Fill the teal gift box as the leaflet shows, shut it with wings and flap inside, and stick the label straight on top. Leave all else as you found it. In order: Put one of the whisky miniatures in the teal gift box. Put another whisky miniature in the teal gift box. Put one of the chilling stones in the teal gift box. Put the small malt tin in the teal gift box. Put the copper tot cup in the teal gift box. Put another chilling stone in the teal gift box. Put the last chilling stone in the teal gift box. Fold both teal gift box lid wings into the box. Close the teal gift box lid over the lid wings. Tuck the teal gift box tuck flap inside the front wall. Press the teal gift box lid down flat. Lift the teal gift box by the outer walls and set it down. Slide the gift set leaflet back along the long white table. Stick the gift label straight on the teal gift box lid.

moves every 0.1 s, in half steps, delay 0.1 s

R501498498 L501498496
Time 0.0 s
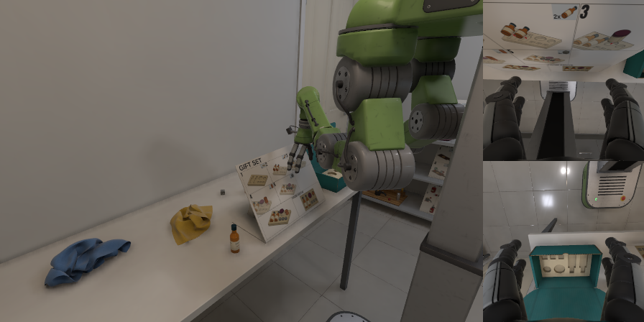C522 R649604526500600500426500433126t518426647i518574647m482574647r482426647e640568454 L561597479500600500574500567126t518574647i518426647m482426647r482574647e564559406

B499497500
B497489500
L501500498 B495478500
R506502500 B493466501
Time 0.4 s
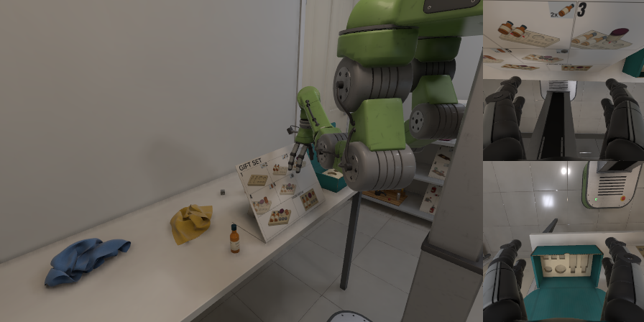C522 R650604527500600500426500433126t518426647i518574647m482574647r482426647e641568455 L562597480500600500574500567126t518574647i518426647m482426647r482574647e566559407

B490457501
B488450501
B487445500
B487442500
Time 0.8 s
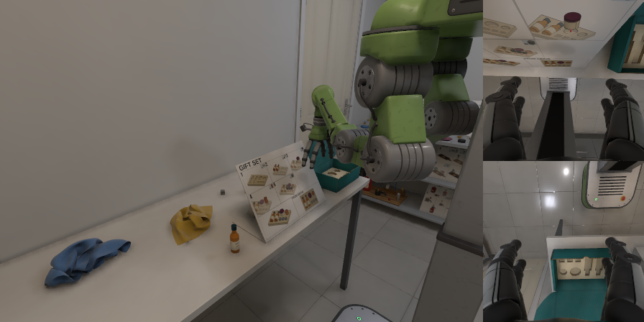C522 R668604537500600500426500433126t518426647i518574647m482574647r482426647e656568463 L580597490500600500574500567126t518574647i518426647m482426647r482574647e581559415

B488443501
B488446501
B489451501
B490458500
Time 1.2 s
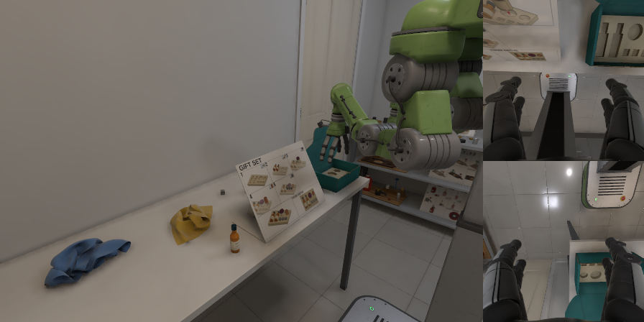C522 R689605549500600500426500432126t518426647i518574647m482574647r482426647e677568475 L601597502500600500574500568126t518574647i518426647m482426647r482574647e602559427

B493467500
B495477500
B497488500
hold
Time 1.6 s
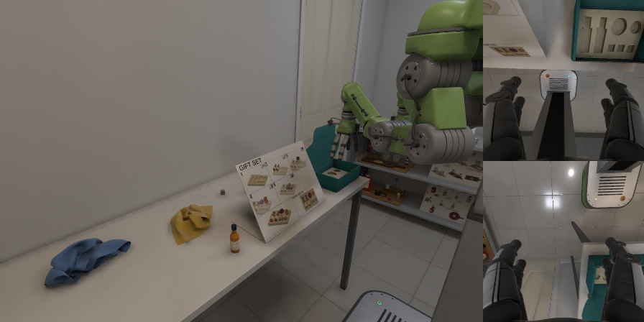C522 R700605555500600500426499432126t518426647i518574647m482574647r482426647e690568483 L612597508500600500574500568126t518574647i518426647m482426647r482574647e615559434

hold
hold
hold
hold
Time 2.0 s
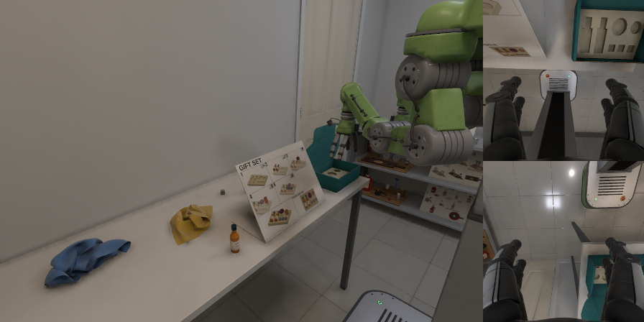C522 R699604555500600500426500432126t518426647i518574647m482574647r482426647e691568483 L611597507500600500574500568126t518574647i518426647m482426647r482574647e616559435

hold
hold
hold
hold
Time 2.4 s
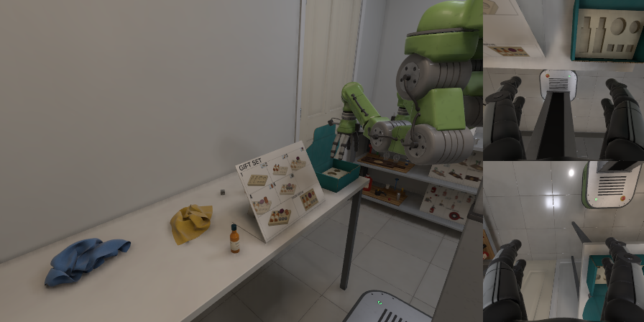C522 R700604555500600500426500432126t518426647i518574647m482574647r482426647e691568483 L612597508500600500574500568126t518574647i518426647m482426647r482574647e616559435

R519494505503496488500t500504500i500496500m500496500r500504500 L476496504504498507500t500496500i500504500m500504500r500496500
R545490519507490475500t500509500i500491500m500491500r500509500e500500506 L448492515507494519500t500490500i500510500m500510500r500490500e495516509
R570480538511484460500t500512500i500488500m500488500r500511500 L414484526514490531500t500488500i500512500m500512500r500488500
R587466551516480449500t500510500i500489500m500489500r500511500 L386474535519488543500t500490500i500511500m500511500r500489500
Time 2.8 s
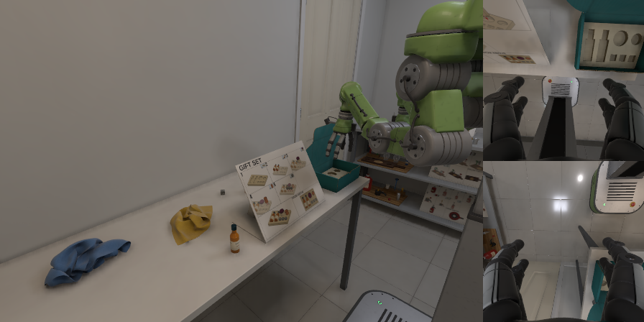C522 R706603558511599503430510429118t518433647i518567647m482567647r482433647e691568484 L604596510491600503572504570118t518567647i518433647m482433647r482567647e615560436

R594446566521476441500t500507500i500489500m500489500r500511500 L373460537524486548500t500493500i500511500m500511500r500489500
R590432571522474436500t500505500i500489500m500489500r500511500 L371450537526486549500t500495500i500511500m500511500r500489500
R580414576525474434500t500505500i500489500m500489500r500511500e499512512 L370438534528486549500t500495500i500511500m500511500r500489500e489512511
R567400579526474437500t500506500i500489500m500489500r500511500 L368426534529486552500t500494500i500511500m500511500r500489500
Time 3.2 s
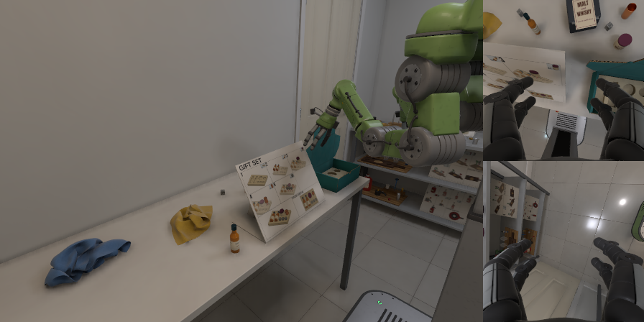C522 R724594571544588518451541423097t518442647i518555647m482555647r482445647e691571489 L581589518463592515563513577097t518558647i518445647m482445647r482555647e613564439

R551392579527474439500t500507500i500489500m500489500r500511500 L378418528529488552500t500493500i500511500m500511500r500489500
R536388579527474441500t500508500i500489500m500489500r500511500 L389412525530492550500t500492500i500511500m500511500r500489500
R518378578527472441500t500509500i500489500m500489500r500511500 L396402523532494550500t500491500i500512500m500512500r500488500
R503368578527472439500t500509500i500495500m500495500r500505500 L398390521533494553500t500491500i500505500m500505500r500495500
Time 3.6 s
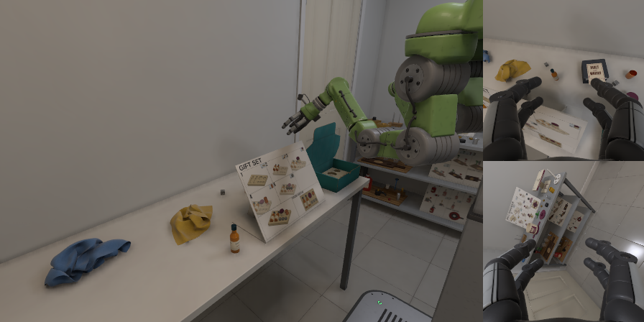C522 R737569591572553545494569428073t518451647i518541647m482541647r482459647e691572494 L551570526430566528549517585073t518549647i518459647m482459647r482541647e610566442

R486366571529470442500t500509500i500495500m500495500r500505500 L407376520535498553500t500491500i500505500m500505500r500495500
R473368565528470444500t500509500i500496500m500496500r500504500 L414366518534500555500t500491500i500503500m500503500r500497500
R457370558528470445500t500501499i500496499m500496499r500504499 L427360515534504557500t500498499i500505499m500505499r500495499
R442372552528470445500t500510498i500483496m500483496r500517496 L440358512534508557500t500490498i500518496m500518496r500482496
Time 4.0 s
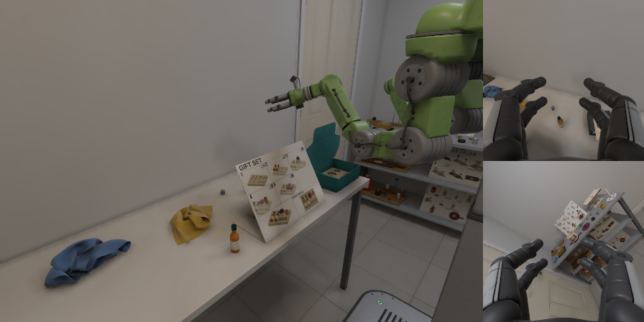C522 R734540607574512566537575445056t518462647i518534647m482534647r482465647e690573499 L531543531411528537542514590056t518537647i518465647m482465647r482535647e607568445

R429376545525470447500t500504500i500499500m500499500r500501500 L457356511532512557500t500496500i500501500m500501500r500499500
R418380539525468447500t500508499i500491498m500491498r500509498 L472354511529516558500t500492499i500508499m500508499r500492499
R406386532523468446500t500500501i500508502m500508502r500493502 L492354512526522561500t500501501i500492502m500492502r500508502
R394394524523466448500r500495501 L509358513522528562500
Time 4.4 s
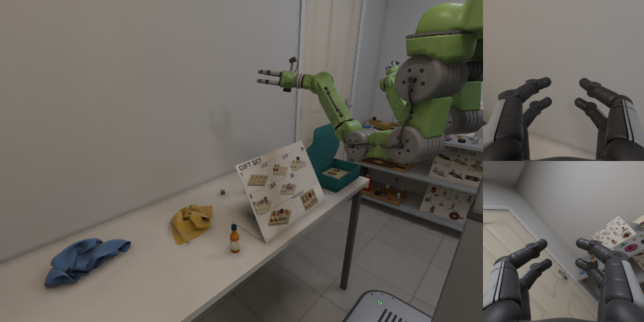C522 R718514617556475579572562468042t518469646i518526645m482526645r482474645e688573504 L523512534413483546545512589041t518531646i518474646m482474646r482526646e602569448

R383404517523466448500i500507501m500507501 L525374515516532561500
R379414510523466448500e493498517 L535392516511534557500
R390434500519470455500e494498513 L538424513504532547500e485490496
R406450495515476463500 L537450510498526537500
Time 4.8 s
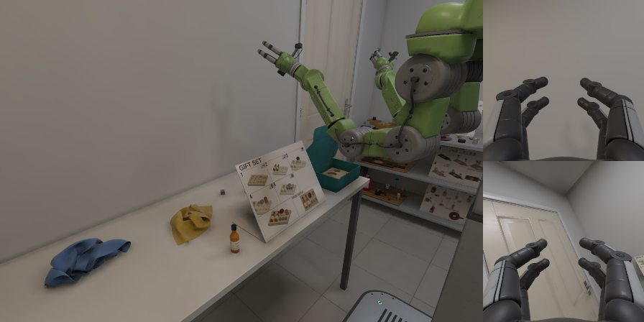C522 R693495621524448582594534494049t518467647i518533646m482533647r482468647e686572507 L529486539439448559556525579049t518533647i518468647m482468647r482532647e597567448

R415460493512478466500 L535464510498524531500
R415464491512478466500 L533468507496522528500
R414470486512478466500e499482496 L536478504492522529500e510410455
R413476484512478466500 L542488507488524530500
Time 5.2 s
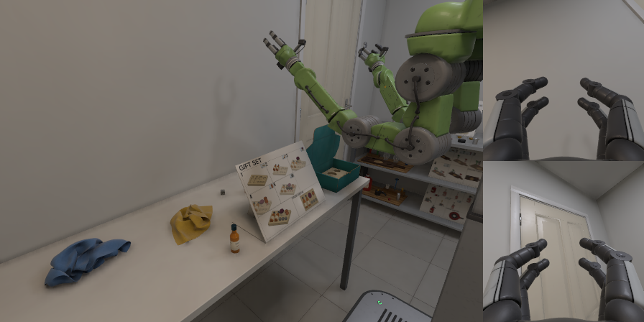C522 R675487621498439579599511510050t518467647i518533646m482533646r482468647e685569508 L536479542460439568560539570050t518533647i518468647m482468647r482532647e597556442

R402478481513476462500e499444481 L545502519479530531500e497472489
R376486474513472454500e499468489 L544520523471532531500e480490497
R350500466514466442500e495490505 L540538520462532533500e475494499
R346516463511464437500e493494510 L531560515452530530500e473496499
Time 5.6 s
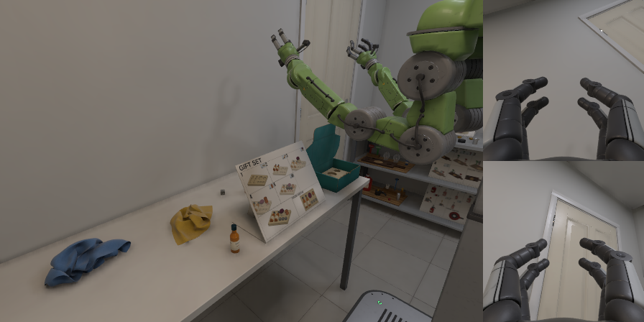C522 R652483616468437571595481526050t518467647i518533646m482533646r482467647e685562506 L547481546488446583561562549050t518533647i518467647m482467647r482533647e596549439

R360528457511466437500e490486520 L521574506447526527500e471496498
R372540452511466437500e491484518 L507592496442520523500e471500498
R383554449510468436500e489480516 L492604483438514522500e469502500
R392570447509468432500e488486521 L474614468434508519500
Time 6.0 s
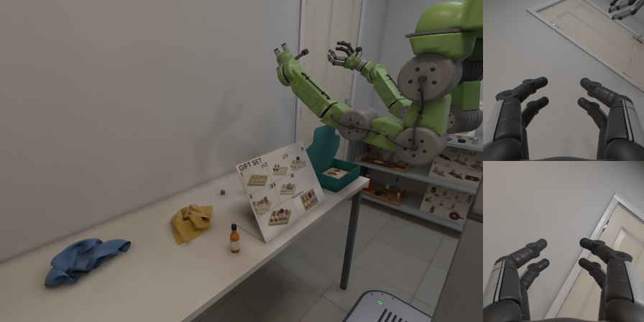C522 R622491607429455554569441542050t518467647i518533646m482533646r482467647e682559509 L550499548510481598552584511050t518533647i518467647m482467647r482533647e591549438

R404582448509470430500e485488525 L459616455432502514500
R422590451509472430500 L446616441430494512500
R442594455509476430500 L437610428433488510500
R461602460509478430500 L431602414435484509500
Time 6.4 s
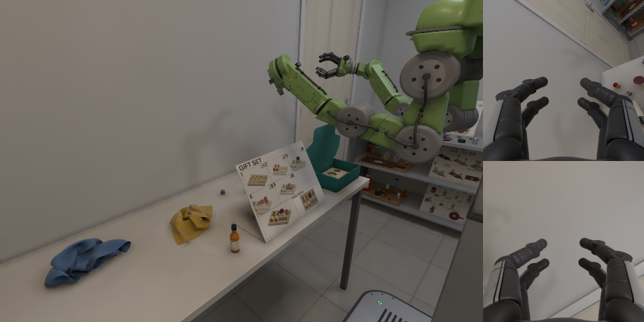C522 R603509597407492536525415546050t518467647i518533646m482533646r482467647e680557512 L541525538509530595545584470050t518533647i518467647m482467647r482533647e587545435

R478592467508480436500e483486522 L438578418444484507500
R491554479503488459500 L464544450468490503500
L488514482
Le473542524
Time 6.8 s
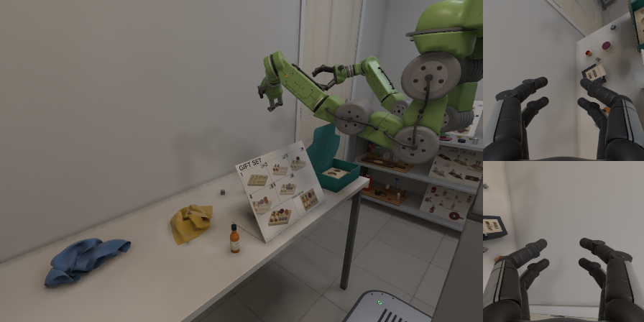C522 R598525591407524527489410543050t518467647i518533646m482533646r482467647e677555515 L530540525499557582545574450050t518533647i518467647m482467647r482533647e585542433

Le473544524
Le473544524
hold
R501496496 L503496497
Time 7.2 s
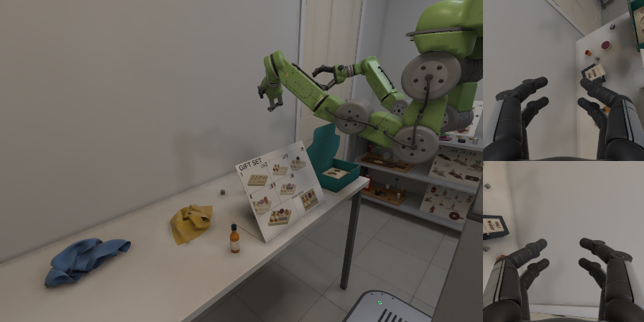C522 R599526591407525526488411543050t518467647i518533646m482533646r482467647e677554515 L530540525499558582545573449050t518533647i518467647m482467647r482533647e585542433

L505496497
R501496496 Le473546522
R501498496
Le471544521
hold
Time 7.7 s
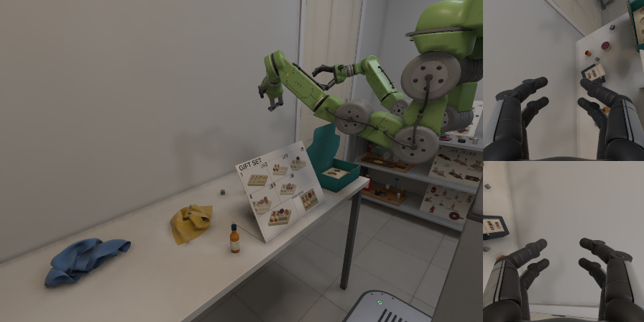C522 R598525591407526526488411543050t518467647i518533646m482533646r482467647e677554515 L530540525499557582545573449050t518533647i518467647m482467647r482533647e585542433

hold
R507536490505494474500 L471526455479490502500
R515574483508490448500 L440552411457480507500
R529588485511488432500 L425556383448472508500
R542582491512488429500 L425548375448470508500
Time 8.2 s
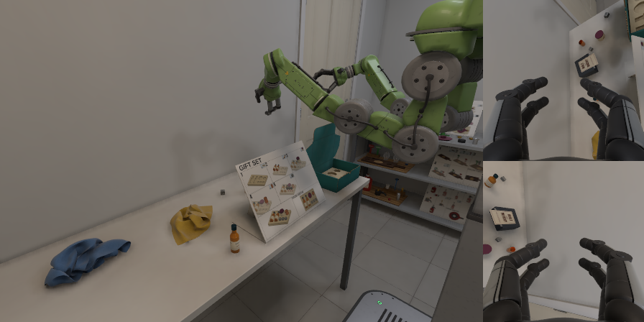C522 R600534590412541524471413540050t518467647i518533646m482533646r482467647e676553515 L524545516493569572548566442050t518533647i518467647m482467647r482533647e584541432

R558570500512492429500e481480517 L432536379452470507500
R569556507513494431500 L443524391459472507500
R579542516513496433500 L456514411467478507500
R581528516513498437500 L470506436476484506500
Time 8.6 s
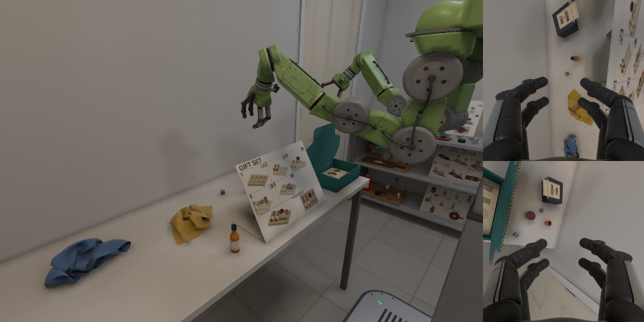C522 R612550590440576525430435529050t518467647i518533646m482533646r482467647e673549517 L509554491477587543558548434050t518533647i518467647m482467647r482533647e581540430

R565514514512500451500 L485502463
R541504509507500467500 L498500485496496501500
R520500503 L501498496498498501500
R508498500502500494500 Le477542516
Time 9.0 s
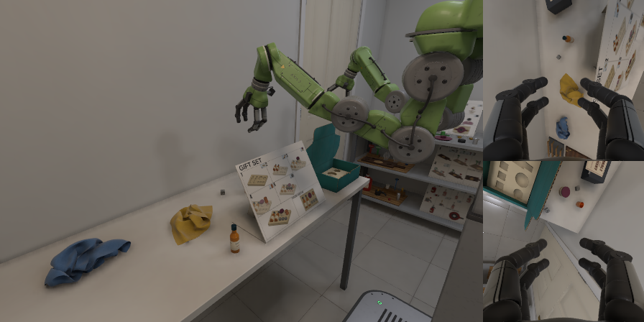C522 R626555593469590531411461524050t518467647i518533646m482533646r482467647e671545518 L505555482472590532561543433050t518533647i518467647m482467647r482533647e580539430

L502500499
R501498498
hold
hold
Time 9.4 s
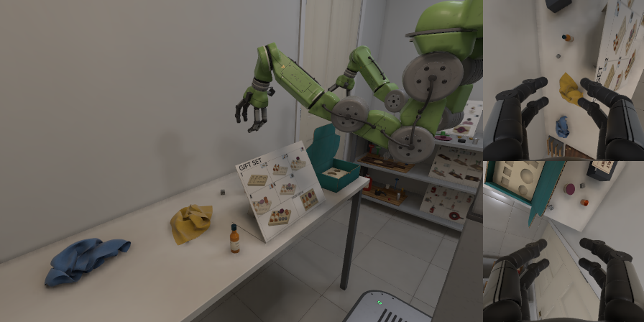C522 R627555594472591531410464524050t518467647i518533646m482533646r482467647e671544518 L505555482471591531561542433050t518533647i518467647m482467647r482533647e580539430

hold
hold
R502500499
L501500498
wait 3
L496514476496514507500t500498499i500503499m500503499r500497499
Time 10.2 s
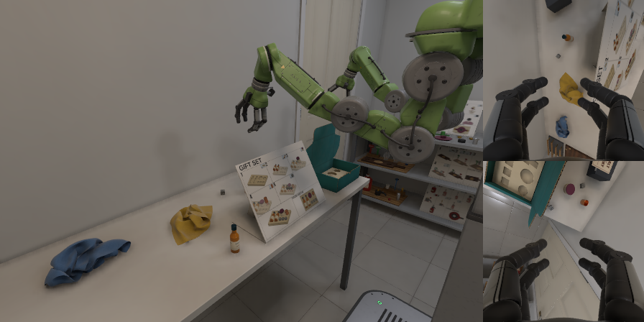C522 R627555594472591531410464524050t518467647i518533646m482533646r482467647e671544518 L505555482472591531561542433050t518533647i518467647m482467647r482533647e580539430

L491532450491528516500t500494499i500509498m500509498r500491498
L487548426489540524500t500498500i500503500m500503500r500497500
L487556411488548530500i500499501m500499501r500501501
L486562403485554533500i500496501m500496501r500504501
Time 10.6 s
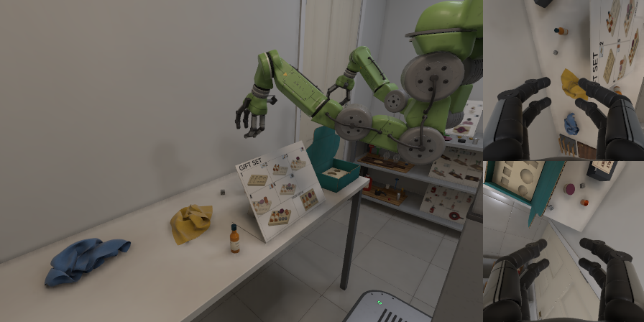C522 R627555594472591531410464524050t518467647i518533646m482533646r482467647e671544518 L503560476469590531549544424042t518530646i518472646m482472646r482528646e583546425

L486560401486556536500
L488560401486558536500
L489562399487560538500
L487566405486556536500
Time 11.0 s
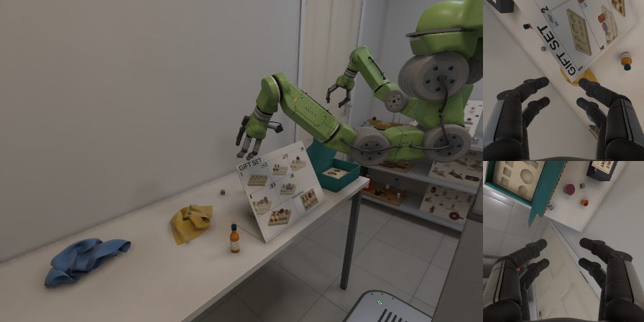C522 R627555593472591531410464524050t518467647i518533646m482533646r482467647e671544518 L500574453460583538498541409045t518531647i518469647m482469647r482531647e590561415

L485574413485548531500
L483582419484544527500
L484584425483540524500
L483586429483536524500
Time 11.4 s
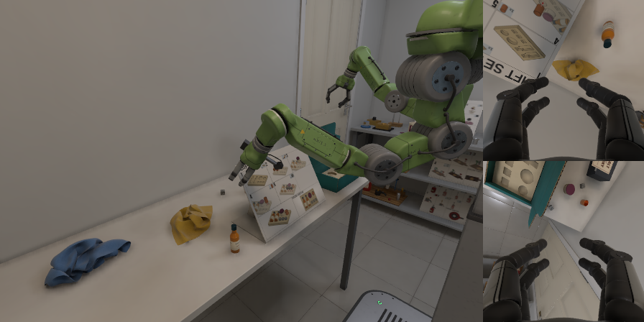C522 R627555593472591531410463524050t518467647i518533646m482533646r482467647e671544518 L497590435457578546457527414046t518531647i518469647m482469647r482531647e594572408

L483586433483534522500
L484580439484530520500
L487570449485524517500
L492550462489516511500
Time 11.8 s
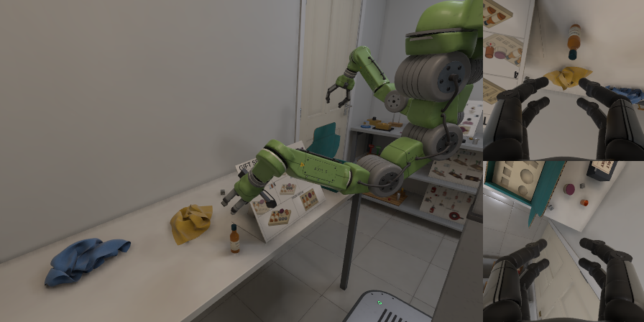C522 R626555593472591531410464524050t518467647i518533646m482533646r482467647e671544518 L493608421457576548433509426046t518531647i518469647m482469647r482531647e593578404

L494530476493510509500
L499514487496506505500
hold
L502498501
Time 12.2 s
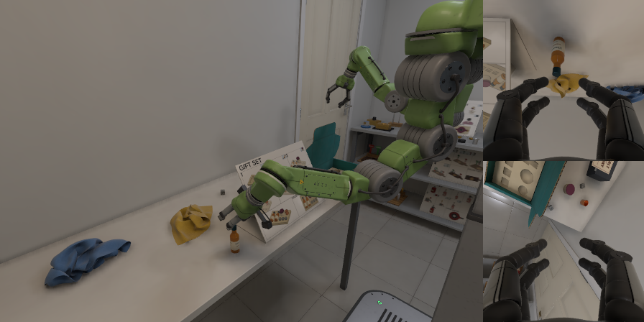C522 R626555593472591531410464524050t518467647i518533646m482533646r482467647e671544518 L491616415457576548426501432046t518531647i518469647m482469647r482531647e592580403

hold
hold
hold
L500520515
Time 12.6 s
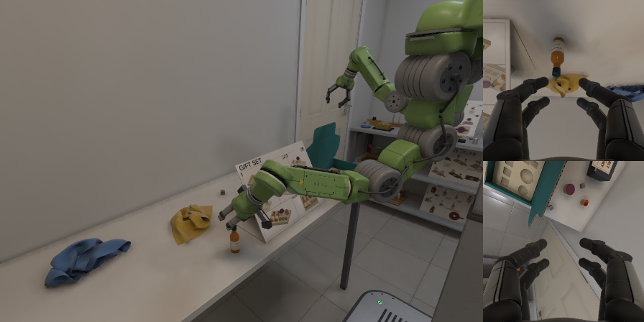C522 R626555593472591531410464524050t518467647i518533646m482533646r482467647e671544518 L491616415457576548426500433046t518531647i518469647m482469647r482531647e592580403

L498542531
L494564538498498499500
L492572535
L493566525
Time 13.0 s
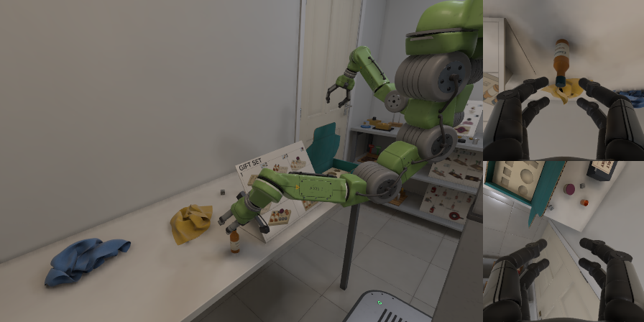C522 R627555593472591531410464524050t518467647i518533646m482533646r482467647e670544518 L490626421457577547427500432046t518531647i518469647m482469647r482531647e592583405

L492552512
L496540505
L497526503
L501514502
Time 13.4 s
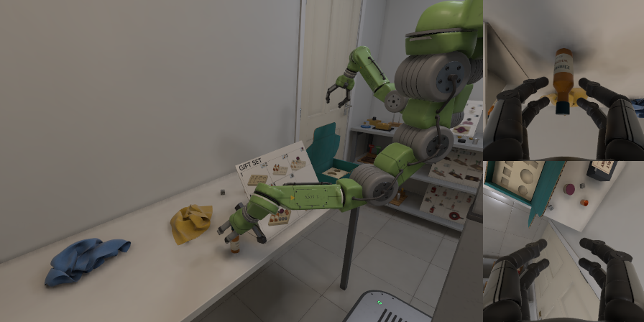C522 R626555593472591531410464524050t518467647i518533646m482533646r482467647e671544518 L488636424457577547427500432046t518531647i518469647m482469647r482531647e591585405

hold
hold
hold
L501498498
Lt500491500i500508500m500508500r500491500
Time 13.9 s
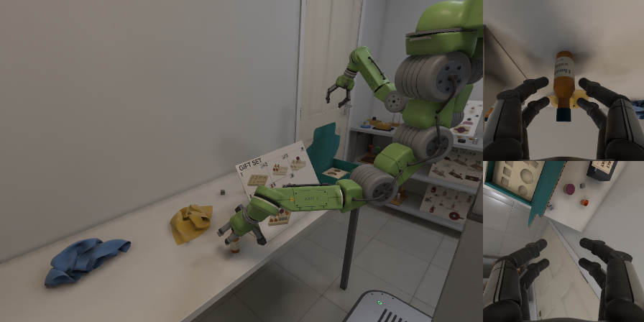C522 R627555593472591531410464524050t518467647i518533646m482533646r482467647e671544518 L488638424457577547427500432046t518531647i518469647m482469647r482531647e591585406

Lt500489500i500509500m500509500
Li500509500m500509500r500491500
Li500506500r500496500
Lt500496500i500506500
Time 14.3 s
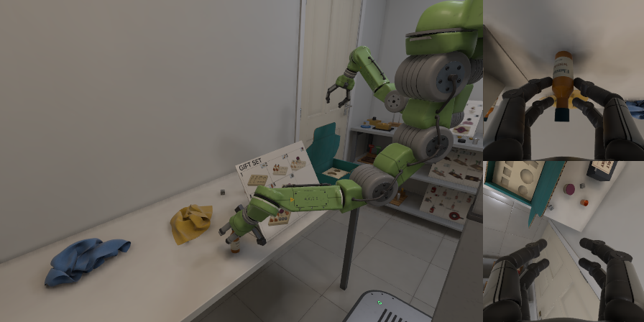C522 R626555593472591531410464524050t518467647i518533646m482533646r482467647e671544518 L488638424457577547427500432029t518521647i518476647m482477647r482522647e591585406

Lt500494500i500510499
Lt500493499i500511498
Lt500492498i500513497
Lt500491496i500513496
Lt500490495
hold
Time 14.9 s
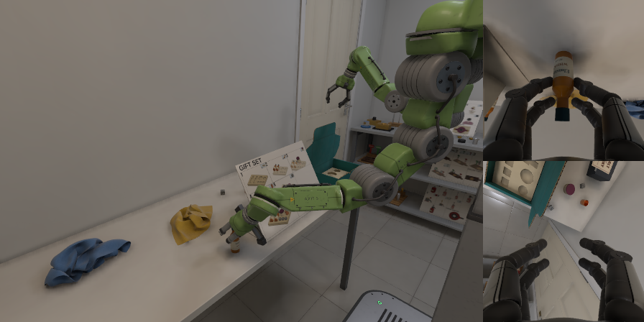C522 R627555593472591531410464524050t518467647i518533646m482533646r482467647e671544518 L488638424457577547427500432027t518520647i518478648m482479647r482522647e591585406

hold
hold
L502472499
L504444501
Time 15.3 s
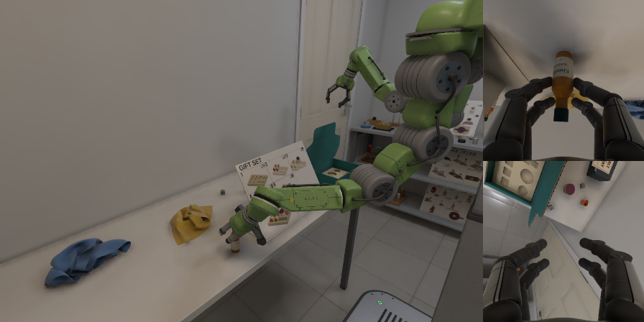C522 R626555593472591531410464524050t518467647i518533646m482533646r482467647e671544518 L488637424457577547427500432026t518520646i518477648m482479647r482522647e591585406

L514420508497500495500
L528412518495500488500
L541408530493502481500
L553408540492502477500
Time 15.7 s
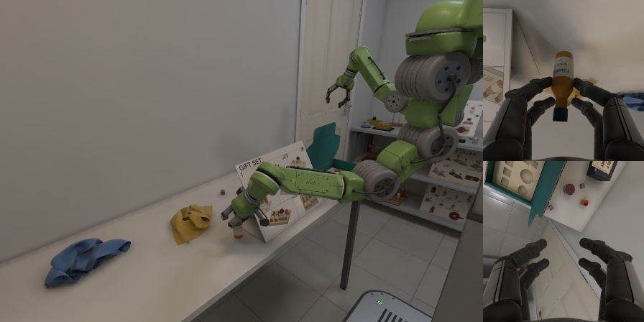C522 R626555593472591531410464524050t518467647i518533646m482533646r482467647e671544518 L492621427461580545427502432026t518520646i518477648m482479647r482522647e592582406

L557410541491502475500
L558412543491502473500
L559416548489502474500
L562422555488502476500
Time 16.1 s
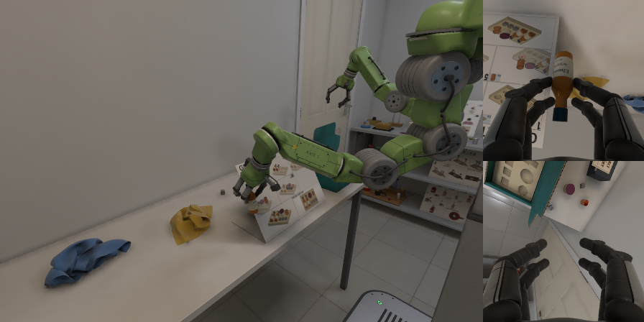C522 R627555594472591531410464524050t518467647i518533646m482533646r482467647e671544518 L504603436475589539428510431026t518520646i518477648m482479647r482521647e592574409

L565430564486502482500
L567440571485504486500
L567456579484506491500e512470530
L567470587483506495500e512484532
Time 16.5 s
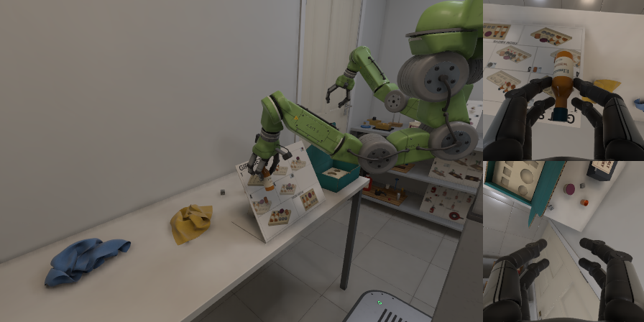C522 R627555593472591531410464524050t518467647i518533646m482533646r482467647e671544518 L517590449486595529428510431026t518520646i518477648m482479647r482521647e593564414

L565482593481506501500
L563494594482506505500
L567502594483506508500
L571504588485506508500
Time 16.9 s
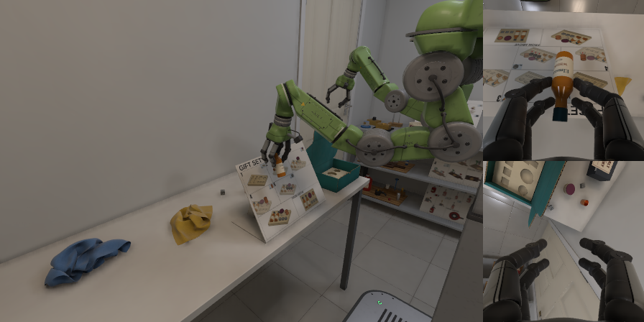C522 R627555594472591531410464524050t518467647i518533646m482533646r482467647e671544518 L530587468484597516426499433026t518520646i518477648m482479647r482521647e597562421

L576506584488504507500
L580508578488502505500
Re499498502 L584510571491502504500e519506530
L587510568493500504500e519508528
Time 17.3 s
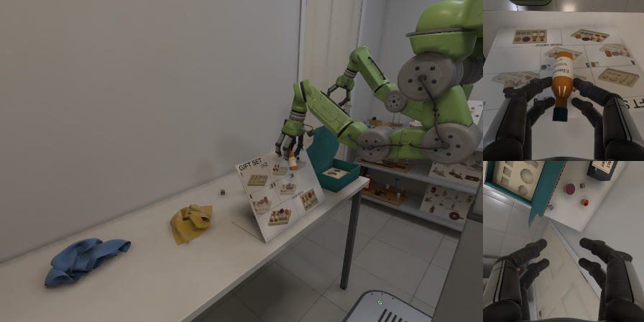C522 R627555594472591531410464524050t518467647i518533646m482533646r482467647e671544518 L544589484480598508425489435026t518520646i518477648m482479647r482521647e602562427

L590510563496498501500e520500524
L593510559496498499500e520492524
L595514555498496499500
L593516555499496498500
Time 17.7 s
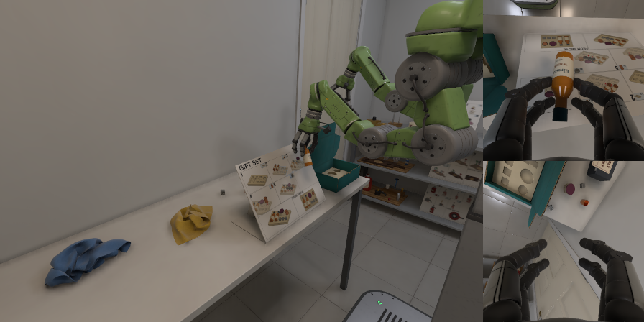C522 R627555594472591531410464524050t518467647i518533646m482533646r482467647e671544518 L565592499477597502426484435026t518520646i518477648m482479647r482521647e607562432

L590518556499496498500
L587524562497496497500
L581532566495498496500
L576536569495498496500
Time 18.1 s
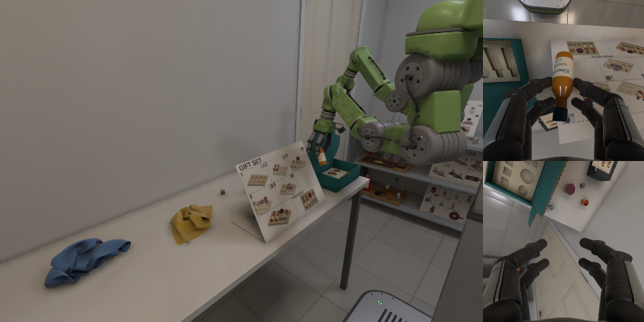C522 R627555594472591531410464524050t518467647i518533646m482533646r482467647e671544518 L584597512478598499428483433026t518520646i518477648m482479647r482521647e611560439

L569542571495498495500
L563548574495498495500
L554554575493500494500
L545556575493500496500
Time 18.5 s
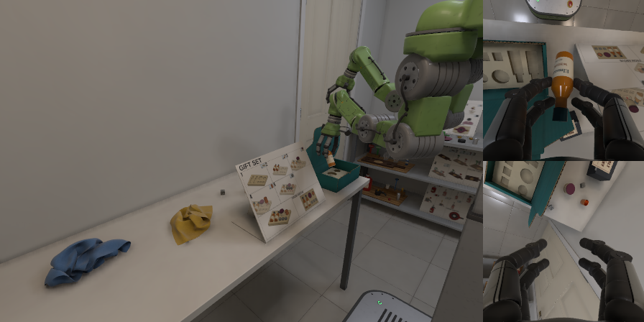C522 R627555594472591531410464524050t518467647i518533646m482533646r482467647e671544518 L597605526480598493429481433026t518520646i518477648m482479647r482521647e614557454

L535552568493500496500
L527546559495502495500
L517532542499502496500
L509520525501502496500
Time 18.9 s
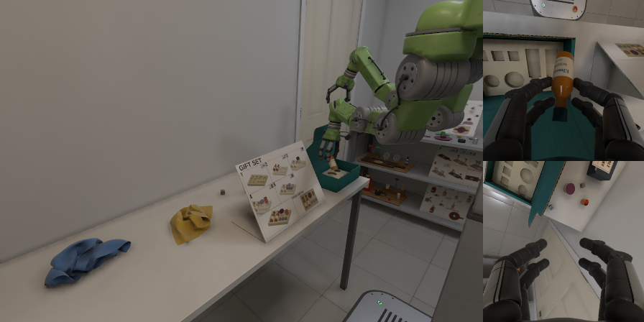C522 R627555594472591531410463524050t518467647i518533646m482533646r482467647e671544518 L606618542483598486428478434026t518520646i518477648m482479647r482521647e617553472

Re499498504 L504508509e500506516
L500500500502500499500
hold
hold
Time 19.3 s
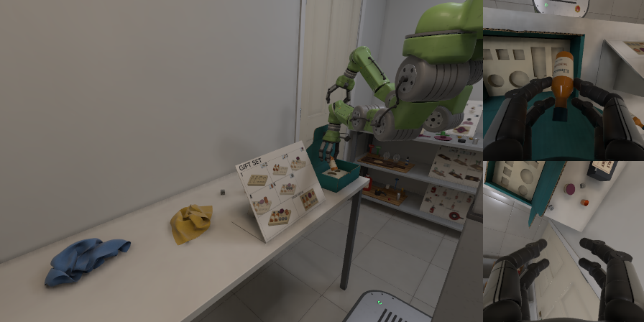C522 R627555594472591531410464524050t518467647i518533646m482533646r482467647e671544517 L607619544484598486428479434026t518520646i518477648m482479647r482521647e617553476

hold
hold
L499498498
hold
hold
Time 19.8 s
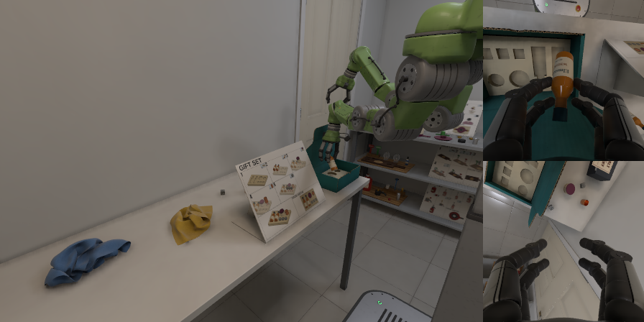C522 R627555594472591531410464524050t518467647i518533646m482533646r482467647e671544517 L606620545484598486428479434026t518520646i518477648m482479647r482521647e617553476

hold
hold
hold
L499498496
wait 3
L502518494498500501500
L505540491
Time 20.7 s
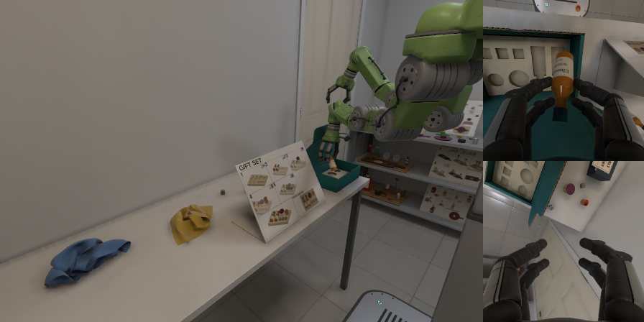C522 R627555594472591531410464524050t518467647i518533646m482533646r482467647e671544517 L606620545484598486428479434026t518520646i518477648m482479647r482521647e617553476

L507556490497500503500
L507556491497500503500
L507548491497500503500
L504538493499500504500
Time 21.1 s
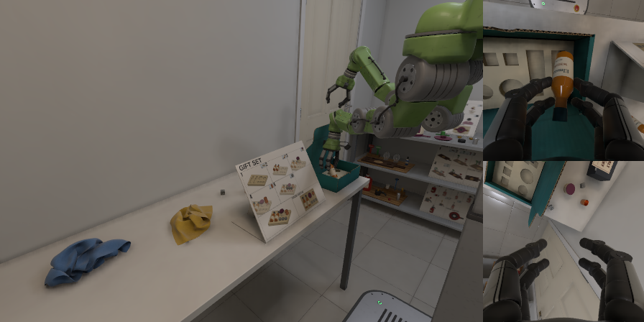C522 R627555594472591531410464524050t518467647i518533646m482533646r482467647e671544517 L607631543482597483428475435026t518520646i518477648m482479647r482521647e618555477

L505530495499498504500
L503526497496500505500
L497522503499502510500
L494518507502504515500
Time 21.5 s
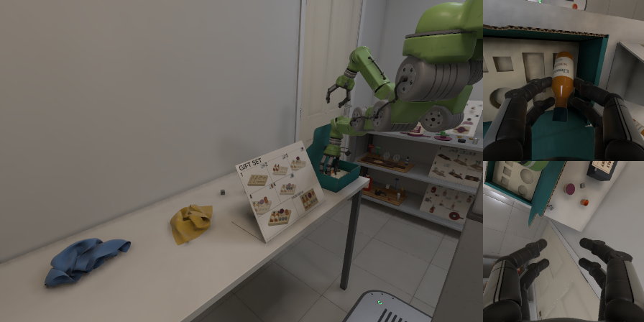C522 R627555594472591531410464524050t518467647i518533646m482533646r482467647e671544517 L608638543478596480429471435026t518520646i518477648m482479647r482521647e619555481

L495514503505506518500
L497512497507506519500
L498512491508506515500
L501508490508504508500
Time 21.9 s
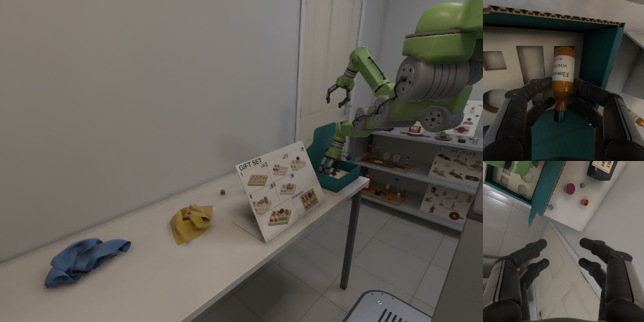C522 R627555594472591531410463524050t518467647i518533646m482533646r482467647e671544517 L607642545466593484431464437026t518519646i518477648m482479647r482521647e622555482

hold
hold
hold
Lt500505500i500494500
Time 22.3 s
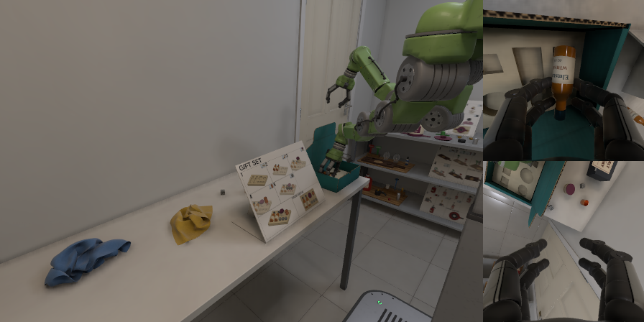C522 R627555594472591531410464524050t518467647i518533646m482533646r482467647e671544517 L607642544464592487431464437026t518519646i518477648m482479647r482521647e623559479

Lt500508500i500491500
Lt500509500i500491500
Lt500504500i500489501
Lt500498500i500488501
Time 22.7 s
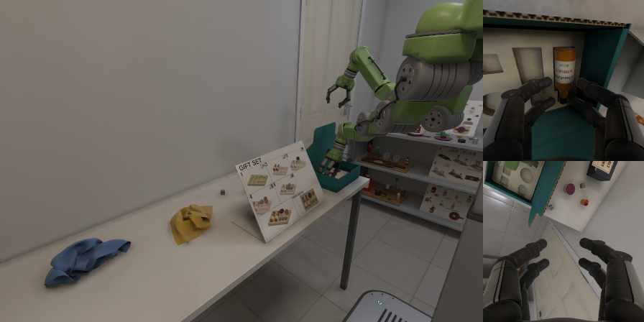C522 R627555594472591531410463524050t518467647i518533646m482533646r482467647e671544517 L607642544464592487431464437038t518528646i518474647m482479647r482521647e623559479

Lt500495500i500488502
L501500496i500491502
Li500494502
Lt500499500i500496502
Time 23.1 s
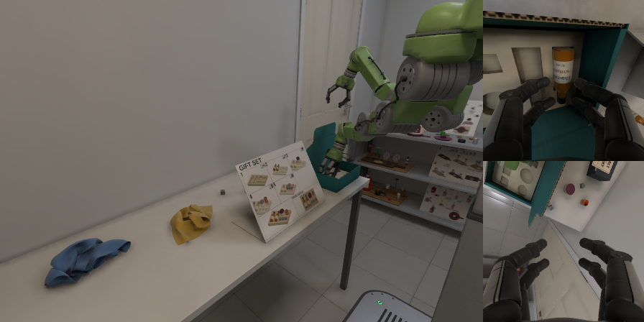C522 R627555594472591531410463524050t518467647i518533646m482533646r482467647e671544518 L607642544464592487431464437036t518523646i518471647m482479647r482521647e623559479

Li500498502
Li500498502
Li500498502
L498498493
L502478494i500496501
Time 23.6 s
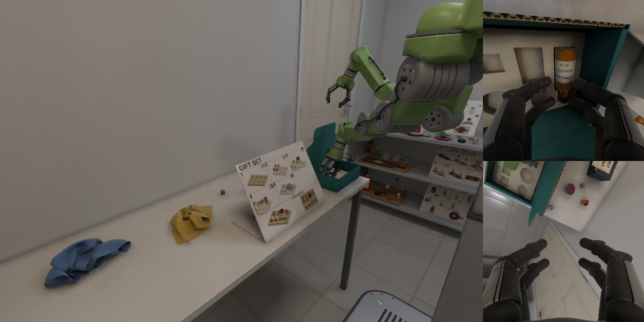C522 R627555594472591531410463524050t518467647i518533646m482533646r482467647e671544517 L607642544464592487431465437034t518523646i518473649m482479647r482521647e623559479

L507456496i500496500
L508434492506500502500t500501500i500499498
L508422479512500501500i500500498
L506410464520500502500t500501501i500501498
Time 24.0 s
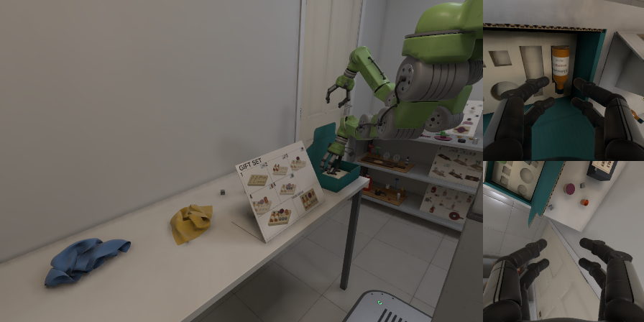C522 R627555594472591531410464524050t518467647i518533646m482533646r482467647e671544517 L608632543463593490431466436037t518523646i518470649m482479647r482521647e624561475

L504398455524500503500e498530416
L501394452526500503500e498526425
L502394455526498503500t500501500
L504398455524498503500
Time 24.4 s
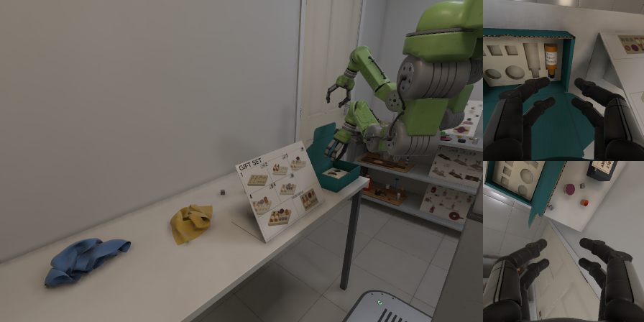C522 R627555593472591531410464524050t518467647i518533646m482533646r482467647e671544517 L609611535463592508431478431037t518524647i518471647m482479647r482521647e623567457

L504396455524500503500
L502394455526500503500
L502394455527498501500
L505396454527498501500
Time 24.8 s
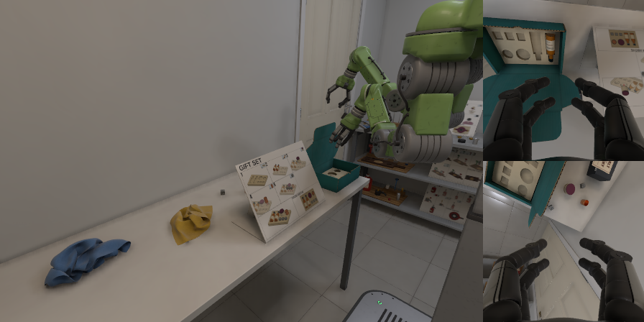C522 R627555594471591531410464524050t518467647i518533646m482533646r482467647e671544517 L610589527461588526431491428038t518525647i518471647m482479647r482521647e623568443

L505396454527498501500
L502396455526500503500
L502398457526500503500
L503410461522498502500e503490482
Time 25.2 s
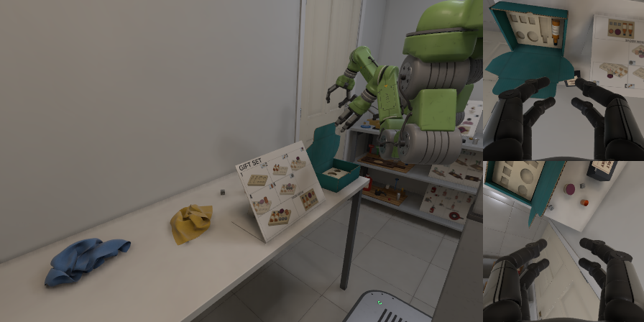C522 R627555594472591531410464524050t518467647i518533646m482533646r482467647e671544518 L611567518461581544431505428038t518525647i518471647m482479647r482521647e623566434

L503424468518498501500e505492491
L503444476515500500500e504492495
L500462484510500501500e504494495
L499480489e502496499
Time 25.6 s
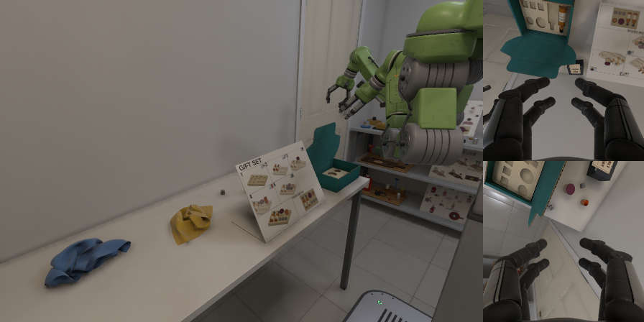C522 R627555594472591531410463524050t518467647i518533646m482533646r482467647e671544518 L612553513460575553431514429038t518525647i518471647m482479647r482521647e623564431

Le502498501
hold
hold
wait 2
B501502501
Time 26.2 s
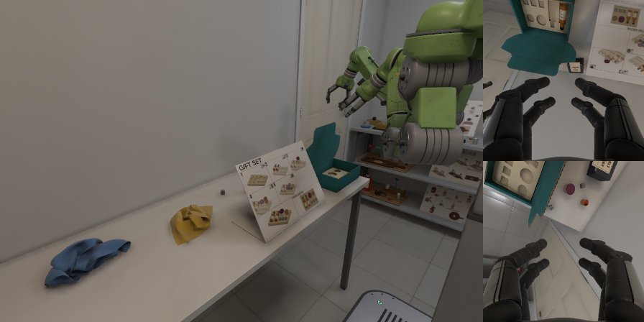C522 R627555594472591531410464524050t518467647i518533646m482533646r482467647e671544518 L611551512460574554431515429038t518525647i518471647m482479647r482521647e623564430

B504507503
B507512504
B510517506
B512521509
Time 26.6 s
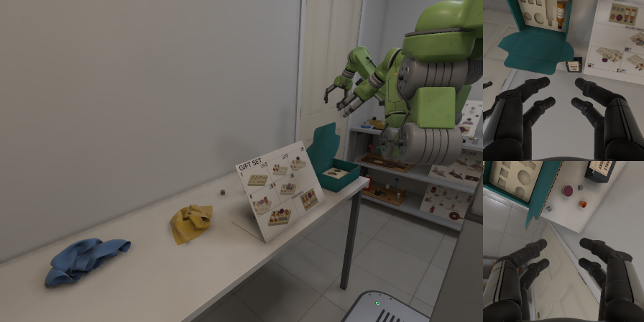C522 R622555593471591531410463523050t518467647i518533646m482533646r482467647e667544517 L608551511459574554432515428038t518525647i518471647m482479647r482521647e620564429

B515526511
B518531512
B520536513
B522540515
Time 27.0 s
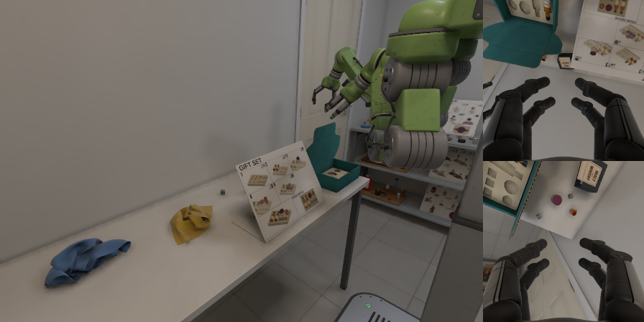C522 R606555589470591530409463521050t518467647i518533646m482533646r482467647e653544514 L594551507458574553434515426038t518525647i518471647m482479647r482521647e608564425

B525543517
B527547519
B528551520
B530554521
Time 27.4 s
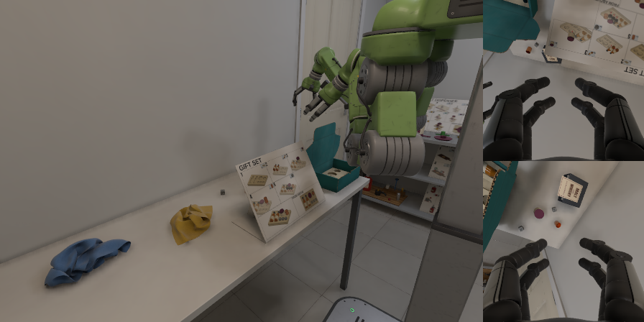C522 R574555579469591528408463515050t518467647i518533646m482533646r482467647e628544509 L567551497455574550438515423038t518525647i518471647m482479647r482521647e589564418

B532556522
B533559524
B534562524
B535564525
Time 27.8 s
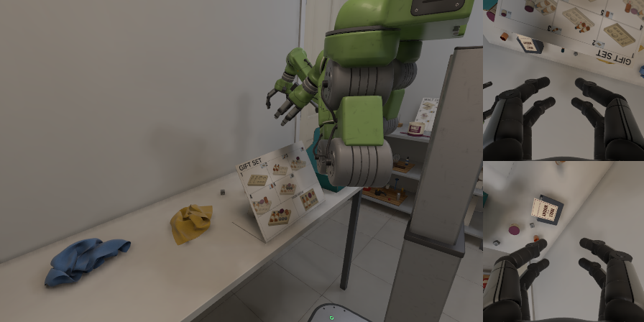C522 R537555566467591526407463509050t518467647i518533646m482533646r482467647e597544499 L535551483452574547444515419038t518525647i518471647m482479647r482521647e563564406

B536565525
B537565526
B538567526
B538568526
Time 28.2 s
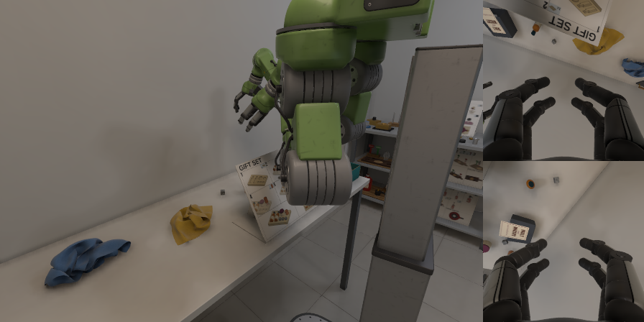C522 R497555548465591524407463502050t518467647i518533646m482533646r482467647e562544486 L501551465448574543450515415038t518525647i518471647m482479647r482521647e535564391

B537567526
B537567527
B536566526
B536565525
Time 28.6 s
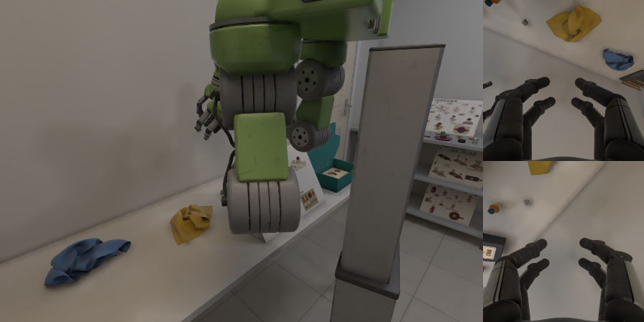C522 R456555527463591521407464495050t518467647i518533646m482533646r482467647e526544470 L467551444445574539457515411038t518525647i518471647m482479647r482521647e507564372

B535564525
B534561524
B533559523
B532557522
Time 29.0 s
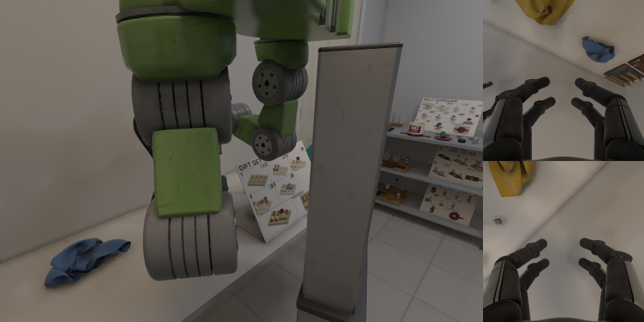C522 R421555504462591518408464488050t518467647i518533646m482533646r482467647e494544452 L437551422442574535463515408038t518525647i518471647m482479647r482521647e482564353

B530554521
B528551520
R504498499 B527547519
B524543517
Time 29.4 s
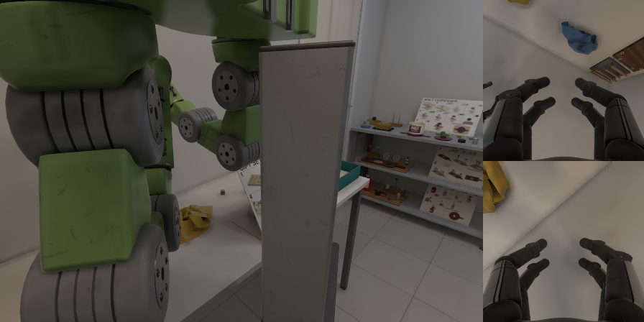C522 R392555482461591516408464483050t518467647i518533646m482533646r482467647e467544434 L413551402440574532469515406038t518525647i518471647m482479647r482521647e461564335

B522539515
B520535514
B518531512
B515526511
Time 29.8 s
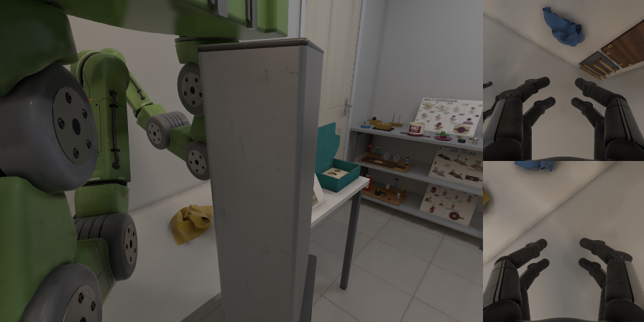C522 R371555466460591514409464479050t518467647i518533646m482533646r482467647e448544421 L396551386439574529473515405038t518525647i518471647m482479647r482521647e447564321

B512521508
B510517507
B507512504
B504507503
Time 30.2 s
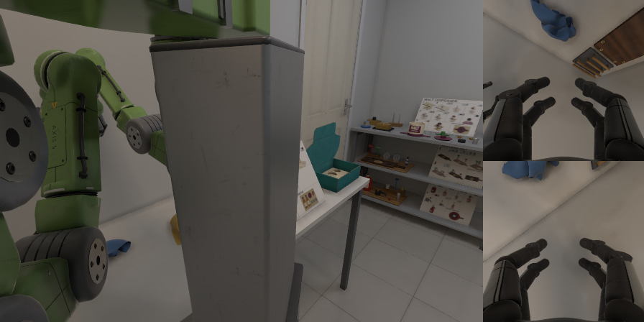C522 R361555456460591513410464477050t518467647i518533646m482533646r482467647e438544412 L388551378438574528475515404038t518525647i518471647m482479647r482521647e439564313

hold
hold
hold
hold
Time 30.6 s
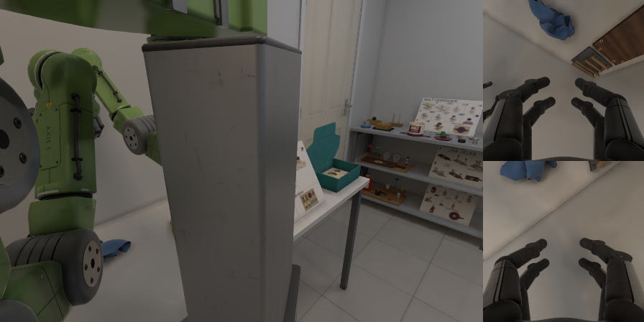C522 R360555455460591513410464476050t518467647i518533646m482533646r482467647e436544411 L387551377438574527475515404038t518525647i518471647m482479647r482521647e438564312

hold
hold
hold
hold
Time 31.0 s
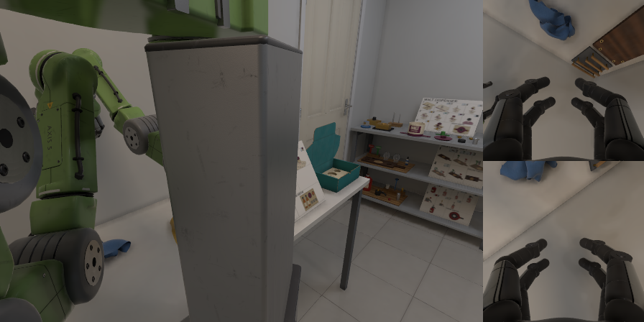C522 R360555456460591513410464476050t518467647i518533646m482533646r482467647e436544411 L387551377438574527475515404038t518525647i518471647m482479647r482521647e437564312

hold
R524508511502496499500t500502500i500499500m500499500r500502500e507516506 Le500498500
R547522526503492497500t500503499i500496499m500496499r500504499
R568534540504488495500t500507498i500490498m500490498r500510498
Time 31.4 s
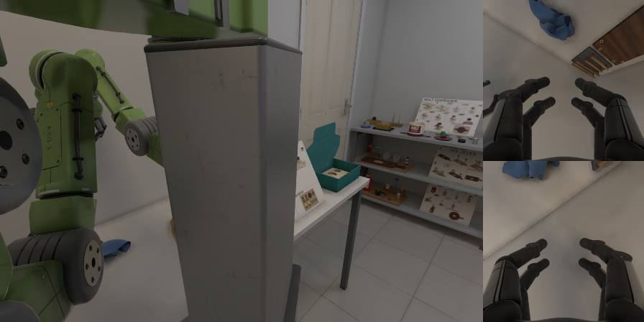C522 R363557457460591513410464474049t518468647i518533646m482533646r482468647e436545411 L387551377438574527475515404038t518525647i518471647m482479647r482521647e438564312

R580538549505486495500t500501500i500499500m500499500r500501500
R587542553506484493500t500498501r500498501
R589542554506486493500
R587542553506486493500
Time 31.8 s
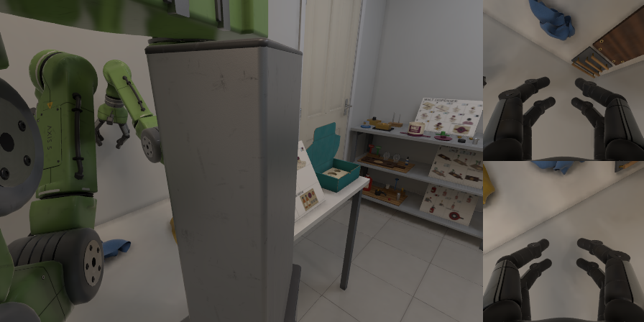C522 R379565468462592513412469464044t518470647i518530646m482530646r482471647e445551413 L387551377438574527475515404038t518525647i518471647m482479647r482521647e438563311

R587542553506488493500
R587540551508488494500r500499500
R589540554507490496500
R589538552505490495500
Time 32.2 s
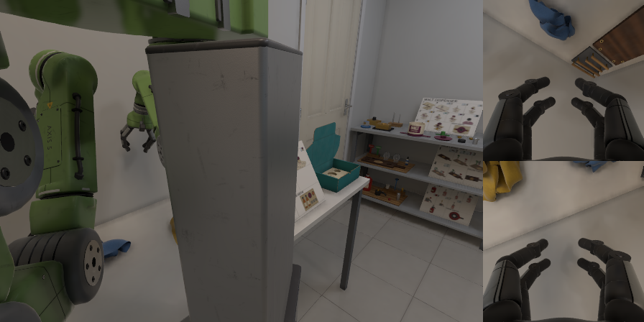C522 R398574480464592514415474454046t518469647i518531646m482531646r482469647e453557416 L387551377438574527475515404038t518525647i518471647m482479647r482521647e437563311

R591536552505492495500
R591536552505492495500
R591538552505492495500
R592538551507490496500
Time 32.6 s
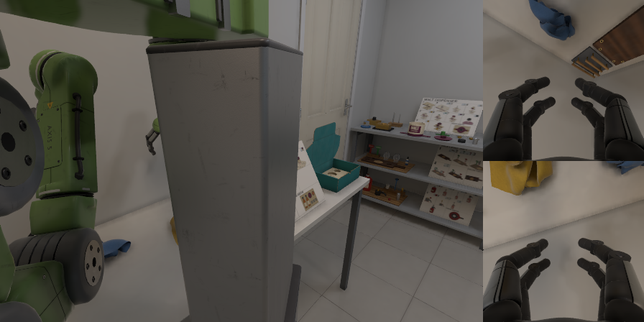C522 R417582492466593514418477448046t518469647i518531646m482531646r482469647e460562419 L387551377438574527475515404038t518525647i518471647m482479647r482521647e437564311

R592536549507490496500
R595534547505490497500
R595534545505490497500
R596534543507488496500
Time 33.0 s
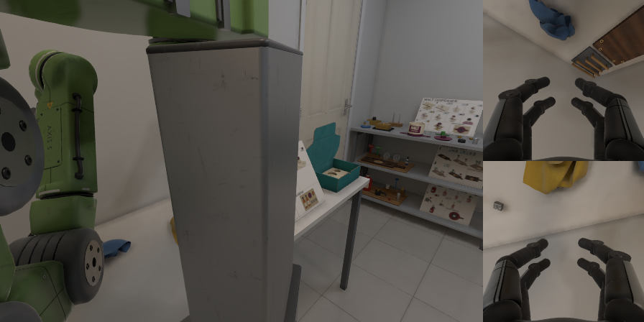C522 R436591503466593514422481441046t518469647i518531646m482531646r482469647e466565424 L387551377438574527475515404038t518525647i518471647m482479647r482521647e437564311

R596536543507488496500
R596536541505488495500
R599536540505488495500
R597536538507488496500
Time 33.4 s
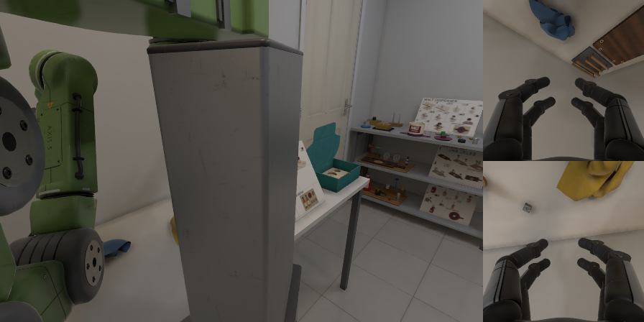C522 R456599513467593515428485433046t518469647i518531646m482531646r482469647e474567430 L387551377438574527475515404038t518525647i518471647m482479647r482521647e437564311

R598538536507486496500
R599540534508486494500
R599542532510486494500
R596544527510486493500
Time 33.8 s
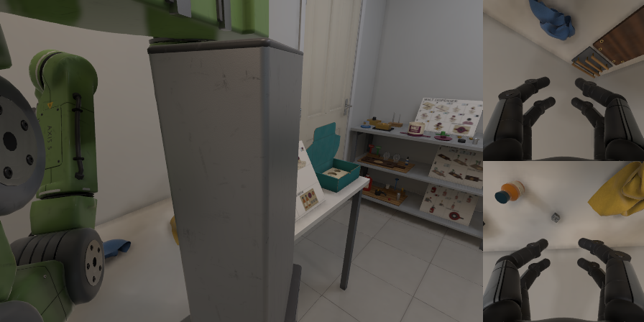C522 R477607521468593515435490425046t518469647i518531646m482531646r482469647e482567437 L387551377438574527475515404038t518525647i518471647m482479647r482521647e437564311

R595544524510486493500
R585540522508486492500
R572534518508488494500
R551524512508492494500
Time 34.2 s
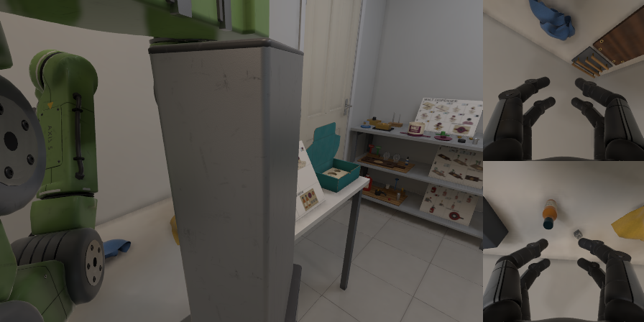C522 R496617526469594517443496418046t518469647i518531646m482531646r482469647e491566442 L387551377438574527475515404038t518525647i518471647m482479647r482521647e437564311

R533516507505496495500
R516506502503498497500
R504500499
hold
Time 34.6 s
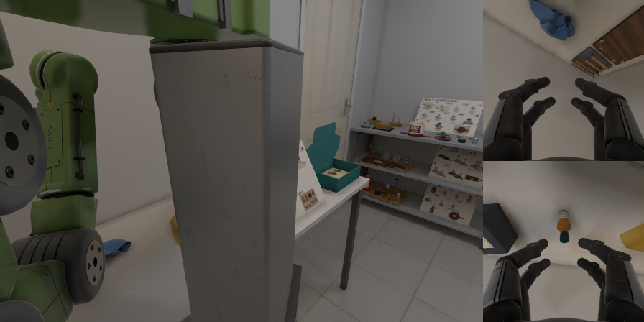C522 R503620528471594518446500416046t518469647i518531646m482531646r482469647e495565444 L387551377438574527475515404038t518525647i518471647m482479647r482521647e437564311

hold
hold
hold
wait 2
R497496495
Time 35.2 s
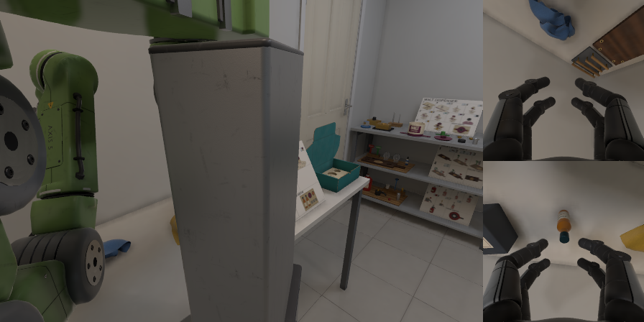C522 R503620528471594519446500416046t518469647i518531646m482531646r482469647e494565444 L387551377438574527475515404038t518525647i518471647m482479647r482521647e437564311

hold
hold
hold
R498518499
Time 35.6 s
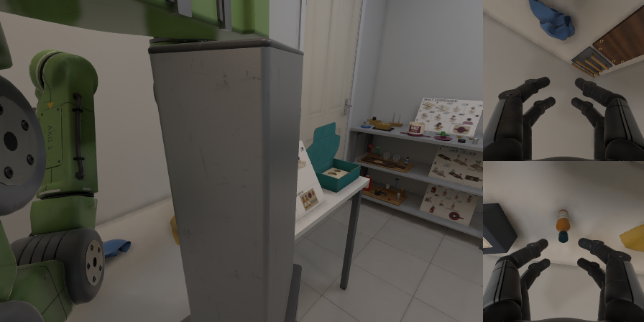C522 R502620528471594519446500416046t518469647i518531646m482531646r482469647e494566443 L387551377438574527475515404038t518525647i518471647m482479647r482521647e437564311

R496542501
R492558500
R492560500
R494552500
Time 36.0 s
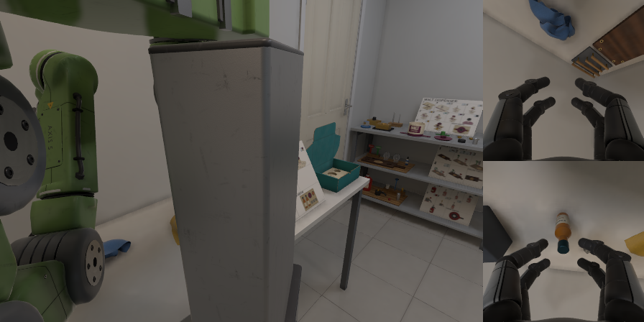C522 R501629528471594518446499416046t518469647i518531646m482531646r482469647e494567444 L387551377438574527475515404038t518525647i518471647m482479647r482521647e437564311

R496538501
R496528499
R499520498
R499510496
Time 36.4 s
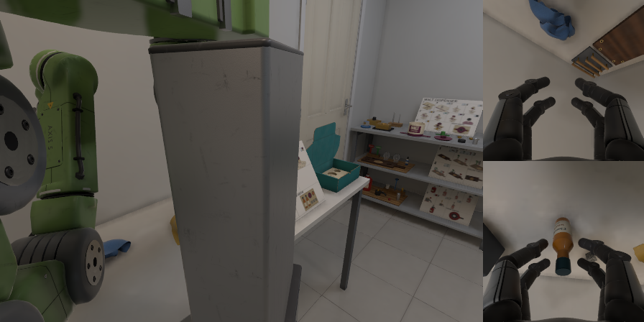C522 R500638529471594518446500416046t518469647i518531646m482531646r482469647e494568445 L387551377438574527475515404038t518525647i518471647m482479647r482521647e437564311

R501502498
hold
hold
Rt500509500i500492501m500492501r500509500
Rt500512500
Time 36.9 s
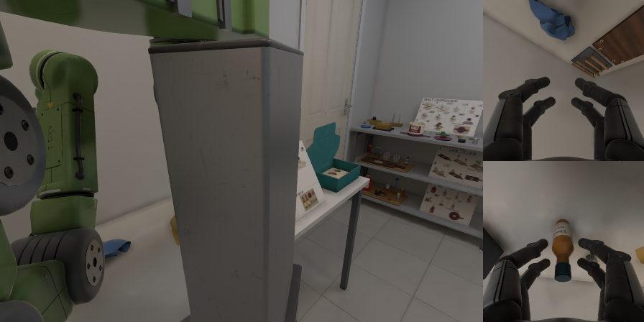C522 R500639529471594519446500416046t518469647i518531646m482531646r482469647e494568445 L387551377438574527475515404038t518525647i518471647m482479647r482521647e437564311

Ri500492500m500491500r500509500
Ri500493500r500504500
Rt500504499i500493499
Rt500505499i500490499
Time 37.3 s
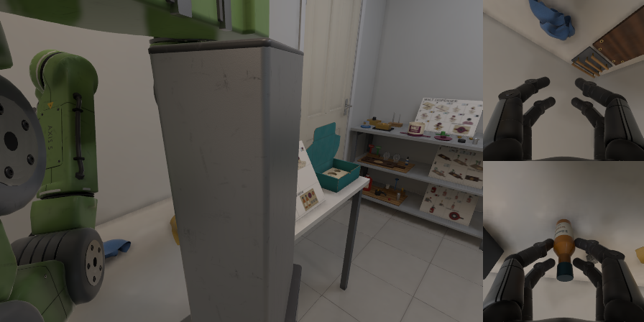C522 R500639529471594519446500416029t518479647i518524647m482522647r482478647e494568445 L387551377438574527475515404038t518525647i518471647m482479647r482521647e437564311

Rt500506498i500488498
Rt500507497i500487497
Rt500508496i500486496
Rt500510496i500487496
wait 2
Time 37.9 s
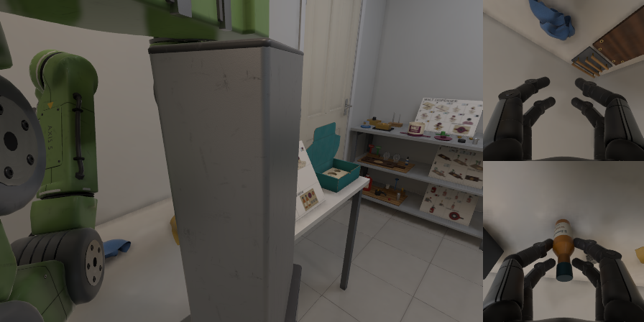C522 R500639529471594518446500416027t518479646i518522648m482521647r482478647e494568445 L387551377438574527475515404038t518525647i518471647m482479647r482521647e437564311

R499470498 L501494496509500505500
R499442498 L501486496518500511500
R501418496 L502480494526500518500
R501404496 L502478494531500521500
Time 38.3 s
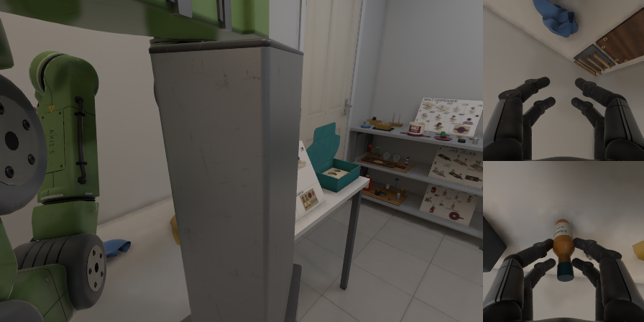C522 R500633529471594519446500416027t518479646i518522648m482521647r482479647e493568444 L387550377436570532475520405038t518525647i518471647m482479647r482521647e438566310

R501392498 L502478494530500519500
R499386498 L502480494525500515500
R499384498 L501486496518500511500
R499386498 L501492498512500510500
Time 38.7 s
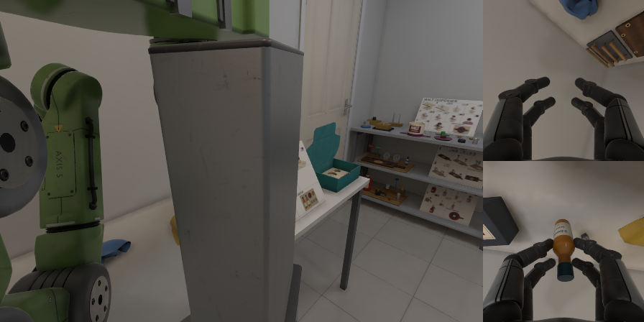C522 R500612529472594519446501416027t518479646i518522648m482521647r482479647e493563444 L387545377428553544471535411038t518525647i518471647m482479647r482521647e440575306

R500384500 L499496498507500506500
R501384498 L499498496
R501384498
R501386498
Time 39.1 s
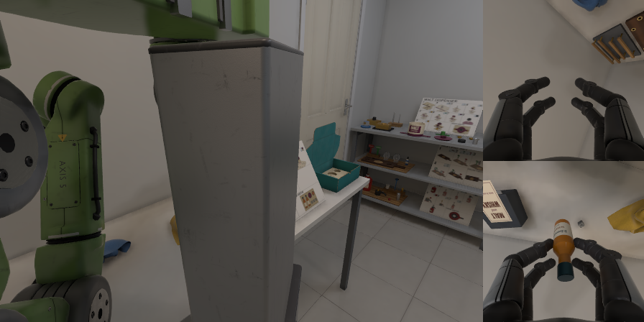C522 R500592529471594519446501416027t518479646i518522648m482521647r482479647e494552447 L387543377425547547469539413038t518525647i518471647m482479647r482521647e441577303

R499398498
R499412496e504446516 Le499498502
R499436496e503458513
R501458498e501460504 Le500502506
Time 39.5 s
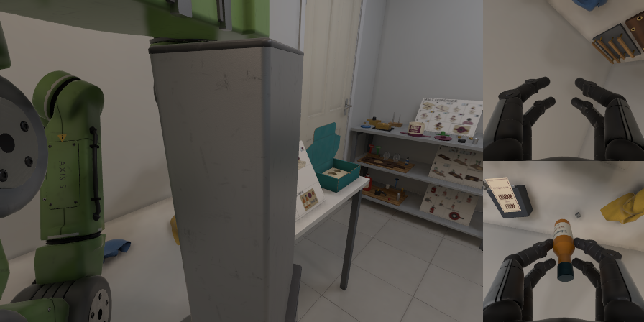C522 R500568529471594519446500416027t518479646i518522648m482521647r482479647e495539449 L387543377425547547469539413038t518525647i518471647m482479647r482521647e441577303

R501478498
hold
hold
hold
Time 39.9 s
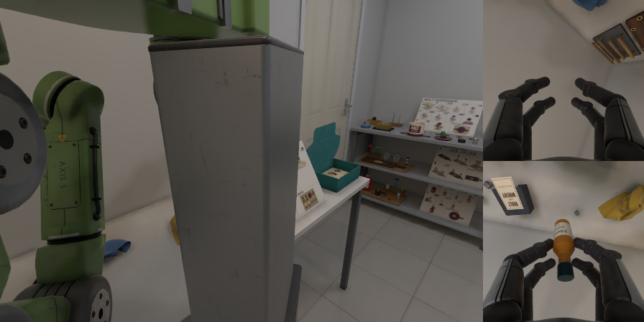C522 R500562529471594519446500416027t518479646i518522648m482521647r482479647e495533450 L387543377425547547469539413038t518525647i518471647m482479647r482521647e440577304

hold
hold
L499500498
L499502498
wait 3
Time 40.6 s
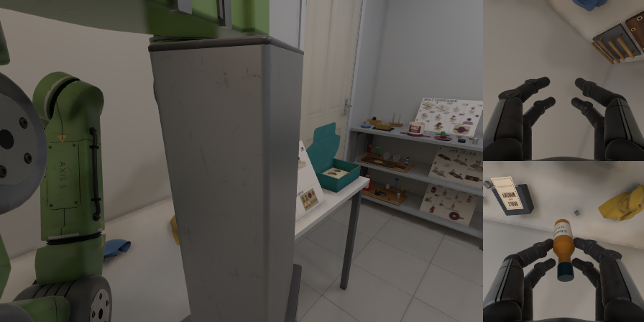C522 R500562529471594519446500416027t518479646i518522648m482521647r482479647e495533450 L387544377425547547470539413038t518525647i518471647m482479647r482521647e440577304

B500498498
B499493490
B498485479
B496477468
B495470458
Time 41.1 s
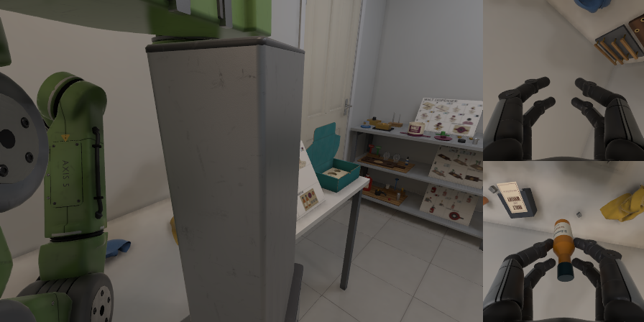C522 R506562530472594520444500417027t518479646i518522648m482521647r482479647e500534452 L389544381427547549467539414038t518525647i518471647m482479647r482521647e441577307

B494463448
B493457440
B491453434
B490449428
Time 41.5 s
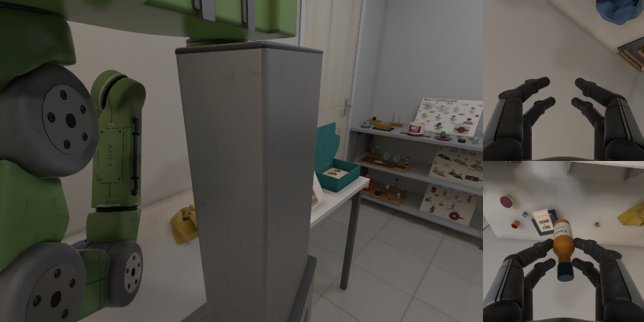C522 R536562537474594523434500425027t518479646i518522648m482521647r482479647e524534461 L402544404434547558457539419038t518525647i518471647m482479647r482521647e445577326

B489446423
B489445422
B488445421
B489446423
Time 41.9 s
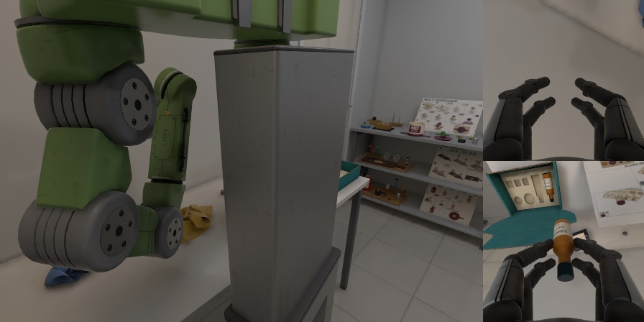C522 R598562538481594528418500443027t518479646i518522648m482521647r482479647e563533466 L435544441449547572438539431038t518525647i518471647m482479647r482521647e457577352

B490447426
B491451431
B491455437
B493461444
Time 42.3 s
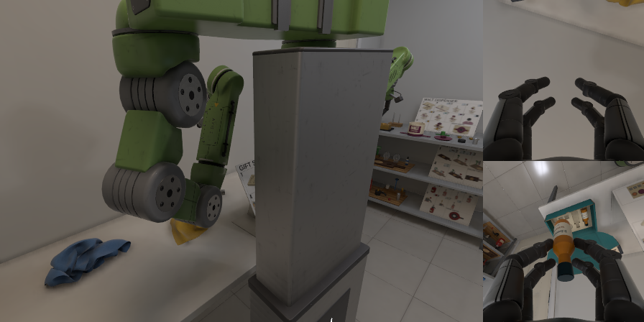C522 R652563526487594532407500462027t518479646i518522648m482521647r482479647e602533464 L472544467466547581425539446038t518525647i518471647m482479647r482521647e473577375

B494466452
B496474462
B497481474
B499489485
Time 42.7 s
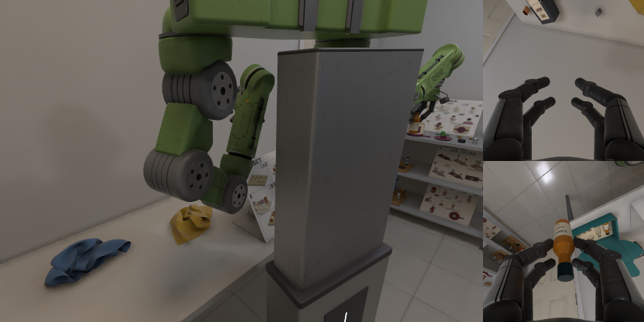C522 R686563512491594533403500476027t518479646i518522648m482521647r482479647e627533457 L499544479478547585418538458038t518525647i518471647m482479647r482521647e487577388

hold
hold
hold
hold
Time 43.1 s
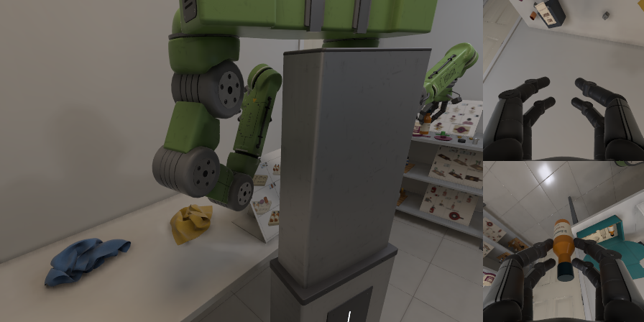C522 R691562508492594534402500479027t518479646i518522648m482521647r482479647e632533455 L504544480480547586417539460038t518525647i518471647m482479647r482521647e490577390

hold
hold
hold
hold
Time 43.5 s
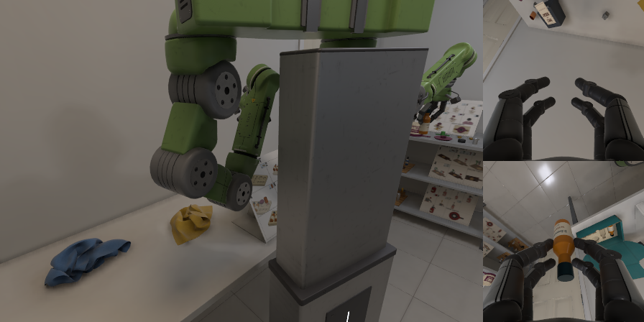C522 R691563509493594534402500479027t518479646i518522648m482521647r482479647e632533456 L504544480480547586417539460038t518525647i518471647m482479647r482521647e490577391

hold
hold
L489524511497510503500t500501500i500503500m500495500r500504500
L480550526492522508500t500502500i500502500m500494500r500506500
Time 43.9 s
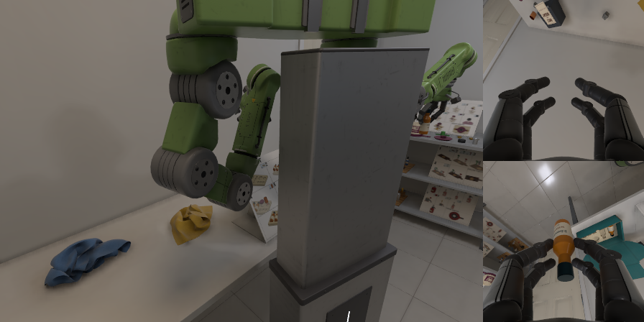C522 R691562509493594534402500479027t518479646i518522648m482521647r482479647e632533456 L503544480480547586417539460038t518525647i518471647m482479647r482521647e490577391

L469574537487532511500r500505500
L463586544484540512500
L460592547484544514500
L459596549484544514500
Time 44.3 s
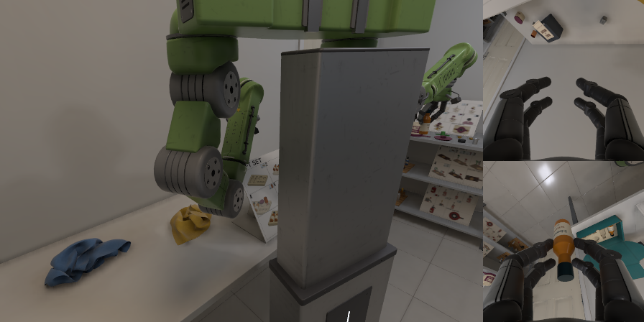C522 R691562509493594534402500479027t518479646i518522648m482521647r482479647e632533456 L499558488495554584408529476038t518527647i518473647m482473647r482527647e484581386

L459596549484544514500
L459596551484544514500
L461596549486544515500
L461596551484544514500
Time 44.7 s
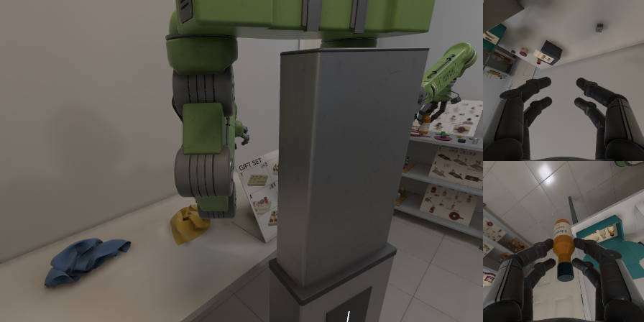C522 R691562509493594534402500479027t518479646i518522648m482521647r482479647e632534456 L491579498514565575402518504038t518527647i518473647m482473647r482527647e482583389

L461596549484544514500
L461596551483544516500
L461596549483542516500
L463594550483542516500
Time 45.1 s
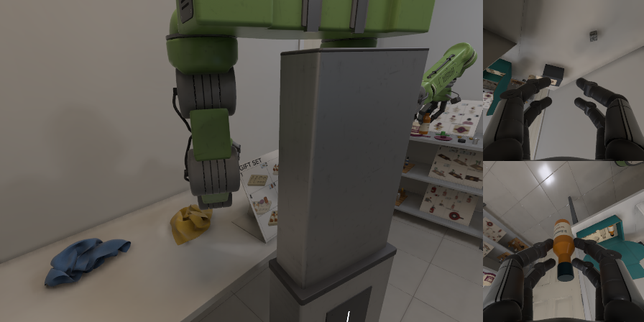C522 R691562509493594534402500479027t518479646i518522648m482521647r482479647e632534456 L484600509529575559406510533038t518527647i518473647m482473647r482527647e478583402

L463594550483542516500
L465592550485542517500
L469582545486538515500
L473568536489532511500
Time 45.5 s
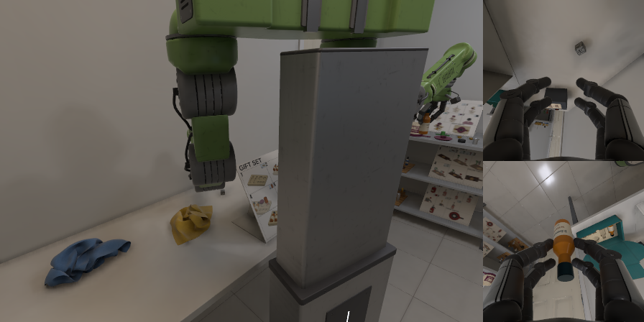C522 R691562509493594534402500479027t518479646i518522648m482521647r482479647e632534456 L476620520536585539420506560038t518527647i518473647m482473647r482527647e472579421

L478550525493524510500
L486534515495516509500
L494516507
L498504499499502502500
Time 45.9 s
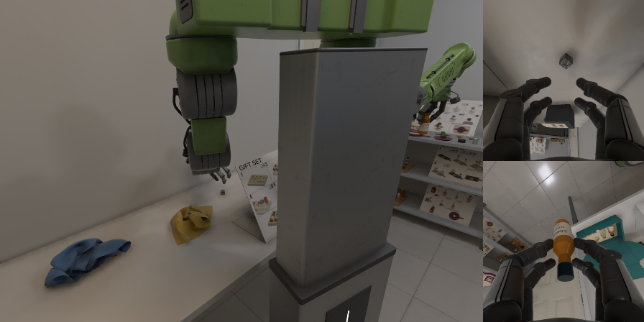C522 R691563509493594534402500479027t518479646i518522648m482521647r482479647e632533456 L472632526537589526432507573038t518527647i518473647m482473647r482527647e468572434

hold
hold
hold
hold
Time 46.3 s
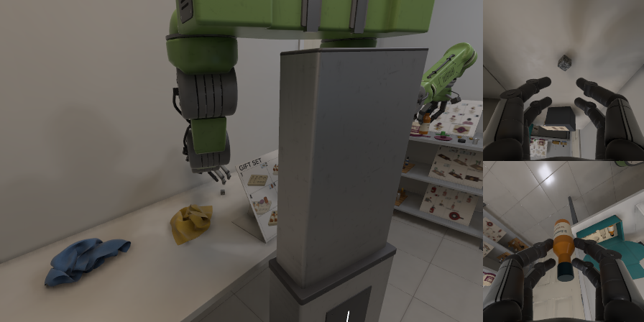C522 R691562509493594534402500479027t518479646i518522648m482521647r482479647e632533455 L472633526537590525433506574038t518527647i518473647m482473647r482527647e468571435

hold
L501496498
hold
L501498498
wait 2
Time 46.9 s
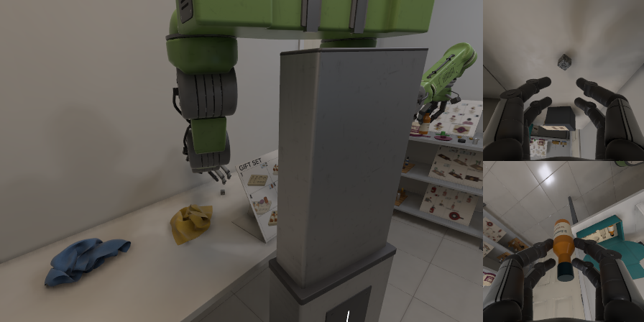C522 R691562509493594534402500479027t518479646i518522648m482521647r482479647e632533456 L472633526536590525433506574038t518527647i518473647m482473647r482527647e468571435

hold
L499498498500492500500
L499500498500482500500
L499502496500472500500
L497504495502466501500
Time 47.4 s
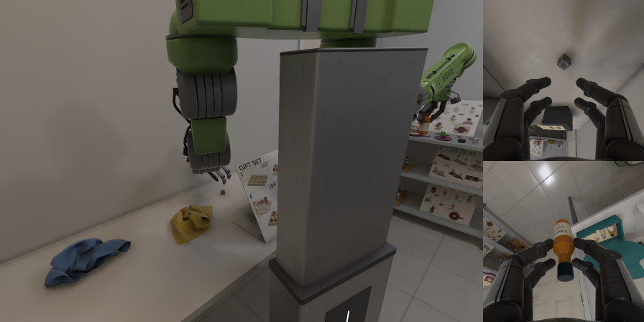C522 R691562509493594534402500479027t518479646i518522648m482521647r482479647e632533456 L472633527535590527429506570038t518527647i518473647m482473647r482527647e468572434

L499504496502464501500
L499504496500464500500
L499502496500464500500
L499504496500464500500
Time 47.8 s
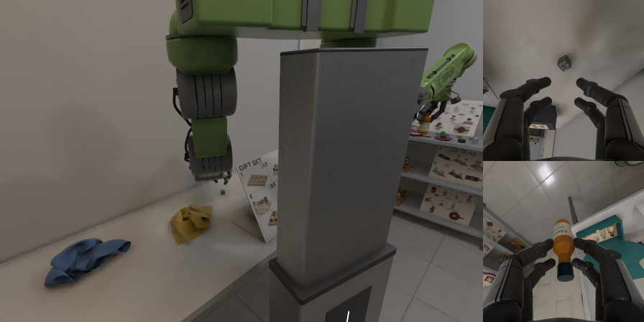C522 R691562509493594534402500479027t518479646i518522648m482521647r482479647e632533456 L472634526527590535413506550038t518527647i518473647m482473647r482527647e471576429

L499504498500464500500
L499504498500464500500
L499502498502464501500
L499504496502464501500
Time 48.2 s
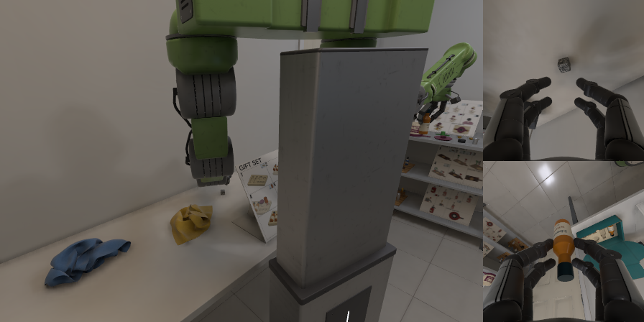C522 R691562509493594534402500479027t518479646i518522648m482521647r482479647e632533456 L471635526516590541403506525038t518527647i518473647m482473647r482527647e474579424

L501504496500462500500
L501504498500464500500
L501508498500466500500
L499516498500468500500
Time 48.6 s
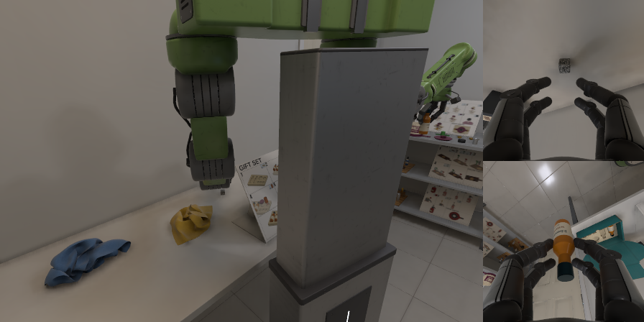C522 R691562509493594534402500479027t518479646i518522648m482521647r482479647e632533456 L471636526505590544400506498038t518527647i518473647m482473647r482527647e477580422

L498530501500478500500
L498542506502488501500
L499540504
L499528502
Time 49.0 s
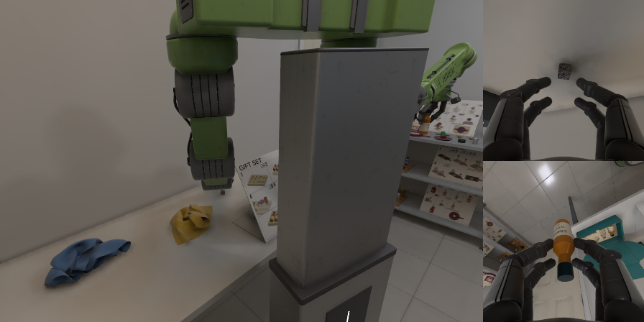C522 R691562509493594534402500479027t518479646i518522648m482521647r482479647e632533456 L470642527497590544402506482038t518527647i518473647m482473647r482527647e478581423

L498514499
hold
hold
hold
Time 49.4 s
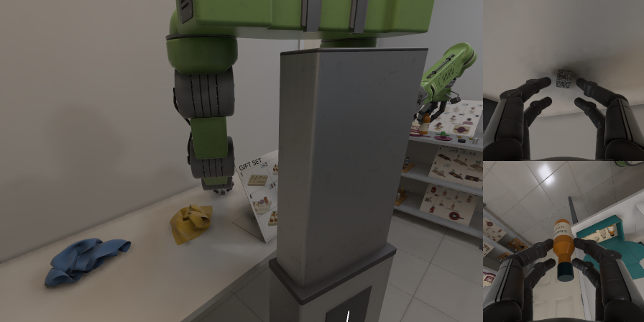C522 R691562509493594534402500479027t518479646i518522648m482521647r482479647e632533456 L470646528497590544402506481038t518527647i518473647m482473647r482527647e478581423

Lt500495500i500506500m500505500r500494500
hold
Lt500495500i500506500m500505500
Lt500495500i500506500m500505500r500494500
Lt500495500i500506500m500505500r500494500
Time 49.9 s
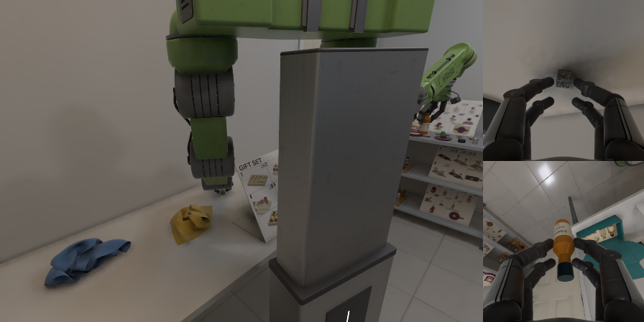C522 R691562509493594534402500479027t518479646i518522648m482521647r482479647e632533456 L470646528497590544402506481028t518522647i518478647m482477647r482522647e478581423

Lt500495500i500506500m500505500r500494500
Lt500495500i500506500m500505500r500494500
Lt500500499i500501499m500505500r500494500
Lm500505500r500495500
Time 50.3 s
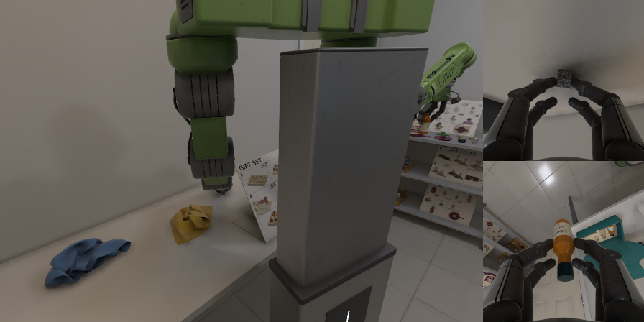C522 R691562509493594534402500479027t518479646i518522648m482521647r482479647e632533456 L470646528497589545402506481019t518518647i518482648m482483647r482515647e478581423

Lm500505500
Lt500493498i500510497m500506497r500493497
Lt500484495i500522492m500517492r500482491
Lt500477490i500532484m500526484r500473483
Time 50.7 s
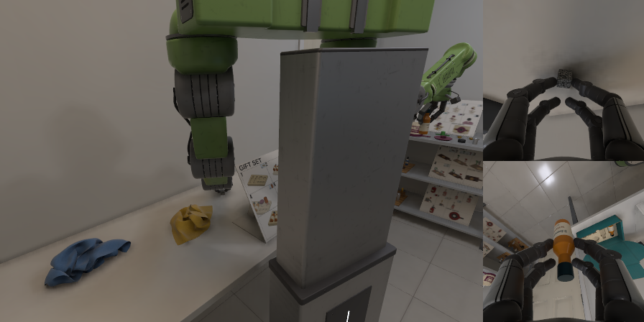C522 R691562509493594534402500479027t518479646i518522648m482521647r482479647e632533456 L470646528497590544402506481019t518518646i518483647m482489646r482510646e478581423

Lt500477489i500533482m500524485r500476484
Lt500477489i500533482m500523486r500477486
hold
hold
R479512507498496499500 L499480498
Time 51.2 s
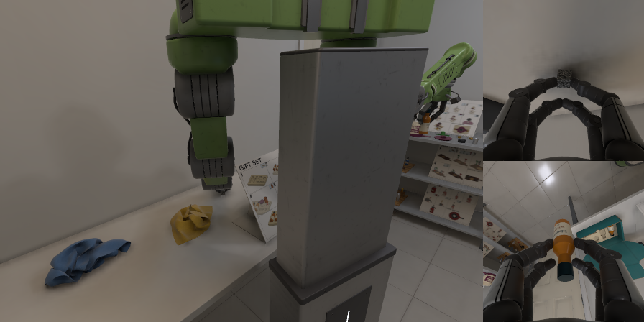C522 R691562509493594534402500479027t518479646i518522648m482521647r482479647e632533456 L470646528497589545402506481016t518516646i518484647m482494643r482504643e478581423

R457528519494492498500 L501462498
R437544532493488496500e457532519 L501454498500500500500e502496499
R425552539491484495500 L499458498e501498502
R418558541488484497500 L499466498e501496504
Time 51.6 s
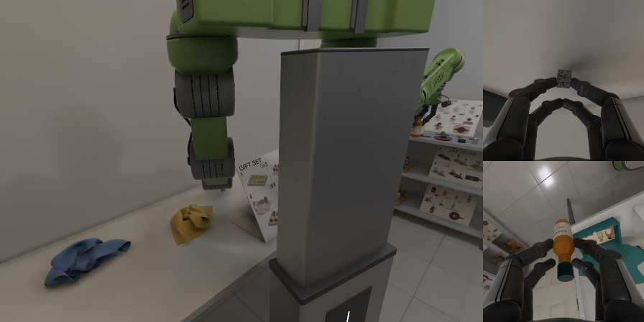C522 R683568513493595530404501474027t518479646i518522648m482521647r482479647e626538458 L471640528497589545402506481016t518516646i518484647m482494643r482504643e478581423

R418558541488484497500 L499476498e501496504
R418558541488482497500 L499486498e501496504
R420558542490482497500 Le499498502
R420558542490484497500
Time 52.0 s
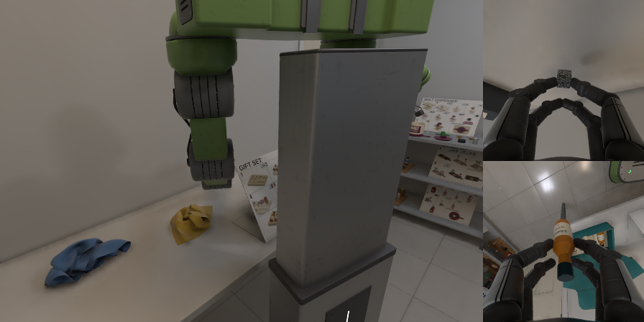C522 R666581522492597521408501462027t518479646i518522648m482521647r482479647e615548462 L470635528497590544402506481016t518516646i518484647m482494643r482504643e478580423

R418558541490484497500
R418558541491482495500
R418558541489482495500
R417558543488484497500
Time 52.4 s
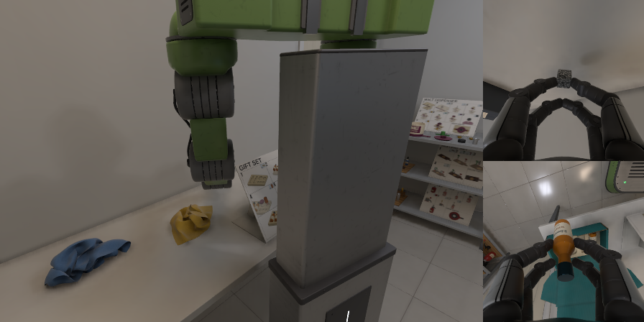C522 R649594531493599513413500451027t518479646i518522648m482521647r482479647e606556467 L470635528497590544402506481016t518516646i518484647m482494643r482504643e478580423

R417558543490484497500
R418558541491484495500
R420554540491484495500
R430548536493486496500
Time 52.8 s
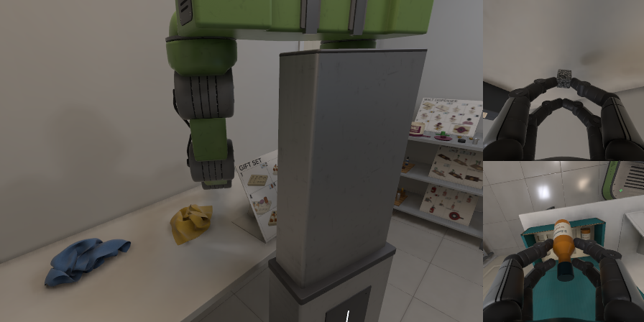C522 R632607541495600504420498441027t518479646i518522648m482521647r482479647e597561472 L470635528497590544402506481016t518516646i518484647m482494643r482504643e478580423

R440542529494488498500
R457530521496492499500
R470518512496494499500
R484506504
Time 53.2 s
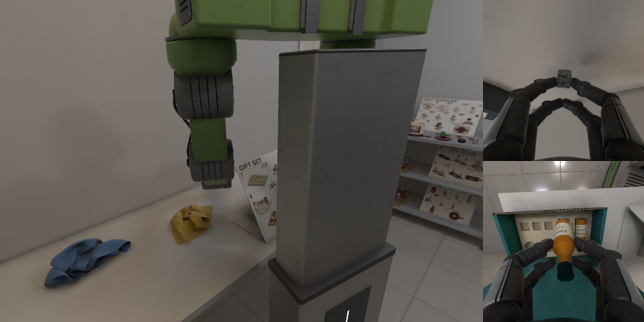C522 R620617548497600498425496434027t518479646i518522648m482521647r482479647e592564478 L470635528497590544402506481016t518516646i518484647m482494643r482504643e478580423

R494500498
R499496498502500499500
hold
hold
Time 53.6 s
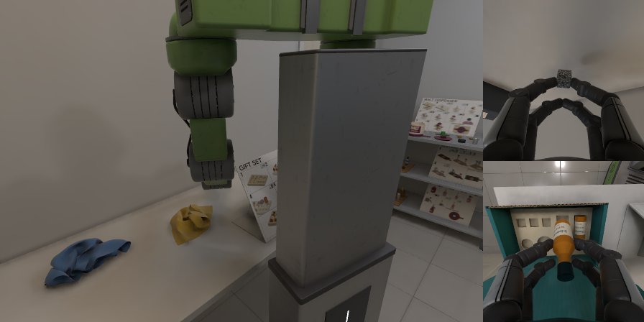C522 R618618548497600497426496433027t518479646i518522648m482521647r482479647e591564478 L470635528497590544402506481016t518516646i518484647m482494643r482504643e478580423

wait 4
R499496496
hold
hold
hold
R499520496
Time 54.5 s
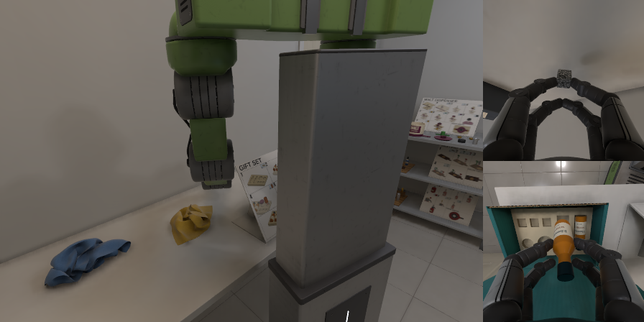C522 R618618548498600498426497433027t518479646i518522648m482521647r482479647e591564478 L470635528497590544402506481016t518516646i518484647m482494643r482504643e478580423

R499542496
R499558496
R501558498500502500500 L501498498
R499550498
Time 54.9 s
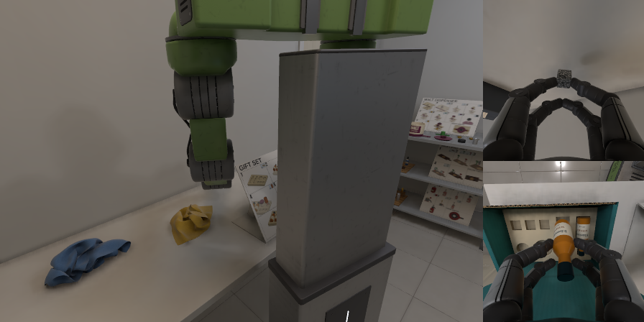C522 R618627548497600497426496433027t518479646i518522648m482521647r482479647e591567478 L470635528497590544402506481016t518516646i518484647m482494643r482504643e478580423

R499538498
R499530498
R497526497
R491518504504500501500
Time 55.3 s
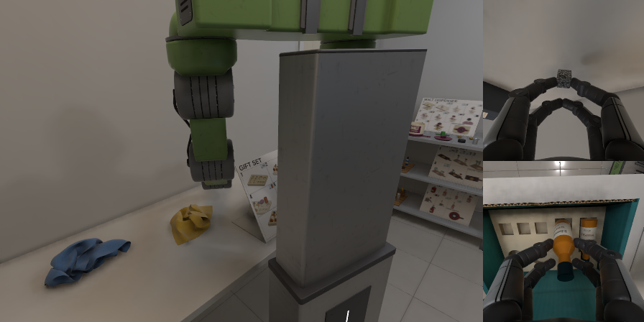C522 R618636548497600497425496434027t518479646i518522648m482521647r482479647e591569478 L470635528497590544402506481016t518516646i518484647m482494643r482504643e478580423

R485512510507500504500
R486510513510500507500
R490516507512500510500
R494524498512502510500
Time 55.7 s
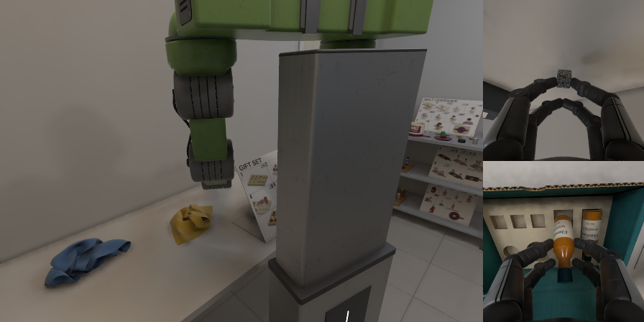C522 R615639551494600502426497433026t518480646i518522648m482521647r482479647e591570478 L470635528497590544402506481016t518516646i518484647m482494643r482504643e478580423

R498528493510502509500
R501528490506500508500t500501501i500496499
R501514496507500506500i500494497
R499506496t500502501i500493497
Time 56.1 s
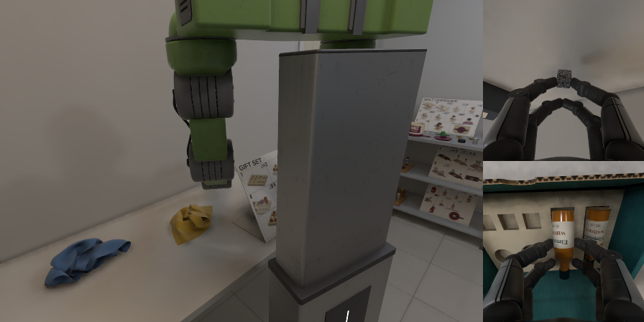C522 R615644551488599508425496434028t518479647i518522648m482521647r482479647e592573475 L471635528497590544402506481016t518516646i518484647m482494643r482504643e478580423

Rt500505500i500492497
Rt500507499i500490497
Rt500509497i500488496
Rt500498499i500495498
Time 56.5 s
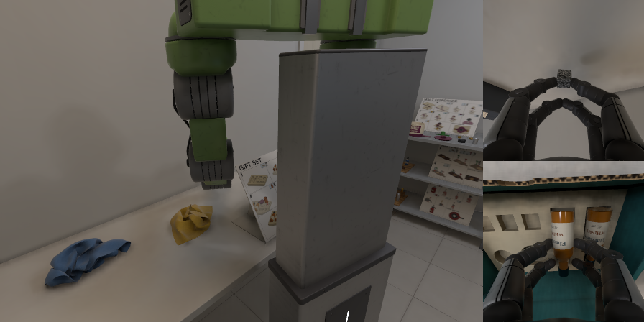C522 R615644551487599510425497434027t518478648i518522647m482521647r482479647e592574475 L470635528497590544402506481016t518516646i518484647m482494643r482504643e478580423

Rt500491499i500498498
Rt500487499i500501498
Rt500484500i500505499
Rt500484500i500507501
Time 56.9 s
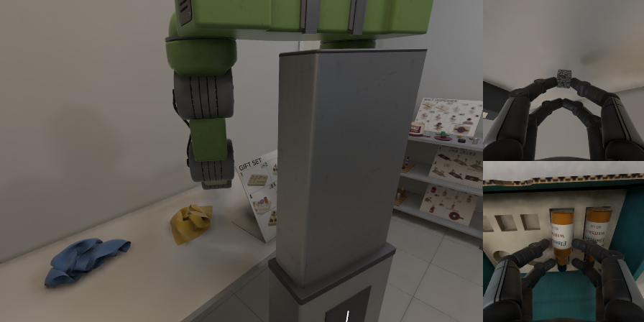C522 R615644551487599509425497434032t518472647i518520645m482521647r482479647e592574474 L470635528497590544402506481016t518516646i518484647m482494643r482504643e478580423

Rt500490502i500504502
Rt500498503i500501502
Ri500499501
hold
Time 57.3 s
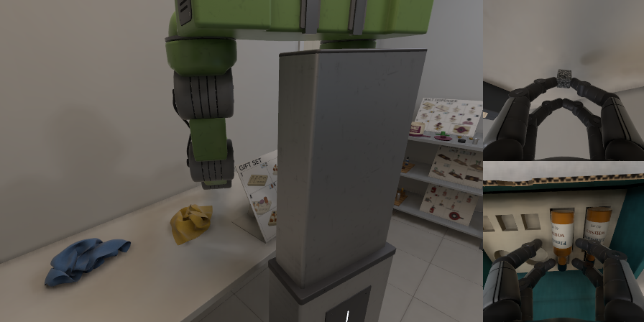C522 R615644551487599510425497434050t518460649i518526647m482521647r482479647e592574474 L470635528497590544402506481016t518516646i518484647m482494643r482504643e478580423

hold
Rt500504498i500494500
Rt500525496
Rt500524496
Rt500519497
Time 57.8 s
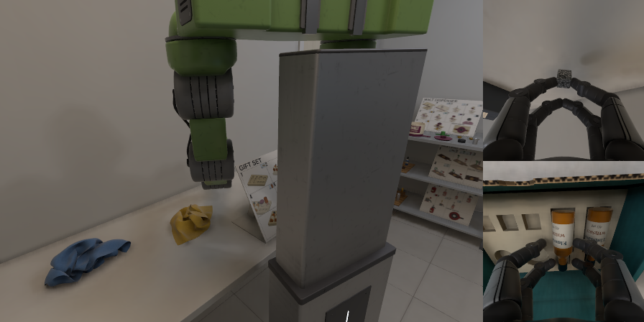C522 R615644551488599510425497434040t518466648i518522647m482521647r482479647e592574474 L470635528497590544402506481016t518516646i518484647m482494643r482504643e478580423

Rt500510497i500496499
Rt500512496i500493498
Rt500513496i500490497
Rt500512496i500487496
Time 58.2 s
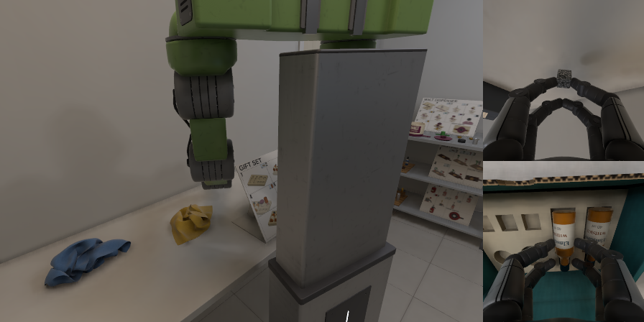C522 R615644551487599509425497434026t518482646i518523648m482521647r482479647e592574475 L470635528497590544402506481016t518516646i518484647m482494643r482504643e478580423

hold
hold
R502496494
R504496493
R502496492
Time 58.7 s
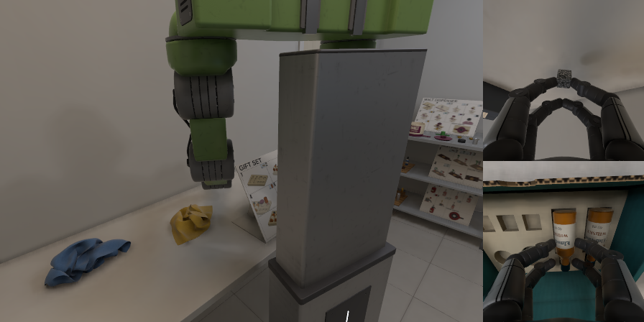C522 R615644551487599509425496434025t518483646i518524648m482521647r482479647e592574474 L470635528497590544402506481016t518516646i518484647m482494643r482504643e478580423

R501494496
R501494498501500498500
R501496498
hold
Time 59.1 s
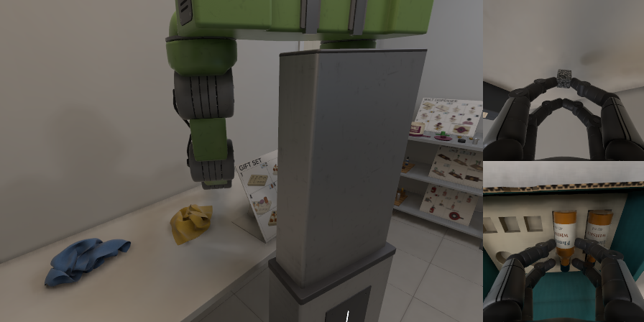C522 R615644550488599509425497434025t518483646i518524648m482521647r482479647e592574474 L470635528497590544402506481016t518516646i518484647m482494643r482504643e478580423

Rt500493500i500506500
Rt500489500i500509500
R499496498t500487499i500509500
Rt500494500
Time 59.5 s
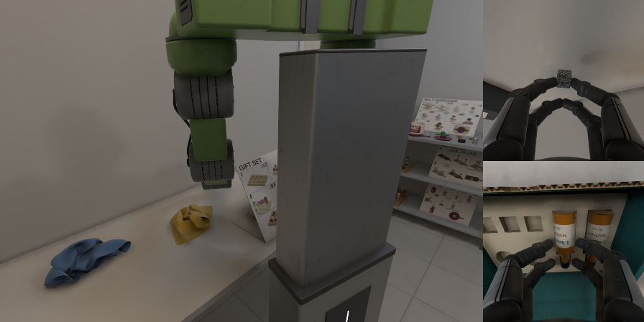C522 R616644550488599510425497434038t518475646i518529648m482521647r482479647e592574474 L470635528497590544402506481016t518516646i518484647m482494643r482504643e478580423

Rt500502500i500500499
Rt500506501i500498499
Ri500497499
hold
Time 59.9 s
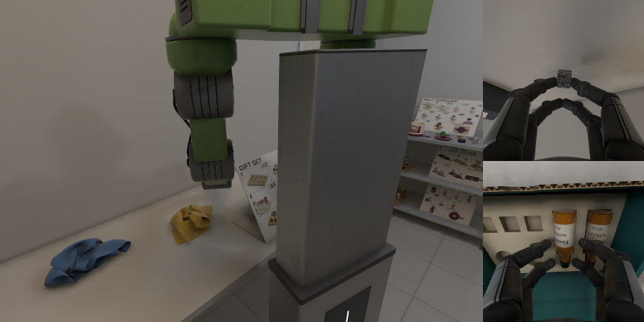C522 R615644550488599509425497434041t518474646i518531647m482521647r482479647e592574474 L470635528497590544402506481016t518516646i518484647m482494643r482504643e478580423

hold
hold
R501474496 L498470491
R500450494502500501500 L500442484
R491434487504500501500 L500414477
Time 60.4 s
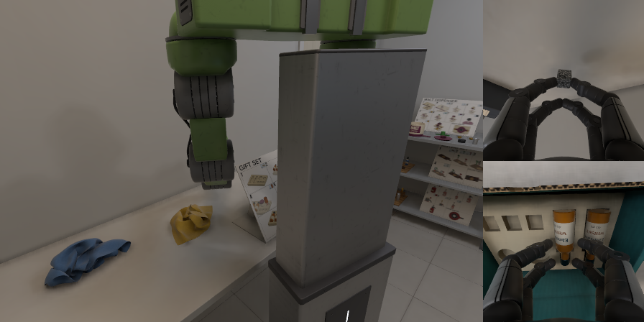C522 R615642550488599509425497434037t518477647i518530646m482521647r482479647e592574474 L470633527497590544402506481016t518516646i518484647m482494643r482504643e478580422

R479430480504498501500 L501398473
R466420472507496504500 L501388473
R455412469509494505500 L501388473
R450408465509494505500 L499386473e499472512
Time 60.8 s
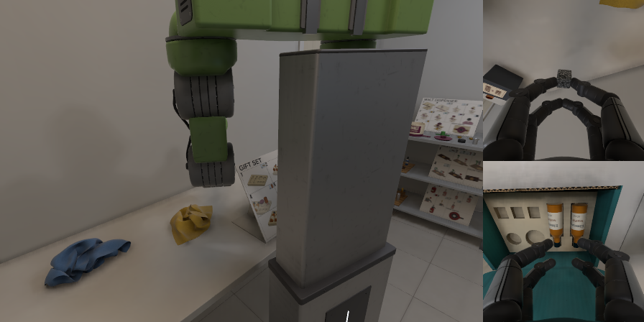C522 R611626546486598515426500433037t518477647i518530646m482521647r482479647e589574468 L471611522497589545402506481016t518516646i518484647m482494643r482504643e479577420

R448408465509494505500e479496465 L499384473e499470518
R448410465510494507500e490502485 L501386473e499460518
R447410467510494507500 L501390473
R447408468511492505500 L503400476
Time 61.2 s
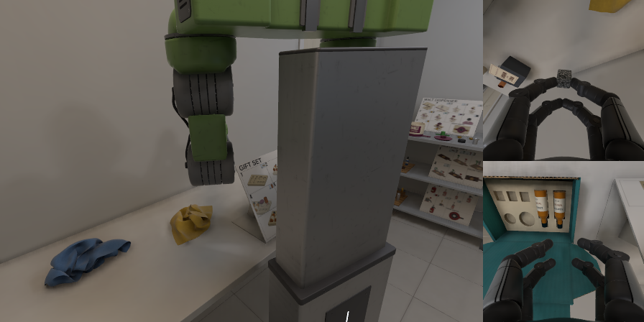C522 R601609540483596521429503430037t518477647i518530646m482521647r482479647e584574460 L471590517497589545402506481016t518516646i518484647m482494643r482504643e479571422

R442410469509490505500 L500414477
R438412476509488505500 L499436483
R433416487511488505500 L499458489
R424426506512482503500 L500478494
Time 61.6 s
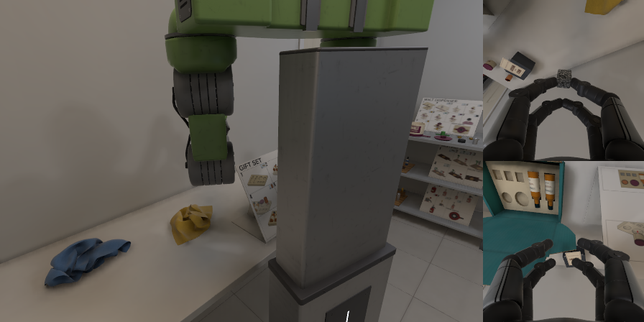C522 R588588535479593529434508426037t518477647i518530646m482521647r482479647e580570454 L471572513497589545402506481016t518516646i518484647m482494643r482504643e478563424

R418440525512478501500
R419464546513474499500e483478533 Le499500502
R418484562511472497500
R417494566512472493500
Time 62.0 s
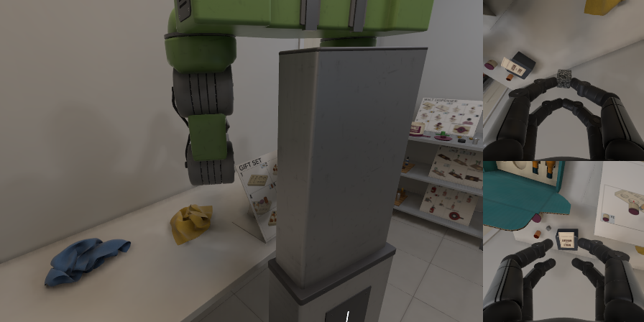C522 R571577542474591533446515417037t518477647i518530646m482521647r482479647e576564457 L472570513497590544402506481016t518516646i518484647m482494643r482504643e478561424

R416492562513474489500
R421490546514480487500
R429488532512486487500
R445490518511490489500
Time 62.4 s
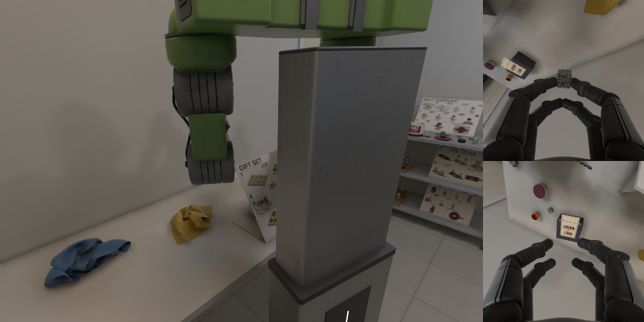C522 R556577553475590535461524411037t518477647i518530646m482521647r482479647e571563467 L472570513497590544402506481016t518516646i518484647m482494643r482504643e478561424

R464492509508494492500
R485496502
hold
R501498498
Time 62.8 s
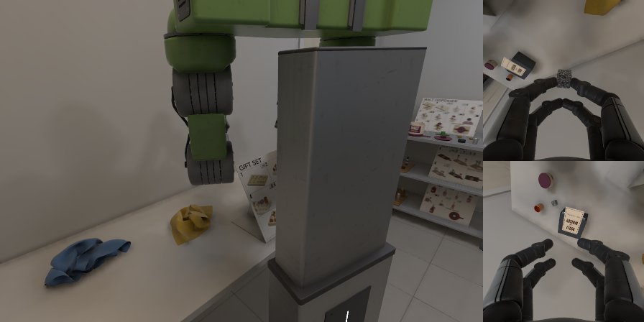C522 R548575557479590539468531411037t518477647i518530646m482521647r482479647e566564470 L472570513497590544402506481016t518516646i518484647m482494643r482504643e478561424

hold
hold
B499498501
B498494503
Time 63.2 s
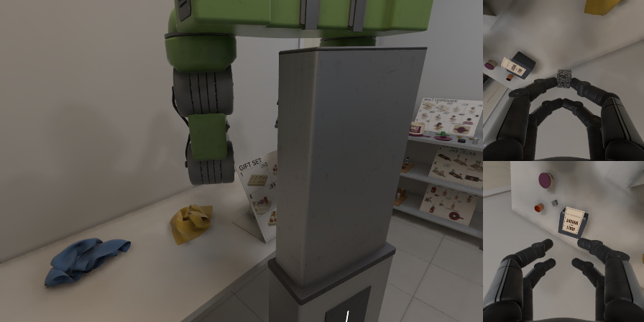C522 R548575557479590539467531411037t518477647i518530646m482521647r482479647e566564470 L472570513497590544402506481016t518516646i518484647m482494643r482504643e478561424

B496489505
B495485507
B493481510
B492477512
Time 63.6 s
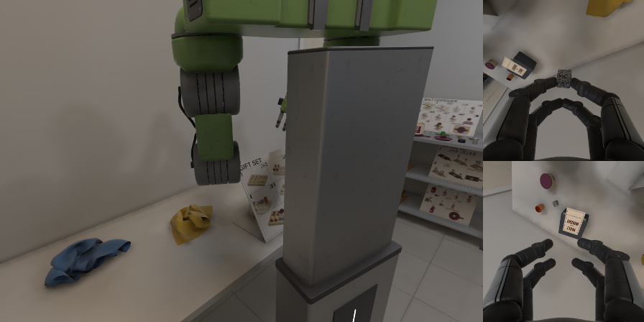C522 R550575558478590538469531410037t518477647i518530646m482521647r482479647e569564471 L474570512496590544402506480016t518516646i518484647m482494643r482504643e482561424

B491473514
B490469516
B488465518
B487461520
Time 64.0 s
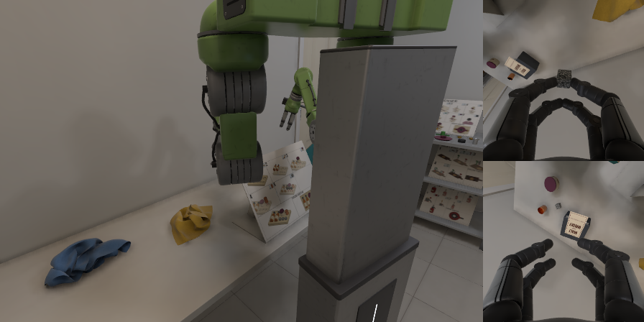C522 R554575560477590538472531409037t518477647i518530646m482521647r482479647e577564474 L480570512495590544403506476016t518516646i518484647m482494643r482504643e492561424

B486457522
B484454524
B483451525
B483448526
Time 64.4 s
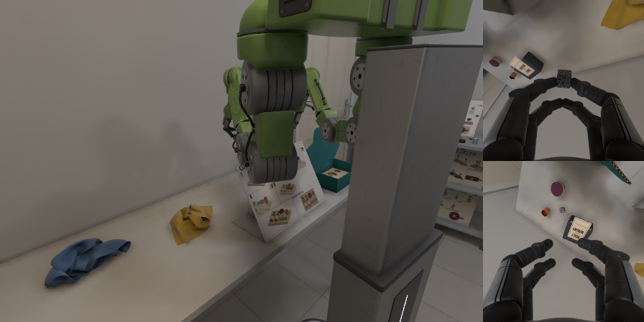C522 R563575564474590536479531407037t518477647i518530646m482521647r482479647e590564479 L492570511491590544405506469016t518516646i518484647m482494643r482504643e508561424

B482445527
B481443529
B481440531
B480438532
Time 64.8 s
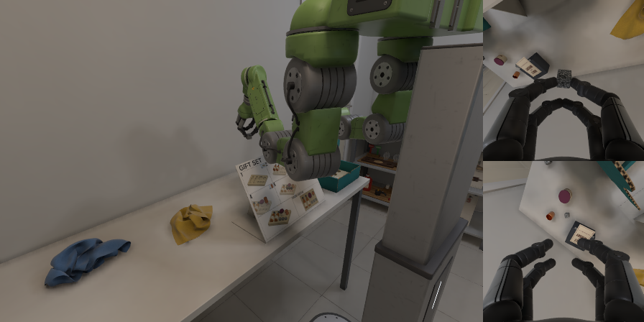C522 R572575570471590534487531406037t518477647i518530646m482521647r482479647e606564487 L506570511488590543408506461016t518516646i518484647m482494643r482504643e529561426

B479437532
B479435533
B479434533
B479433534
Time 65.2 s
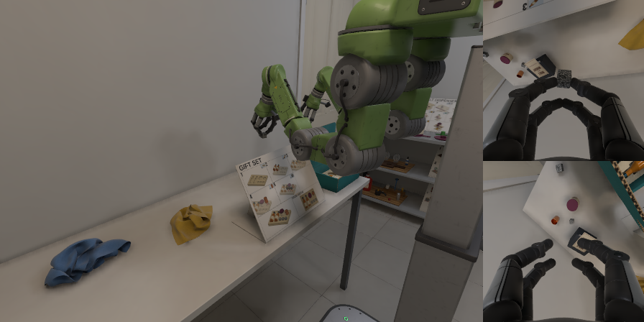C522 R581575577468590531494531405037t518477647i518530646m482521647r482479647e623564499 L520570513484590542411506454016t518516646i518484647m482494643r482504643e552561430

B478432535
B478432535
B478432535
B478432534
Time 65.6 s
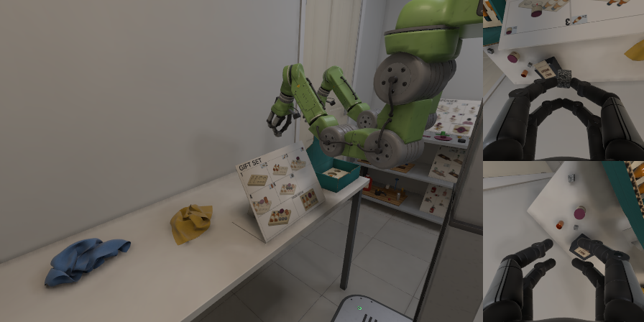C522 R592575587465590527505531405037t518477647i518530646m482521647r482479647e641564513 L539570517480590540417506444016t518516646i518484647m482494643r482504643e577561437

B478433534
B478433534
B479434534
B480436533
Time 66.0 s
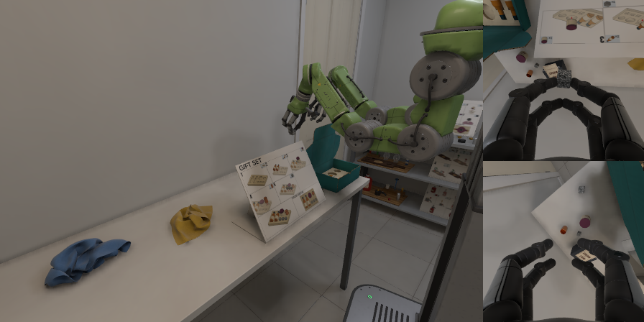C522 R600575597463590524515531406037t518477647i518530646m482521647r482479647e657564528 L555570522476590537423506436016t518516646i518484647m482494643r482504643e601561446

B480438531
B480439531
B481441530
B482444529
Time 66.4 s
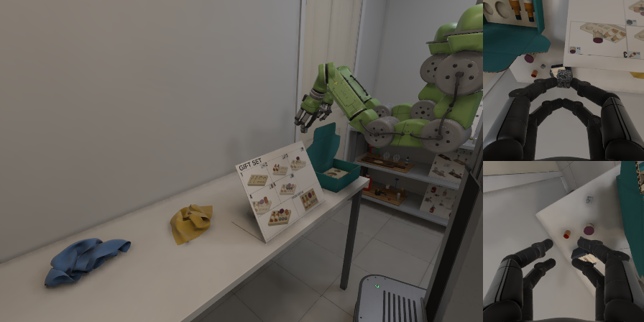C522 R607575607461590520524531408037t518477647i518530646m482521647r482479647e670564544 L569570528472590535430506429016t518516646i518484647m482494643r482504643e622561457

B482447527
B483450526
B484453524
B485456522
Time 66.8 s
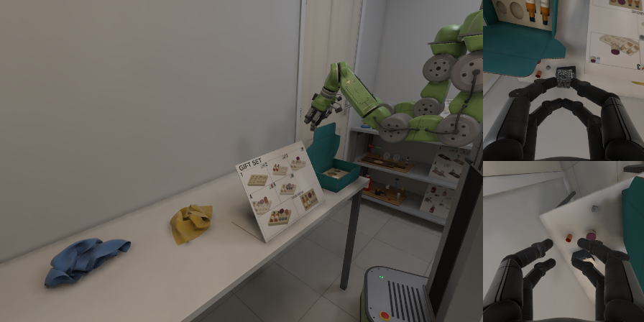C522 R613575616459590517531531410037t518477647i518530646m482521647r482479647e680564558 L581570534470590533436506424016t518516646i518484647m482494643r482504643e640561468

B487459520
B488463519
B489467517
B490471515
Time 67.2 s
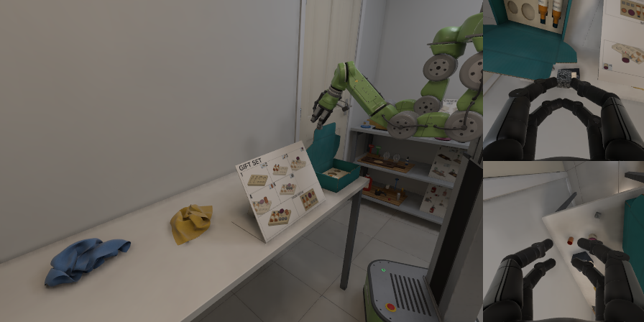C522 R616575624458590514536531412037t518477647i518530646m482521647r482479647e687564570 L589570540468590531440506420016t518516646i518484647m482494643r482504643e652561477

B491474513
B492479511
B494483509
B496488507
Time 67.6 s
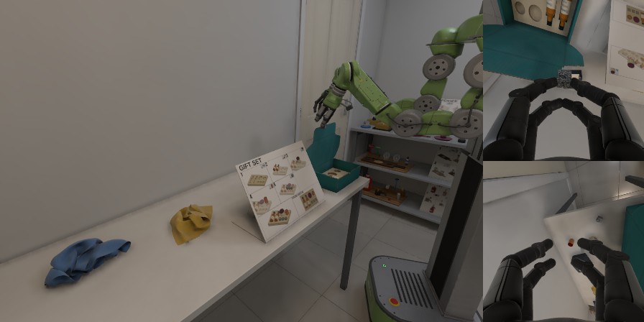C522 R618575628458590513539531413037t518477647i518530646m482521647r482479647e692564578 L594570543467590529443506418016t518516646i518484647m482494643r482504643e660561484

B497492504
hold
B500497503
B500492508
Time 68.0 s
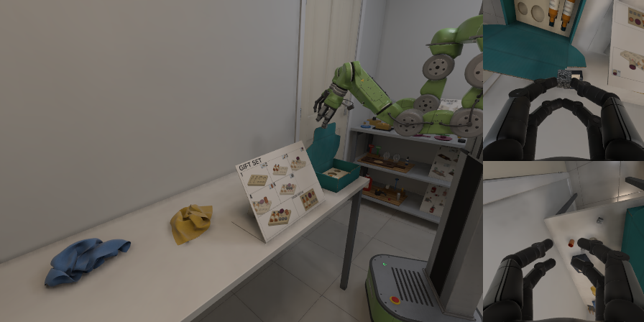C522 R618575629458590512540531414037t518477647i518530646m482521647r482479647e693564580 L595570544466590529444506417016t518516646i518484647m482494643r482504643e663561486

B499484515
B498477521
B497471527
B497465533
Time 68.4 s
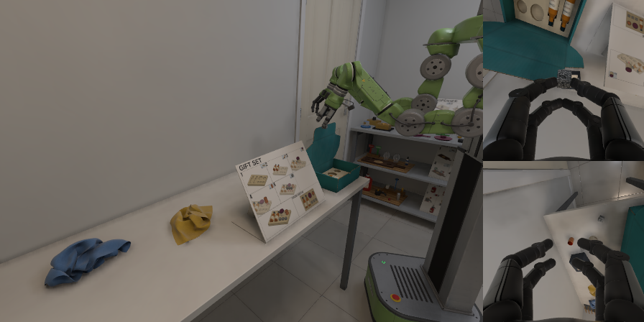C522 R614575629457590511544531416037t518477647i518530646m482521647r482479647e692564584 L596570543465590528448506415016t518516646i518484647m482494643r482504643e666561489

B497459539
B498453544
B498448548
B497445552
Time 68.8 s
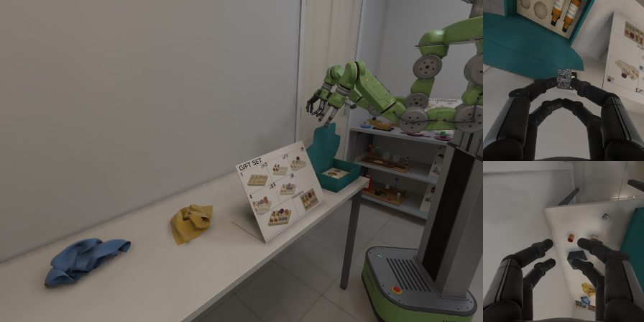C522 R606575632456590505554531422037t518477647i518530646m482521647r482479647e689564595 L598570544462589523458506409016t518516646i518484647m482494643r482504643e673561497

B497442555
B497439558
B497437560
B497436560
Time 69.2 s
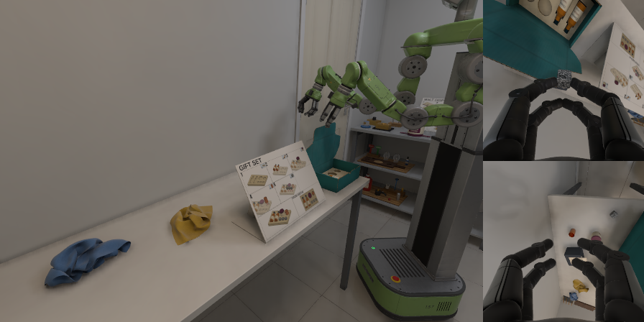C522 R594575634456590498566531432037t518477647i518530646m482521647r482479647e681564610 L600570546459590517474506404016t518516646i518484647m482494643r482504643e682561511

B497436560
B497437559
B498438559
B498440557
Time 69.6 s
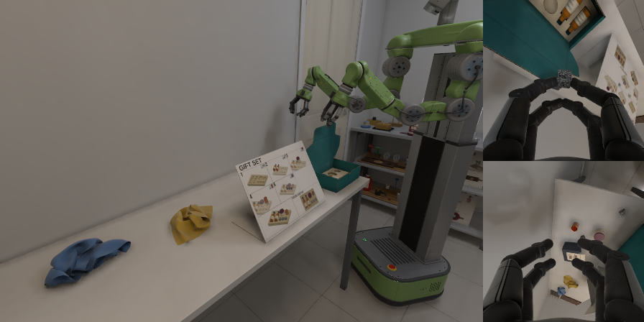C522 R581575633457590490577531444037t518477647i518530646m482521647r482479647e671564625 L602570548456590509491506401016t518516646i518484647m482494643r482504643e689561528

B497444553
B497447549
B497452545
B497457541
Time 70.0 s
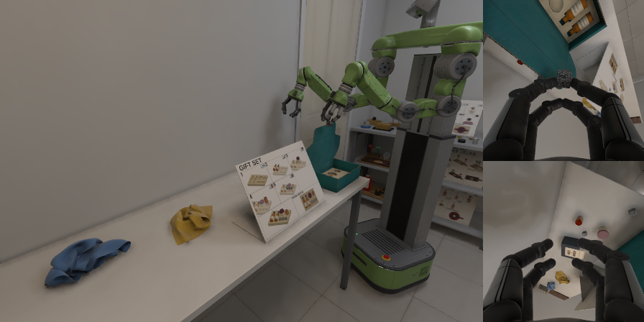C522 R569575631459590484585531457037t518477647i518530646m482521647r482479647e659564637 L603570550456590502507506400016t518516646i518484647m482494643r482504643e692561543

B497463536
B498468530
B499475523
B499482517
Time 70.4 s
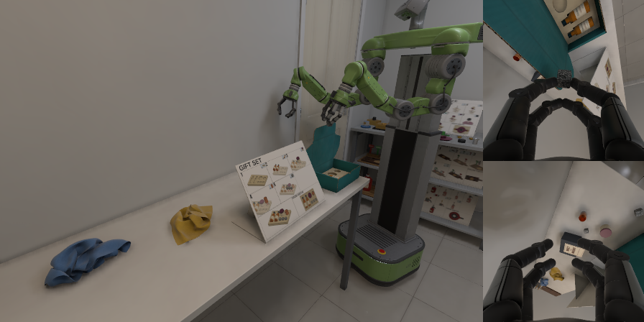C522 R562575628461590480589531465037t518477647i518530646m482521647r482479647e651564644 L604570551456590498516506402016t518516646i518484647m482494643r482504643e693561554

B499489511
hold
hold
hold
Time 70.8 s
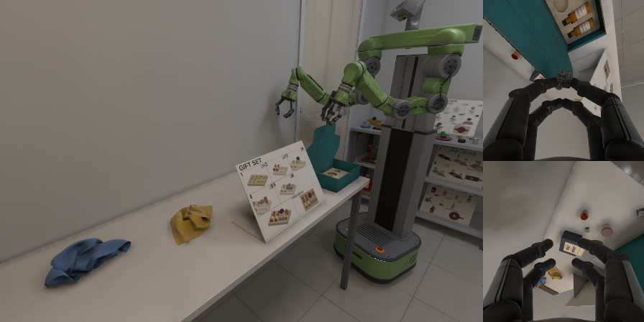C522 R560575627461590479590531468037t518477647i518530646m482521647r482479647e647564646 L604570551456590497519506402016t518516646i518484647m482494643r482504643e693561558

hold
hold
R502502501500502500500t500499500i500496500m500503500r500497500
R510518488499510498500t500493500i500501500m500509500r500492500
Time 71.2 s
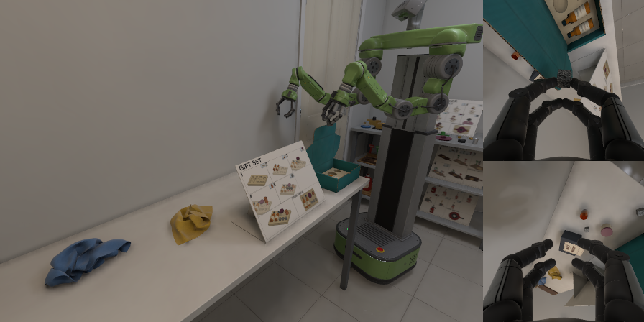C522 R560575627461590479589531468037t518477647i518530646m482521647r482479647e647564646 L604570551456590497519506402016t518516646i518484647m482494643r482504643e693561558

R516536471500520494500t500488500i500506500m500514500r500486500
R525556455500532492500t500489500i500508500m500512500
R528568444498540491500
R531576440497542489500
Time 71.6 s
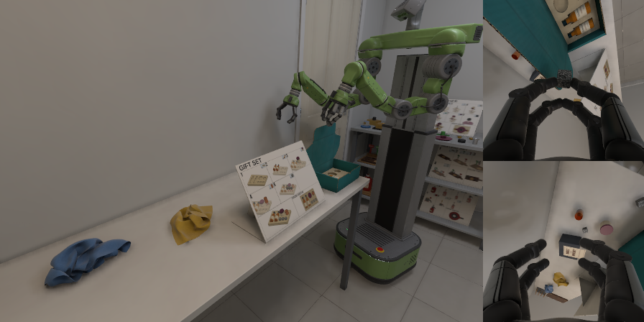C522 R564585621462591485584526452052t518465647i518534646m482534647r482466647e651567643 L604570551456590497519506402016t518516646i518484647m482494643r482504643e693561558

R529578442497542487500
R528580444499544487500
R530580444499544489500
R531580442499544489500
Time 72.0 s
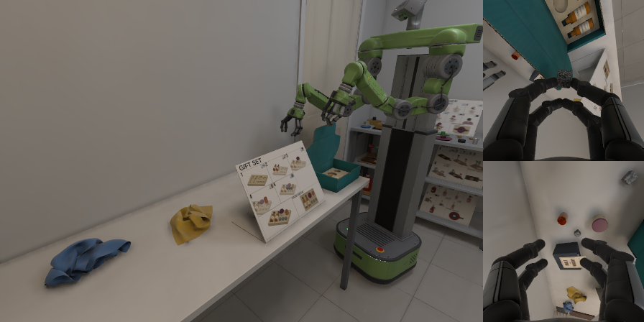C522 R569602609468595495566519428055t518464647i518535646m482536647r482465647e656572637 L604570551456590497519506402016t518516646i518484647m482494643r482504643e693561558

R531578442497544489500
R529576442497542489500
R528574444497540489500
R524566451499536489500
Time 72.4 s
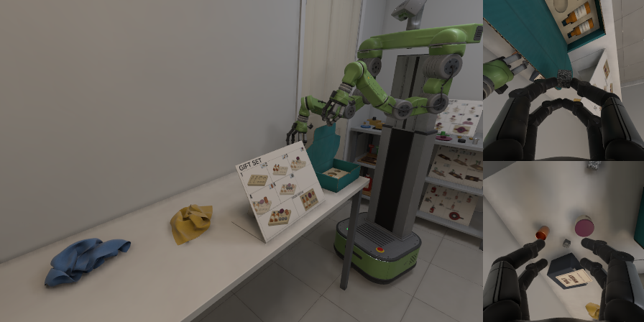C522 R575619597476597503542513410055t518464647i518535646m482536647r482464647e658574631 L604570551456590497519506402016t518516646i518484647m482494643r482504643e693561558

R521554460498532491500
R516538473497522495500
R511526482499514498500
R507510491
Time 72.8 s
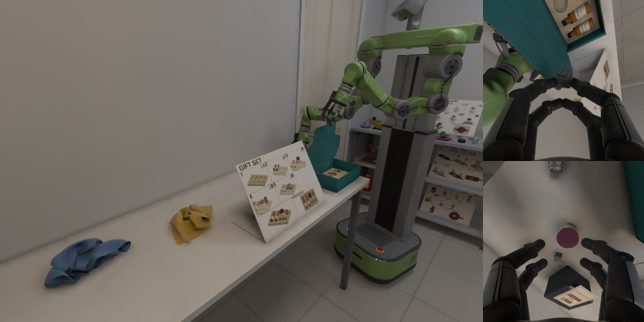C522 R579630589482598507523511403055t518464647i518536646m482536647r482464647e656573626 L604570551456590497519506402016t518516646i518484647m482494643r482504643e693561558

R505502497498502499500
hold
hold
hold
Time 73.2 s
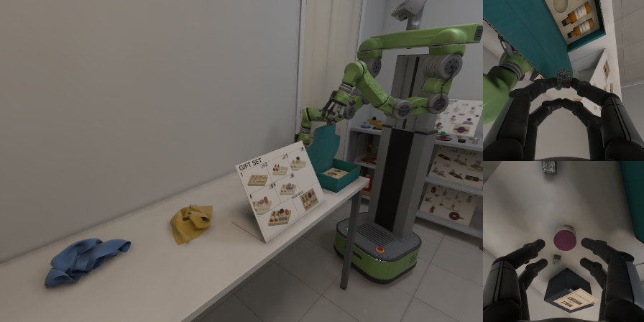C522 R580631589483598506521510403055t518464647i518536646m482536647r482464647e656573626 L604570551456590497519506402016t518516646i518484647m482494643r482504643e693561558

hold
hold
R500498500
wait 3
R502524501
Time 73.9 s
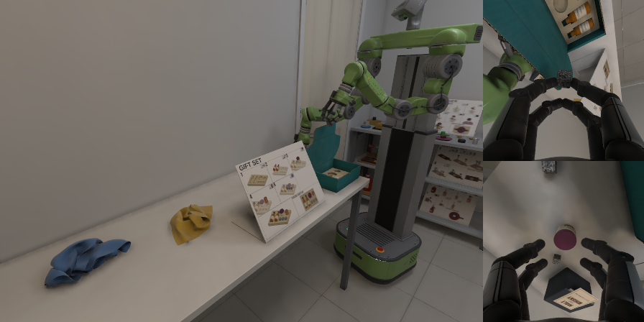C522 R579631588483598506521510403055t518464647i518536646m482536647r482464647e655573626 L604570551456590497519506402016t518516646i518484647m482494643r482504643e693561558

R501548502
R503558503
R501550502501500502500
R502540501
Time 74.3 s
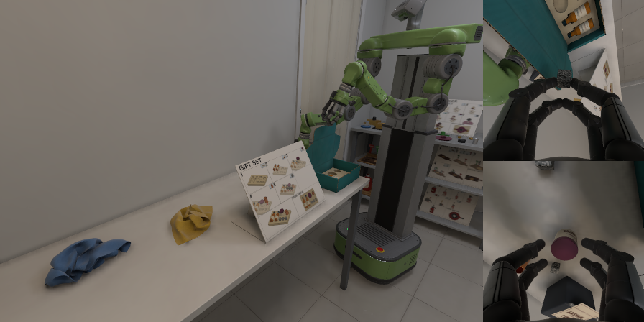C522 R579640589483598507521510403055t518464647i518536646m482536647r482464647e655575626 L604570551456590497519506402016t518516646i518484647m482494643r482504643e693561558

R502528501
R502514501
hold
hold
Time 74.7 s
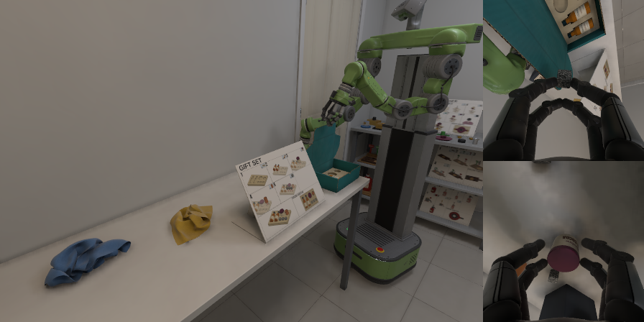C522 R579646589482598507521511403055t518464647i518536646m482536647r482464647e655577626 L604570551456590497519506402016t518516646i518484647m482494643r482504643e693561558

hold
Rt500505500i500495500m500495500r500505500
hold
Rt500505500i500495500m500495500r500505500
Rt500505500i500495500m500495500r500505500
Rt500505500i500495500m500495500r500506500
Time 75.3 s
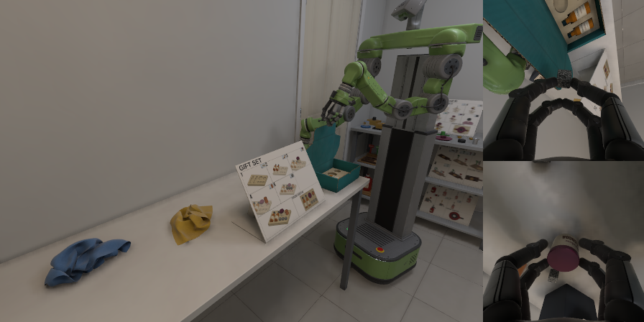C522 R579645589482598507521511403046t518469647i518531647m482531647r482469647e655577626 L604570551456590497519506402016t518516646i518484647m482494643r482504643e693561558

Rt500505500i500495500m500495500r500506500
Rt500505500i500495500m500495500r500506500
Rt500505500i500495500m500495500r500506500
Rt500505500i500495500m500500499r500501500
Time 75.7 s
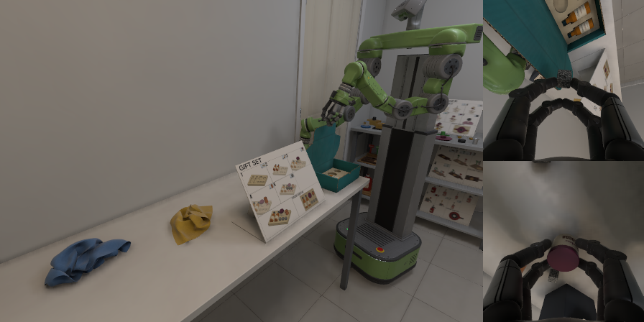C522 R579645589482598507521511403034t518476647i518525647m482526647r482474647e655577626 L604570551456590497519506402016t518516646i518484647m482494643r482504643e693561558

Rt500505500i500501500m500501500r500500499
Rt500503499i500495499m500493499r500508498
Rt500507497i500487496m500485496r500516495
Rt500508497i500483495m500482495r500517495
Rt500508497i500485495
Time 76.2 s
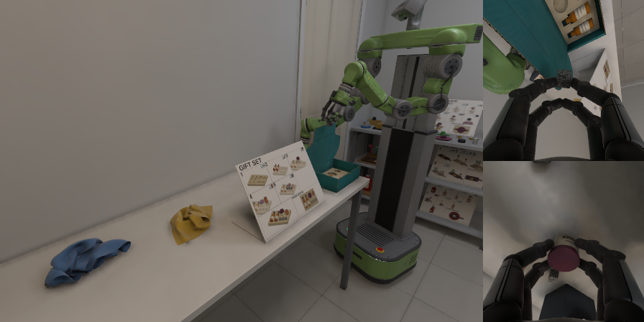C522 R579645589482598507521511403029t518479646i518524647m482526647r482476647e655577626 L604570551456590497519506402016t518516646i518484647m482494643r482504643e693561558

Rt500508497
Rr500517495
Rt500509497i500486495m500484495
Ri500485495m500483495
Rr500518494
R502484501t500509497i500484495m500482494 L502504486
R502456501t500510497r500519494 L500516463
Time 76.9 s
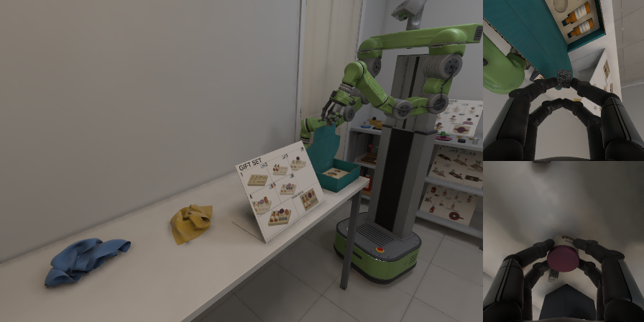C522 R579646589482598507521511403027t519479646i518522646m482524646r482476647e655577626 L604570551456590497519506402016t518516646i518484647m482494643r482504643e693561558

R507428498497502503500 L497530437
R512410495494504507500t500511496i500483494m500480493r500521493 L493540415
R519398493490506512500i500481493m500479493r500522492e529496514 L491546404
R524390490484510518500t499511496e537500517 L493548400
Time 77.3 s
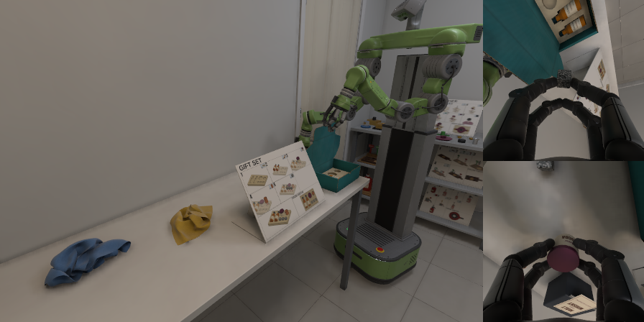C522 R580633588480598505520509402026t519480646i518522646m482524646r482477647e658575627 L603576539456590497519506402016t518516646i518484647m482494643r482504643e693564553

R528388489481512522500e541498518 L493548398
R528388489481512522500e534494514 L493546400e497506474
R528388489482512520500e530490511 L493546407e495506459
R528388487481512522500e527488508 L494540417e492506462
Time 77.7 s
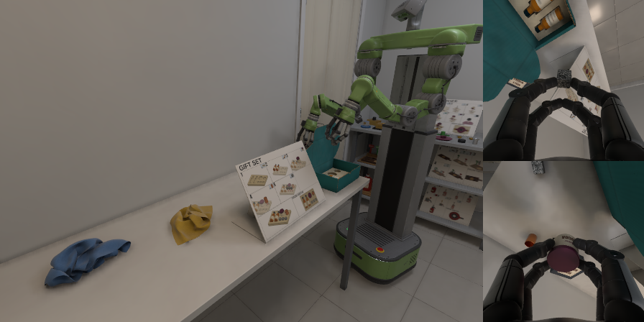C522 R584610586465594495512499401026t519480646i518522646m482524646r482477646e666575631 L601586518456590497519506402016t518516646i518484647m482494643r482504643e692566544

R531390486481512522500e526488505 L495532434i500533483m500522487e494504471
R536390481484514520500e521486500 L498520456e495500480
R544394475484516518500e519482493 L501512475e497500489
R553402467484516518500e518482486 Le499500496
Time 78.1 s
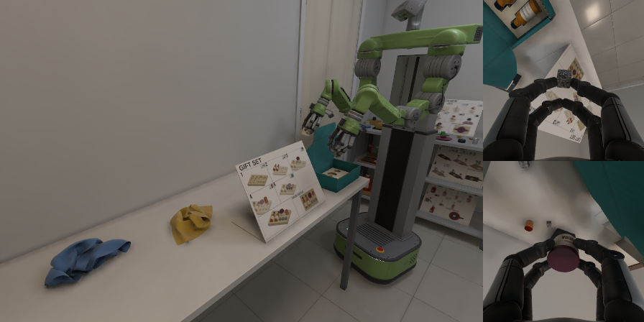C522 R590587582450586487504487401026t519480646i518522646m482524646r482477646e672573633 L599594503456590497519506402016t518516646i518484647m482494643r482504643e691566538

R562414457487516515500e517482478 L502500501
R571432445491518510500
R578460435495518505500
R584490430499518498500
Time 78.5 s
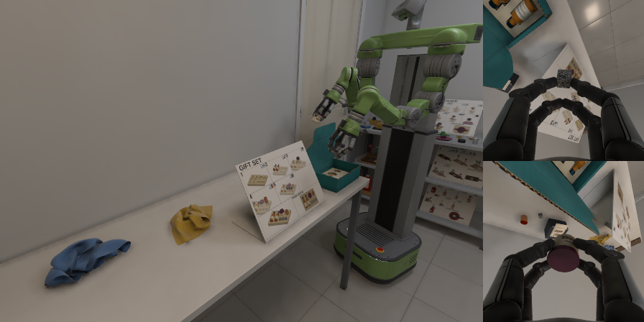C522 R602569573440579486494478403026t519480646i518522646m482524646r482477646e677569629 L599594502456590497519506402016t518516646i518484647m482494643r482504643e691566537

R578526437503516488500
R565562452508514479500
R545588471509508474500i501481493m501479493r501521493
R527604487510504472500
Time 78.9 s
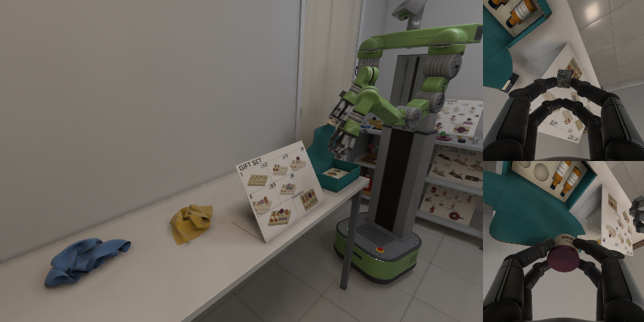C522 R618573560444583495481481404026t519480646i518522646m482524646r482477646e680564622 L599594502456590497519506402016t518516646i518484647m482494643r482504643e691566537

R515610500511502470500
R506610508511502470500
R501610513510500472500
R499612512510500472500e479524492 Le498496499
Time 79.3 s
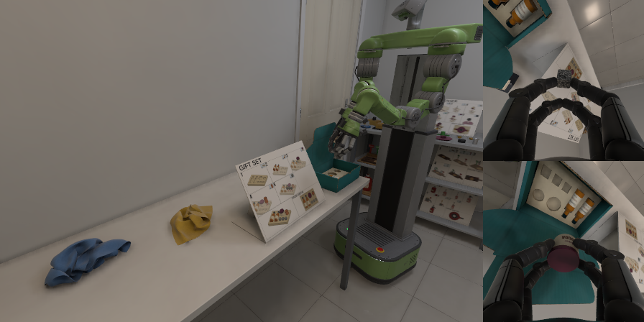C522 R622597559462593504475494403026t519480646i518522646m482524646r482477646e678566621 L599594502456590497519506402016t518516646i518484647m482494643r482504643e691566537

R499604512509498474500e478522490
R499590510509498475500e479518488 Le498496499
R500570508505500481500e486506492 Le495504496
R500548506503500488500
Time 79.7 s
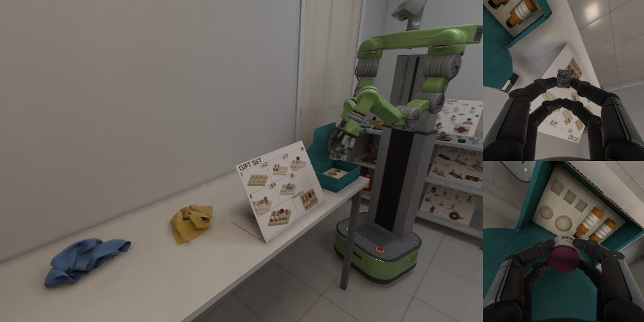C522 R622619561481597512476507403026t519480646i518522646m482524646r482477646e674570619 L599594502456590497519506402016t518516646i518484647m482494643r482504643e691566537

R500528506502500494500
hold
hold
hold
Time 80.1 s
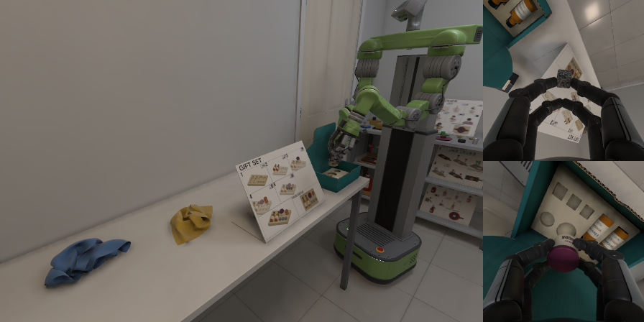C522 R622626562487598514476510404026t519480646i518522646m482524646r482477646e673570618 L599594502456590497519506402016t518516646i518484647m482494643r482504643e691567537

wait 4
Ri501481493m501479492r501521493
hold
R503498503 L503496505
Ri501481493m501479493r501521493
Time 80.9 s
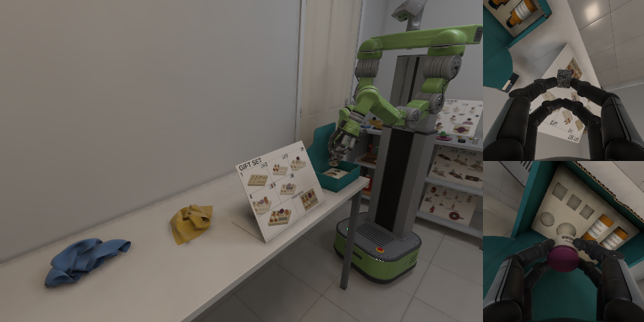C522 R622626562487598514476510403026t519480646i518522646m482524646r482477646e673570619 L599594502456590497519506402016t518516646i518484647m482494643r482504643e691567537

Ri501481493m501479493r501521493
Ri501481493m501479493r501521493
Ri501481493m501479493r501521493
R501502502501500498500i501481493m501479493r501521493
R501518502504500493500i501481493m501479493r501521493
R499536504506500487500i501481493m501479492r501521493
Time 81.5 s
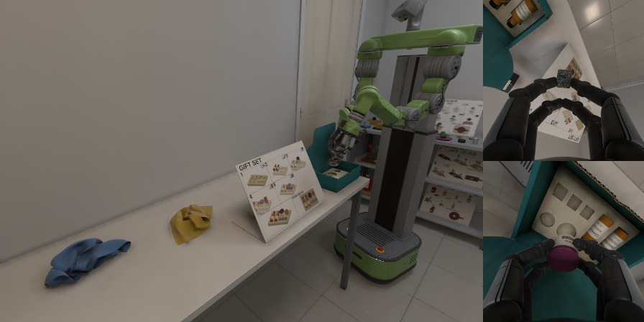C522 R623626562487598514476510403026t519480646i518522646m482524646r482477646e673570619 L599594502456590497519506402016t518516646i518484647m482494643r482504643e691567537

R499546502505500489500i501481493m501479492r501521493
R499548502503500490500i501481493m501479493r501521493
R501538502i501481493m501479493r501521493
R501524502i502481493m502479493r502521493
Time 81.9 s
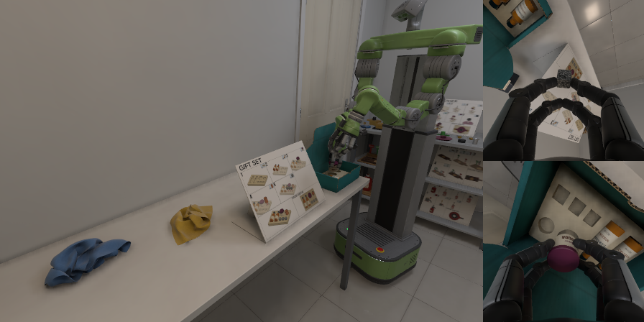C522 R623636562496598518477516404026t519480646i518522646m482524646r482477646e669571615 L599594502456590497519506402016t518516646i518484647m482494643r482504643e691567537

R501514502i502481493m502479493r502521493
R501508502i502481493m502479493r502521493
R500504500i502481493m502479493r502521493
Ri502481493m502479492r502521493
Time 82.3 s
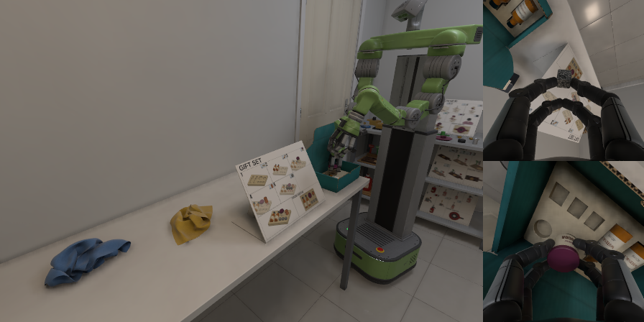C522 R623640563496598517477516404026t519480646i518522646m482524646r482477646e669572615 L599594502456590497519506402016t518516646i518484647m482494643r482504643e691567537

R498502499i502481493m502479492r502521493
R498502499i502481493m502479492r502521493
R502502501499500504500i502481493m502479493r502521493
R503504503496500505500i502481493m502479493r502521493
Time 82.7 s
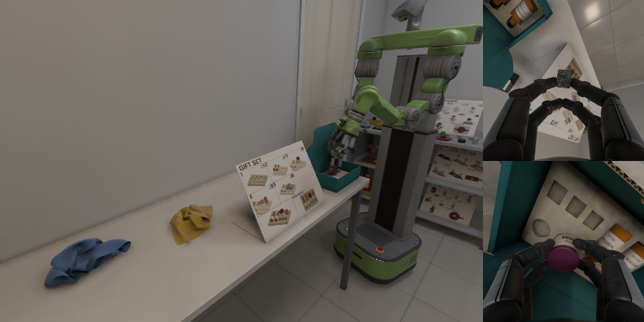C522 R622641562496598517477516404026t519480646i518522646m482524646r482477646e668572615 L599594502456590497519506402016t518516646i518484647m482494643r482504643e691567537

R507508506494500507500i502481493m502479493r502521493
R507510506492500508500i502481493m502479493r502521493
R505508505494500507500i502481493m502479493r502521493
R503508503496500505500i502481493m502479493r502521493
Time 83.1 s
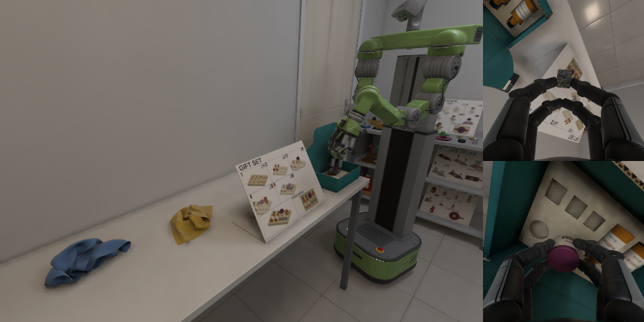C522 R622642563491599514477511403026t519480646i518522646m482524646r482477646e671575618 L599594502456590497519506402016t518516646i518484647m482494643r482504643e691567537

Ri502481493m502479493r502521493
Ri502481493m502479493r502521493
R501498502i502481493m502479493r502521493
Ri502481493m502479493r502521493
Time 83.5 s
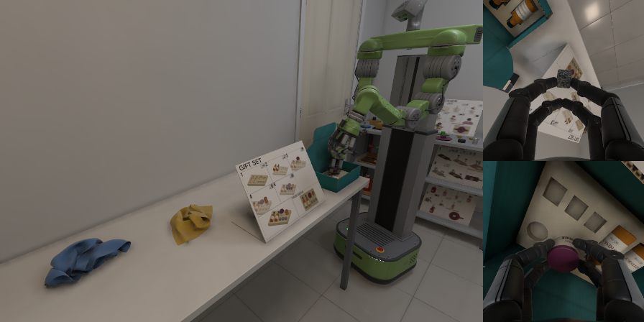C522 R623644563489599512476509403026t519480646i518522646m482524646r482477646e672576619 L599594502456590497519506402016t518516646i518484647m482494643r482504643e691567537

Rt499508497i501486495m501484495r502516495
Rt500503499i501495499m501494499r501506499
Rt500499500i500501500m500501500r500499500
Rt500499500m500501500r500499500
Rt500498500i500502500m500501500r500498500
Rt500498500i500502500m500502500r500498500
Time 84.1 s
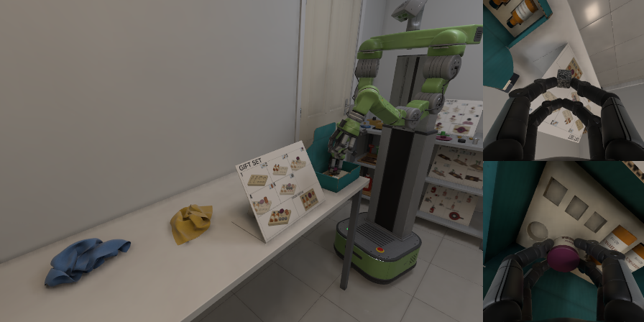C522 R623644563489599512476509403029t519478646i518524646m482526647r482475647e672576619 L599594502456590497519506402016t518516646i518484647m482494643r482504643e691567537

Rt500496500i500504500m500504500r500496500
Ri500504500
Rt500496500i500502500r500498500
Ri500501500m500499500
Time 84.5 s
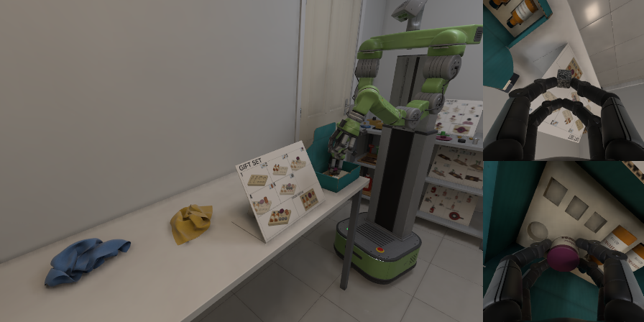C522 R623644563489599512476509403037t519475646i518527646m482529647r482471647e672576619 L599594502456590497519506402016t518516646i518484647m482494643r482504643e691567537

hold
Rt500499500
Ri500501500
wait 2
R504476501t500501500i500498500m500497499r500504499e498500499 L501522502e498496499
R505450497t500505499i500491498m500491498r500510498 L501546502
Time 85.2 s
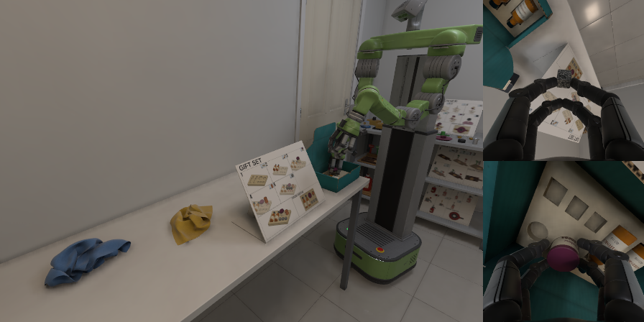C522 R623643563489599512476510403041t519472646i518529646m482528647r482471647e672576619 L599594502455589497519506402016t518516646i518484647m482494643r482504643e691567537

R504432485t500501500i500498500m500497499r500503499 L502570501
R503426474500498500500t500506499i500492498m500492498r500508498 L502580501
R501410473505494505500t500498501i500503501m500504501r500496501 L502580501
R499398483509490511500i500503501 L499566502
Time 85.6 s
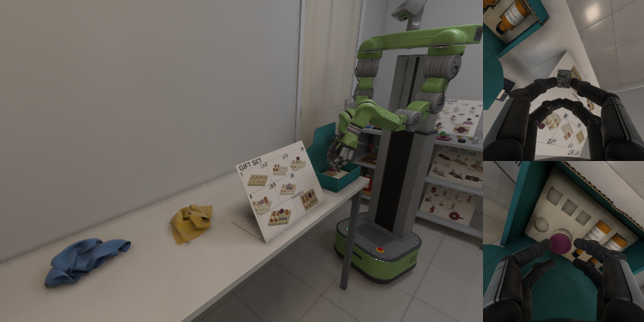C522 R623629559488599512477509403031t519476646i518522645m482522645r482478645e672572617 L599610502456590497519506402016t518516646i518484647m482494643r482504643e693571538

R496390493510486515500 L501546502
R496388501512484516500 L503530503
R496388505514484516500 L503514503
R495388505514484518500
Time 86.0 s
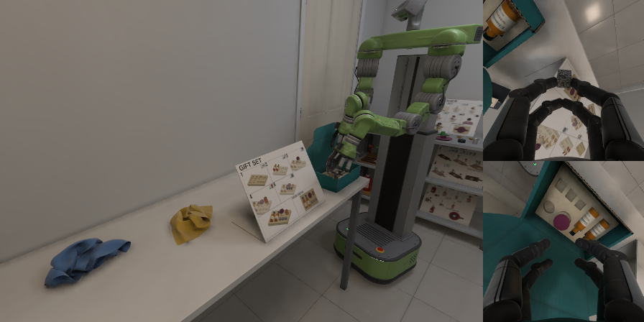C522 R622606557476596517486514402037t519473647i518526647m482527646r482473647e673564614 L599619502456590497519506402016t518516646i518484647m482494643r482504643e695574539

R492386506514484518500e506436487 Le498506499
R489388509512484516500
R481392517513484512500
R470402527512482508500
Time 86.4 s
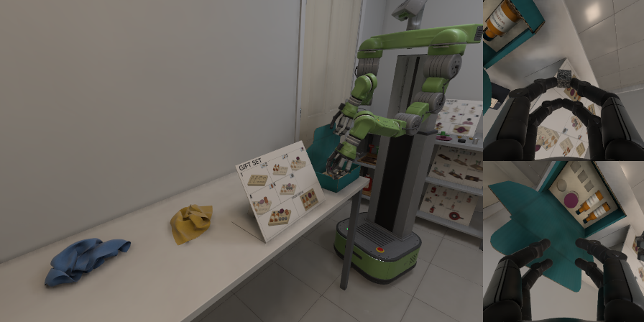C522 R620585558464591521495521402038t519473647i518526647m482527646r482473647e674552612 L599619502456590497519506402016t518516646i518484647m482494643r482504643e695575539

R448424544513482497500
R431454560510484488500
R422490570506488479500
R421524574504492472500
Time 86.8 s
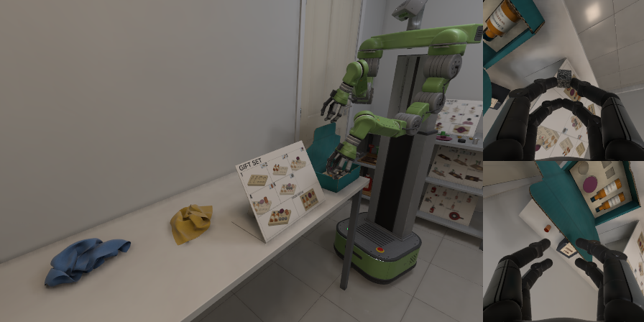C522 R607569568463590523509529405038t519473647i518526647m482527646r482473647e670544612 L599619502456590497519506402016t518516646i518484647m482494643r482504643e695575539

R424546570502494471500
R427554567499494475500
R432562564498494479500e450510521 Le498500499
R435568561495492480500e456508523
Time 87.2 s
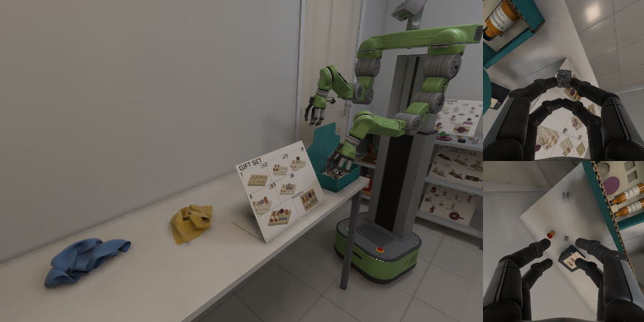C522 R592579582481596523520527406038t519473647i518526647m482527646r482473647e659545617 L599619502456590497519506402016t518516646i518484647m482494643r482504643e695575539

R438572558494490484500e454526523 Le496498499
R441576556491490487500
R446580553490488491500
R446584551490488493500
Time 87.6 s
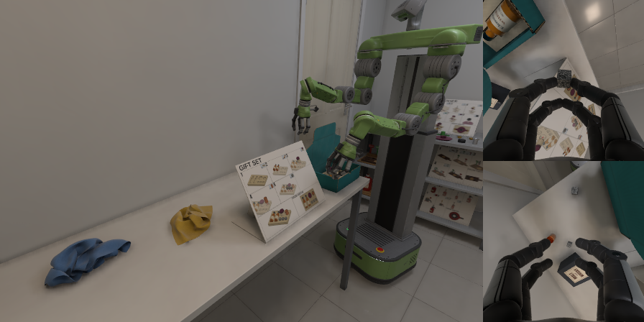C522 R578595594493598518529519406038t519473647i518526647m482527646r482473647e649549622 L599619502456590497519506402016t518516646i518484647m482494643r482504643e695576539

R449588548489488495500 L502498501
R452588545487488496500
R452588545487488496500
R453586543486488498500
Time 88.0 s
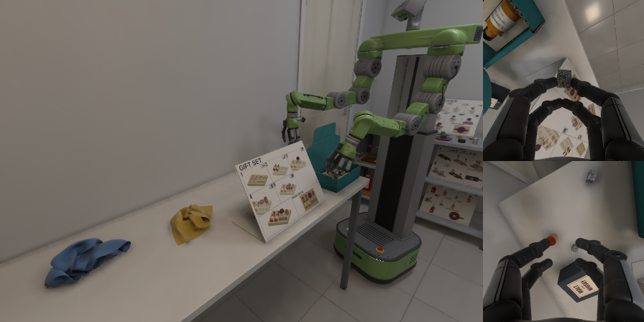C522 R568614604498600509538509408038t519473647i518526647m482527646r482473647e641557627 L599619502456590497519506402016t518516646i518484647m482494643r482504643e695575539

R458578540488488499500
R466566534490490499500
R475546524494494500500
R486530515496496501500
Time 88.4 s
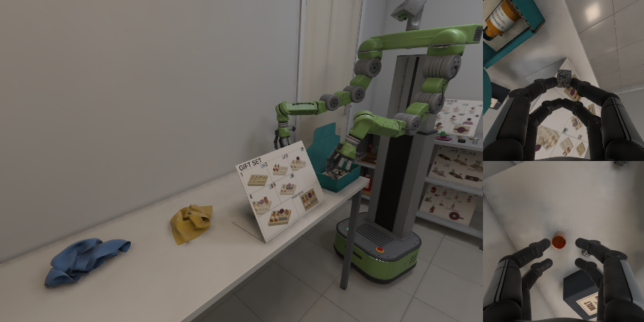C522 R559629612501600501545501411038t519473647i518526647m482527646r482473647e633560632 L599619502456590497519506402016t518516646i518484647m482494643r482504643e695575539

R496514507
hold
hold
hold
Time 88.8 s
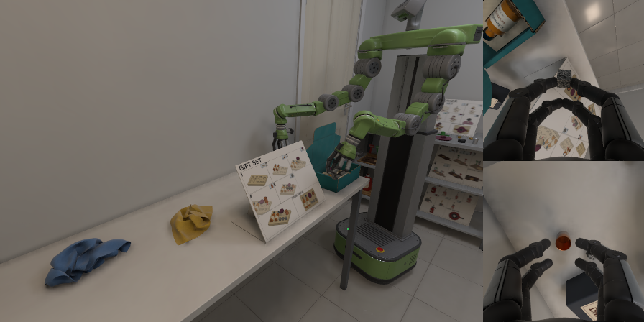C522 R557632613501600500546500411038t519473647i518526647m482527646r482473647e631561633 L599619502456590497519506402016t518516646i518484647m482494643r482504643e695575539

R502498499
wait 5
R502498499 L502498499
hold
hold
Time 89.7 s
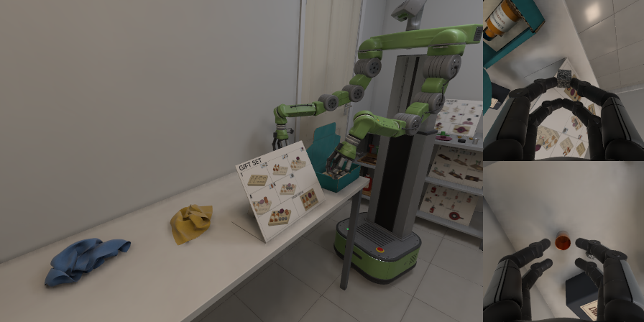C522 R557632613500600500546500411038t519473647i518526647m482527646r482473647e632561633 L599619502456590497519506402016t518516646i518484647m482494643r482504643e695575539

hold
R506520502
R505540504
R505550505
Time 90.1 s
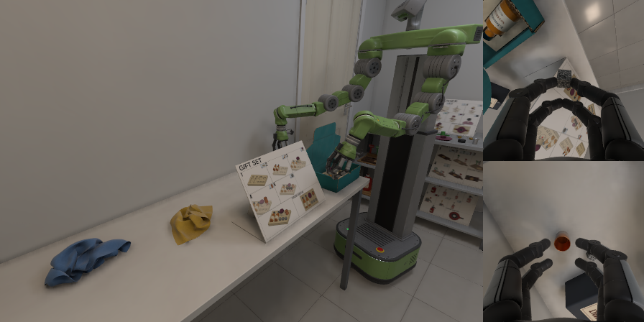C522 R557635613501600500546500411038t519473647i518526647m482527646r482473647e631561633 L599619502456590497519506402016t518516646i518484647m482494643r482504643e695575539

R503544505
R505538504
R504524501
R504512499
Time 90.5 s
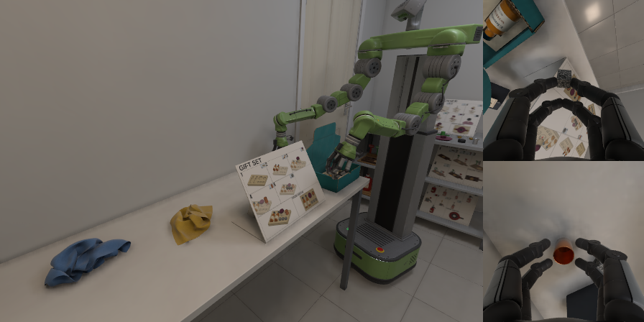C522 R557645614501600500546499411038t519473647i518526647m482527646r482473647e630563633 L599619502456590497519506402016t518516646i518484647m482494643r482504643e695575539

hold
hold
hold
Rt500510500i500493500m500493500r500507500
Ri500495501m500495501r500505501
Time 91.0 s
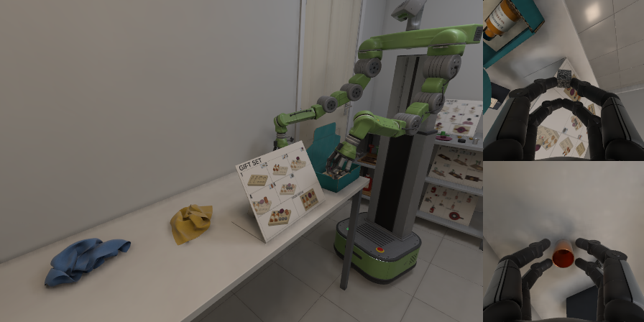C522 R558646613500600500546500411038t519473647i518526647m482527646r482473647e630563633 L599619502456590497519506402016t518516646i518484647m482494643r482504643e695575539

Rt500511500i500494501m500495501r500506501
Rt500507499i500494500m500494500r500506500
Rt500504500i500493500m500493500r500507500
Ri500493499m500493499r500508499
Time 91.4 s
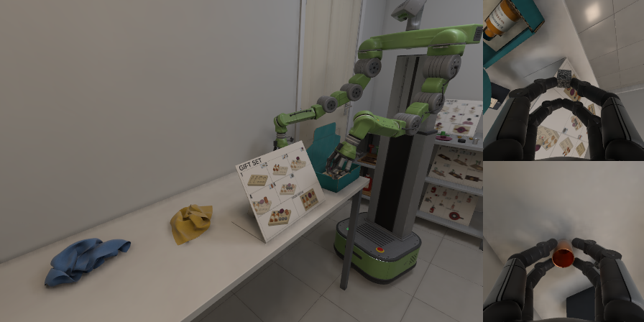C522 R558646613500600500546500411019t519485647i518520647m482521647r482480647e630563633 L599619502456590497519506402016t518516646i518484647m482494643r482504643e695575539

Rm500495499r500505499
Rm500495499r500504499
Rt499501500i500497500m500492499r500506499
Rt499502499i500496499r500507498
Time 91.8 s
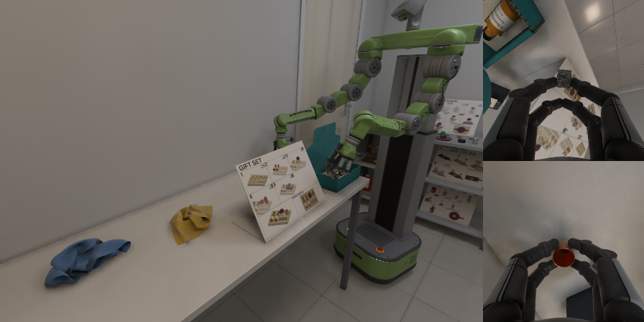C522 R558646613500600500546500411012t519486647i518515647m482515647r482485647e630563633 L599619502456590497519506402016t518516646i518484647m482494643r482504643e695575539

Rt499503500i500495499m500492499r500509498
Rt499504499i500494498m500492498r500509497
R504494501m500492497r500510496
R504470501t500504498m500494497r500509496
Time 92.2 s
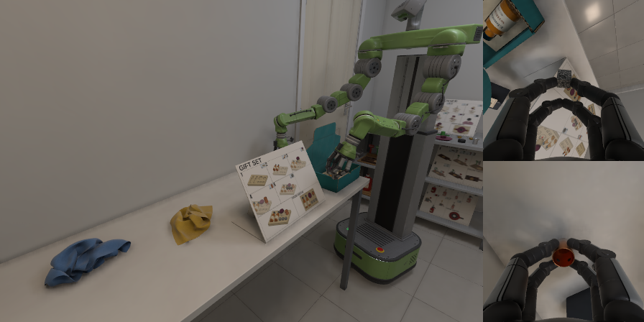C522 R557646613500600500546500411011t518487647i518513647m482513648r482487647e630563633 L599619502456590497519506402016t518516646i518484647m482494643r482504643e695575539

R504442499501500502500
R519422491501502504500
R535412481502504507500
R549406472503504511500
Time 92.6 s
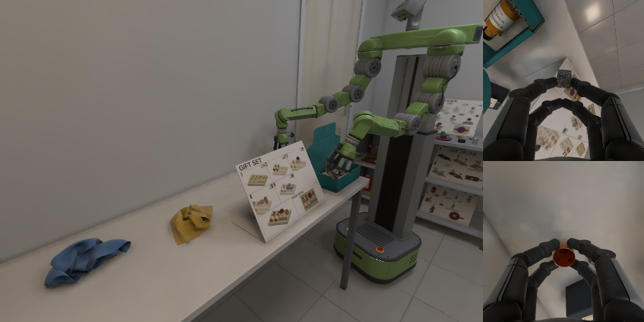C522 R558636613498600500546501411010t518487647i518513647m482514647r482488647e634564633 L599619502456590497519506402016t518516646i518484647m482494643r482504643e695575539

R560406465503504513500
R565410462503506513500
R565410460503506511500
R566412458501502511500e551492489
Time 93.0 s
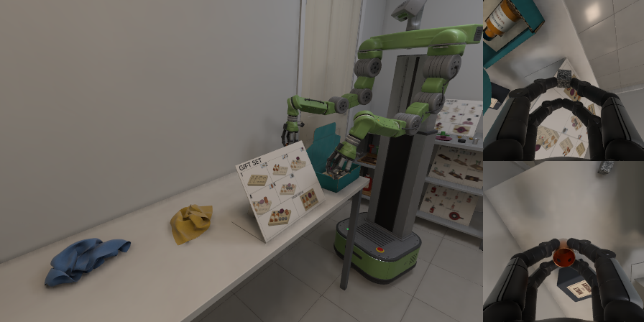C522 R569616606488599502542507409010t518487647i518513647m482514647r482488647e649565632 L599619502456590497519506402016t518516646i518484647m482494643r482504643e695575539

R567416454499500512500e546494490
R569418453499498512500
R569420453499496512500
R570422451497494512500
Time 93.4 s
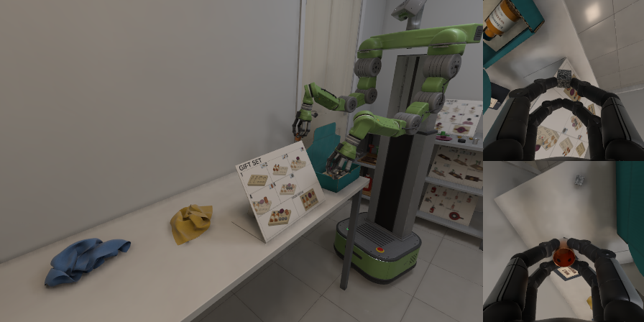C522 R583598597478598502541511409010t518487647i518513647m482514647r482488647e660564631 L599619502456590497519506402016t518516646i518484647m482494643r482504643e695575539

R570422449494494513500
R570424449494492513500
R573424448495490511500e530486490
R575428448495488511500e521494483 Le496500499
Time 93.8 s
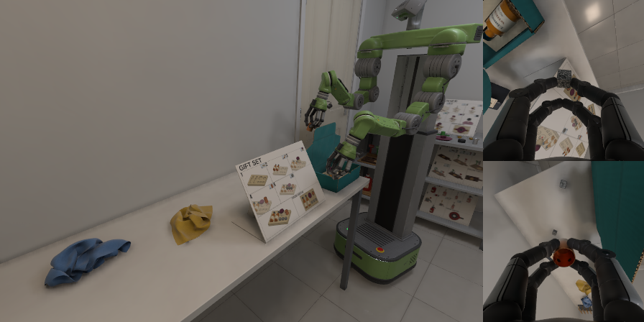C522 R597582586468595497544512411010t518487647i518513647m482514647r482488647e670560631 L599619502456590497519506402016t518516646i518484647m482494643r482504643e695575539

R578434445495488511500e524492482
R583452442498488508500e528492483
R588480444501486504500e528498483
R582524452507488498500e526512489 Le498500499
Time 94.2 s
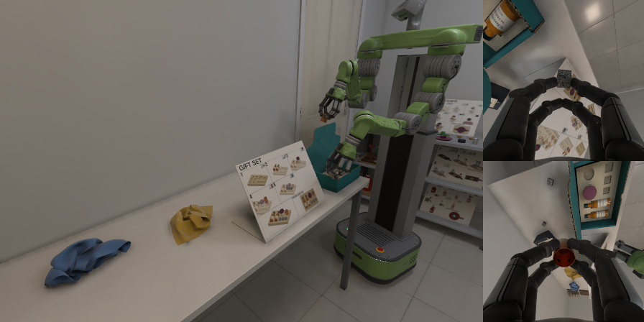C522 R612569574460591491550513414010t518487647i518513647m482514647r482488647e675559628 L599619502456590497519506402016t518516646i518484647m482494643r482504643e695575539

R567566467513490491500
R549596482514492485500
R533608493515494483500
R523610500515496483500e506522508 L501498502
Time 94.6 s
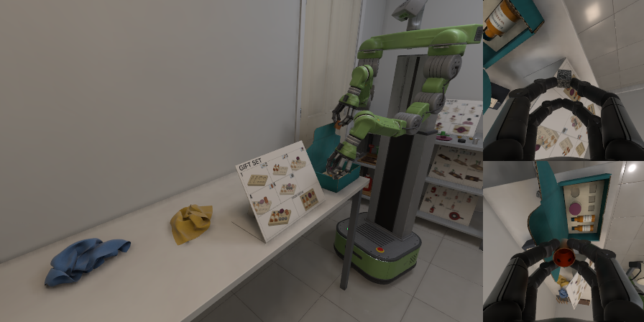C522 R627580567465594496557517420010t518487647i518513647m482514647r482488647e680563627 L599619502456590497519506402016t518516646i518484647m482494643r482504643e695575539

R520610503515498483500e503506505 Le498504499
R519610505515498483500e500524500 Le498504499
R521608506514496485500
R518596503514496487500
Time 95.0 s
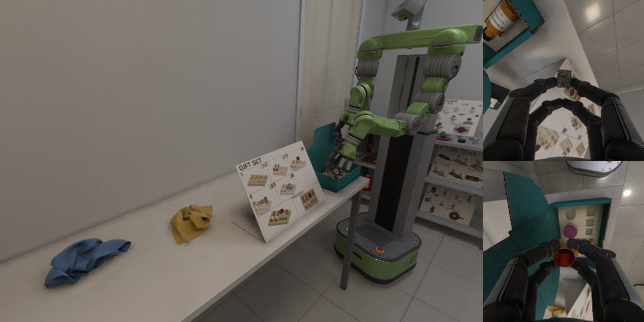C522 R631601567475597505560520422010t518487647i518513647m482514647r482488647e681567628 L599619502456590497519506402016t518516646i518484647m482494643r482504643e695575539

R516582502511498489500
R512560503508500492500
R507538504504498495500
R503518503501498496500
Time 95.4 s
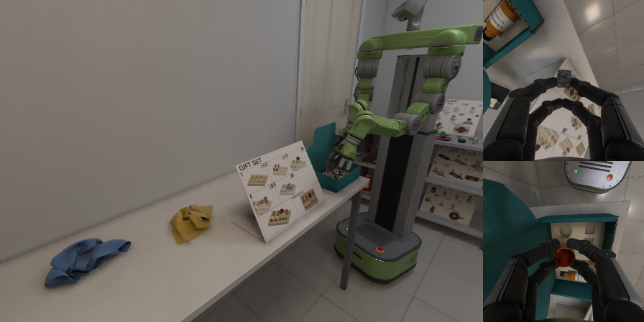C522 R634622568484598515563522426010t518487647i518513647m482514647r482488647e680572626 L599619502456590497519506402016t518516646i518484647m482494643r482504643e695575539

hold
hold
hold
hold
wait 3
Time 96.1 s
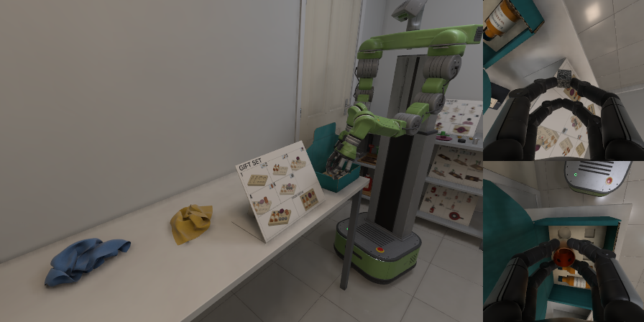C522 R635624568486598516564521426010t518487647i518513647m482514647r482488647e680573626 L599619502456590497519506402016t518516646i518484647m482494643r482504643e695575539

hold
hold
R501500504
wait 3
R499520510 Lt500477488i501532484
R495542517
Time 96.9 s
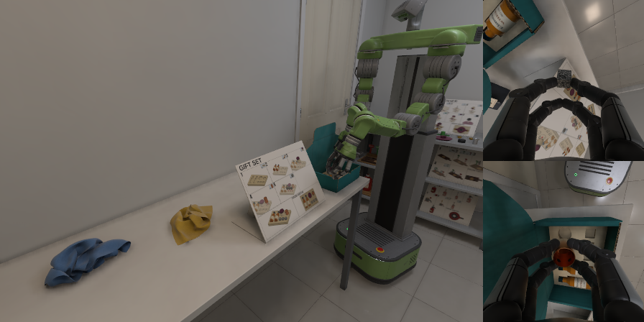C522 R635625568486598516564521426010t518487647i518513647m482514647r482488647e680573626 L599619502456590497519506402016t518516646i518484647m482494643r482504643e695575539

R497556520
R496554515
R499544510
R501530504
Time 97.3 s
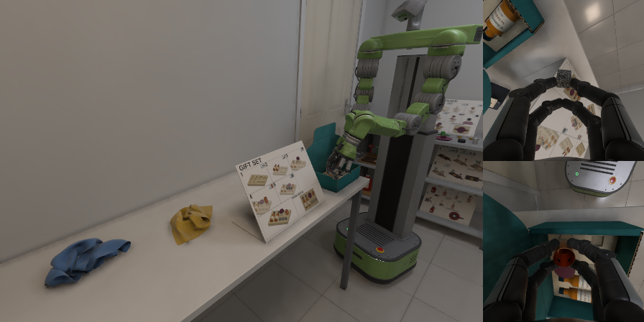C522 R634634571486598516564521426010t518487647i518513647m482514647r482488647e680577628 L599619502456590497519506402016t518515646i518484647m482494643r482504643e695575539

R502516501
R502508501
hold
R504502501
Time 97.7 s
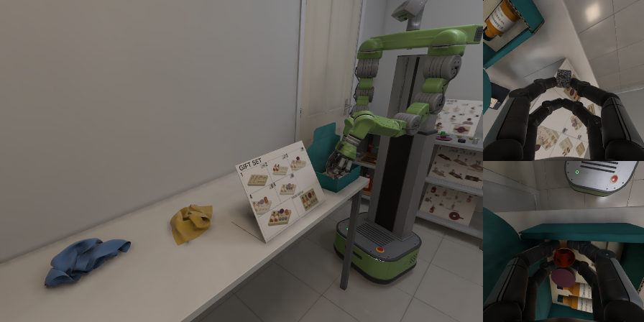C522 R633640571486598516564521426010t518487647i518513647m482514647r482488647e681579629 L599619502456590497519506402016t518515645i518484647m482494643r482504643e695575539

R504502499 Lt500478489i501533483
R504504499
R502504501498500499500
R499504504495500496500
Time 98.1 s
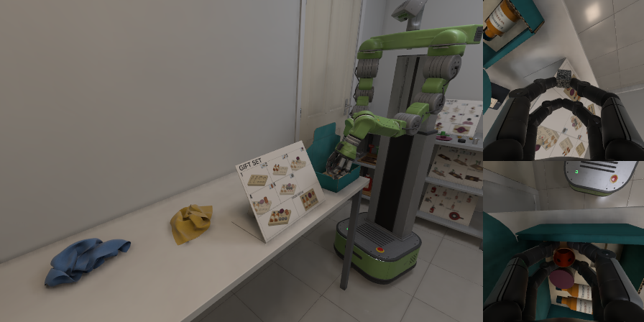C522 R634641571486598516564521426010t518487647i518513647m482514647r482488647e681579629 L599619502456590497519506402016t518515645i518484647m482494643r482504643e695575539

R498506506493500494500
R498506506493500494500
R498506506495500496500
R499506504495500496500
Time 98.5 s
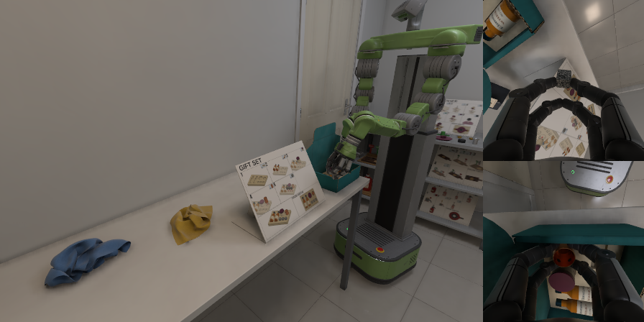C522 R634642571489599512565516426010t518487647i518513647m482514647r482488647e681580630 L599619502456590497519506402016t518515646i518484647m482494643r482504643e695575539

hold
hold
R501498502
hold
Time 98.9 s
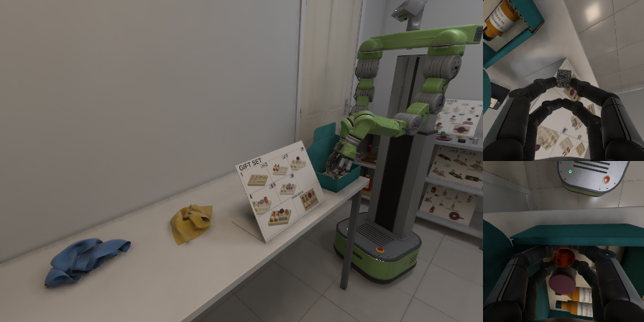C522 R633643572491599510565513425010t518487647i518513647m482514647r482488646e681580631 L599619502456590497519506402016t518515646i518484647m482494643r482504643e695575539

Rt500499500i500500499m500499499r500499500
Rt500499500i500499500m500499500r500499500
Ri500501500m500501500
Rm500501500
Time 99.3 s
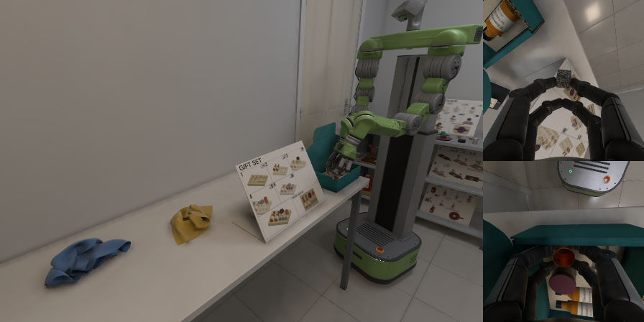C522 R633643572491599510565513425012t518486647i518514647m482515647r482486647e681580631 L599619502456590497519506402016t518515646i518484647m482494643r482504643e695575539

Rt500499500i500502500m500502500r500499500
Rt500497500i500502500m500503500r500498500
Rt500494500i500506500m500506500r500494500
Rt500491499i500509499m500509499r500491499
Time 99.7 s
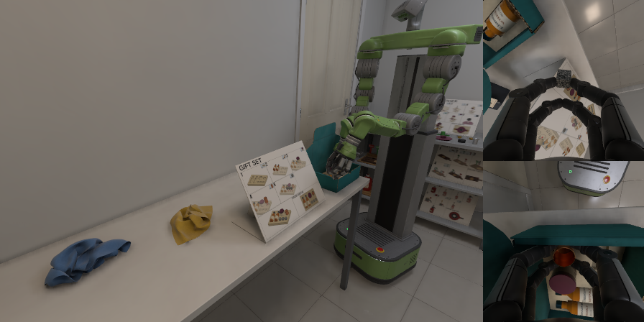C522 R633643572491599510565513425015t519485647i518516647m482517647r482485647e681580631 L599619502456590497519506402016t518515646i518484647m482494643r482504643e695575539

Rt500493500i500507500m500506500r500493500
Rt500496500i500504500m500503500
Ri500501500
hold
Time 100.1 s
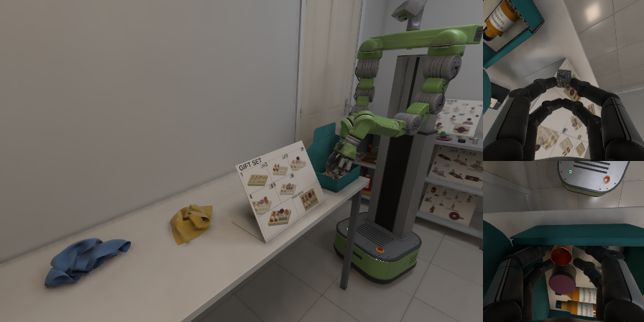C522 R633643572491599510565513425031t518477647i518524647m482524647r482477647e681580631 L599619502456590497519506402016t518515646i518484647m482494643r482504643e695575539

Li501534482
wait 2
R502474501t500495501i500503500m500503500r500496500
R503450497t500494500
R500440479
R497438466502500501500t500499500
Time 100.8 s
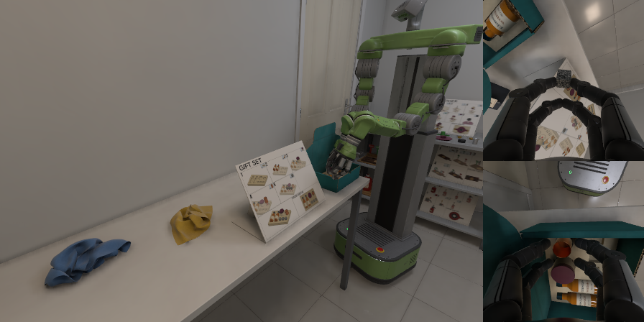C522 R633637571491599510565513425038t518472647i518526647m482526647r482474647e681579631 L599619502456590497519506402016t518515646i518484647m482494643r482504643e695575539

R490422462506500508500t500501500
R488406468510498517500t500502500
R488396482512498524500
R491390495513498528500e503466476
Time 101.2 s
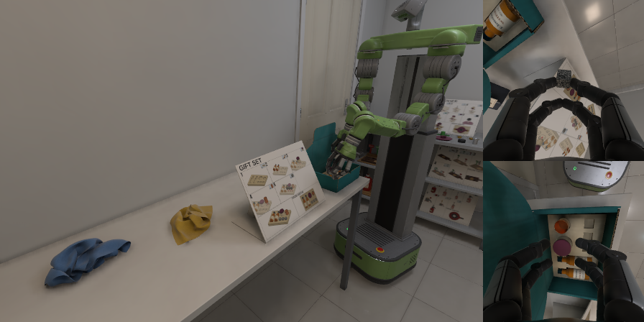C522 R631619564482597514564522427038t518472647i518527647m482527647r482473647e678572623 L599619502456590497519506402016t518515646i518484647m482494643r482504643e695575539

R491390504514498531500e507464475
R489390503514496531500e508446479 Le496504499
R484394504515496529500e507440481 Le496510499
R482396505513498527500
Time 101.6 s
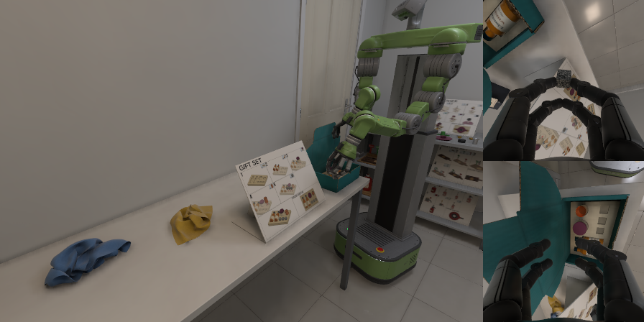C522 R628596564462590522559542431038t518473647i518527647m482527647r482473647e680562619 L599619502456590497519506402016t518515646i518484647m482494643r482504643e695575539

R471394506508498523500
R459404513503496518500
R440418523496494507500
R423438530487494494500
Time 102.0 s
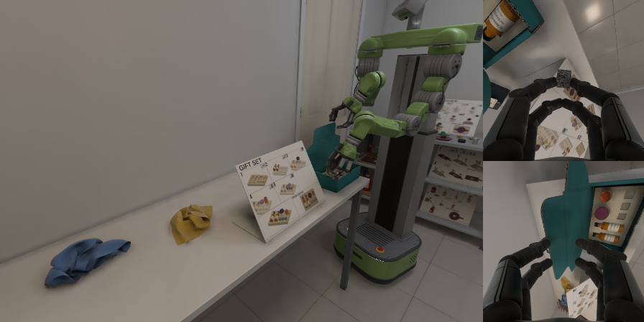C522 R620575565448582525554554435038t518473647i518527647m482527647r482473647e680554616 L599619502456590497519506402016t518515646i518484647m482494643r482504643e695576539

R407470536476494481500
R399502540468492472500
R401530541469492471500
R408548539472494475500 Lt500479490i501534482
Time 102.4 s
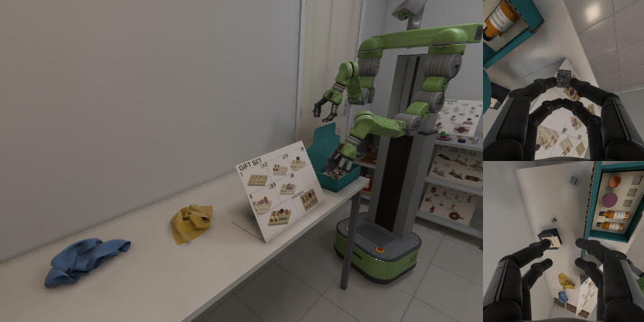C522 R600571572461592507564533430038t518473647i518527647m482527647r482473647e669552618 L599619502456590497519506402016t518515646i518484647m482494643r482504643e695576539

R418562535474496480500e444532524 Le500498500
R426572533479498486500
R434580529482500491500
R439586526485500494500
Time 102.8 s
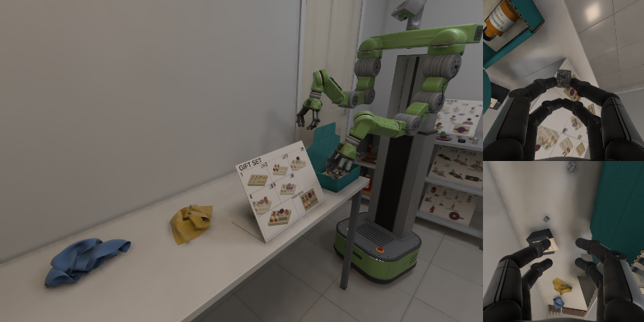C522 R583585579475596492568512428038t518473647i518527647m482527647r482473647e657557624 L599619502456590497519506402016t518515646i518484647m482494643r482504643e695576539

R442592528488500497500
R445594526488502499500
R449596525490502499500
R450596523490502499500
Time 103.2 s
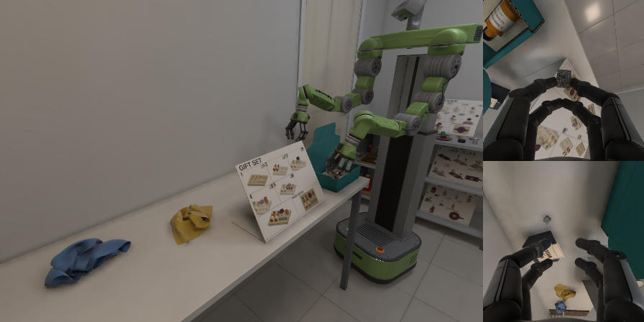C522 R571604584478596483568503427038t518473647i518527647m482527647r482473647e651564628 L599619502456590497519506402016t518515646i518484647m482494643r482504643e695576539

R450596523490502499500
R452594524491502502500
R459584520493502502500
R466572518494502500500
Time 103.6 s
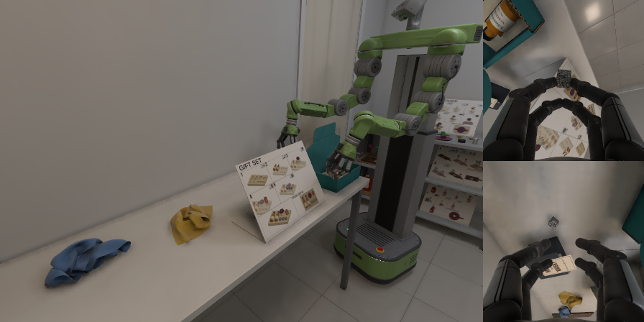C522 R559623588479595478568497426038t518473647i518527647m482527647r482473647e645568630 L599619502456590497519506402016t518515646i518484647m482494643r482504643e695576539

R476550512494502500500
R485534508
R495518503
hold
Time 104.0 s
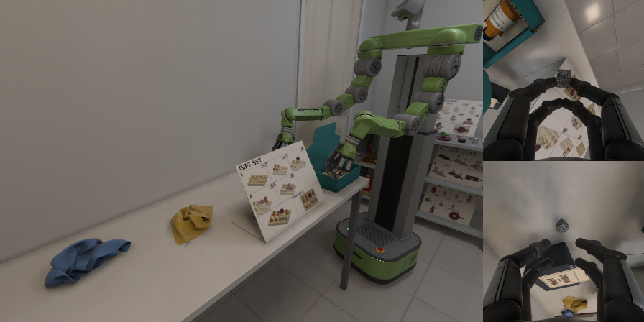C522 R554633590480595475567495426038t518473647i518527647m482527647r482473647e640569631 L599619502456590497519506402016t518515646i518484647m482494643r482504643e695576539

hold
R504498501
hold
hold
hold
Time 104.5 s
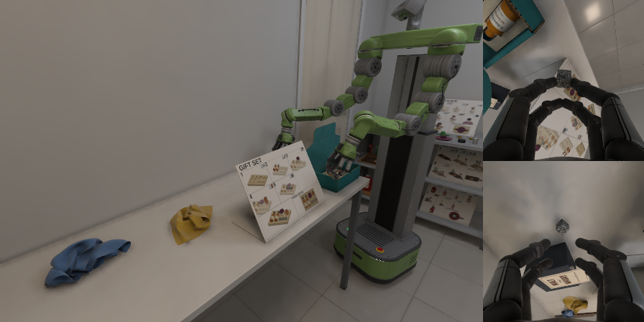C522 R554633591479595475567495426038t518473647i518527647m482527647r482473647e640569631 L599619502456590497519506402016t518515646i518484647m482494643r482504643e695576539

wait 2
R504498499
hold
R502498499
Li501535481
hold
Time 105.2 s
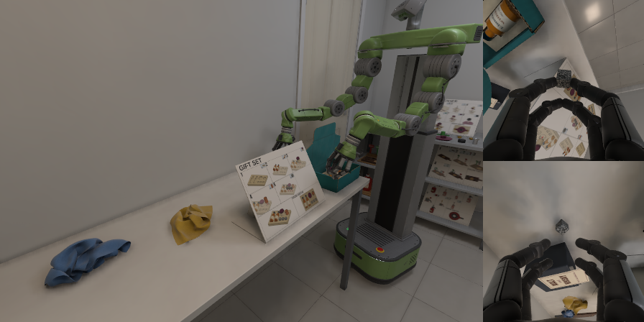C522 R554633590479595475567495426038t518473647i518527647m482527647r482473647e640569631 L599619502456590497519506402016t518515646i518484647m482494643r482504643e695576539

Rt500501500m500492500r500507500
Rm500494501r500505501
Rm500494501r500505501
Rm500493500r500506501
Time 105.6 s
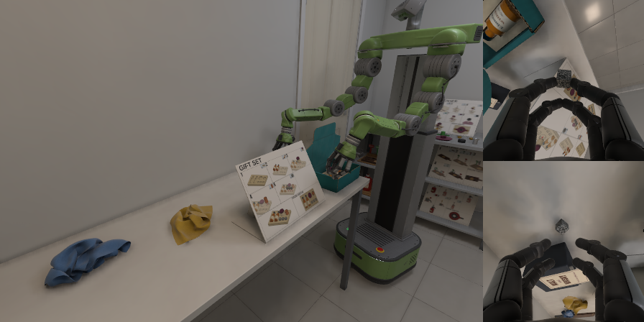C522 R554633590479595475567495426037t518474647i518527647m482522648r482477647e640569631 L599619502456590497519506402016t518515646i518484647m482494643r482504643e695576539

Rm500492499r500507500
Rm500492499r500508499
Rr500507499
Rm500497499r500505499
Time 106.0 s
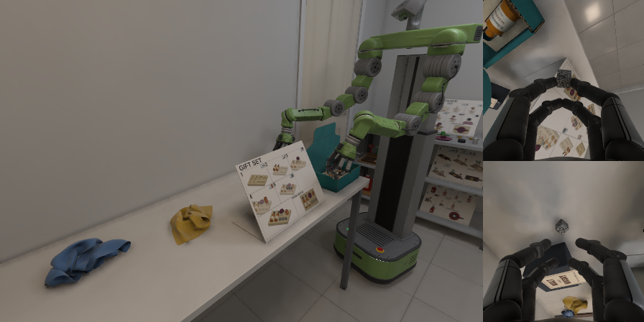C522 R554633590479595475567495426037t518474647i518527647m482514647r482485647e640569631 L599619502456590497519506402016t518515646i518484647m482494643r482504643e695576539

hold
hold
R504498501500508500500
R503500503500518500500
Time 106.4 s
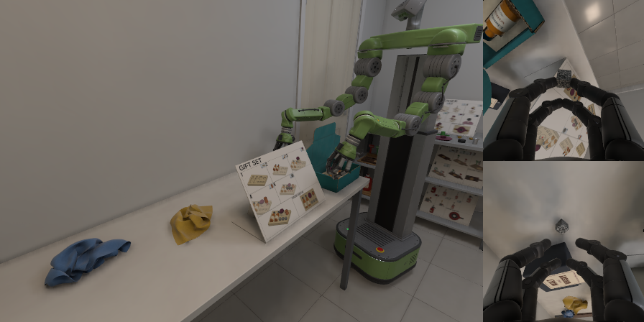C522 R554633590479595475566495425037t518474647i518527647m482511646r482488647e640569631 L599619502456590497519506402016t518515646i518484647m482494643r482504643e695576539

R503502503500528500500
R503502503499534502500
R503502503499538502500
R501502502500538500500
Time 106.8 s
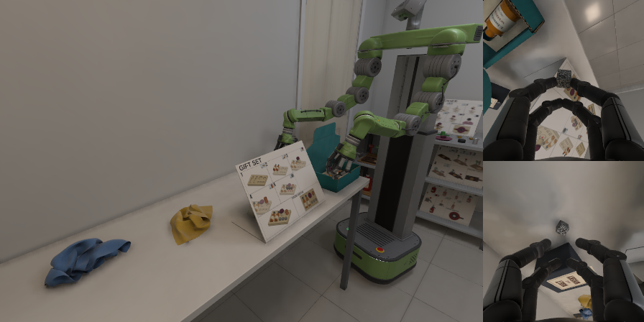C522 R554634591474594480549495413037t518474647i518527647m482511646r482488647e643570631 L599619502456590497519506402016t518515646i518484647m482494643r482504643e695576539

R501502502500538500500
R503502503500538500500
R503504503500538500500
R501504502499538502500
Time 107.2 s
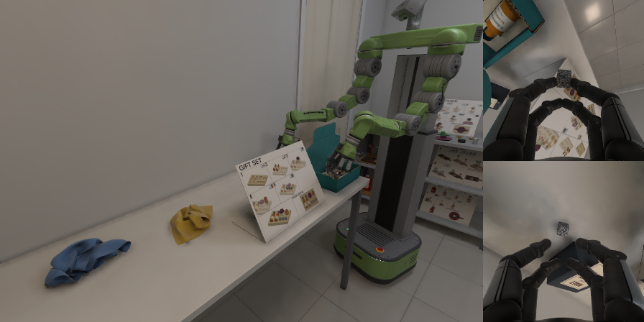C522 R554635592470595488523495403037t518474647i518527647m482511646r482488647e645571630 L599619502456590497519506402016t518515646i518484647m482494643r482504643e695576539

R501508502499538502500
R501518502500534500500
R498534501500522500500
R496548501
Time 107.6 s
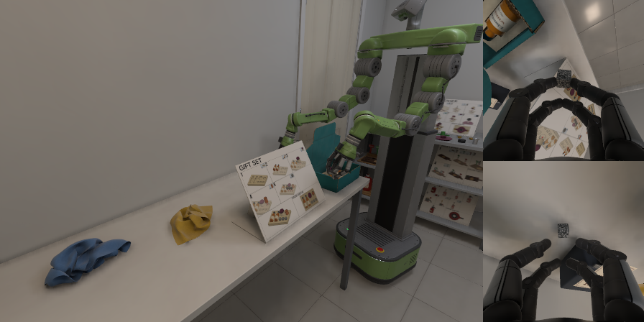C522 R554638592467594495498494400037t518474647i518527647m482511646r482488647e645571628 L599619502456590497519506402016t518515646i518484647m482494643r482504643e695576539

R496544501500502500500
R499530502
R502514501
hold
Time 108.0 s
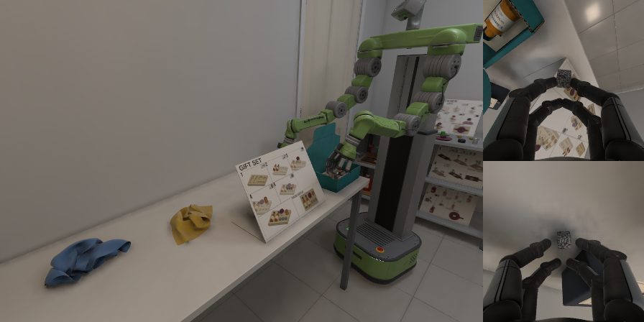C522 R552647592468595496495495400037t518474647i518527647m482511646r482488647e642571626 L599619502456590497519506402016t518515646i518484647m482494643r482504643e695576539

hold
hold
Rt500503500i500496500m500498500r500502500
Rt500505500i500494500
Rt500505500m500499500
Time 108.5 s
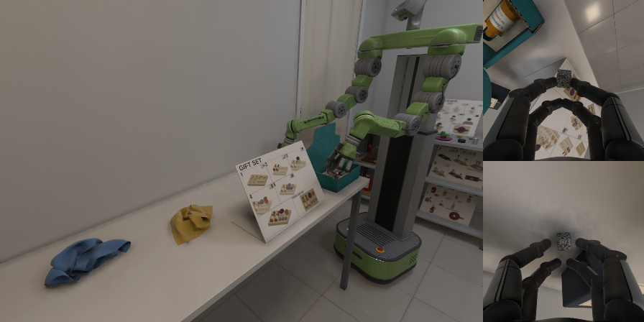C522 R553647592467594496496495400036t518474647i518526647m482511646r482489647e642571626 L599619502456590497519506402016t518515646i518484647m482494643r482504643e695576539

Rt500505500i500494500
Rt500505500i500494500
Rt500505500i500494500
Rt500505500i500494500
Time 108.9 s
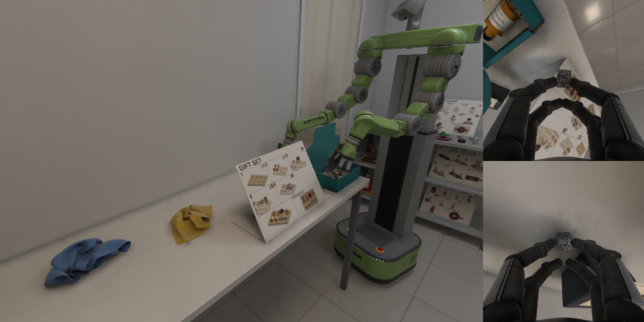C522 R553647592467594496496495400022t518481647i518519647m482510646r482490647e642571626 L599619502456590497519506402016t518515646i518484647m482494643r482504643e695576539

Rt500504498i500493497m500495498r500506497
Rt500512494i500481491m500483492r500518491
Rt500520490i500470484m500473485r500528484
Rt500523489i500469483m500473483r500527483
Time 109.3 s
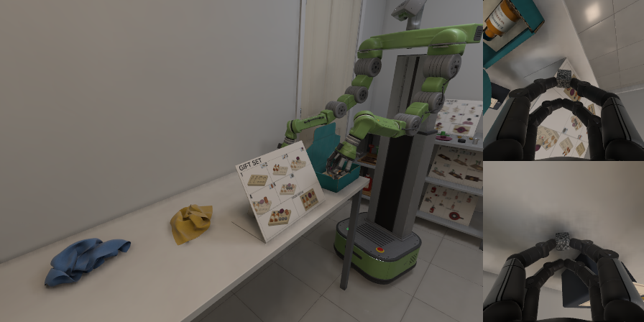C522 R553647592467594496496495400017t519483646i518516646m482506645r482495644e642571626 L599619502456590497519506402016t518515646i518484647m482494643r482504643e695576539

Ri500470484
Rr500526484
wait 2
R502480501 L523498508t500479491i501535480
R502462501 L545498519
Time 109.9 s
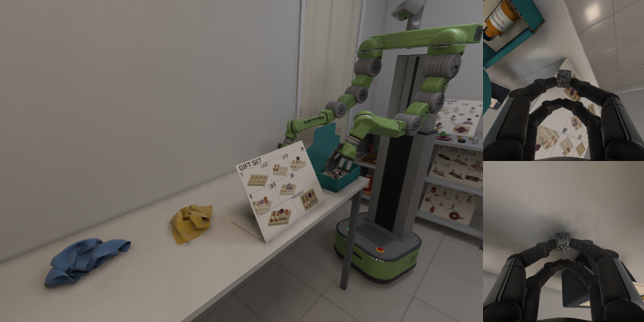C522 R553647592467594496496495400016t519484646i518516646m482506644r482496644e642571626 L599619502456590497519506402016t518515646i518484647m482494643r482504643e695576539

R504452501 L558498524
R505454504 L556498524
R503464503 L545498519t500478490i501534481
R500476500 L530500512
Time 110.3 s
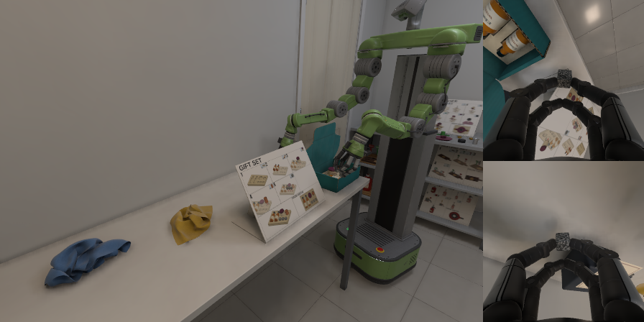C522 R553637592467594496496494400016t519484646i518516646m482506644r482496644e644570627 L610619507455589496519506402016t518516646i518485646m482494643r482504643e704581544

L515500506
R500496500
hold
hold
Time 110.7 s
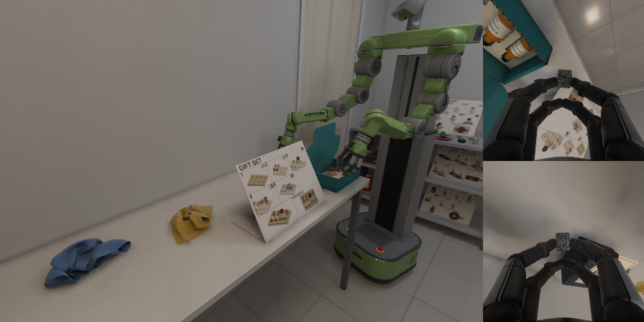C522 R552636592467594496496495400016t519484646i518516646m482506644r482496644e643569627 L613619508456590497519506402016t518516646i518485646m482494643r482504643e707582545

Li501533481
hold
B497501495
Li501533482 B489503482
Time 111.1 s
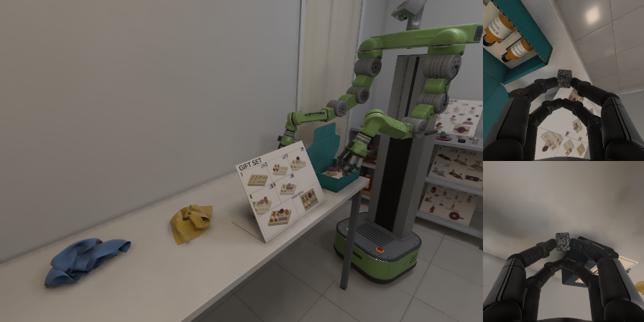C522 R553636592467594496496495400016t519484646i518516646m482506644r482496644e643569627 L613619508456590497519506402016t518516646i518485646m482494643r482504643e707582545

B478507464
B468511449
B463513440
B462513439
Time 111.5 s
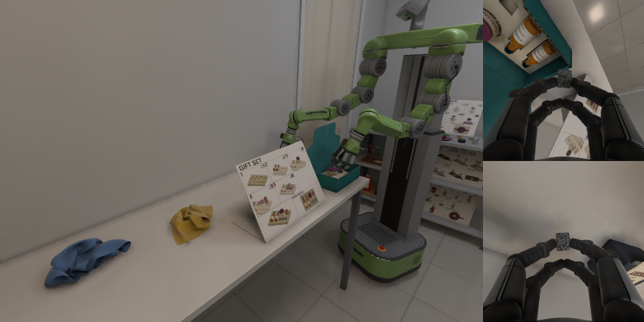C522 R561636615468595500484495401016t519484646i518516646m482506644r482496644e654569636 L611620524456590502508506400016t518516646i518485646m482494643r482504643e710582549

B466512445
B474509458
B487504477
hold
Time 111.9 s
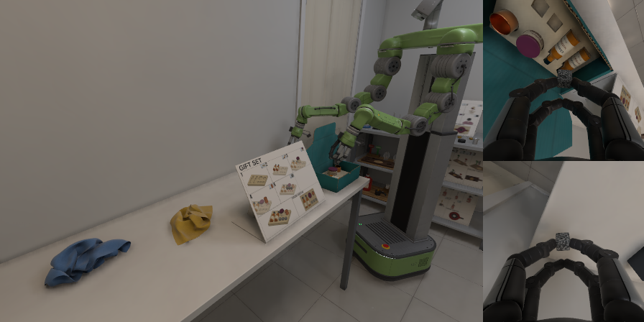C522 R578635641467594504470494405016t519484646i518515646m482506644r482496644e672569650 L615618544456589508493506400016t518516646i518485646m482494643r482504643e714582555

hold
hold
hold
hold
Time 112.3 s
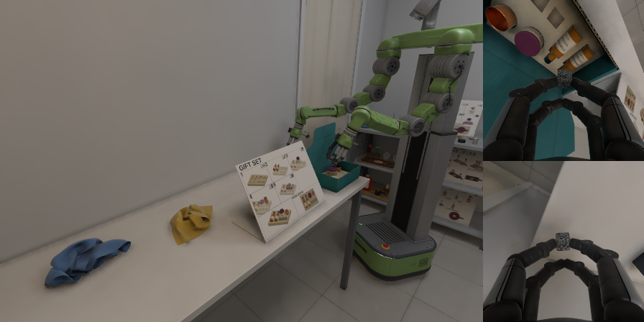C522 R576636641468595505470495405016t519484646i518516646m482506644r482496644e673569651 L612620544457590509493506400016t518516646i518485646m482494643r482504643e713582556

hold
hold
hold
Lt500477489i501533482
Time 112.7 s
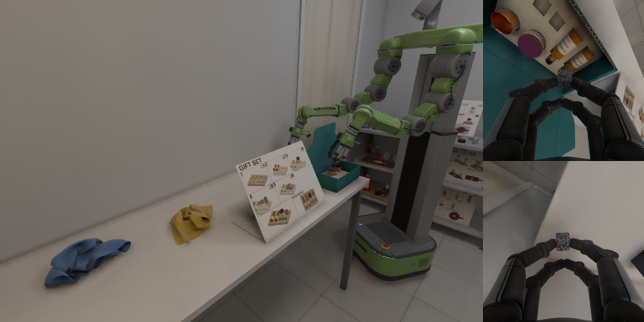C522 R578635642467594505470494405016t519484646i518516646m482506644r482496644e674569651 L614619544456589508493506400016t518516646i518485646m482494643r482504643e714582556

Li501533482
L506498502500504500500i501533482
L517498507499516504500i501533482
L526502509498530506500i501533482
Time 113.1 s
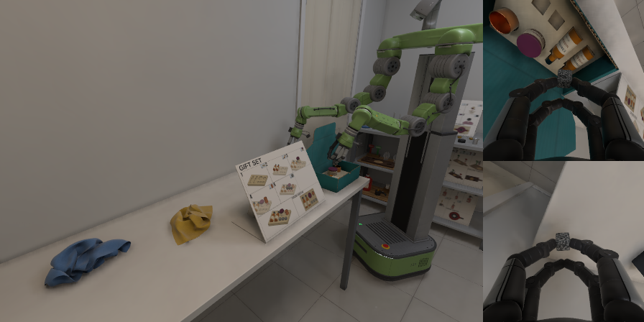C522 R577636641468594505470495405016t519484646i518516646m482506644r482496644e674569651 L613619544457590509492506401016t518516646i518485646m482494643r482504643e714582556

L536508514498544508500i501533482
L543512516497556510500i501533482
L545510519499560510500i501533482
L545510519499558510500i501533482
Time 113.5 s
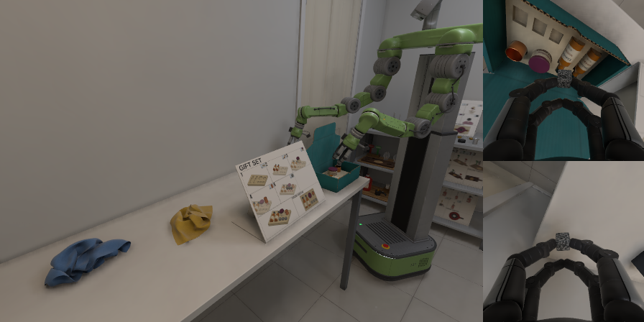C522 R577636641467594505470495405016t519484646i518516646m482506644r482496644e674569651 L621621548456587523457502410016t519516646i518485646m482494643r482504643e720585556

L539508517497550510500i501533482
L531506515498542508500i501533482
L522504510499530504500i501533482
L515502506499520502500i501533482
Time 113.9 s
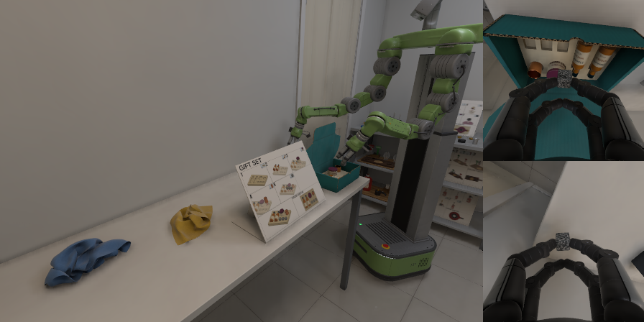C522 R577636641467594505470495405016t519484646i518516646m482506644r482496644e674569651 L629623552461585536429497429016t519516646i518485646m482494643r482504643e724586555

L508500502i501533482
Li501533482
Li502533482
Li502533482
Li502533482
Li502533482
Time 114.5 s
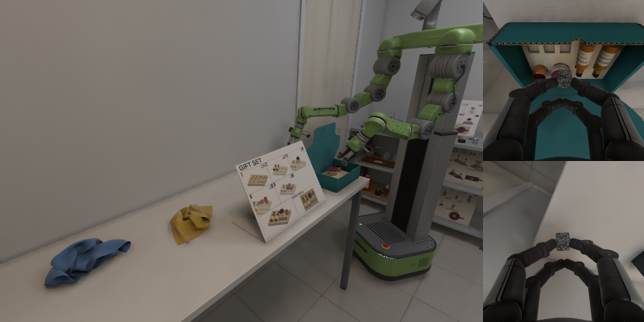C522 R577636641467594505470495405016t519484646i518516646m482506644r482496644e674569651 L630623552463585538425497434016t519516646i518485646m482494643r482504643e724586555

Li502533482
Li502533483
Li502533483
Li502533483
L502504501i502533482
L500526500500498500500i502533482
L499550498499494502500i502533482
L499564498498492501500i502533482
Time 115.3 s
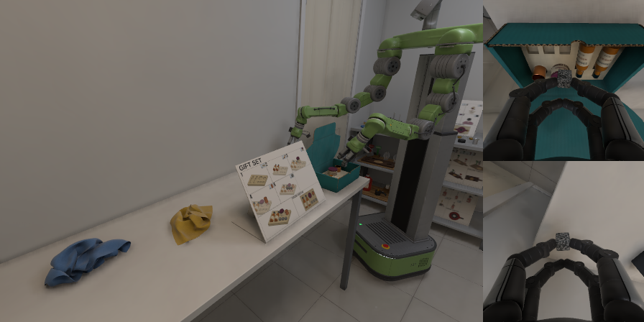C522 R577636641467594505470495405016t519484646i518516646m482506644r482496644e674569651 L629625552463585538426497433016t519516646i518485646m482494643r482504643e724587555

L499564498498494501500i502533482
L501552498i502533483
L502534499i502533483
L504518501i502533483
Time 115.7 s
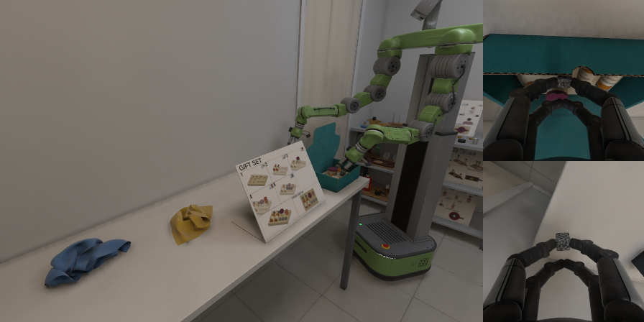C522 R577636641467594505470495405016t519484646i518516646m482506644r482496644e674569651 L629638552461585536428496431016t519516646i518485646m482494643r482504643e726589556

L504508501i502533482
L506502500i502533482
L508502500i502533482
L508502500i502532483
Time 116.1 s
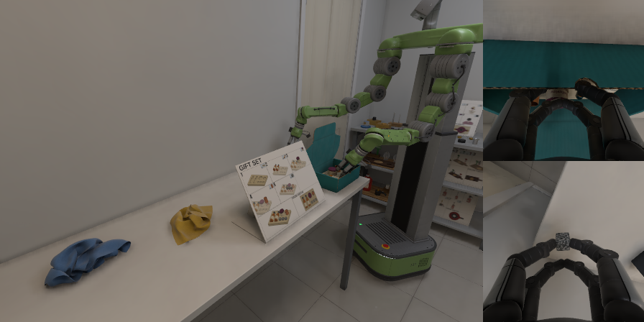C522 R577636641467594505470495405016t519484646i518516646m482506644r482496644e674569651 L629641552461585535428496430016t518516646i518485647m482494643r482504643e727590556

L508502500i502532483
L506502500i502532483
L504502501i502532483
L502504501i502532483
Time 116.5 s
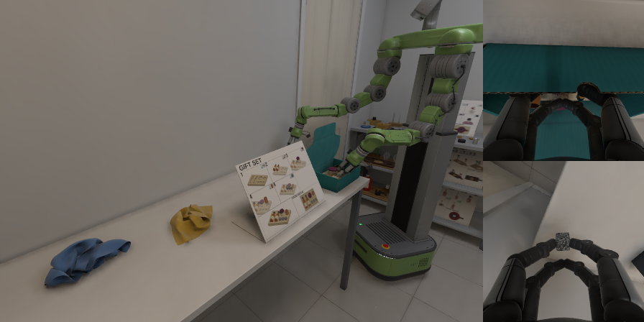C522 R577636641468594505470495405016t519484646i518516646m482506644r482496644e674569651 L630642551460585535428495430016t518516646i518485647m482494643r482504643e728590556

L500506500i502532483
L500504500i502532483
L500502500i502532483
L500500500i502532483
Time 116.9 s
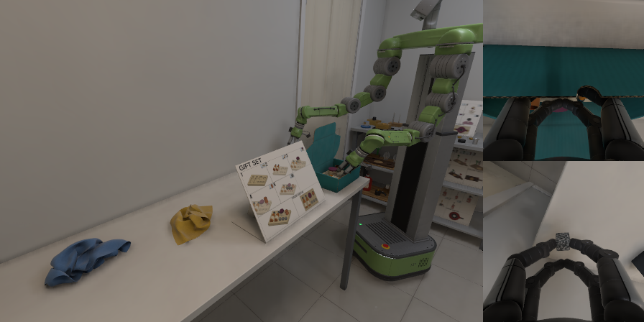C522 R577636642467594505470495405016t519484646i518516646m482506644r482496644e674569651 L630643551461585535428496430016t518516646i518485647m482494643r482504643e727590556

Li502533483
Li502533483
Li502532483
Li502532483
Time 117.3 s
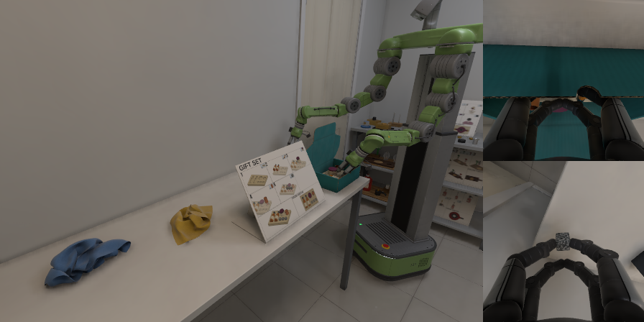C522 R577636641467594505470495405016t519484646i518516646m482506644r482496644e674569651 L630643551461585535428496430016t519516646i518485647m482494643r482504643e727590556

Li502532483
Lt500483493i501524489m500516492r500484491
Lt500495498i500507498m500505498r500495498
Lt500501500i500499500m500499500r500501500
Lt500501500i500499500m500499500r500501500
Lt500501500i500498500m500499500r500501500
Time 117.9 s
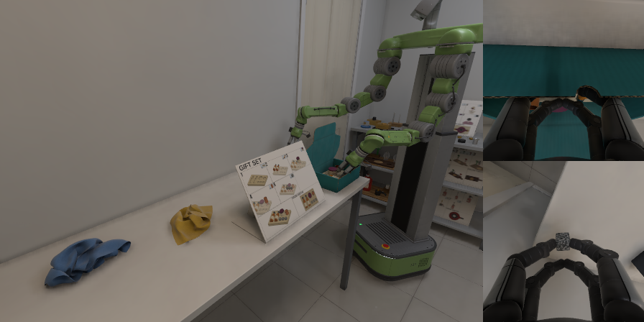C522 R577636641467594505470495405016t519484646i518516646m482506644r482496644e674569651 L630643551461585535428496430018t519518647i518484647m482493644r482505644e727590556

Lt500501499i500497500m500498499r500502499
Lt500501499
Li500496501m500499500r500501500
Lt500501500
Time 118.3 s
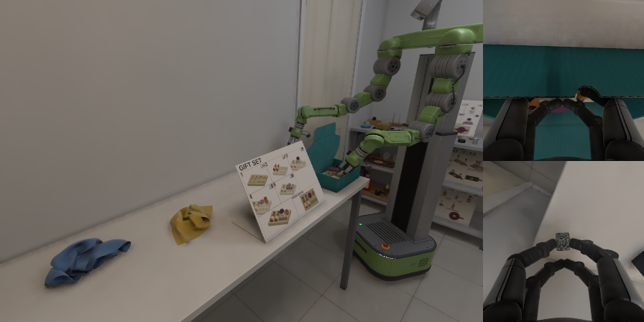C522 R577636641468594505470495405016t519484646i518516646m482506644r482496644e674569651 L630643551461585535428496430021t519520646i518483646m482491643r482507643e727590556

L502500501i500496501
Li500496501
Rt500523489i500471485 Lt500498500
Li500495501
R505492497 L502496501
R514474487502498501500 L507478498t500499500
R526454474502494501500 L508456494
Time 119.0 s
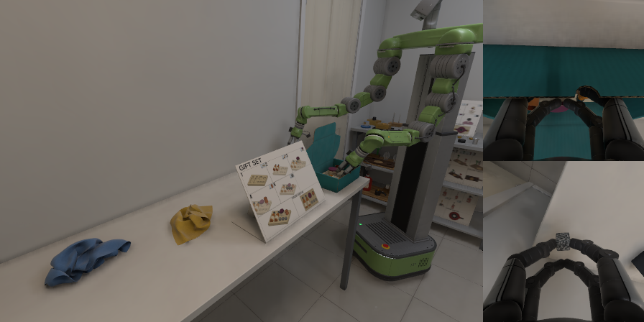C522 R577635641468594505470495405016t519484646i518516646m482506644r482496644e674569651 L630643551461585535428496430023t519519646i518481646m482490644r482508644e727590556

R536432460501492502500 L504438495i500501500m500498500r500502500
R544418454503490503500 L491434493i500502500m500494502r500508502
R548412449504490501500 L470440473i500503499m500493502r500510502
R546414448504490499500 L452450447m500493502r500509502
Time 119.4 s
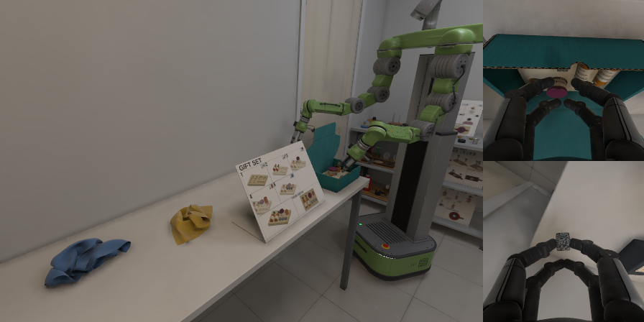C522 R583625635466594505474495404016t519484646i518516646m482506644r482496644e681569649 L630634551460585535428495430024t519519646i518478647m482489644r482508644e726588556

R544414448504488499500 L444458432i500501500
R546416448504488499500 L446468427t500501500m500497501r500503501
R550414448504488501500 L454472435
R554416447504486499500 L465476447
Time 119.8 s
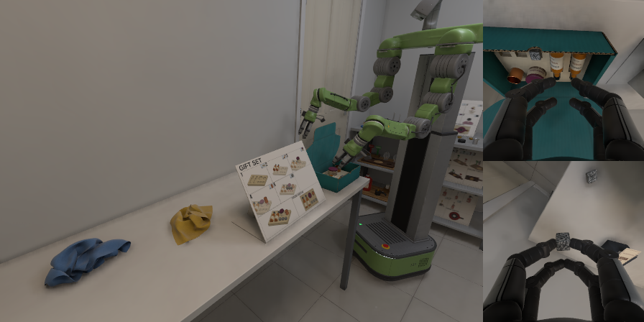C522 R593605623464593505483499401016t519484646i518516646m482506644r482496644e686566646 L619623537461585536428496431022t519519646i518480647m482482646r482518646e713582547

R559420446502482499500 L479482465
R561424444503480497500 L488488478
R564428443501478496500 L494494490
R566432442501476496500
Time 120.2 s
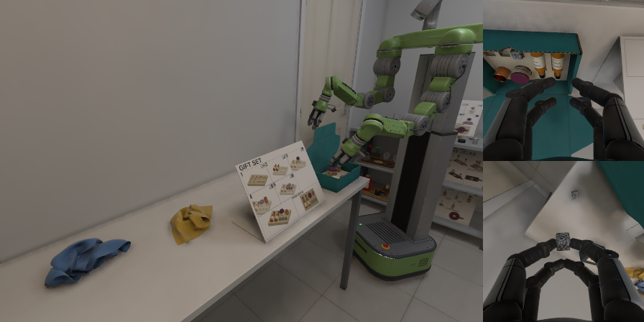C522 R605588612463593503495501400016t519484646i518516646m482506644r482496644e691561642 L613620529461585536428496431023t519519646i518480647m482481646r482519646e705577542

R571438441502474494500
R575444440502470492500
R578454437500468492500e517476482
R578466435498466491500e516486482
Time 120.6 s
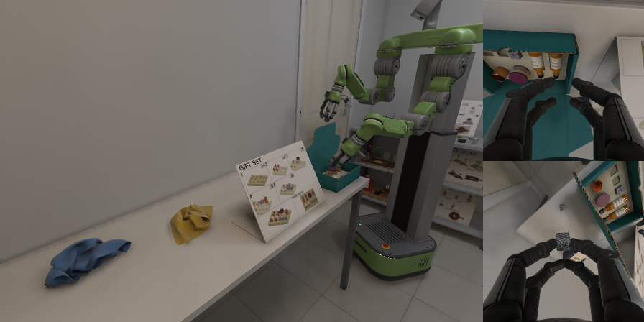C522 R619575599466594497514502401016t519484646i518516646m482506644r482496644e696555639 L612620528461585535428496430023t519519646i518480647m482481646r482519646e705576541

R576486430498462491500e516494482
R570512426496462491500e515502483
R557546429494466490500 L501498502
R541570437493470490500
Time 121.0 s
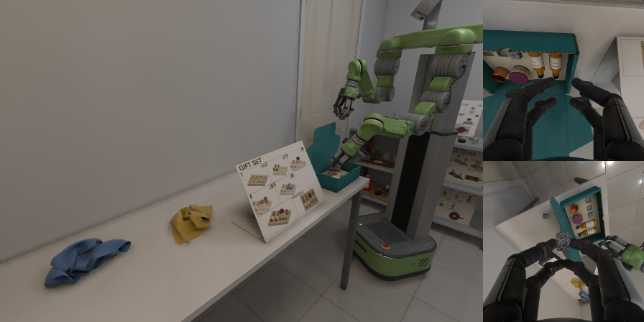C522 R635572584472595488539500408016t519484646i518516646m482506644r482496644e700554636 L612620528461585535428496430023t519519646i518480647m482481646r482519646e705577541

R523586446493476490500
R513596454492480492500
R505600460491484493500
R502602463491486495500
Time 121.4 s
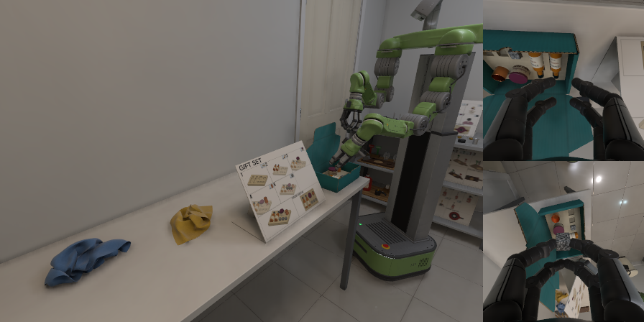C522 R641587573481596481553494416016t519484646i518516646m482506644r482496644e701562634 L612620528461585535428496430023t519519646i518480647m482481646r482519646e705577541

R500602465491488495500
R499598466491488495500
R500590471493490496500
R500574477494492498500
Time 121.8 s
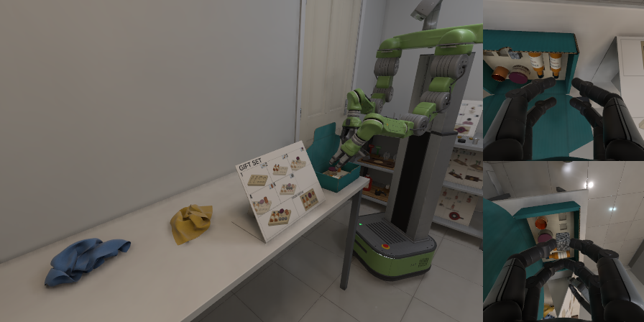C522 R641611563489596474562486423016t519484646i518516646m482506644r482496644e700571633 L612620528461585535428496430023t519519646i518480647m482481646r482519646e705577541

R500552484494494498500
R500532492496496499500
R501516496
hold
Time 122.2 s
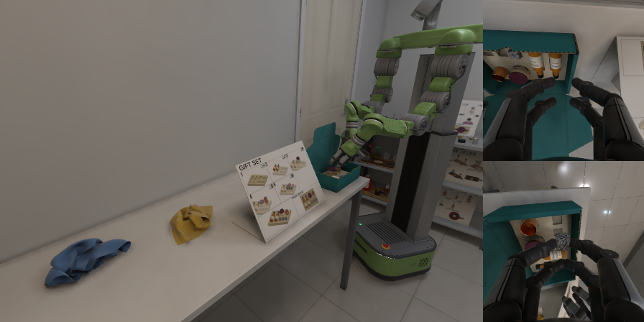C522 R641623559492595471565483426016t519484646i518516646m482506644r482496644e700574632 L612620528461585535428496430023t519519646i518480647m482481646r482519646e705577541

R501498502498500501500
hold
hold
hold
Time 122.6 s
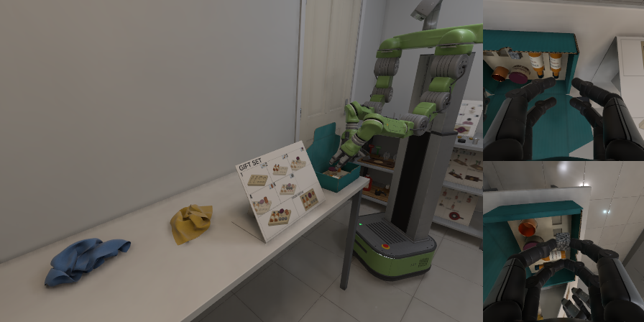C522 R641624558492595470565482426016t519484646i518516646m482506644r482496644e700574632 L612620528461585535428496430023t519519646i518480647m482481646r482519646e705577541

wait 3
R501498504 L501498504
hold
R501500504 L501498504
hold
hold
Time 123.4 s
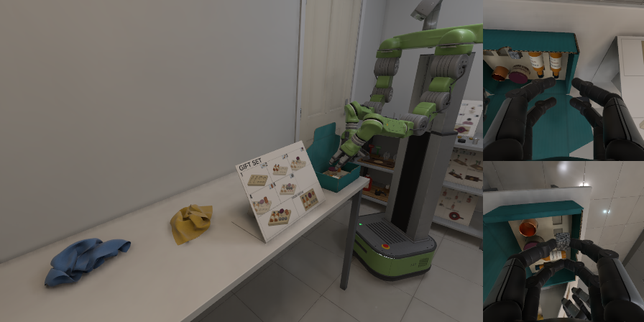C522 R641624559491595470565482426016t519484646i518516646m482506644r482496644e700574633 L612620528461585535428496430023t519519646i518480647m482481646r482519646e705577542

R503502503
R505524505
R507548506499502502500
R507562506499502504500
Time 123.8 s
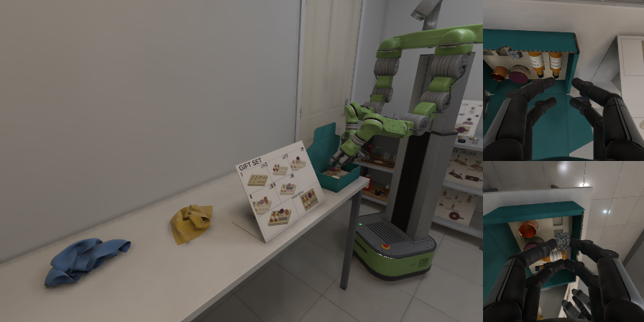C522 R641626559492595470565482426016t519484646i518516646m482506644r482496644e700575633 L612620528461585535428496430023t519519646i518480647m482481646r482519646e705577542

R507564506498500506500
R505552505497500503500
R503536503
R501518502
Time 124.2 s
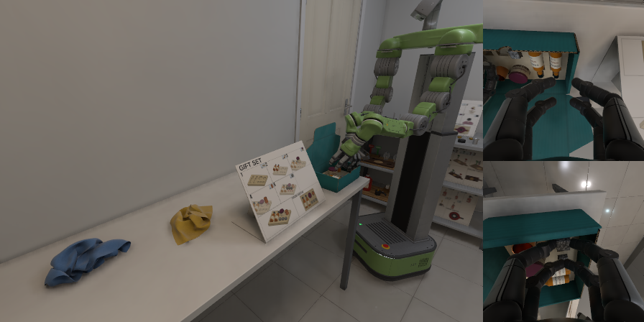C522 R642639560489595469565483426016t519484646i518516646m482506644r482496644e702580635 L612620528461585535428496430023t519519646i518480647m482481646r482519646e705577542

R501508502
R499502502
R495500503
R493500502
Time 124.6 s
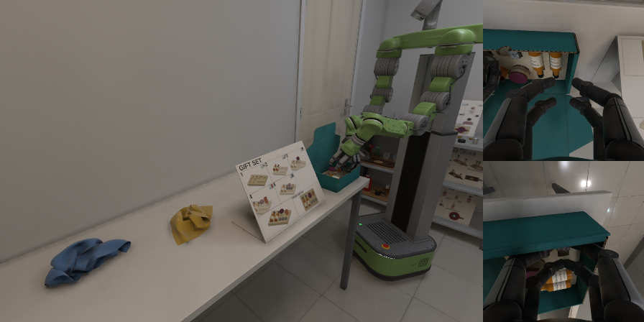C522 R642642560489594469565483426016t519484646i518516646m482506644r482496644e702580635 L612620528461585535428496430023t519519646i518480647m482481646r482519646e705577542

R495500503
R497502503
R499504504
R501506502
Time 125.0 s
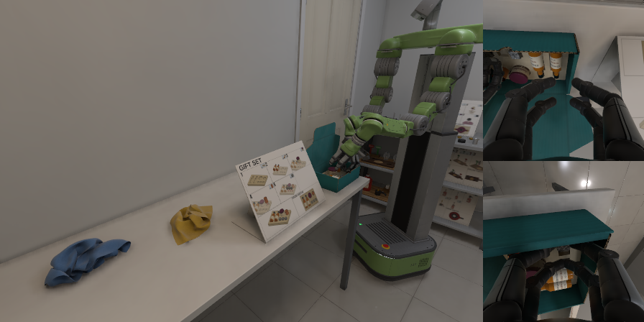C522 R640642560489594469565483426016t519485646i518516646m482506644r482496644e702580635 L612620528461585535428496430023t519519646i518480647m482481646r482519646e705577542

R505506504
R505506504
R507508504
hold
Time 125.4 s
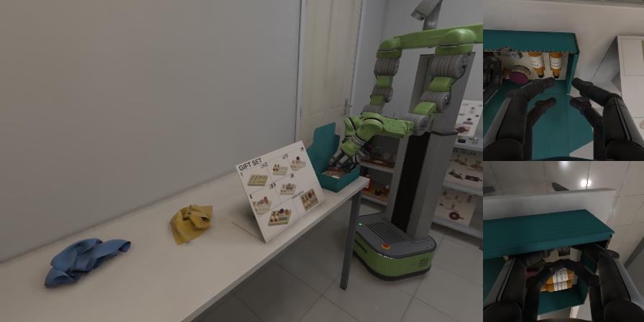C522 R640642560489594469565483426016t518485646i518517646m482506644r482496644e702580635 L612620528461585535428496430023t519519646i518480647m482481646r482519646e705577542

hold
R505504504
R503502505
R499502504
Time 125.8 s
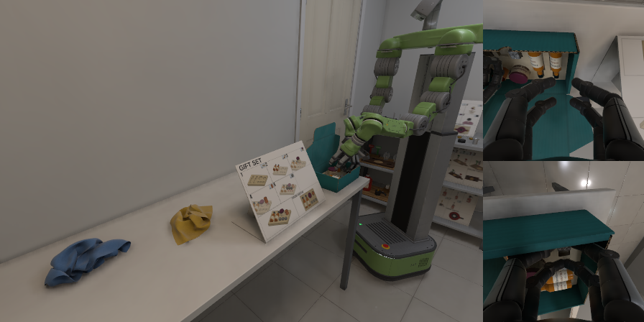C522 R641642560489594469565483426015t518485645i518517646m482506644r482496644e702580635 L612620528461585535428496430023t519519646i518480647m482481646r482519646e705577542

R497502503
R497504503
R499506504
R499506504
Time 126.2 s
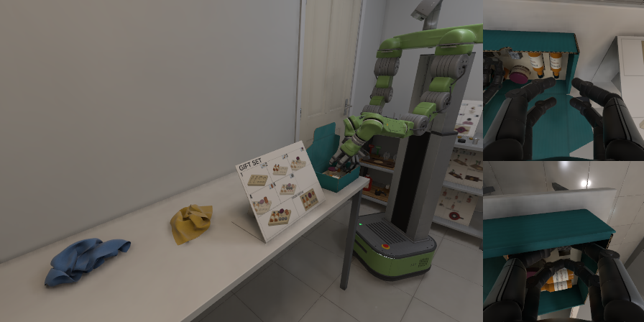C522 R640642560489594469565483426016t519486645i518517646m482506644r482496644e701580634 L612620528461585535428496430023t519519646i518480647m482481646r482519646e705577542

R501508504
R503510505t500519490
R507512506
R509512505
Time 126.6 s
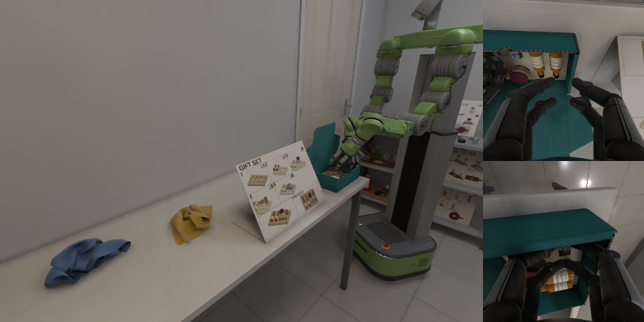C522 R640643560489594469565483426015t519487645i518518646m482506644r482496644e701580634 L612620528461585535428496430023t519519646i518480647m482481646r482519646e705577542

R509512505
hold
hold
Rt500517492i500467484
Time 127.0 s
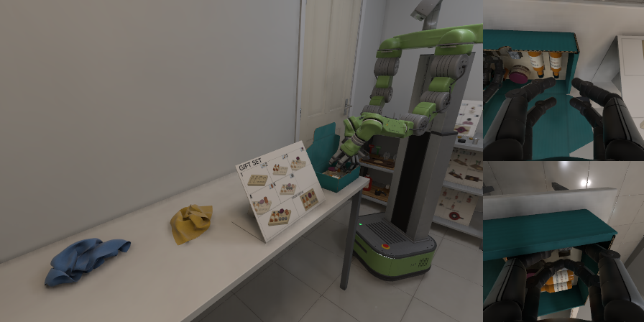C522 R640643560489594468565483426015t518487644i518519647m482506644r482496644e701580634 L612620528461585535428496430023t519519646i518480647m482481646r482519646e705577542

R507512506
hold
hold
hold
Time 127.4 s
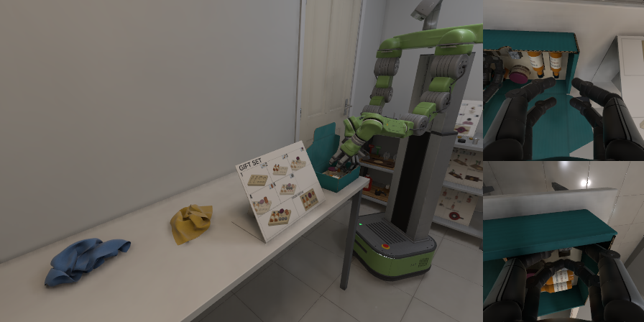C522 R640643560489594468565483426015t518487644i518519647m482506644r482496644e701580634 L612620528461585535428496430023t519519646i518480647m482481646r482519646e705577542

hold
hold
hold
R507494506
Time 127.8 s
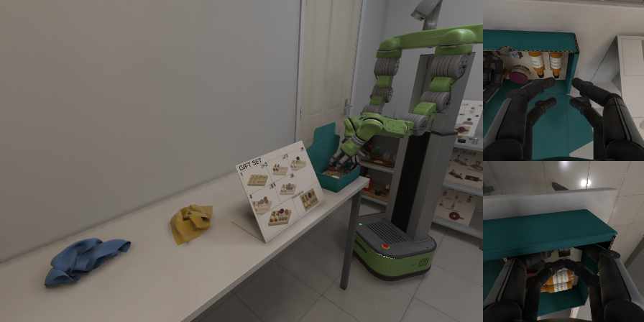C522 R640643560489594468565483426015t518487644i518519647m482506644r482496644e701580634 L612620528461585535428496430023t519519646i518480647m482481646r482519646e705577542

R507476504
R506456502t501517492i500465482
R506442502
R505440504
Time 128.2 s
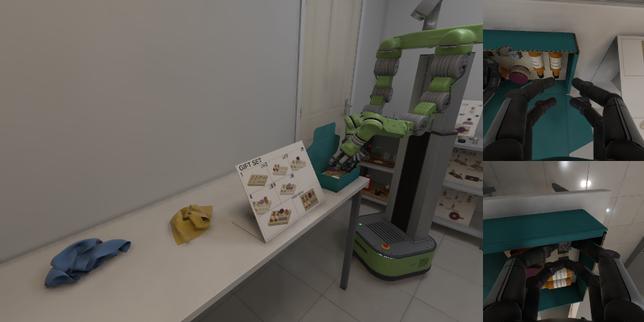C522 R641639560489594469565483426016t518486645i518518647m482506644r482496644e702579635 L612620528461585535428496430023t519519646i518480647m482481646r482519646e705577542

R506442502502502501500
R504454501
R504468501500500500500
hold
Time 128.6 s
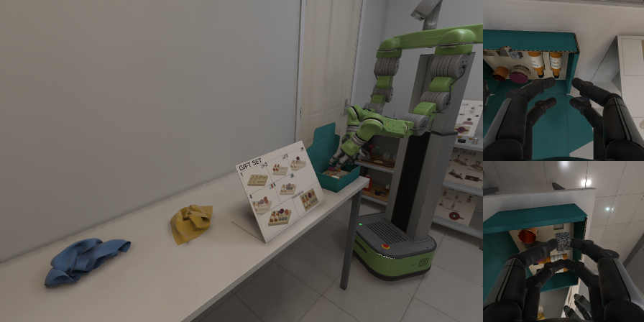C522 R642627560488594470564484425016t519485645i518517646m482506644r482496644e703577635 L612620528461585535428496430023t519519646i518480647m482481646r482519646e705577542

R501496502
R501498502
hold
hold
R499522502
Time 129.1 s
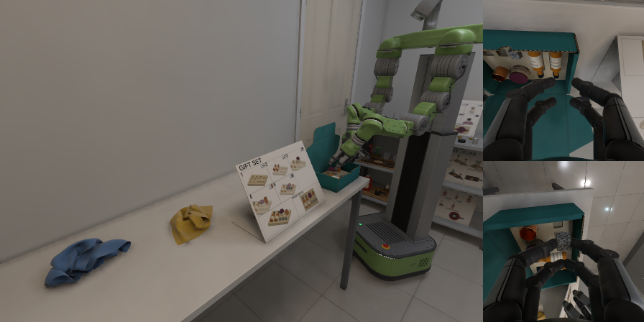C522 R642625560488594469565484426016t519485645i518517646m482506644r482496644e702576635 L612620528461585535428496430023t519519646i518480647m482481646r482519646e705577542

R498546501499498502500
R497560503
R498558501498498501500
R499546502
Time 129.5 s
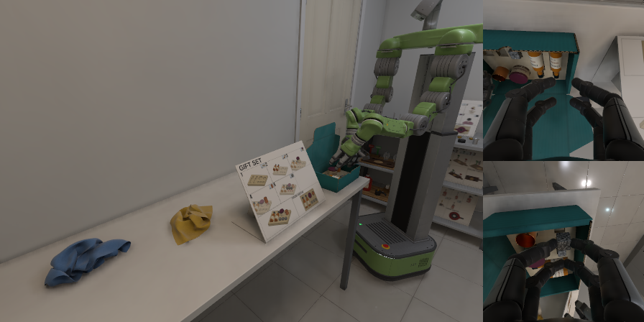C522 R641633560488594469565484426016t519485645i518517646m482506644r482496644e702578635 L612620528461585535428496430023t519519646i518480647m482481646r482519646e705577542

R501532504
R501516502
R501510502
R498502501
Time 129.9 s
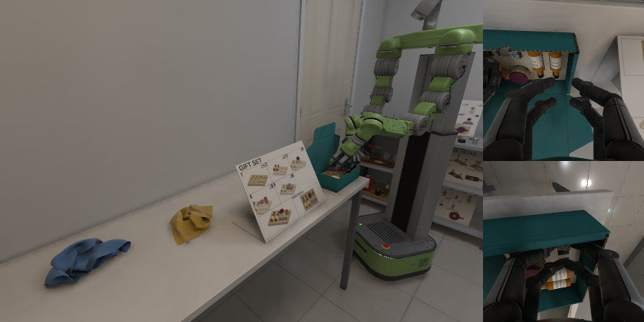C522 R641641560489594468566483427016t519485645i518517646m482506644r482496644e702580635 L612620528461585535428496430023t519519646i518480647m482481646r482519646e705577542

R495500503
R495500503
R495502505
R497502503
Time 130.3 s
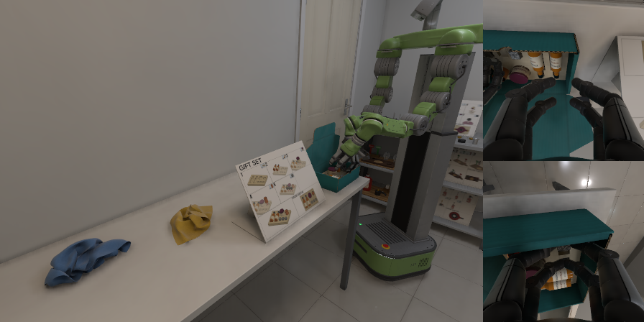C522 R640642560488594468566483427016t519485645i518517646m482506644r482496644e702580635 L612620528461585535428496430023t519519646i518480647m482481646r482519646e705577542

R499502504
R501504502
R503504503
R506504502
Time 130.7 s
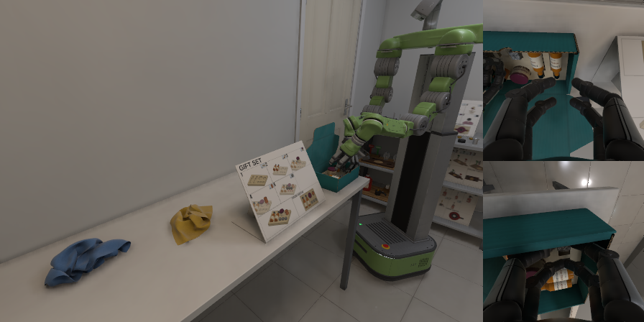C522 R640643560488594468566483427016t519485645i518517646m482506644r482496644e702580635 L612620528461585535428496430023t519519646i518480647m482481646r482519646e705577542

R506502502
hold
hold
hold
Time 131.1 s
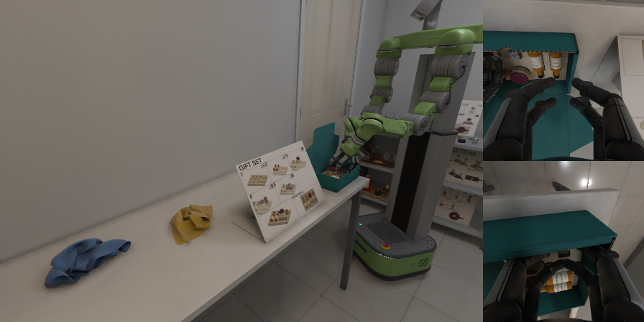C522 R640643560488594468566483427016t519485645i518516646m482506644r482496644e702580635 L612620528461585535428496430023t519519646i518480647m482481646r482519646e705577542

Rt500510496i500482493m500486493r500514493
Rt500501500i500499500m500499500r500501500
Rt500499500i500501500m500501500r500499500
Rt500499500i500502500m500501500r500499500
Rt500498499i500502499m500501499r500498499
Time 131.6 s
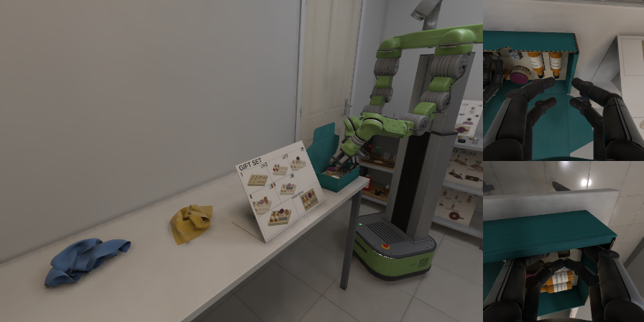C522 R640643560489594468566483427018t519484646i518518647m482507645r482494645e702580635 L612620528461585535428496430023t519519646i518480647m482481646r482519646e705577542

Rt500497500m500502500
Ri500502500
Ri500502500m500501500r500499500
Rt500498500i500503500
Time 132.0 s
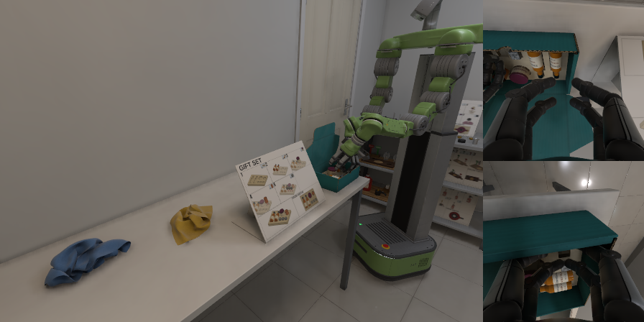C522 R640643560489594468566483427021t519482645i518519646m482509645r482493644e702580635 L612620528461585535428496430023t519519646i518480647m482481646r482519646e705577542

hold
Rt500498501i500503500
Rt500498501i500503500
hold
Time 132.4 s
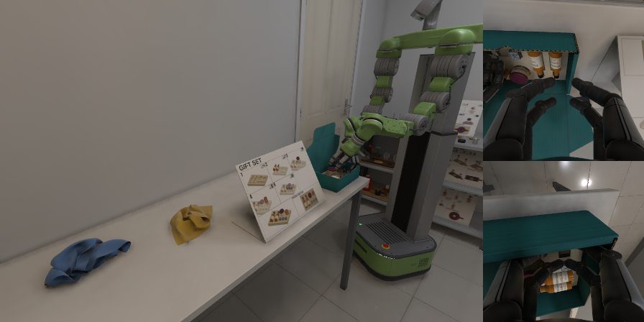C522 R640644560489594468566483427022t519481645i518519646m482509645r482492644e702580635 L612620528461585535428496430023t519519646i518480647m482481646r482519646e705577542

Ri500503501
hold
R502500501i500504501
hold
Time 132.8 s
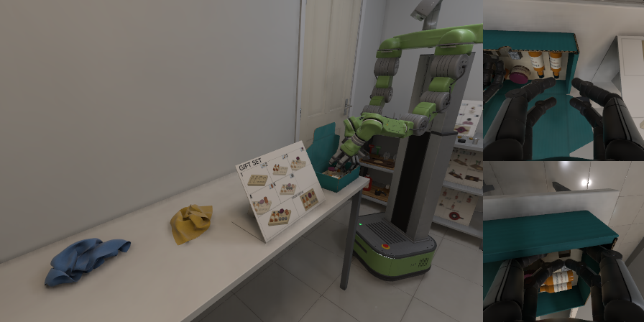C522 R640643560488594468566483427023t519481645i518520646m482509645r482492644e702580635 L612620528461585535428496430023t519519646i518480647m482481646r482519646e705577542

hold
hold
Rt500497501
hold
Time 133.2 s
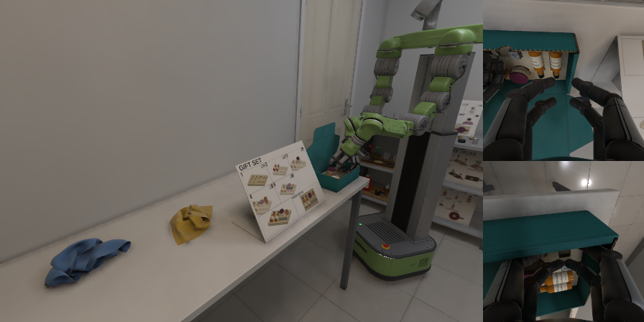C522 R640643560488594468566483427024t519481645i518521647m482509645r482492644e702580635 L612620528461585535428496430023t519519646i518480647m482481646r482519646e705577542

R503486503t500490501i500508500m500511501r500489501
R503464505t500485502i500512500m500516502r500483502
R498440501t500490501i500513500r500483502
R489424495t500499500m500509500
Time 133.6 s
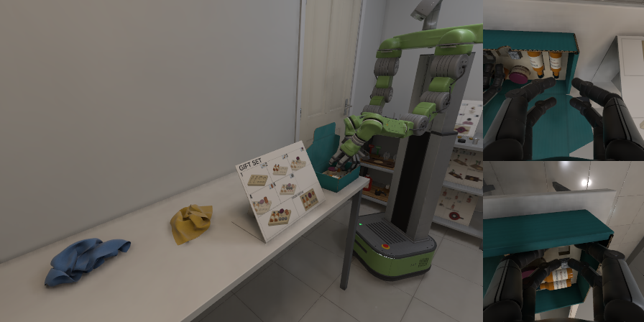C522 R640640560488594468566483427037t519473646i518525647m482517646r482484645e702580635 L612620528461585535428496430023t519519646i518480647m482481646r482519646e705577542

R485410496499498502500t500504500i500505500m500505500
R487396503499496504500i500496500
R489388509501494504500i500493500
R492386514501494504500r500499500
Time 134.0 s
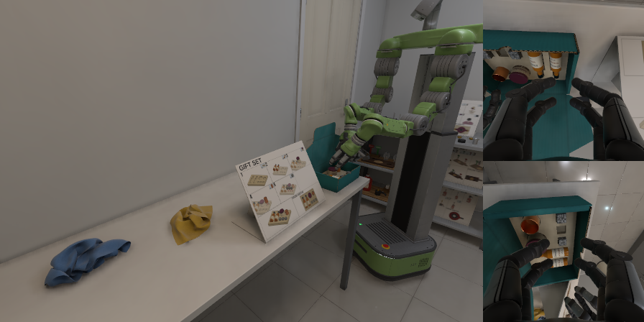C522 R638622560487594467567484428046t519472647i518534647m482526646r482474646e700575634 L612620528461585535428496430023t519519646i518480647m482481646r482519646e705577542

R493386517499494504500
R495386517499492504500
R490386520501490504500
R485388525501490504500e474454491
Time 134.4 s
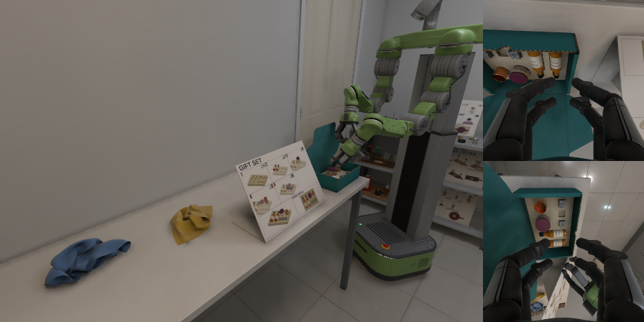C522 R636598562485593466571486431039t519473647i518527647m482527646r482473646e698567633 L612620528461585535428496430023t519519646i518480647m482481646r482519646e705577542

R478394535501486504500e464454494
R466404549503482503500e460444501 Le498496499
R453424564504476499500e454442510 Le498500499
R441454579507472498500
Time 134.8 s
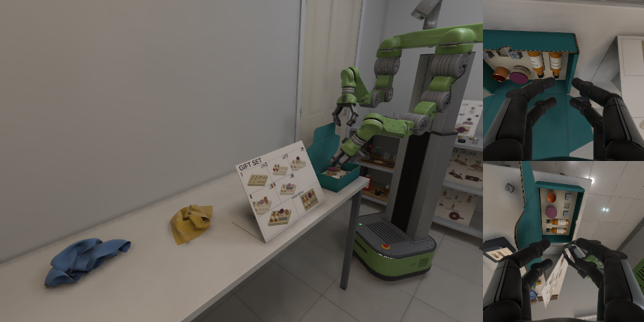C522 R631576569485593465578489438039t519473647i518527647m482527646r482473646e692557633 L612620528461585535428496430023t519519646i518480647m482481646r482519646e705576542

R433488585507468496500
R433522583507468496500
R442552575505470497500
R456576560504474499500
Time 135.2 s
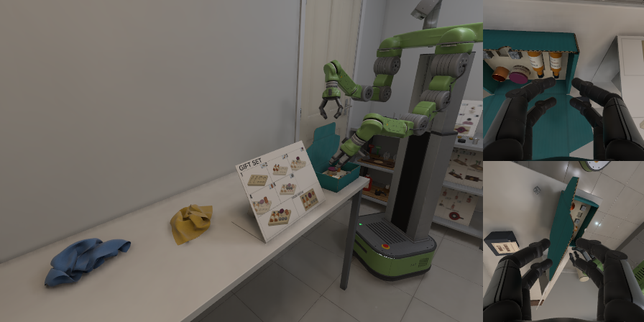C522 R618573586496595468589489457039t519473647i518527647m482527646r482473646e682549637 L612620528461585535428496430023t519519646i518480647m482481646r482519646e705577542

R470594548504478501500
R480604534501482504500
R487612523501484504500
R494612515500486506500
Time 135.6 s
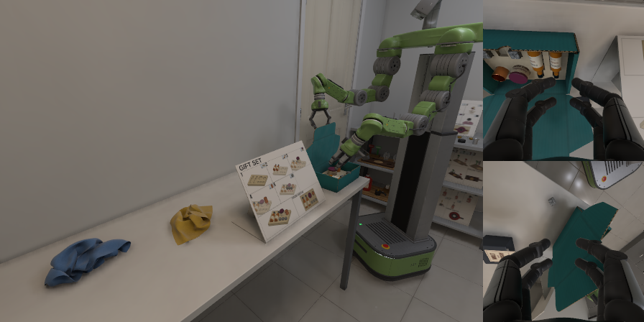C522 R610592596502595469596490472039t519473647i518527647m482527646r482473646e677558641 L612620528461585535428496430023t519519646i518480647m482481646r482519646e705577542

R497612512498488506500
R499614512498490506500
R499608510498490506500
R500594508498492506500
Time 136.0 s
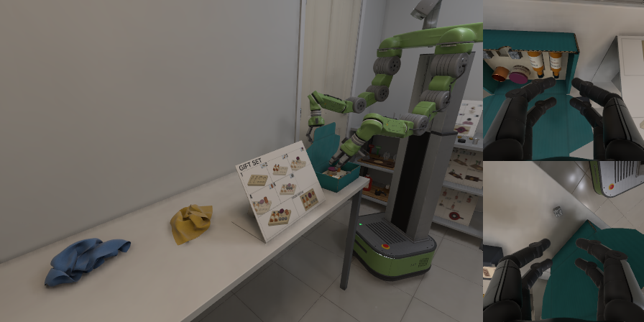C522 R608616599503595469598491482039t519473647i518527647m482527646r482473646e679569643 L612620528461585535428496430023t519519646i518480647m482481646r482519646e705577542

R500572506499494504500
R501552504499496504500e500520500
R501530502e500514500
Re500508500
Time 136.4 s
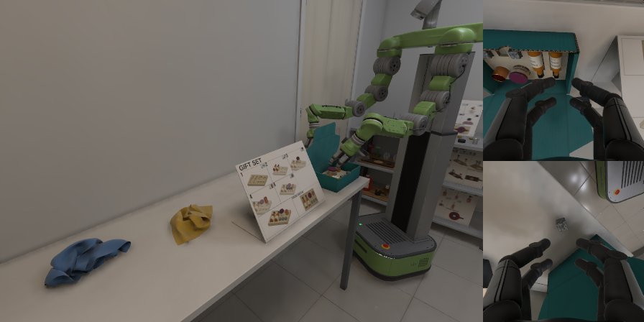C522 R607632600503595468599493488039t519473647i518527647m482527646r482473646e679574644 L612620528461585535428496430023t519519646i518480647m482481646r482519646e705577542

R502500501
hold
hold
hold
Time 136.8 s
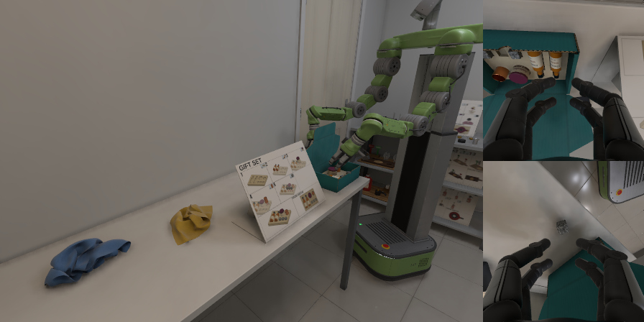C522 R608634600502595468599494488039t519473647i518527647m482527646r482473646e680576645 L612620528461585535428496430023t519519646i518480647m482481646r482519646e705577542

R502502501500492500500
R504506501500484500500
R506508502502476501500
R506514502502472501500
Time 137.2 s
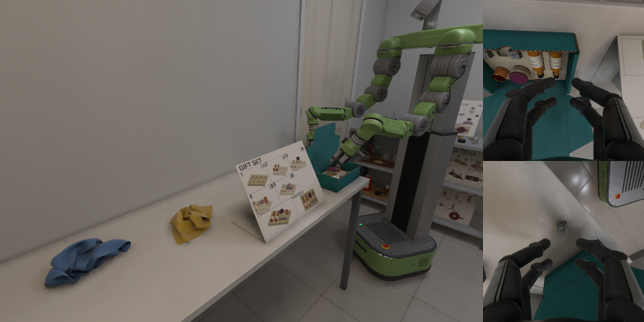C522 R608635600504595469600494495039t519473647i518527647m482527646r482473646e679575644 L612620528461585535428496430023t519519646i518480647m482481646r482519646e705577542

R506522500500472500500
R506532500500474500500
R507538498500484500500
R505538497
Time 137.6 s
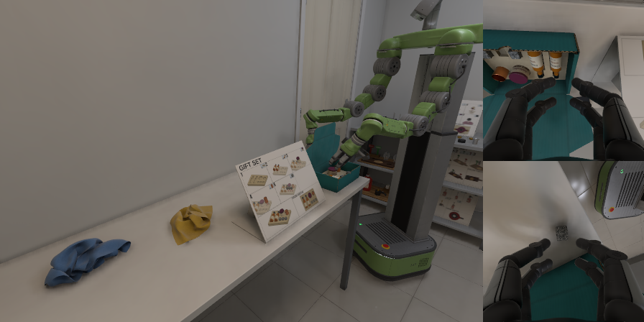C522 R609640600511595471599494515039t519473647i518527647m482527646r482473646e676574643 L612620528461585535428496430023t519519646i518480647m482481646r482519646e705577542

R502532499
R502522499
R504510499
R504502501
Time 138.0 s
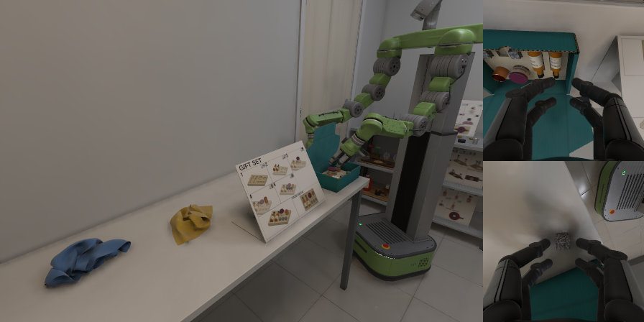C522 R609647599511595471599493516039t519473647i518527647m482527646r482473646e675574642 L612620528461585535428496430023t519519646i518480647m482481646r482519646e705577542

hold
hold
Rt500506500i500495500m500495500r500505500
hold
Rt500506500i500495500
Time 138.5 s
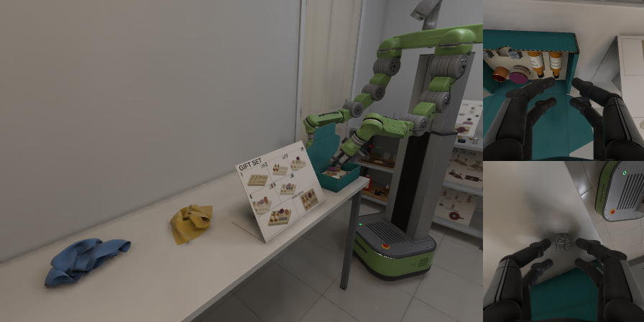C522 R609647599511595471599494516034t519475647i518525647m482525646r482475646e675574642 L612620528461585535428496430023t519519646i518480647m482481646r482519646e705577542

Rt500506500i500495500m500495500r500505500
Rt500506500i500495500m500496500r500505500
Rt500506500i500495500m500496500
Rt500506500i500495500m500495500r500505500
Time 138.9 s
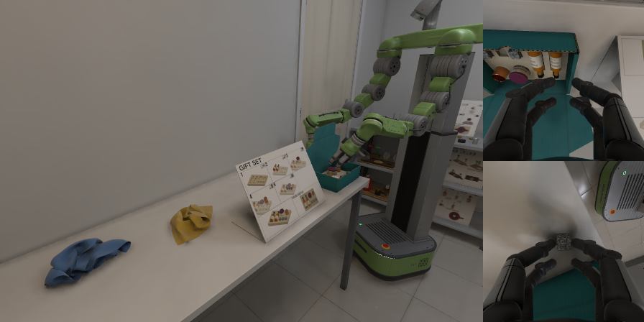C522 R609647599511595471599494516021t519483647i518520647m482520646r482481646e675575642 L612620528461585535428496430023t519519646i518480647m482481646r482519646e705577542

Rt500500499i500499499r500505500
Ri500500499m500495500
Rm500495500r500505500
Rm500495500r500505500
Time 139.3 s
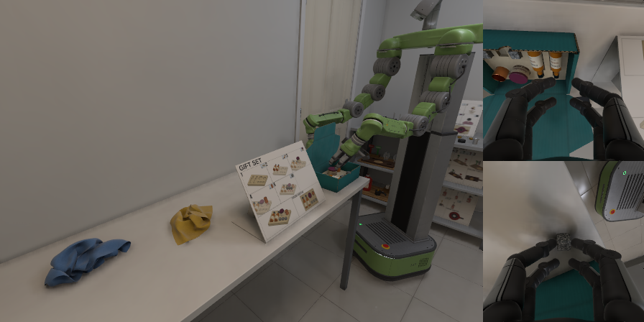C522 R609647599511595471599494516021t519483646i518520647m482515646r482486646e675575642 L612620528461585535428496430023t519519646i518480647m482481646r482519646e705577542

Rt500504499i500494498m500495498r500505498
Rt500512495i500482493m500485492r500515492
Rt500520491i500471487m500476486r500524486
Rt500522490i500469485m500476486r500524486
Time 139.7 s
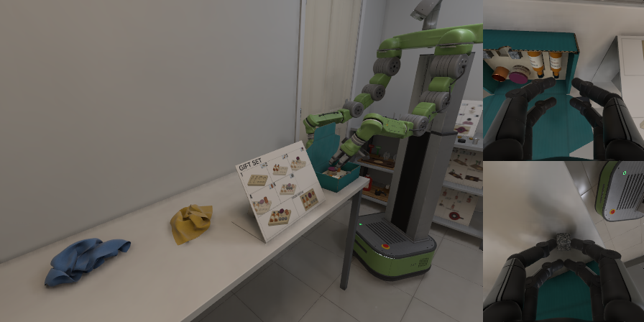C522 R609647599511595471599494516018t519484646i518518646m482508644r482493644e675575642 L612620528461585535428496430023t519519646i518480647m482481646r482519646e705577542

hold
Rt499522490
hold
hold
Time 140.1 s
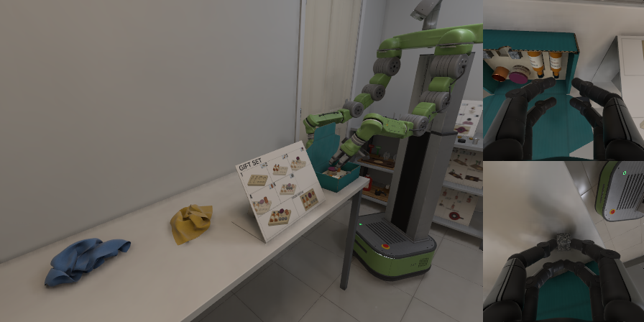C522 R609647599511595471599494516016t519485646i518517645m482505643r482495643e675575642 L612620528461585535428496430023t519519646i518480647m482481646r482519646e705577542

R502476501 L523494506
R503454505 L544488512
R506442524500504500500 L567482519
R509450550500510500500 L581478523
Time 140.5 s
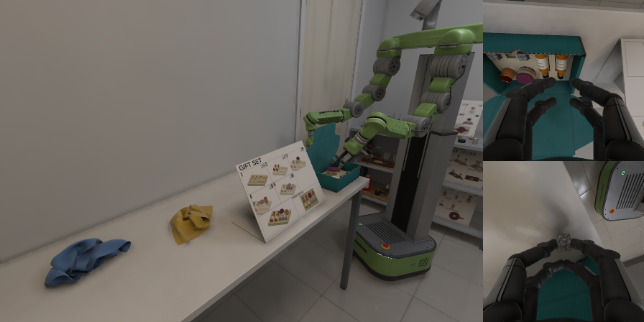C522 R609641600510595471599494515016t518485646i518517646m482505643r482495643e676574643 L618618530460585535428495430023t519519646i518480647m482481646r482519646e709579543

R510468575500516500500 L589478525
R510488592501518498500 L587480524
R510498598501520498500 L573482520
R509500594500520500500 L560486517
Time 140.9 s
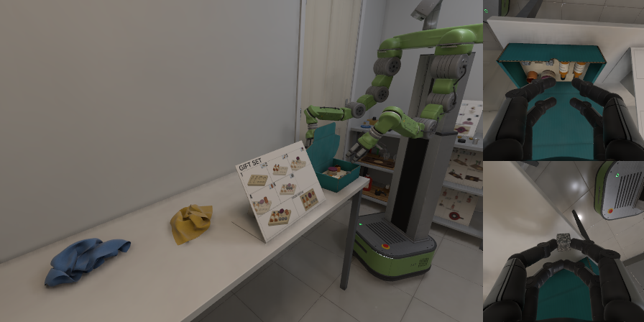C522 R611635616507595470600494504016t518485646i518517646m482505643r482495643e681577650 L636614535460585535429495430023t519519646i518480647m482481646r482519646e723584549

R508502583500518500500 L542490512
R506500566501514498500 L529494506
R505498547501510498500 L516496502
R506500531
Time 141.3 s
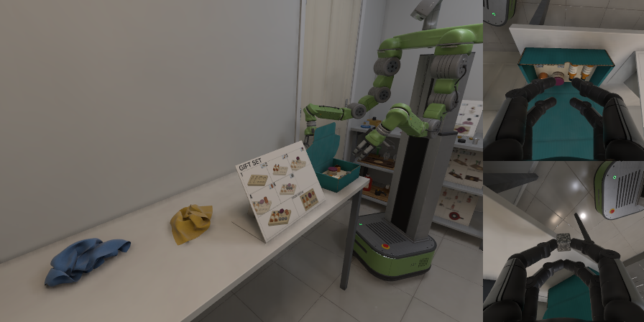C522 R612636632503595469599494491016t518485646i518517646m482505643r482495643e687580657 L643612537460585535428495430023t519519646i518480647m482481646r482519646e730585553

R504500516502502501500
hold
R502498501
hold
Rt501521490i499470486
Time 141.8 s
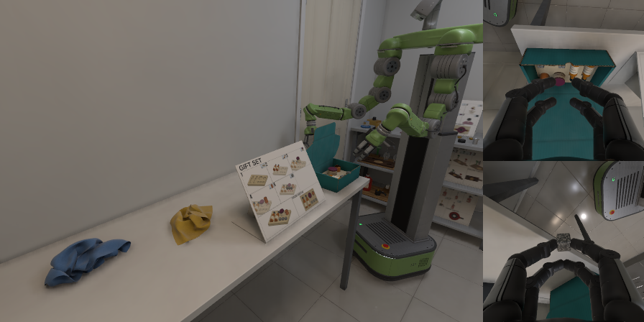C522 R612636635503595469599494490016t518485646i518517646m482505643r482495643e688580658 L644612537461585535428496430023t519519646i518480647m482481646r482519646e730585553

Ri499470486
Ri498470486 L502500499
R501498498i498470485
Ri498470485
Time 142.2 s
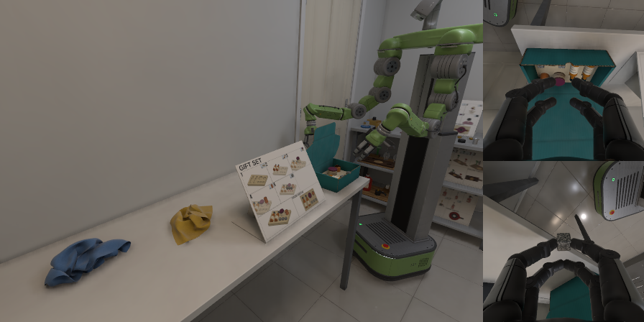C522 R612636635503595469599494490016t519485646i518517646m482505643r482495643e688580658 L644612537461585535428496430023t519519646i518480647m482481646r482519646e730585553

Ri498470485
Ri498470485
Ri498470485
Ri499470485 B500501499
Ri499470485 B499505496
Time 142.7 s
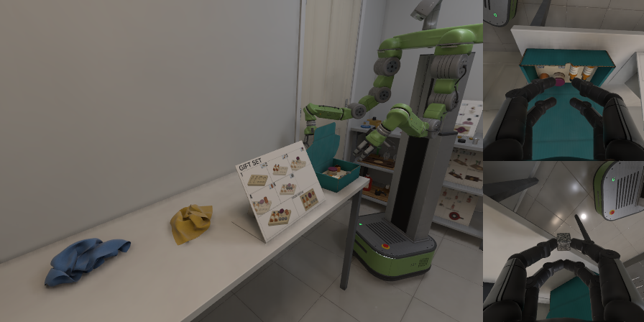C522 R612636635503595469599494490016t519485646i518517646m482505643r482495643e687580658 L644612537461585535428496430023t519519646i518480647m482481646r482519646e730585553

Ri499470485 B499511491
Ri499470485 B499517486
Ri499470485 B499522482
R504498495i499470485 B498528477
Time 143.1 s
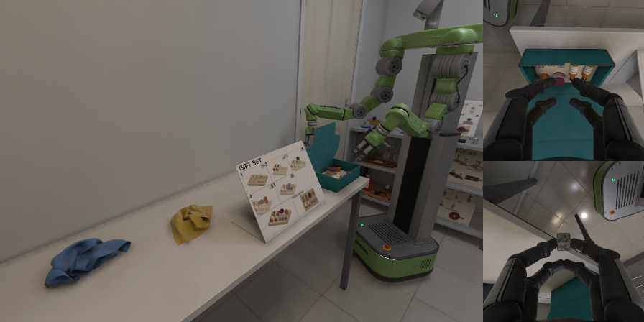C522 R614636635502595469599494487016t519485646i518517646m482505643r482495643e690580656 L643612536462585536426495433023t519519646i518480647m482481646r482519646e730585550

Ri499470485 B498533473
Ri499470485 B498538468
Ri499470485 B498543464
Ri499470485 B498548461
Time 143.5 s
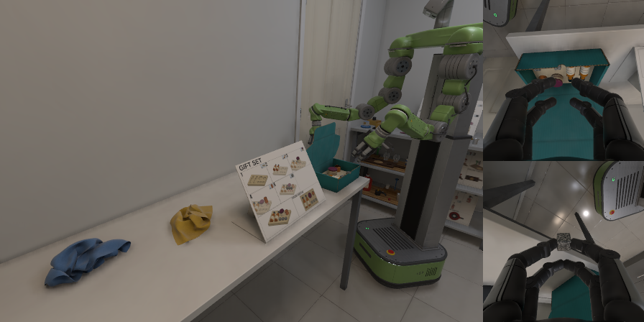C522 R619636632500595469598494480016t519485646i518517646m482505643r482495643e696580648 L641612532464585539422496438023t519519646i518480647m482481646r482519646e728585539

Ri499470485 B498552458
Ri499470485 B498555454
B498559450
B498562449
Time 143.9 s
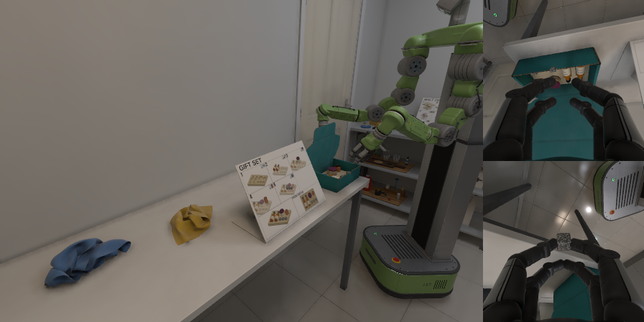C522 R628636628495595469594494466016t519485646i518517646m482505643r482495643e706580634 L635612525470585544414496450023t519519646i518480647m482481646r482519646e724585522

B498565447
B498567445
B498568443
B498570441
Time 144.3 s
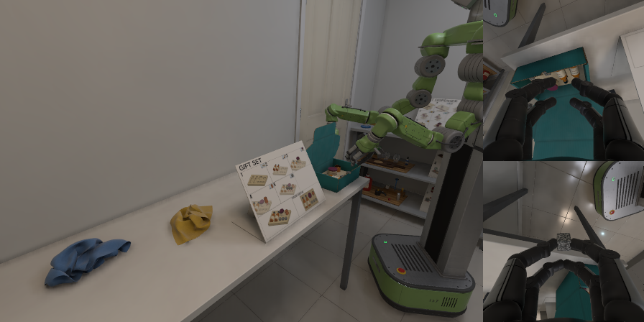C522 R637636621491595471587494452016t519485646i518517646m482505643r482495643e715580616 L628612518477585548407496464023t519519646i518480647m482481646r482519646e715585502

B499571441
B499571441
B498571441
B498570442
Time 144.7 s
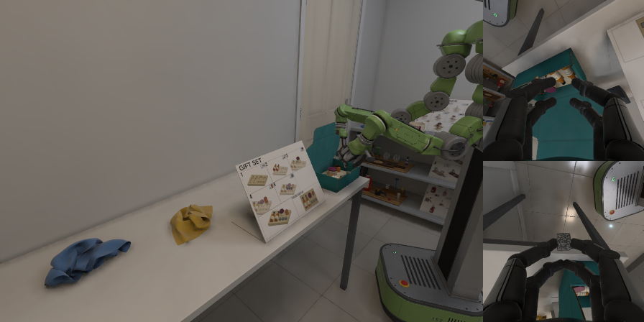C522 R646636612486595473578494437016t519485646i518517646m482505643r482495643e721580594 L619612513486585551402496481023t519519646i518480647m482481646r482519646e702585482

B498570442
B498568444
B498566446
B498563448
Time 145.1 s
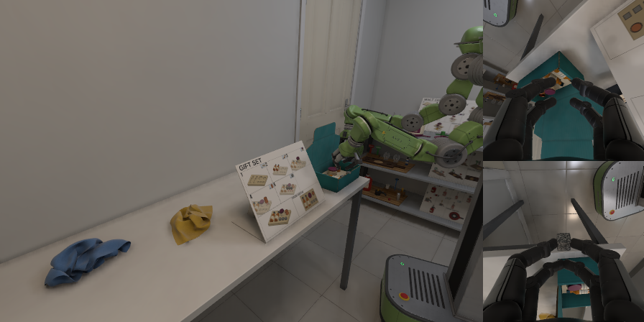C522 R653636602481595476566494425016t519485646i518517646m482505643r482495643e724580571 L610612509495585553400496497023t519519646i518480647m482481646r482519646e686585464

B498560450
B498557452
B498553456
B498549459
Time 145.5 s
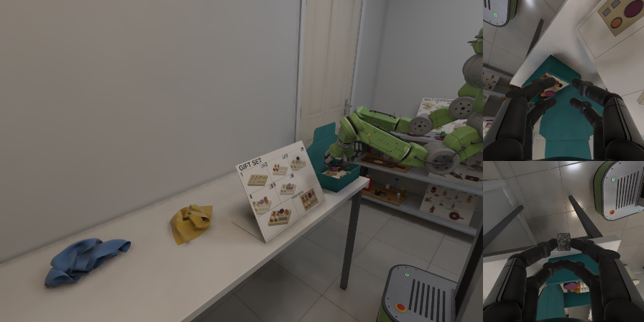C522 R658636593478595479555494417016t519485646i518517646m482505643r482495643e724580552 L601612507503585553401496512023t519519646i518480647m482481646r482519646e670585451

B498545463
B498540467
B498535471
B499530475
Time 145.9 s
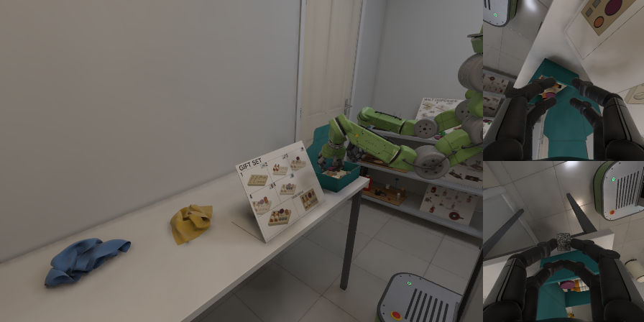C522 R660636586476595481546494411016t519485646i518517646m482505643r482495643e721580537 L595612506508585552403496522023t519519646i518480647m482481646r482519646e657585443

B499524480
B499518485
B499513489
B499507493
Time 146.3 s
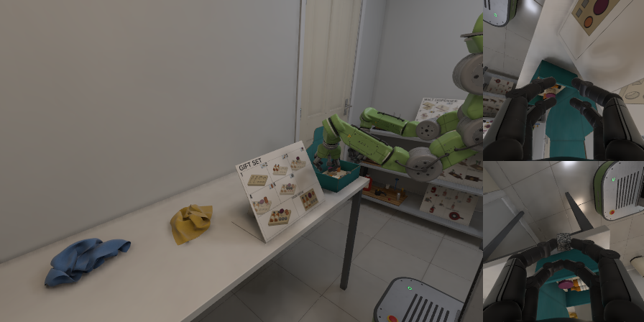C522 R661636582475595482541494409016t519485646i518517646m482505643r482495643e719580529 L591612506511585552404496528023t519519646i518480647m482481646r482519646e649585439

hold
hold
hold
hold
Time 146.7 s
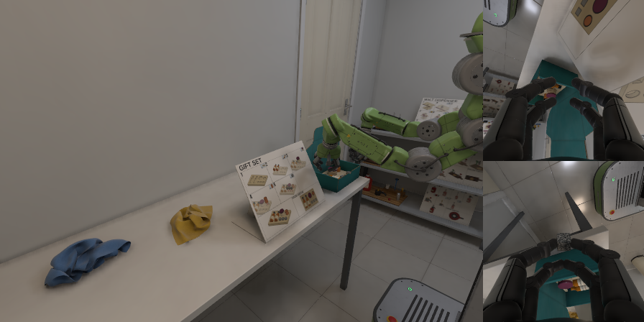C522 R662636582475595483540494409016t519485646i518517646m482505643r482495643e719580528 L592612506511585552404496528023t519519646i518480647m482481646r482519646e648585439

hold
hold
R486478484500496500500
R471458469498492499500
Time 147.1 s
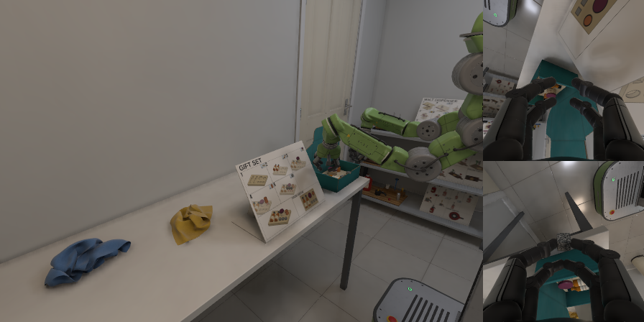C522 R661636582475595482540494409016t519485646i518517646m482505643r482495643e719580528 L592612506511585552404496528023t519519646i518480647m482481646r482519646e648585439

R455444454496486501500
R442442440492480500500
R430460431489474501500
R425482425486470504500
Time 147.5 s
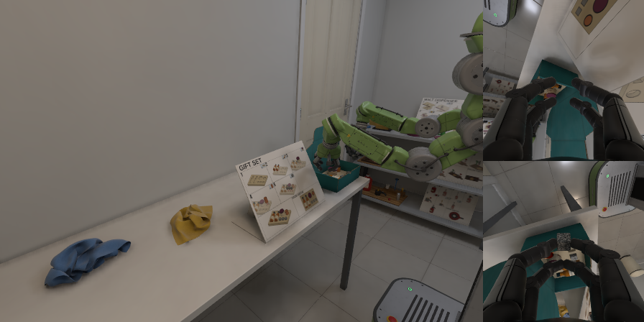C522 R651624571477594476550491414016t519485646i518517646m482505643r482495643e715576527 L592612506511585552404496528023t519519646i518480647m482481646r482519646e648585439

R431496427487472503500
R441498438489476501500
R459498455494484500500
R475498470496490501500
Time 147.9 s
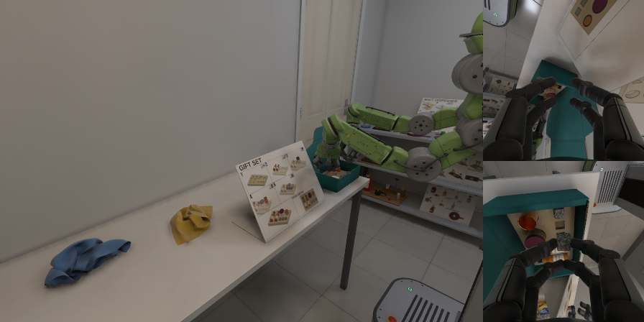C522 R637624557482592465566485426016t519485646i518517646m482505643r482495643e706573527 L591612506511585552404496528023t519519646i518480647m482481646r482519646e648585439

R490498485
R497498495500498500500
hold
hold
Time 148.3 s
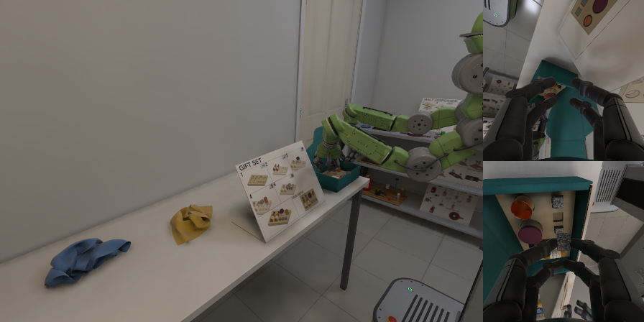C522 R634624554483592463568484429016t519485646i518517646m482505643r482495643e703571527 L592612506511585552404496528023t519519646i518480647m482481646r482519646e648585439

hold
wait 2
R502524499502498501500
R503550497502498499500
R505566497504496499500
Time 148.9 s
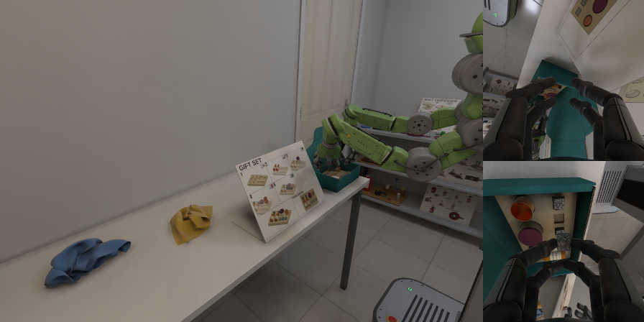C522 R634627554484592464569484429016t519485646i518517646m482505643r482495643e703572526 L592612506511585552404496528023t519519646i518480647m482481646r482519646e648585439

R504564499504496499500
R504552499
R502534499
R502520499
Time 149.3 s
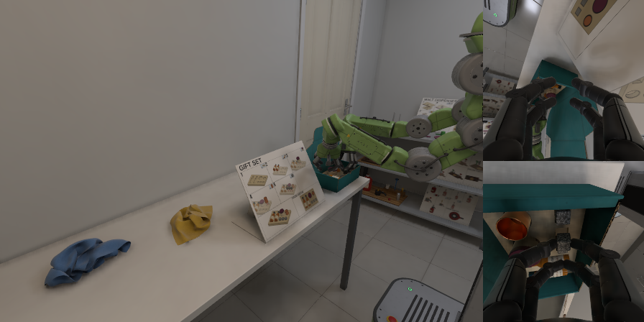C522 R635639554486592465570484430016t519485646i518517646m482505643r482495643e703576526 L591612506511585552404496528023t519519646i518480647m482481646r482519646e648585439

R502510501
R501502502
R503500505502502501500
R503500505
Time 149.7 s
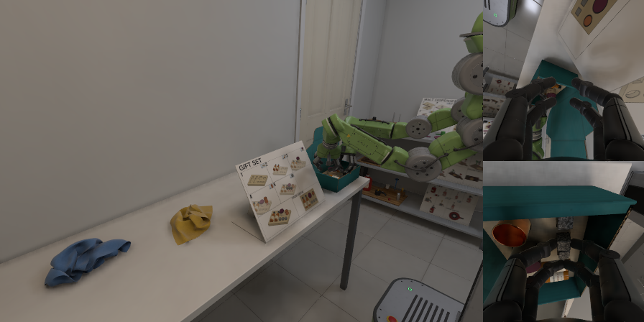C522 R635642554485593465570485430016t519485646i518517646m482505643r482495643e703576526 L592612506511585552404496528023t519519646i518480647m482481646r482519646e648585439

R503500505
R503502505
R503504503
R502506501
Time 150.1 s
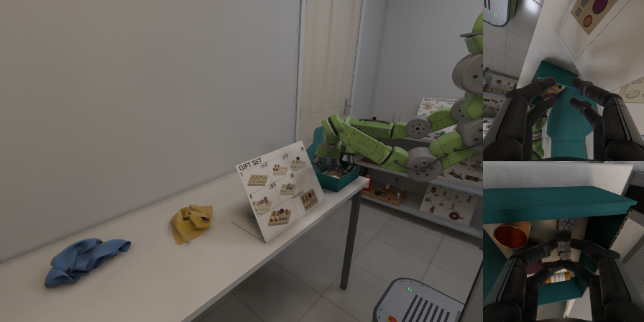C522 R635642555485593466569485429016t519486646i518517646m482505643r482495643e703576527 L592612506511585552404496528023t519519646i518480647m482481646r482519646e648585439

R503506497
R503504497
R501502496
hold
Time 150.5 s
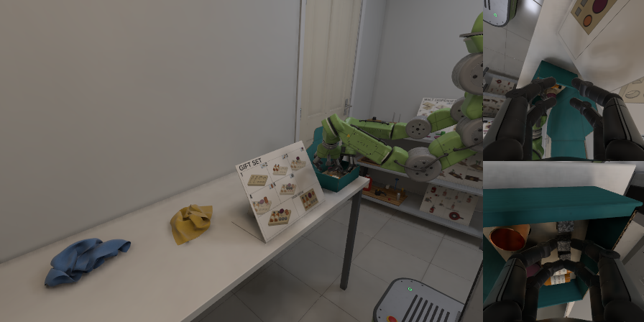C522 R635643555485593466569485429016t519485646i518517646m482505643r482495643e703577527 L591612506511585552404496528023t519519646i518480647m482481646r482519646e648585439

R503500497
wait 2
Rt500511495i500484494m500489494r500511494
Rt500499500i500499500m500499500r500501500
Ri500501500m500501500r500499500
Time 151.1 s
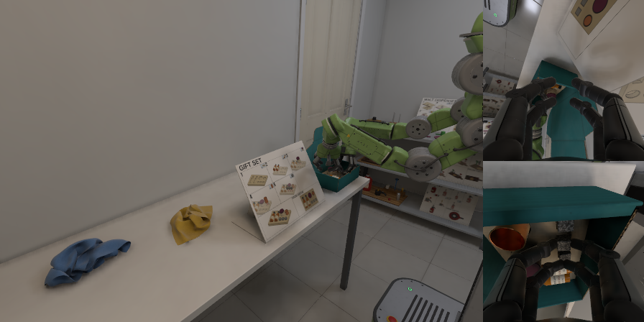C522 R635643555485593466569485430016t519485646i518517646m482506643r482495643e703577526 L591612506511585552404496528023t519519646i518480647m482481646r482519646e648585439

Rt500498500i500501500m500501500r500499500
Rt500498500i500501499m500502499r500498499
Rt500497500i500502499
Rt500497501
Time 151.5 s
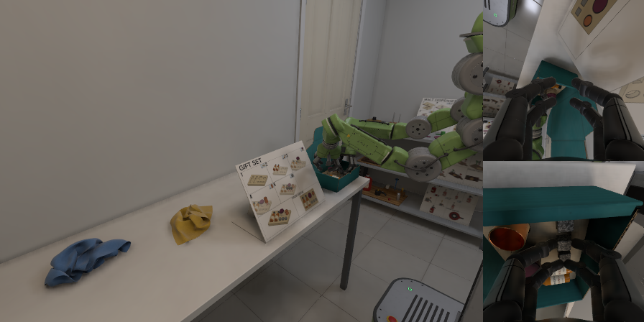C522 R635643555485593466569485430019t519484645i518519646m482508643r482492643e703577526 L592612506511585552404496528023t519519646i518480647m482481646r482519646e648585439

Rt500496501
Ri500502500m500501501r500499501
Rt500496501i500503500
Rt500496501
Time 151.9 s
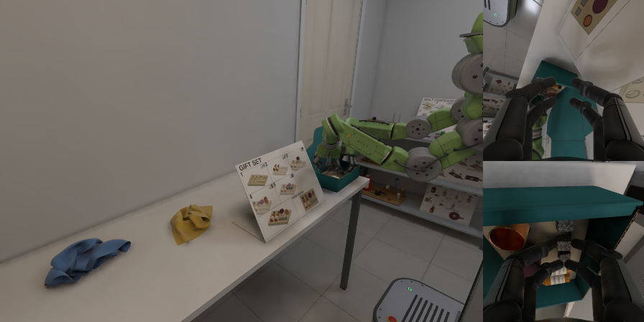C522 R635643555485593466569485430021t519483645i518519646m482509643r482491643e703577526 L592612506511585552404496528023t519519646i518480647m482481646r482519646e648585439

hold
hold
Rt500496502i500504501
hold
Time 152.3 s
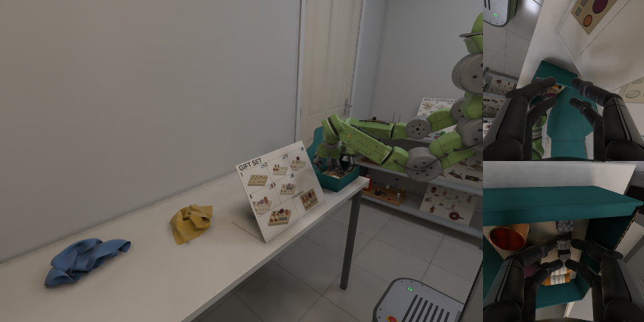C522 R635643555485593466569485430021t519482645i518519645m482510643r482491643e703577526 L592612506511585552404496528023t519519646i518480647m482481646r482519646e648585439

R504488499t499501502i500498501m500502503r500498503 L505500504497490495500t500496500i500505500m500505500r500496500
R505466504t499502501 L513502514494474484500
R501442504500502500500t500505500i500496501m500501503r500500503 L521504522489456474500i500505500r500496500
R494428498498504499500t500506500i500496500m500497501r500503501 L527508530484442467500t500496500i500506500m500505500r500496500
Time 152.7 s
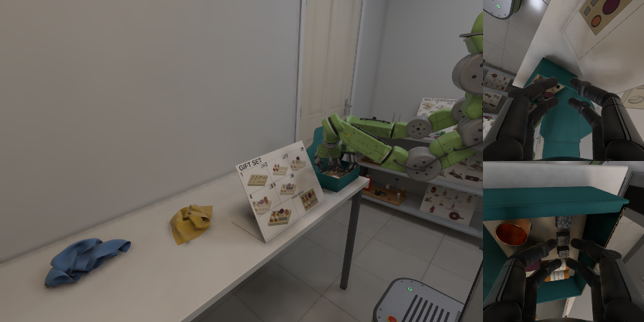C522 R635639555485593466569485429019t518483647i518518646m482512646r482489646e703576526 L593613508512585551401504516016t519516646i518484647m482485646r482516646e648585439

R496436499493522494500t500505500i500495500m500496500r500505500 L528510535482434460500t500496500i500505500m500505500r500496500
R504454507485550487500t500505500i500495500m500495500r500506500 L529510537481430457500i500506499m500505500r500496500
R512472516478568481500t500506500i500495500m500495500 L529508537481428457500t500496500i500506499m500505500r500495500
R515482519476574481500t500505500i500495500m500496500r500503500 L529508537483428458500t500496500i500505500m500505500r500495500
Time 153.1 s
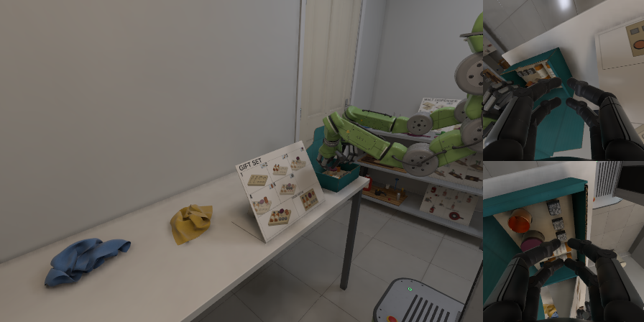C522 R635628556482591464549476416008t518490647i518513647m482508647r482493647e703572527 L598615516514588545411531467006t519512646i518490646m482490647r482512646e649582442

R517486521476576481500t500505500i500495500 L530508535483428458500i500504500m500505500r500495500
R517490519476576481500i500495500 L530508535483430458500t500496500i500503500m500504500r500495500
R519490520477576479500t500502500i500495500 L530510535481430457500t500496501
R520494518475576478500t500505498i500493497m500491496r500509496 L528510535481428457500i500502500
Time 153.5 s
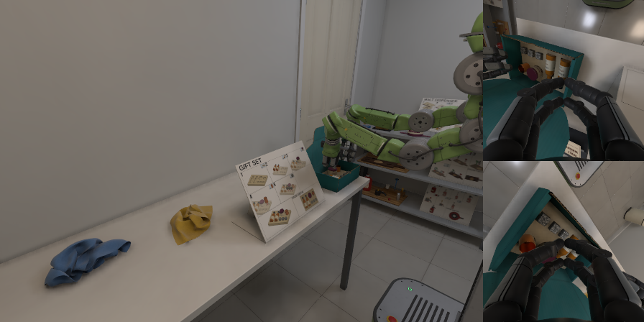C522 R638625561474588461494458409000t518494647i518509647m482507648r482493648e707570529 L604617523519589541452545425000t519508646i518494647m482494647r482507647e648579446

R517496519474574480500t500513493i500482490m500479489r500520489 L528510535481428457500t500497498i500506497m500507497r500493497
R515498519474574482500t500514493i500482490m500479489r500521489 L528510535483428458500t500496498i500508497m500508497r500492497
R518500517474574480500t500508496i500489495m500487494r500513494e521506500 L528510535483428458500t500496498r500492497
R518502517472574480500t500502499i500497499m500494498r500506498 L530510535483430458500
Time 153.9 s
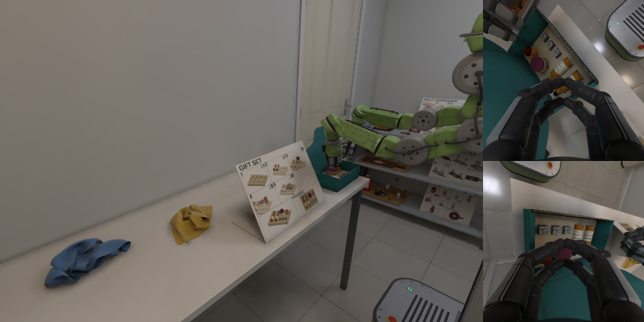C522 R641624565465585461444447436000t518496646i518507646m482505647r482495647e711568529 L610620531526588541511539409000t519507647i518494647m482494647r482506647e647575450

R518504517472574482500m500495497r500505497 L526510532484434460500
R518506517471574484500i500497498m500495497 L523512529485440465500t500496498m500507497r500493497
R518508517471574484500 L518518526489454474500
R518508517471574484500 L514530523494472484500t500497498m500506497
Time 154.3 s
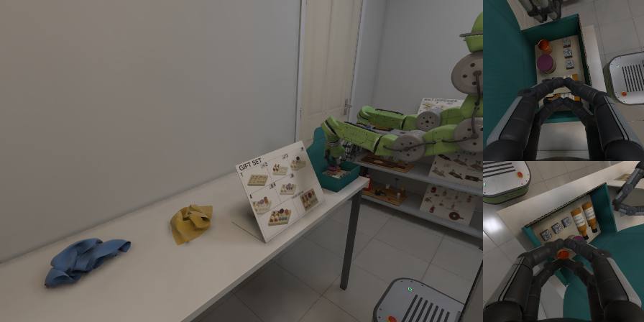C522 R644625569456583465415449487000t518495647i518508646m482506647r482494647e716569528 L615623538530585543559519421000t519507647i518495647m482494647r482506647e646573452

R518508517471574484500r500505498 L510540517498488491500i500506497r500494497
R516510517471574484500m500495498 L506544514501496498500e497518510
R516510517471568486500 L505542512e497518510
R513508514474560489500 L503536511i500505498
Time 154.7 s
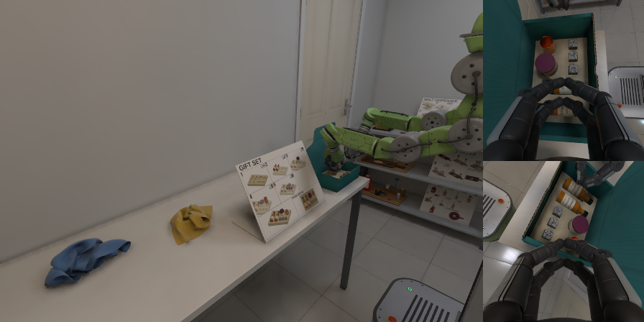C522 R647628574449582473418463543000t518495646i518508646m482506646r482494647e720570525 L617631543531584544566513427000t519507647i518495646m482494647r482506647e646575454

R511506511482546491500 L502522507
R509504507488532492500 Lm500505497
R506502502493518496500m500496498 L501502498r500495497
R502500499498508499500r500504498 Lt500497498i500505498
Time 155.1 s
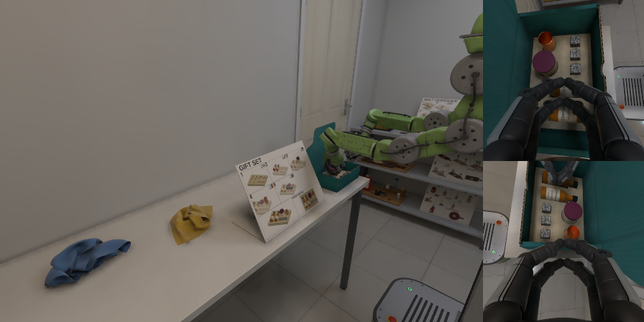C522 R649629576447582479433475570000t518495646i518508646m482506647r482494647e722570524 L617635544531584544566514427000t519507646i518495647m482494647r482506647e645577456

R501500498500502500500t500502499
R501498498 Lr500495498
Lt500497499i500504498m500505498
hold
Lr500495498
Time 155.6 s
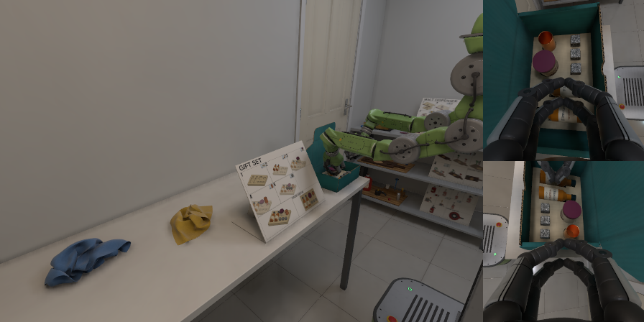C522 R649629576447582479434476572000t518495646i518508646m482506646r482494646e723570523 L617636544531584544566514427000t519508646i518495646m482494646r482506646e645577456

hold
Rr500504498 Lm500504498
R501504498 L501504496r500496498
R499512498 L501512496500498500500
R497518497t500502498 L501520496t500498499
R499518498 L499522496
R499518498 L499522496501498498500
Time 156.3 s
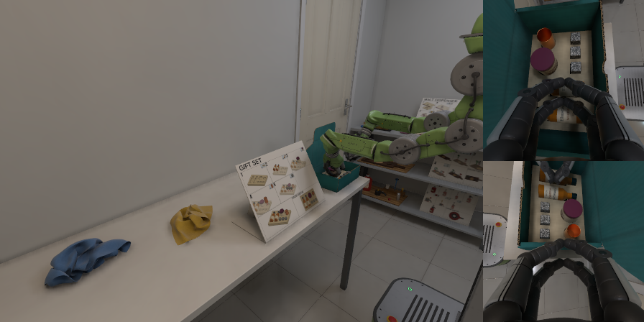C522 R649632576447582479434476572000t518495646i518508646m482506646r482493646e722571524 L617638544531584544567514427000t519508646i518495646m482494646r482506646e646577455

R499516498i500497499m500497498 L499518496
R499512498 L502512499
Rt500505498i500492496m500492495r500509495 L504504501
R502506499501498498500t500512493i500480489m500480488r500520488 Lm500504498
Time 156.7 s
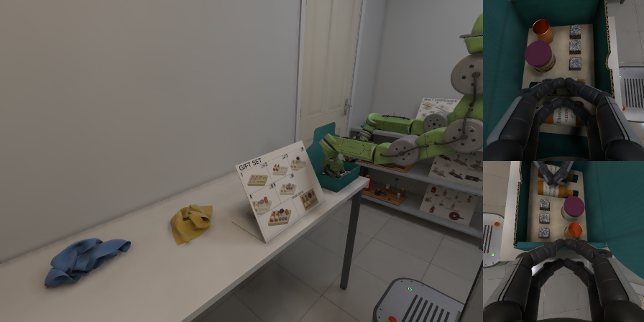C522 R648634576447582479434475571000t519496645i518508646m482506646r482494646e722572524 L617642543531584545568513428000t519508646i518495646m482494646r482506646e645578455

Rt499519488i500471481m500471480r500529480 L502500501
R501506498t499516491i500475485m500475484r500524484
Rt499508496i500485492m500485492r500515492
Rt499501500i500495498m500495498r500504498
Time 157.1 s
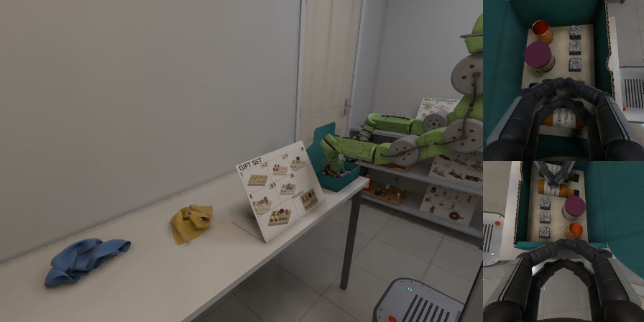C522 R648635576447582479434476571000t519497644i518507645m482505644r482495645e722572525 L618642544531584545568514428000t519508646i518495646m482494646r482506646e645578456

Rt500492502i500505502m500509502r500492502
Rt500494502i500503502m500506502r500494502
Rm500505502
Rt499495503i500499501m500503501 Lm500503498r500497498
Ri500497500m500500501r500500501 L502500501
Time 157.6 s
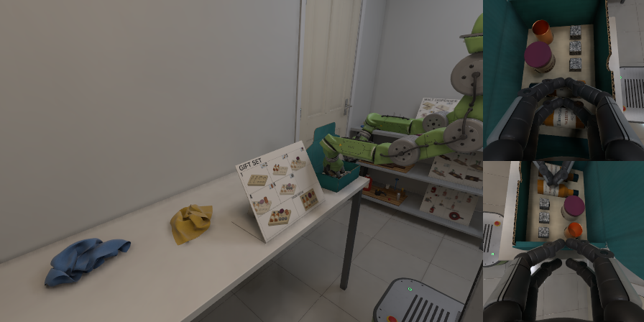C522 R648635576447582479434476571000t519496643i518511647m482511647r482489646e722572525 L618642544531584545568514428000t519508646i518495646m482494646r482506646e645578456

Rt499496503i500496500m500498500r500501500 L503500503
Rt500497503i500496500r500498500 L503500505499500502500
Rt500498502i500496499m500496499 L503500503
Rt500499502i500496499m500496500r500498500 L505500504
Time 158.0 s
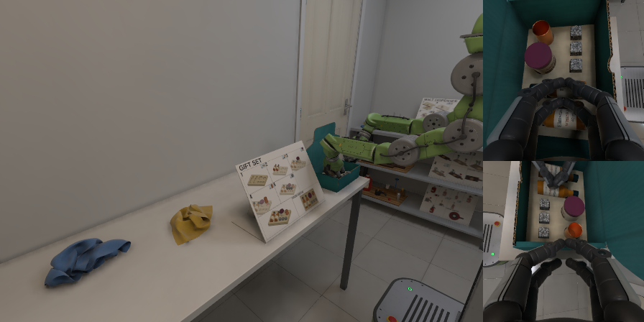C522 R648634576447582479434475571000t519496645i518510648m482510647r482489647e722572525 L618643544530584545568514428000t519508646i518495646m482493646r482506645e645578456

Rm500496500 Li500503498
Rt499496502m500501500 L506500502
Rt499504498i500483492m500489494r500513494
Rt499512493i500472484m500478487r500525487
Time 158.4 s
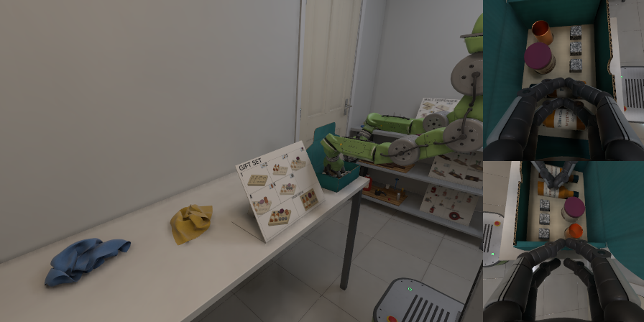C522 R648634576447582479434475571000t519497645i518510648m482507647r482487647e722572525 L618643545530584544568514428000t519508646i518495646m482493646r482506645e646578456

Rt500518489i500465477m500471481r500531482 L502500501
Ri500466478m500474483r500527484
Rm500474484
Ri500467479
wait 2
L501500498502502499500
L497500497
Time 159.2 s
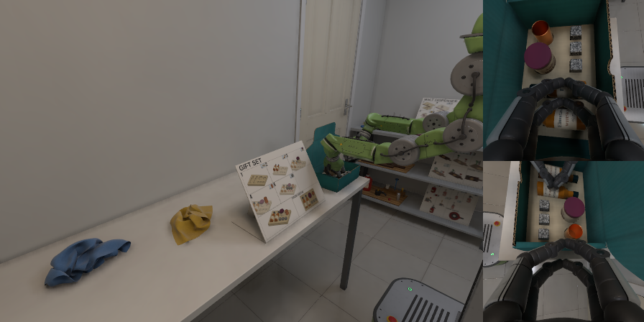C522 R648634576447582479434475571000t519497644i518507647m482503644r482493644e722572525 L619643545530584544568514428000t519508646i518495646m482493645r482506645e646578456

L495500495
Rt499514492i500471482m500478486r500522487 L494498492
Rt500507496i500480490m500487493r500513494 L494498492
Rt500500499i500490496m500497499r500503499 L495498495
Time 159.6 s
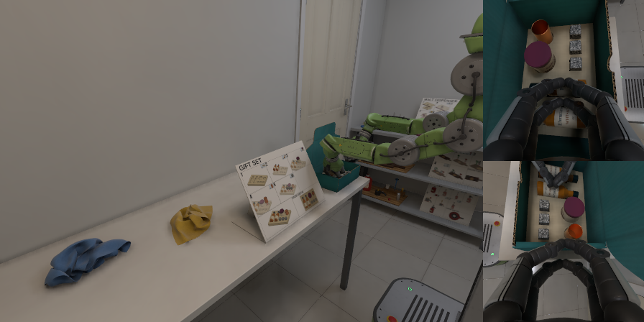C522 R648634576447582479434475571000t519497644i518507647m482503644r482493644e722572525 L618643544531584545567514427000t519508646i518495646m482493645r482506645e645579456

Rt500507496i500480490m500488493r500513494 Li500504499
Rt500516491i500470481m500477485r500524486 L499500498
Rt500518490i500468479m500474483r500527484
hold
Rm500475484 Li500504498
hold
Rt499517490i500467479m500474484
hold
L499500496
Rt500514492i500471482m500478487r500522487 L497500495
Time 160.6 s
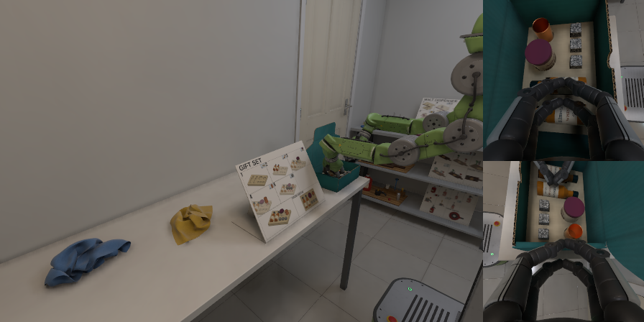C522 R648634576447582479434475571000t518497644i518506647m482503644r482493644e722572525 L617643544531584545567514427000t519508646i518495646m482493645r482506645e645578456

Rt500514493i500472483m500479488r500521488 L496500493
Rt500517490i500468479m500475484r500526484 L498500493498500499500
Ri500467479m500474484
L499500498
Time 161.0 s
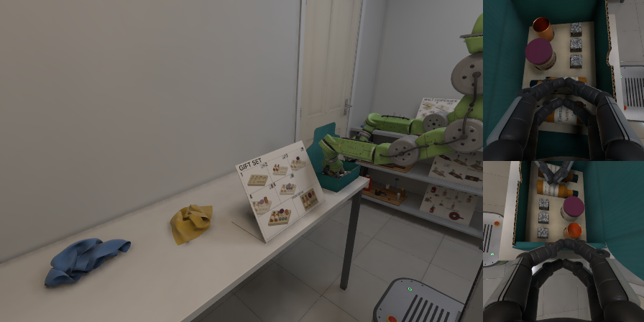C522 R648634576447582479434475571000t518497644i518507647m482503644r482493644e722572525 L616643543531584545567514427000t519508646i518495646m482493645r482506645e645578455

hold
hold
hold
Rt500517491
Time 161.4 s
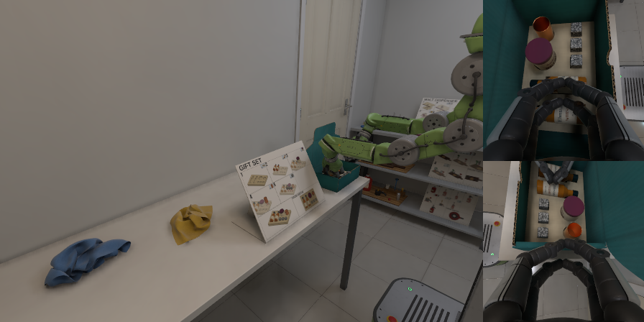C522 R648634576447582479434475571000t518497644i518506647m482503644r482493644e722572524 L616643543531584544567513427000t519508646i518495646m482493645r482506645e645578456

hold
Lm500503499
L502500499
L506500502501500502500
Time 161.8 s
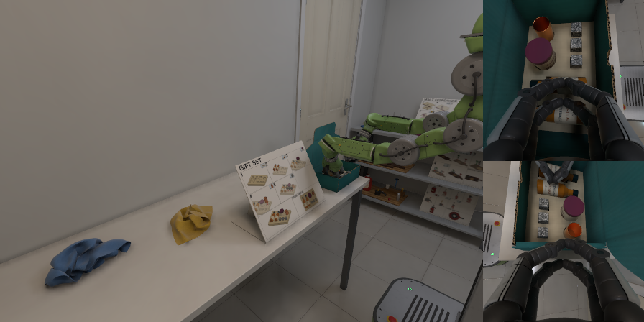C522 R648634576447582479434475571000t519497644i518507647m482503644r482493644e722572525 L616643543531584544567513427000t519508646i518495646m482493645r482506645e645578456

Rt500517490 L507500504i500503499r500498499
L507500506
L507498506
L507498504i500503498
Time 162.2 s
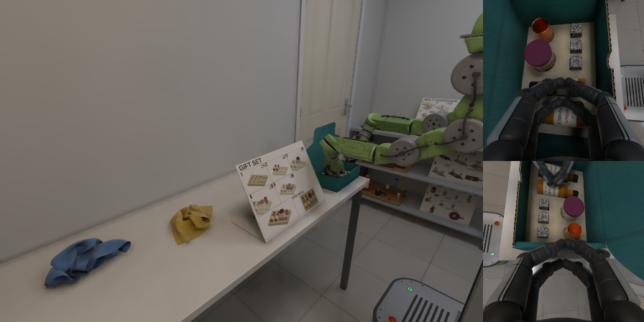C522 R648634576447582479434475571000t519497644i518507647m482503644r482493644e722572525 L617643544530584545567514427000t519508646i518495646m482493646r482506645e646579456

Lr500497499
L503498503
hold
hold
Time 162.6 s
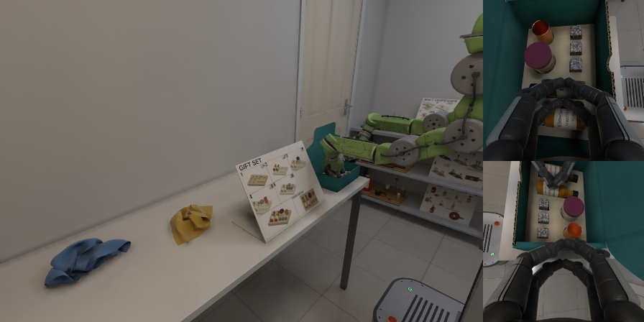C522 R648634576447582479434475571000t519497644i518507647m482503644r482493644e722572525 L618643544530584545567514427000t519508646i518495646m482493646r482506645e646579456

hold
hold
L504500501
Li500504499
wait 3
L504500501
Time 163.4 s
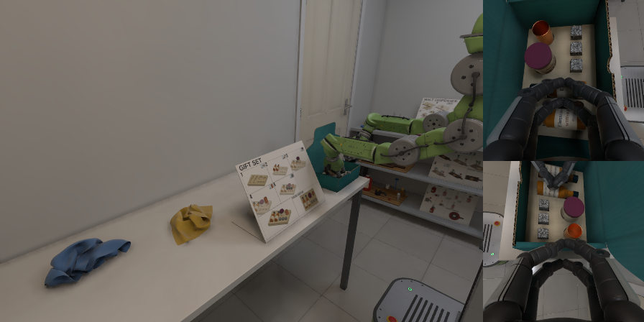C522 R648634576447582479434475571000t519497644i518507647m482503644r482493644e722572524 L618643545530584545567514427000t519508646i518495646m482493646r482506645e646578456

hold
hold
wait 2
L499500498501500498500
R504502495 L497500495
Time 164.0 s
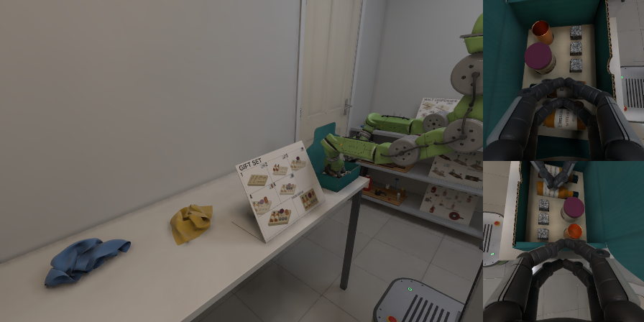C522 R648634576447582479434475571000t519497644i518507647m482503644r482493644e722572525 L619643545530584545567514427000t519508646i518495646m482493646r482506645e646578456

R504490495 L495500495
R502476494 L493496494
R501468496 L495480495
R501472496 L500460494
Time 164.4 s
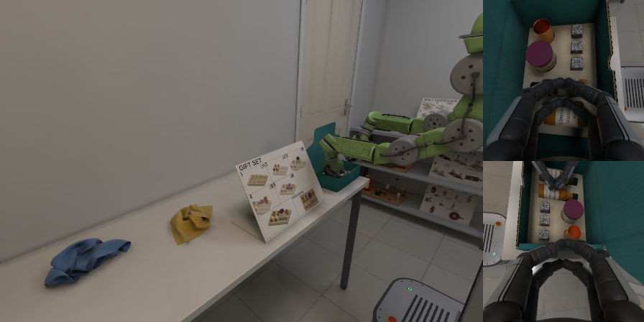C522 R649632576447582479434476571000t519497644i518507647m482503644r482493644e722571524 L617642544531584545567514427000t519508646i518495646m482493646r482506645e645578456

R503482497 L500446492
R501492496500502500500 L498442485
R501500498 L497442482
Rt500511494i500475486m500482490r500518490 L495442480m500504499
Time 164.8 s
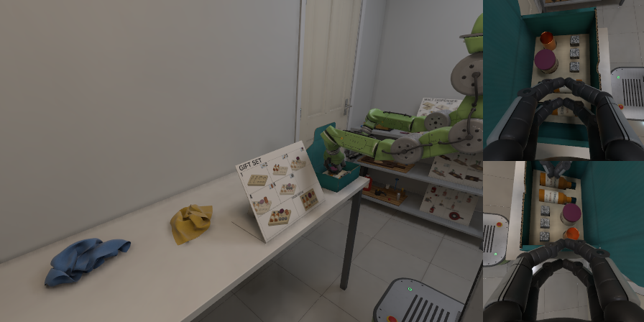C522 R649629576447582479434476571000t519497644i518507647m482503644r482493644e722570523 L617631542531584545567514428000t519508646i518495646m482493646r482506645e646576454

Rt500504498i500485493m500492496r500509496 L497452482
Rt500497501i500495498m500502501r500499501 L497466487
Rm500502500r500499500 L500482492
Ri500496498r500499500
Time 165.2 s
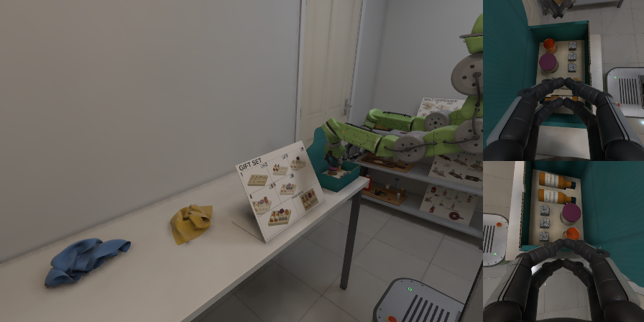C522 R649629576447582479434476571000t519495645i518507647m482505645r482492645e722570523 L616622539531584545567514428000t519508646i518495646m482494646r482507646e647574452

R502498499
Rm500499500 L500500500
Rr500501500
R502496501 L499496498499498502500
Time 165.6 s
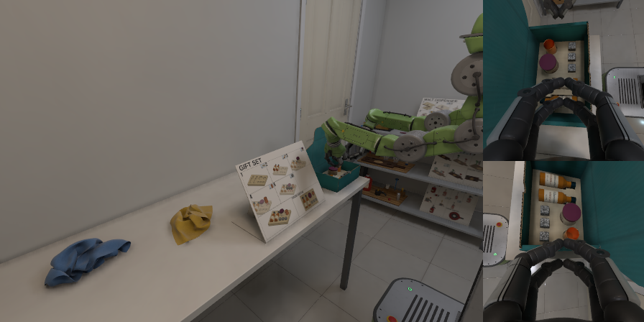C522 R649629576447582479434476571000t519494645i518507647m482506645r482491645e722570523 L616622539531584545567514427000t519508646i518495646m482494646r482507646e647573452

R504476514 L494478492495494511500
R506454531502500501500m500498500 L487456488490490522500
R509432548504500501500r500502500 L477436485486486534500
R512418561506502502500r500502499 L471424484482484541500
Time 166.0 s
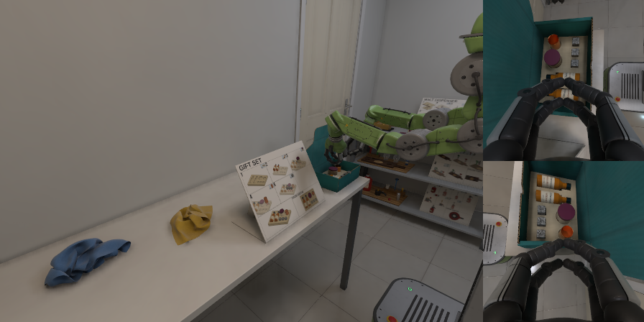C522 R649623580447582480434475571000t519494645i518507647m482505645r482491645e722568525 L613616537519589542569518430000t519508646i518495646m482494646r482507646e648572451

R512414570505504504500m500498499 L464420486479484544500
R509420573505506504500 L458422488476486547500
R497440572506506502500i500495498r500502499 L452428495476488549500
R484464566504504499500 L446432499474492549500
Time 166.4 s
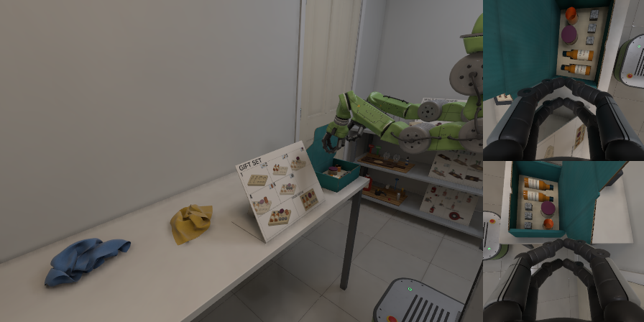C522 R651606596445582485437471572000t519494645i518507647m482505645r482491645e720560534 L604601534485595529569531434000t519508646i518495646m482494646r482507646e651567453

R477484545504498499500 L441444504474494549500
R475494524504492499500r500503500 L436456505476496549500
R484498506 L439474504478490550500
R496498499502498501500m500498499r500503499 L444492499484484550500
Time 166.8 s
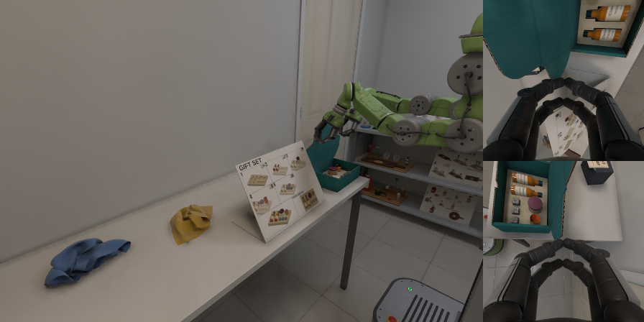C522 R646603605446583485435470570000t519494645i518506647m482505645r482491646e716554544 L591590535453587511559541431000t519508646i518495646m482494646r482507646e651563462

R502498494 L449514496490478549500
L452530493497474549500
Rr500502499 L458540493502472544500
L467542493504476538500
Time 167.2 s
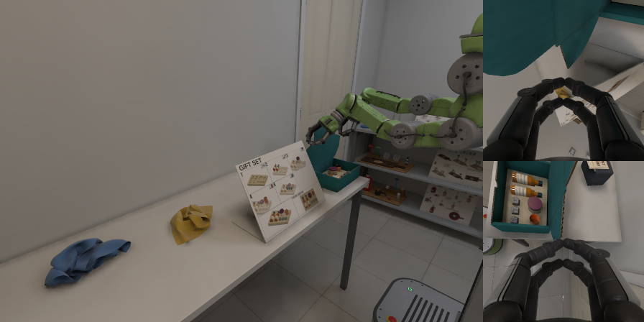C522 R646603604445582485435469570000t519494645i518506647m482505645r482492645e715554544 L579593534426567495555556438000t519508646i518495646m482494646r482507646e652568467

L476534495505482528500
L485524496503488518500
L493510496502494509500
L499502496
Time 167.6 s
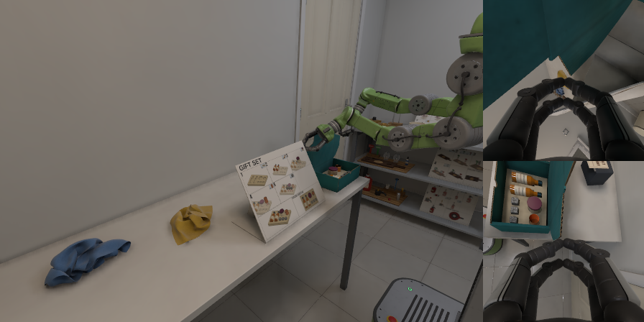C522 R646603604445582485435469570000t519494645i518506647m482505645r482492645e715554544 L574599534417554486552566446000t519508646i518495646m482494646r482507646e652571469

hold
hold
hold
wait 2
L499500496
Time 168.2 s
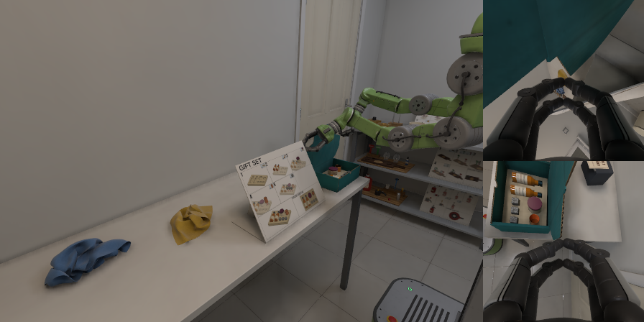C522 R646603604445582485435469570000t519494645i518506647m482505645r482492645e715554544 L574599533416553486551567446000t519508646i518495646m482494646r482507646e652572469

L497500495
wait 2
L501500498
hold
R499508498 L502508499
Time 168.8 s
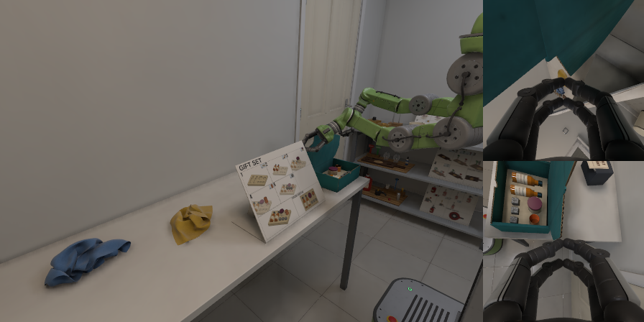C522 R646603604445582485435469570000t519494645i518506647m482505645r482492645e715554544 L574599533416553486551567446000t519508646i518495646m482494646r482507646e652572469

R494524498502498501500 L502520499
R493528494 L507526498499498502500
R495520488 L513520499
R499510481500500500500 L518510497500502500500
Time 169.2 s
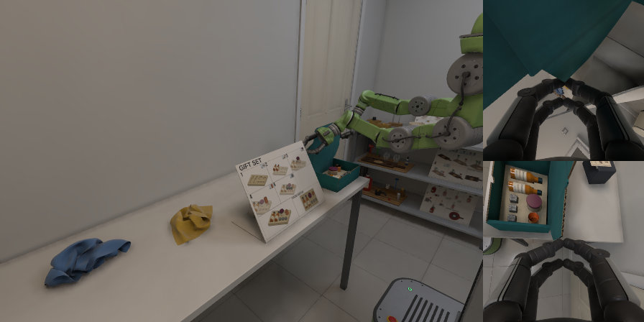C522 R645607604445582485434469569000t519494645i518506647m482505645r482492645e715556544 L575603533416553486551567446000t519508646i518495646m482494646r482507646e653572469

R505502476 L521502491503504497500m500505498
R509498474t500503499i500493497m500494498r500506498 L520498487505508489500t500489494i500517491m500517491r500484492
R508498473t500504499 L519498485507514481500t500480488i500529481m500529482r500472483
R504498472t500505498i500492496m500493497r500507497e502502492 L516498488509520475500t501476485i500534476m500534477r500467478e502512463
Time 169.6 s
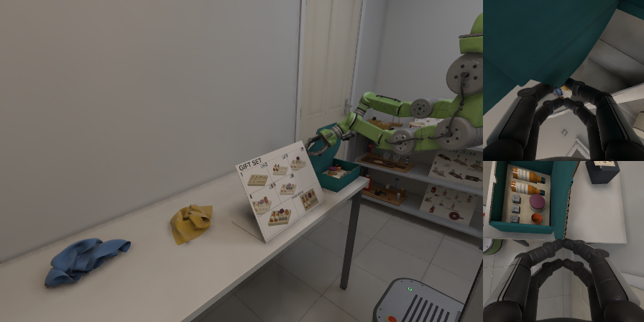C522 R646609601446583485434469569000t518494645i518505646m482505645r482492645e716558541 L578604533417554487551567446000t518508646i518494647m482494646r482507646e654574466

R501498473t500506497i500490495m500492496r500508496e505504483 L517498490510522472500t501477486i500533477r500467478
R501498473t501507498i500489495m500491496r500509496e505510483 L515498492511522470500t501477487m500533478
R501498473t501508497i500487494m500490495r500510495 L515498492511522468500m500533478
R501498475t500508497i500487494m500489495r500511495 L514498494511520468500m500534478r500466479
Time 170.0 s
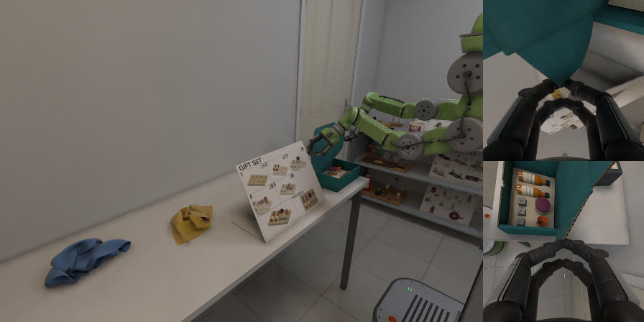C522 R648608597446583485434469569000t518495645i518503645m482504645r482493645e718559537 L581605530428570503555559441000t518506645i518496646m482496645r482505645e655575458

R501498475t500509496i500486493m500487494r500513494 L514498496513520468500
R500500477 L511500497513520468500m500533478
R498500477t500510495i500485492m500487493r500514493 L512500495513518468500t501478487r500465477
R498500477t500511495i500484491m500485493r500515493 L513498497512516466500i500533478m500535477
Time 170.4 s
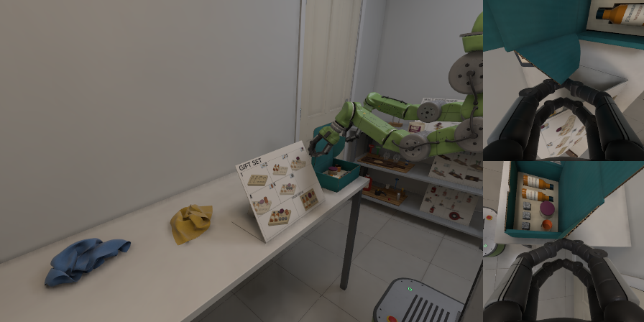C522 R648608592445583485434469569000t518495646i518502646m482504645r482493645e719561533 L584606530447583519559551438000t518505645i518497645m482496646r482505646e653574452

R496500478t500512494i500482490m500484492r500516492 L513500499512516466500
R493500479t500513493i500481489m500483491r500517491 L512502503514516466500t500479488i500531480m500533479r500468480
R493498479t500514493i500480488m500482490r500519490 L512504503514516466500t500477487i500533477m500534477r500466477
R493500479t500515492i500478487m500481489r500520489 L512504503514516466500t500482491i500526484m500527484r500472484
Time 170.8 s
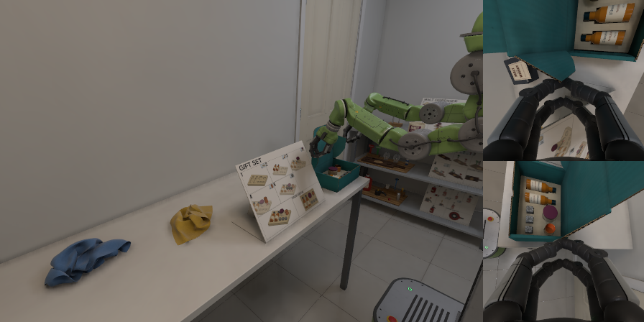C522 R648608588445582485434469569000t518495646i518503646m482503645r482493645e720562530 L587606530471590531563543435000t518506646i518496646m482496646r482505646e650571451

R493500481t500516491i500477486m500480488r500521488 L513504506514514466500t501488495i500518491m500518491r500481491
R487500480t500517491i500475485m500479487r500522488 L516502511512512470500t501489495i500516491m500517491r500482491
R478498475t500518490i500474484m500478486r500523487 L520500518511510474500e476496510
R478498483499492498500m500478487 L513500520503514480500i500517491e471490521
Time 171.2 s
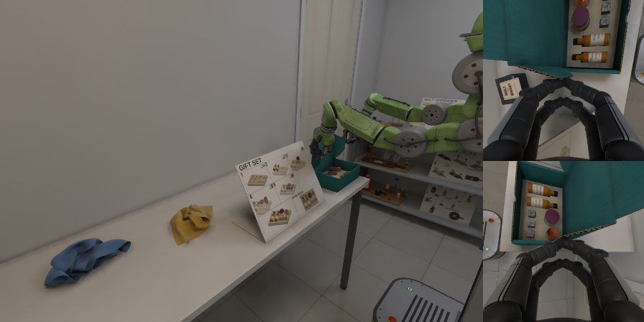C522 R646609585446583485434469569000t518494646i518504646m482503645r482493645e720562528 L590607532493591541564535432000t518506646i518496647m482495647r482506647e645569452

R484494504496480491500t500520489i500472482m500476485r500525485 L496498513493522490500e461478537
R490492520497470487500t500521488i500471481m500475484r500526484 L483494510487530496500e455468541
R491492526502466486500i500470480m500474483r500527483 L476496510487534501500t500486493i500520489m500521489r500478489
R492494527505464489500t501522487i500469479m500473482r500528483 L475496509491536504500t500483491i500523486m500524486r500475486
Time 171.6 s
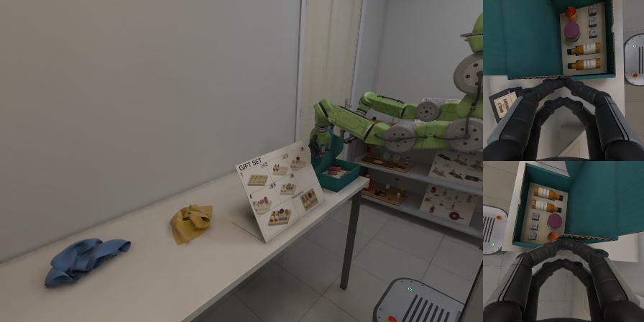C522 R642608584452585478425474560000t518494646i518504646m482503644r482493645e714558534 L591607535511592538556526422000t519507646i518496646m482495647r482506647e638565458

R491494525507464491500t501523486i500468478m500472481r500529482 L475494508492536506500t500481490i500526484m500527483r500472483
R495494517505472495500t500517490i500476485m500480487r500521488 L482494503494528507500t500479488i500529481m500530480r500469480
R498494506502486499500t500510495i500485492m500489494r500512494 L494494500497514503500t500477486i500532478m500533477r500466477
Rt500502498i500495498m500499499r500501499 Lt500479487i500530480m500531479r500469479
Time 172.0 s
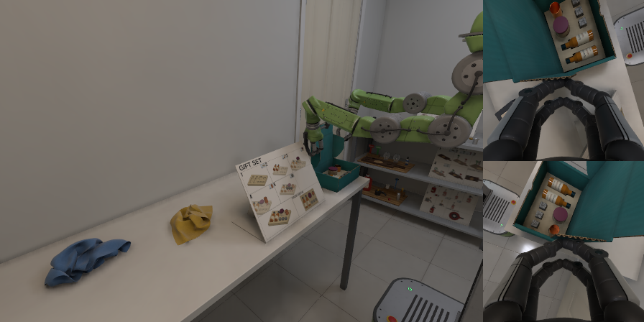C522 R640607590464589470411478539000t519494646i518504646m482503644r482493645e707551544 L586607537516594529535522409000t518506646i518496646m482495647r482505647e630560465

Rt500501499i500498499m500501500r500499500 Lt500486492i500521488m500522487r500478487
Rt500501499m500501500r500499500 Lt500494496i500511494m500512493r500488493
Ri500498499 Lt500500499i500503498m500503498r500496498
Ri500499499 L500500500t500500499i500502499m500503498r500497498
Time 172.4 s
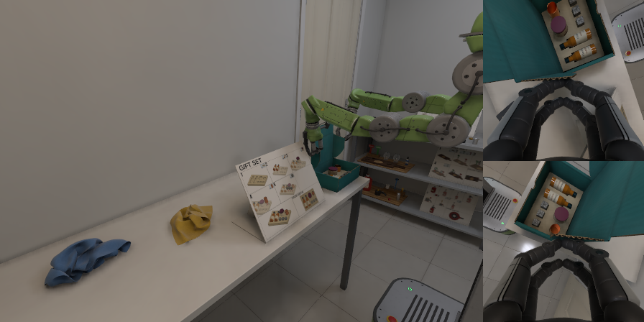C522 R641607590465589470410477538000t518492646i518504646m482505645r482491645e706550544 L586606537516594529533522408000t518507646i518496646m482495647r482505646e630559465

R497498503499506498500t500496499i500506500m500506500r500495500 L496498507501496498500t500505500i500494500m500496499r500504499
R496496507495514496500t500485500i500518501m500517501r500486501 L492496512499490496500t500516500i500481501m500483500r500517500
R496496507494518498500t500479500i500526501m500523501r500480501 L492496512499486496500t500521500i500473501m500475500r500525500
R497498503497520503500t500482500i500525501m500520501r500483501 L495496509501484496500t500518500i500475501r500522501
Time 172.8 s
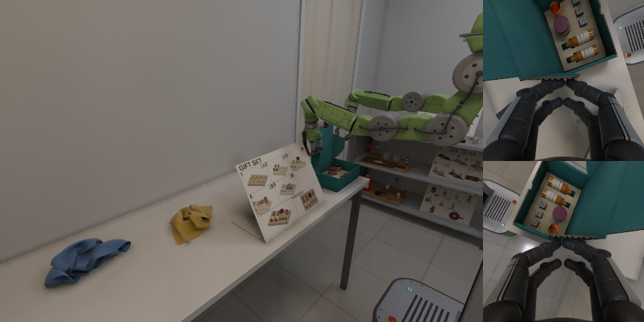C522 R640607591465589470412479542006t518487646i518508646m482511645r482487645e706549545 L585606539517594529536521409006t518513646i518492646m482490646r482510646e628558467

R496498501499518504500t500489500m500511501 L498498506503484497500t500511500r500513500
R496496501499514504500i500505500 L499496504504484499500i500495500m500496500r500504500
R495496503498512501500r500499500 L497496503502488499500t501501500i500501500
R495498505498510501500t500500501i500498500 L496498505502490499500t501499500i500502500r500499500
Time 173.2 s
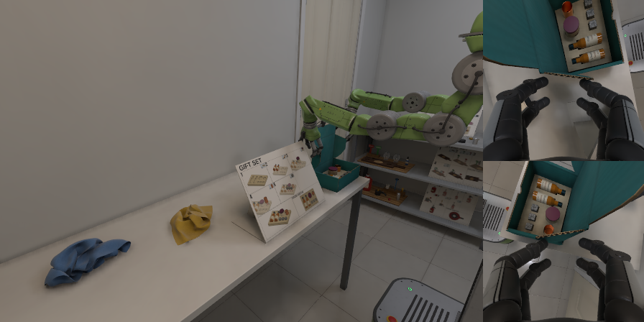C522 R638607592460587473418479553048t518468646i518532647m482529647r482470646e707551544 L583606541515594532547521414049t518533646i518468647m482469646r482531646e628558467

R495498505499510502500t501502501 L496498507502490499500t501497500m500501500
R495498503499510502500 L496498505502490499500t500496501
R495498503499508502500t501503500i500499500 L496496505501492498500i500501500r500499500
R498496501499506502500t500503500i500498500m500499500 L497498503500494500500t500496500m500501500r500499500
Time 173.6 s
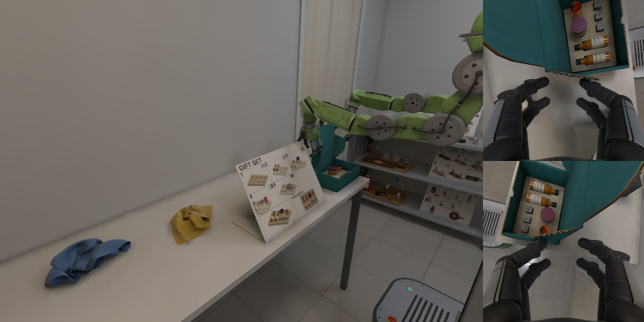C522 R637607593457587475422479559046t519469647i518530647m482530647r482470646e707551544 L582606543514593534553522418045t519531647i518470647m482470646r482530646e628558467

R498496501t500503500 L499498504t500497500
R496496501500500500500i500499500 L501496504
R487498496501494498500t500502499r500501500 L505496512500506500500
R480498490502488499500t500501499 L510496517499512502500
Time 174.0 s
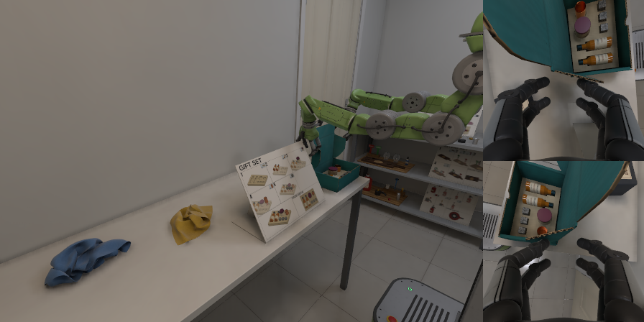C522 R636606594456586475424479561041t519472647i518529647m482529647r482470646e707550545 L581606544514593534555522419042t518528647i518470647m482470646r482530646e627557468

R482498483504484499500 L517498515499516504500
R492500477506484500500 L523500506500516506500t501500499
R506504471509490505500 L531504492506510508500
R518506464510498509500t500499500 L536508477510502509500
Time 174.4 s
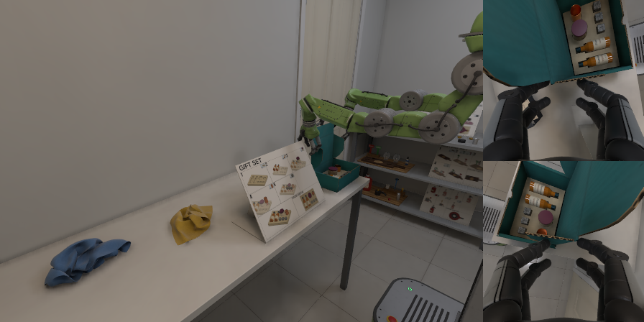C522 R633606592460587473418478552041t518472646i518529647m482529647r482471646e704549545 L584605547515593532546522414042t518528647i518470647m482471646r482530646e628556470

R525510461511500511500 L535512470512500510500
R526512466511500511500 L533512472513500512500
R520512474509500511500 L525512478510500509500t500501500
R513508483506500508500t501499501 L517510484507500506500
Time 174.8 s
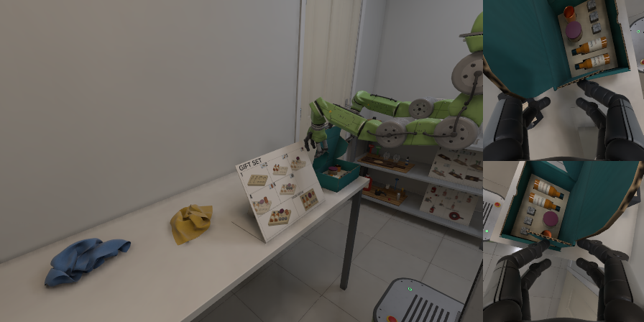C522 R637608585454586480419468549041t518472646i518529647m482529647r482471646e711558535 L590607542508591540542533416041t519528646i518470647m482471646r482530646e637565461

R507506491
L503502497502500501500t500501501
Rt501499500 Lt500501501
Rt500499500 Lt500501501
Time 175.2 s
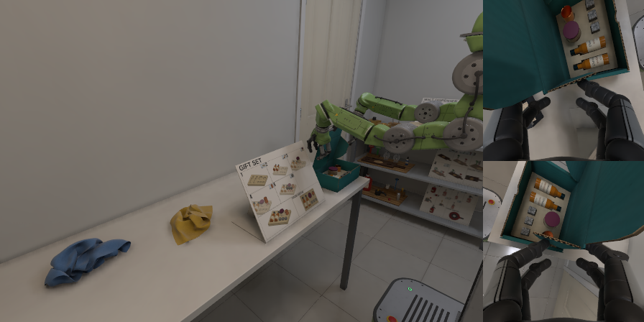C522 R638609583451585482420464548042t519471647i518529647m482529647r482471646e714561531 L592609540506590542541536417042t519528646i518470647m482471646r482530646e640568458

R504500495502500501500 L503500497501498502500
R510506488507500506500 L511508489507496506500
R516516482511498511500 L523518477511496511500t500501500
R524528473518498517500 L529530471518498517500
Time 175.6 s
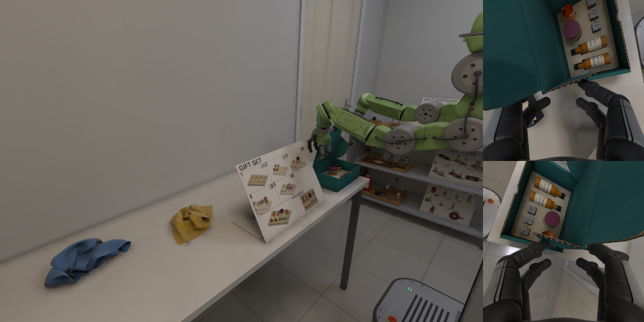C522 R639610583450585484420462547043t519471647i518530647m482529647r482471646e715562530 L593609540504590544542539418043t518529647i518470647m482471646r482529646e642569456

R527536470523500523500 L531538469521498520500
R527544470525500523500 L529546471525498522500
R522546475525500523500i500498499 L523546475525500523500i500502499
R516544482521500520500 L517546482521500520500
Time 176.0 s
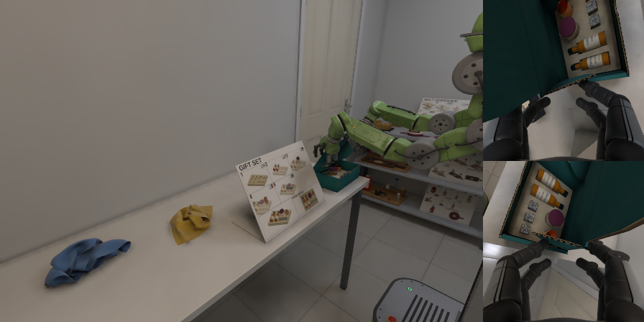C522 R644617578438578495427445539044t519471647i518530647m482529647r482471646e725572517 L598616534491582557537556425044t518529647i518470647m482471646r482529646e654579442

R511538489518502517500i500497499 L511540489518500517500
R506528493515502513500 L507530491515500514500i500502500
R504520495510500509500 L506522493509500511500t500499500
R503510497t500501500i500498500 Li500503500
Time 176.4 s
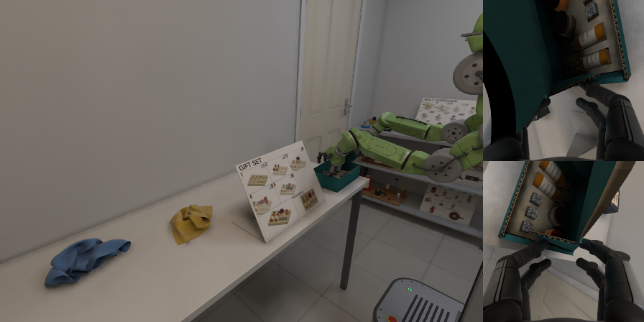C522 R646624576429570505434431531043t519470647i518529646m482529647r482471646e732579507 L600624532482572567528569433044t518530647i518470646m482471646r482529646e663585433

hold
R501500498 Lt501499500
hold
R501500498502500501500t500502500i500497501 L499500498t501501500i500500501m500497500r500503500
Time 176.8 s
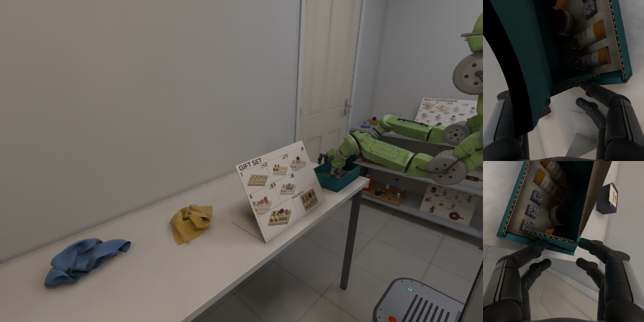C522 R646625575428569506436429530043t518470647i518529646m482529647r482471646e733580506 L601625531480571568527571434044t518530647i518470646m482471646r482529646e664585431

R500500500505496497500 L491500489t500502500i500499500
R498498501508492494500 L482496476
R497498503509488490500 L479488465t500502500r500501500
R498500501510488488500 L478474459
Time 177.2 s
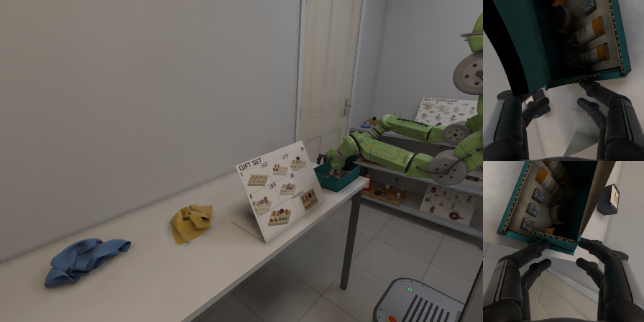C522 R646625576429570506434430526043t518471647i518529647m482529647r482471646e732579507 L599625529480571568527571434046t519531647i518469647m482468646r482532646e664585431

R500500500507490490500t500501499i500497499 L487448465498504501500i500499500
R500500500506494493500 L497428481493510502500
R500502500503496497500 L502432515481528509500
Rt500499500 L505446547467546516500t500499500
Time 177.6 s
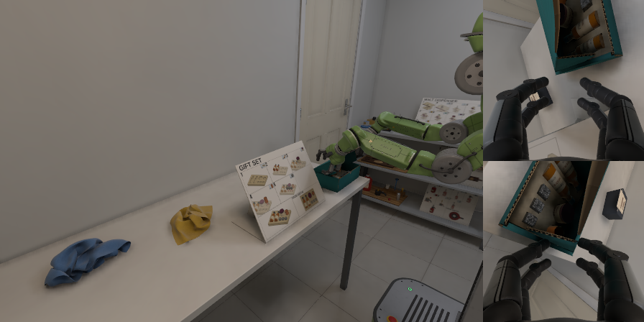C522 R646625576433574505428433517042t518472646i518529647m482529647r482471646e731579509 L596615523482572567524570432048t519533647i518469647m482468646r482532646e665583430

L526446563459552526500
Ri500496499 L553440563461550535500e466470569
R503500497 L577436553466544540500e495476557
L591434544469540543500e512478547
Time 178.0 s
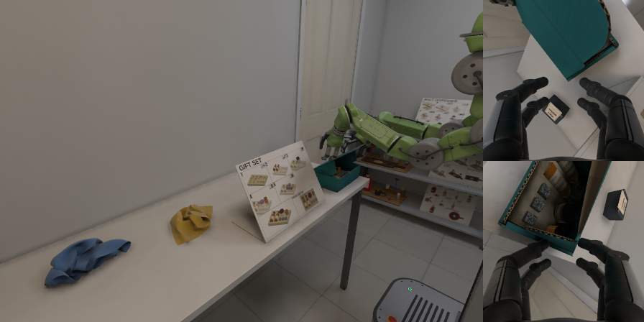C522 R645625577433574505427433516042t518471646i518529647m482529647r482471646e730579509 L601604533488585552487550415047t519532647i518468647m482468646r482532646e654577444

L599442534471542546500
L599454526471546546500
L582488502472548540500
L563518482477546531500
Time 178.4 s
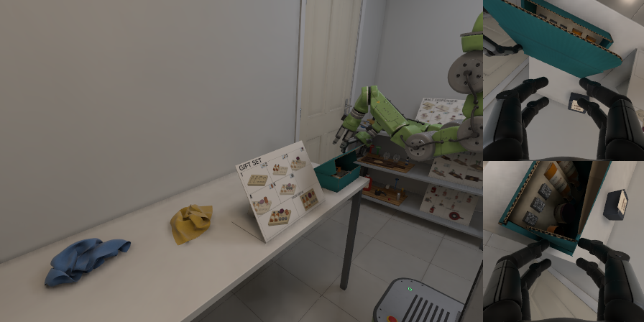C522 R646625576433574505427433516043t518471646i518530646m482529647r482471646e731578509 L621593541473588538448520417047t519532647i518468647m482468646r482532646e659573452

Ri500495500 L548534476485532517500
L541534480492516506500
L532530488
L527522493
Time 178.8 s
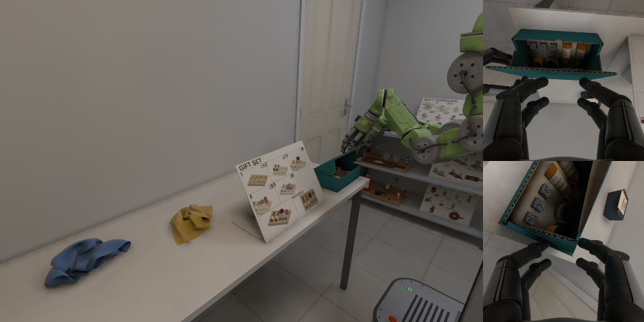C522 R646625576433574505427433516043t518471646i518530647m482529647r482471646e731578509 L631597538468588535428501430047t519532647i518468647m482468646r482532646e663576447

Ri500496499 L516512496
hold
L501502498500500500500
Ri500499500 L501500498t499500500
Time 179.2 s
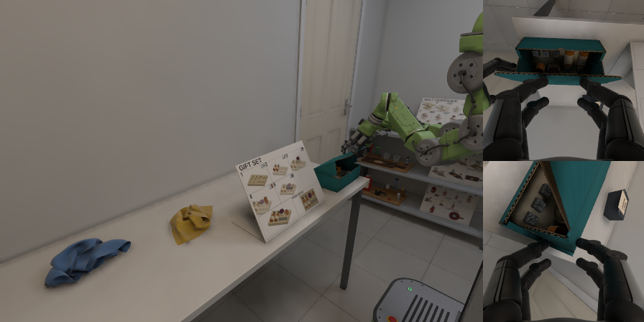C522 R646625576433574505427434516039t518471646i518527646m482529647r482471646e731578509 L635601537468588534427501431048t519532647i518468647m482468646r482532646e664577446

R502498501t500497501i500503500m500503500r500497501 L503502497
R508492515t500491500i500510500m500509500r500491500 L512514487
R510486530497500495500t500486500i500517500m500514500r500486500 L520528479498500499500
R497492534491500487500t500484500i500519500m500517500r500484500 L527540476495500496500t501500500i500499500
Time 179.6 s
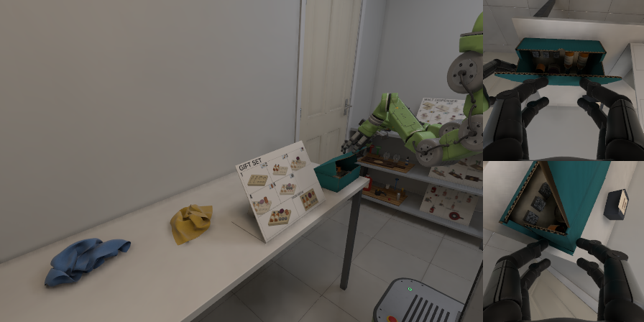C522 R646625577433574505427434516042t518470647i518527646m482530647r482470647e730578510 L636601537468588534427500431047t518532647i518469647m482468646r482532646e665578444

R477504531485500479500r500488500 L530544481493502494500
R464514532481500472500 L529546485493502494500
R458518530478500467500 L528546487493500494500
R459520528478500469500 L527548491493500494500
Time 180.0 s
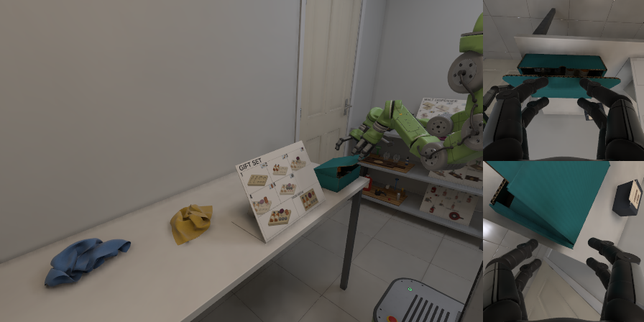C522 R643626585444583497419446522078t518453647i518547647m482547647r482453647e721573523 L642611532471590531427500432047t519532647i518469646m482468646r482532646e666579440

R462526525481500472500 L527548493494500492500
R473536515488500478500 L526548497494500492500i500498501
R486546506492500485500 L526550497493500494500
R498548499496500493500 L523550498493500494500
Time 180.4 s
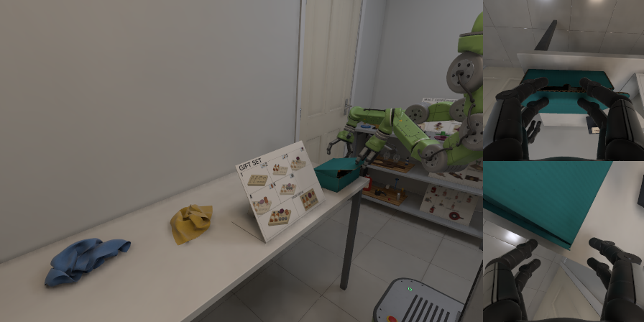C522 R636633589462591484410467528080t518452647i518548646m482548647r482452647e706562539 L648621531475593526427500431048t519532647i518468647m482468646r482532646e666581440

R505538495 L520548502494500492500i500501500
R510522488 L519550505491500489500
R510508486 L517550507489500489500
R507500491 L511546505489500489500
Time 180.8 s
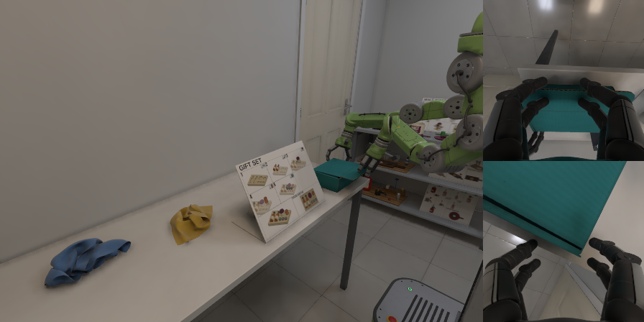C522 R636642589465592482409471529080t518452647i518548646m482548647r482452647e704563541 L652632532480596521427500431048t519532647i518468647m482468646r482533646e666582442

L505542504491500489500
L502542501492502492500m500498501r500498501
L498538499493502494500
L498532499495500496500
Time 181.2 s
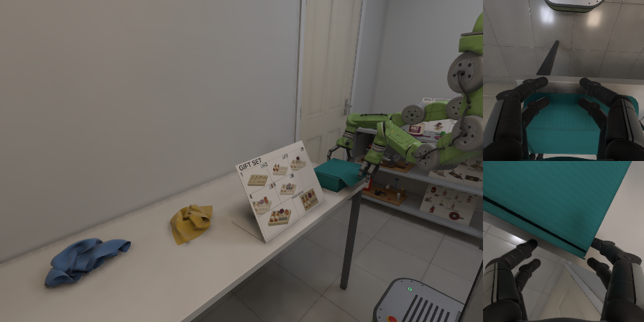C522 R637642588465592482409471529080t518452647i518548646m482548647r482452647e705564540 L654641533487598514427500431048t519532647i518468647m482469646r482532646e666582447

L499530498m500498501
L499526498499500498500
L498522499
L498510499r500501500
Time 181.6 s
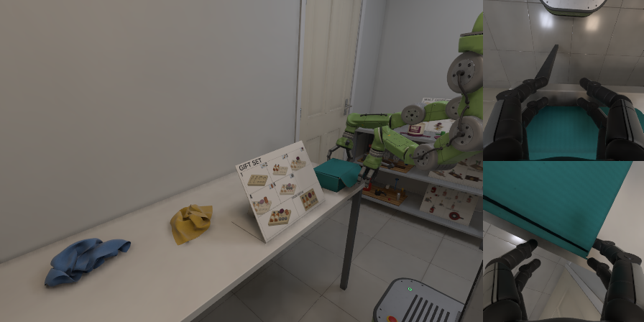C522 R637642588465592482409471529080t518452647i518548646m482548647r482452647e705564540 L654647533489599511427500431048t519532647i518468647m482467647r482531647e665583449

hold
Lr500501499
hold
Ri500499500 L498498499m500501500
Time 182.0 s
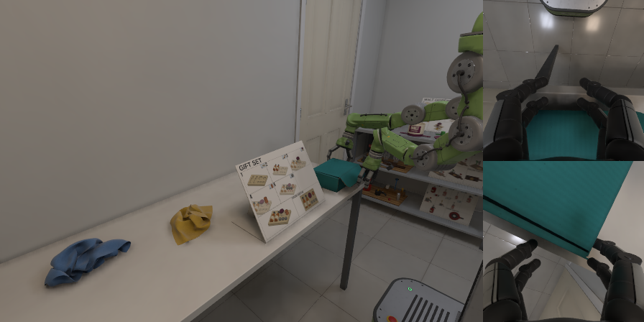C522 R637642588465592482409471529080t518452647i518549646m482548647r482452647e705564540 L654648533489599511427500431048t519532647i518468647m482467647r482531647e665583449

L493488502499500498500
L490474507497500495500r500502500
L486464513497500495500
Ri500495501 L485458517497500497500
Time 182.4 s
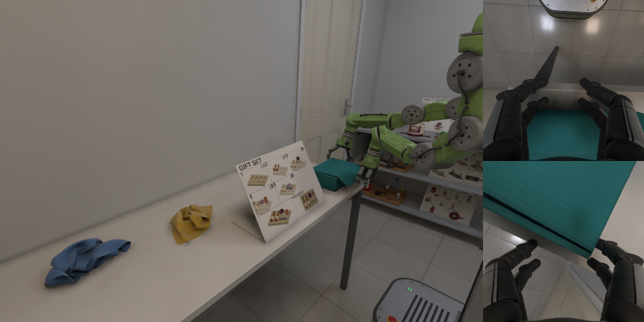C522 R637642588465592482409471529085t518452647i518553646m482548647r482452647e705564540 L653646534491599510427500432048t519532647i518468647m482468647r482532646e665583450

Ri500492501 L483458518495500496500
Ri500490501 L482458520495498495500r500500501
Ri500488500 L484460518m500499500
Ri500488500 L486460515497500497500m500499499
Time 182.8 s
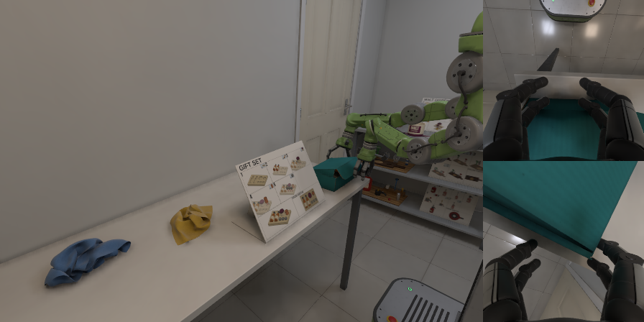C522 R637642589465592482409471530086t518452647i518554647m482548647r482452647e704564540 L650638537494600507427501431048t519532647i518468647m482469647r482533647e663579455

Ri500487500 L488464513r500499500
Ri500487500 L488468513r500498500
L486474515m500497500e491492525
Ri500488500 L483482516e491494526
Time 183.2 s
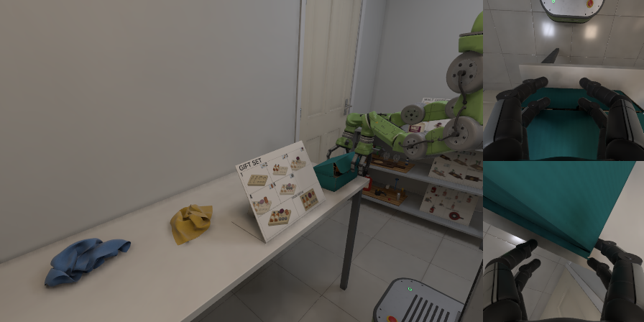C522 R637642588465592482409471530082t518452647i518550647m482548647r482452647e705564540 L647632540495600505427500432048t519532647i518468647m482470646r482533647e662576460

L483488518e491492526
L483492516m500496501e491492525
Ri500490499 L489496511e493494517
Ri500490499 Le497498510
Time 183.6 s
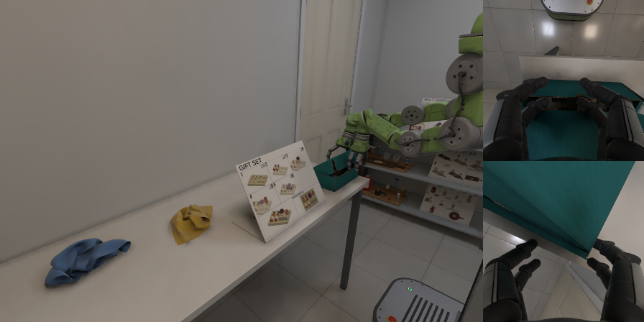C522 R637642588465592482409471530080t518452647i518548647m482548647r482452647e705564540 L644630543495600505427500432048t519532647i518468647m482468646r482532647e660575464

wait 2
Ri500492500
R504500495i500493500
R504496495 L500496500
R501480496501500498500 L496494501500502500500
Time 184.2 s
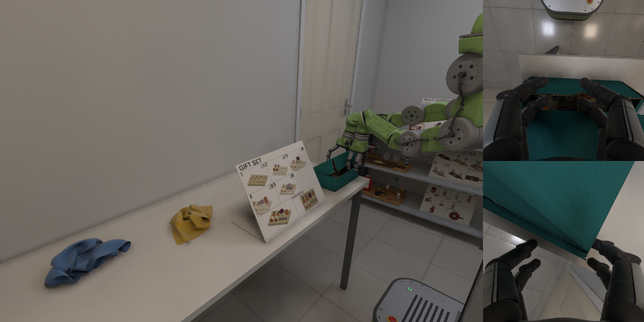C522 R637642588465592482409471529078t518452647i518546646m482548647r482452647e705564540 L643630543495600505427500432048t519532647i518468647m482468647r482532647e660575464

R501464498501502498500i500494500 L492494500500504500500
R511454491499504498500 L494494500
R527456478495506496500i500498500 Lm500499500
R536460468491508495500
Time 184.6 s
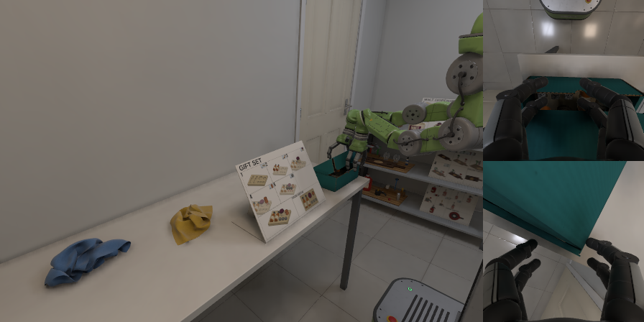C522 R638636588466592483409472531074t518452647i518542646m482548647r482452647e706563538 L642630544495600505425500433048t519532647i518468647m482466647r482532647e660574465

R539466465490510497500i500501501 Lm500501500
R536468460492514500500i500502501
R533470455493518502500i500503501 Lm500502500r500501500
R529474456495518503500i500502500 Lr500501499
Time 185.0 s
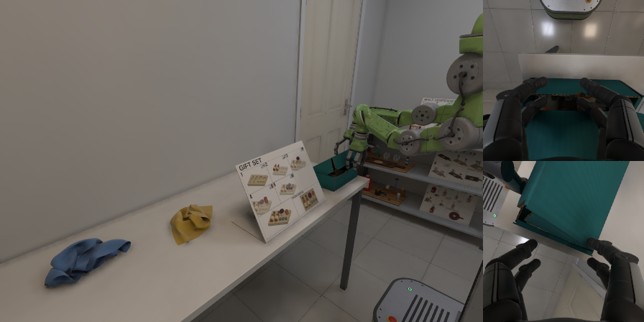C522 R644629582466592481411475538076t518452647i518544647m482548647r482452647e713563531 L642629544495600505426500433048t519532647i518468647m482466647r482532647e660574465

R525482461495516503500i500501500 Lm500502499
R521496469i500500499 L499502496501500502500m500502499
R517510476i500499499 L502506494505500505500
R514518479 L501506496507500506500m500502500
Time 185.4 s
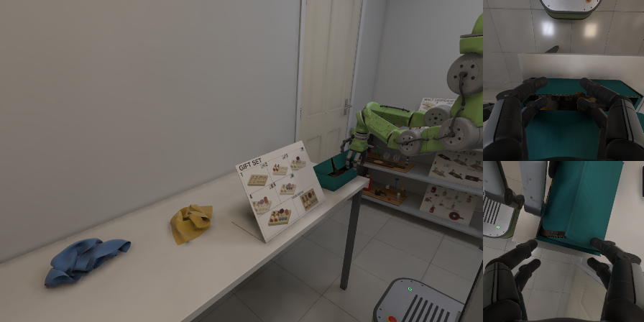C522 R650624574462591483417474550083t518452647i518551647m482548647r482452647e720565522 L642630544495600506426500433048t519532647i518468647m482467646r482532646e660575465

R514522479i500493500 L501500496509500507500m500502500
R517526478i500489501 L501498498507500504500
R517530478i500485502 L501496498505500504500
R514532479i500483502 L505496495
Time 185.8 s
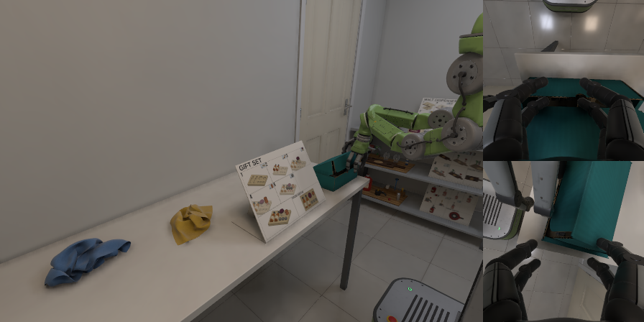C522 R653627571461590483418474551090t518452647i518558645m482548647r482452647e723567519 L643631543491599509425500433048t519532647i518468647m482468646r482532646e661577461

R511528484i500484501 L510498488
R512530487i500485501 L516496482
R510528488i500489500 L519496478m500499501
R507526491 L519494478
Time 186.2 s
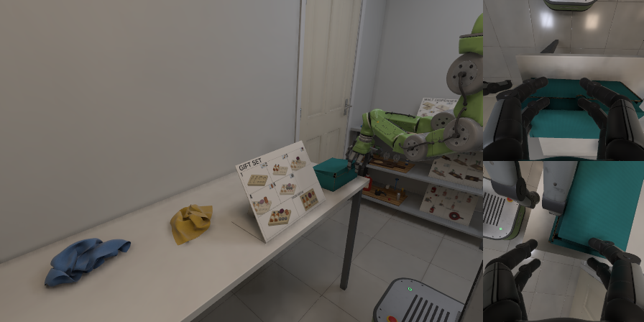C522 R655633568461591482417475550079t518452647i518547647m482548647r482452647e725569516 L644631542490599511426500433048t519532647i518468647m482469646r482532646e662578458

R507528491i500494500 L516496480
R507526491i500494501 L510496488
R504524493 L501500496500500500500
Ri500491502
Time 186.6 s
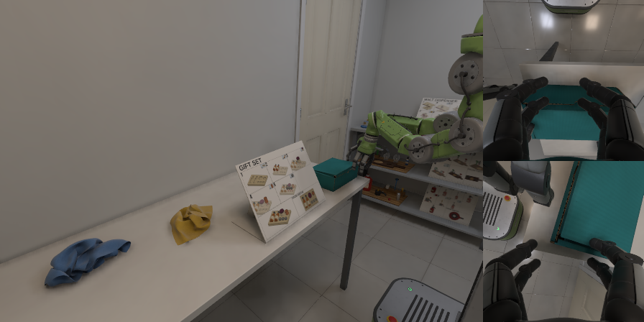C522 R656635567459590483418472550081t518452647i518548645m482548647r482452647e726570515 L648629537490599512425500433048t519532647i518468647m482468647r482532646e663578455

R502520494
R502506494
R502490494i500491503
R499476496i500490502
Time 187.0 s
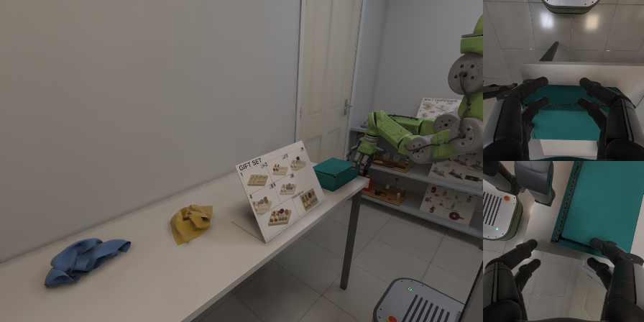C522 R657635567459590483418472550081t518452647i518549646m482548647r482452647e726570515 L648630537490599511426500433048t519532647i518468647m482468647r482532646e663578455

R499464496i500491501 L501498498
R501464496i500501500
R501474496i500506499
R501488498i500507499
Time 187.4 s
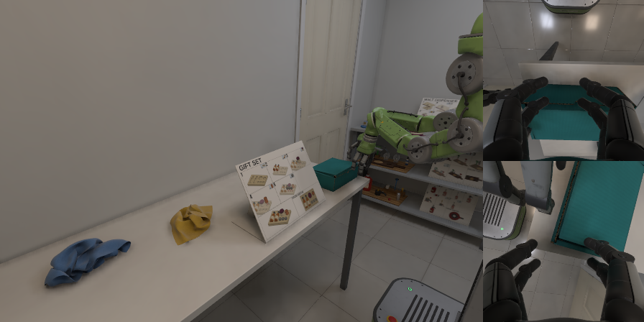C522 R656629566462591482417475550072t518452647i518540648m482548647r482452647e726568515 L647630538490599511426500433048t519532647i518468647m482468647r482532646e663578455

Ri500505499
Ri500503499
hold
R501500496500502500500
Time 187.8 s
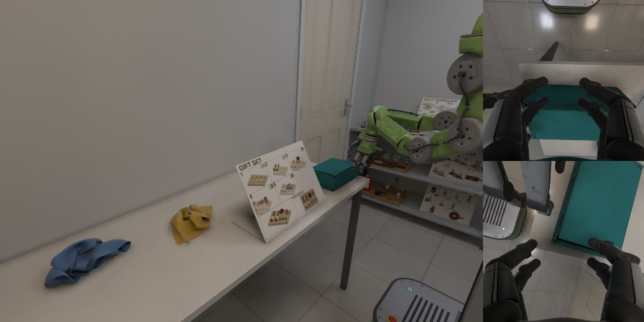C522 R657628567462591482417475550079t518452647i518547647m482548647r482452647e725567515 L647630538490599511426500433048t519532647i518468647m482468647r482532646e663578455

R508508486500504500500
R513516475499504502500
R512522479499504502500
R507522490
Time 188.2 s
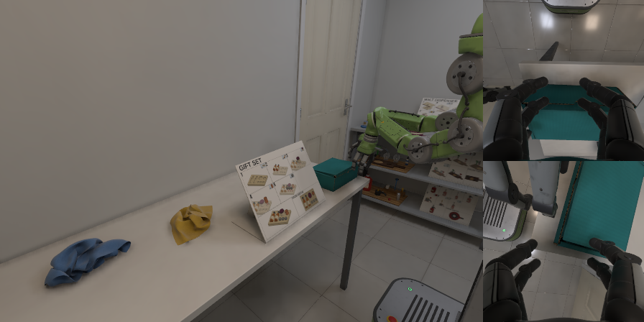C522 R658630564461591482418475552080t518452647i518548646m482548647r482452647e727568512 L647630538490599511426500433048t519532647i518468647m482468647r482532646e663578455

R503522497
R501522498
R501520498
R503522497501500498500
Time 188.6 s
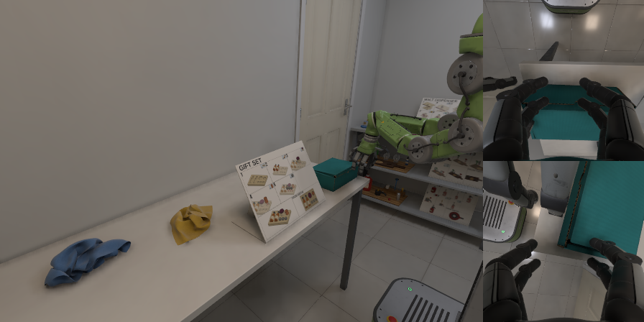C522 R658634563460590483419474553080t518452647i518548646m482548647r482452647e728570511 L648630538490599511426500433048t519532647i518468647m482468647r482532646e663578455

R503522497
R501520496i500497502
Ri500495503
Ri500494503
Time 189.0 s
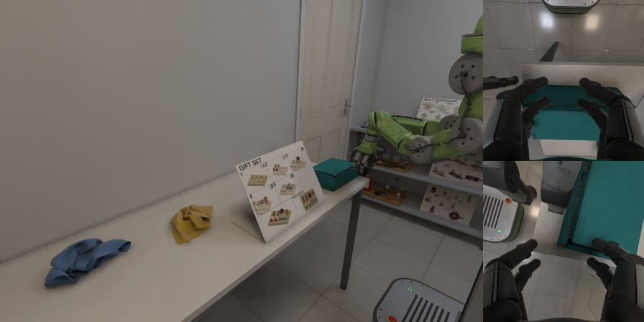C522 R659635563458589484419472552084t518452647i518552645m482548647r482452647e729571511 L648629537490599512426500433048t519532647i518468647m482468647r482532646e663578455

Ri500493503
hold
Ri500492503
Ri500491503
R502520494i500490502
R502524494i500490502
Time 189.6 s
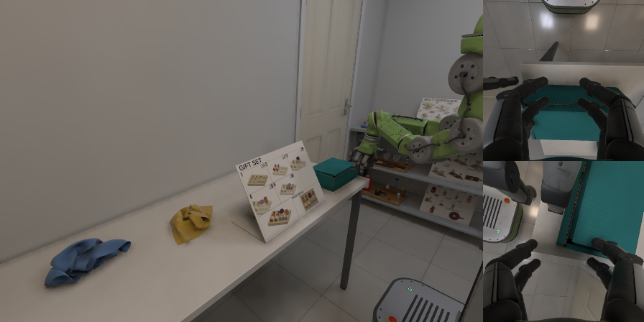C522 R659635563457589484420471552083t518452647i518552646m482548647r482452647e729571511 L648629537490599512426500433048t519532647i518468647m482468647r482532646e663578455

R502528494i500489502
R502530494
Ri500489502
Ri500488502
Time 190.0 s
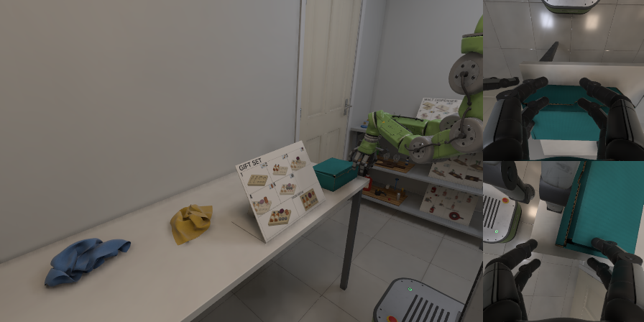C522 R658635564456589485420469552083t518452647i518551646m482548647r482452647e729571511 L648629537490599512426500433048t519532647i518468647m482468647r482532646e663578455

Ri500487502
hold
Ri500486501
Ri500485501
R502524492t500502500i500491501m500498500r500503500 L498496501t500497500i500503500m500503500r500498501
R502508492t500507500i500490501m500492500r500508500 L503478497t500497499i500504499m500505499r500497500
R505492495t500511500i500486501m500488500r500512500e492494508 L502460492502496499500t500491498i500513497m500514497r500488498
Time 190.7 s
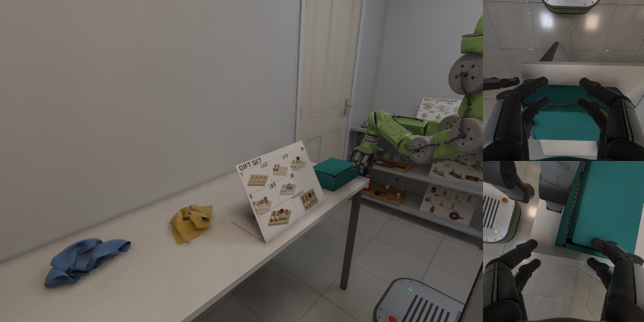C522 R658635564456589485420469552083t518452647i518551646m482548647r482452647e729571511 L648629537490599512426500433047t519531647i518468647m482468647r482532646e663578455

R516480509i500487501m500488500r500512500e495494511 L482462483510484494500t500499500i500501500m500502500r500499500
R528468520498500493500t500510500i500488500m500488500r500512500 L458478474519468491500m500498501r500500501
R528448525499508496500t500509500i500489500m500495500r500505500 L433502465529454485500m500494501
R519430520499514496500t500505500i500489500m500495500r500505500 L415518462535446485500
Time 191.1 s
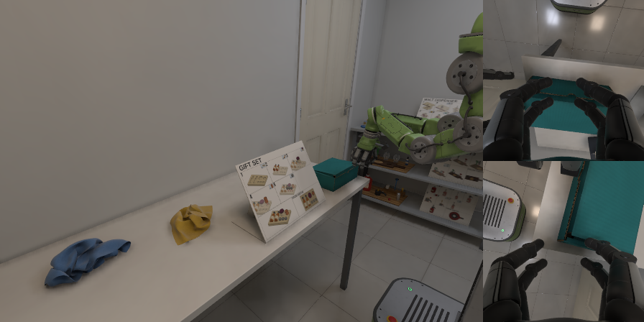C522 R661632566460590483419474553060t518464647i518540647m482535647r482466647e729570512 L644623535492598517434508425038t519527646i518473646m482474646r482528646e663577449

R507412512500520494500t500504500i500495500m500496500r500503500e499474502 L403520460535442485500e503532437
R496400507500526494500i500495500 L397516461533442484500
R488394505499528496500t500505499i500495499m500495499r500505499 L397510459531442486500
R488392505499528496500t500501500i500497500m500499500r500501500 L399506461531442486500
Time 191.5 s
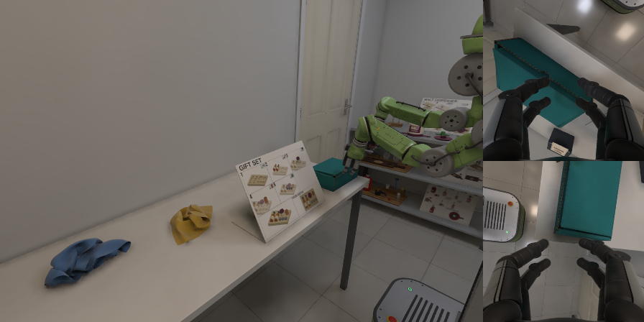C522 R663614570461591489427476564045t518470647i518532647m482530647r482470647e729564512 L625626527492592538471534411042t519529647i518471647m482471647r482529647e663583436

R491396510499526502500 L401508466533440486500
R496412515502520509500 L408512472533436484500
R504480522505502520500t500499500 L427516486531436484500
R510554524508484529500 L448522502530440483500
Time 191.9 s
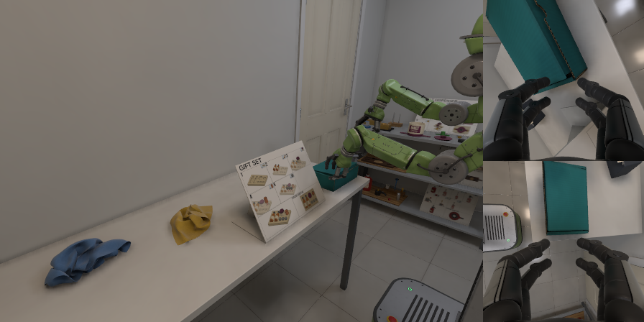C522 R661593572458591497440475576041t518472647i518529647m482528647r482472647e728559513 L604628521483583553514555418042t519529647i518471647m482471647r482529647e665585430

R509600519513478528500 L468528512527452487500
R505606512521484522500 L482532514519464491500
R495610503527496514500 L493542509512478495500
R487608494531508507500 L499544502
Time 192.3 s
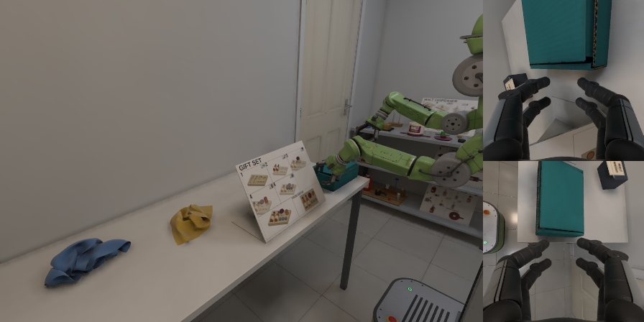C522 R662609577443582499438458566042t518471647i518529647m482529647r482471647e733571510 L595633522471576559547565440042t519529647i518471647m482471647r482529647e666587429

R483602487533516501500 L502540499
R482594484532520497500 L502532499
R485578487528518497500 L502518499
R490562491519512499500 L502504501
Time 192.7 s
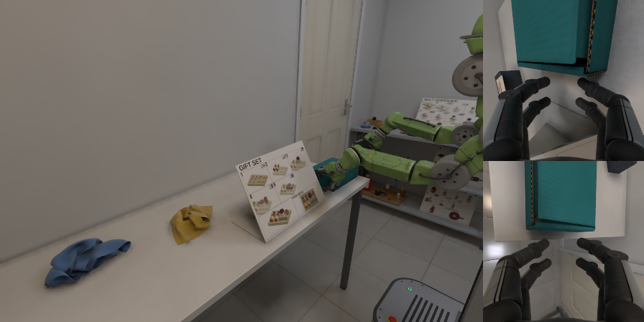C522 R658630576443579521444444561042t518471647i518529647m482529647r482471647e737580499 L595641523470575559549566443042t519529647i518471647m482471647r482529647e666589429

R496554493
R500550494504502499500 L502500501
R502540494
R502530494
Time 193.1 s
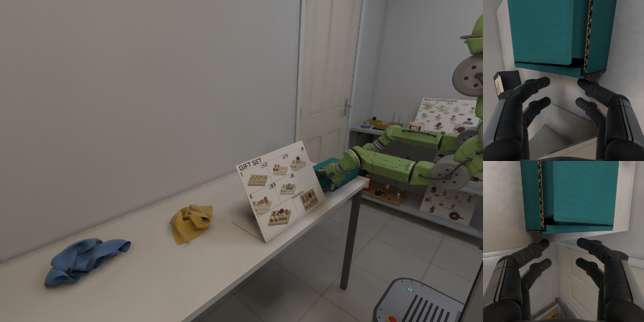C522 R657642575444578530447439559042t518471647i518529647m482529647r482471647e739584496 L595642523469574559549566443042t519529647i518471647m482471647r482529647e666589429

R501516496
hold
hold
hold
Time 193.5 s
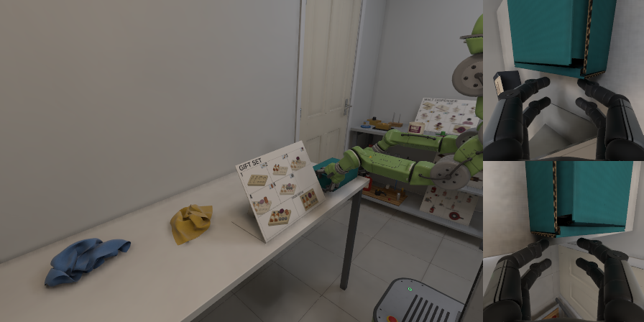C522 R657646574445577531447439559042t518471647i518529647m482529647r482471647e739585496 L595642523470574559549566443042t519529647i518471647m482471647r482529647e666589429

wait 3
L502498501
hold
hold
L502498499
hold
L500498500499500498500
R496496505492498500500 L497500503498502491500
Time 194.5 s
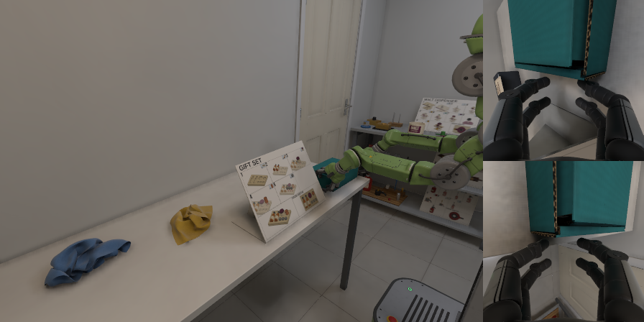C522 R657646574445577531447439559042t518471647i518529647m482529647r482471647e739585496 L595642523470575559549565443042t519529647i518471647m482471647r482529647e666589429

R490496512484496500500 L491500510497506482500
R484494518476494497500 L486502515493508473500
R481494522470492496500 L482498520493510467500
R478492525468492497500 L480500519491510464500
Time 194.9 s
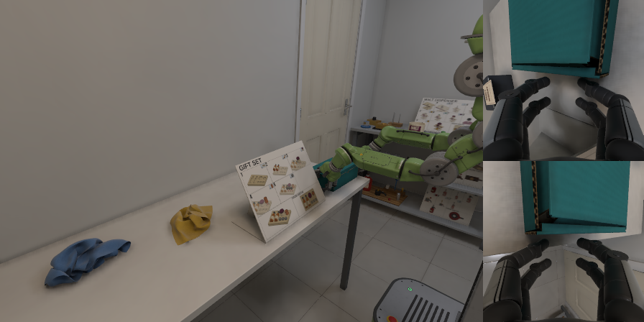C522 R654646577445581518444448565042t518471647i518529647m482529647r482471647e735584502 L593642526483580558556556439042t519529647i518471647m482471647r482529647e660588435

R478490525466492497500 L480500519491510464500
R481490524466492497500 L482498520491512464500
R481490524468492497500 L483498518491512464500
R484492518472492496500 L485498517492510469500
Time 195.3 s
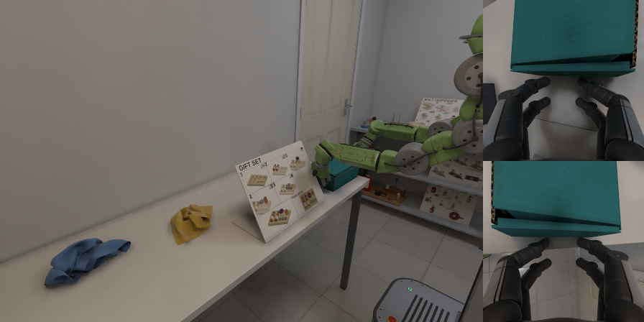C522 R650644582446584495440466572042t518471647i518529647m482529647r482471647e725579518 L590643530509584553563536431042t519529647i518471647m482471647r482529647e645583447

R487492515478494498500 L486500513493508473500
R491494510484496500500 L491500510495506480500
R494496507488498499500 L495498505497504487500
R496496499 L501498502498502493500
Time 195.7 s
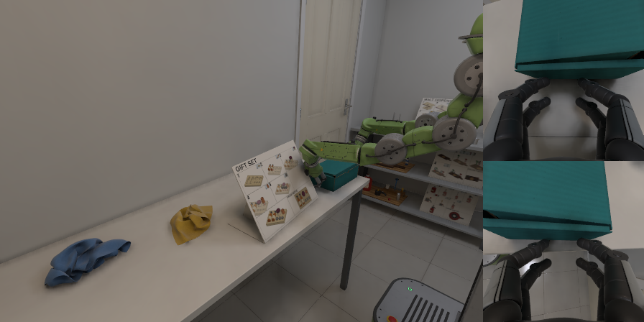C522 R647643585448583480436478574042t518471647i518529647m482529647r482471647e719574531 L588643533527583548564522427042t519529647i518471647m482471647r482529647e632576456

R496498493 L506498502
R494498492 L510498503
R495498495 L508498502
R495498495 L505498504
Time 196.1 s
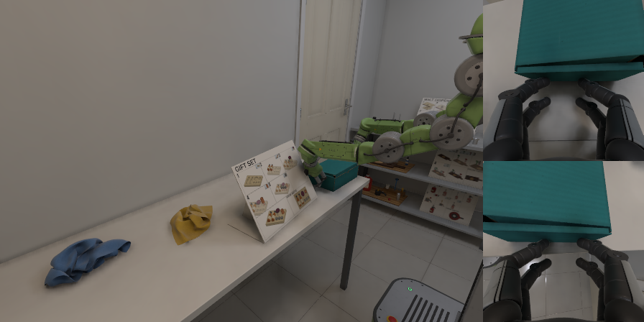C522 R646643584448583479436479574042t518471647i518529647m482529647r482471647e717573533 L589643534529583547564520426042t519529647i518471647m482471647r482529647e630575457

hold
L505498504
Ri500501500
Li500499500
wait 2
R502498492508500502500 L507498498504498507500
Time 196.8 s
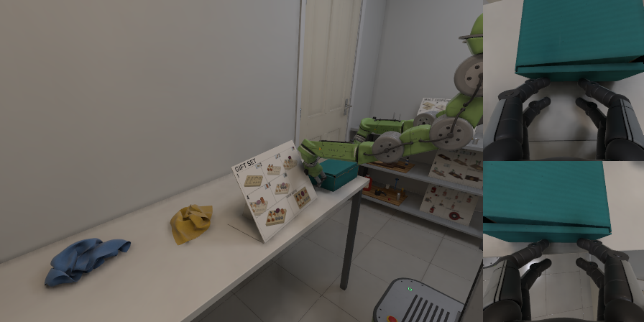C522 R646643584448583479436480574042t518471647i518529646m482529647r482471647e717573533 L589643534529583547564520426042t518529647i518472646m482471647r482529647e630575457

R508498492517502505500 L507498490506494516500
R516498486526504505500i500501500 L512500480508492525500i500499500
R522498481530506504500 L515500475510492532500
R523498477534508505500i500499500 L519498476509490534500
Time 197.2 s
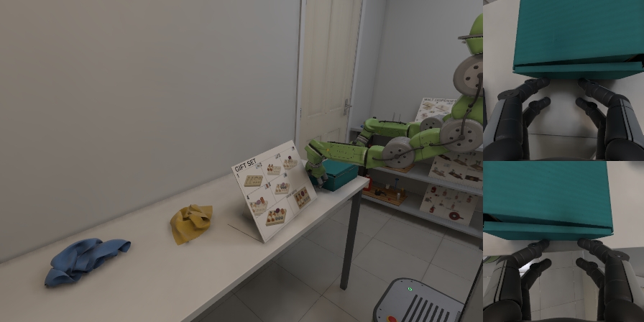C522 R648643583446584491439468572043t518471647i518530647m482529647r482471647e721576526 L589643532516584551564531429042t519529647i518471646m482471647r482529647e637579452

R521498477533508507500 L521498477509490534500
R519500476533508507500 L520500479509490534500
R519500478533508507500 L520500481509490534500
R516500480529508506500 L517500482508492531500
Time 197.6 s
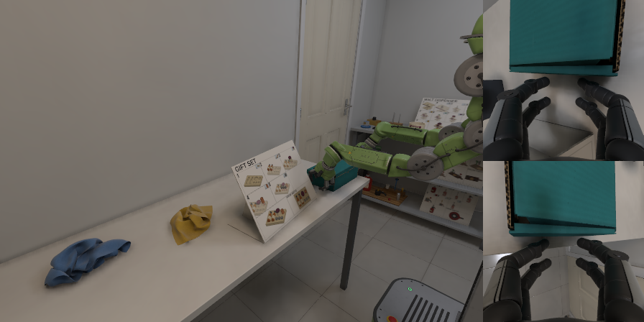C522 R652643579443581514444449566042t518471647i518529647m482529647r482471647e730582509 L593643527491582557558550436042t519529647i518471646m482471647r482529647e653585441

R513500483524506505500 L515500483508492525500
R510500488516504502500 L511500489505494518500
R507500491512502501500 L507500491503496511500
L504500495502498507500
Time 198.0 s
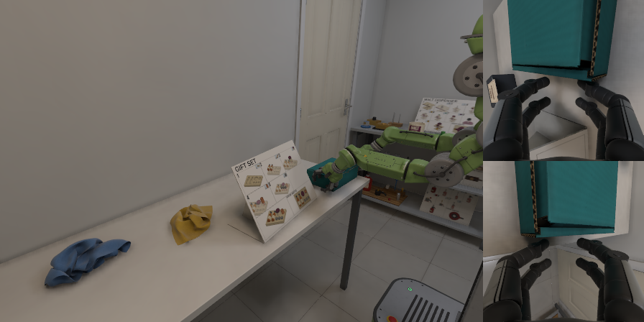C522 R654643576441576528448438559042t518471647i518529647m482529647r482471647e737584498 L595643525475577559552562441042t519529647i518471646m482471647r482529647e663588432

L502498499501500502500
L502498499
hold
hold
hold
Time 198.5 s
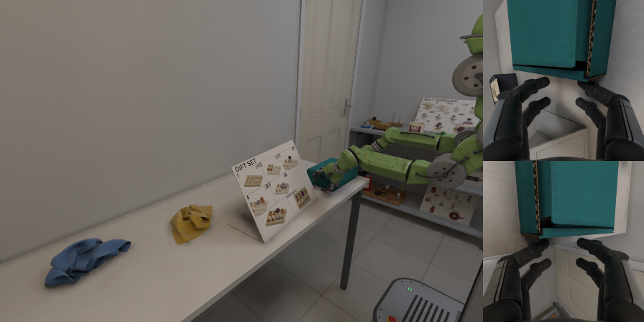C522 R655643576441575530448437558042t518471647i518529647m482529647r482471647e738584497 L595643524474576560551563442042t519529647i518471646m482471647r482529647e664588431

R499498496500502500500 L504500501
R498500493500504500500 L505500504498500501500
R496500493 L507500504
R493498494 L507500504
R495498495 L507500504
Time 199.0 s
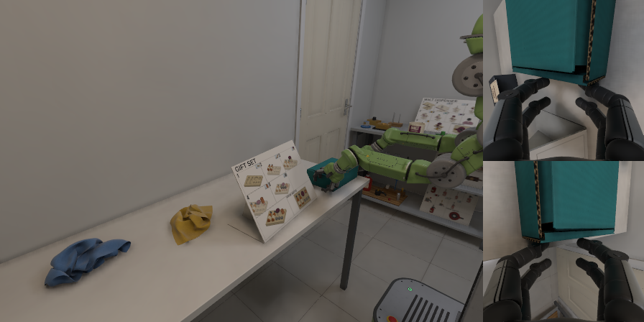C522 R654643575442575531449437559042t518471647i518529647m482529647r482471647e738584497 L596643525474576559551563441042t519529647i518471646m482471647r482529647e664588431

R497498495 Li500501500
L504498501
hold
hold
R496492499495500496500i500501500 L501492502497500495500
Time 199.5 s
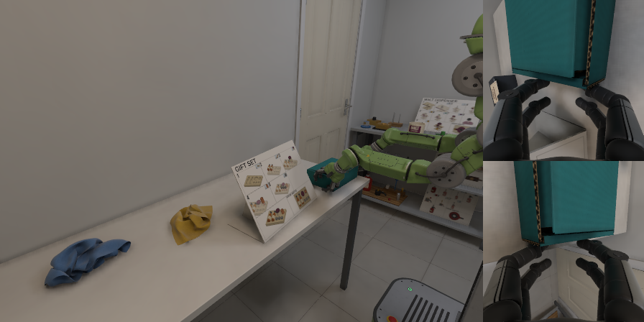C522 R653643575442575531449437559042t518471647i518529647m482529647r482471647e738584497 L597643525473576559551563441042t518529647i518471646m482471647r482529647e664588431

R493486502490500493500 L498486506490500491500
R490476506485498487500 L495478511485500486500
R487470509480498484500t501501500 L492470514480500482500
R484464514474500480500 L489464518477500479500t500499500i500499501
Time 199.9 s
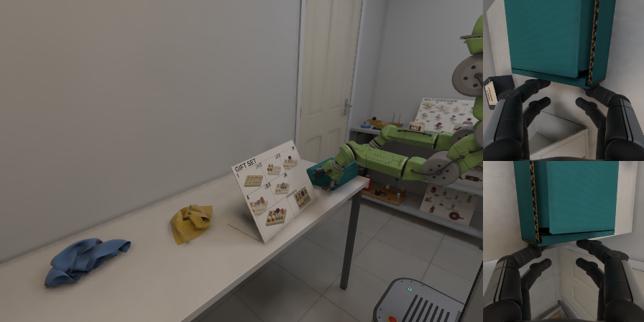C522 R653642575445579527447442562042t518470647i518528646m482529647r482471647e736583500 L596642526477580555553558438042t518530647i518472646m482471647r482529647e661587435

R481462517471500477500 L486462521473500476500
R478462519470500475500 L485462523470500473500
R478464521470500475500 L483464524470500473500
R477466523470500475500i500502501 L480466528470500473500i500499500
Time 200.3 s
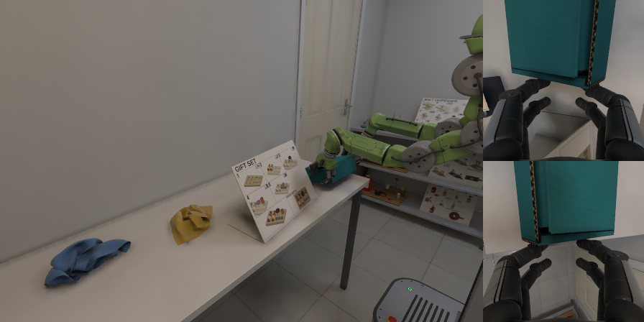C522 R650635579460591510439466571042t518470647i518528646m482529647r482471647e724576513 L593635529492592538562534429042t518529647i518472647m482471647r482529647e649580448

R477468523472500475500t501502499 L480466528472502474500
R478470521473500478500i500502500 L482470526473502476500t501499499
R479474517476500481500 L483474522477500479500i500499500
R484480512482500484500 L489480518483500485500
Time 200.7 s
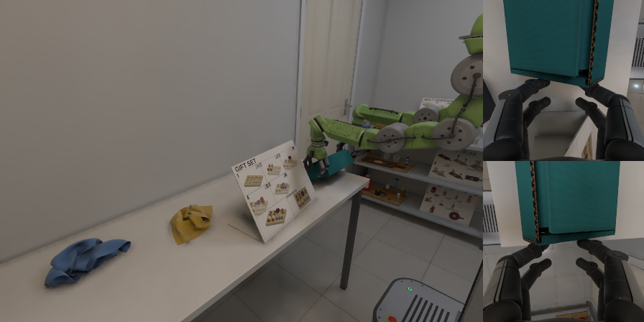C522 R646630584477597491435492576042t518471646i518529647m482529647r482471647e710564530 L589630534509598518565508425042t518529647i518471647m482471647r482529647e635567465

R490486507486500490500 L495484511489500489500
R496490501e478486525 L501488504
R499492498498500499500e490498512 L504492501499500498500
Re494502507 L504494499t501500501e496496507
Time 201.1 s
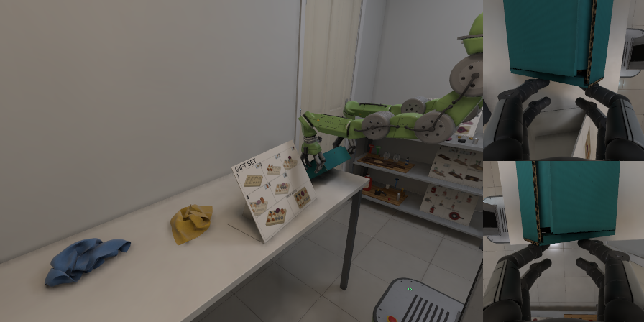C522 R643627586485597481435505576042t518472646i518530647m482529647r482471647e703557539 L587627537518598509565495425042t518528646i518470647m482471647r482529647e627559473

R499494496t501499501
Ri500499500
hold
Lt500501500
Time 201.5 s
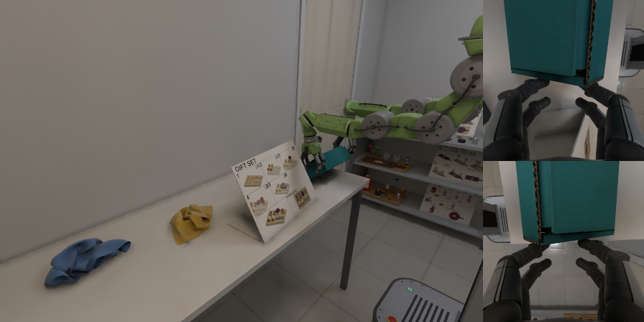C522 R644627586485597481435505575042t519471647i518530647m482529647r482471647e703557539 L587627537518598508565494424042t519528647i518470647m482471647r482529647e627559473

R497496497498500499500 L503496503500500500500
R494494500493500496500 L498492508495500496500i500501500
R488490505488502492500 L492488512490500491500i500501499
R487490509488502490500 L492488514490500491500
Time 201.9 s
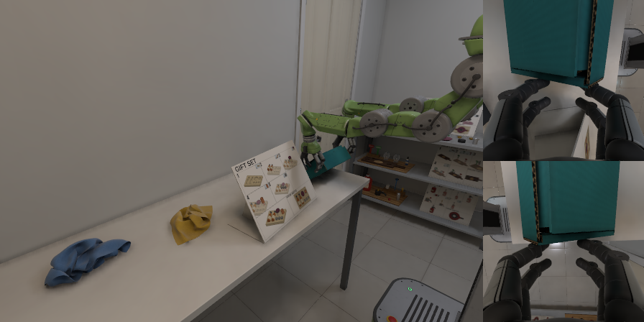C522 R643627587488597478435509575042t519471647i518529647m482529647r482471647e701556541 L586627537519598505565491425042t518529647i518471647m482471647r482529647e626557475

R490492506490500493500 L495490511494500492500
R496494499t500500499 L500492506
R500494494499502502500 L506492500
R508500486508502508500e520546474 L513498491509498507500e520532479
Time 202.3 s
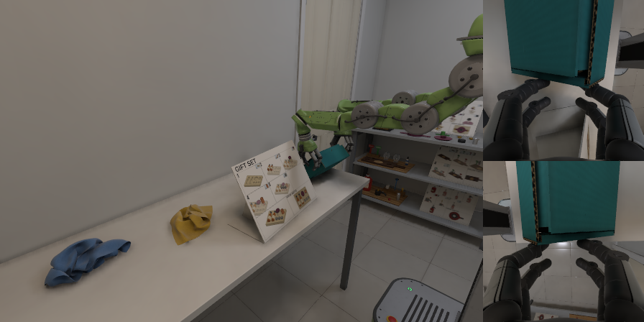C522 R641626588492596473435516575042t519471647i518529646m482529647r482471647e696549547 L584626539524597500564484425042t518529647i518471646m482471647r482529647e620551481

R515504477515500514500e541570451 L519504483517498513500t501500499
R523512469522500519500t501500500 L528510475524500519500
R524516465527500524500 L528514473527500522500i500500501e570578422
R525522463528500526500 L529520471528500525500
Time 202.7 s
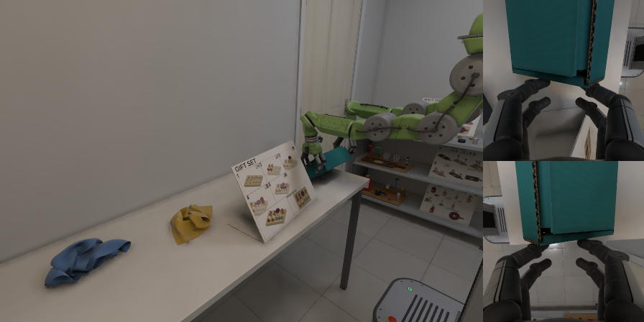C522 R644627586484597483435503576042t518471646i518529647m482529647r482471647e704561537 L587627537516598510566497425042t518529646i518472646m482471647r482529647e629560472

R524524467528500526500 L528522473530500525500i500499501
R521526470528500526500 L527524476530500525500
R518530472528500526500 L525528478531500523500t501499500
R518532474528500526500i500500501 L522530479531500523500
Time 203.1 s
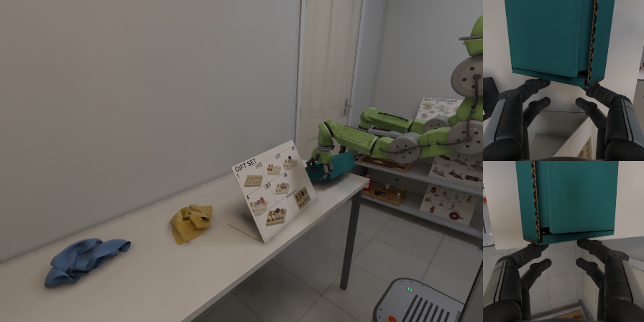C522 R649633580464593505437472573042t518471646i518529646m482529647r482471647e719576519 L592633531496595532563528427042t518530646i518472647m482471647r482529647e644576454

R516532473528500526500 L522532481530500525500t501499501
R513530477527500524500 L519528483529500523500
R512528480523500521500 L518526486526500520500
R506522485518500517500t501501501 L513522491520500516500
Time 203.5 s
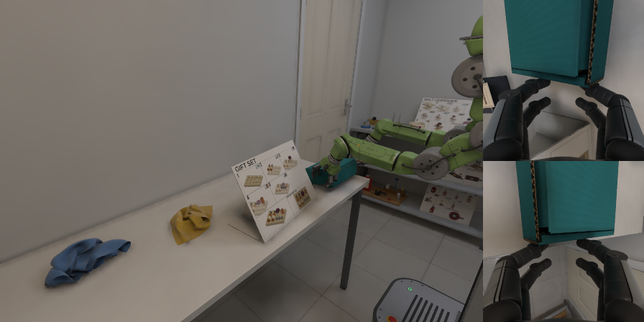C522 R652639576449583522444449565042t518470646i518528647m482529647r482471647e732584504 L595639527481584550556551435042t519529647i518472647m482471647r482529647e657585439

R506518487515500514500 L510516494515500513500
R503512490509500511500i500501500 L507510498512500510500t501499499
R500508492506500508500t501502500 L506506500509500507500i500498500
Ri500500499 L506504500
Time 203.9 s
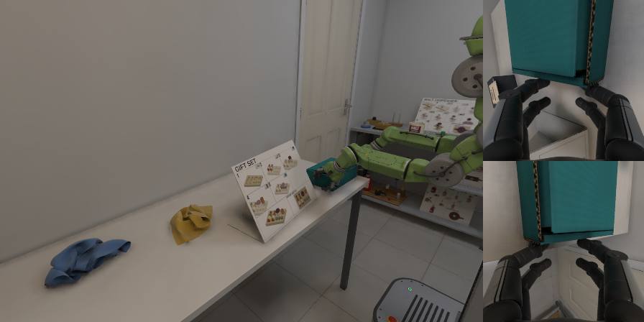C522 R653642575442576529449438560042t518472647i518530647m482529647r482471647e738587497 L596642526474577558551562440042t519528647i518471647m482471647r482529647e663588432

R499504496
R501502498t501499500 L502500499t500501501i500501500
R504502501t501498500i500498499 L499500498
R507502504 L493500494
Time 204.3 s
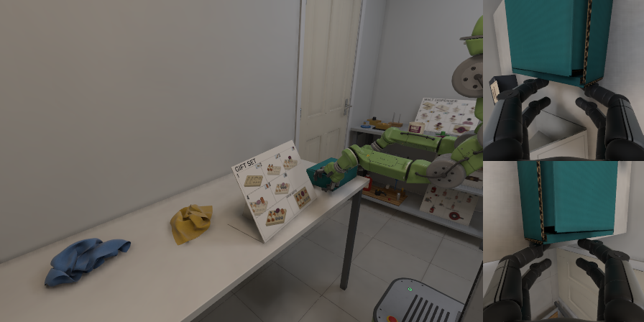C522 R654642575442576530449437559041t519473647i518530647m482529647r482471647e739588496 L596643525473576559551563441042t519527646i518469647m482471647r482529647e664588431

R509502507t500497500 L492500492t500501500i500502499
R507498504t499499500 L496498493i500501500
hold
R502498499i500500501
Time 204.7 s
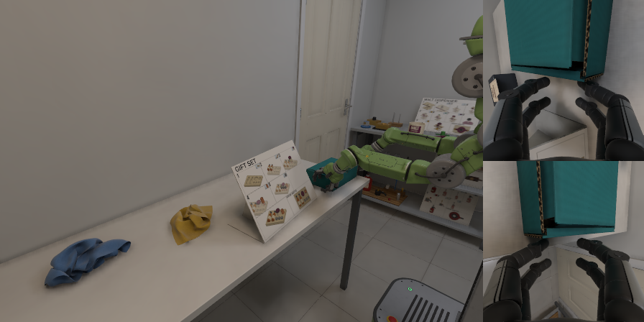C522 R655643576442575530450437559042t519471647i518529646m482529647r482471647e739588497 L595643524474576559551563441042t519529647i518471647m482471647r482529647e664588431

L501498498
R502494499t500498500i500503501m500503500r500497500
R504474501t500492500i500508500m500509500r500491500
R506452502t500487500i500514500m500514500r500486500
R507446491490490493500t500484500i500517500m500517500r500483500
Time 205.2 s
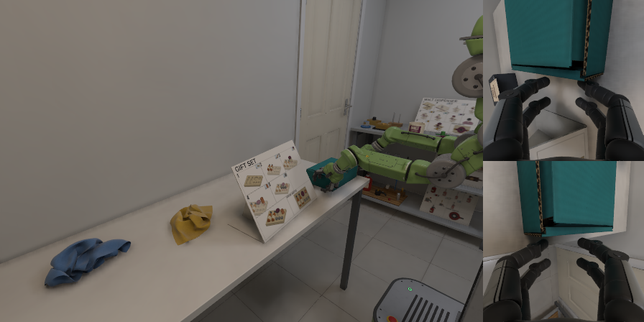C522 R655641576442575530450437559047t518468647i518531647m482531647r482469647e739588496 L595643524474576559551563441042t519529647i518471647m482471647r482529647e664588431

R508454479480480484500
R507468469471472477500
R506480464467468476500
R506484464467468476500
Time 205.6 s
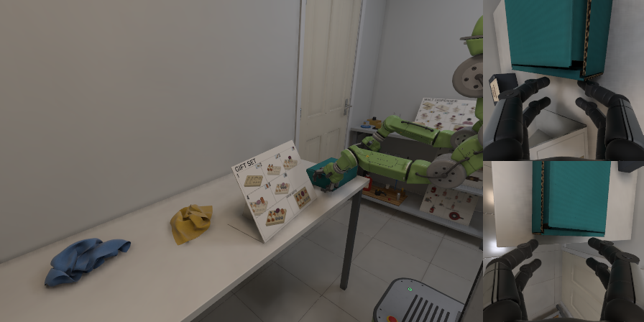C522 R657632572446583514437450560078t518453647i518547647m482547647r482453647e736584501 L595643524474576559551563441042t519529647i518471647m482471647r482529647e664588431

R505488468470472479500
R503492476478480483500
R503496482484488489500
R503506488
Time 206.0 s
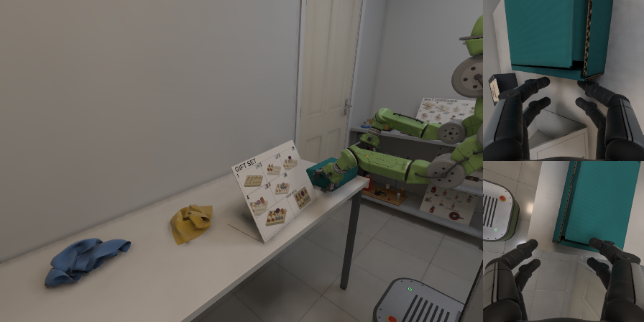C522 R658630565459590488421471554079t518452647i518548647m482548647r482452647e729578510 L595643524474576559551563441042t519529647i518471647m482471647r482529647e664588431

R502514494498496499500
R502518499
R500518500500500500500
R501520498
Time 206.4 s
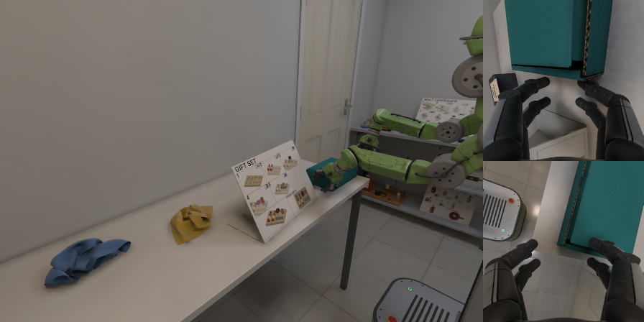C522 R658632564461591483418474552079t518452647i518548647m482548647r482452647e728578512 L595643524474576559551563441042t519529647i518471647m482471647r482529647e664588431

R501520498
R502518499
R502516499
R502510499
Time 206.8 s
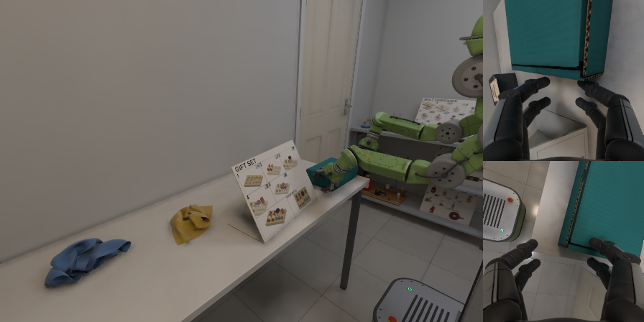C522 R658636564461591483419474552080t518452647i518548647m482548647r482452647e728579512 L595643524474576559551563441042t519529647i518471647m482471647r482529647e664588431

Ri500499500
hold
hold
R509488507 L499476498
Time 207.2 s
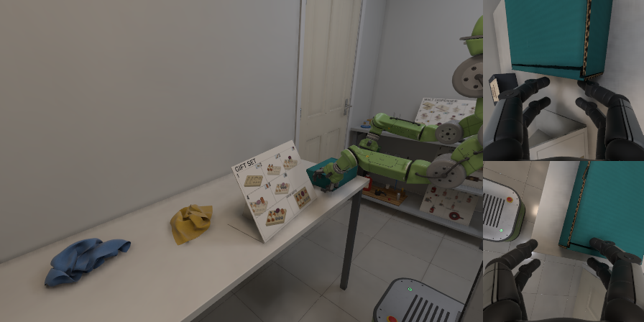C522 R658637564461590484419474552080t518452647i518548647m482548647r482452647e728580512 L595643524474576559551563441042t519529647i518471647m482471647r482529647e664588431

R515474513i500499500 L497452497
R518464516 L493440496489496501500
R519466514 L488442497478494504500
R516472511 L485454500465492507500
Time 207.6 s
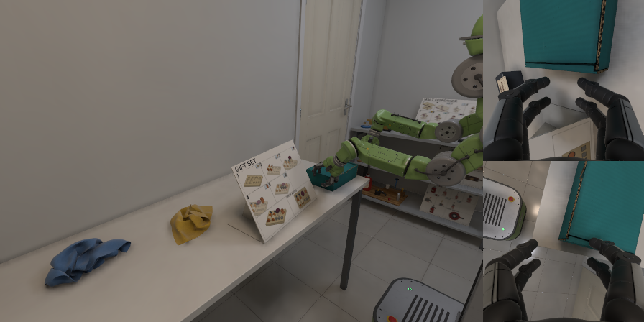C522 R661632566461591484419474552079t518452647i518548647m482548647r482452647e728578512 L594634524472579555551560439042t519529647i518471647m482471647r482529647e664587432

R510480507 L485470502456490508500
L482478503452488509500
R502496501 L482480503452488509500
L482480503452488509500
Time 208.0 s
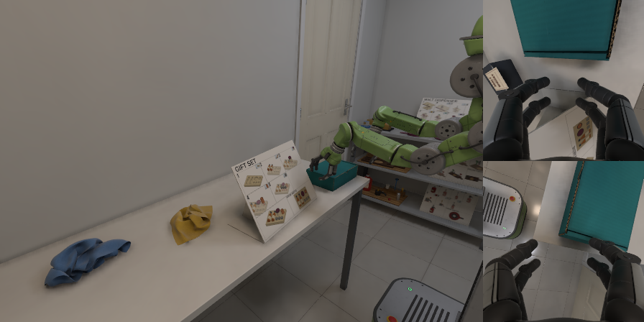C522 R663629568461591483419475552079t518452647i518548647m482548647r482452647e728577513 L590628523464590526553543427042t519529647i518471647m482471647r482529647e657582442

L483478501452488509500
L483478501452486509500
L483480501452488509500
L482480503452488509500
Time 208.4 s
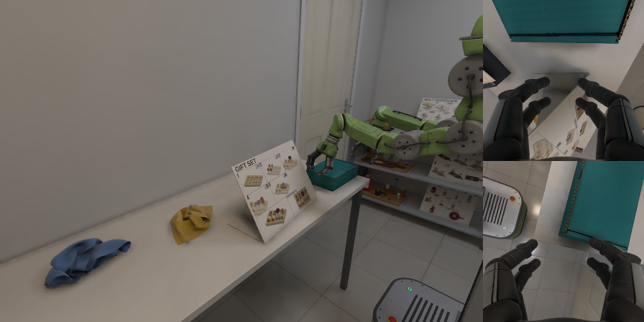C522 R663629568461591484419475552079t518452647i518548647m482548647r482452647e728576513 L586624523457590491558520421042t519529647i518471647m482471647r482529647e650575458

L485484502454488508500
L487484503460490508500
L489486501467492507500
L492490498476494506500
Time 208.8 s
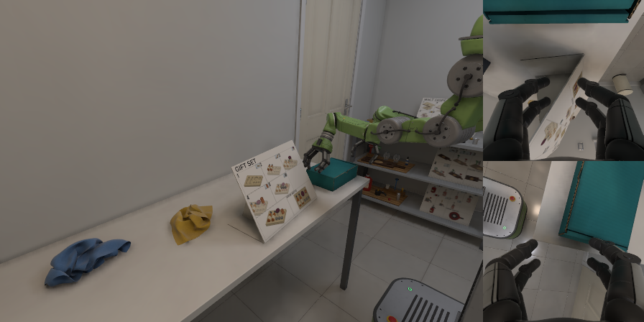C522 R663629568461591484419475552079t518452647i518548647m482548647r482452647e728576513 L582621523454579460563498423042t519529647i518471647m482471647r482529647e644565476

L495494496485496502500
L499496498494500500500
hold
hold
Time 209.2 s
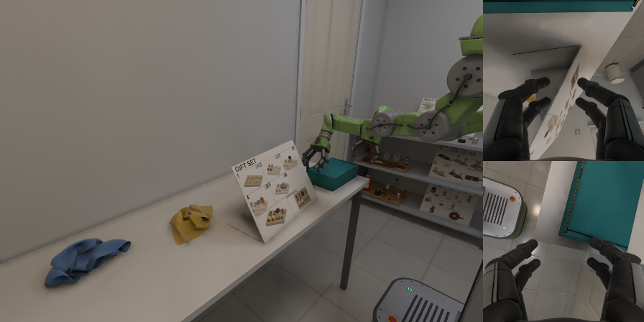C522 R663629568461591483419475552079t518452647i518548647m482548647r482452647e729576513 L581619523454574451565491425042t519529647i518471647m482471647r482529647e642561483

hold
hold
L491514489
L479528478
L475538472
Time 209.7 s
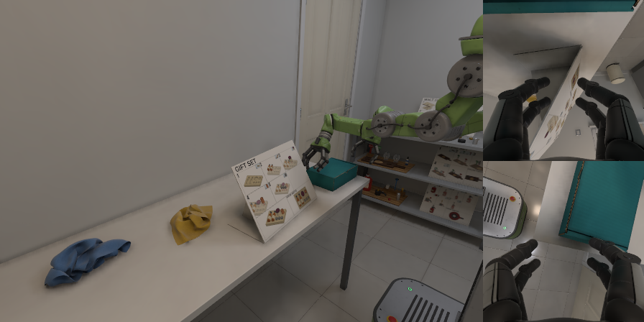C522 R663629568461591483419475552079t518452647i518548647m482548647r482452647e729576513 L580620522454574452565491425042t519529647i518471647m482471647r482529647e642561483

L477536471499500502500
L492526471
L506516471
L517506476
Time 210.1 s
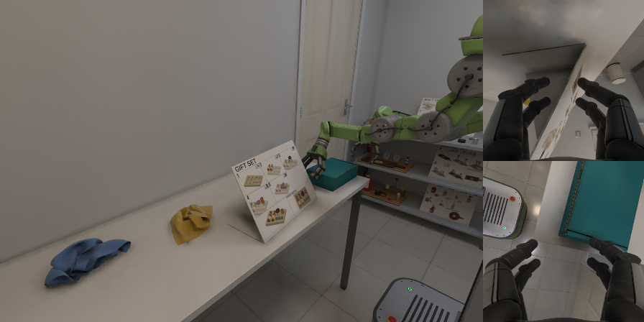C522 R663629568461591483419475552079t518452647i518548647m482548647r482452647e729576513 L576628517453574451565491425042t519529647i518471647m482471647r482529647e640565480

L523500477
L524498480
L523498484
L521498485
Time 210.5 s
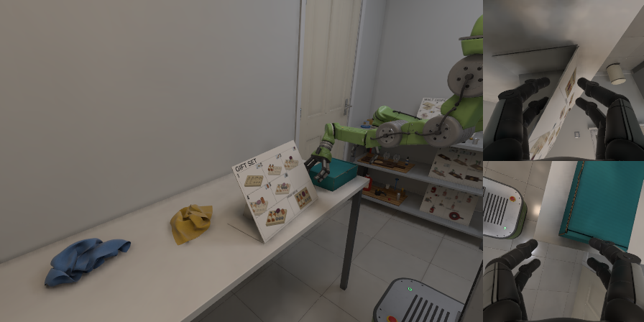C522 R663629568461591483419475552079t518452647i518548647m482548647r482452647e729576513 L580629512453574452565492424042t519529647i518471647m482470647r482529647e644569474

L521500483m500501500
L521500483
L521498483
L521498485
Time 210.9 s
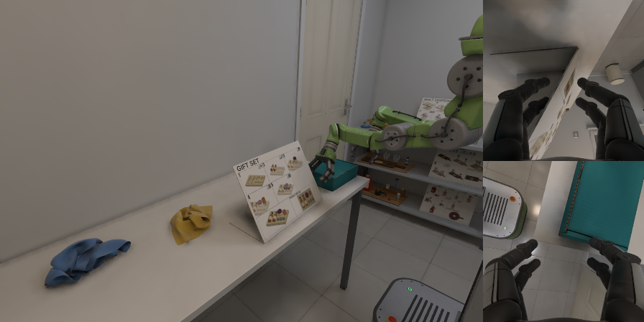C522 R663629568461591483419475552079t518452647i518548647m482548647r482452647e728576513 L584629509453574452565492424042t519529647i518471647m482470647r482529647e647570470

L516500488
L501500502m500502500
L489498518
L493484525m500501500
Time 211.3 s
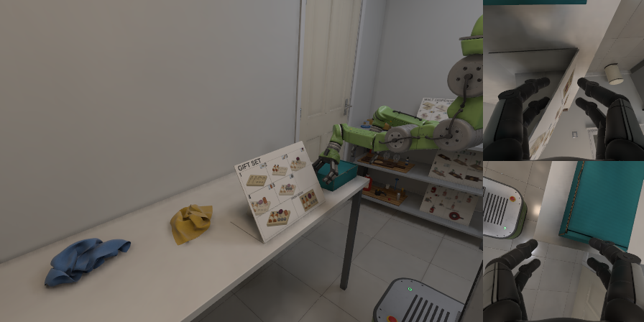C522 R663629568461591483419475552079t518452647i518548647m482548647r482452647e728576513 L587629508453574451565492425042t519529647i518471647m482471647r482529647e648571469

L507470527
L520460526m500499500
L527458524
L522466519
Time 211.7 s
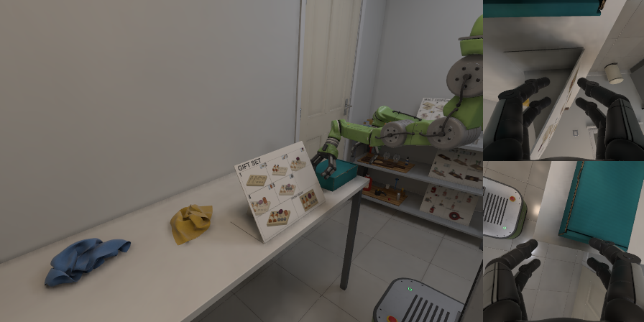C522 R663629568461591483419475552079t518452647i518548647m482548647r482452647e728576513 L588624514453574451565491425042t519529647i518471647m482472647r482529647e647567474

L515476513
L507486506
hold
hold
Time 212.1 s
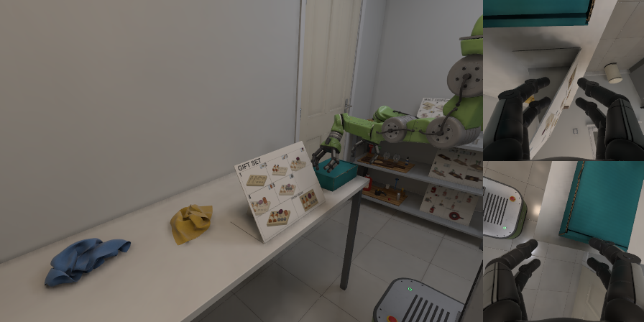C522 R663629568461591483419475552079t518452647i518548647m482548647r482452647e728576513 L591618517453574451565492425042t519529647i518471647m482471647r482529647e648564476

hold
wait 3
L501500496
hold
hold
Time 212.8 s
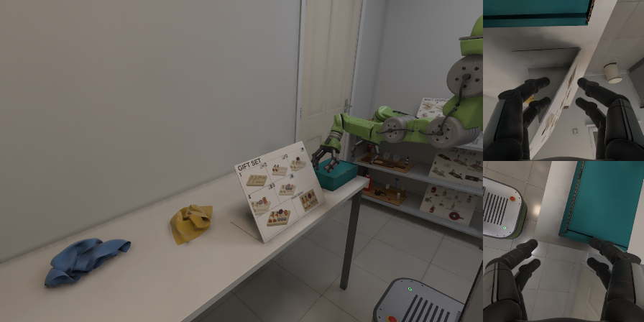C522 R663629568461591483419475552079t518452647i518548647m482548647r482452647e728576513 L591619517453574451565491425042t519529647i518471647m482471647r482529647e648564476

hold
L510474507t500495500i500506500m500505500r500494500e500494508
L515454521504500501500e503484513
L497462539521500506500t500495500m500505500r500494500
L471490550540502511500t500498500i500501500m500502500r500499500
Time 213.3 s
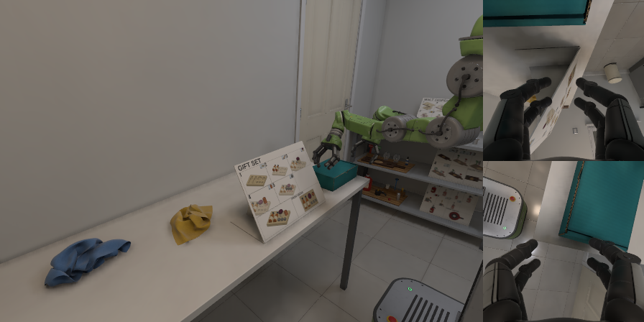C522 R663629568461591483419475552079t518452647i518548647m482548647r482452647e728576513 L593614519453574452565493424035t519525647i518475647m482474647r482525647e649563477

L452514553551504516500t500494498i500510497m500510497r500490497
L443528555557506520500t500498500i500503500m500502500r500498500
L439534554559506521500t500495499i500507498m500507498r500492498
L439536554559506521500t500491498i500513496m500513496r500487496
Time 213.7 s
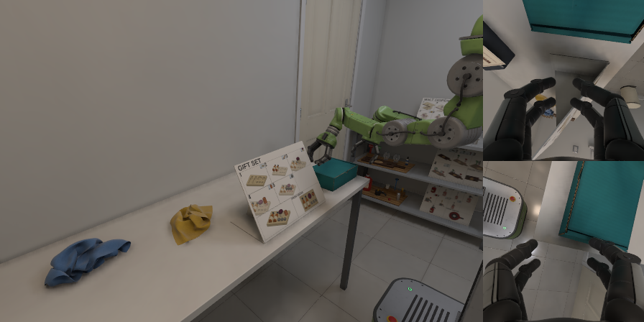C522 R663629568461591483419475552079t518452647i518548647m482548647r482452647e728576513 L584616531444580479563524426023t519520646i518481645m482481645r482518646e648568473

L439536556561506521500t500501501i500498501m500499501r500503501
L441538556561506521500m500495502
L439538554561508521500
L441536554558508522500r500504501
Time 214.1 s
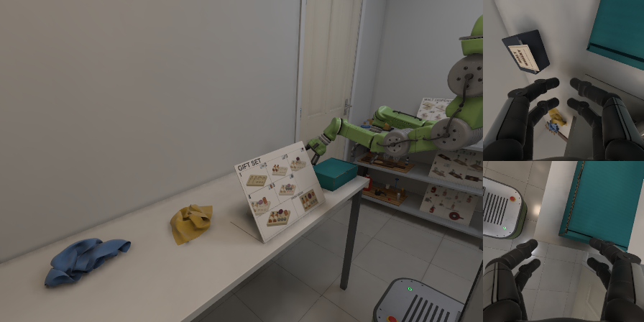C522 R663629568461591483419475552079t518452647i518548647m482548647r482452647e728576513 L572622543435575508557556440015t519517646i518486645m482486645r482514645e647576467

L447534548552506521500
L455528541547504517500
L469522531536504512500
L480514519523504508500
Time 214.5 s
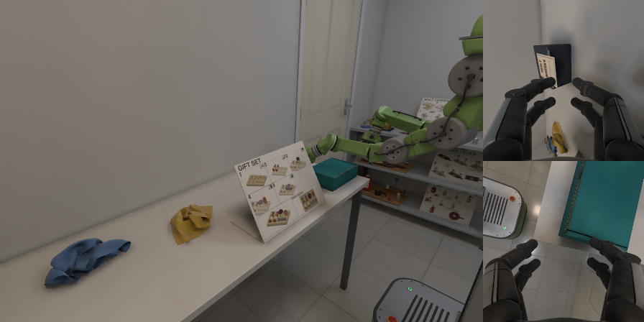C522 R663629568461591484419475552079t518452647i518548647m482548647r482452647e728576513 L559630556425554538544584468025t519521647i518479647m482479646r482521647e645582466

L492508508512504503500
hold
L501498496502502501500
L501498496
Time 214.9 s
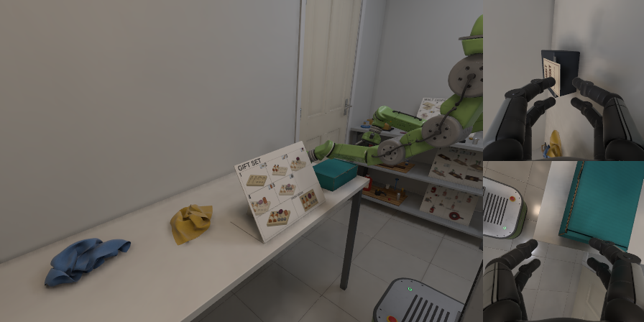C522 R663629568461591483419475552079t518452647i518548647m482548647r482452647e728576513 L556632559424548545541588476026t519521647i518479647m482479646r482521647e643583467

hold
hold
hold
L488502507t500498499i500503499m500502499r500497499
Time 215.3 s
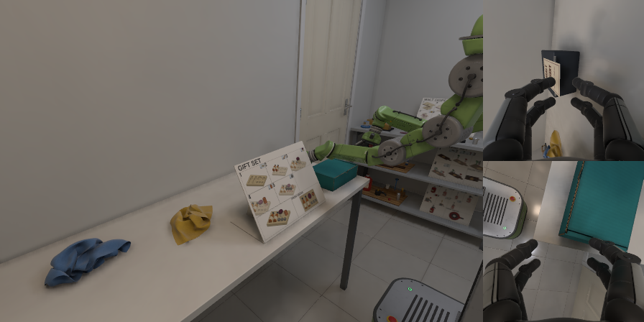C522 R663629568461591483419475552079t518452647i518548647m482548647r482452647e728576513 L556632559424547545541588476026t519521647i518479647m482479646r482521647e643583467

L475506516499498502500t500494498i500508498m500507498r500492498
L467508522t500499500i500502500m500501500r500498500
L469510521t500496499i500505498m500505499r500495498
L475506516t500501501i500498501m500499501r500502501
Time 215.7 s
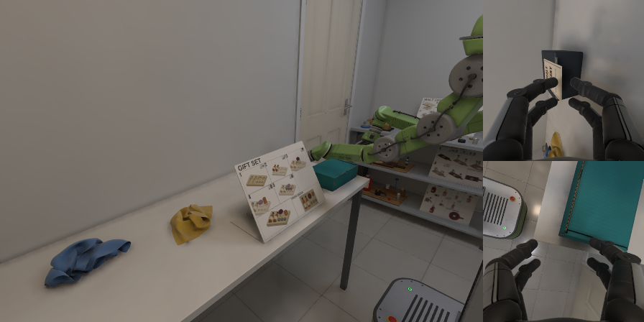C522 R663629568461591484419475552079t518452647i518548647m482548647r482452647e728576513 L552633562423547544540588476017t519517646i518484646m482483645r482516646e639580472

L481502509m500499501
L486500506
L488498505
L493498502
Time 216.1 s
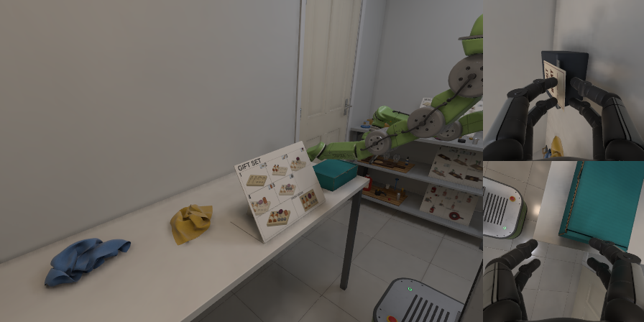C522 R663629568461591483419475552079t518452647i518548647m482548647r482452647e729576513 L547635565423547544540588476019t519518646i518483646m482483646r482517646e634576477

hold
hold
hold
Lt500497500i500503500m500503500r500497500
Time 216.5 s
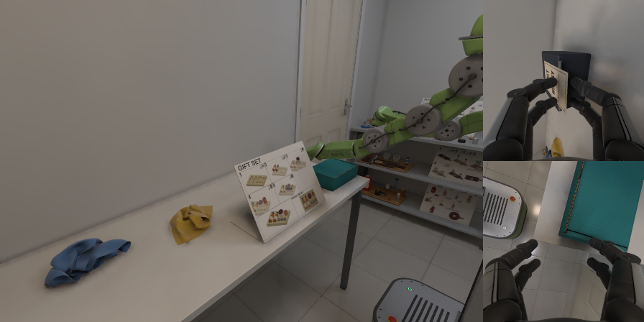C522 R663629568461591483419475552079t518452647i518548647m482548647r482452647e729576513 L546635566424547544540588476019t519518647i518483647m482482647r482518647e633574479

Lt500495500i500505500m500505500r500495500
Lr500495500
Lt500495500i500505500m500505500r500495500
Lt500495500i500505500m500505500r500495500
Lt500495500i500505500m500505500r500495500
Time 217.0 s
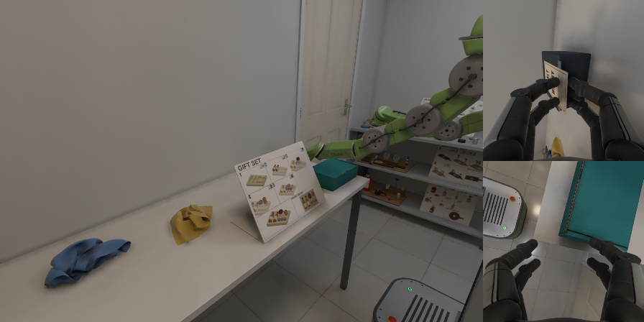C522 R663629568461591483419475552079t518452647i518548647m482548647r482452647e729576513 L546635565424547544540588476010t519513647i518487647m482487647r482513647e633574479

Lt500495500i500505500m500505500r500495500
Lt500495500i500505500m500505500r500495500
Lt500499499i500502499m500502499r500498499
Lt500496498i500507497m500506497r500494497
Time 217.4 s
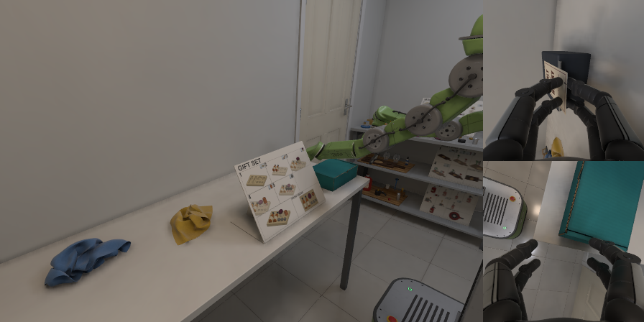C522 R663629568461591483419475552079t518452647i518548647m482548647r482452647e729576513 L546635565424547544540588476001t519508647i518491647m482491647r482508647e633574479

Lt500493496i500512494m500511494r500489494
Lt500492496i500514493m500513494r500488494
hold
hold
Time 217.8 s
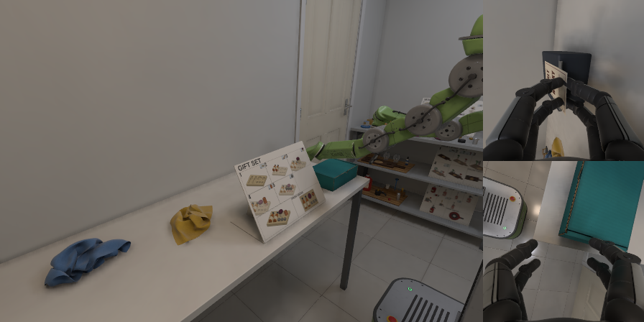C522 R663629568461591483419475552079t518452647i518548647m482548647r482452647e728576513 L546635566424547544540588476000t519506646i518493646m482493646r482506646e633574479

Li500512494
hold
hold
R501480498 L510490493501498498500
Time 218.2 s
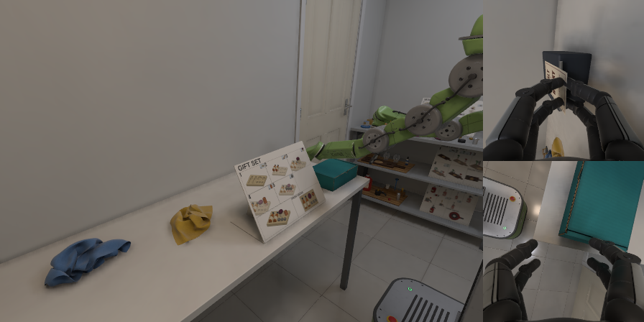C522 R663629568461591483419475552079t518452647i518548647m482548647r482452647e729576513 L546635566423547544540589476000t519506646i518493646m482493646r482506646e633574479

R501462498 L518478488
R501460496 L523470484
R503470497 L521452485
R502482499 L516430488
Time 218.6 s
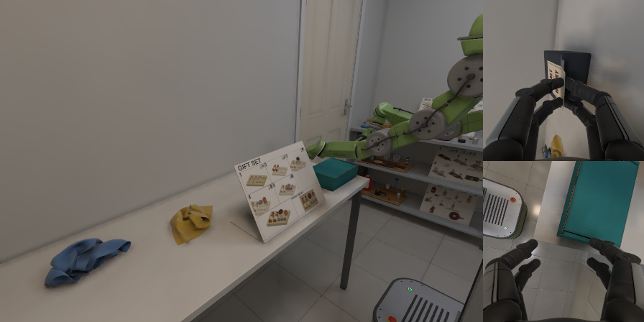C522 R662623568461591484419475553079t518452647i518548647m482548647r482452647e728574513 L548632564424547544541588477000t519505645i518494646m482493646r482505645e636577475

L515410490
L515396492
L515388490
L518384488
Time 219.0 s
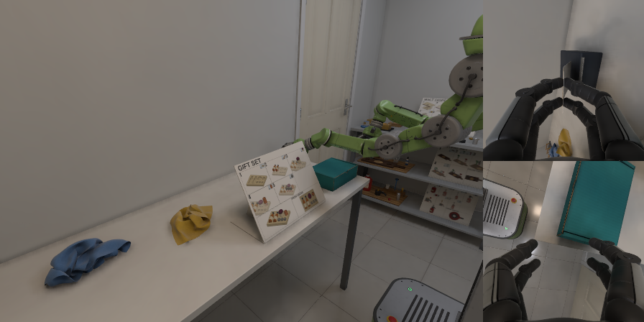C522 R663621568461591483419475552079t518452647i518548647m482548647r482452647e728573514 L552615562424547544541588477000t519506645i518494645m482493646r482505645e641577469

L518382486
L518384486
L516386488
L515398490m500512494r500491496
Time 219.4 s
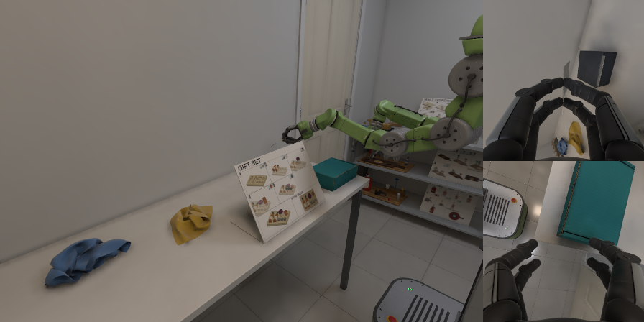C522 R663621568461591483419475552079t518452647i518548647m482548647r482452647e728573514 L556591559424547544541588477000t519506645i518494645m482493646r482505645e643574467

L513412491
L508436492
L505454495
L503476497
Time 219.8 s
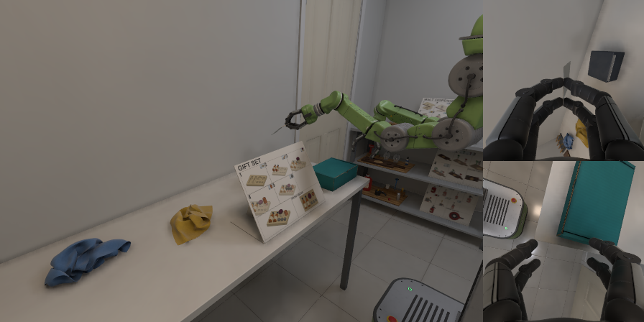C522 R663621568461591483419475552079t518452647i518548647m482548647r482452647e728573514 L559574558424547544541588477000t519506645i518494645m482494646r482505645e644569467

hold
hold
B500500501
B496500510
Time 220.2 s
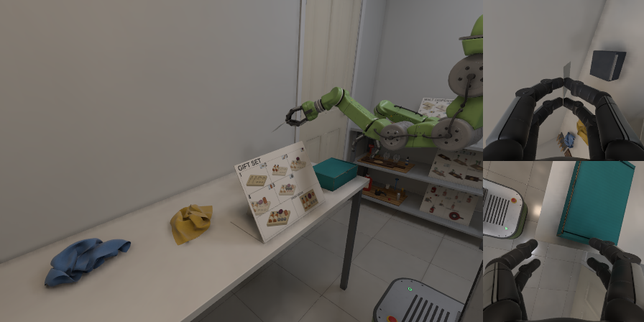C522 R663621568461591483419475552079t518452647i518548647m482548647r482452647e728573514 L559570558424547544541588477000t519506645i518494645m482494646r482505645e643568468

B490500527
R502498494 B483499545
B479499557
B476499563
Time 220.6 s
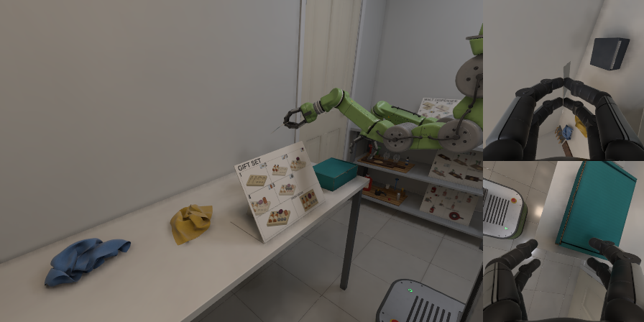C522 R656622562462591480415475547079t518452647i518548647m482548647r482452647e726574511 L554571544421547538543588479000t519506645i518494645m482494646r482505645e645568460

B477499561
B481499551
B487500536
B494500517
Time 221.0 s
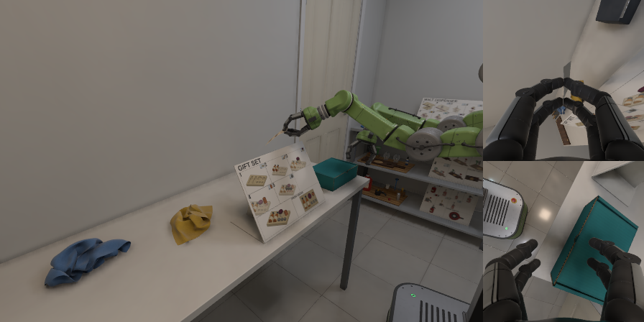C522 R646621544466591475409475533079t518452647i518548647m482548647r482452647e722574506 L547570510416547526545588487000t519506645i518494645m482494646r482505645e650568441

hold
hold
hold
hold
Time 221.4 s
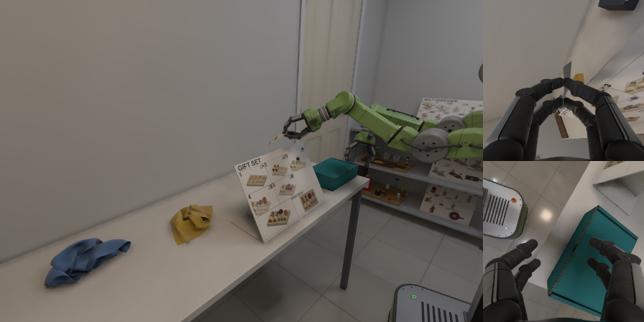C522 R643622540467591473407475528079t518452647i518548647m482548647r482452647e721574505 L545570502415547522546588489000t519506645i518494645m482494646r482505645e651568438

hold
hold
hold
hold
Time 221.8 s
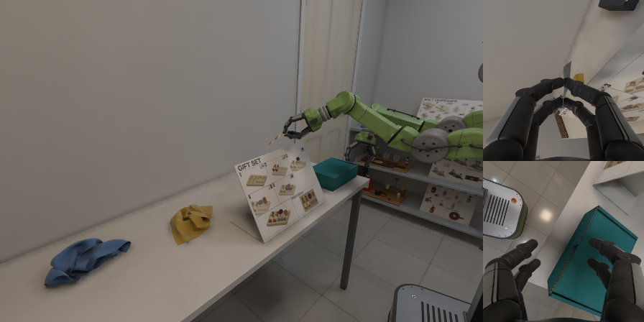C522 R643621539467591474408475528079t518452647i518548647m482548647r482452647e721574505 L546570501414547522546588489000t519506645i518494645m482494646r482505645e651568438

R492496521507486498500t500502500i500498500m500498500r500502500 L523506515500506500500
R486488542514472496500t500507500i500492500m500493500r500507500 L548514530502510501500
R478482562519458493500t500511500i500488500m500489500r500512500 L571520545502516501500
R475480576523450492500t500510500i500488500m500488500r500512500 L582522554502520501500
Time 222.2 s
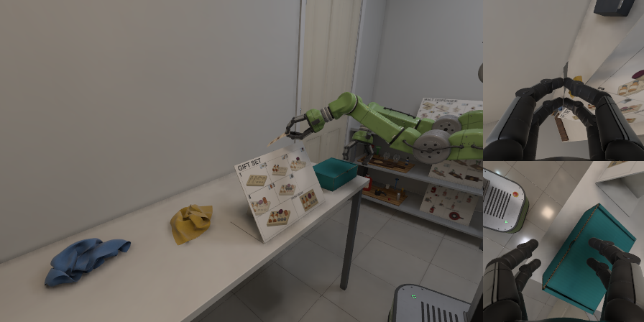C522 R641621544471592475405475518075t518455647i518546647m482546647r482454647e717572508 L550572505415547525545588487000t519506645i518494645m482494646r482505645e654570437

R470476585525444491500t500511500i500488500m500488500r500512500 L590524558502522501500i500511495m500513494r500492497
R471476588527442491500t500512500i500488500m500488500r500512500 L592526559502522501500
R469476587529442492500t500504499i500494499m500494499r500506499 L592526559501522502500
R471478581527446491500t500512496i500482495m500482495r500518495 L592524559501522504500
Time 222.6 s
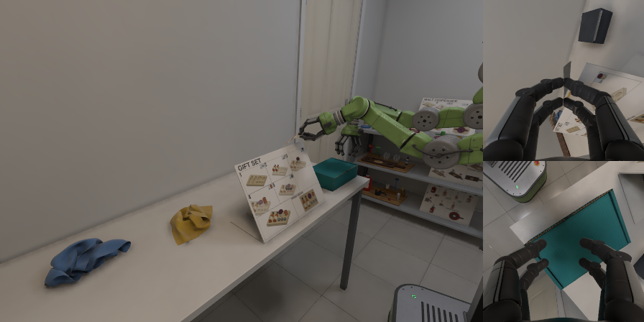C522 R636617561486597482405482476046t518469647i518531647m482532647r482468647e702565521 L568577517420546538543589482000t519506645i518494645m482494646r482506646e662574435

R476478570525452492500t500503500i500498500m500497500r500503500 L592526557501520504500
R482482557520460495500t500508499i500490498m500489498r500511498 L590530556501520504500
R487488540516472496500t500497502i500506502m500505502r500495502 L589538554501522504500
R493492525513482499500 L585548551499520502500
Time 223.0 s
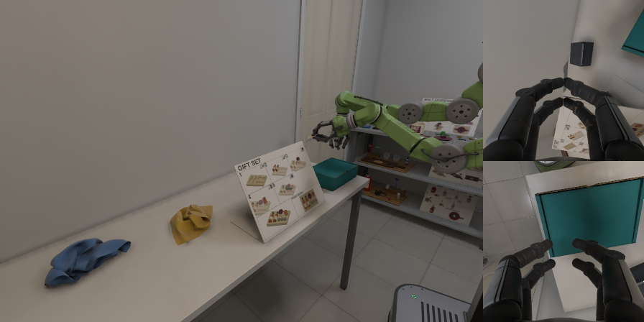C522 R631613577496600494419493442029t518476646i518522645m482522645r482478645e691559530 L588583530425544549537590476000t519506645i518494645m482494646r482506646e670578434

R497496512508492500500 L582556548500520500500
L579560545499520498500
L577566542499520498500
R501498496500500500500 L574566541499518498500
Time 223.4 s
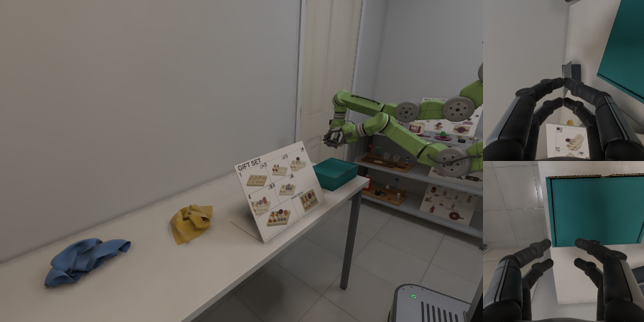C522 R629612581497600499424497435036t518474647i518526646m482525646r482475646e689558531 L605594542432544559533590471000t519506645i518494645m482494646r482506646e674581433

L564562537497516495500
L554554530497514495500
L540538521499510498500
L528526512501508498500
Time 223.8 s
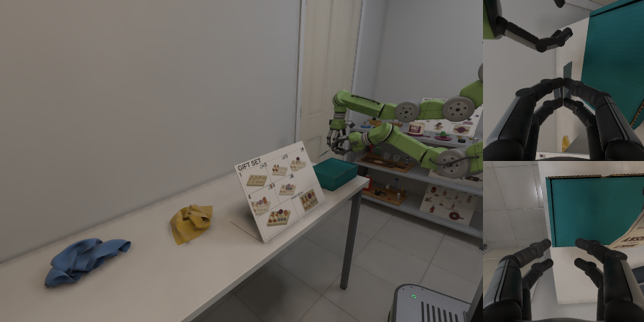C522 R629612581497600499424497435036t518474647i518526646m482526646r482474646e689558531 L619607550440547566531589465000t519506645i518494645m482494646r482506646e677583435

L513510504
L504502499500502500500
hold
hold
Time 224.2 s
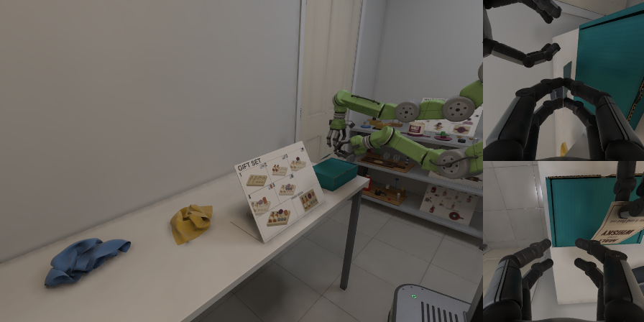C522 R629612581497600499424497435036t518474647i518526646m482526646r482474646e689558531 L623611552443547567530588464000t519506645i518494645m482494646r482506646e677584435

hold
hold
R499498496 L499496496
hold
hold
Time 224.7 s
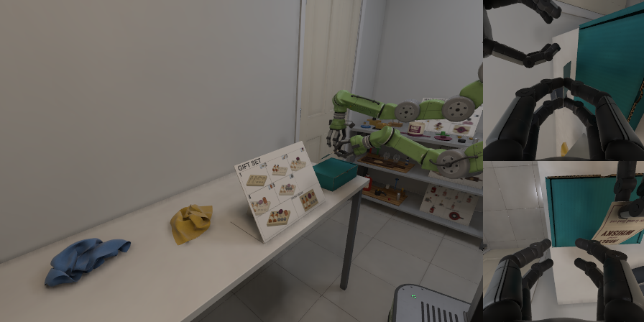C522 R629612581497600499424497435036t518474647i518526646m482526646r482474646e689558531 L623611552443547567530588464000t519506645i518494645m482494646r482506646e677584435

L499498498
hold
L501502498
L505518495500498500500
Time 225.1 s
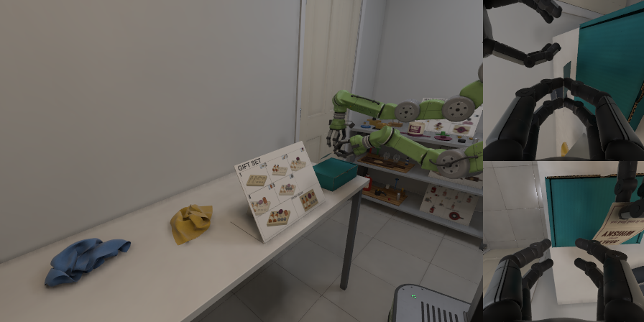C522 R629612581497600499424497435036t518474647i518526646m482526646r482474646e689558531 L622611552443547567530588464000t519506645i518494645m482494646r482506646e677584435

R500500494 L506534493
R487506480 L506538493
R472514465 L506534493
R463520454502498501500 L508532488
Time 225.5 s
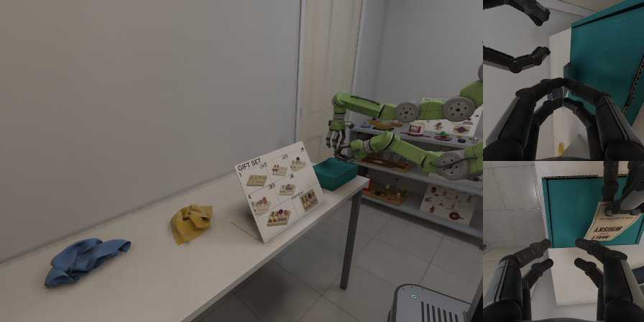C522 R627613579497600499424497436036t518474647i518526646m482526646r482474646e689558531 L623617552442547567531588464000t519506645i518494645m482494646r482506646e677585435

R462522450 L511530482
R462524450 L513530483
R463526452 L512532487
R470530460 L509528490
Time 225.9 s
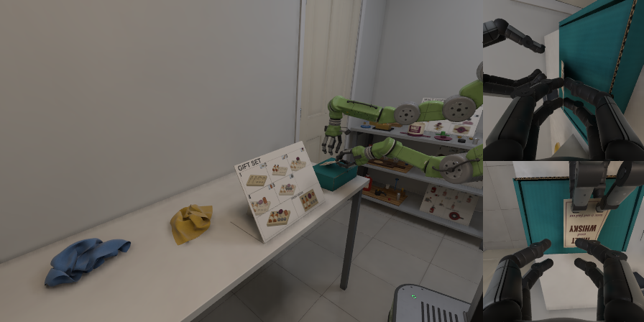C522 R619619569497600500424498435036t518474647i518526646m482526646r482474646e685560526 L625624549442547567531588464000t519506645i518494645m482494646r482506646e678587432

R478536469 L507526491
R486540477 L504514495
R494542484
R497534487
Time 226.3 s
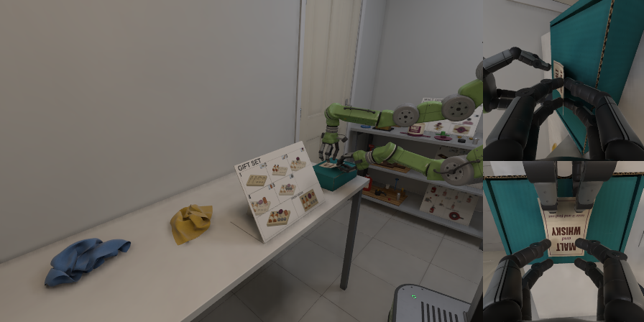C522 R615626564497600500424498435036t518474647i518526646m482526646r482474646e682561523 L626629548442547567531588464000t519506645i518494645m482494646r482506646e679588431

R498526491
R500520494
R501516496
R503516497 Li500510496m500512493r500490496
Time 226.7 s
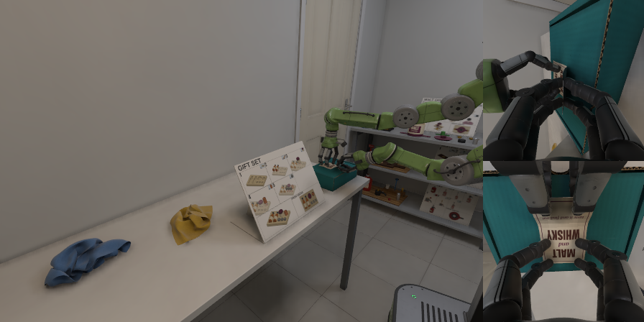C522 R614632563497600500424498435037t519473646i518526646m482526646r482474646e682563523 L626629548442547567531588464000t519506646i518494646m482494646r482506646e679588431

hold
Rt500502500i500496499m500496499r500503499
Rt500505499i500491498m500491498r500509498
Rt499507498i500488497m500488497r500511497 L501500498500500500500
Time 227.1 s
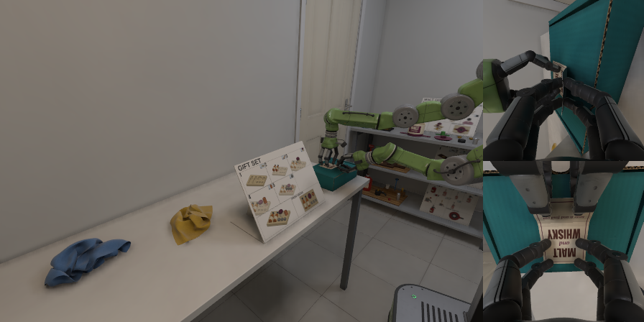C522 R614632563498600500424498435035t519475646i518525646m482524646r482476646e681562523 L626630548442547567531588464000t519506646i518494646m482494646r482506646e679588432

Rr500509498
Rt499506500i500494499
hold
L501498498500500500500
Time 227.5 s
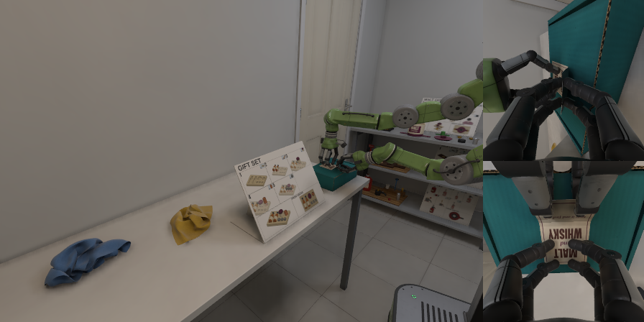C522 R614633563498600500424498435019t518480644i518515643m482514643r482486643e681563523 L626630548442548566531588463000t519506646i518494646m482494646r482506646e679588432

Rt500502500
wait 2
Lt500494497m500512494r500491495
Rt500492502i500512503m500512503r500488503 Lt500498499i500504498m500505497r500496498
Rt500491503 Lt500501500i500499500m500499500r500501500
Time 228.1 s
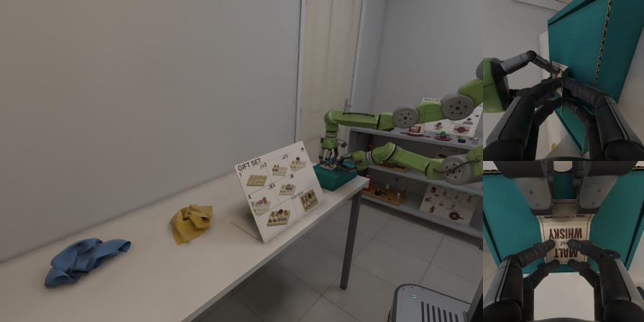C522 R614632563498600500424498435017t518481644i518514643m482514643r482486643e681563523 L626630548442548566531587463000t519506646i518494646m482494646r482506646e679588432

Rt500490504 Lt500502500i500498500m500498500r500502500
R505508497499500502500t500491503m500507502r500492502 Lt500502500i500498500m500498500r500503500
Ri500503501r500493502 Lt500502500i500497500m500497500r500503500
Rt500492502i500501500m500502500r500494502 Lt500503500i500496500m500496500r500504500
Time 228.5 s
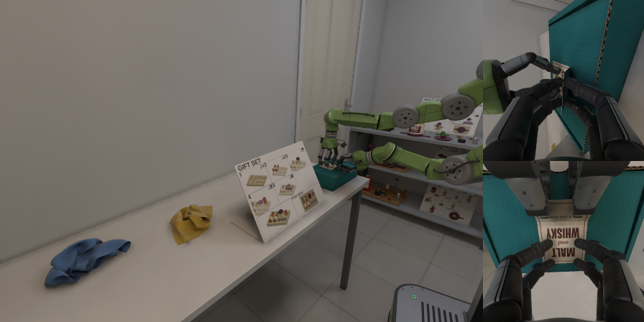C522 R613632562497600500424498435033t519476646i518525646m482525646r482477646e682563523 L626630548442548566531588463000t519509646i518492646m482492646r482508646e678588432

R502500501500500500500t500491502r500494502 L500500500t500510500i500491500m500492500r500511500
Rr500494502 Lt500511500r500513500
Rm500499500r500495501 L502502499t499511501m500494501r500514501
R502502499m500499500 Lt499509501r500512500
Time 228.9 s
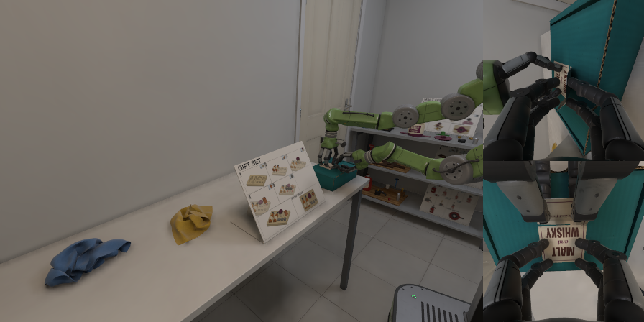C522 R613632562497600500424498435040t519470648i518526646m482527646r482473647e681562523 L625629549442548566531588464014t519515645i518485646m482486646r482513646e678588433

Rt499499500 Lr500511501
Rt499500500 Lt500503501m500501500r500507501
Rt499501500 Lt500496499i500506498m500506498r500497499
Rt500502500r500498501 Lt500492498i500511496m500511496r500490497
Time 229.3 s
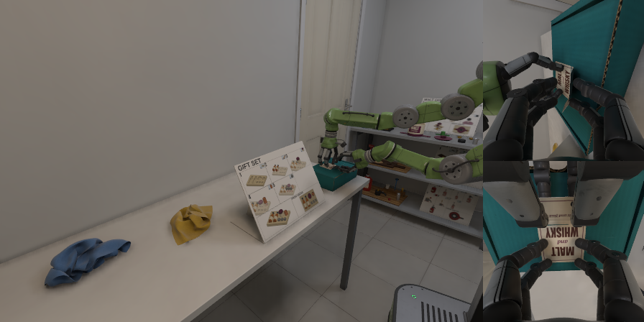C522 R613632562497600500424498435041t518469648i518526646m482526646r482472647e681562523 L625628549442548566531588463023t518522646i518483646m482483647r482516646e678588433

Rt500503500 L505512495t500491497i500513495m500512495r500488496
Rt500504499r500499500 L506512493i500508497m500508497r500492497
L506510493504500501500t500499500i500502500m500502500r500498500
Rt500503499r500501500 Lt500503503i500497503m500498502r500502502
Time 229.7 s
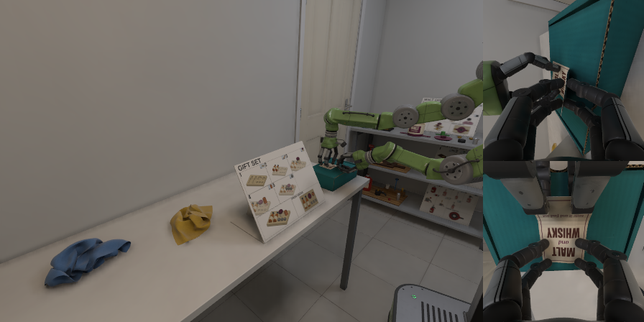C522 R613632563497600500424498435039t518471647i518526646m482526646r482472647e681562523 L626629548443548566531588463001t518512643i518494642m482493643r482507643e679588432

Rt500502500 L504506495t500507503i500491504m500494503r500508503
Ri500500501 L504502495
Rr500502500 L503500497
L503500497
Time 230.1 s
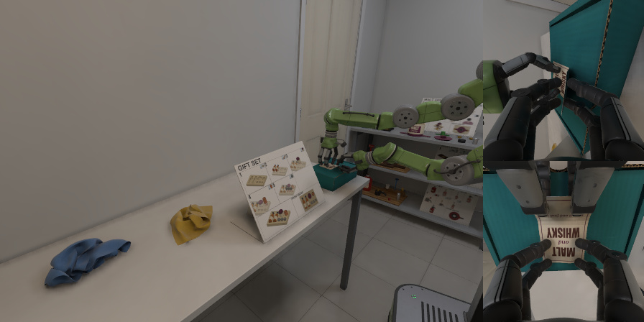C522 R613632563497600500424498435036t518474647i518526646m482526646r482472647e682563523 L626629548443547567531588464010t518514645i518488646m482488646r482508645e679588431

Rr500502500 L501500496
hold
Rt500499500i500501500r500502500
Rr500502500
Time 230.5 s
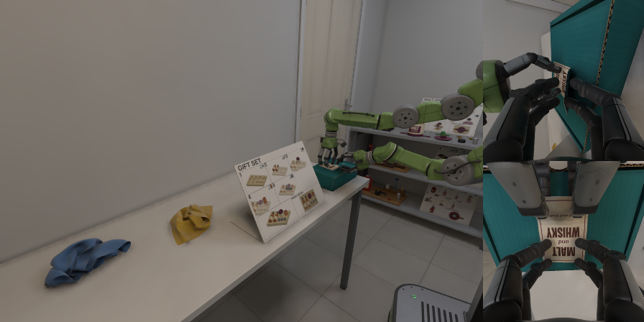C522 R613632563497600500424498435035t518475647i518526647m482526646r482473647e682563523 L627629548443547567531588464015t518517646i518486646m482487646r482511646e679588431

Rr500502500
Rt501499500r500503500 L504500493
L510498486
L514496479t500501501i500496501m500495501r500507501
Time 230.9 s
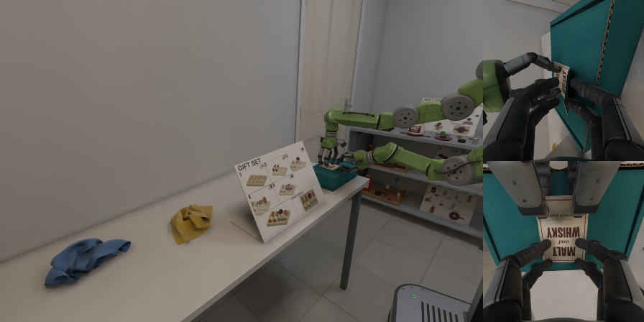C522 R613632563497600500424498435036t518474647i518526647m482526646r482474647e682563523 L627629548442547567531588464016t518517646i518486646m482487646r482511646e679588431

Rr500499500 L517496476r500508501
L517498478m500496500r500508500
L511500484r500508501
Rt499500500r500498500
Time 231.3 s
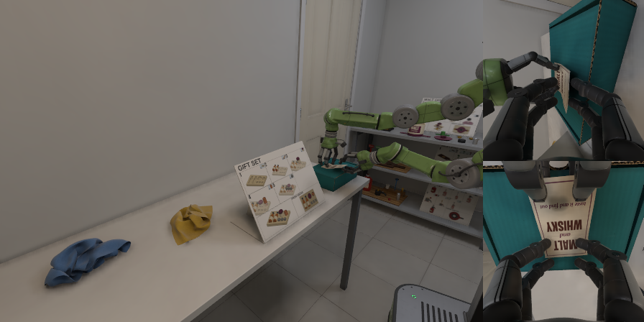C522 R613632563497600500424498435037t519474646i518526647m482526646r482476646e682563523 L629628544443547567531588464020t518518647i518483647m482483647r482515647e680589427

Lr500505501
Rr500498500
R501498498
L502498494
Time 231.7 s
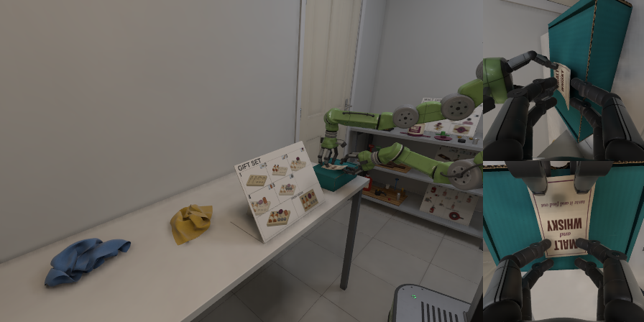C522 R613632562497600500424498435036t518474646i518527647m482526646r482475646e682563523 L630628543442547567531588464020t518519647i518482647m482482646r482518646e681589426

Rr500498500 L502494484
L490488468
L466478451r500499500
Rr500499501 L446470435r500497500
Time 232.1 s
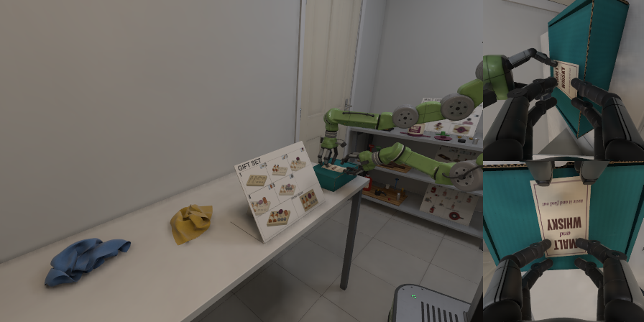C522 R613632563497600500424497435036t518474646i518527647m482526646r482474646e682563523 L629627540442547567531588464020t518519647i518482647m482482646r482521647e681590423

Rr500500501 L434464423
Rr500501500 L434464423
R502500499r500501500 L438466431
L453474445r500499500
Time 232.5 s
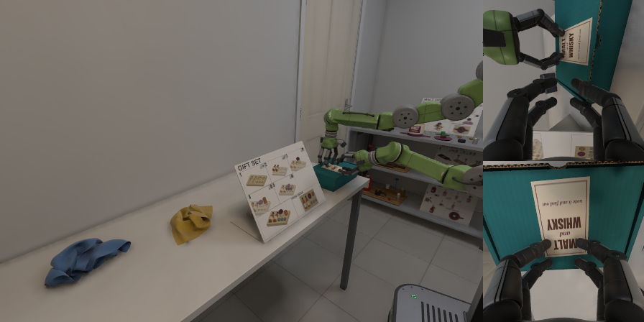C522 R613632562497600500424498435036t518474646i518527647m482526646r482473647e682563523 L617620525443547567531588464020t518519647i518482647m482482646r482519647e682588412

Rr500501500 L467482462
L481490478
hold
hold
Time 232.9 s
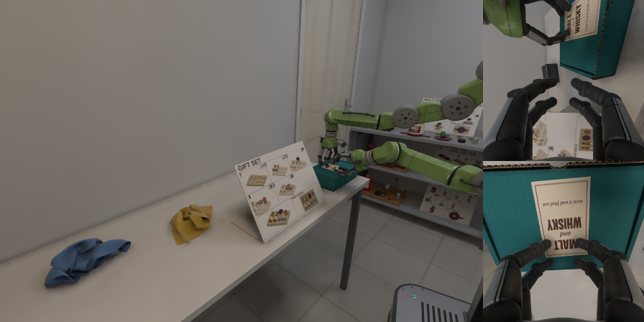C522 R613632563497600500424498435036t518474646i518527647m482526646r482474646e682563523 L609617517443547567531588464020t518519647i518482647m482482646r482518647e683587408

hold
hold
hold
L502500501
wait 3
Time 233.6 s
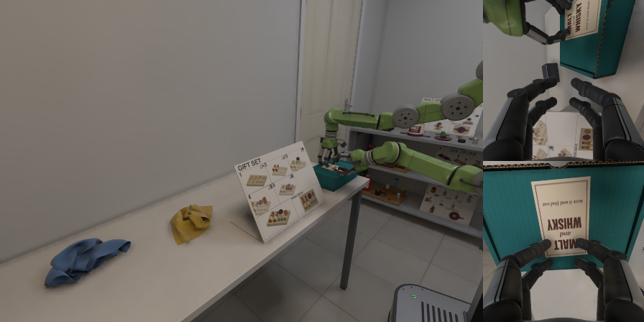C522 R613632563497600500424498435036t518474646i518527647m482526646r482474646e682563523 L609617517442547567531588464020t518519647i518482647m482482646r482518647e683587408

R514492487
R525486476
R531490471
R526498472498500499500i500499500
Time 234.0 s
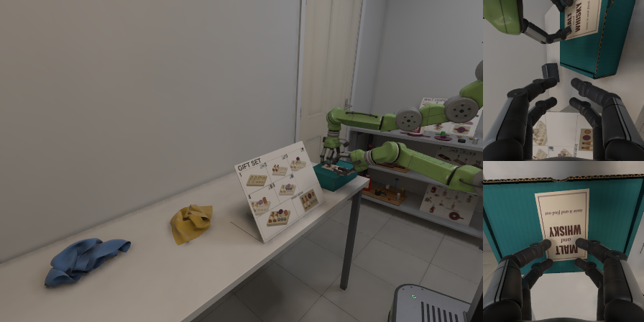C522 R616630560496600500424497435036t518474646i518527647m482526646r482474647e685565521 L609617517442547567531588464020t518519647i518482647m482482646r482518647e683587408

R518510480
R507518491
R501516498
R500512500
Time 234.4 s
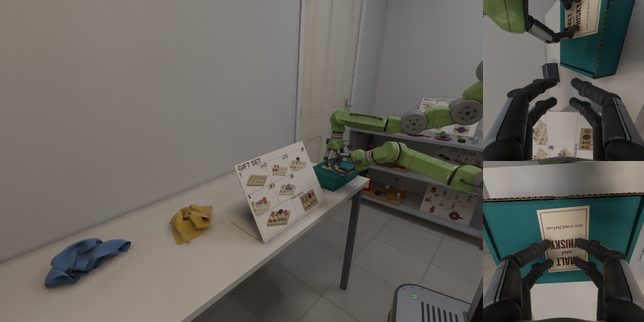C522 R619632557497600500424497435036t518474646i518526647m482526646r482475646e688568518 L609617517442547567531588464020t518519647i518482647m482482646r482518647e683587408

R501510498r500499501
R503506497
R507496491r500498501
R514486485
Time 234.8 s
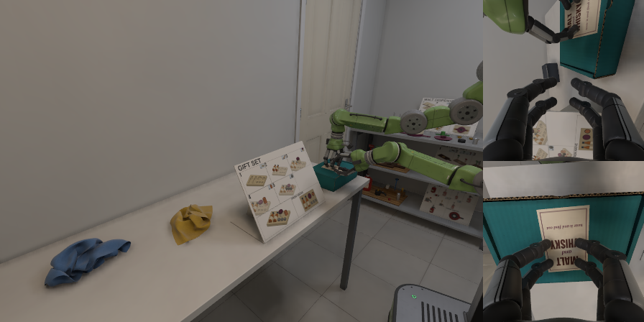C522 R619632556497600500424498435036t518474646i518526647m482526646r482475646e688568518 L609617517442547567531588464020t518519647i518482647m482482646r482518647e683587408

R524486473r500498501
R530492467r500499500
R522506473r500501500
R510514488r500501500
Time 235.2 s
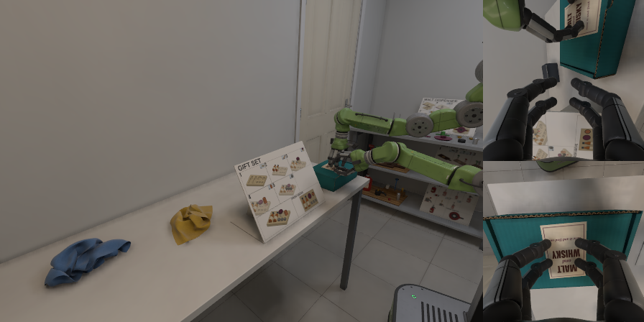C522 R624631551496600500424497435036t518474646i518526647m482526646r482473647e693571514 L609617517442547567531588464020t518519647i518482647m482482646r482518647e683587408

R501516498
R500514500
hold
R502508499r500499501
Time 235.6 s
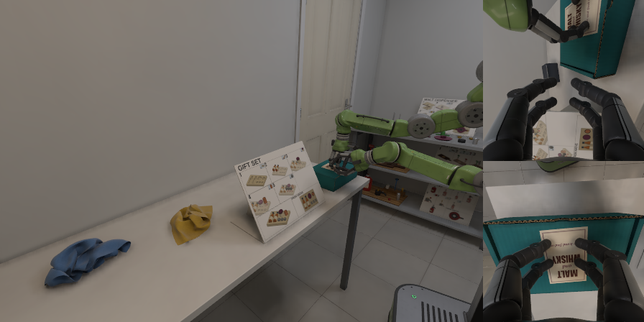C522 R624632551497600500424498435036t518474646i518526647m482526646r482475646e694572514 L609617517442547567531588464020t518519647i518482647m482482646r482518647e683587408

R502494499
R502476499
R497454503
R493440509
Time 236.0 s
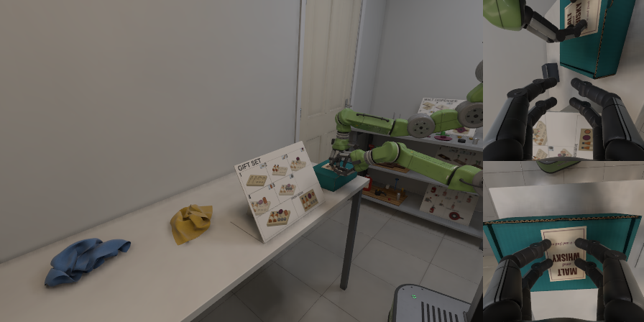C522 R624629551497600500424497435036t518474646i518526647m482526646r482474647e694571514 L609617517442547567531588464020t518519647i518482647m482482646r482518647e683587408

R487426515
R481416522
R478416525
R481426522
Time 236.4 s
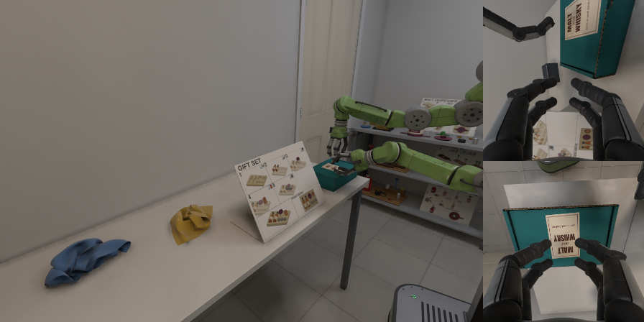C522 R621614555496600500424497435036t518474646i518526647m482526646r482474647e690564517 L609617517442547567531588464020t518519647i518482647m482482646r482518647e683587408

R486444515
R491462510
R499482504
hold
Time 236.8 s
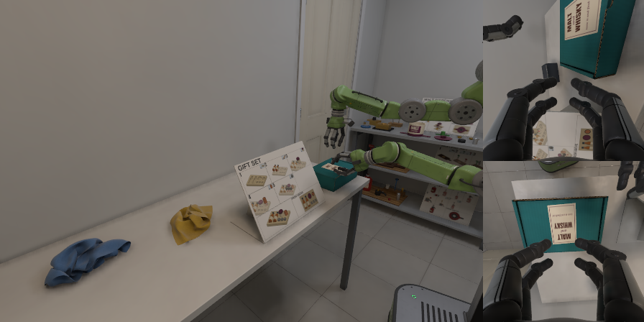C522 R617604558497600499424497435036t518474646i518526647m482526646r482474647e686555520 L609617517442547567531588464020t518519647i518482647m482482646r482518647e683587408

R502498499
hold
hold
hold
L507482491t500505500i500494500m500495500r500506500
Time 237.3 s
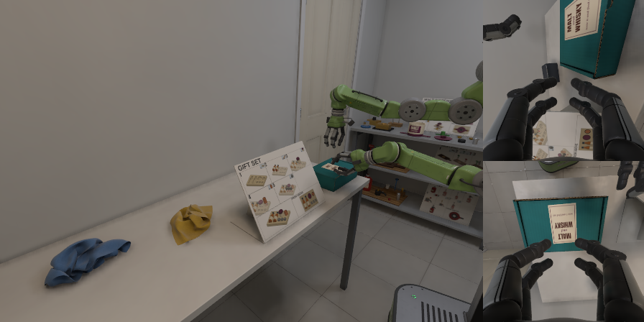C522 R618603558497600499424497435036t518474646i518526647m482526646r482474647e685555520 L609617517442547567531588464020t518519647i518482647m482482646r482518647e683587408

L512462487t500509500i500490500m500490500r500510500
L517450484
L517446482
L516446482
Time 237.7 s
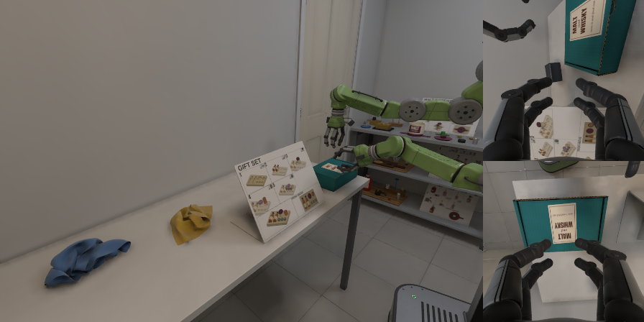C522 R618603558497600499424497435036t518474646i518526647m482526646r482474647e685555520 L611609514442547567531588464037t518527647i518474647m482473646r482527647e685586405

L515450483
L512462487
L508474492
L504486495
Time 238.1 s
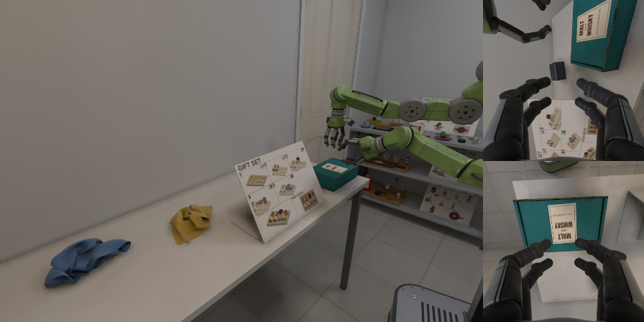C522 R618603558497600499424497435036t518474646i518526647m482526646r482474647e685555520 L614600511443547567531588464039t518527647i518472647m482472646r482528647e686584403

hold
hold
hold
hold
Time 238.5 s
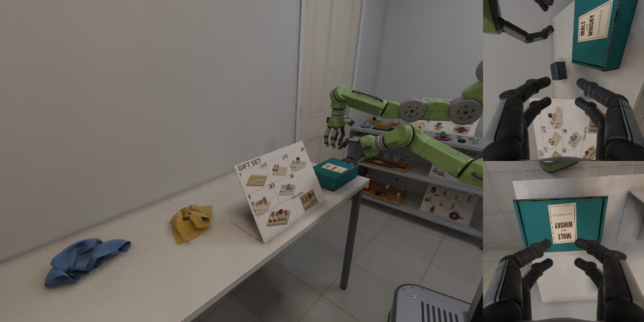C522 R618603558497600499424497435036t518474646i518526647m482526646r482474647e685555520 L614599511442547567531588464039t518527647i518472647m482472646r482528647e686583402

hold
hold
hold
hold
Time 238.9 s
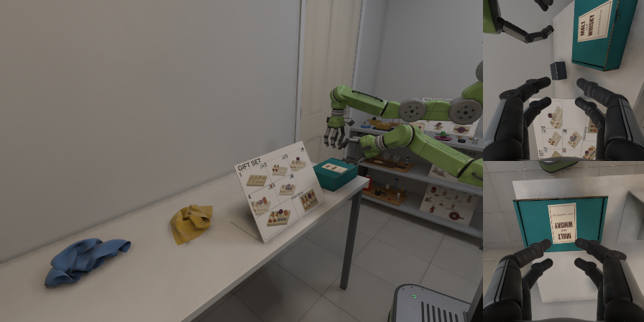C522 R618603558497600499424497435036t518474646i518526647m482526646r482474647e685555520 L614599511442547567531588464039t518527647i518472647m482472646r482528647e686583402

done
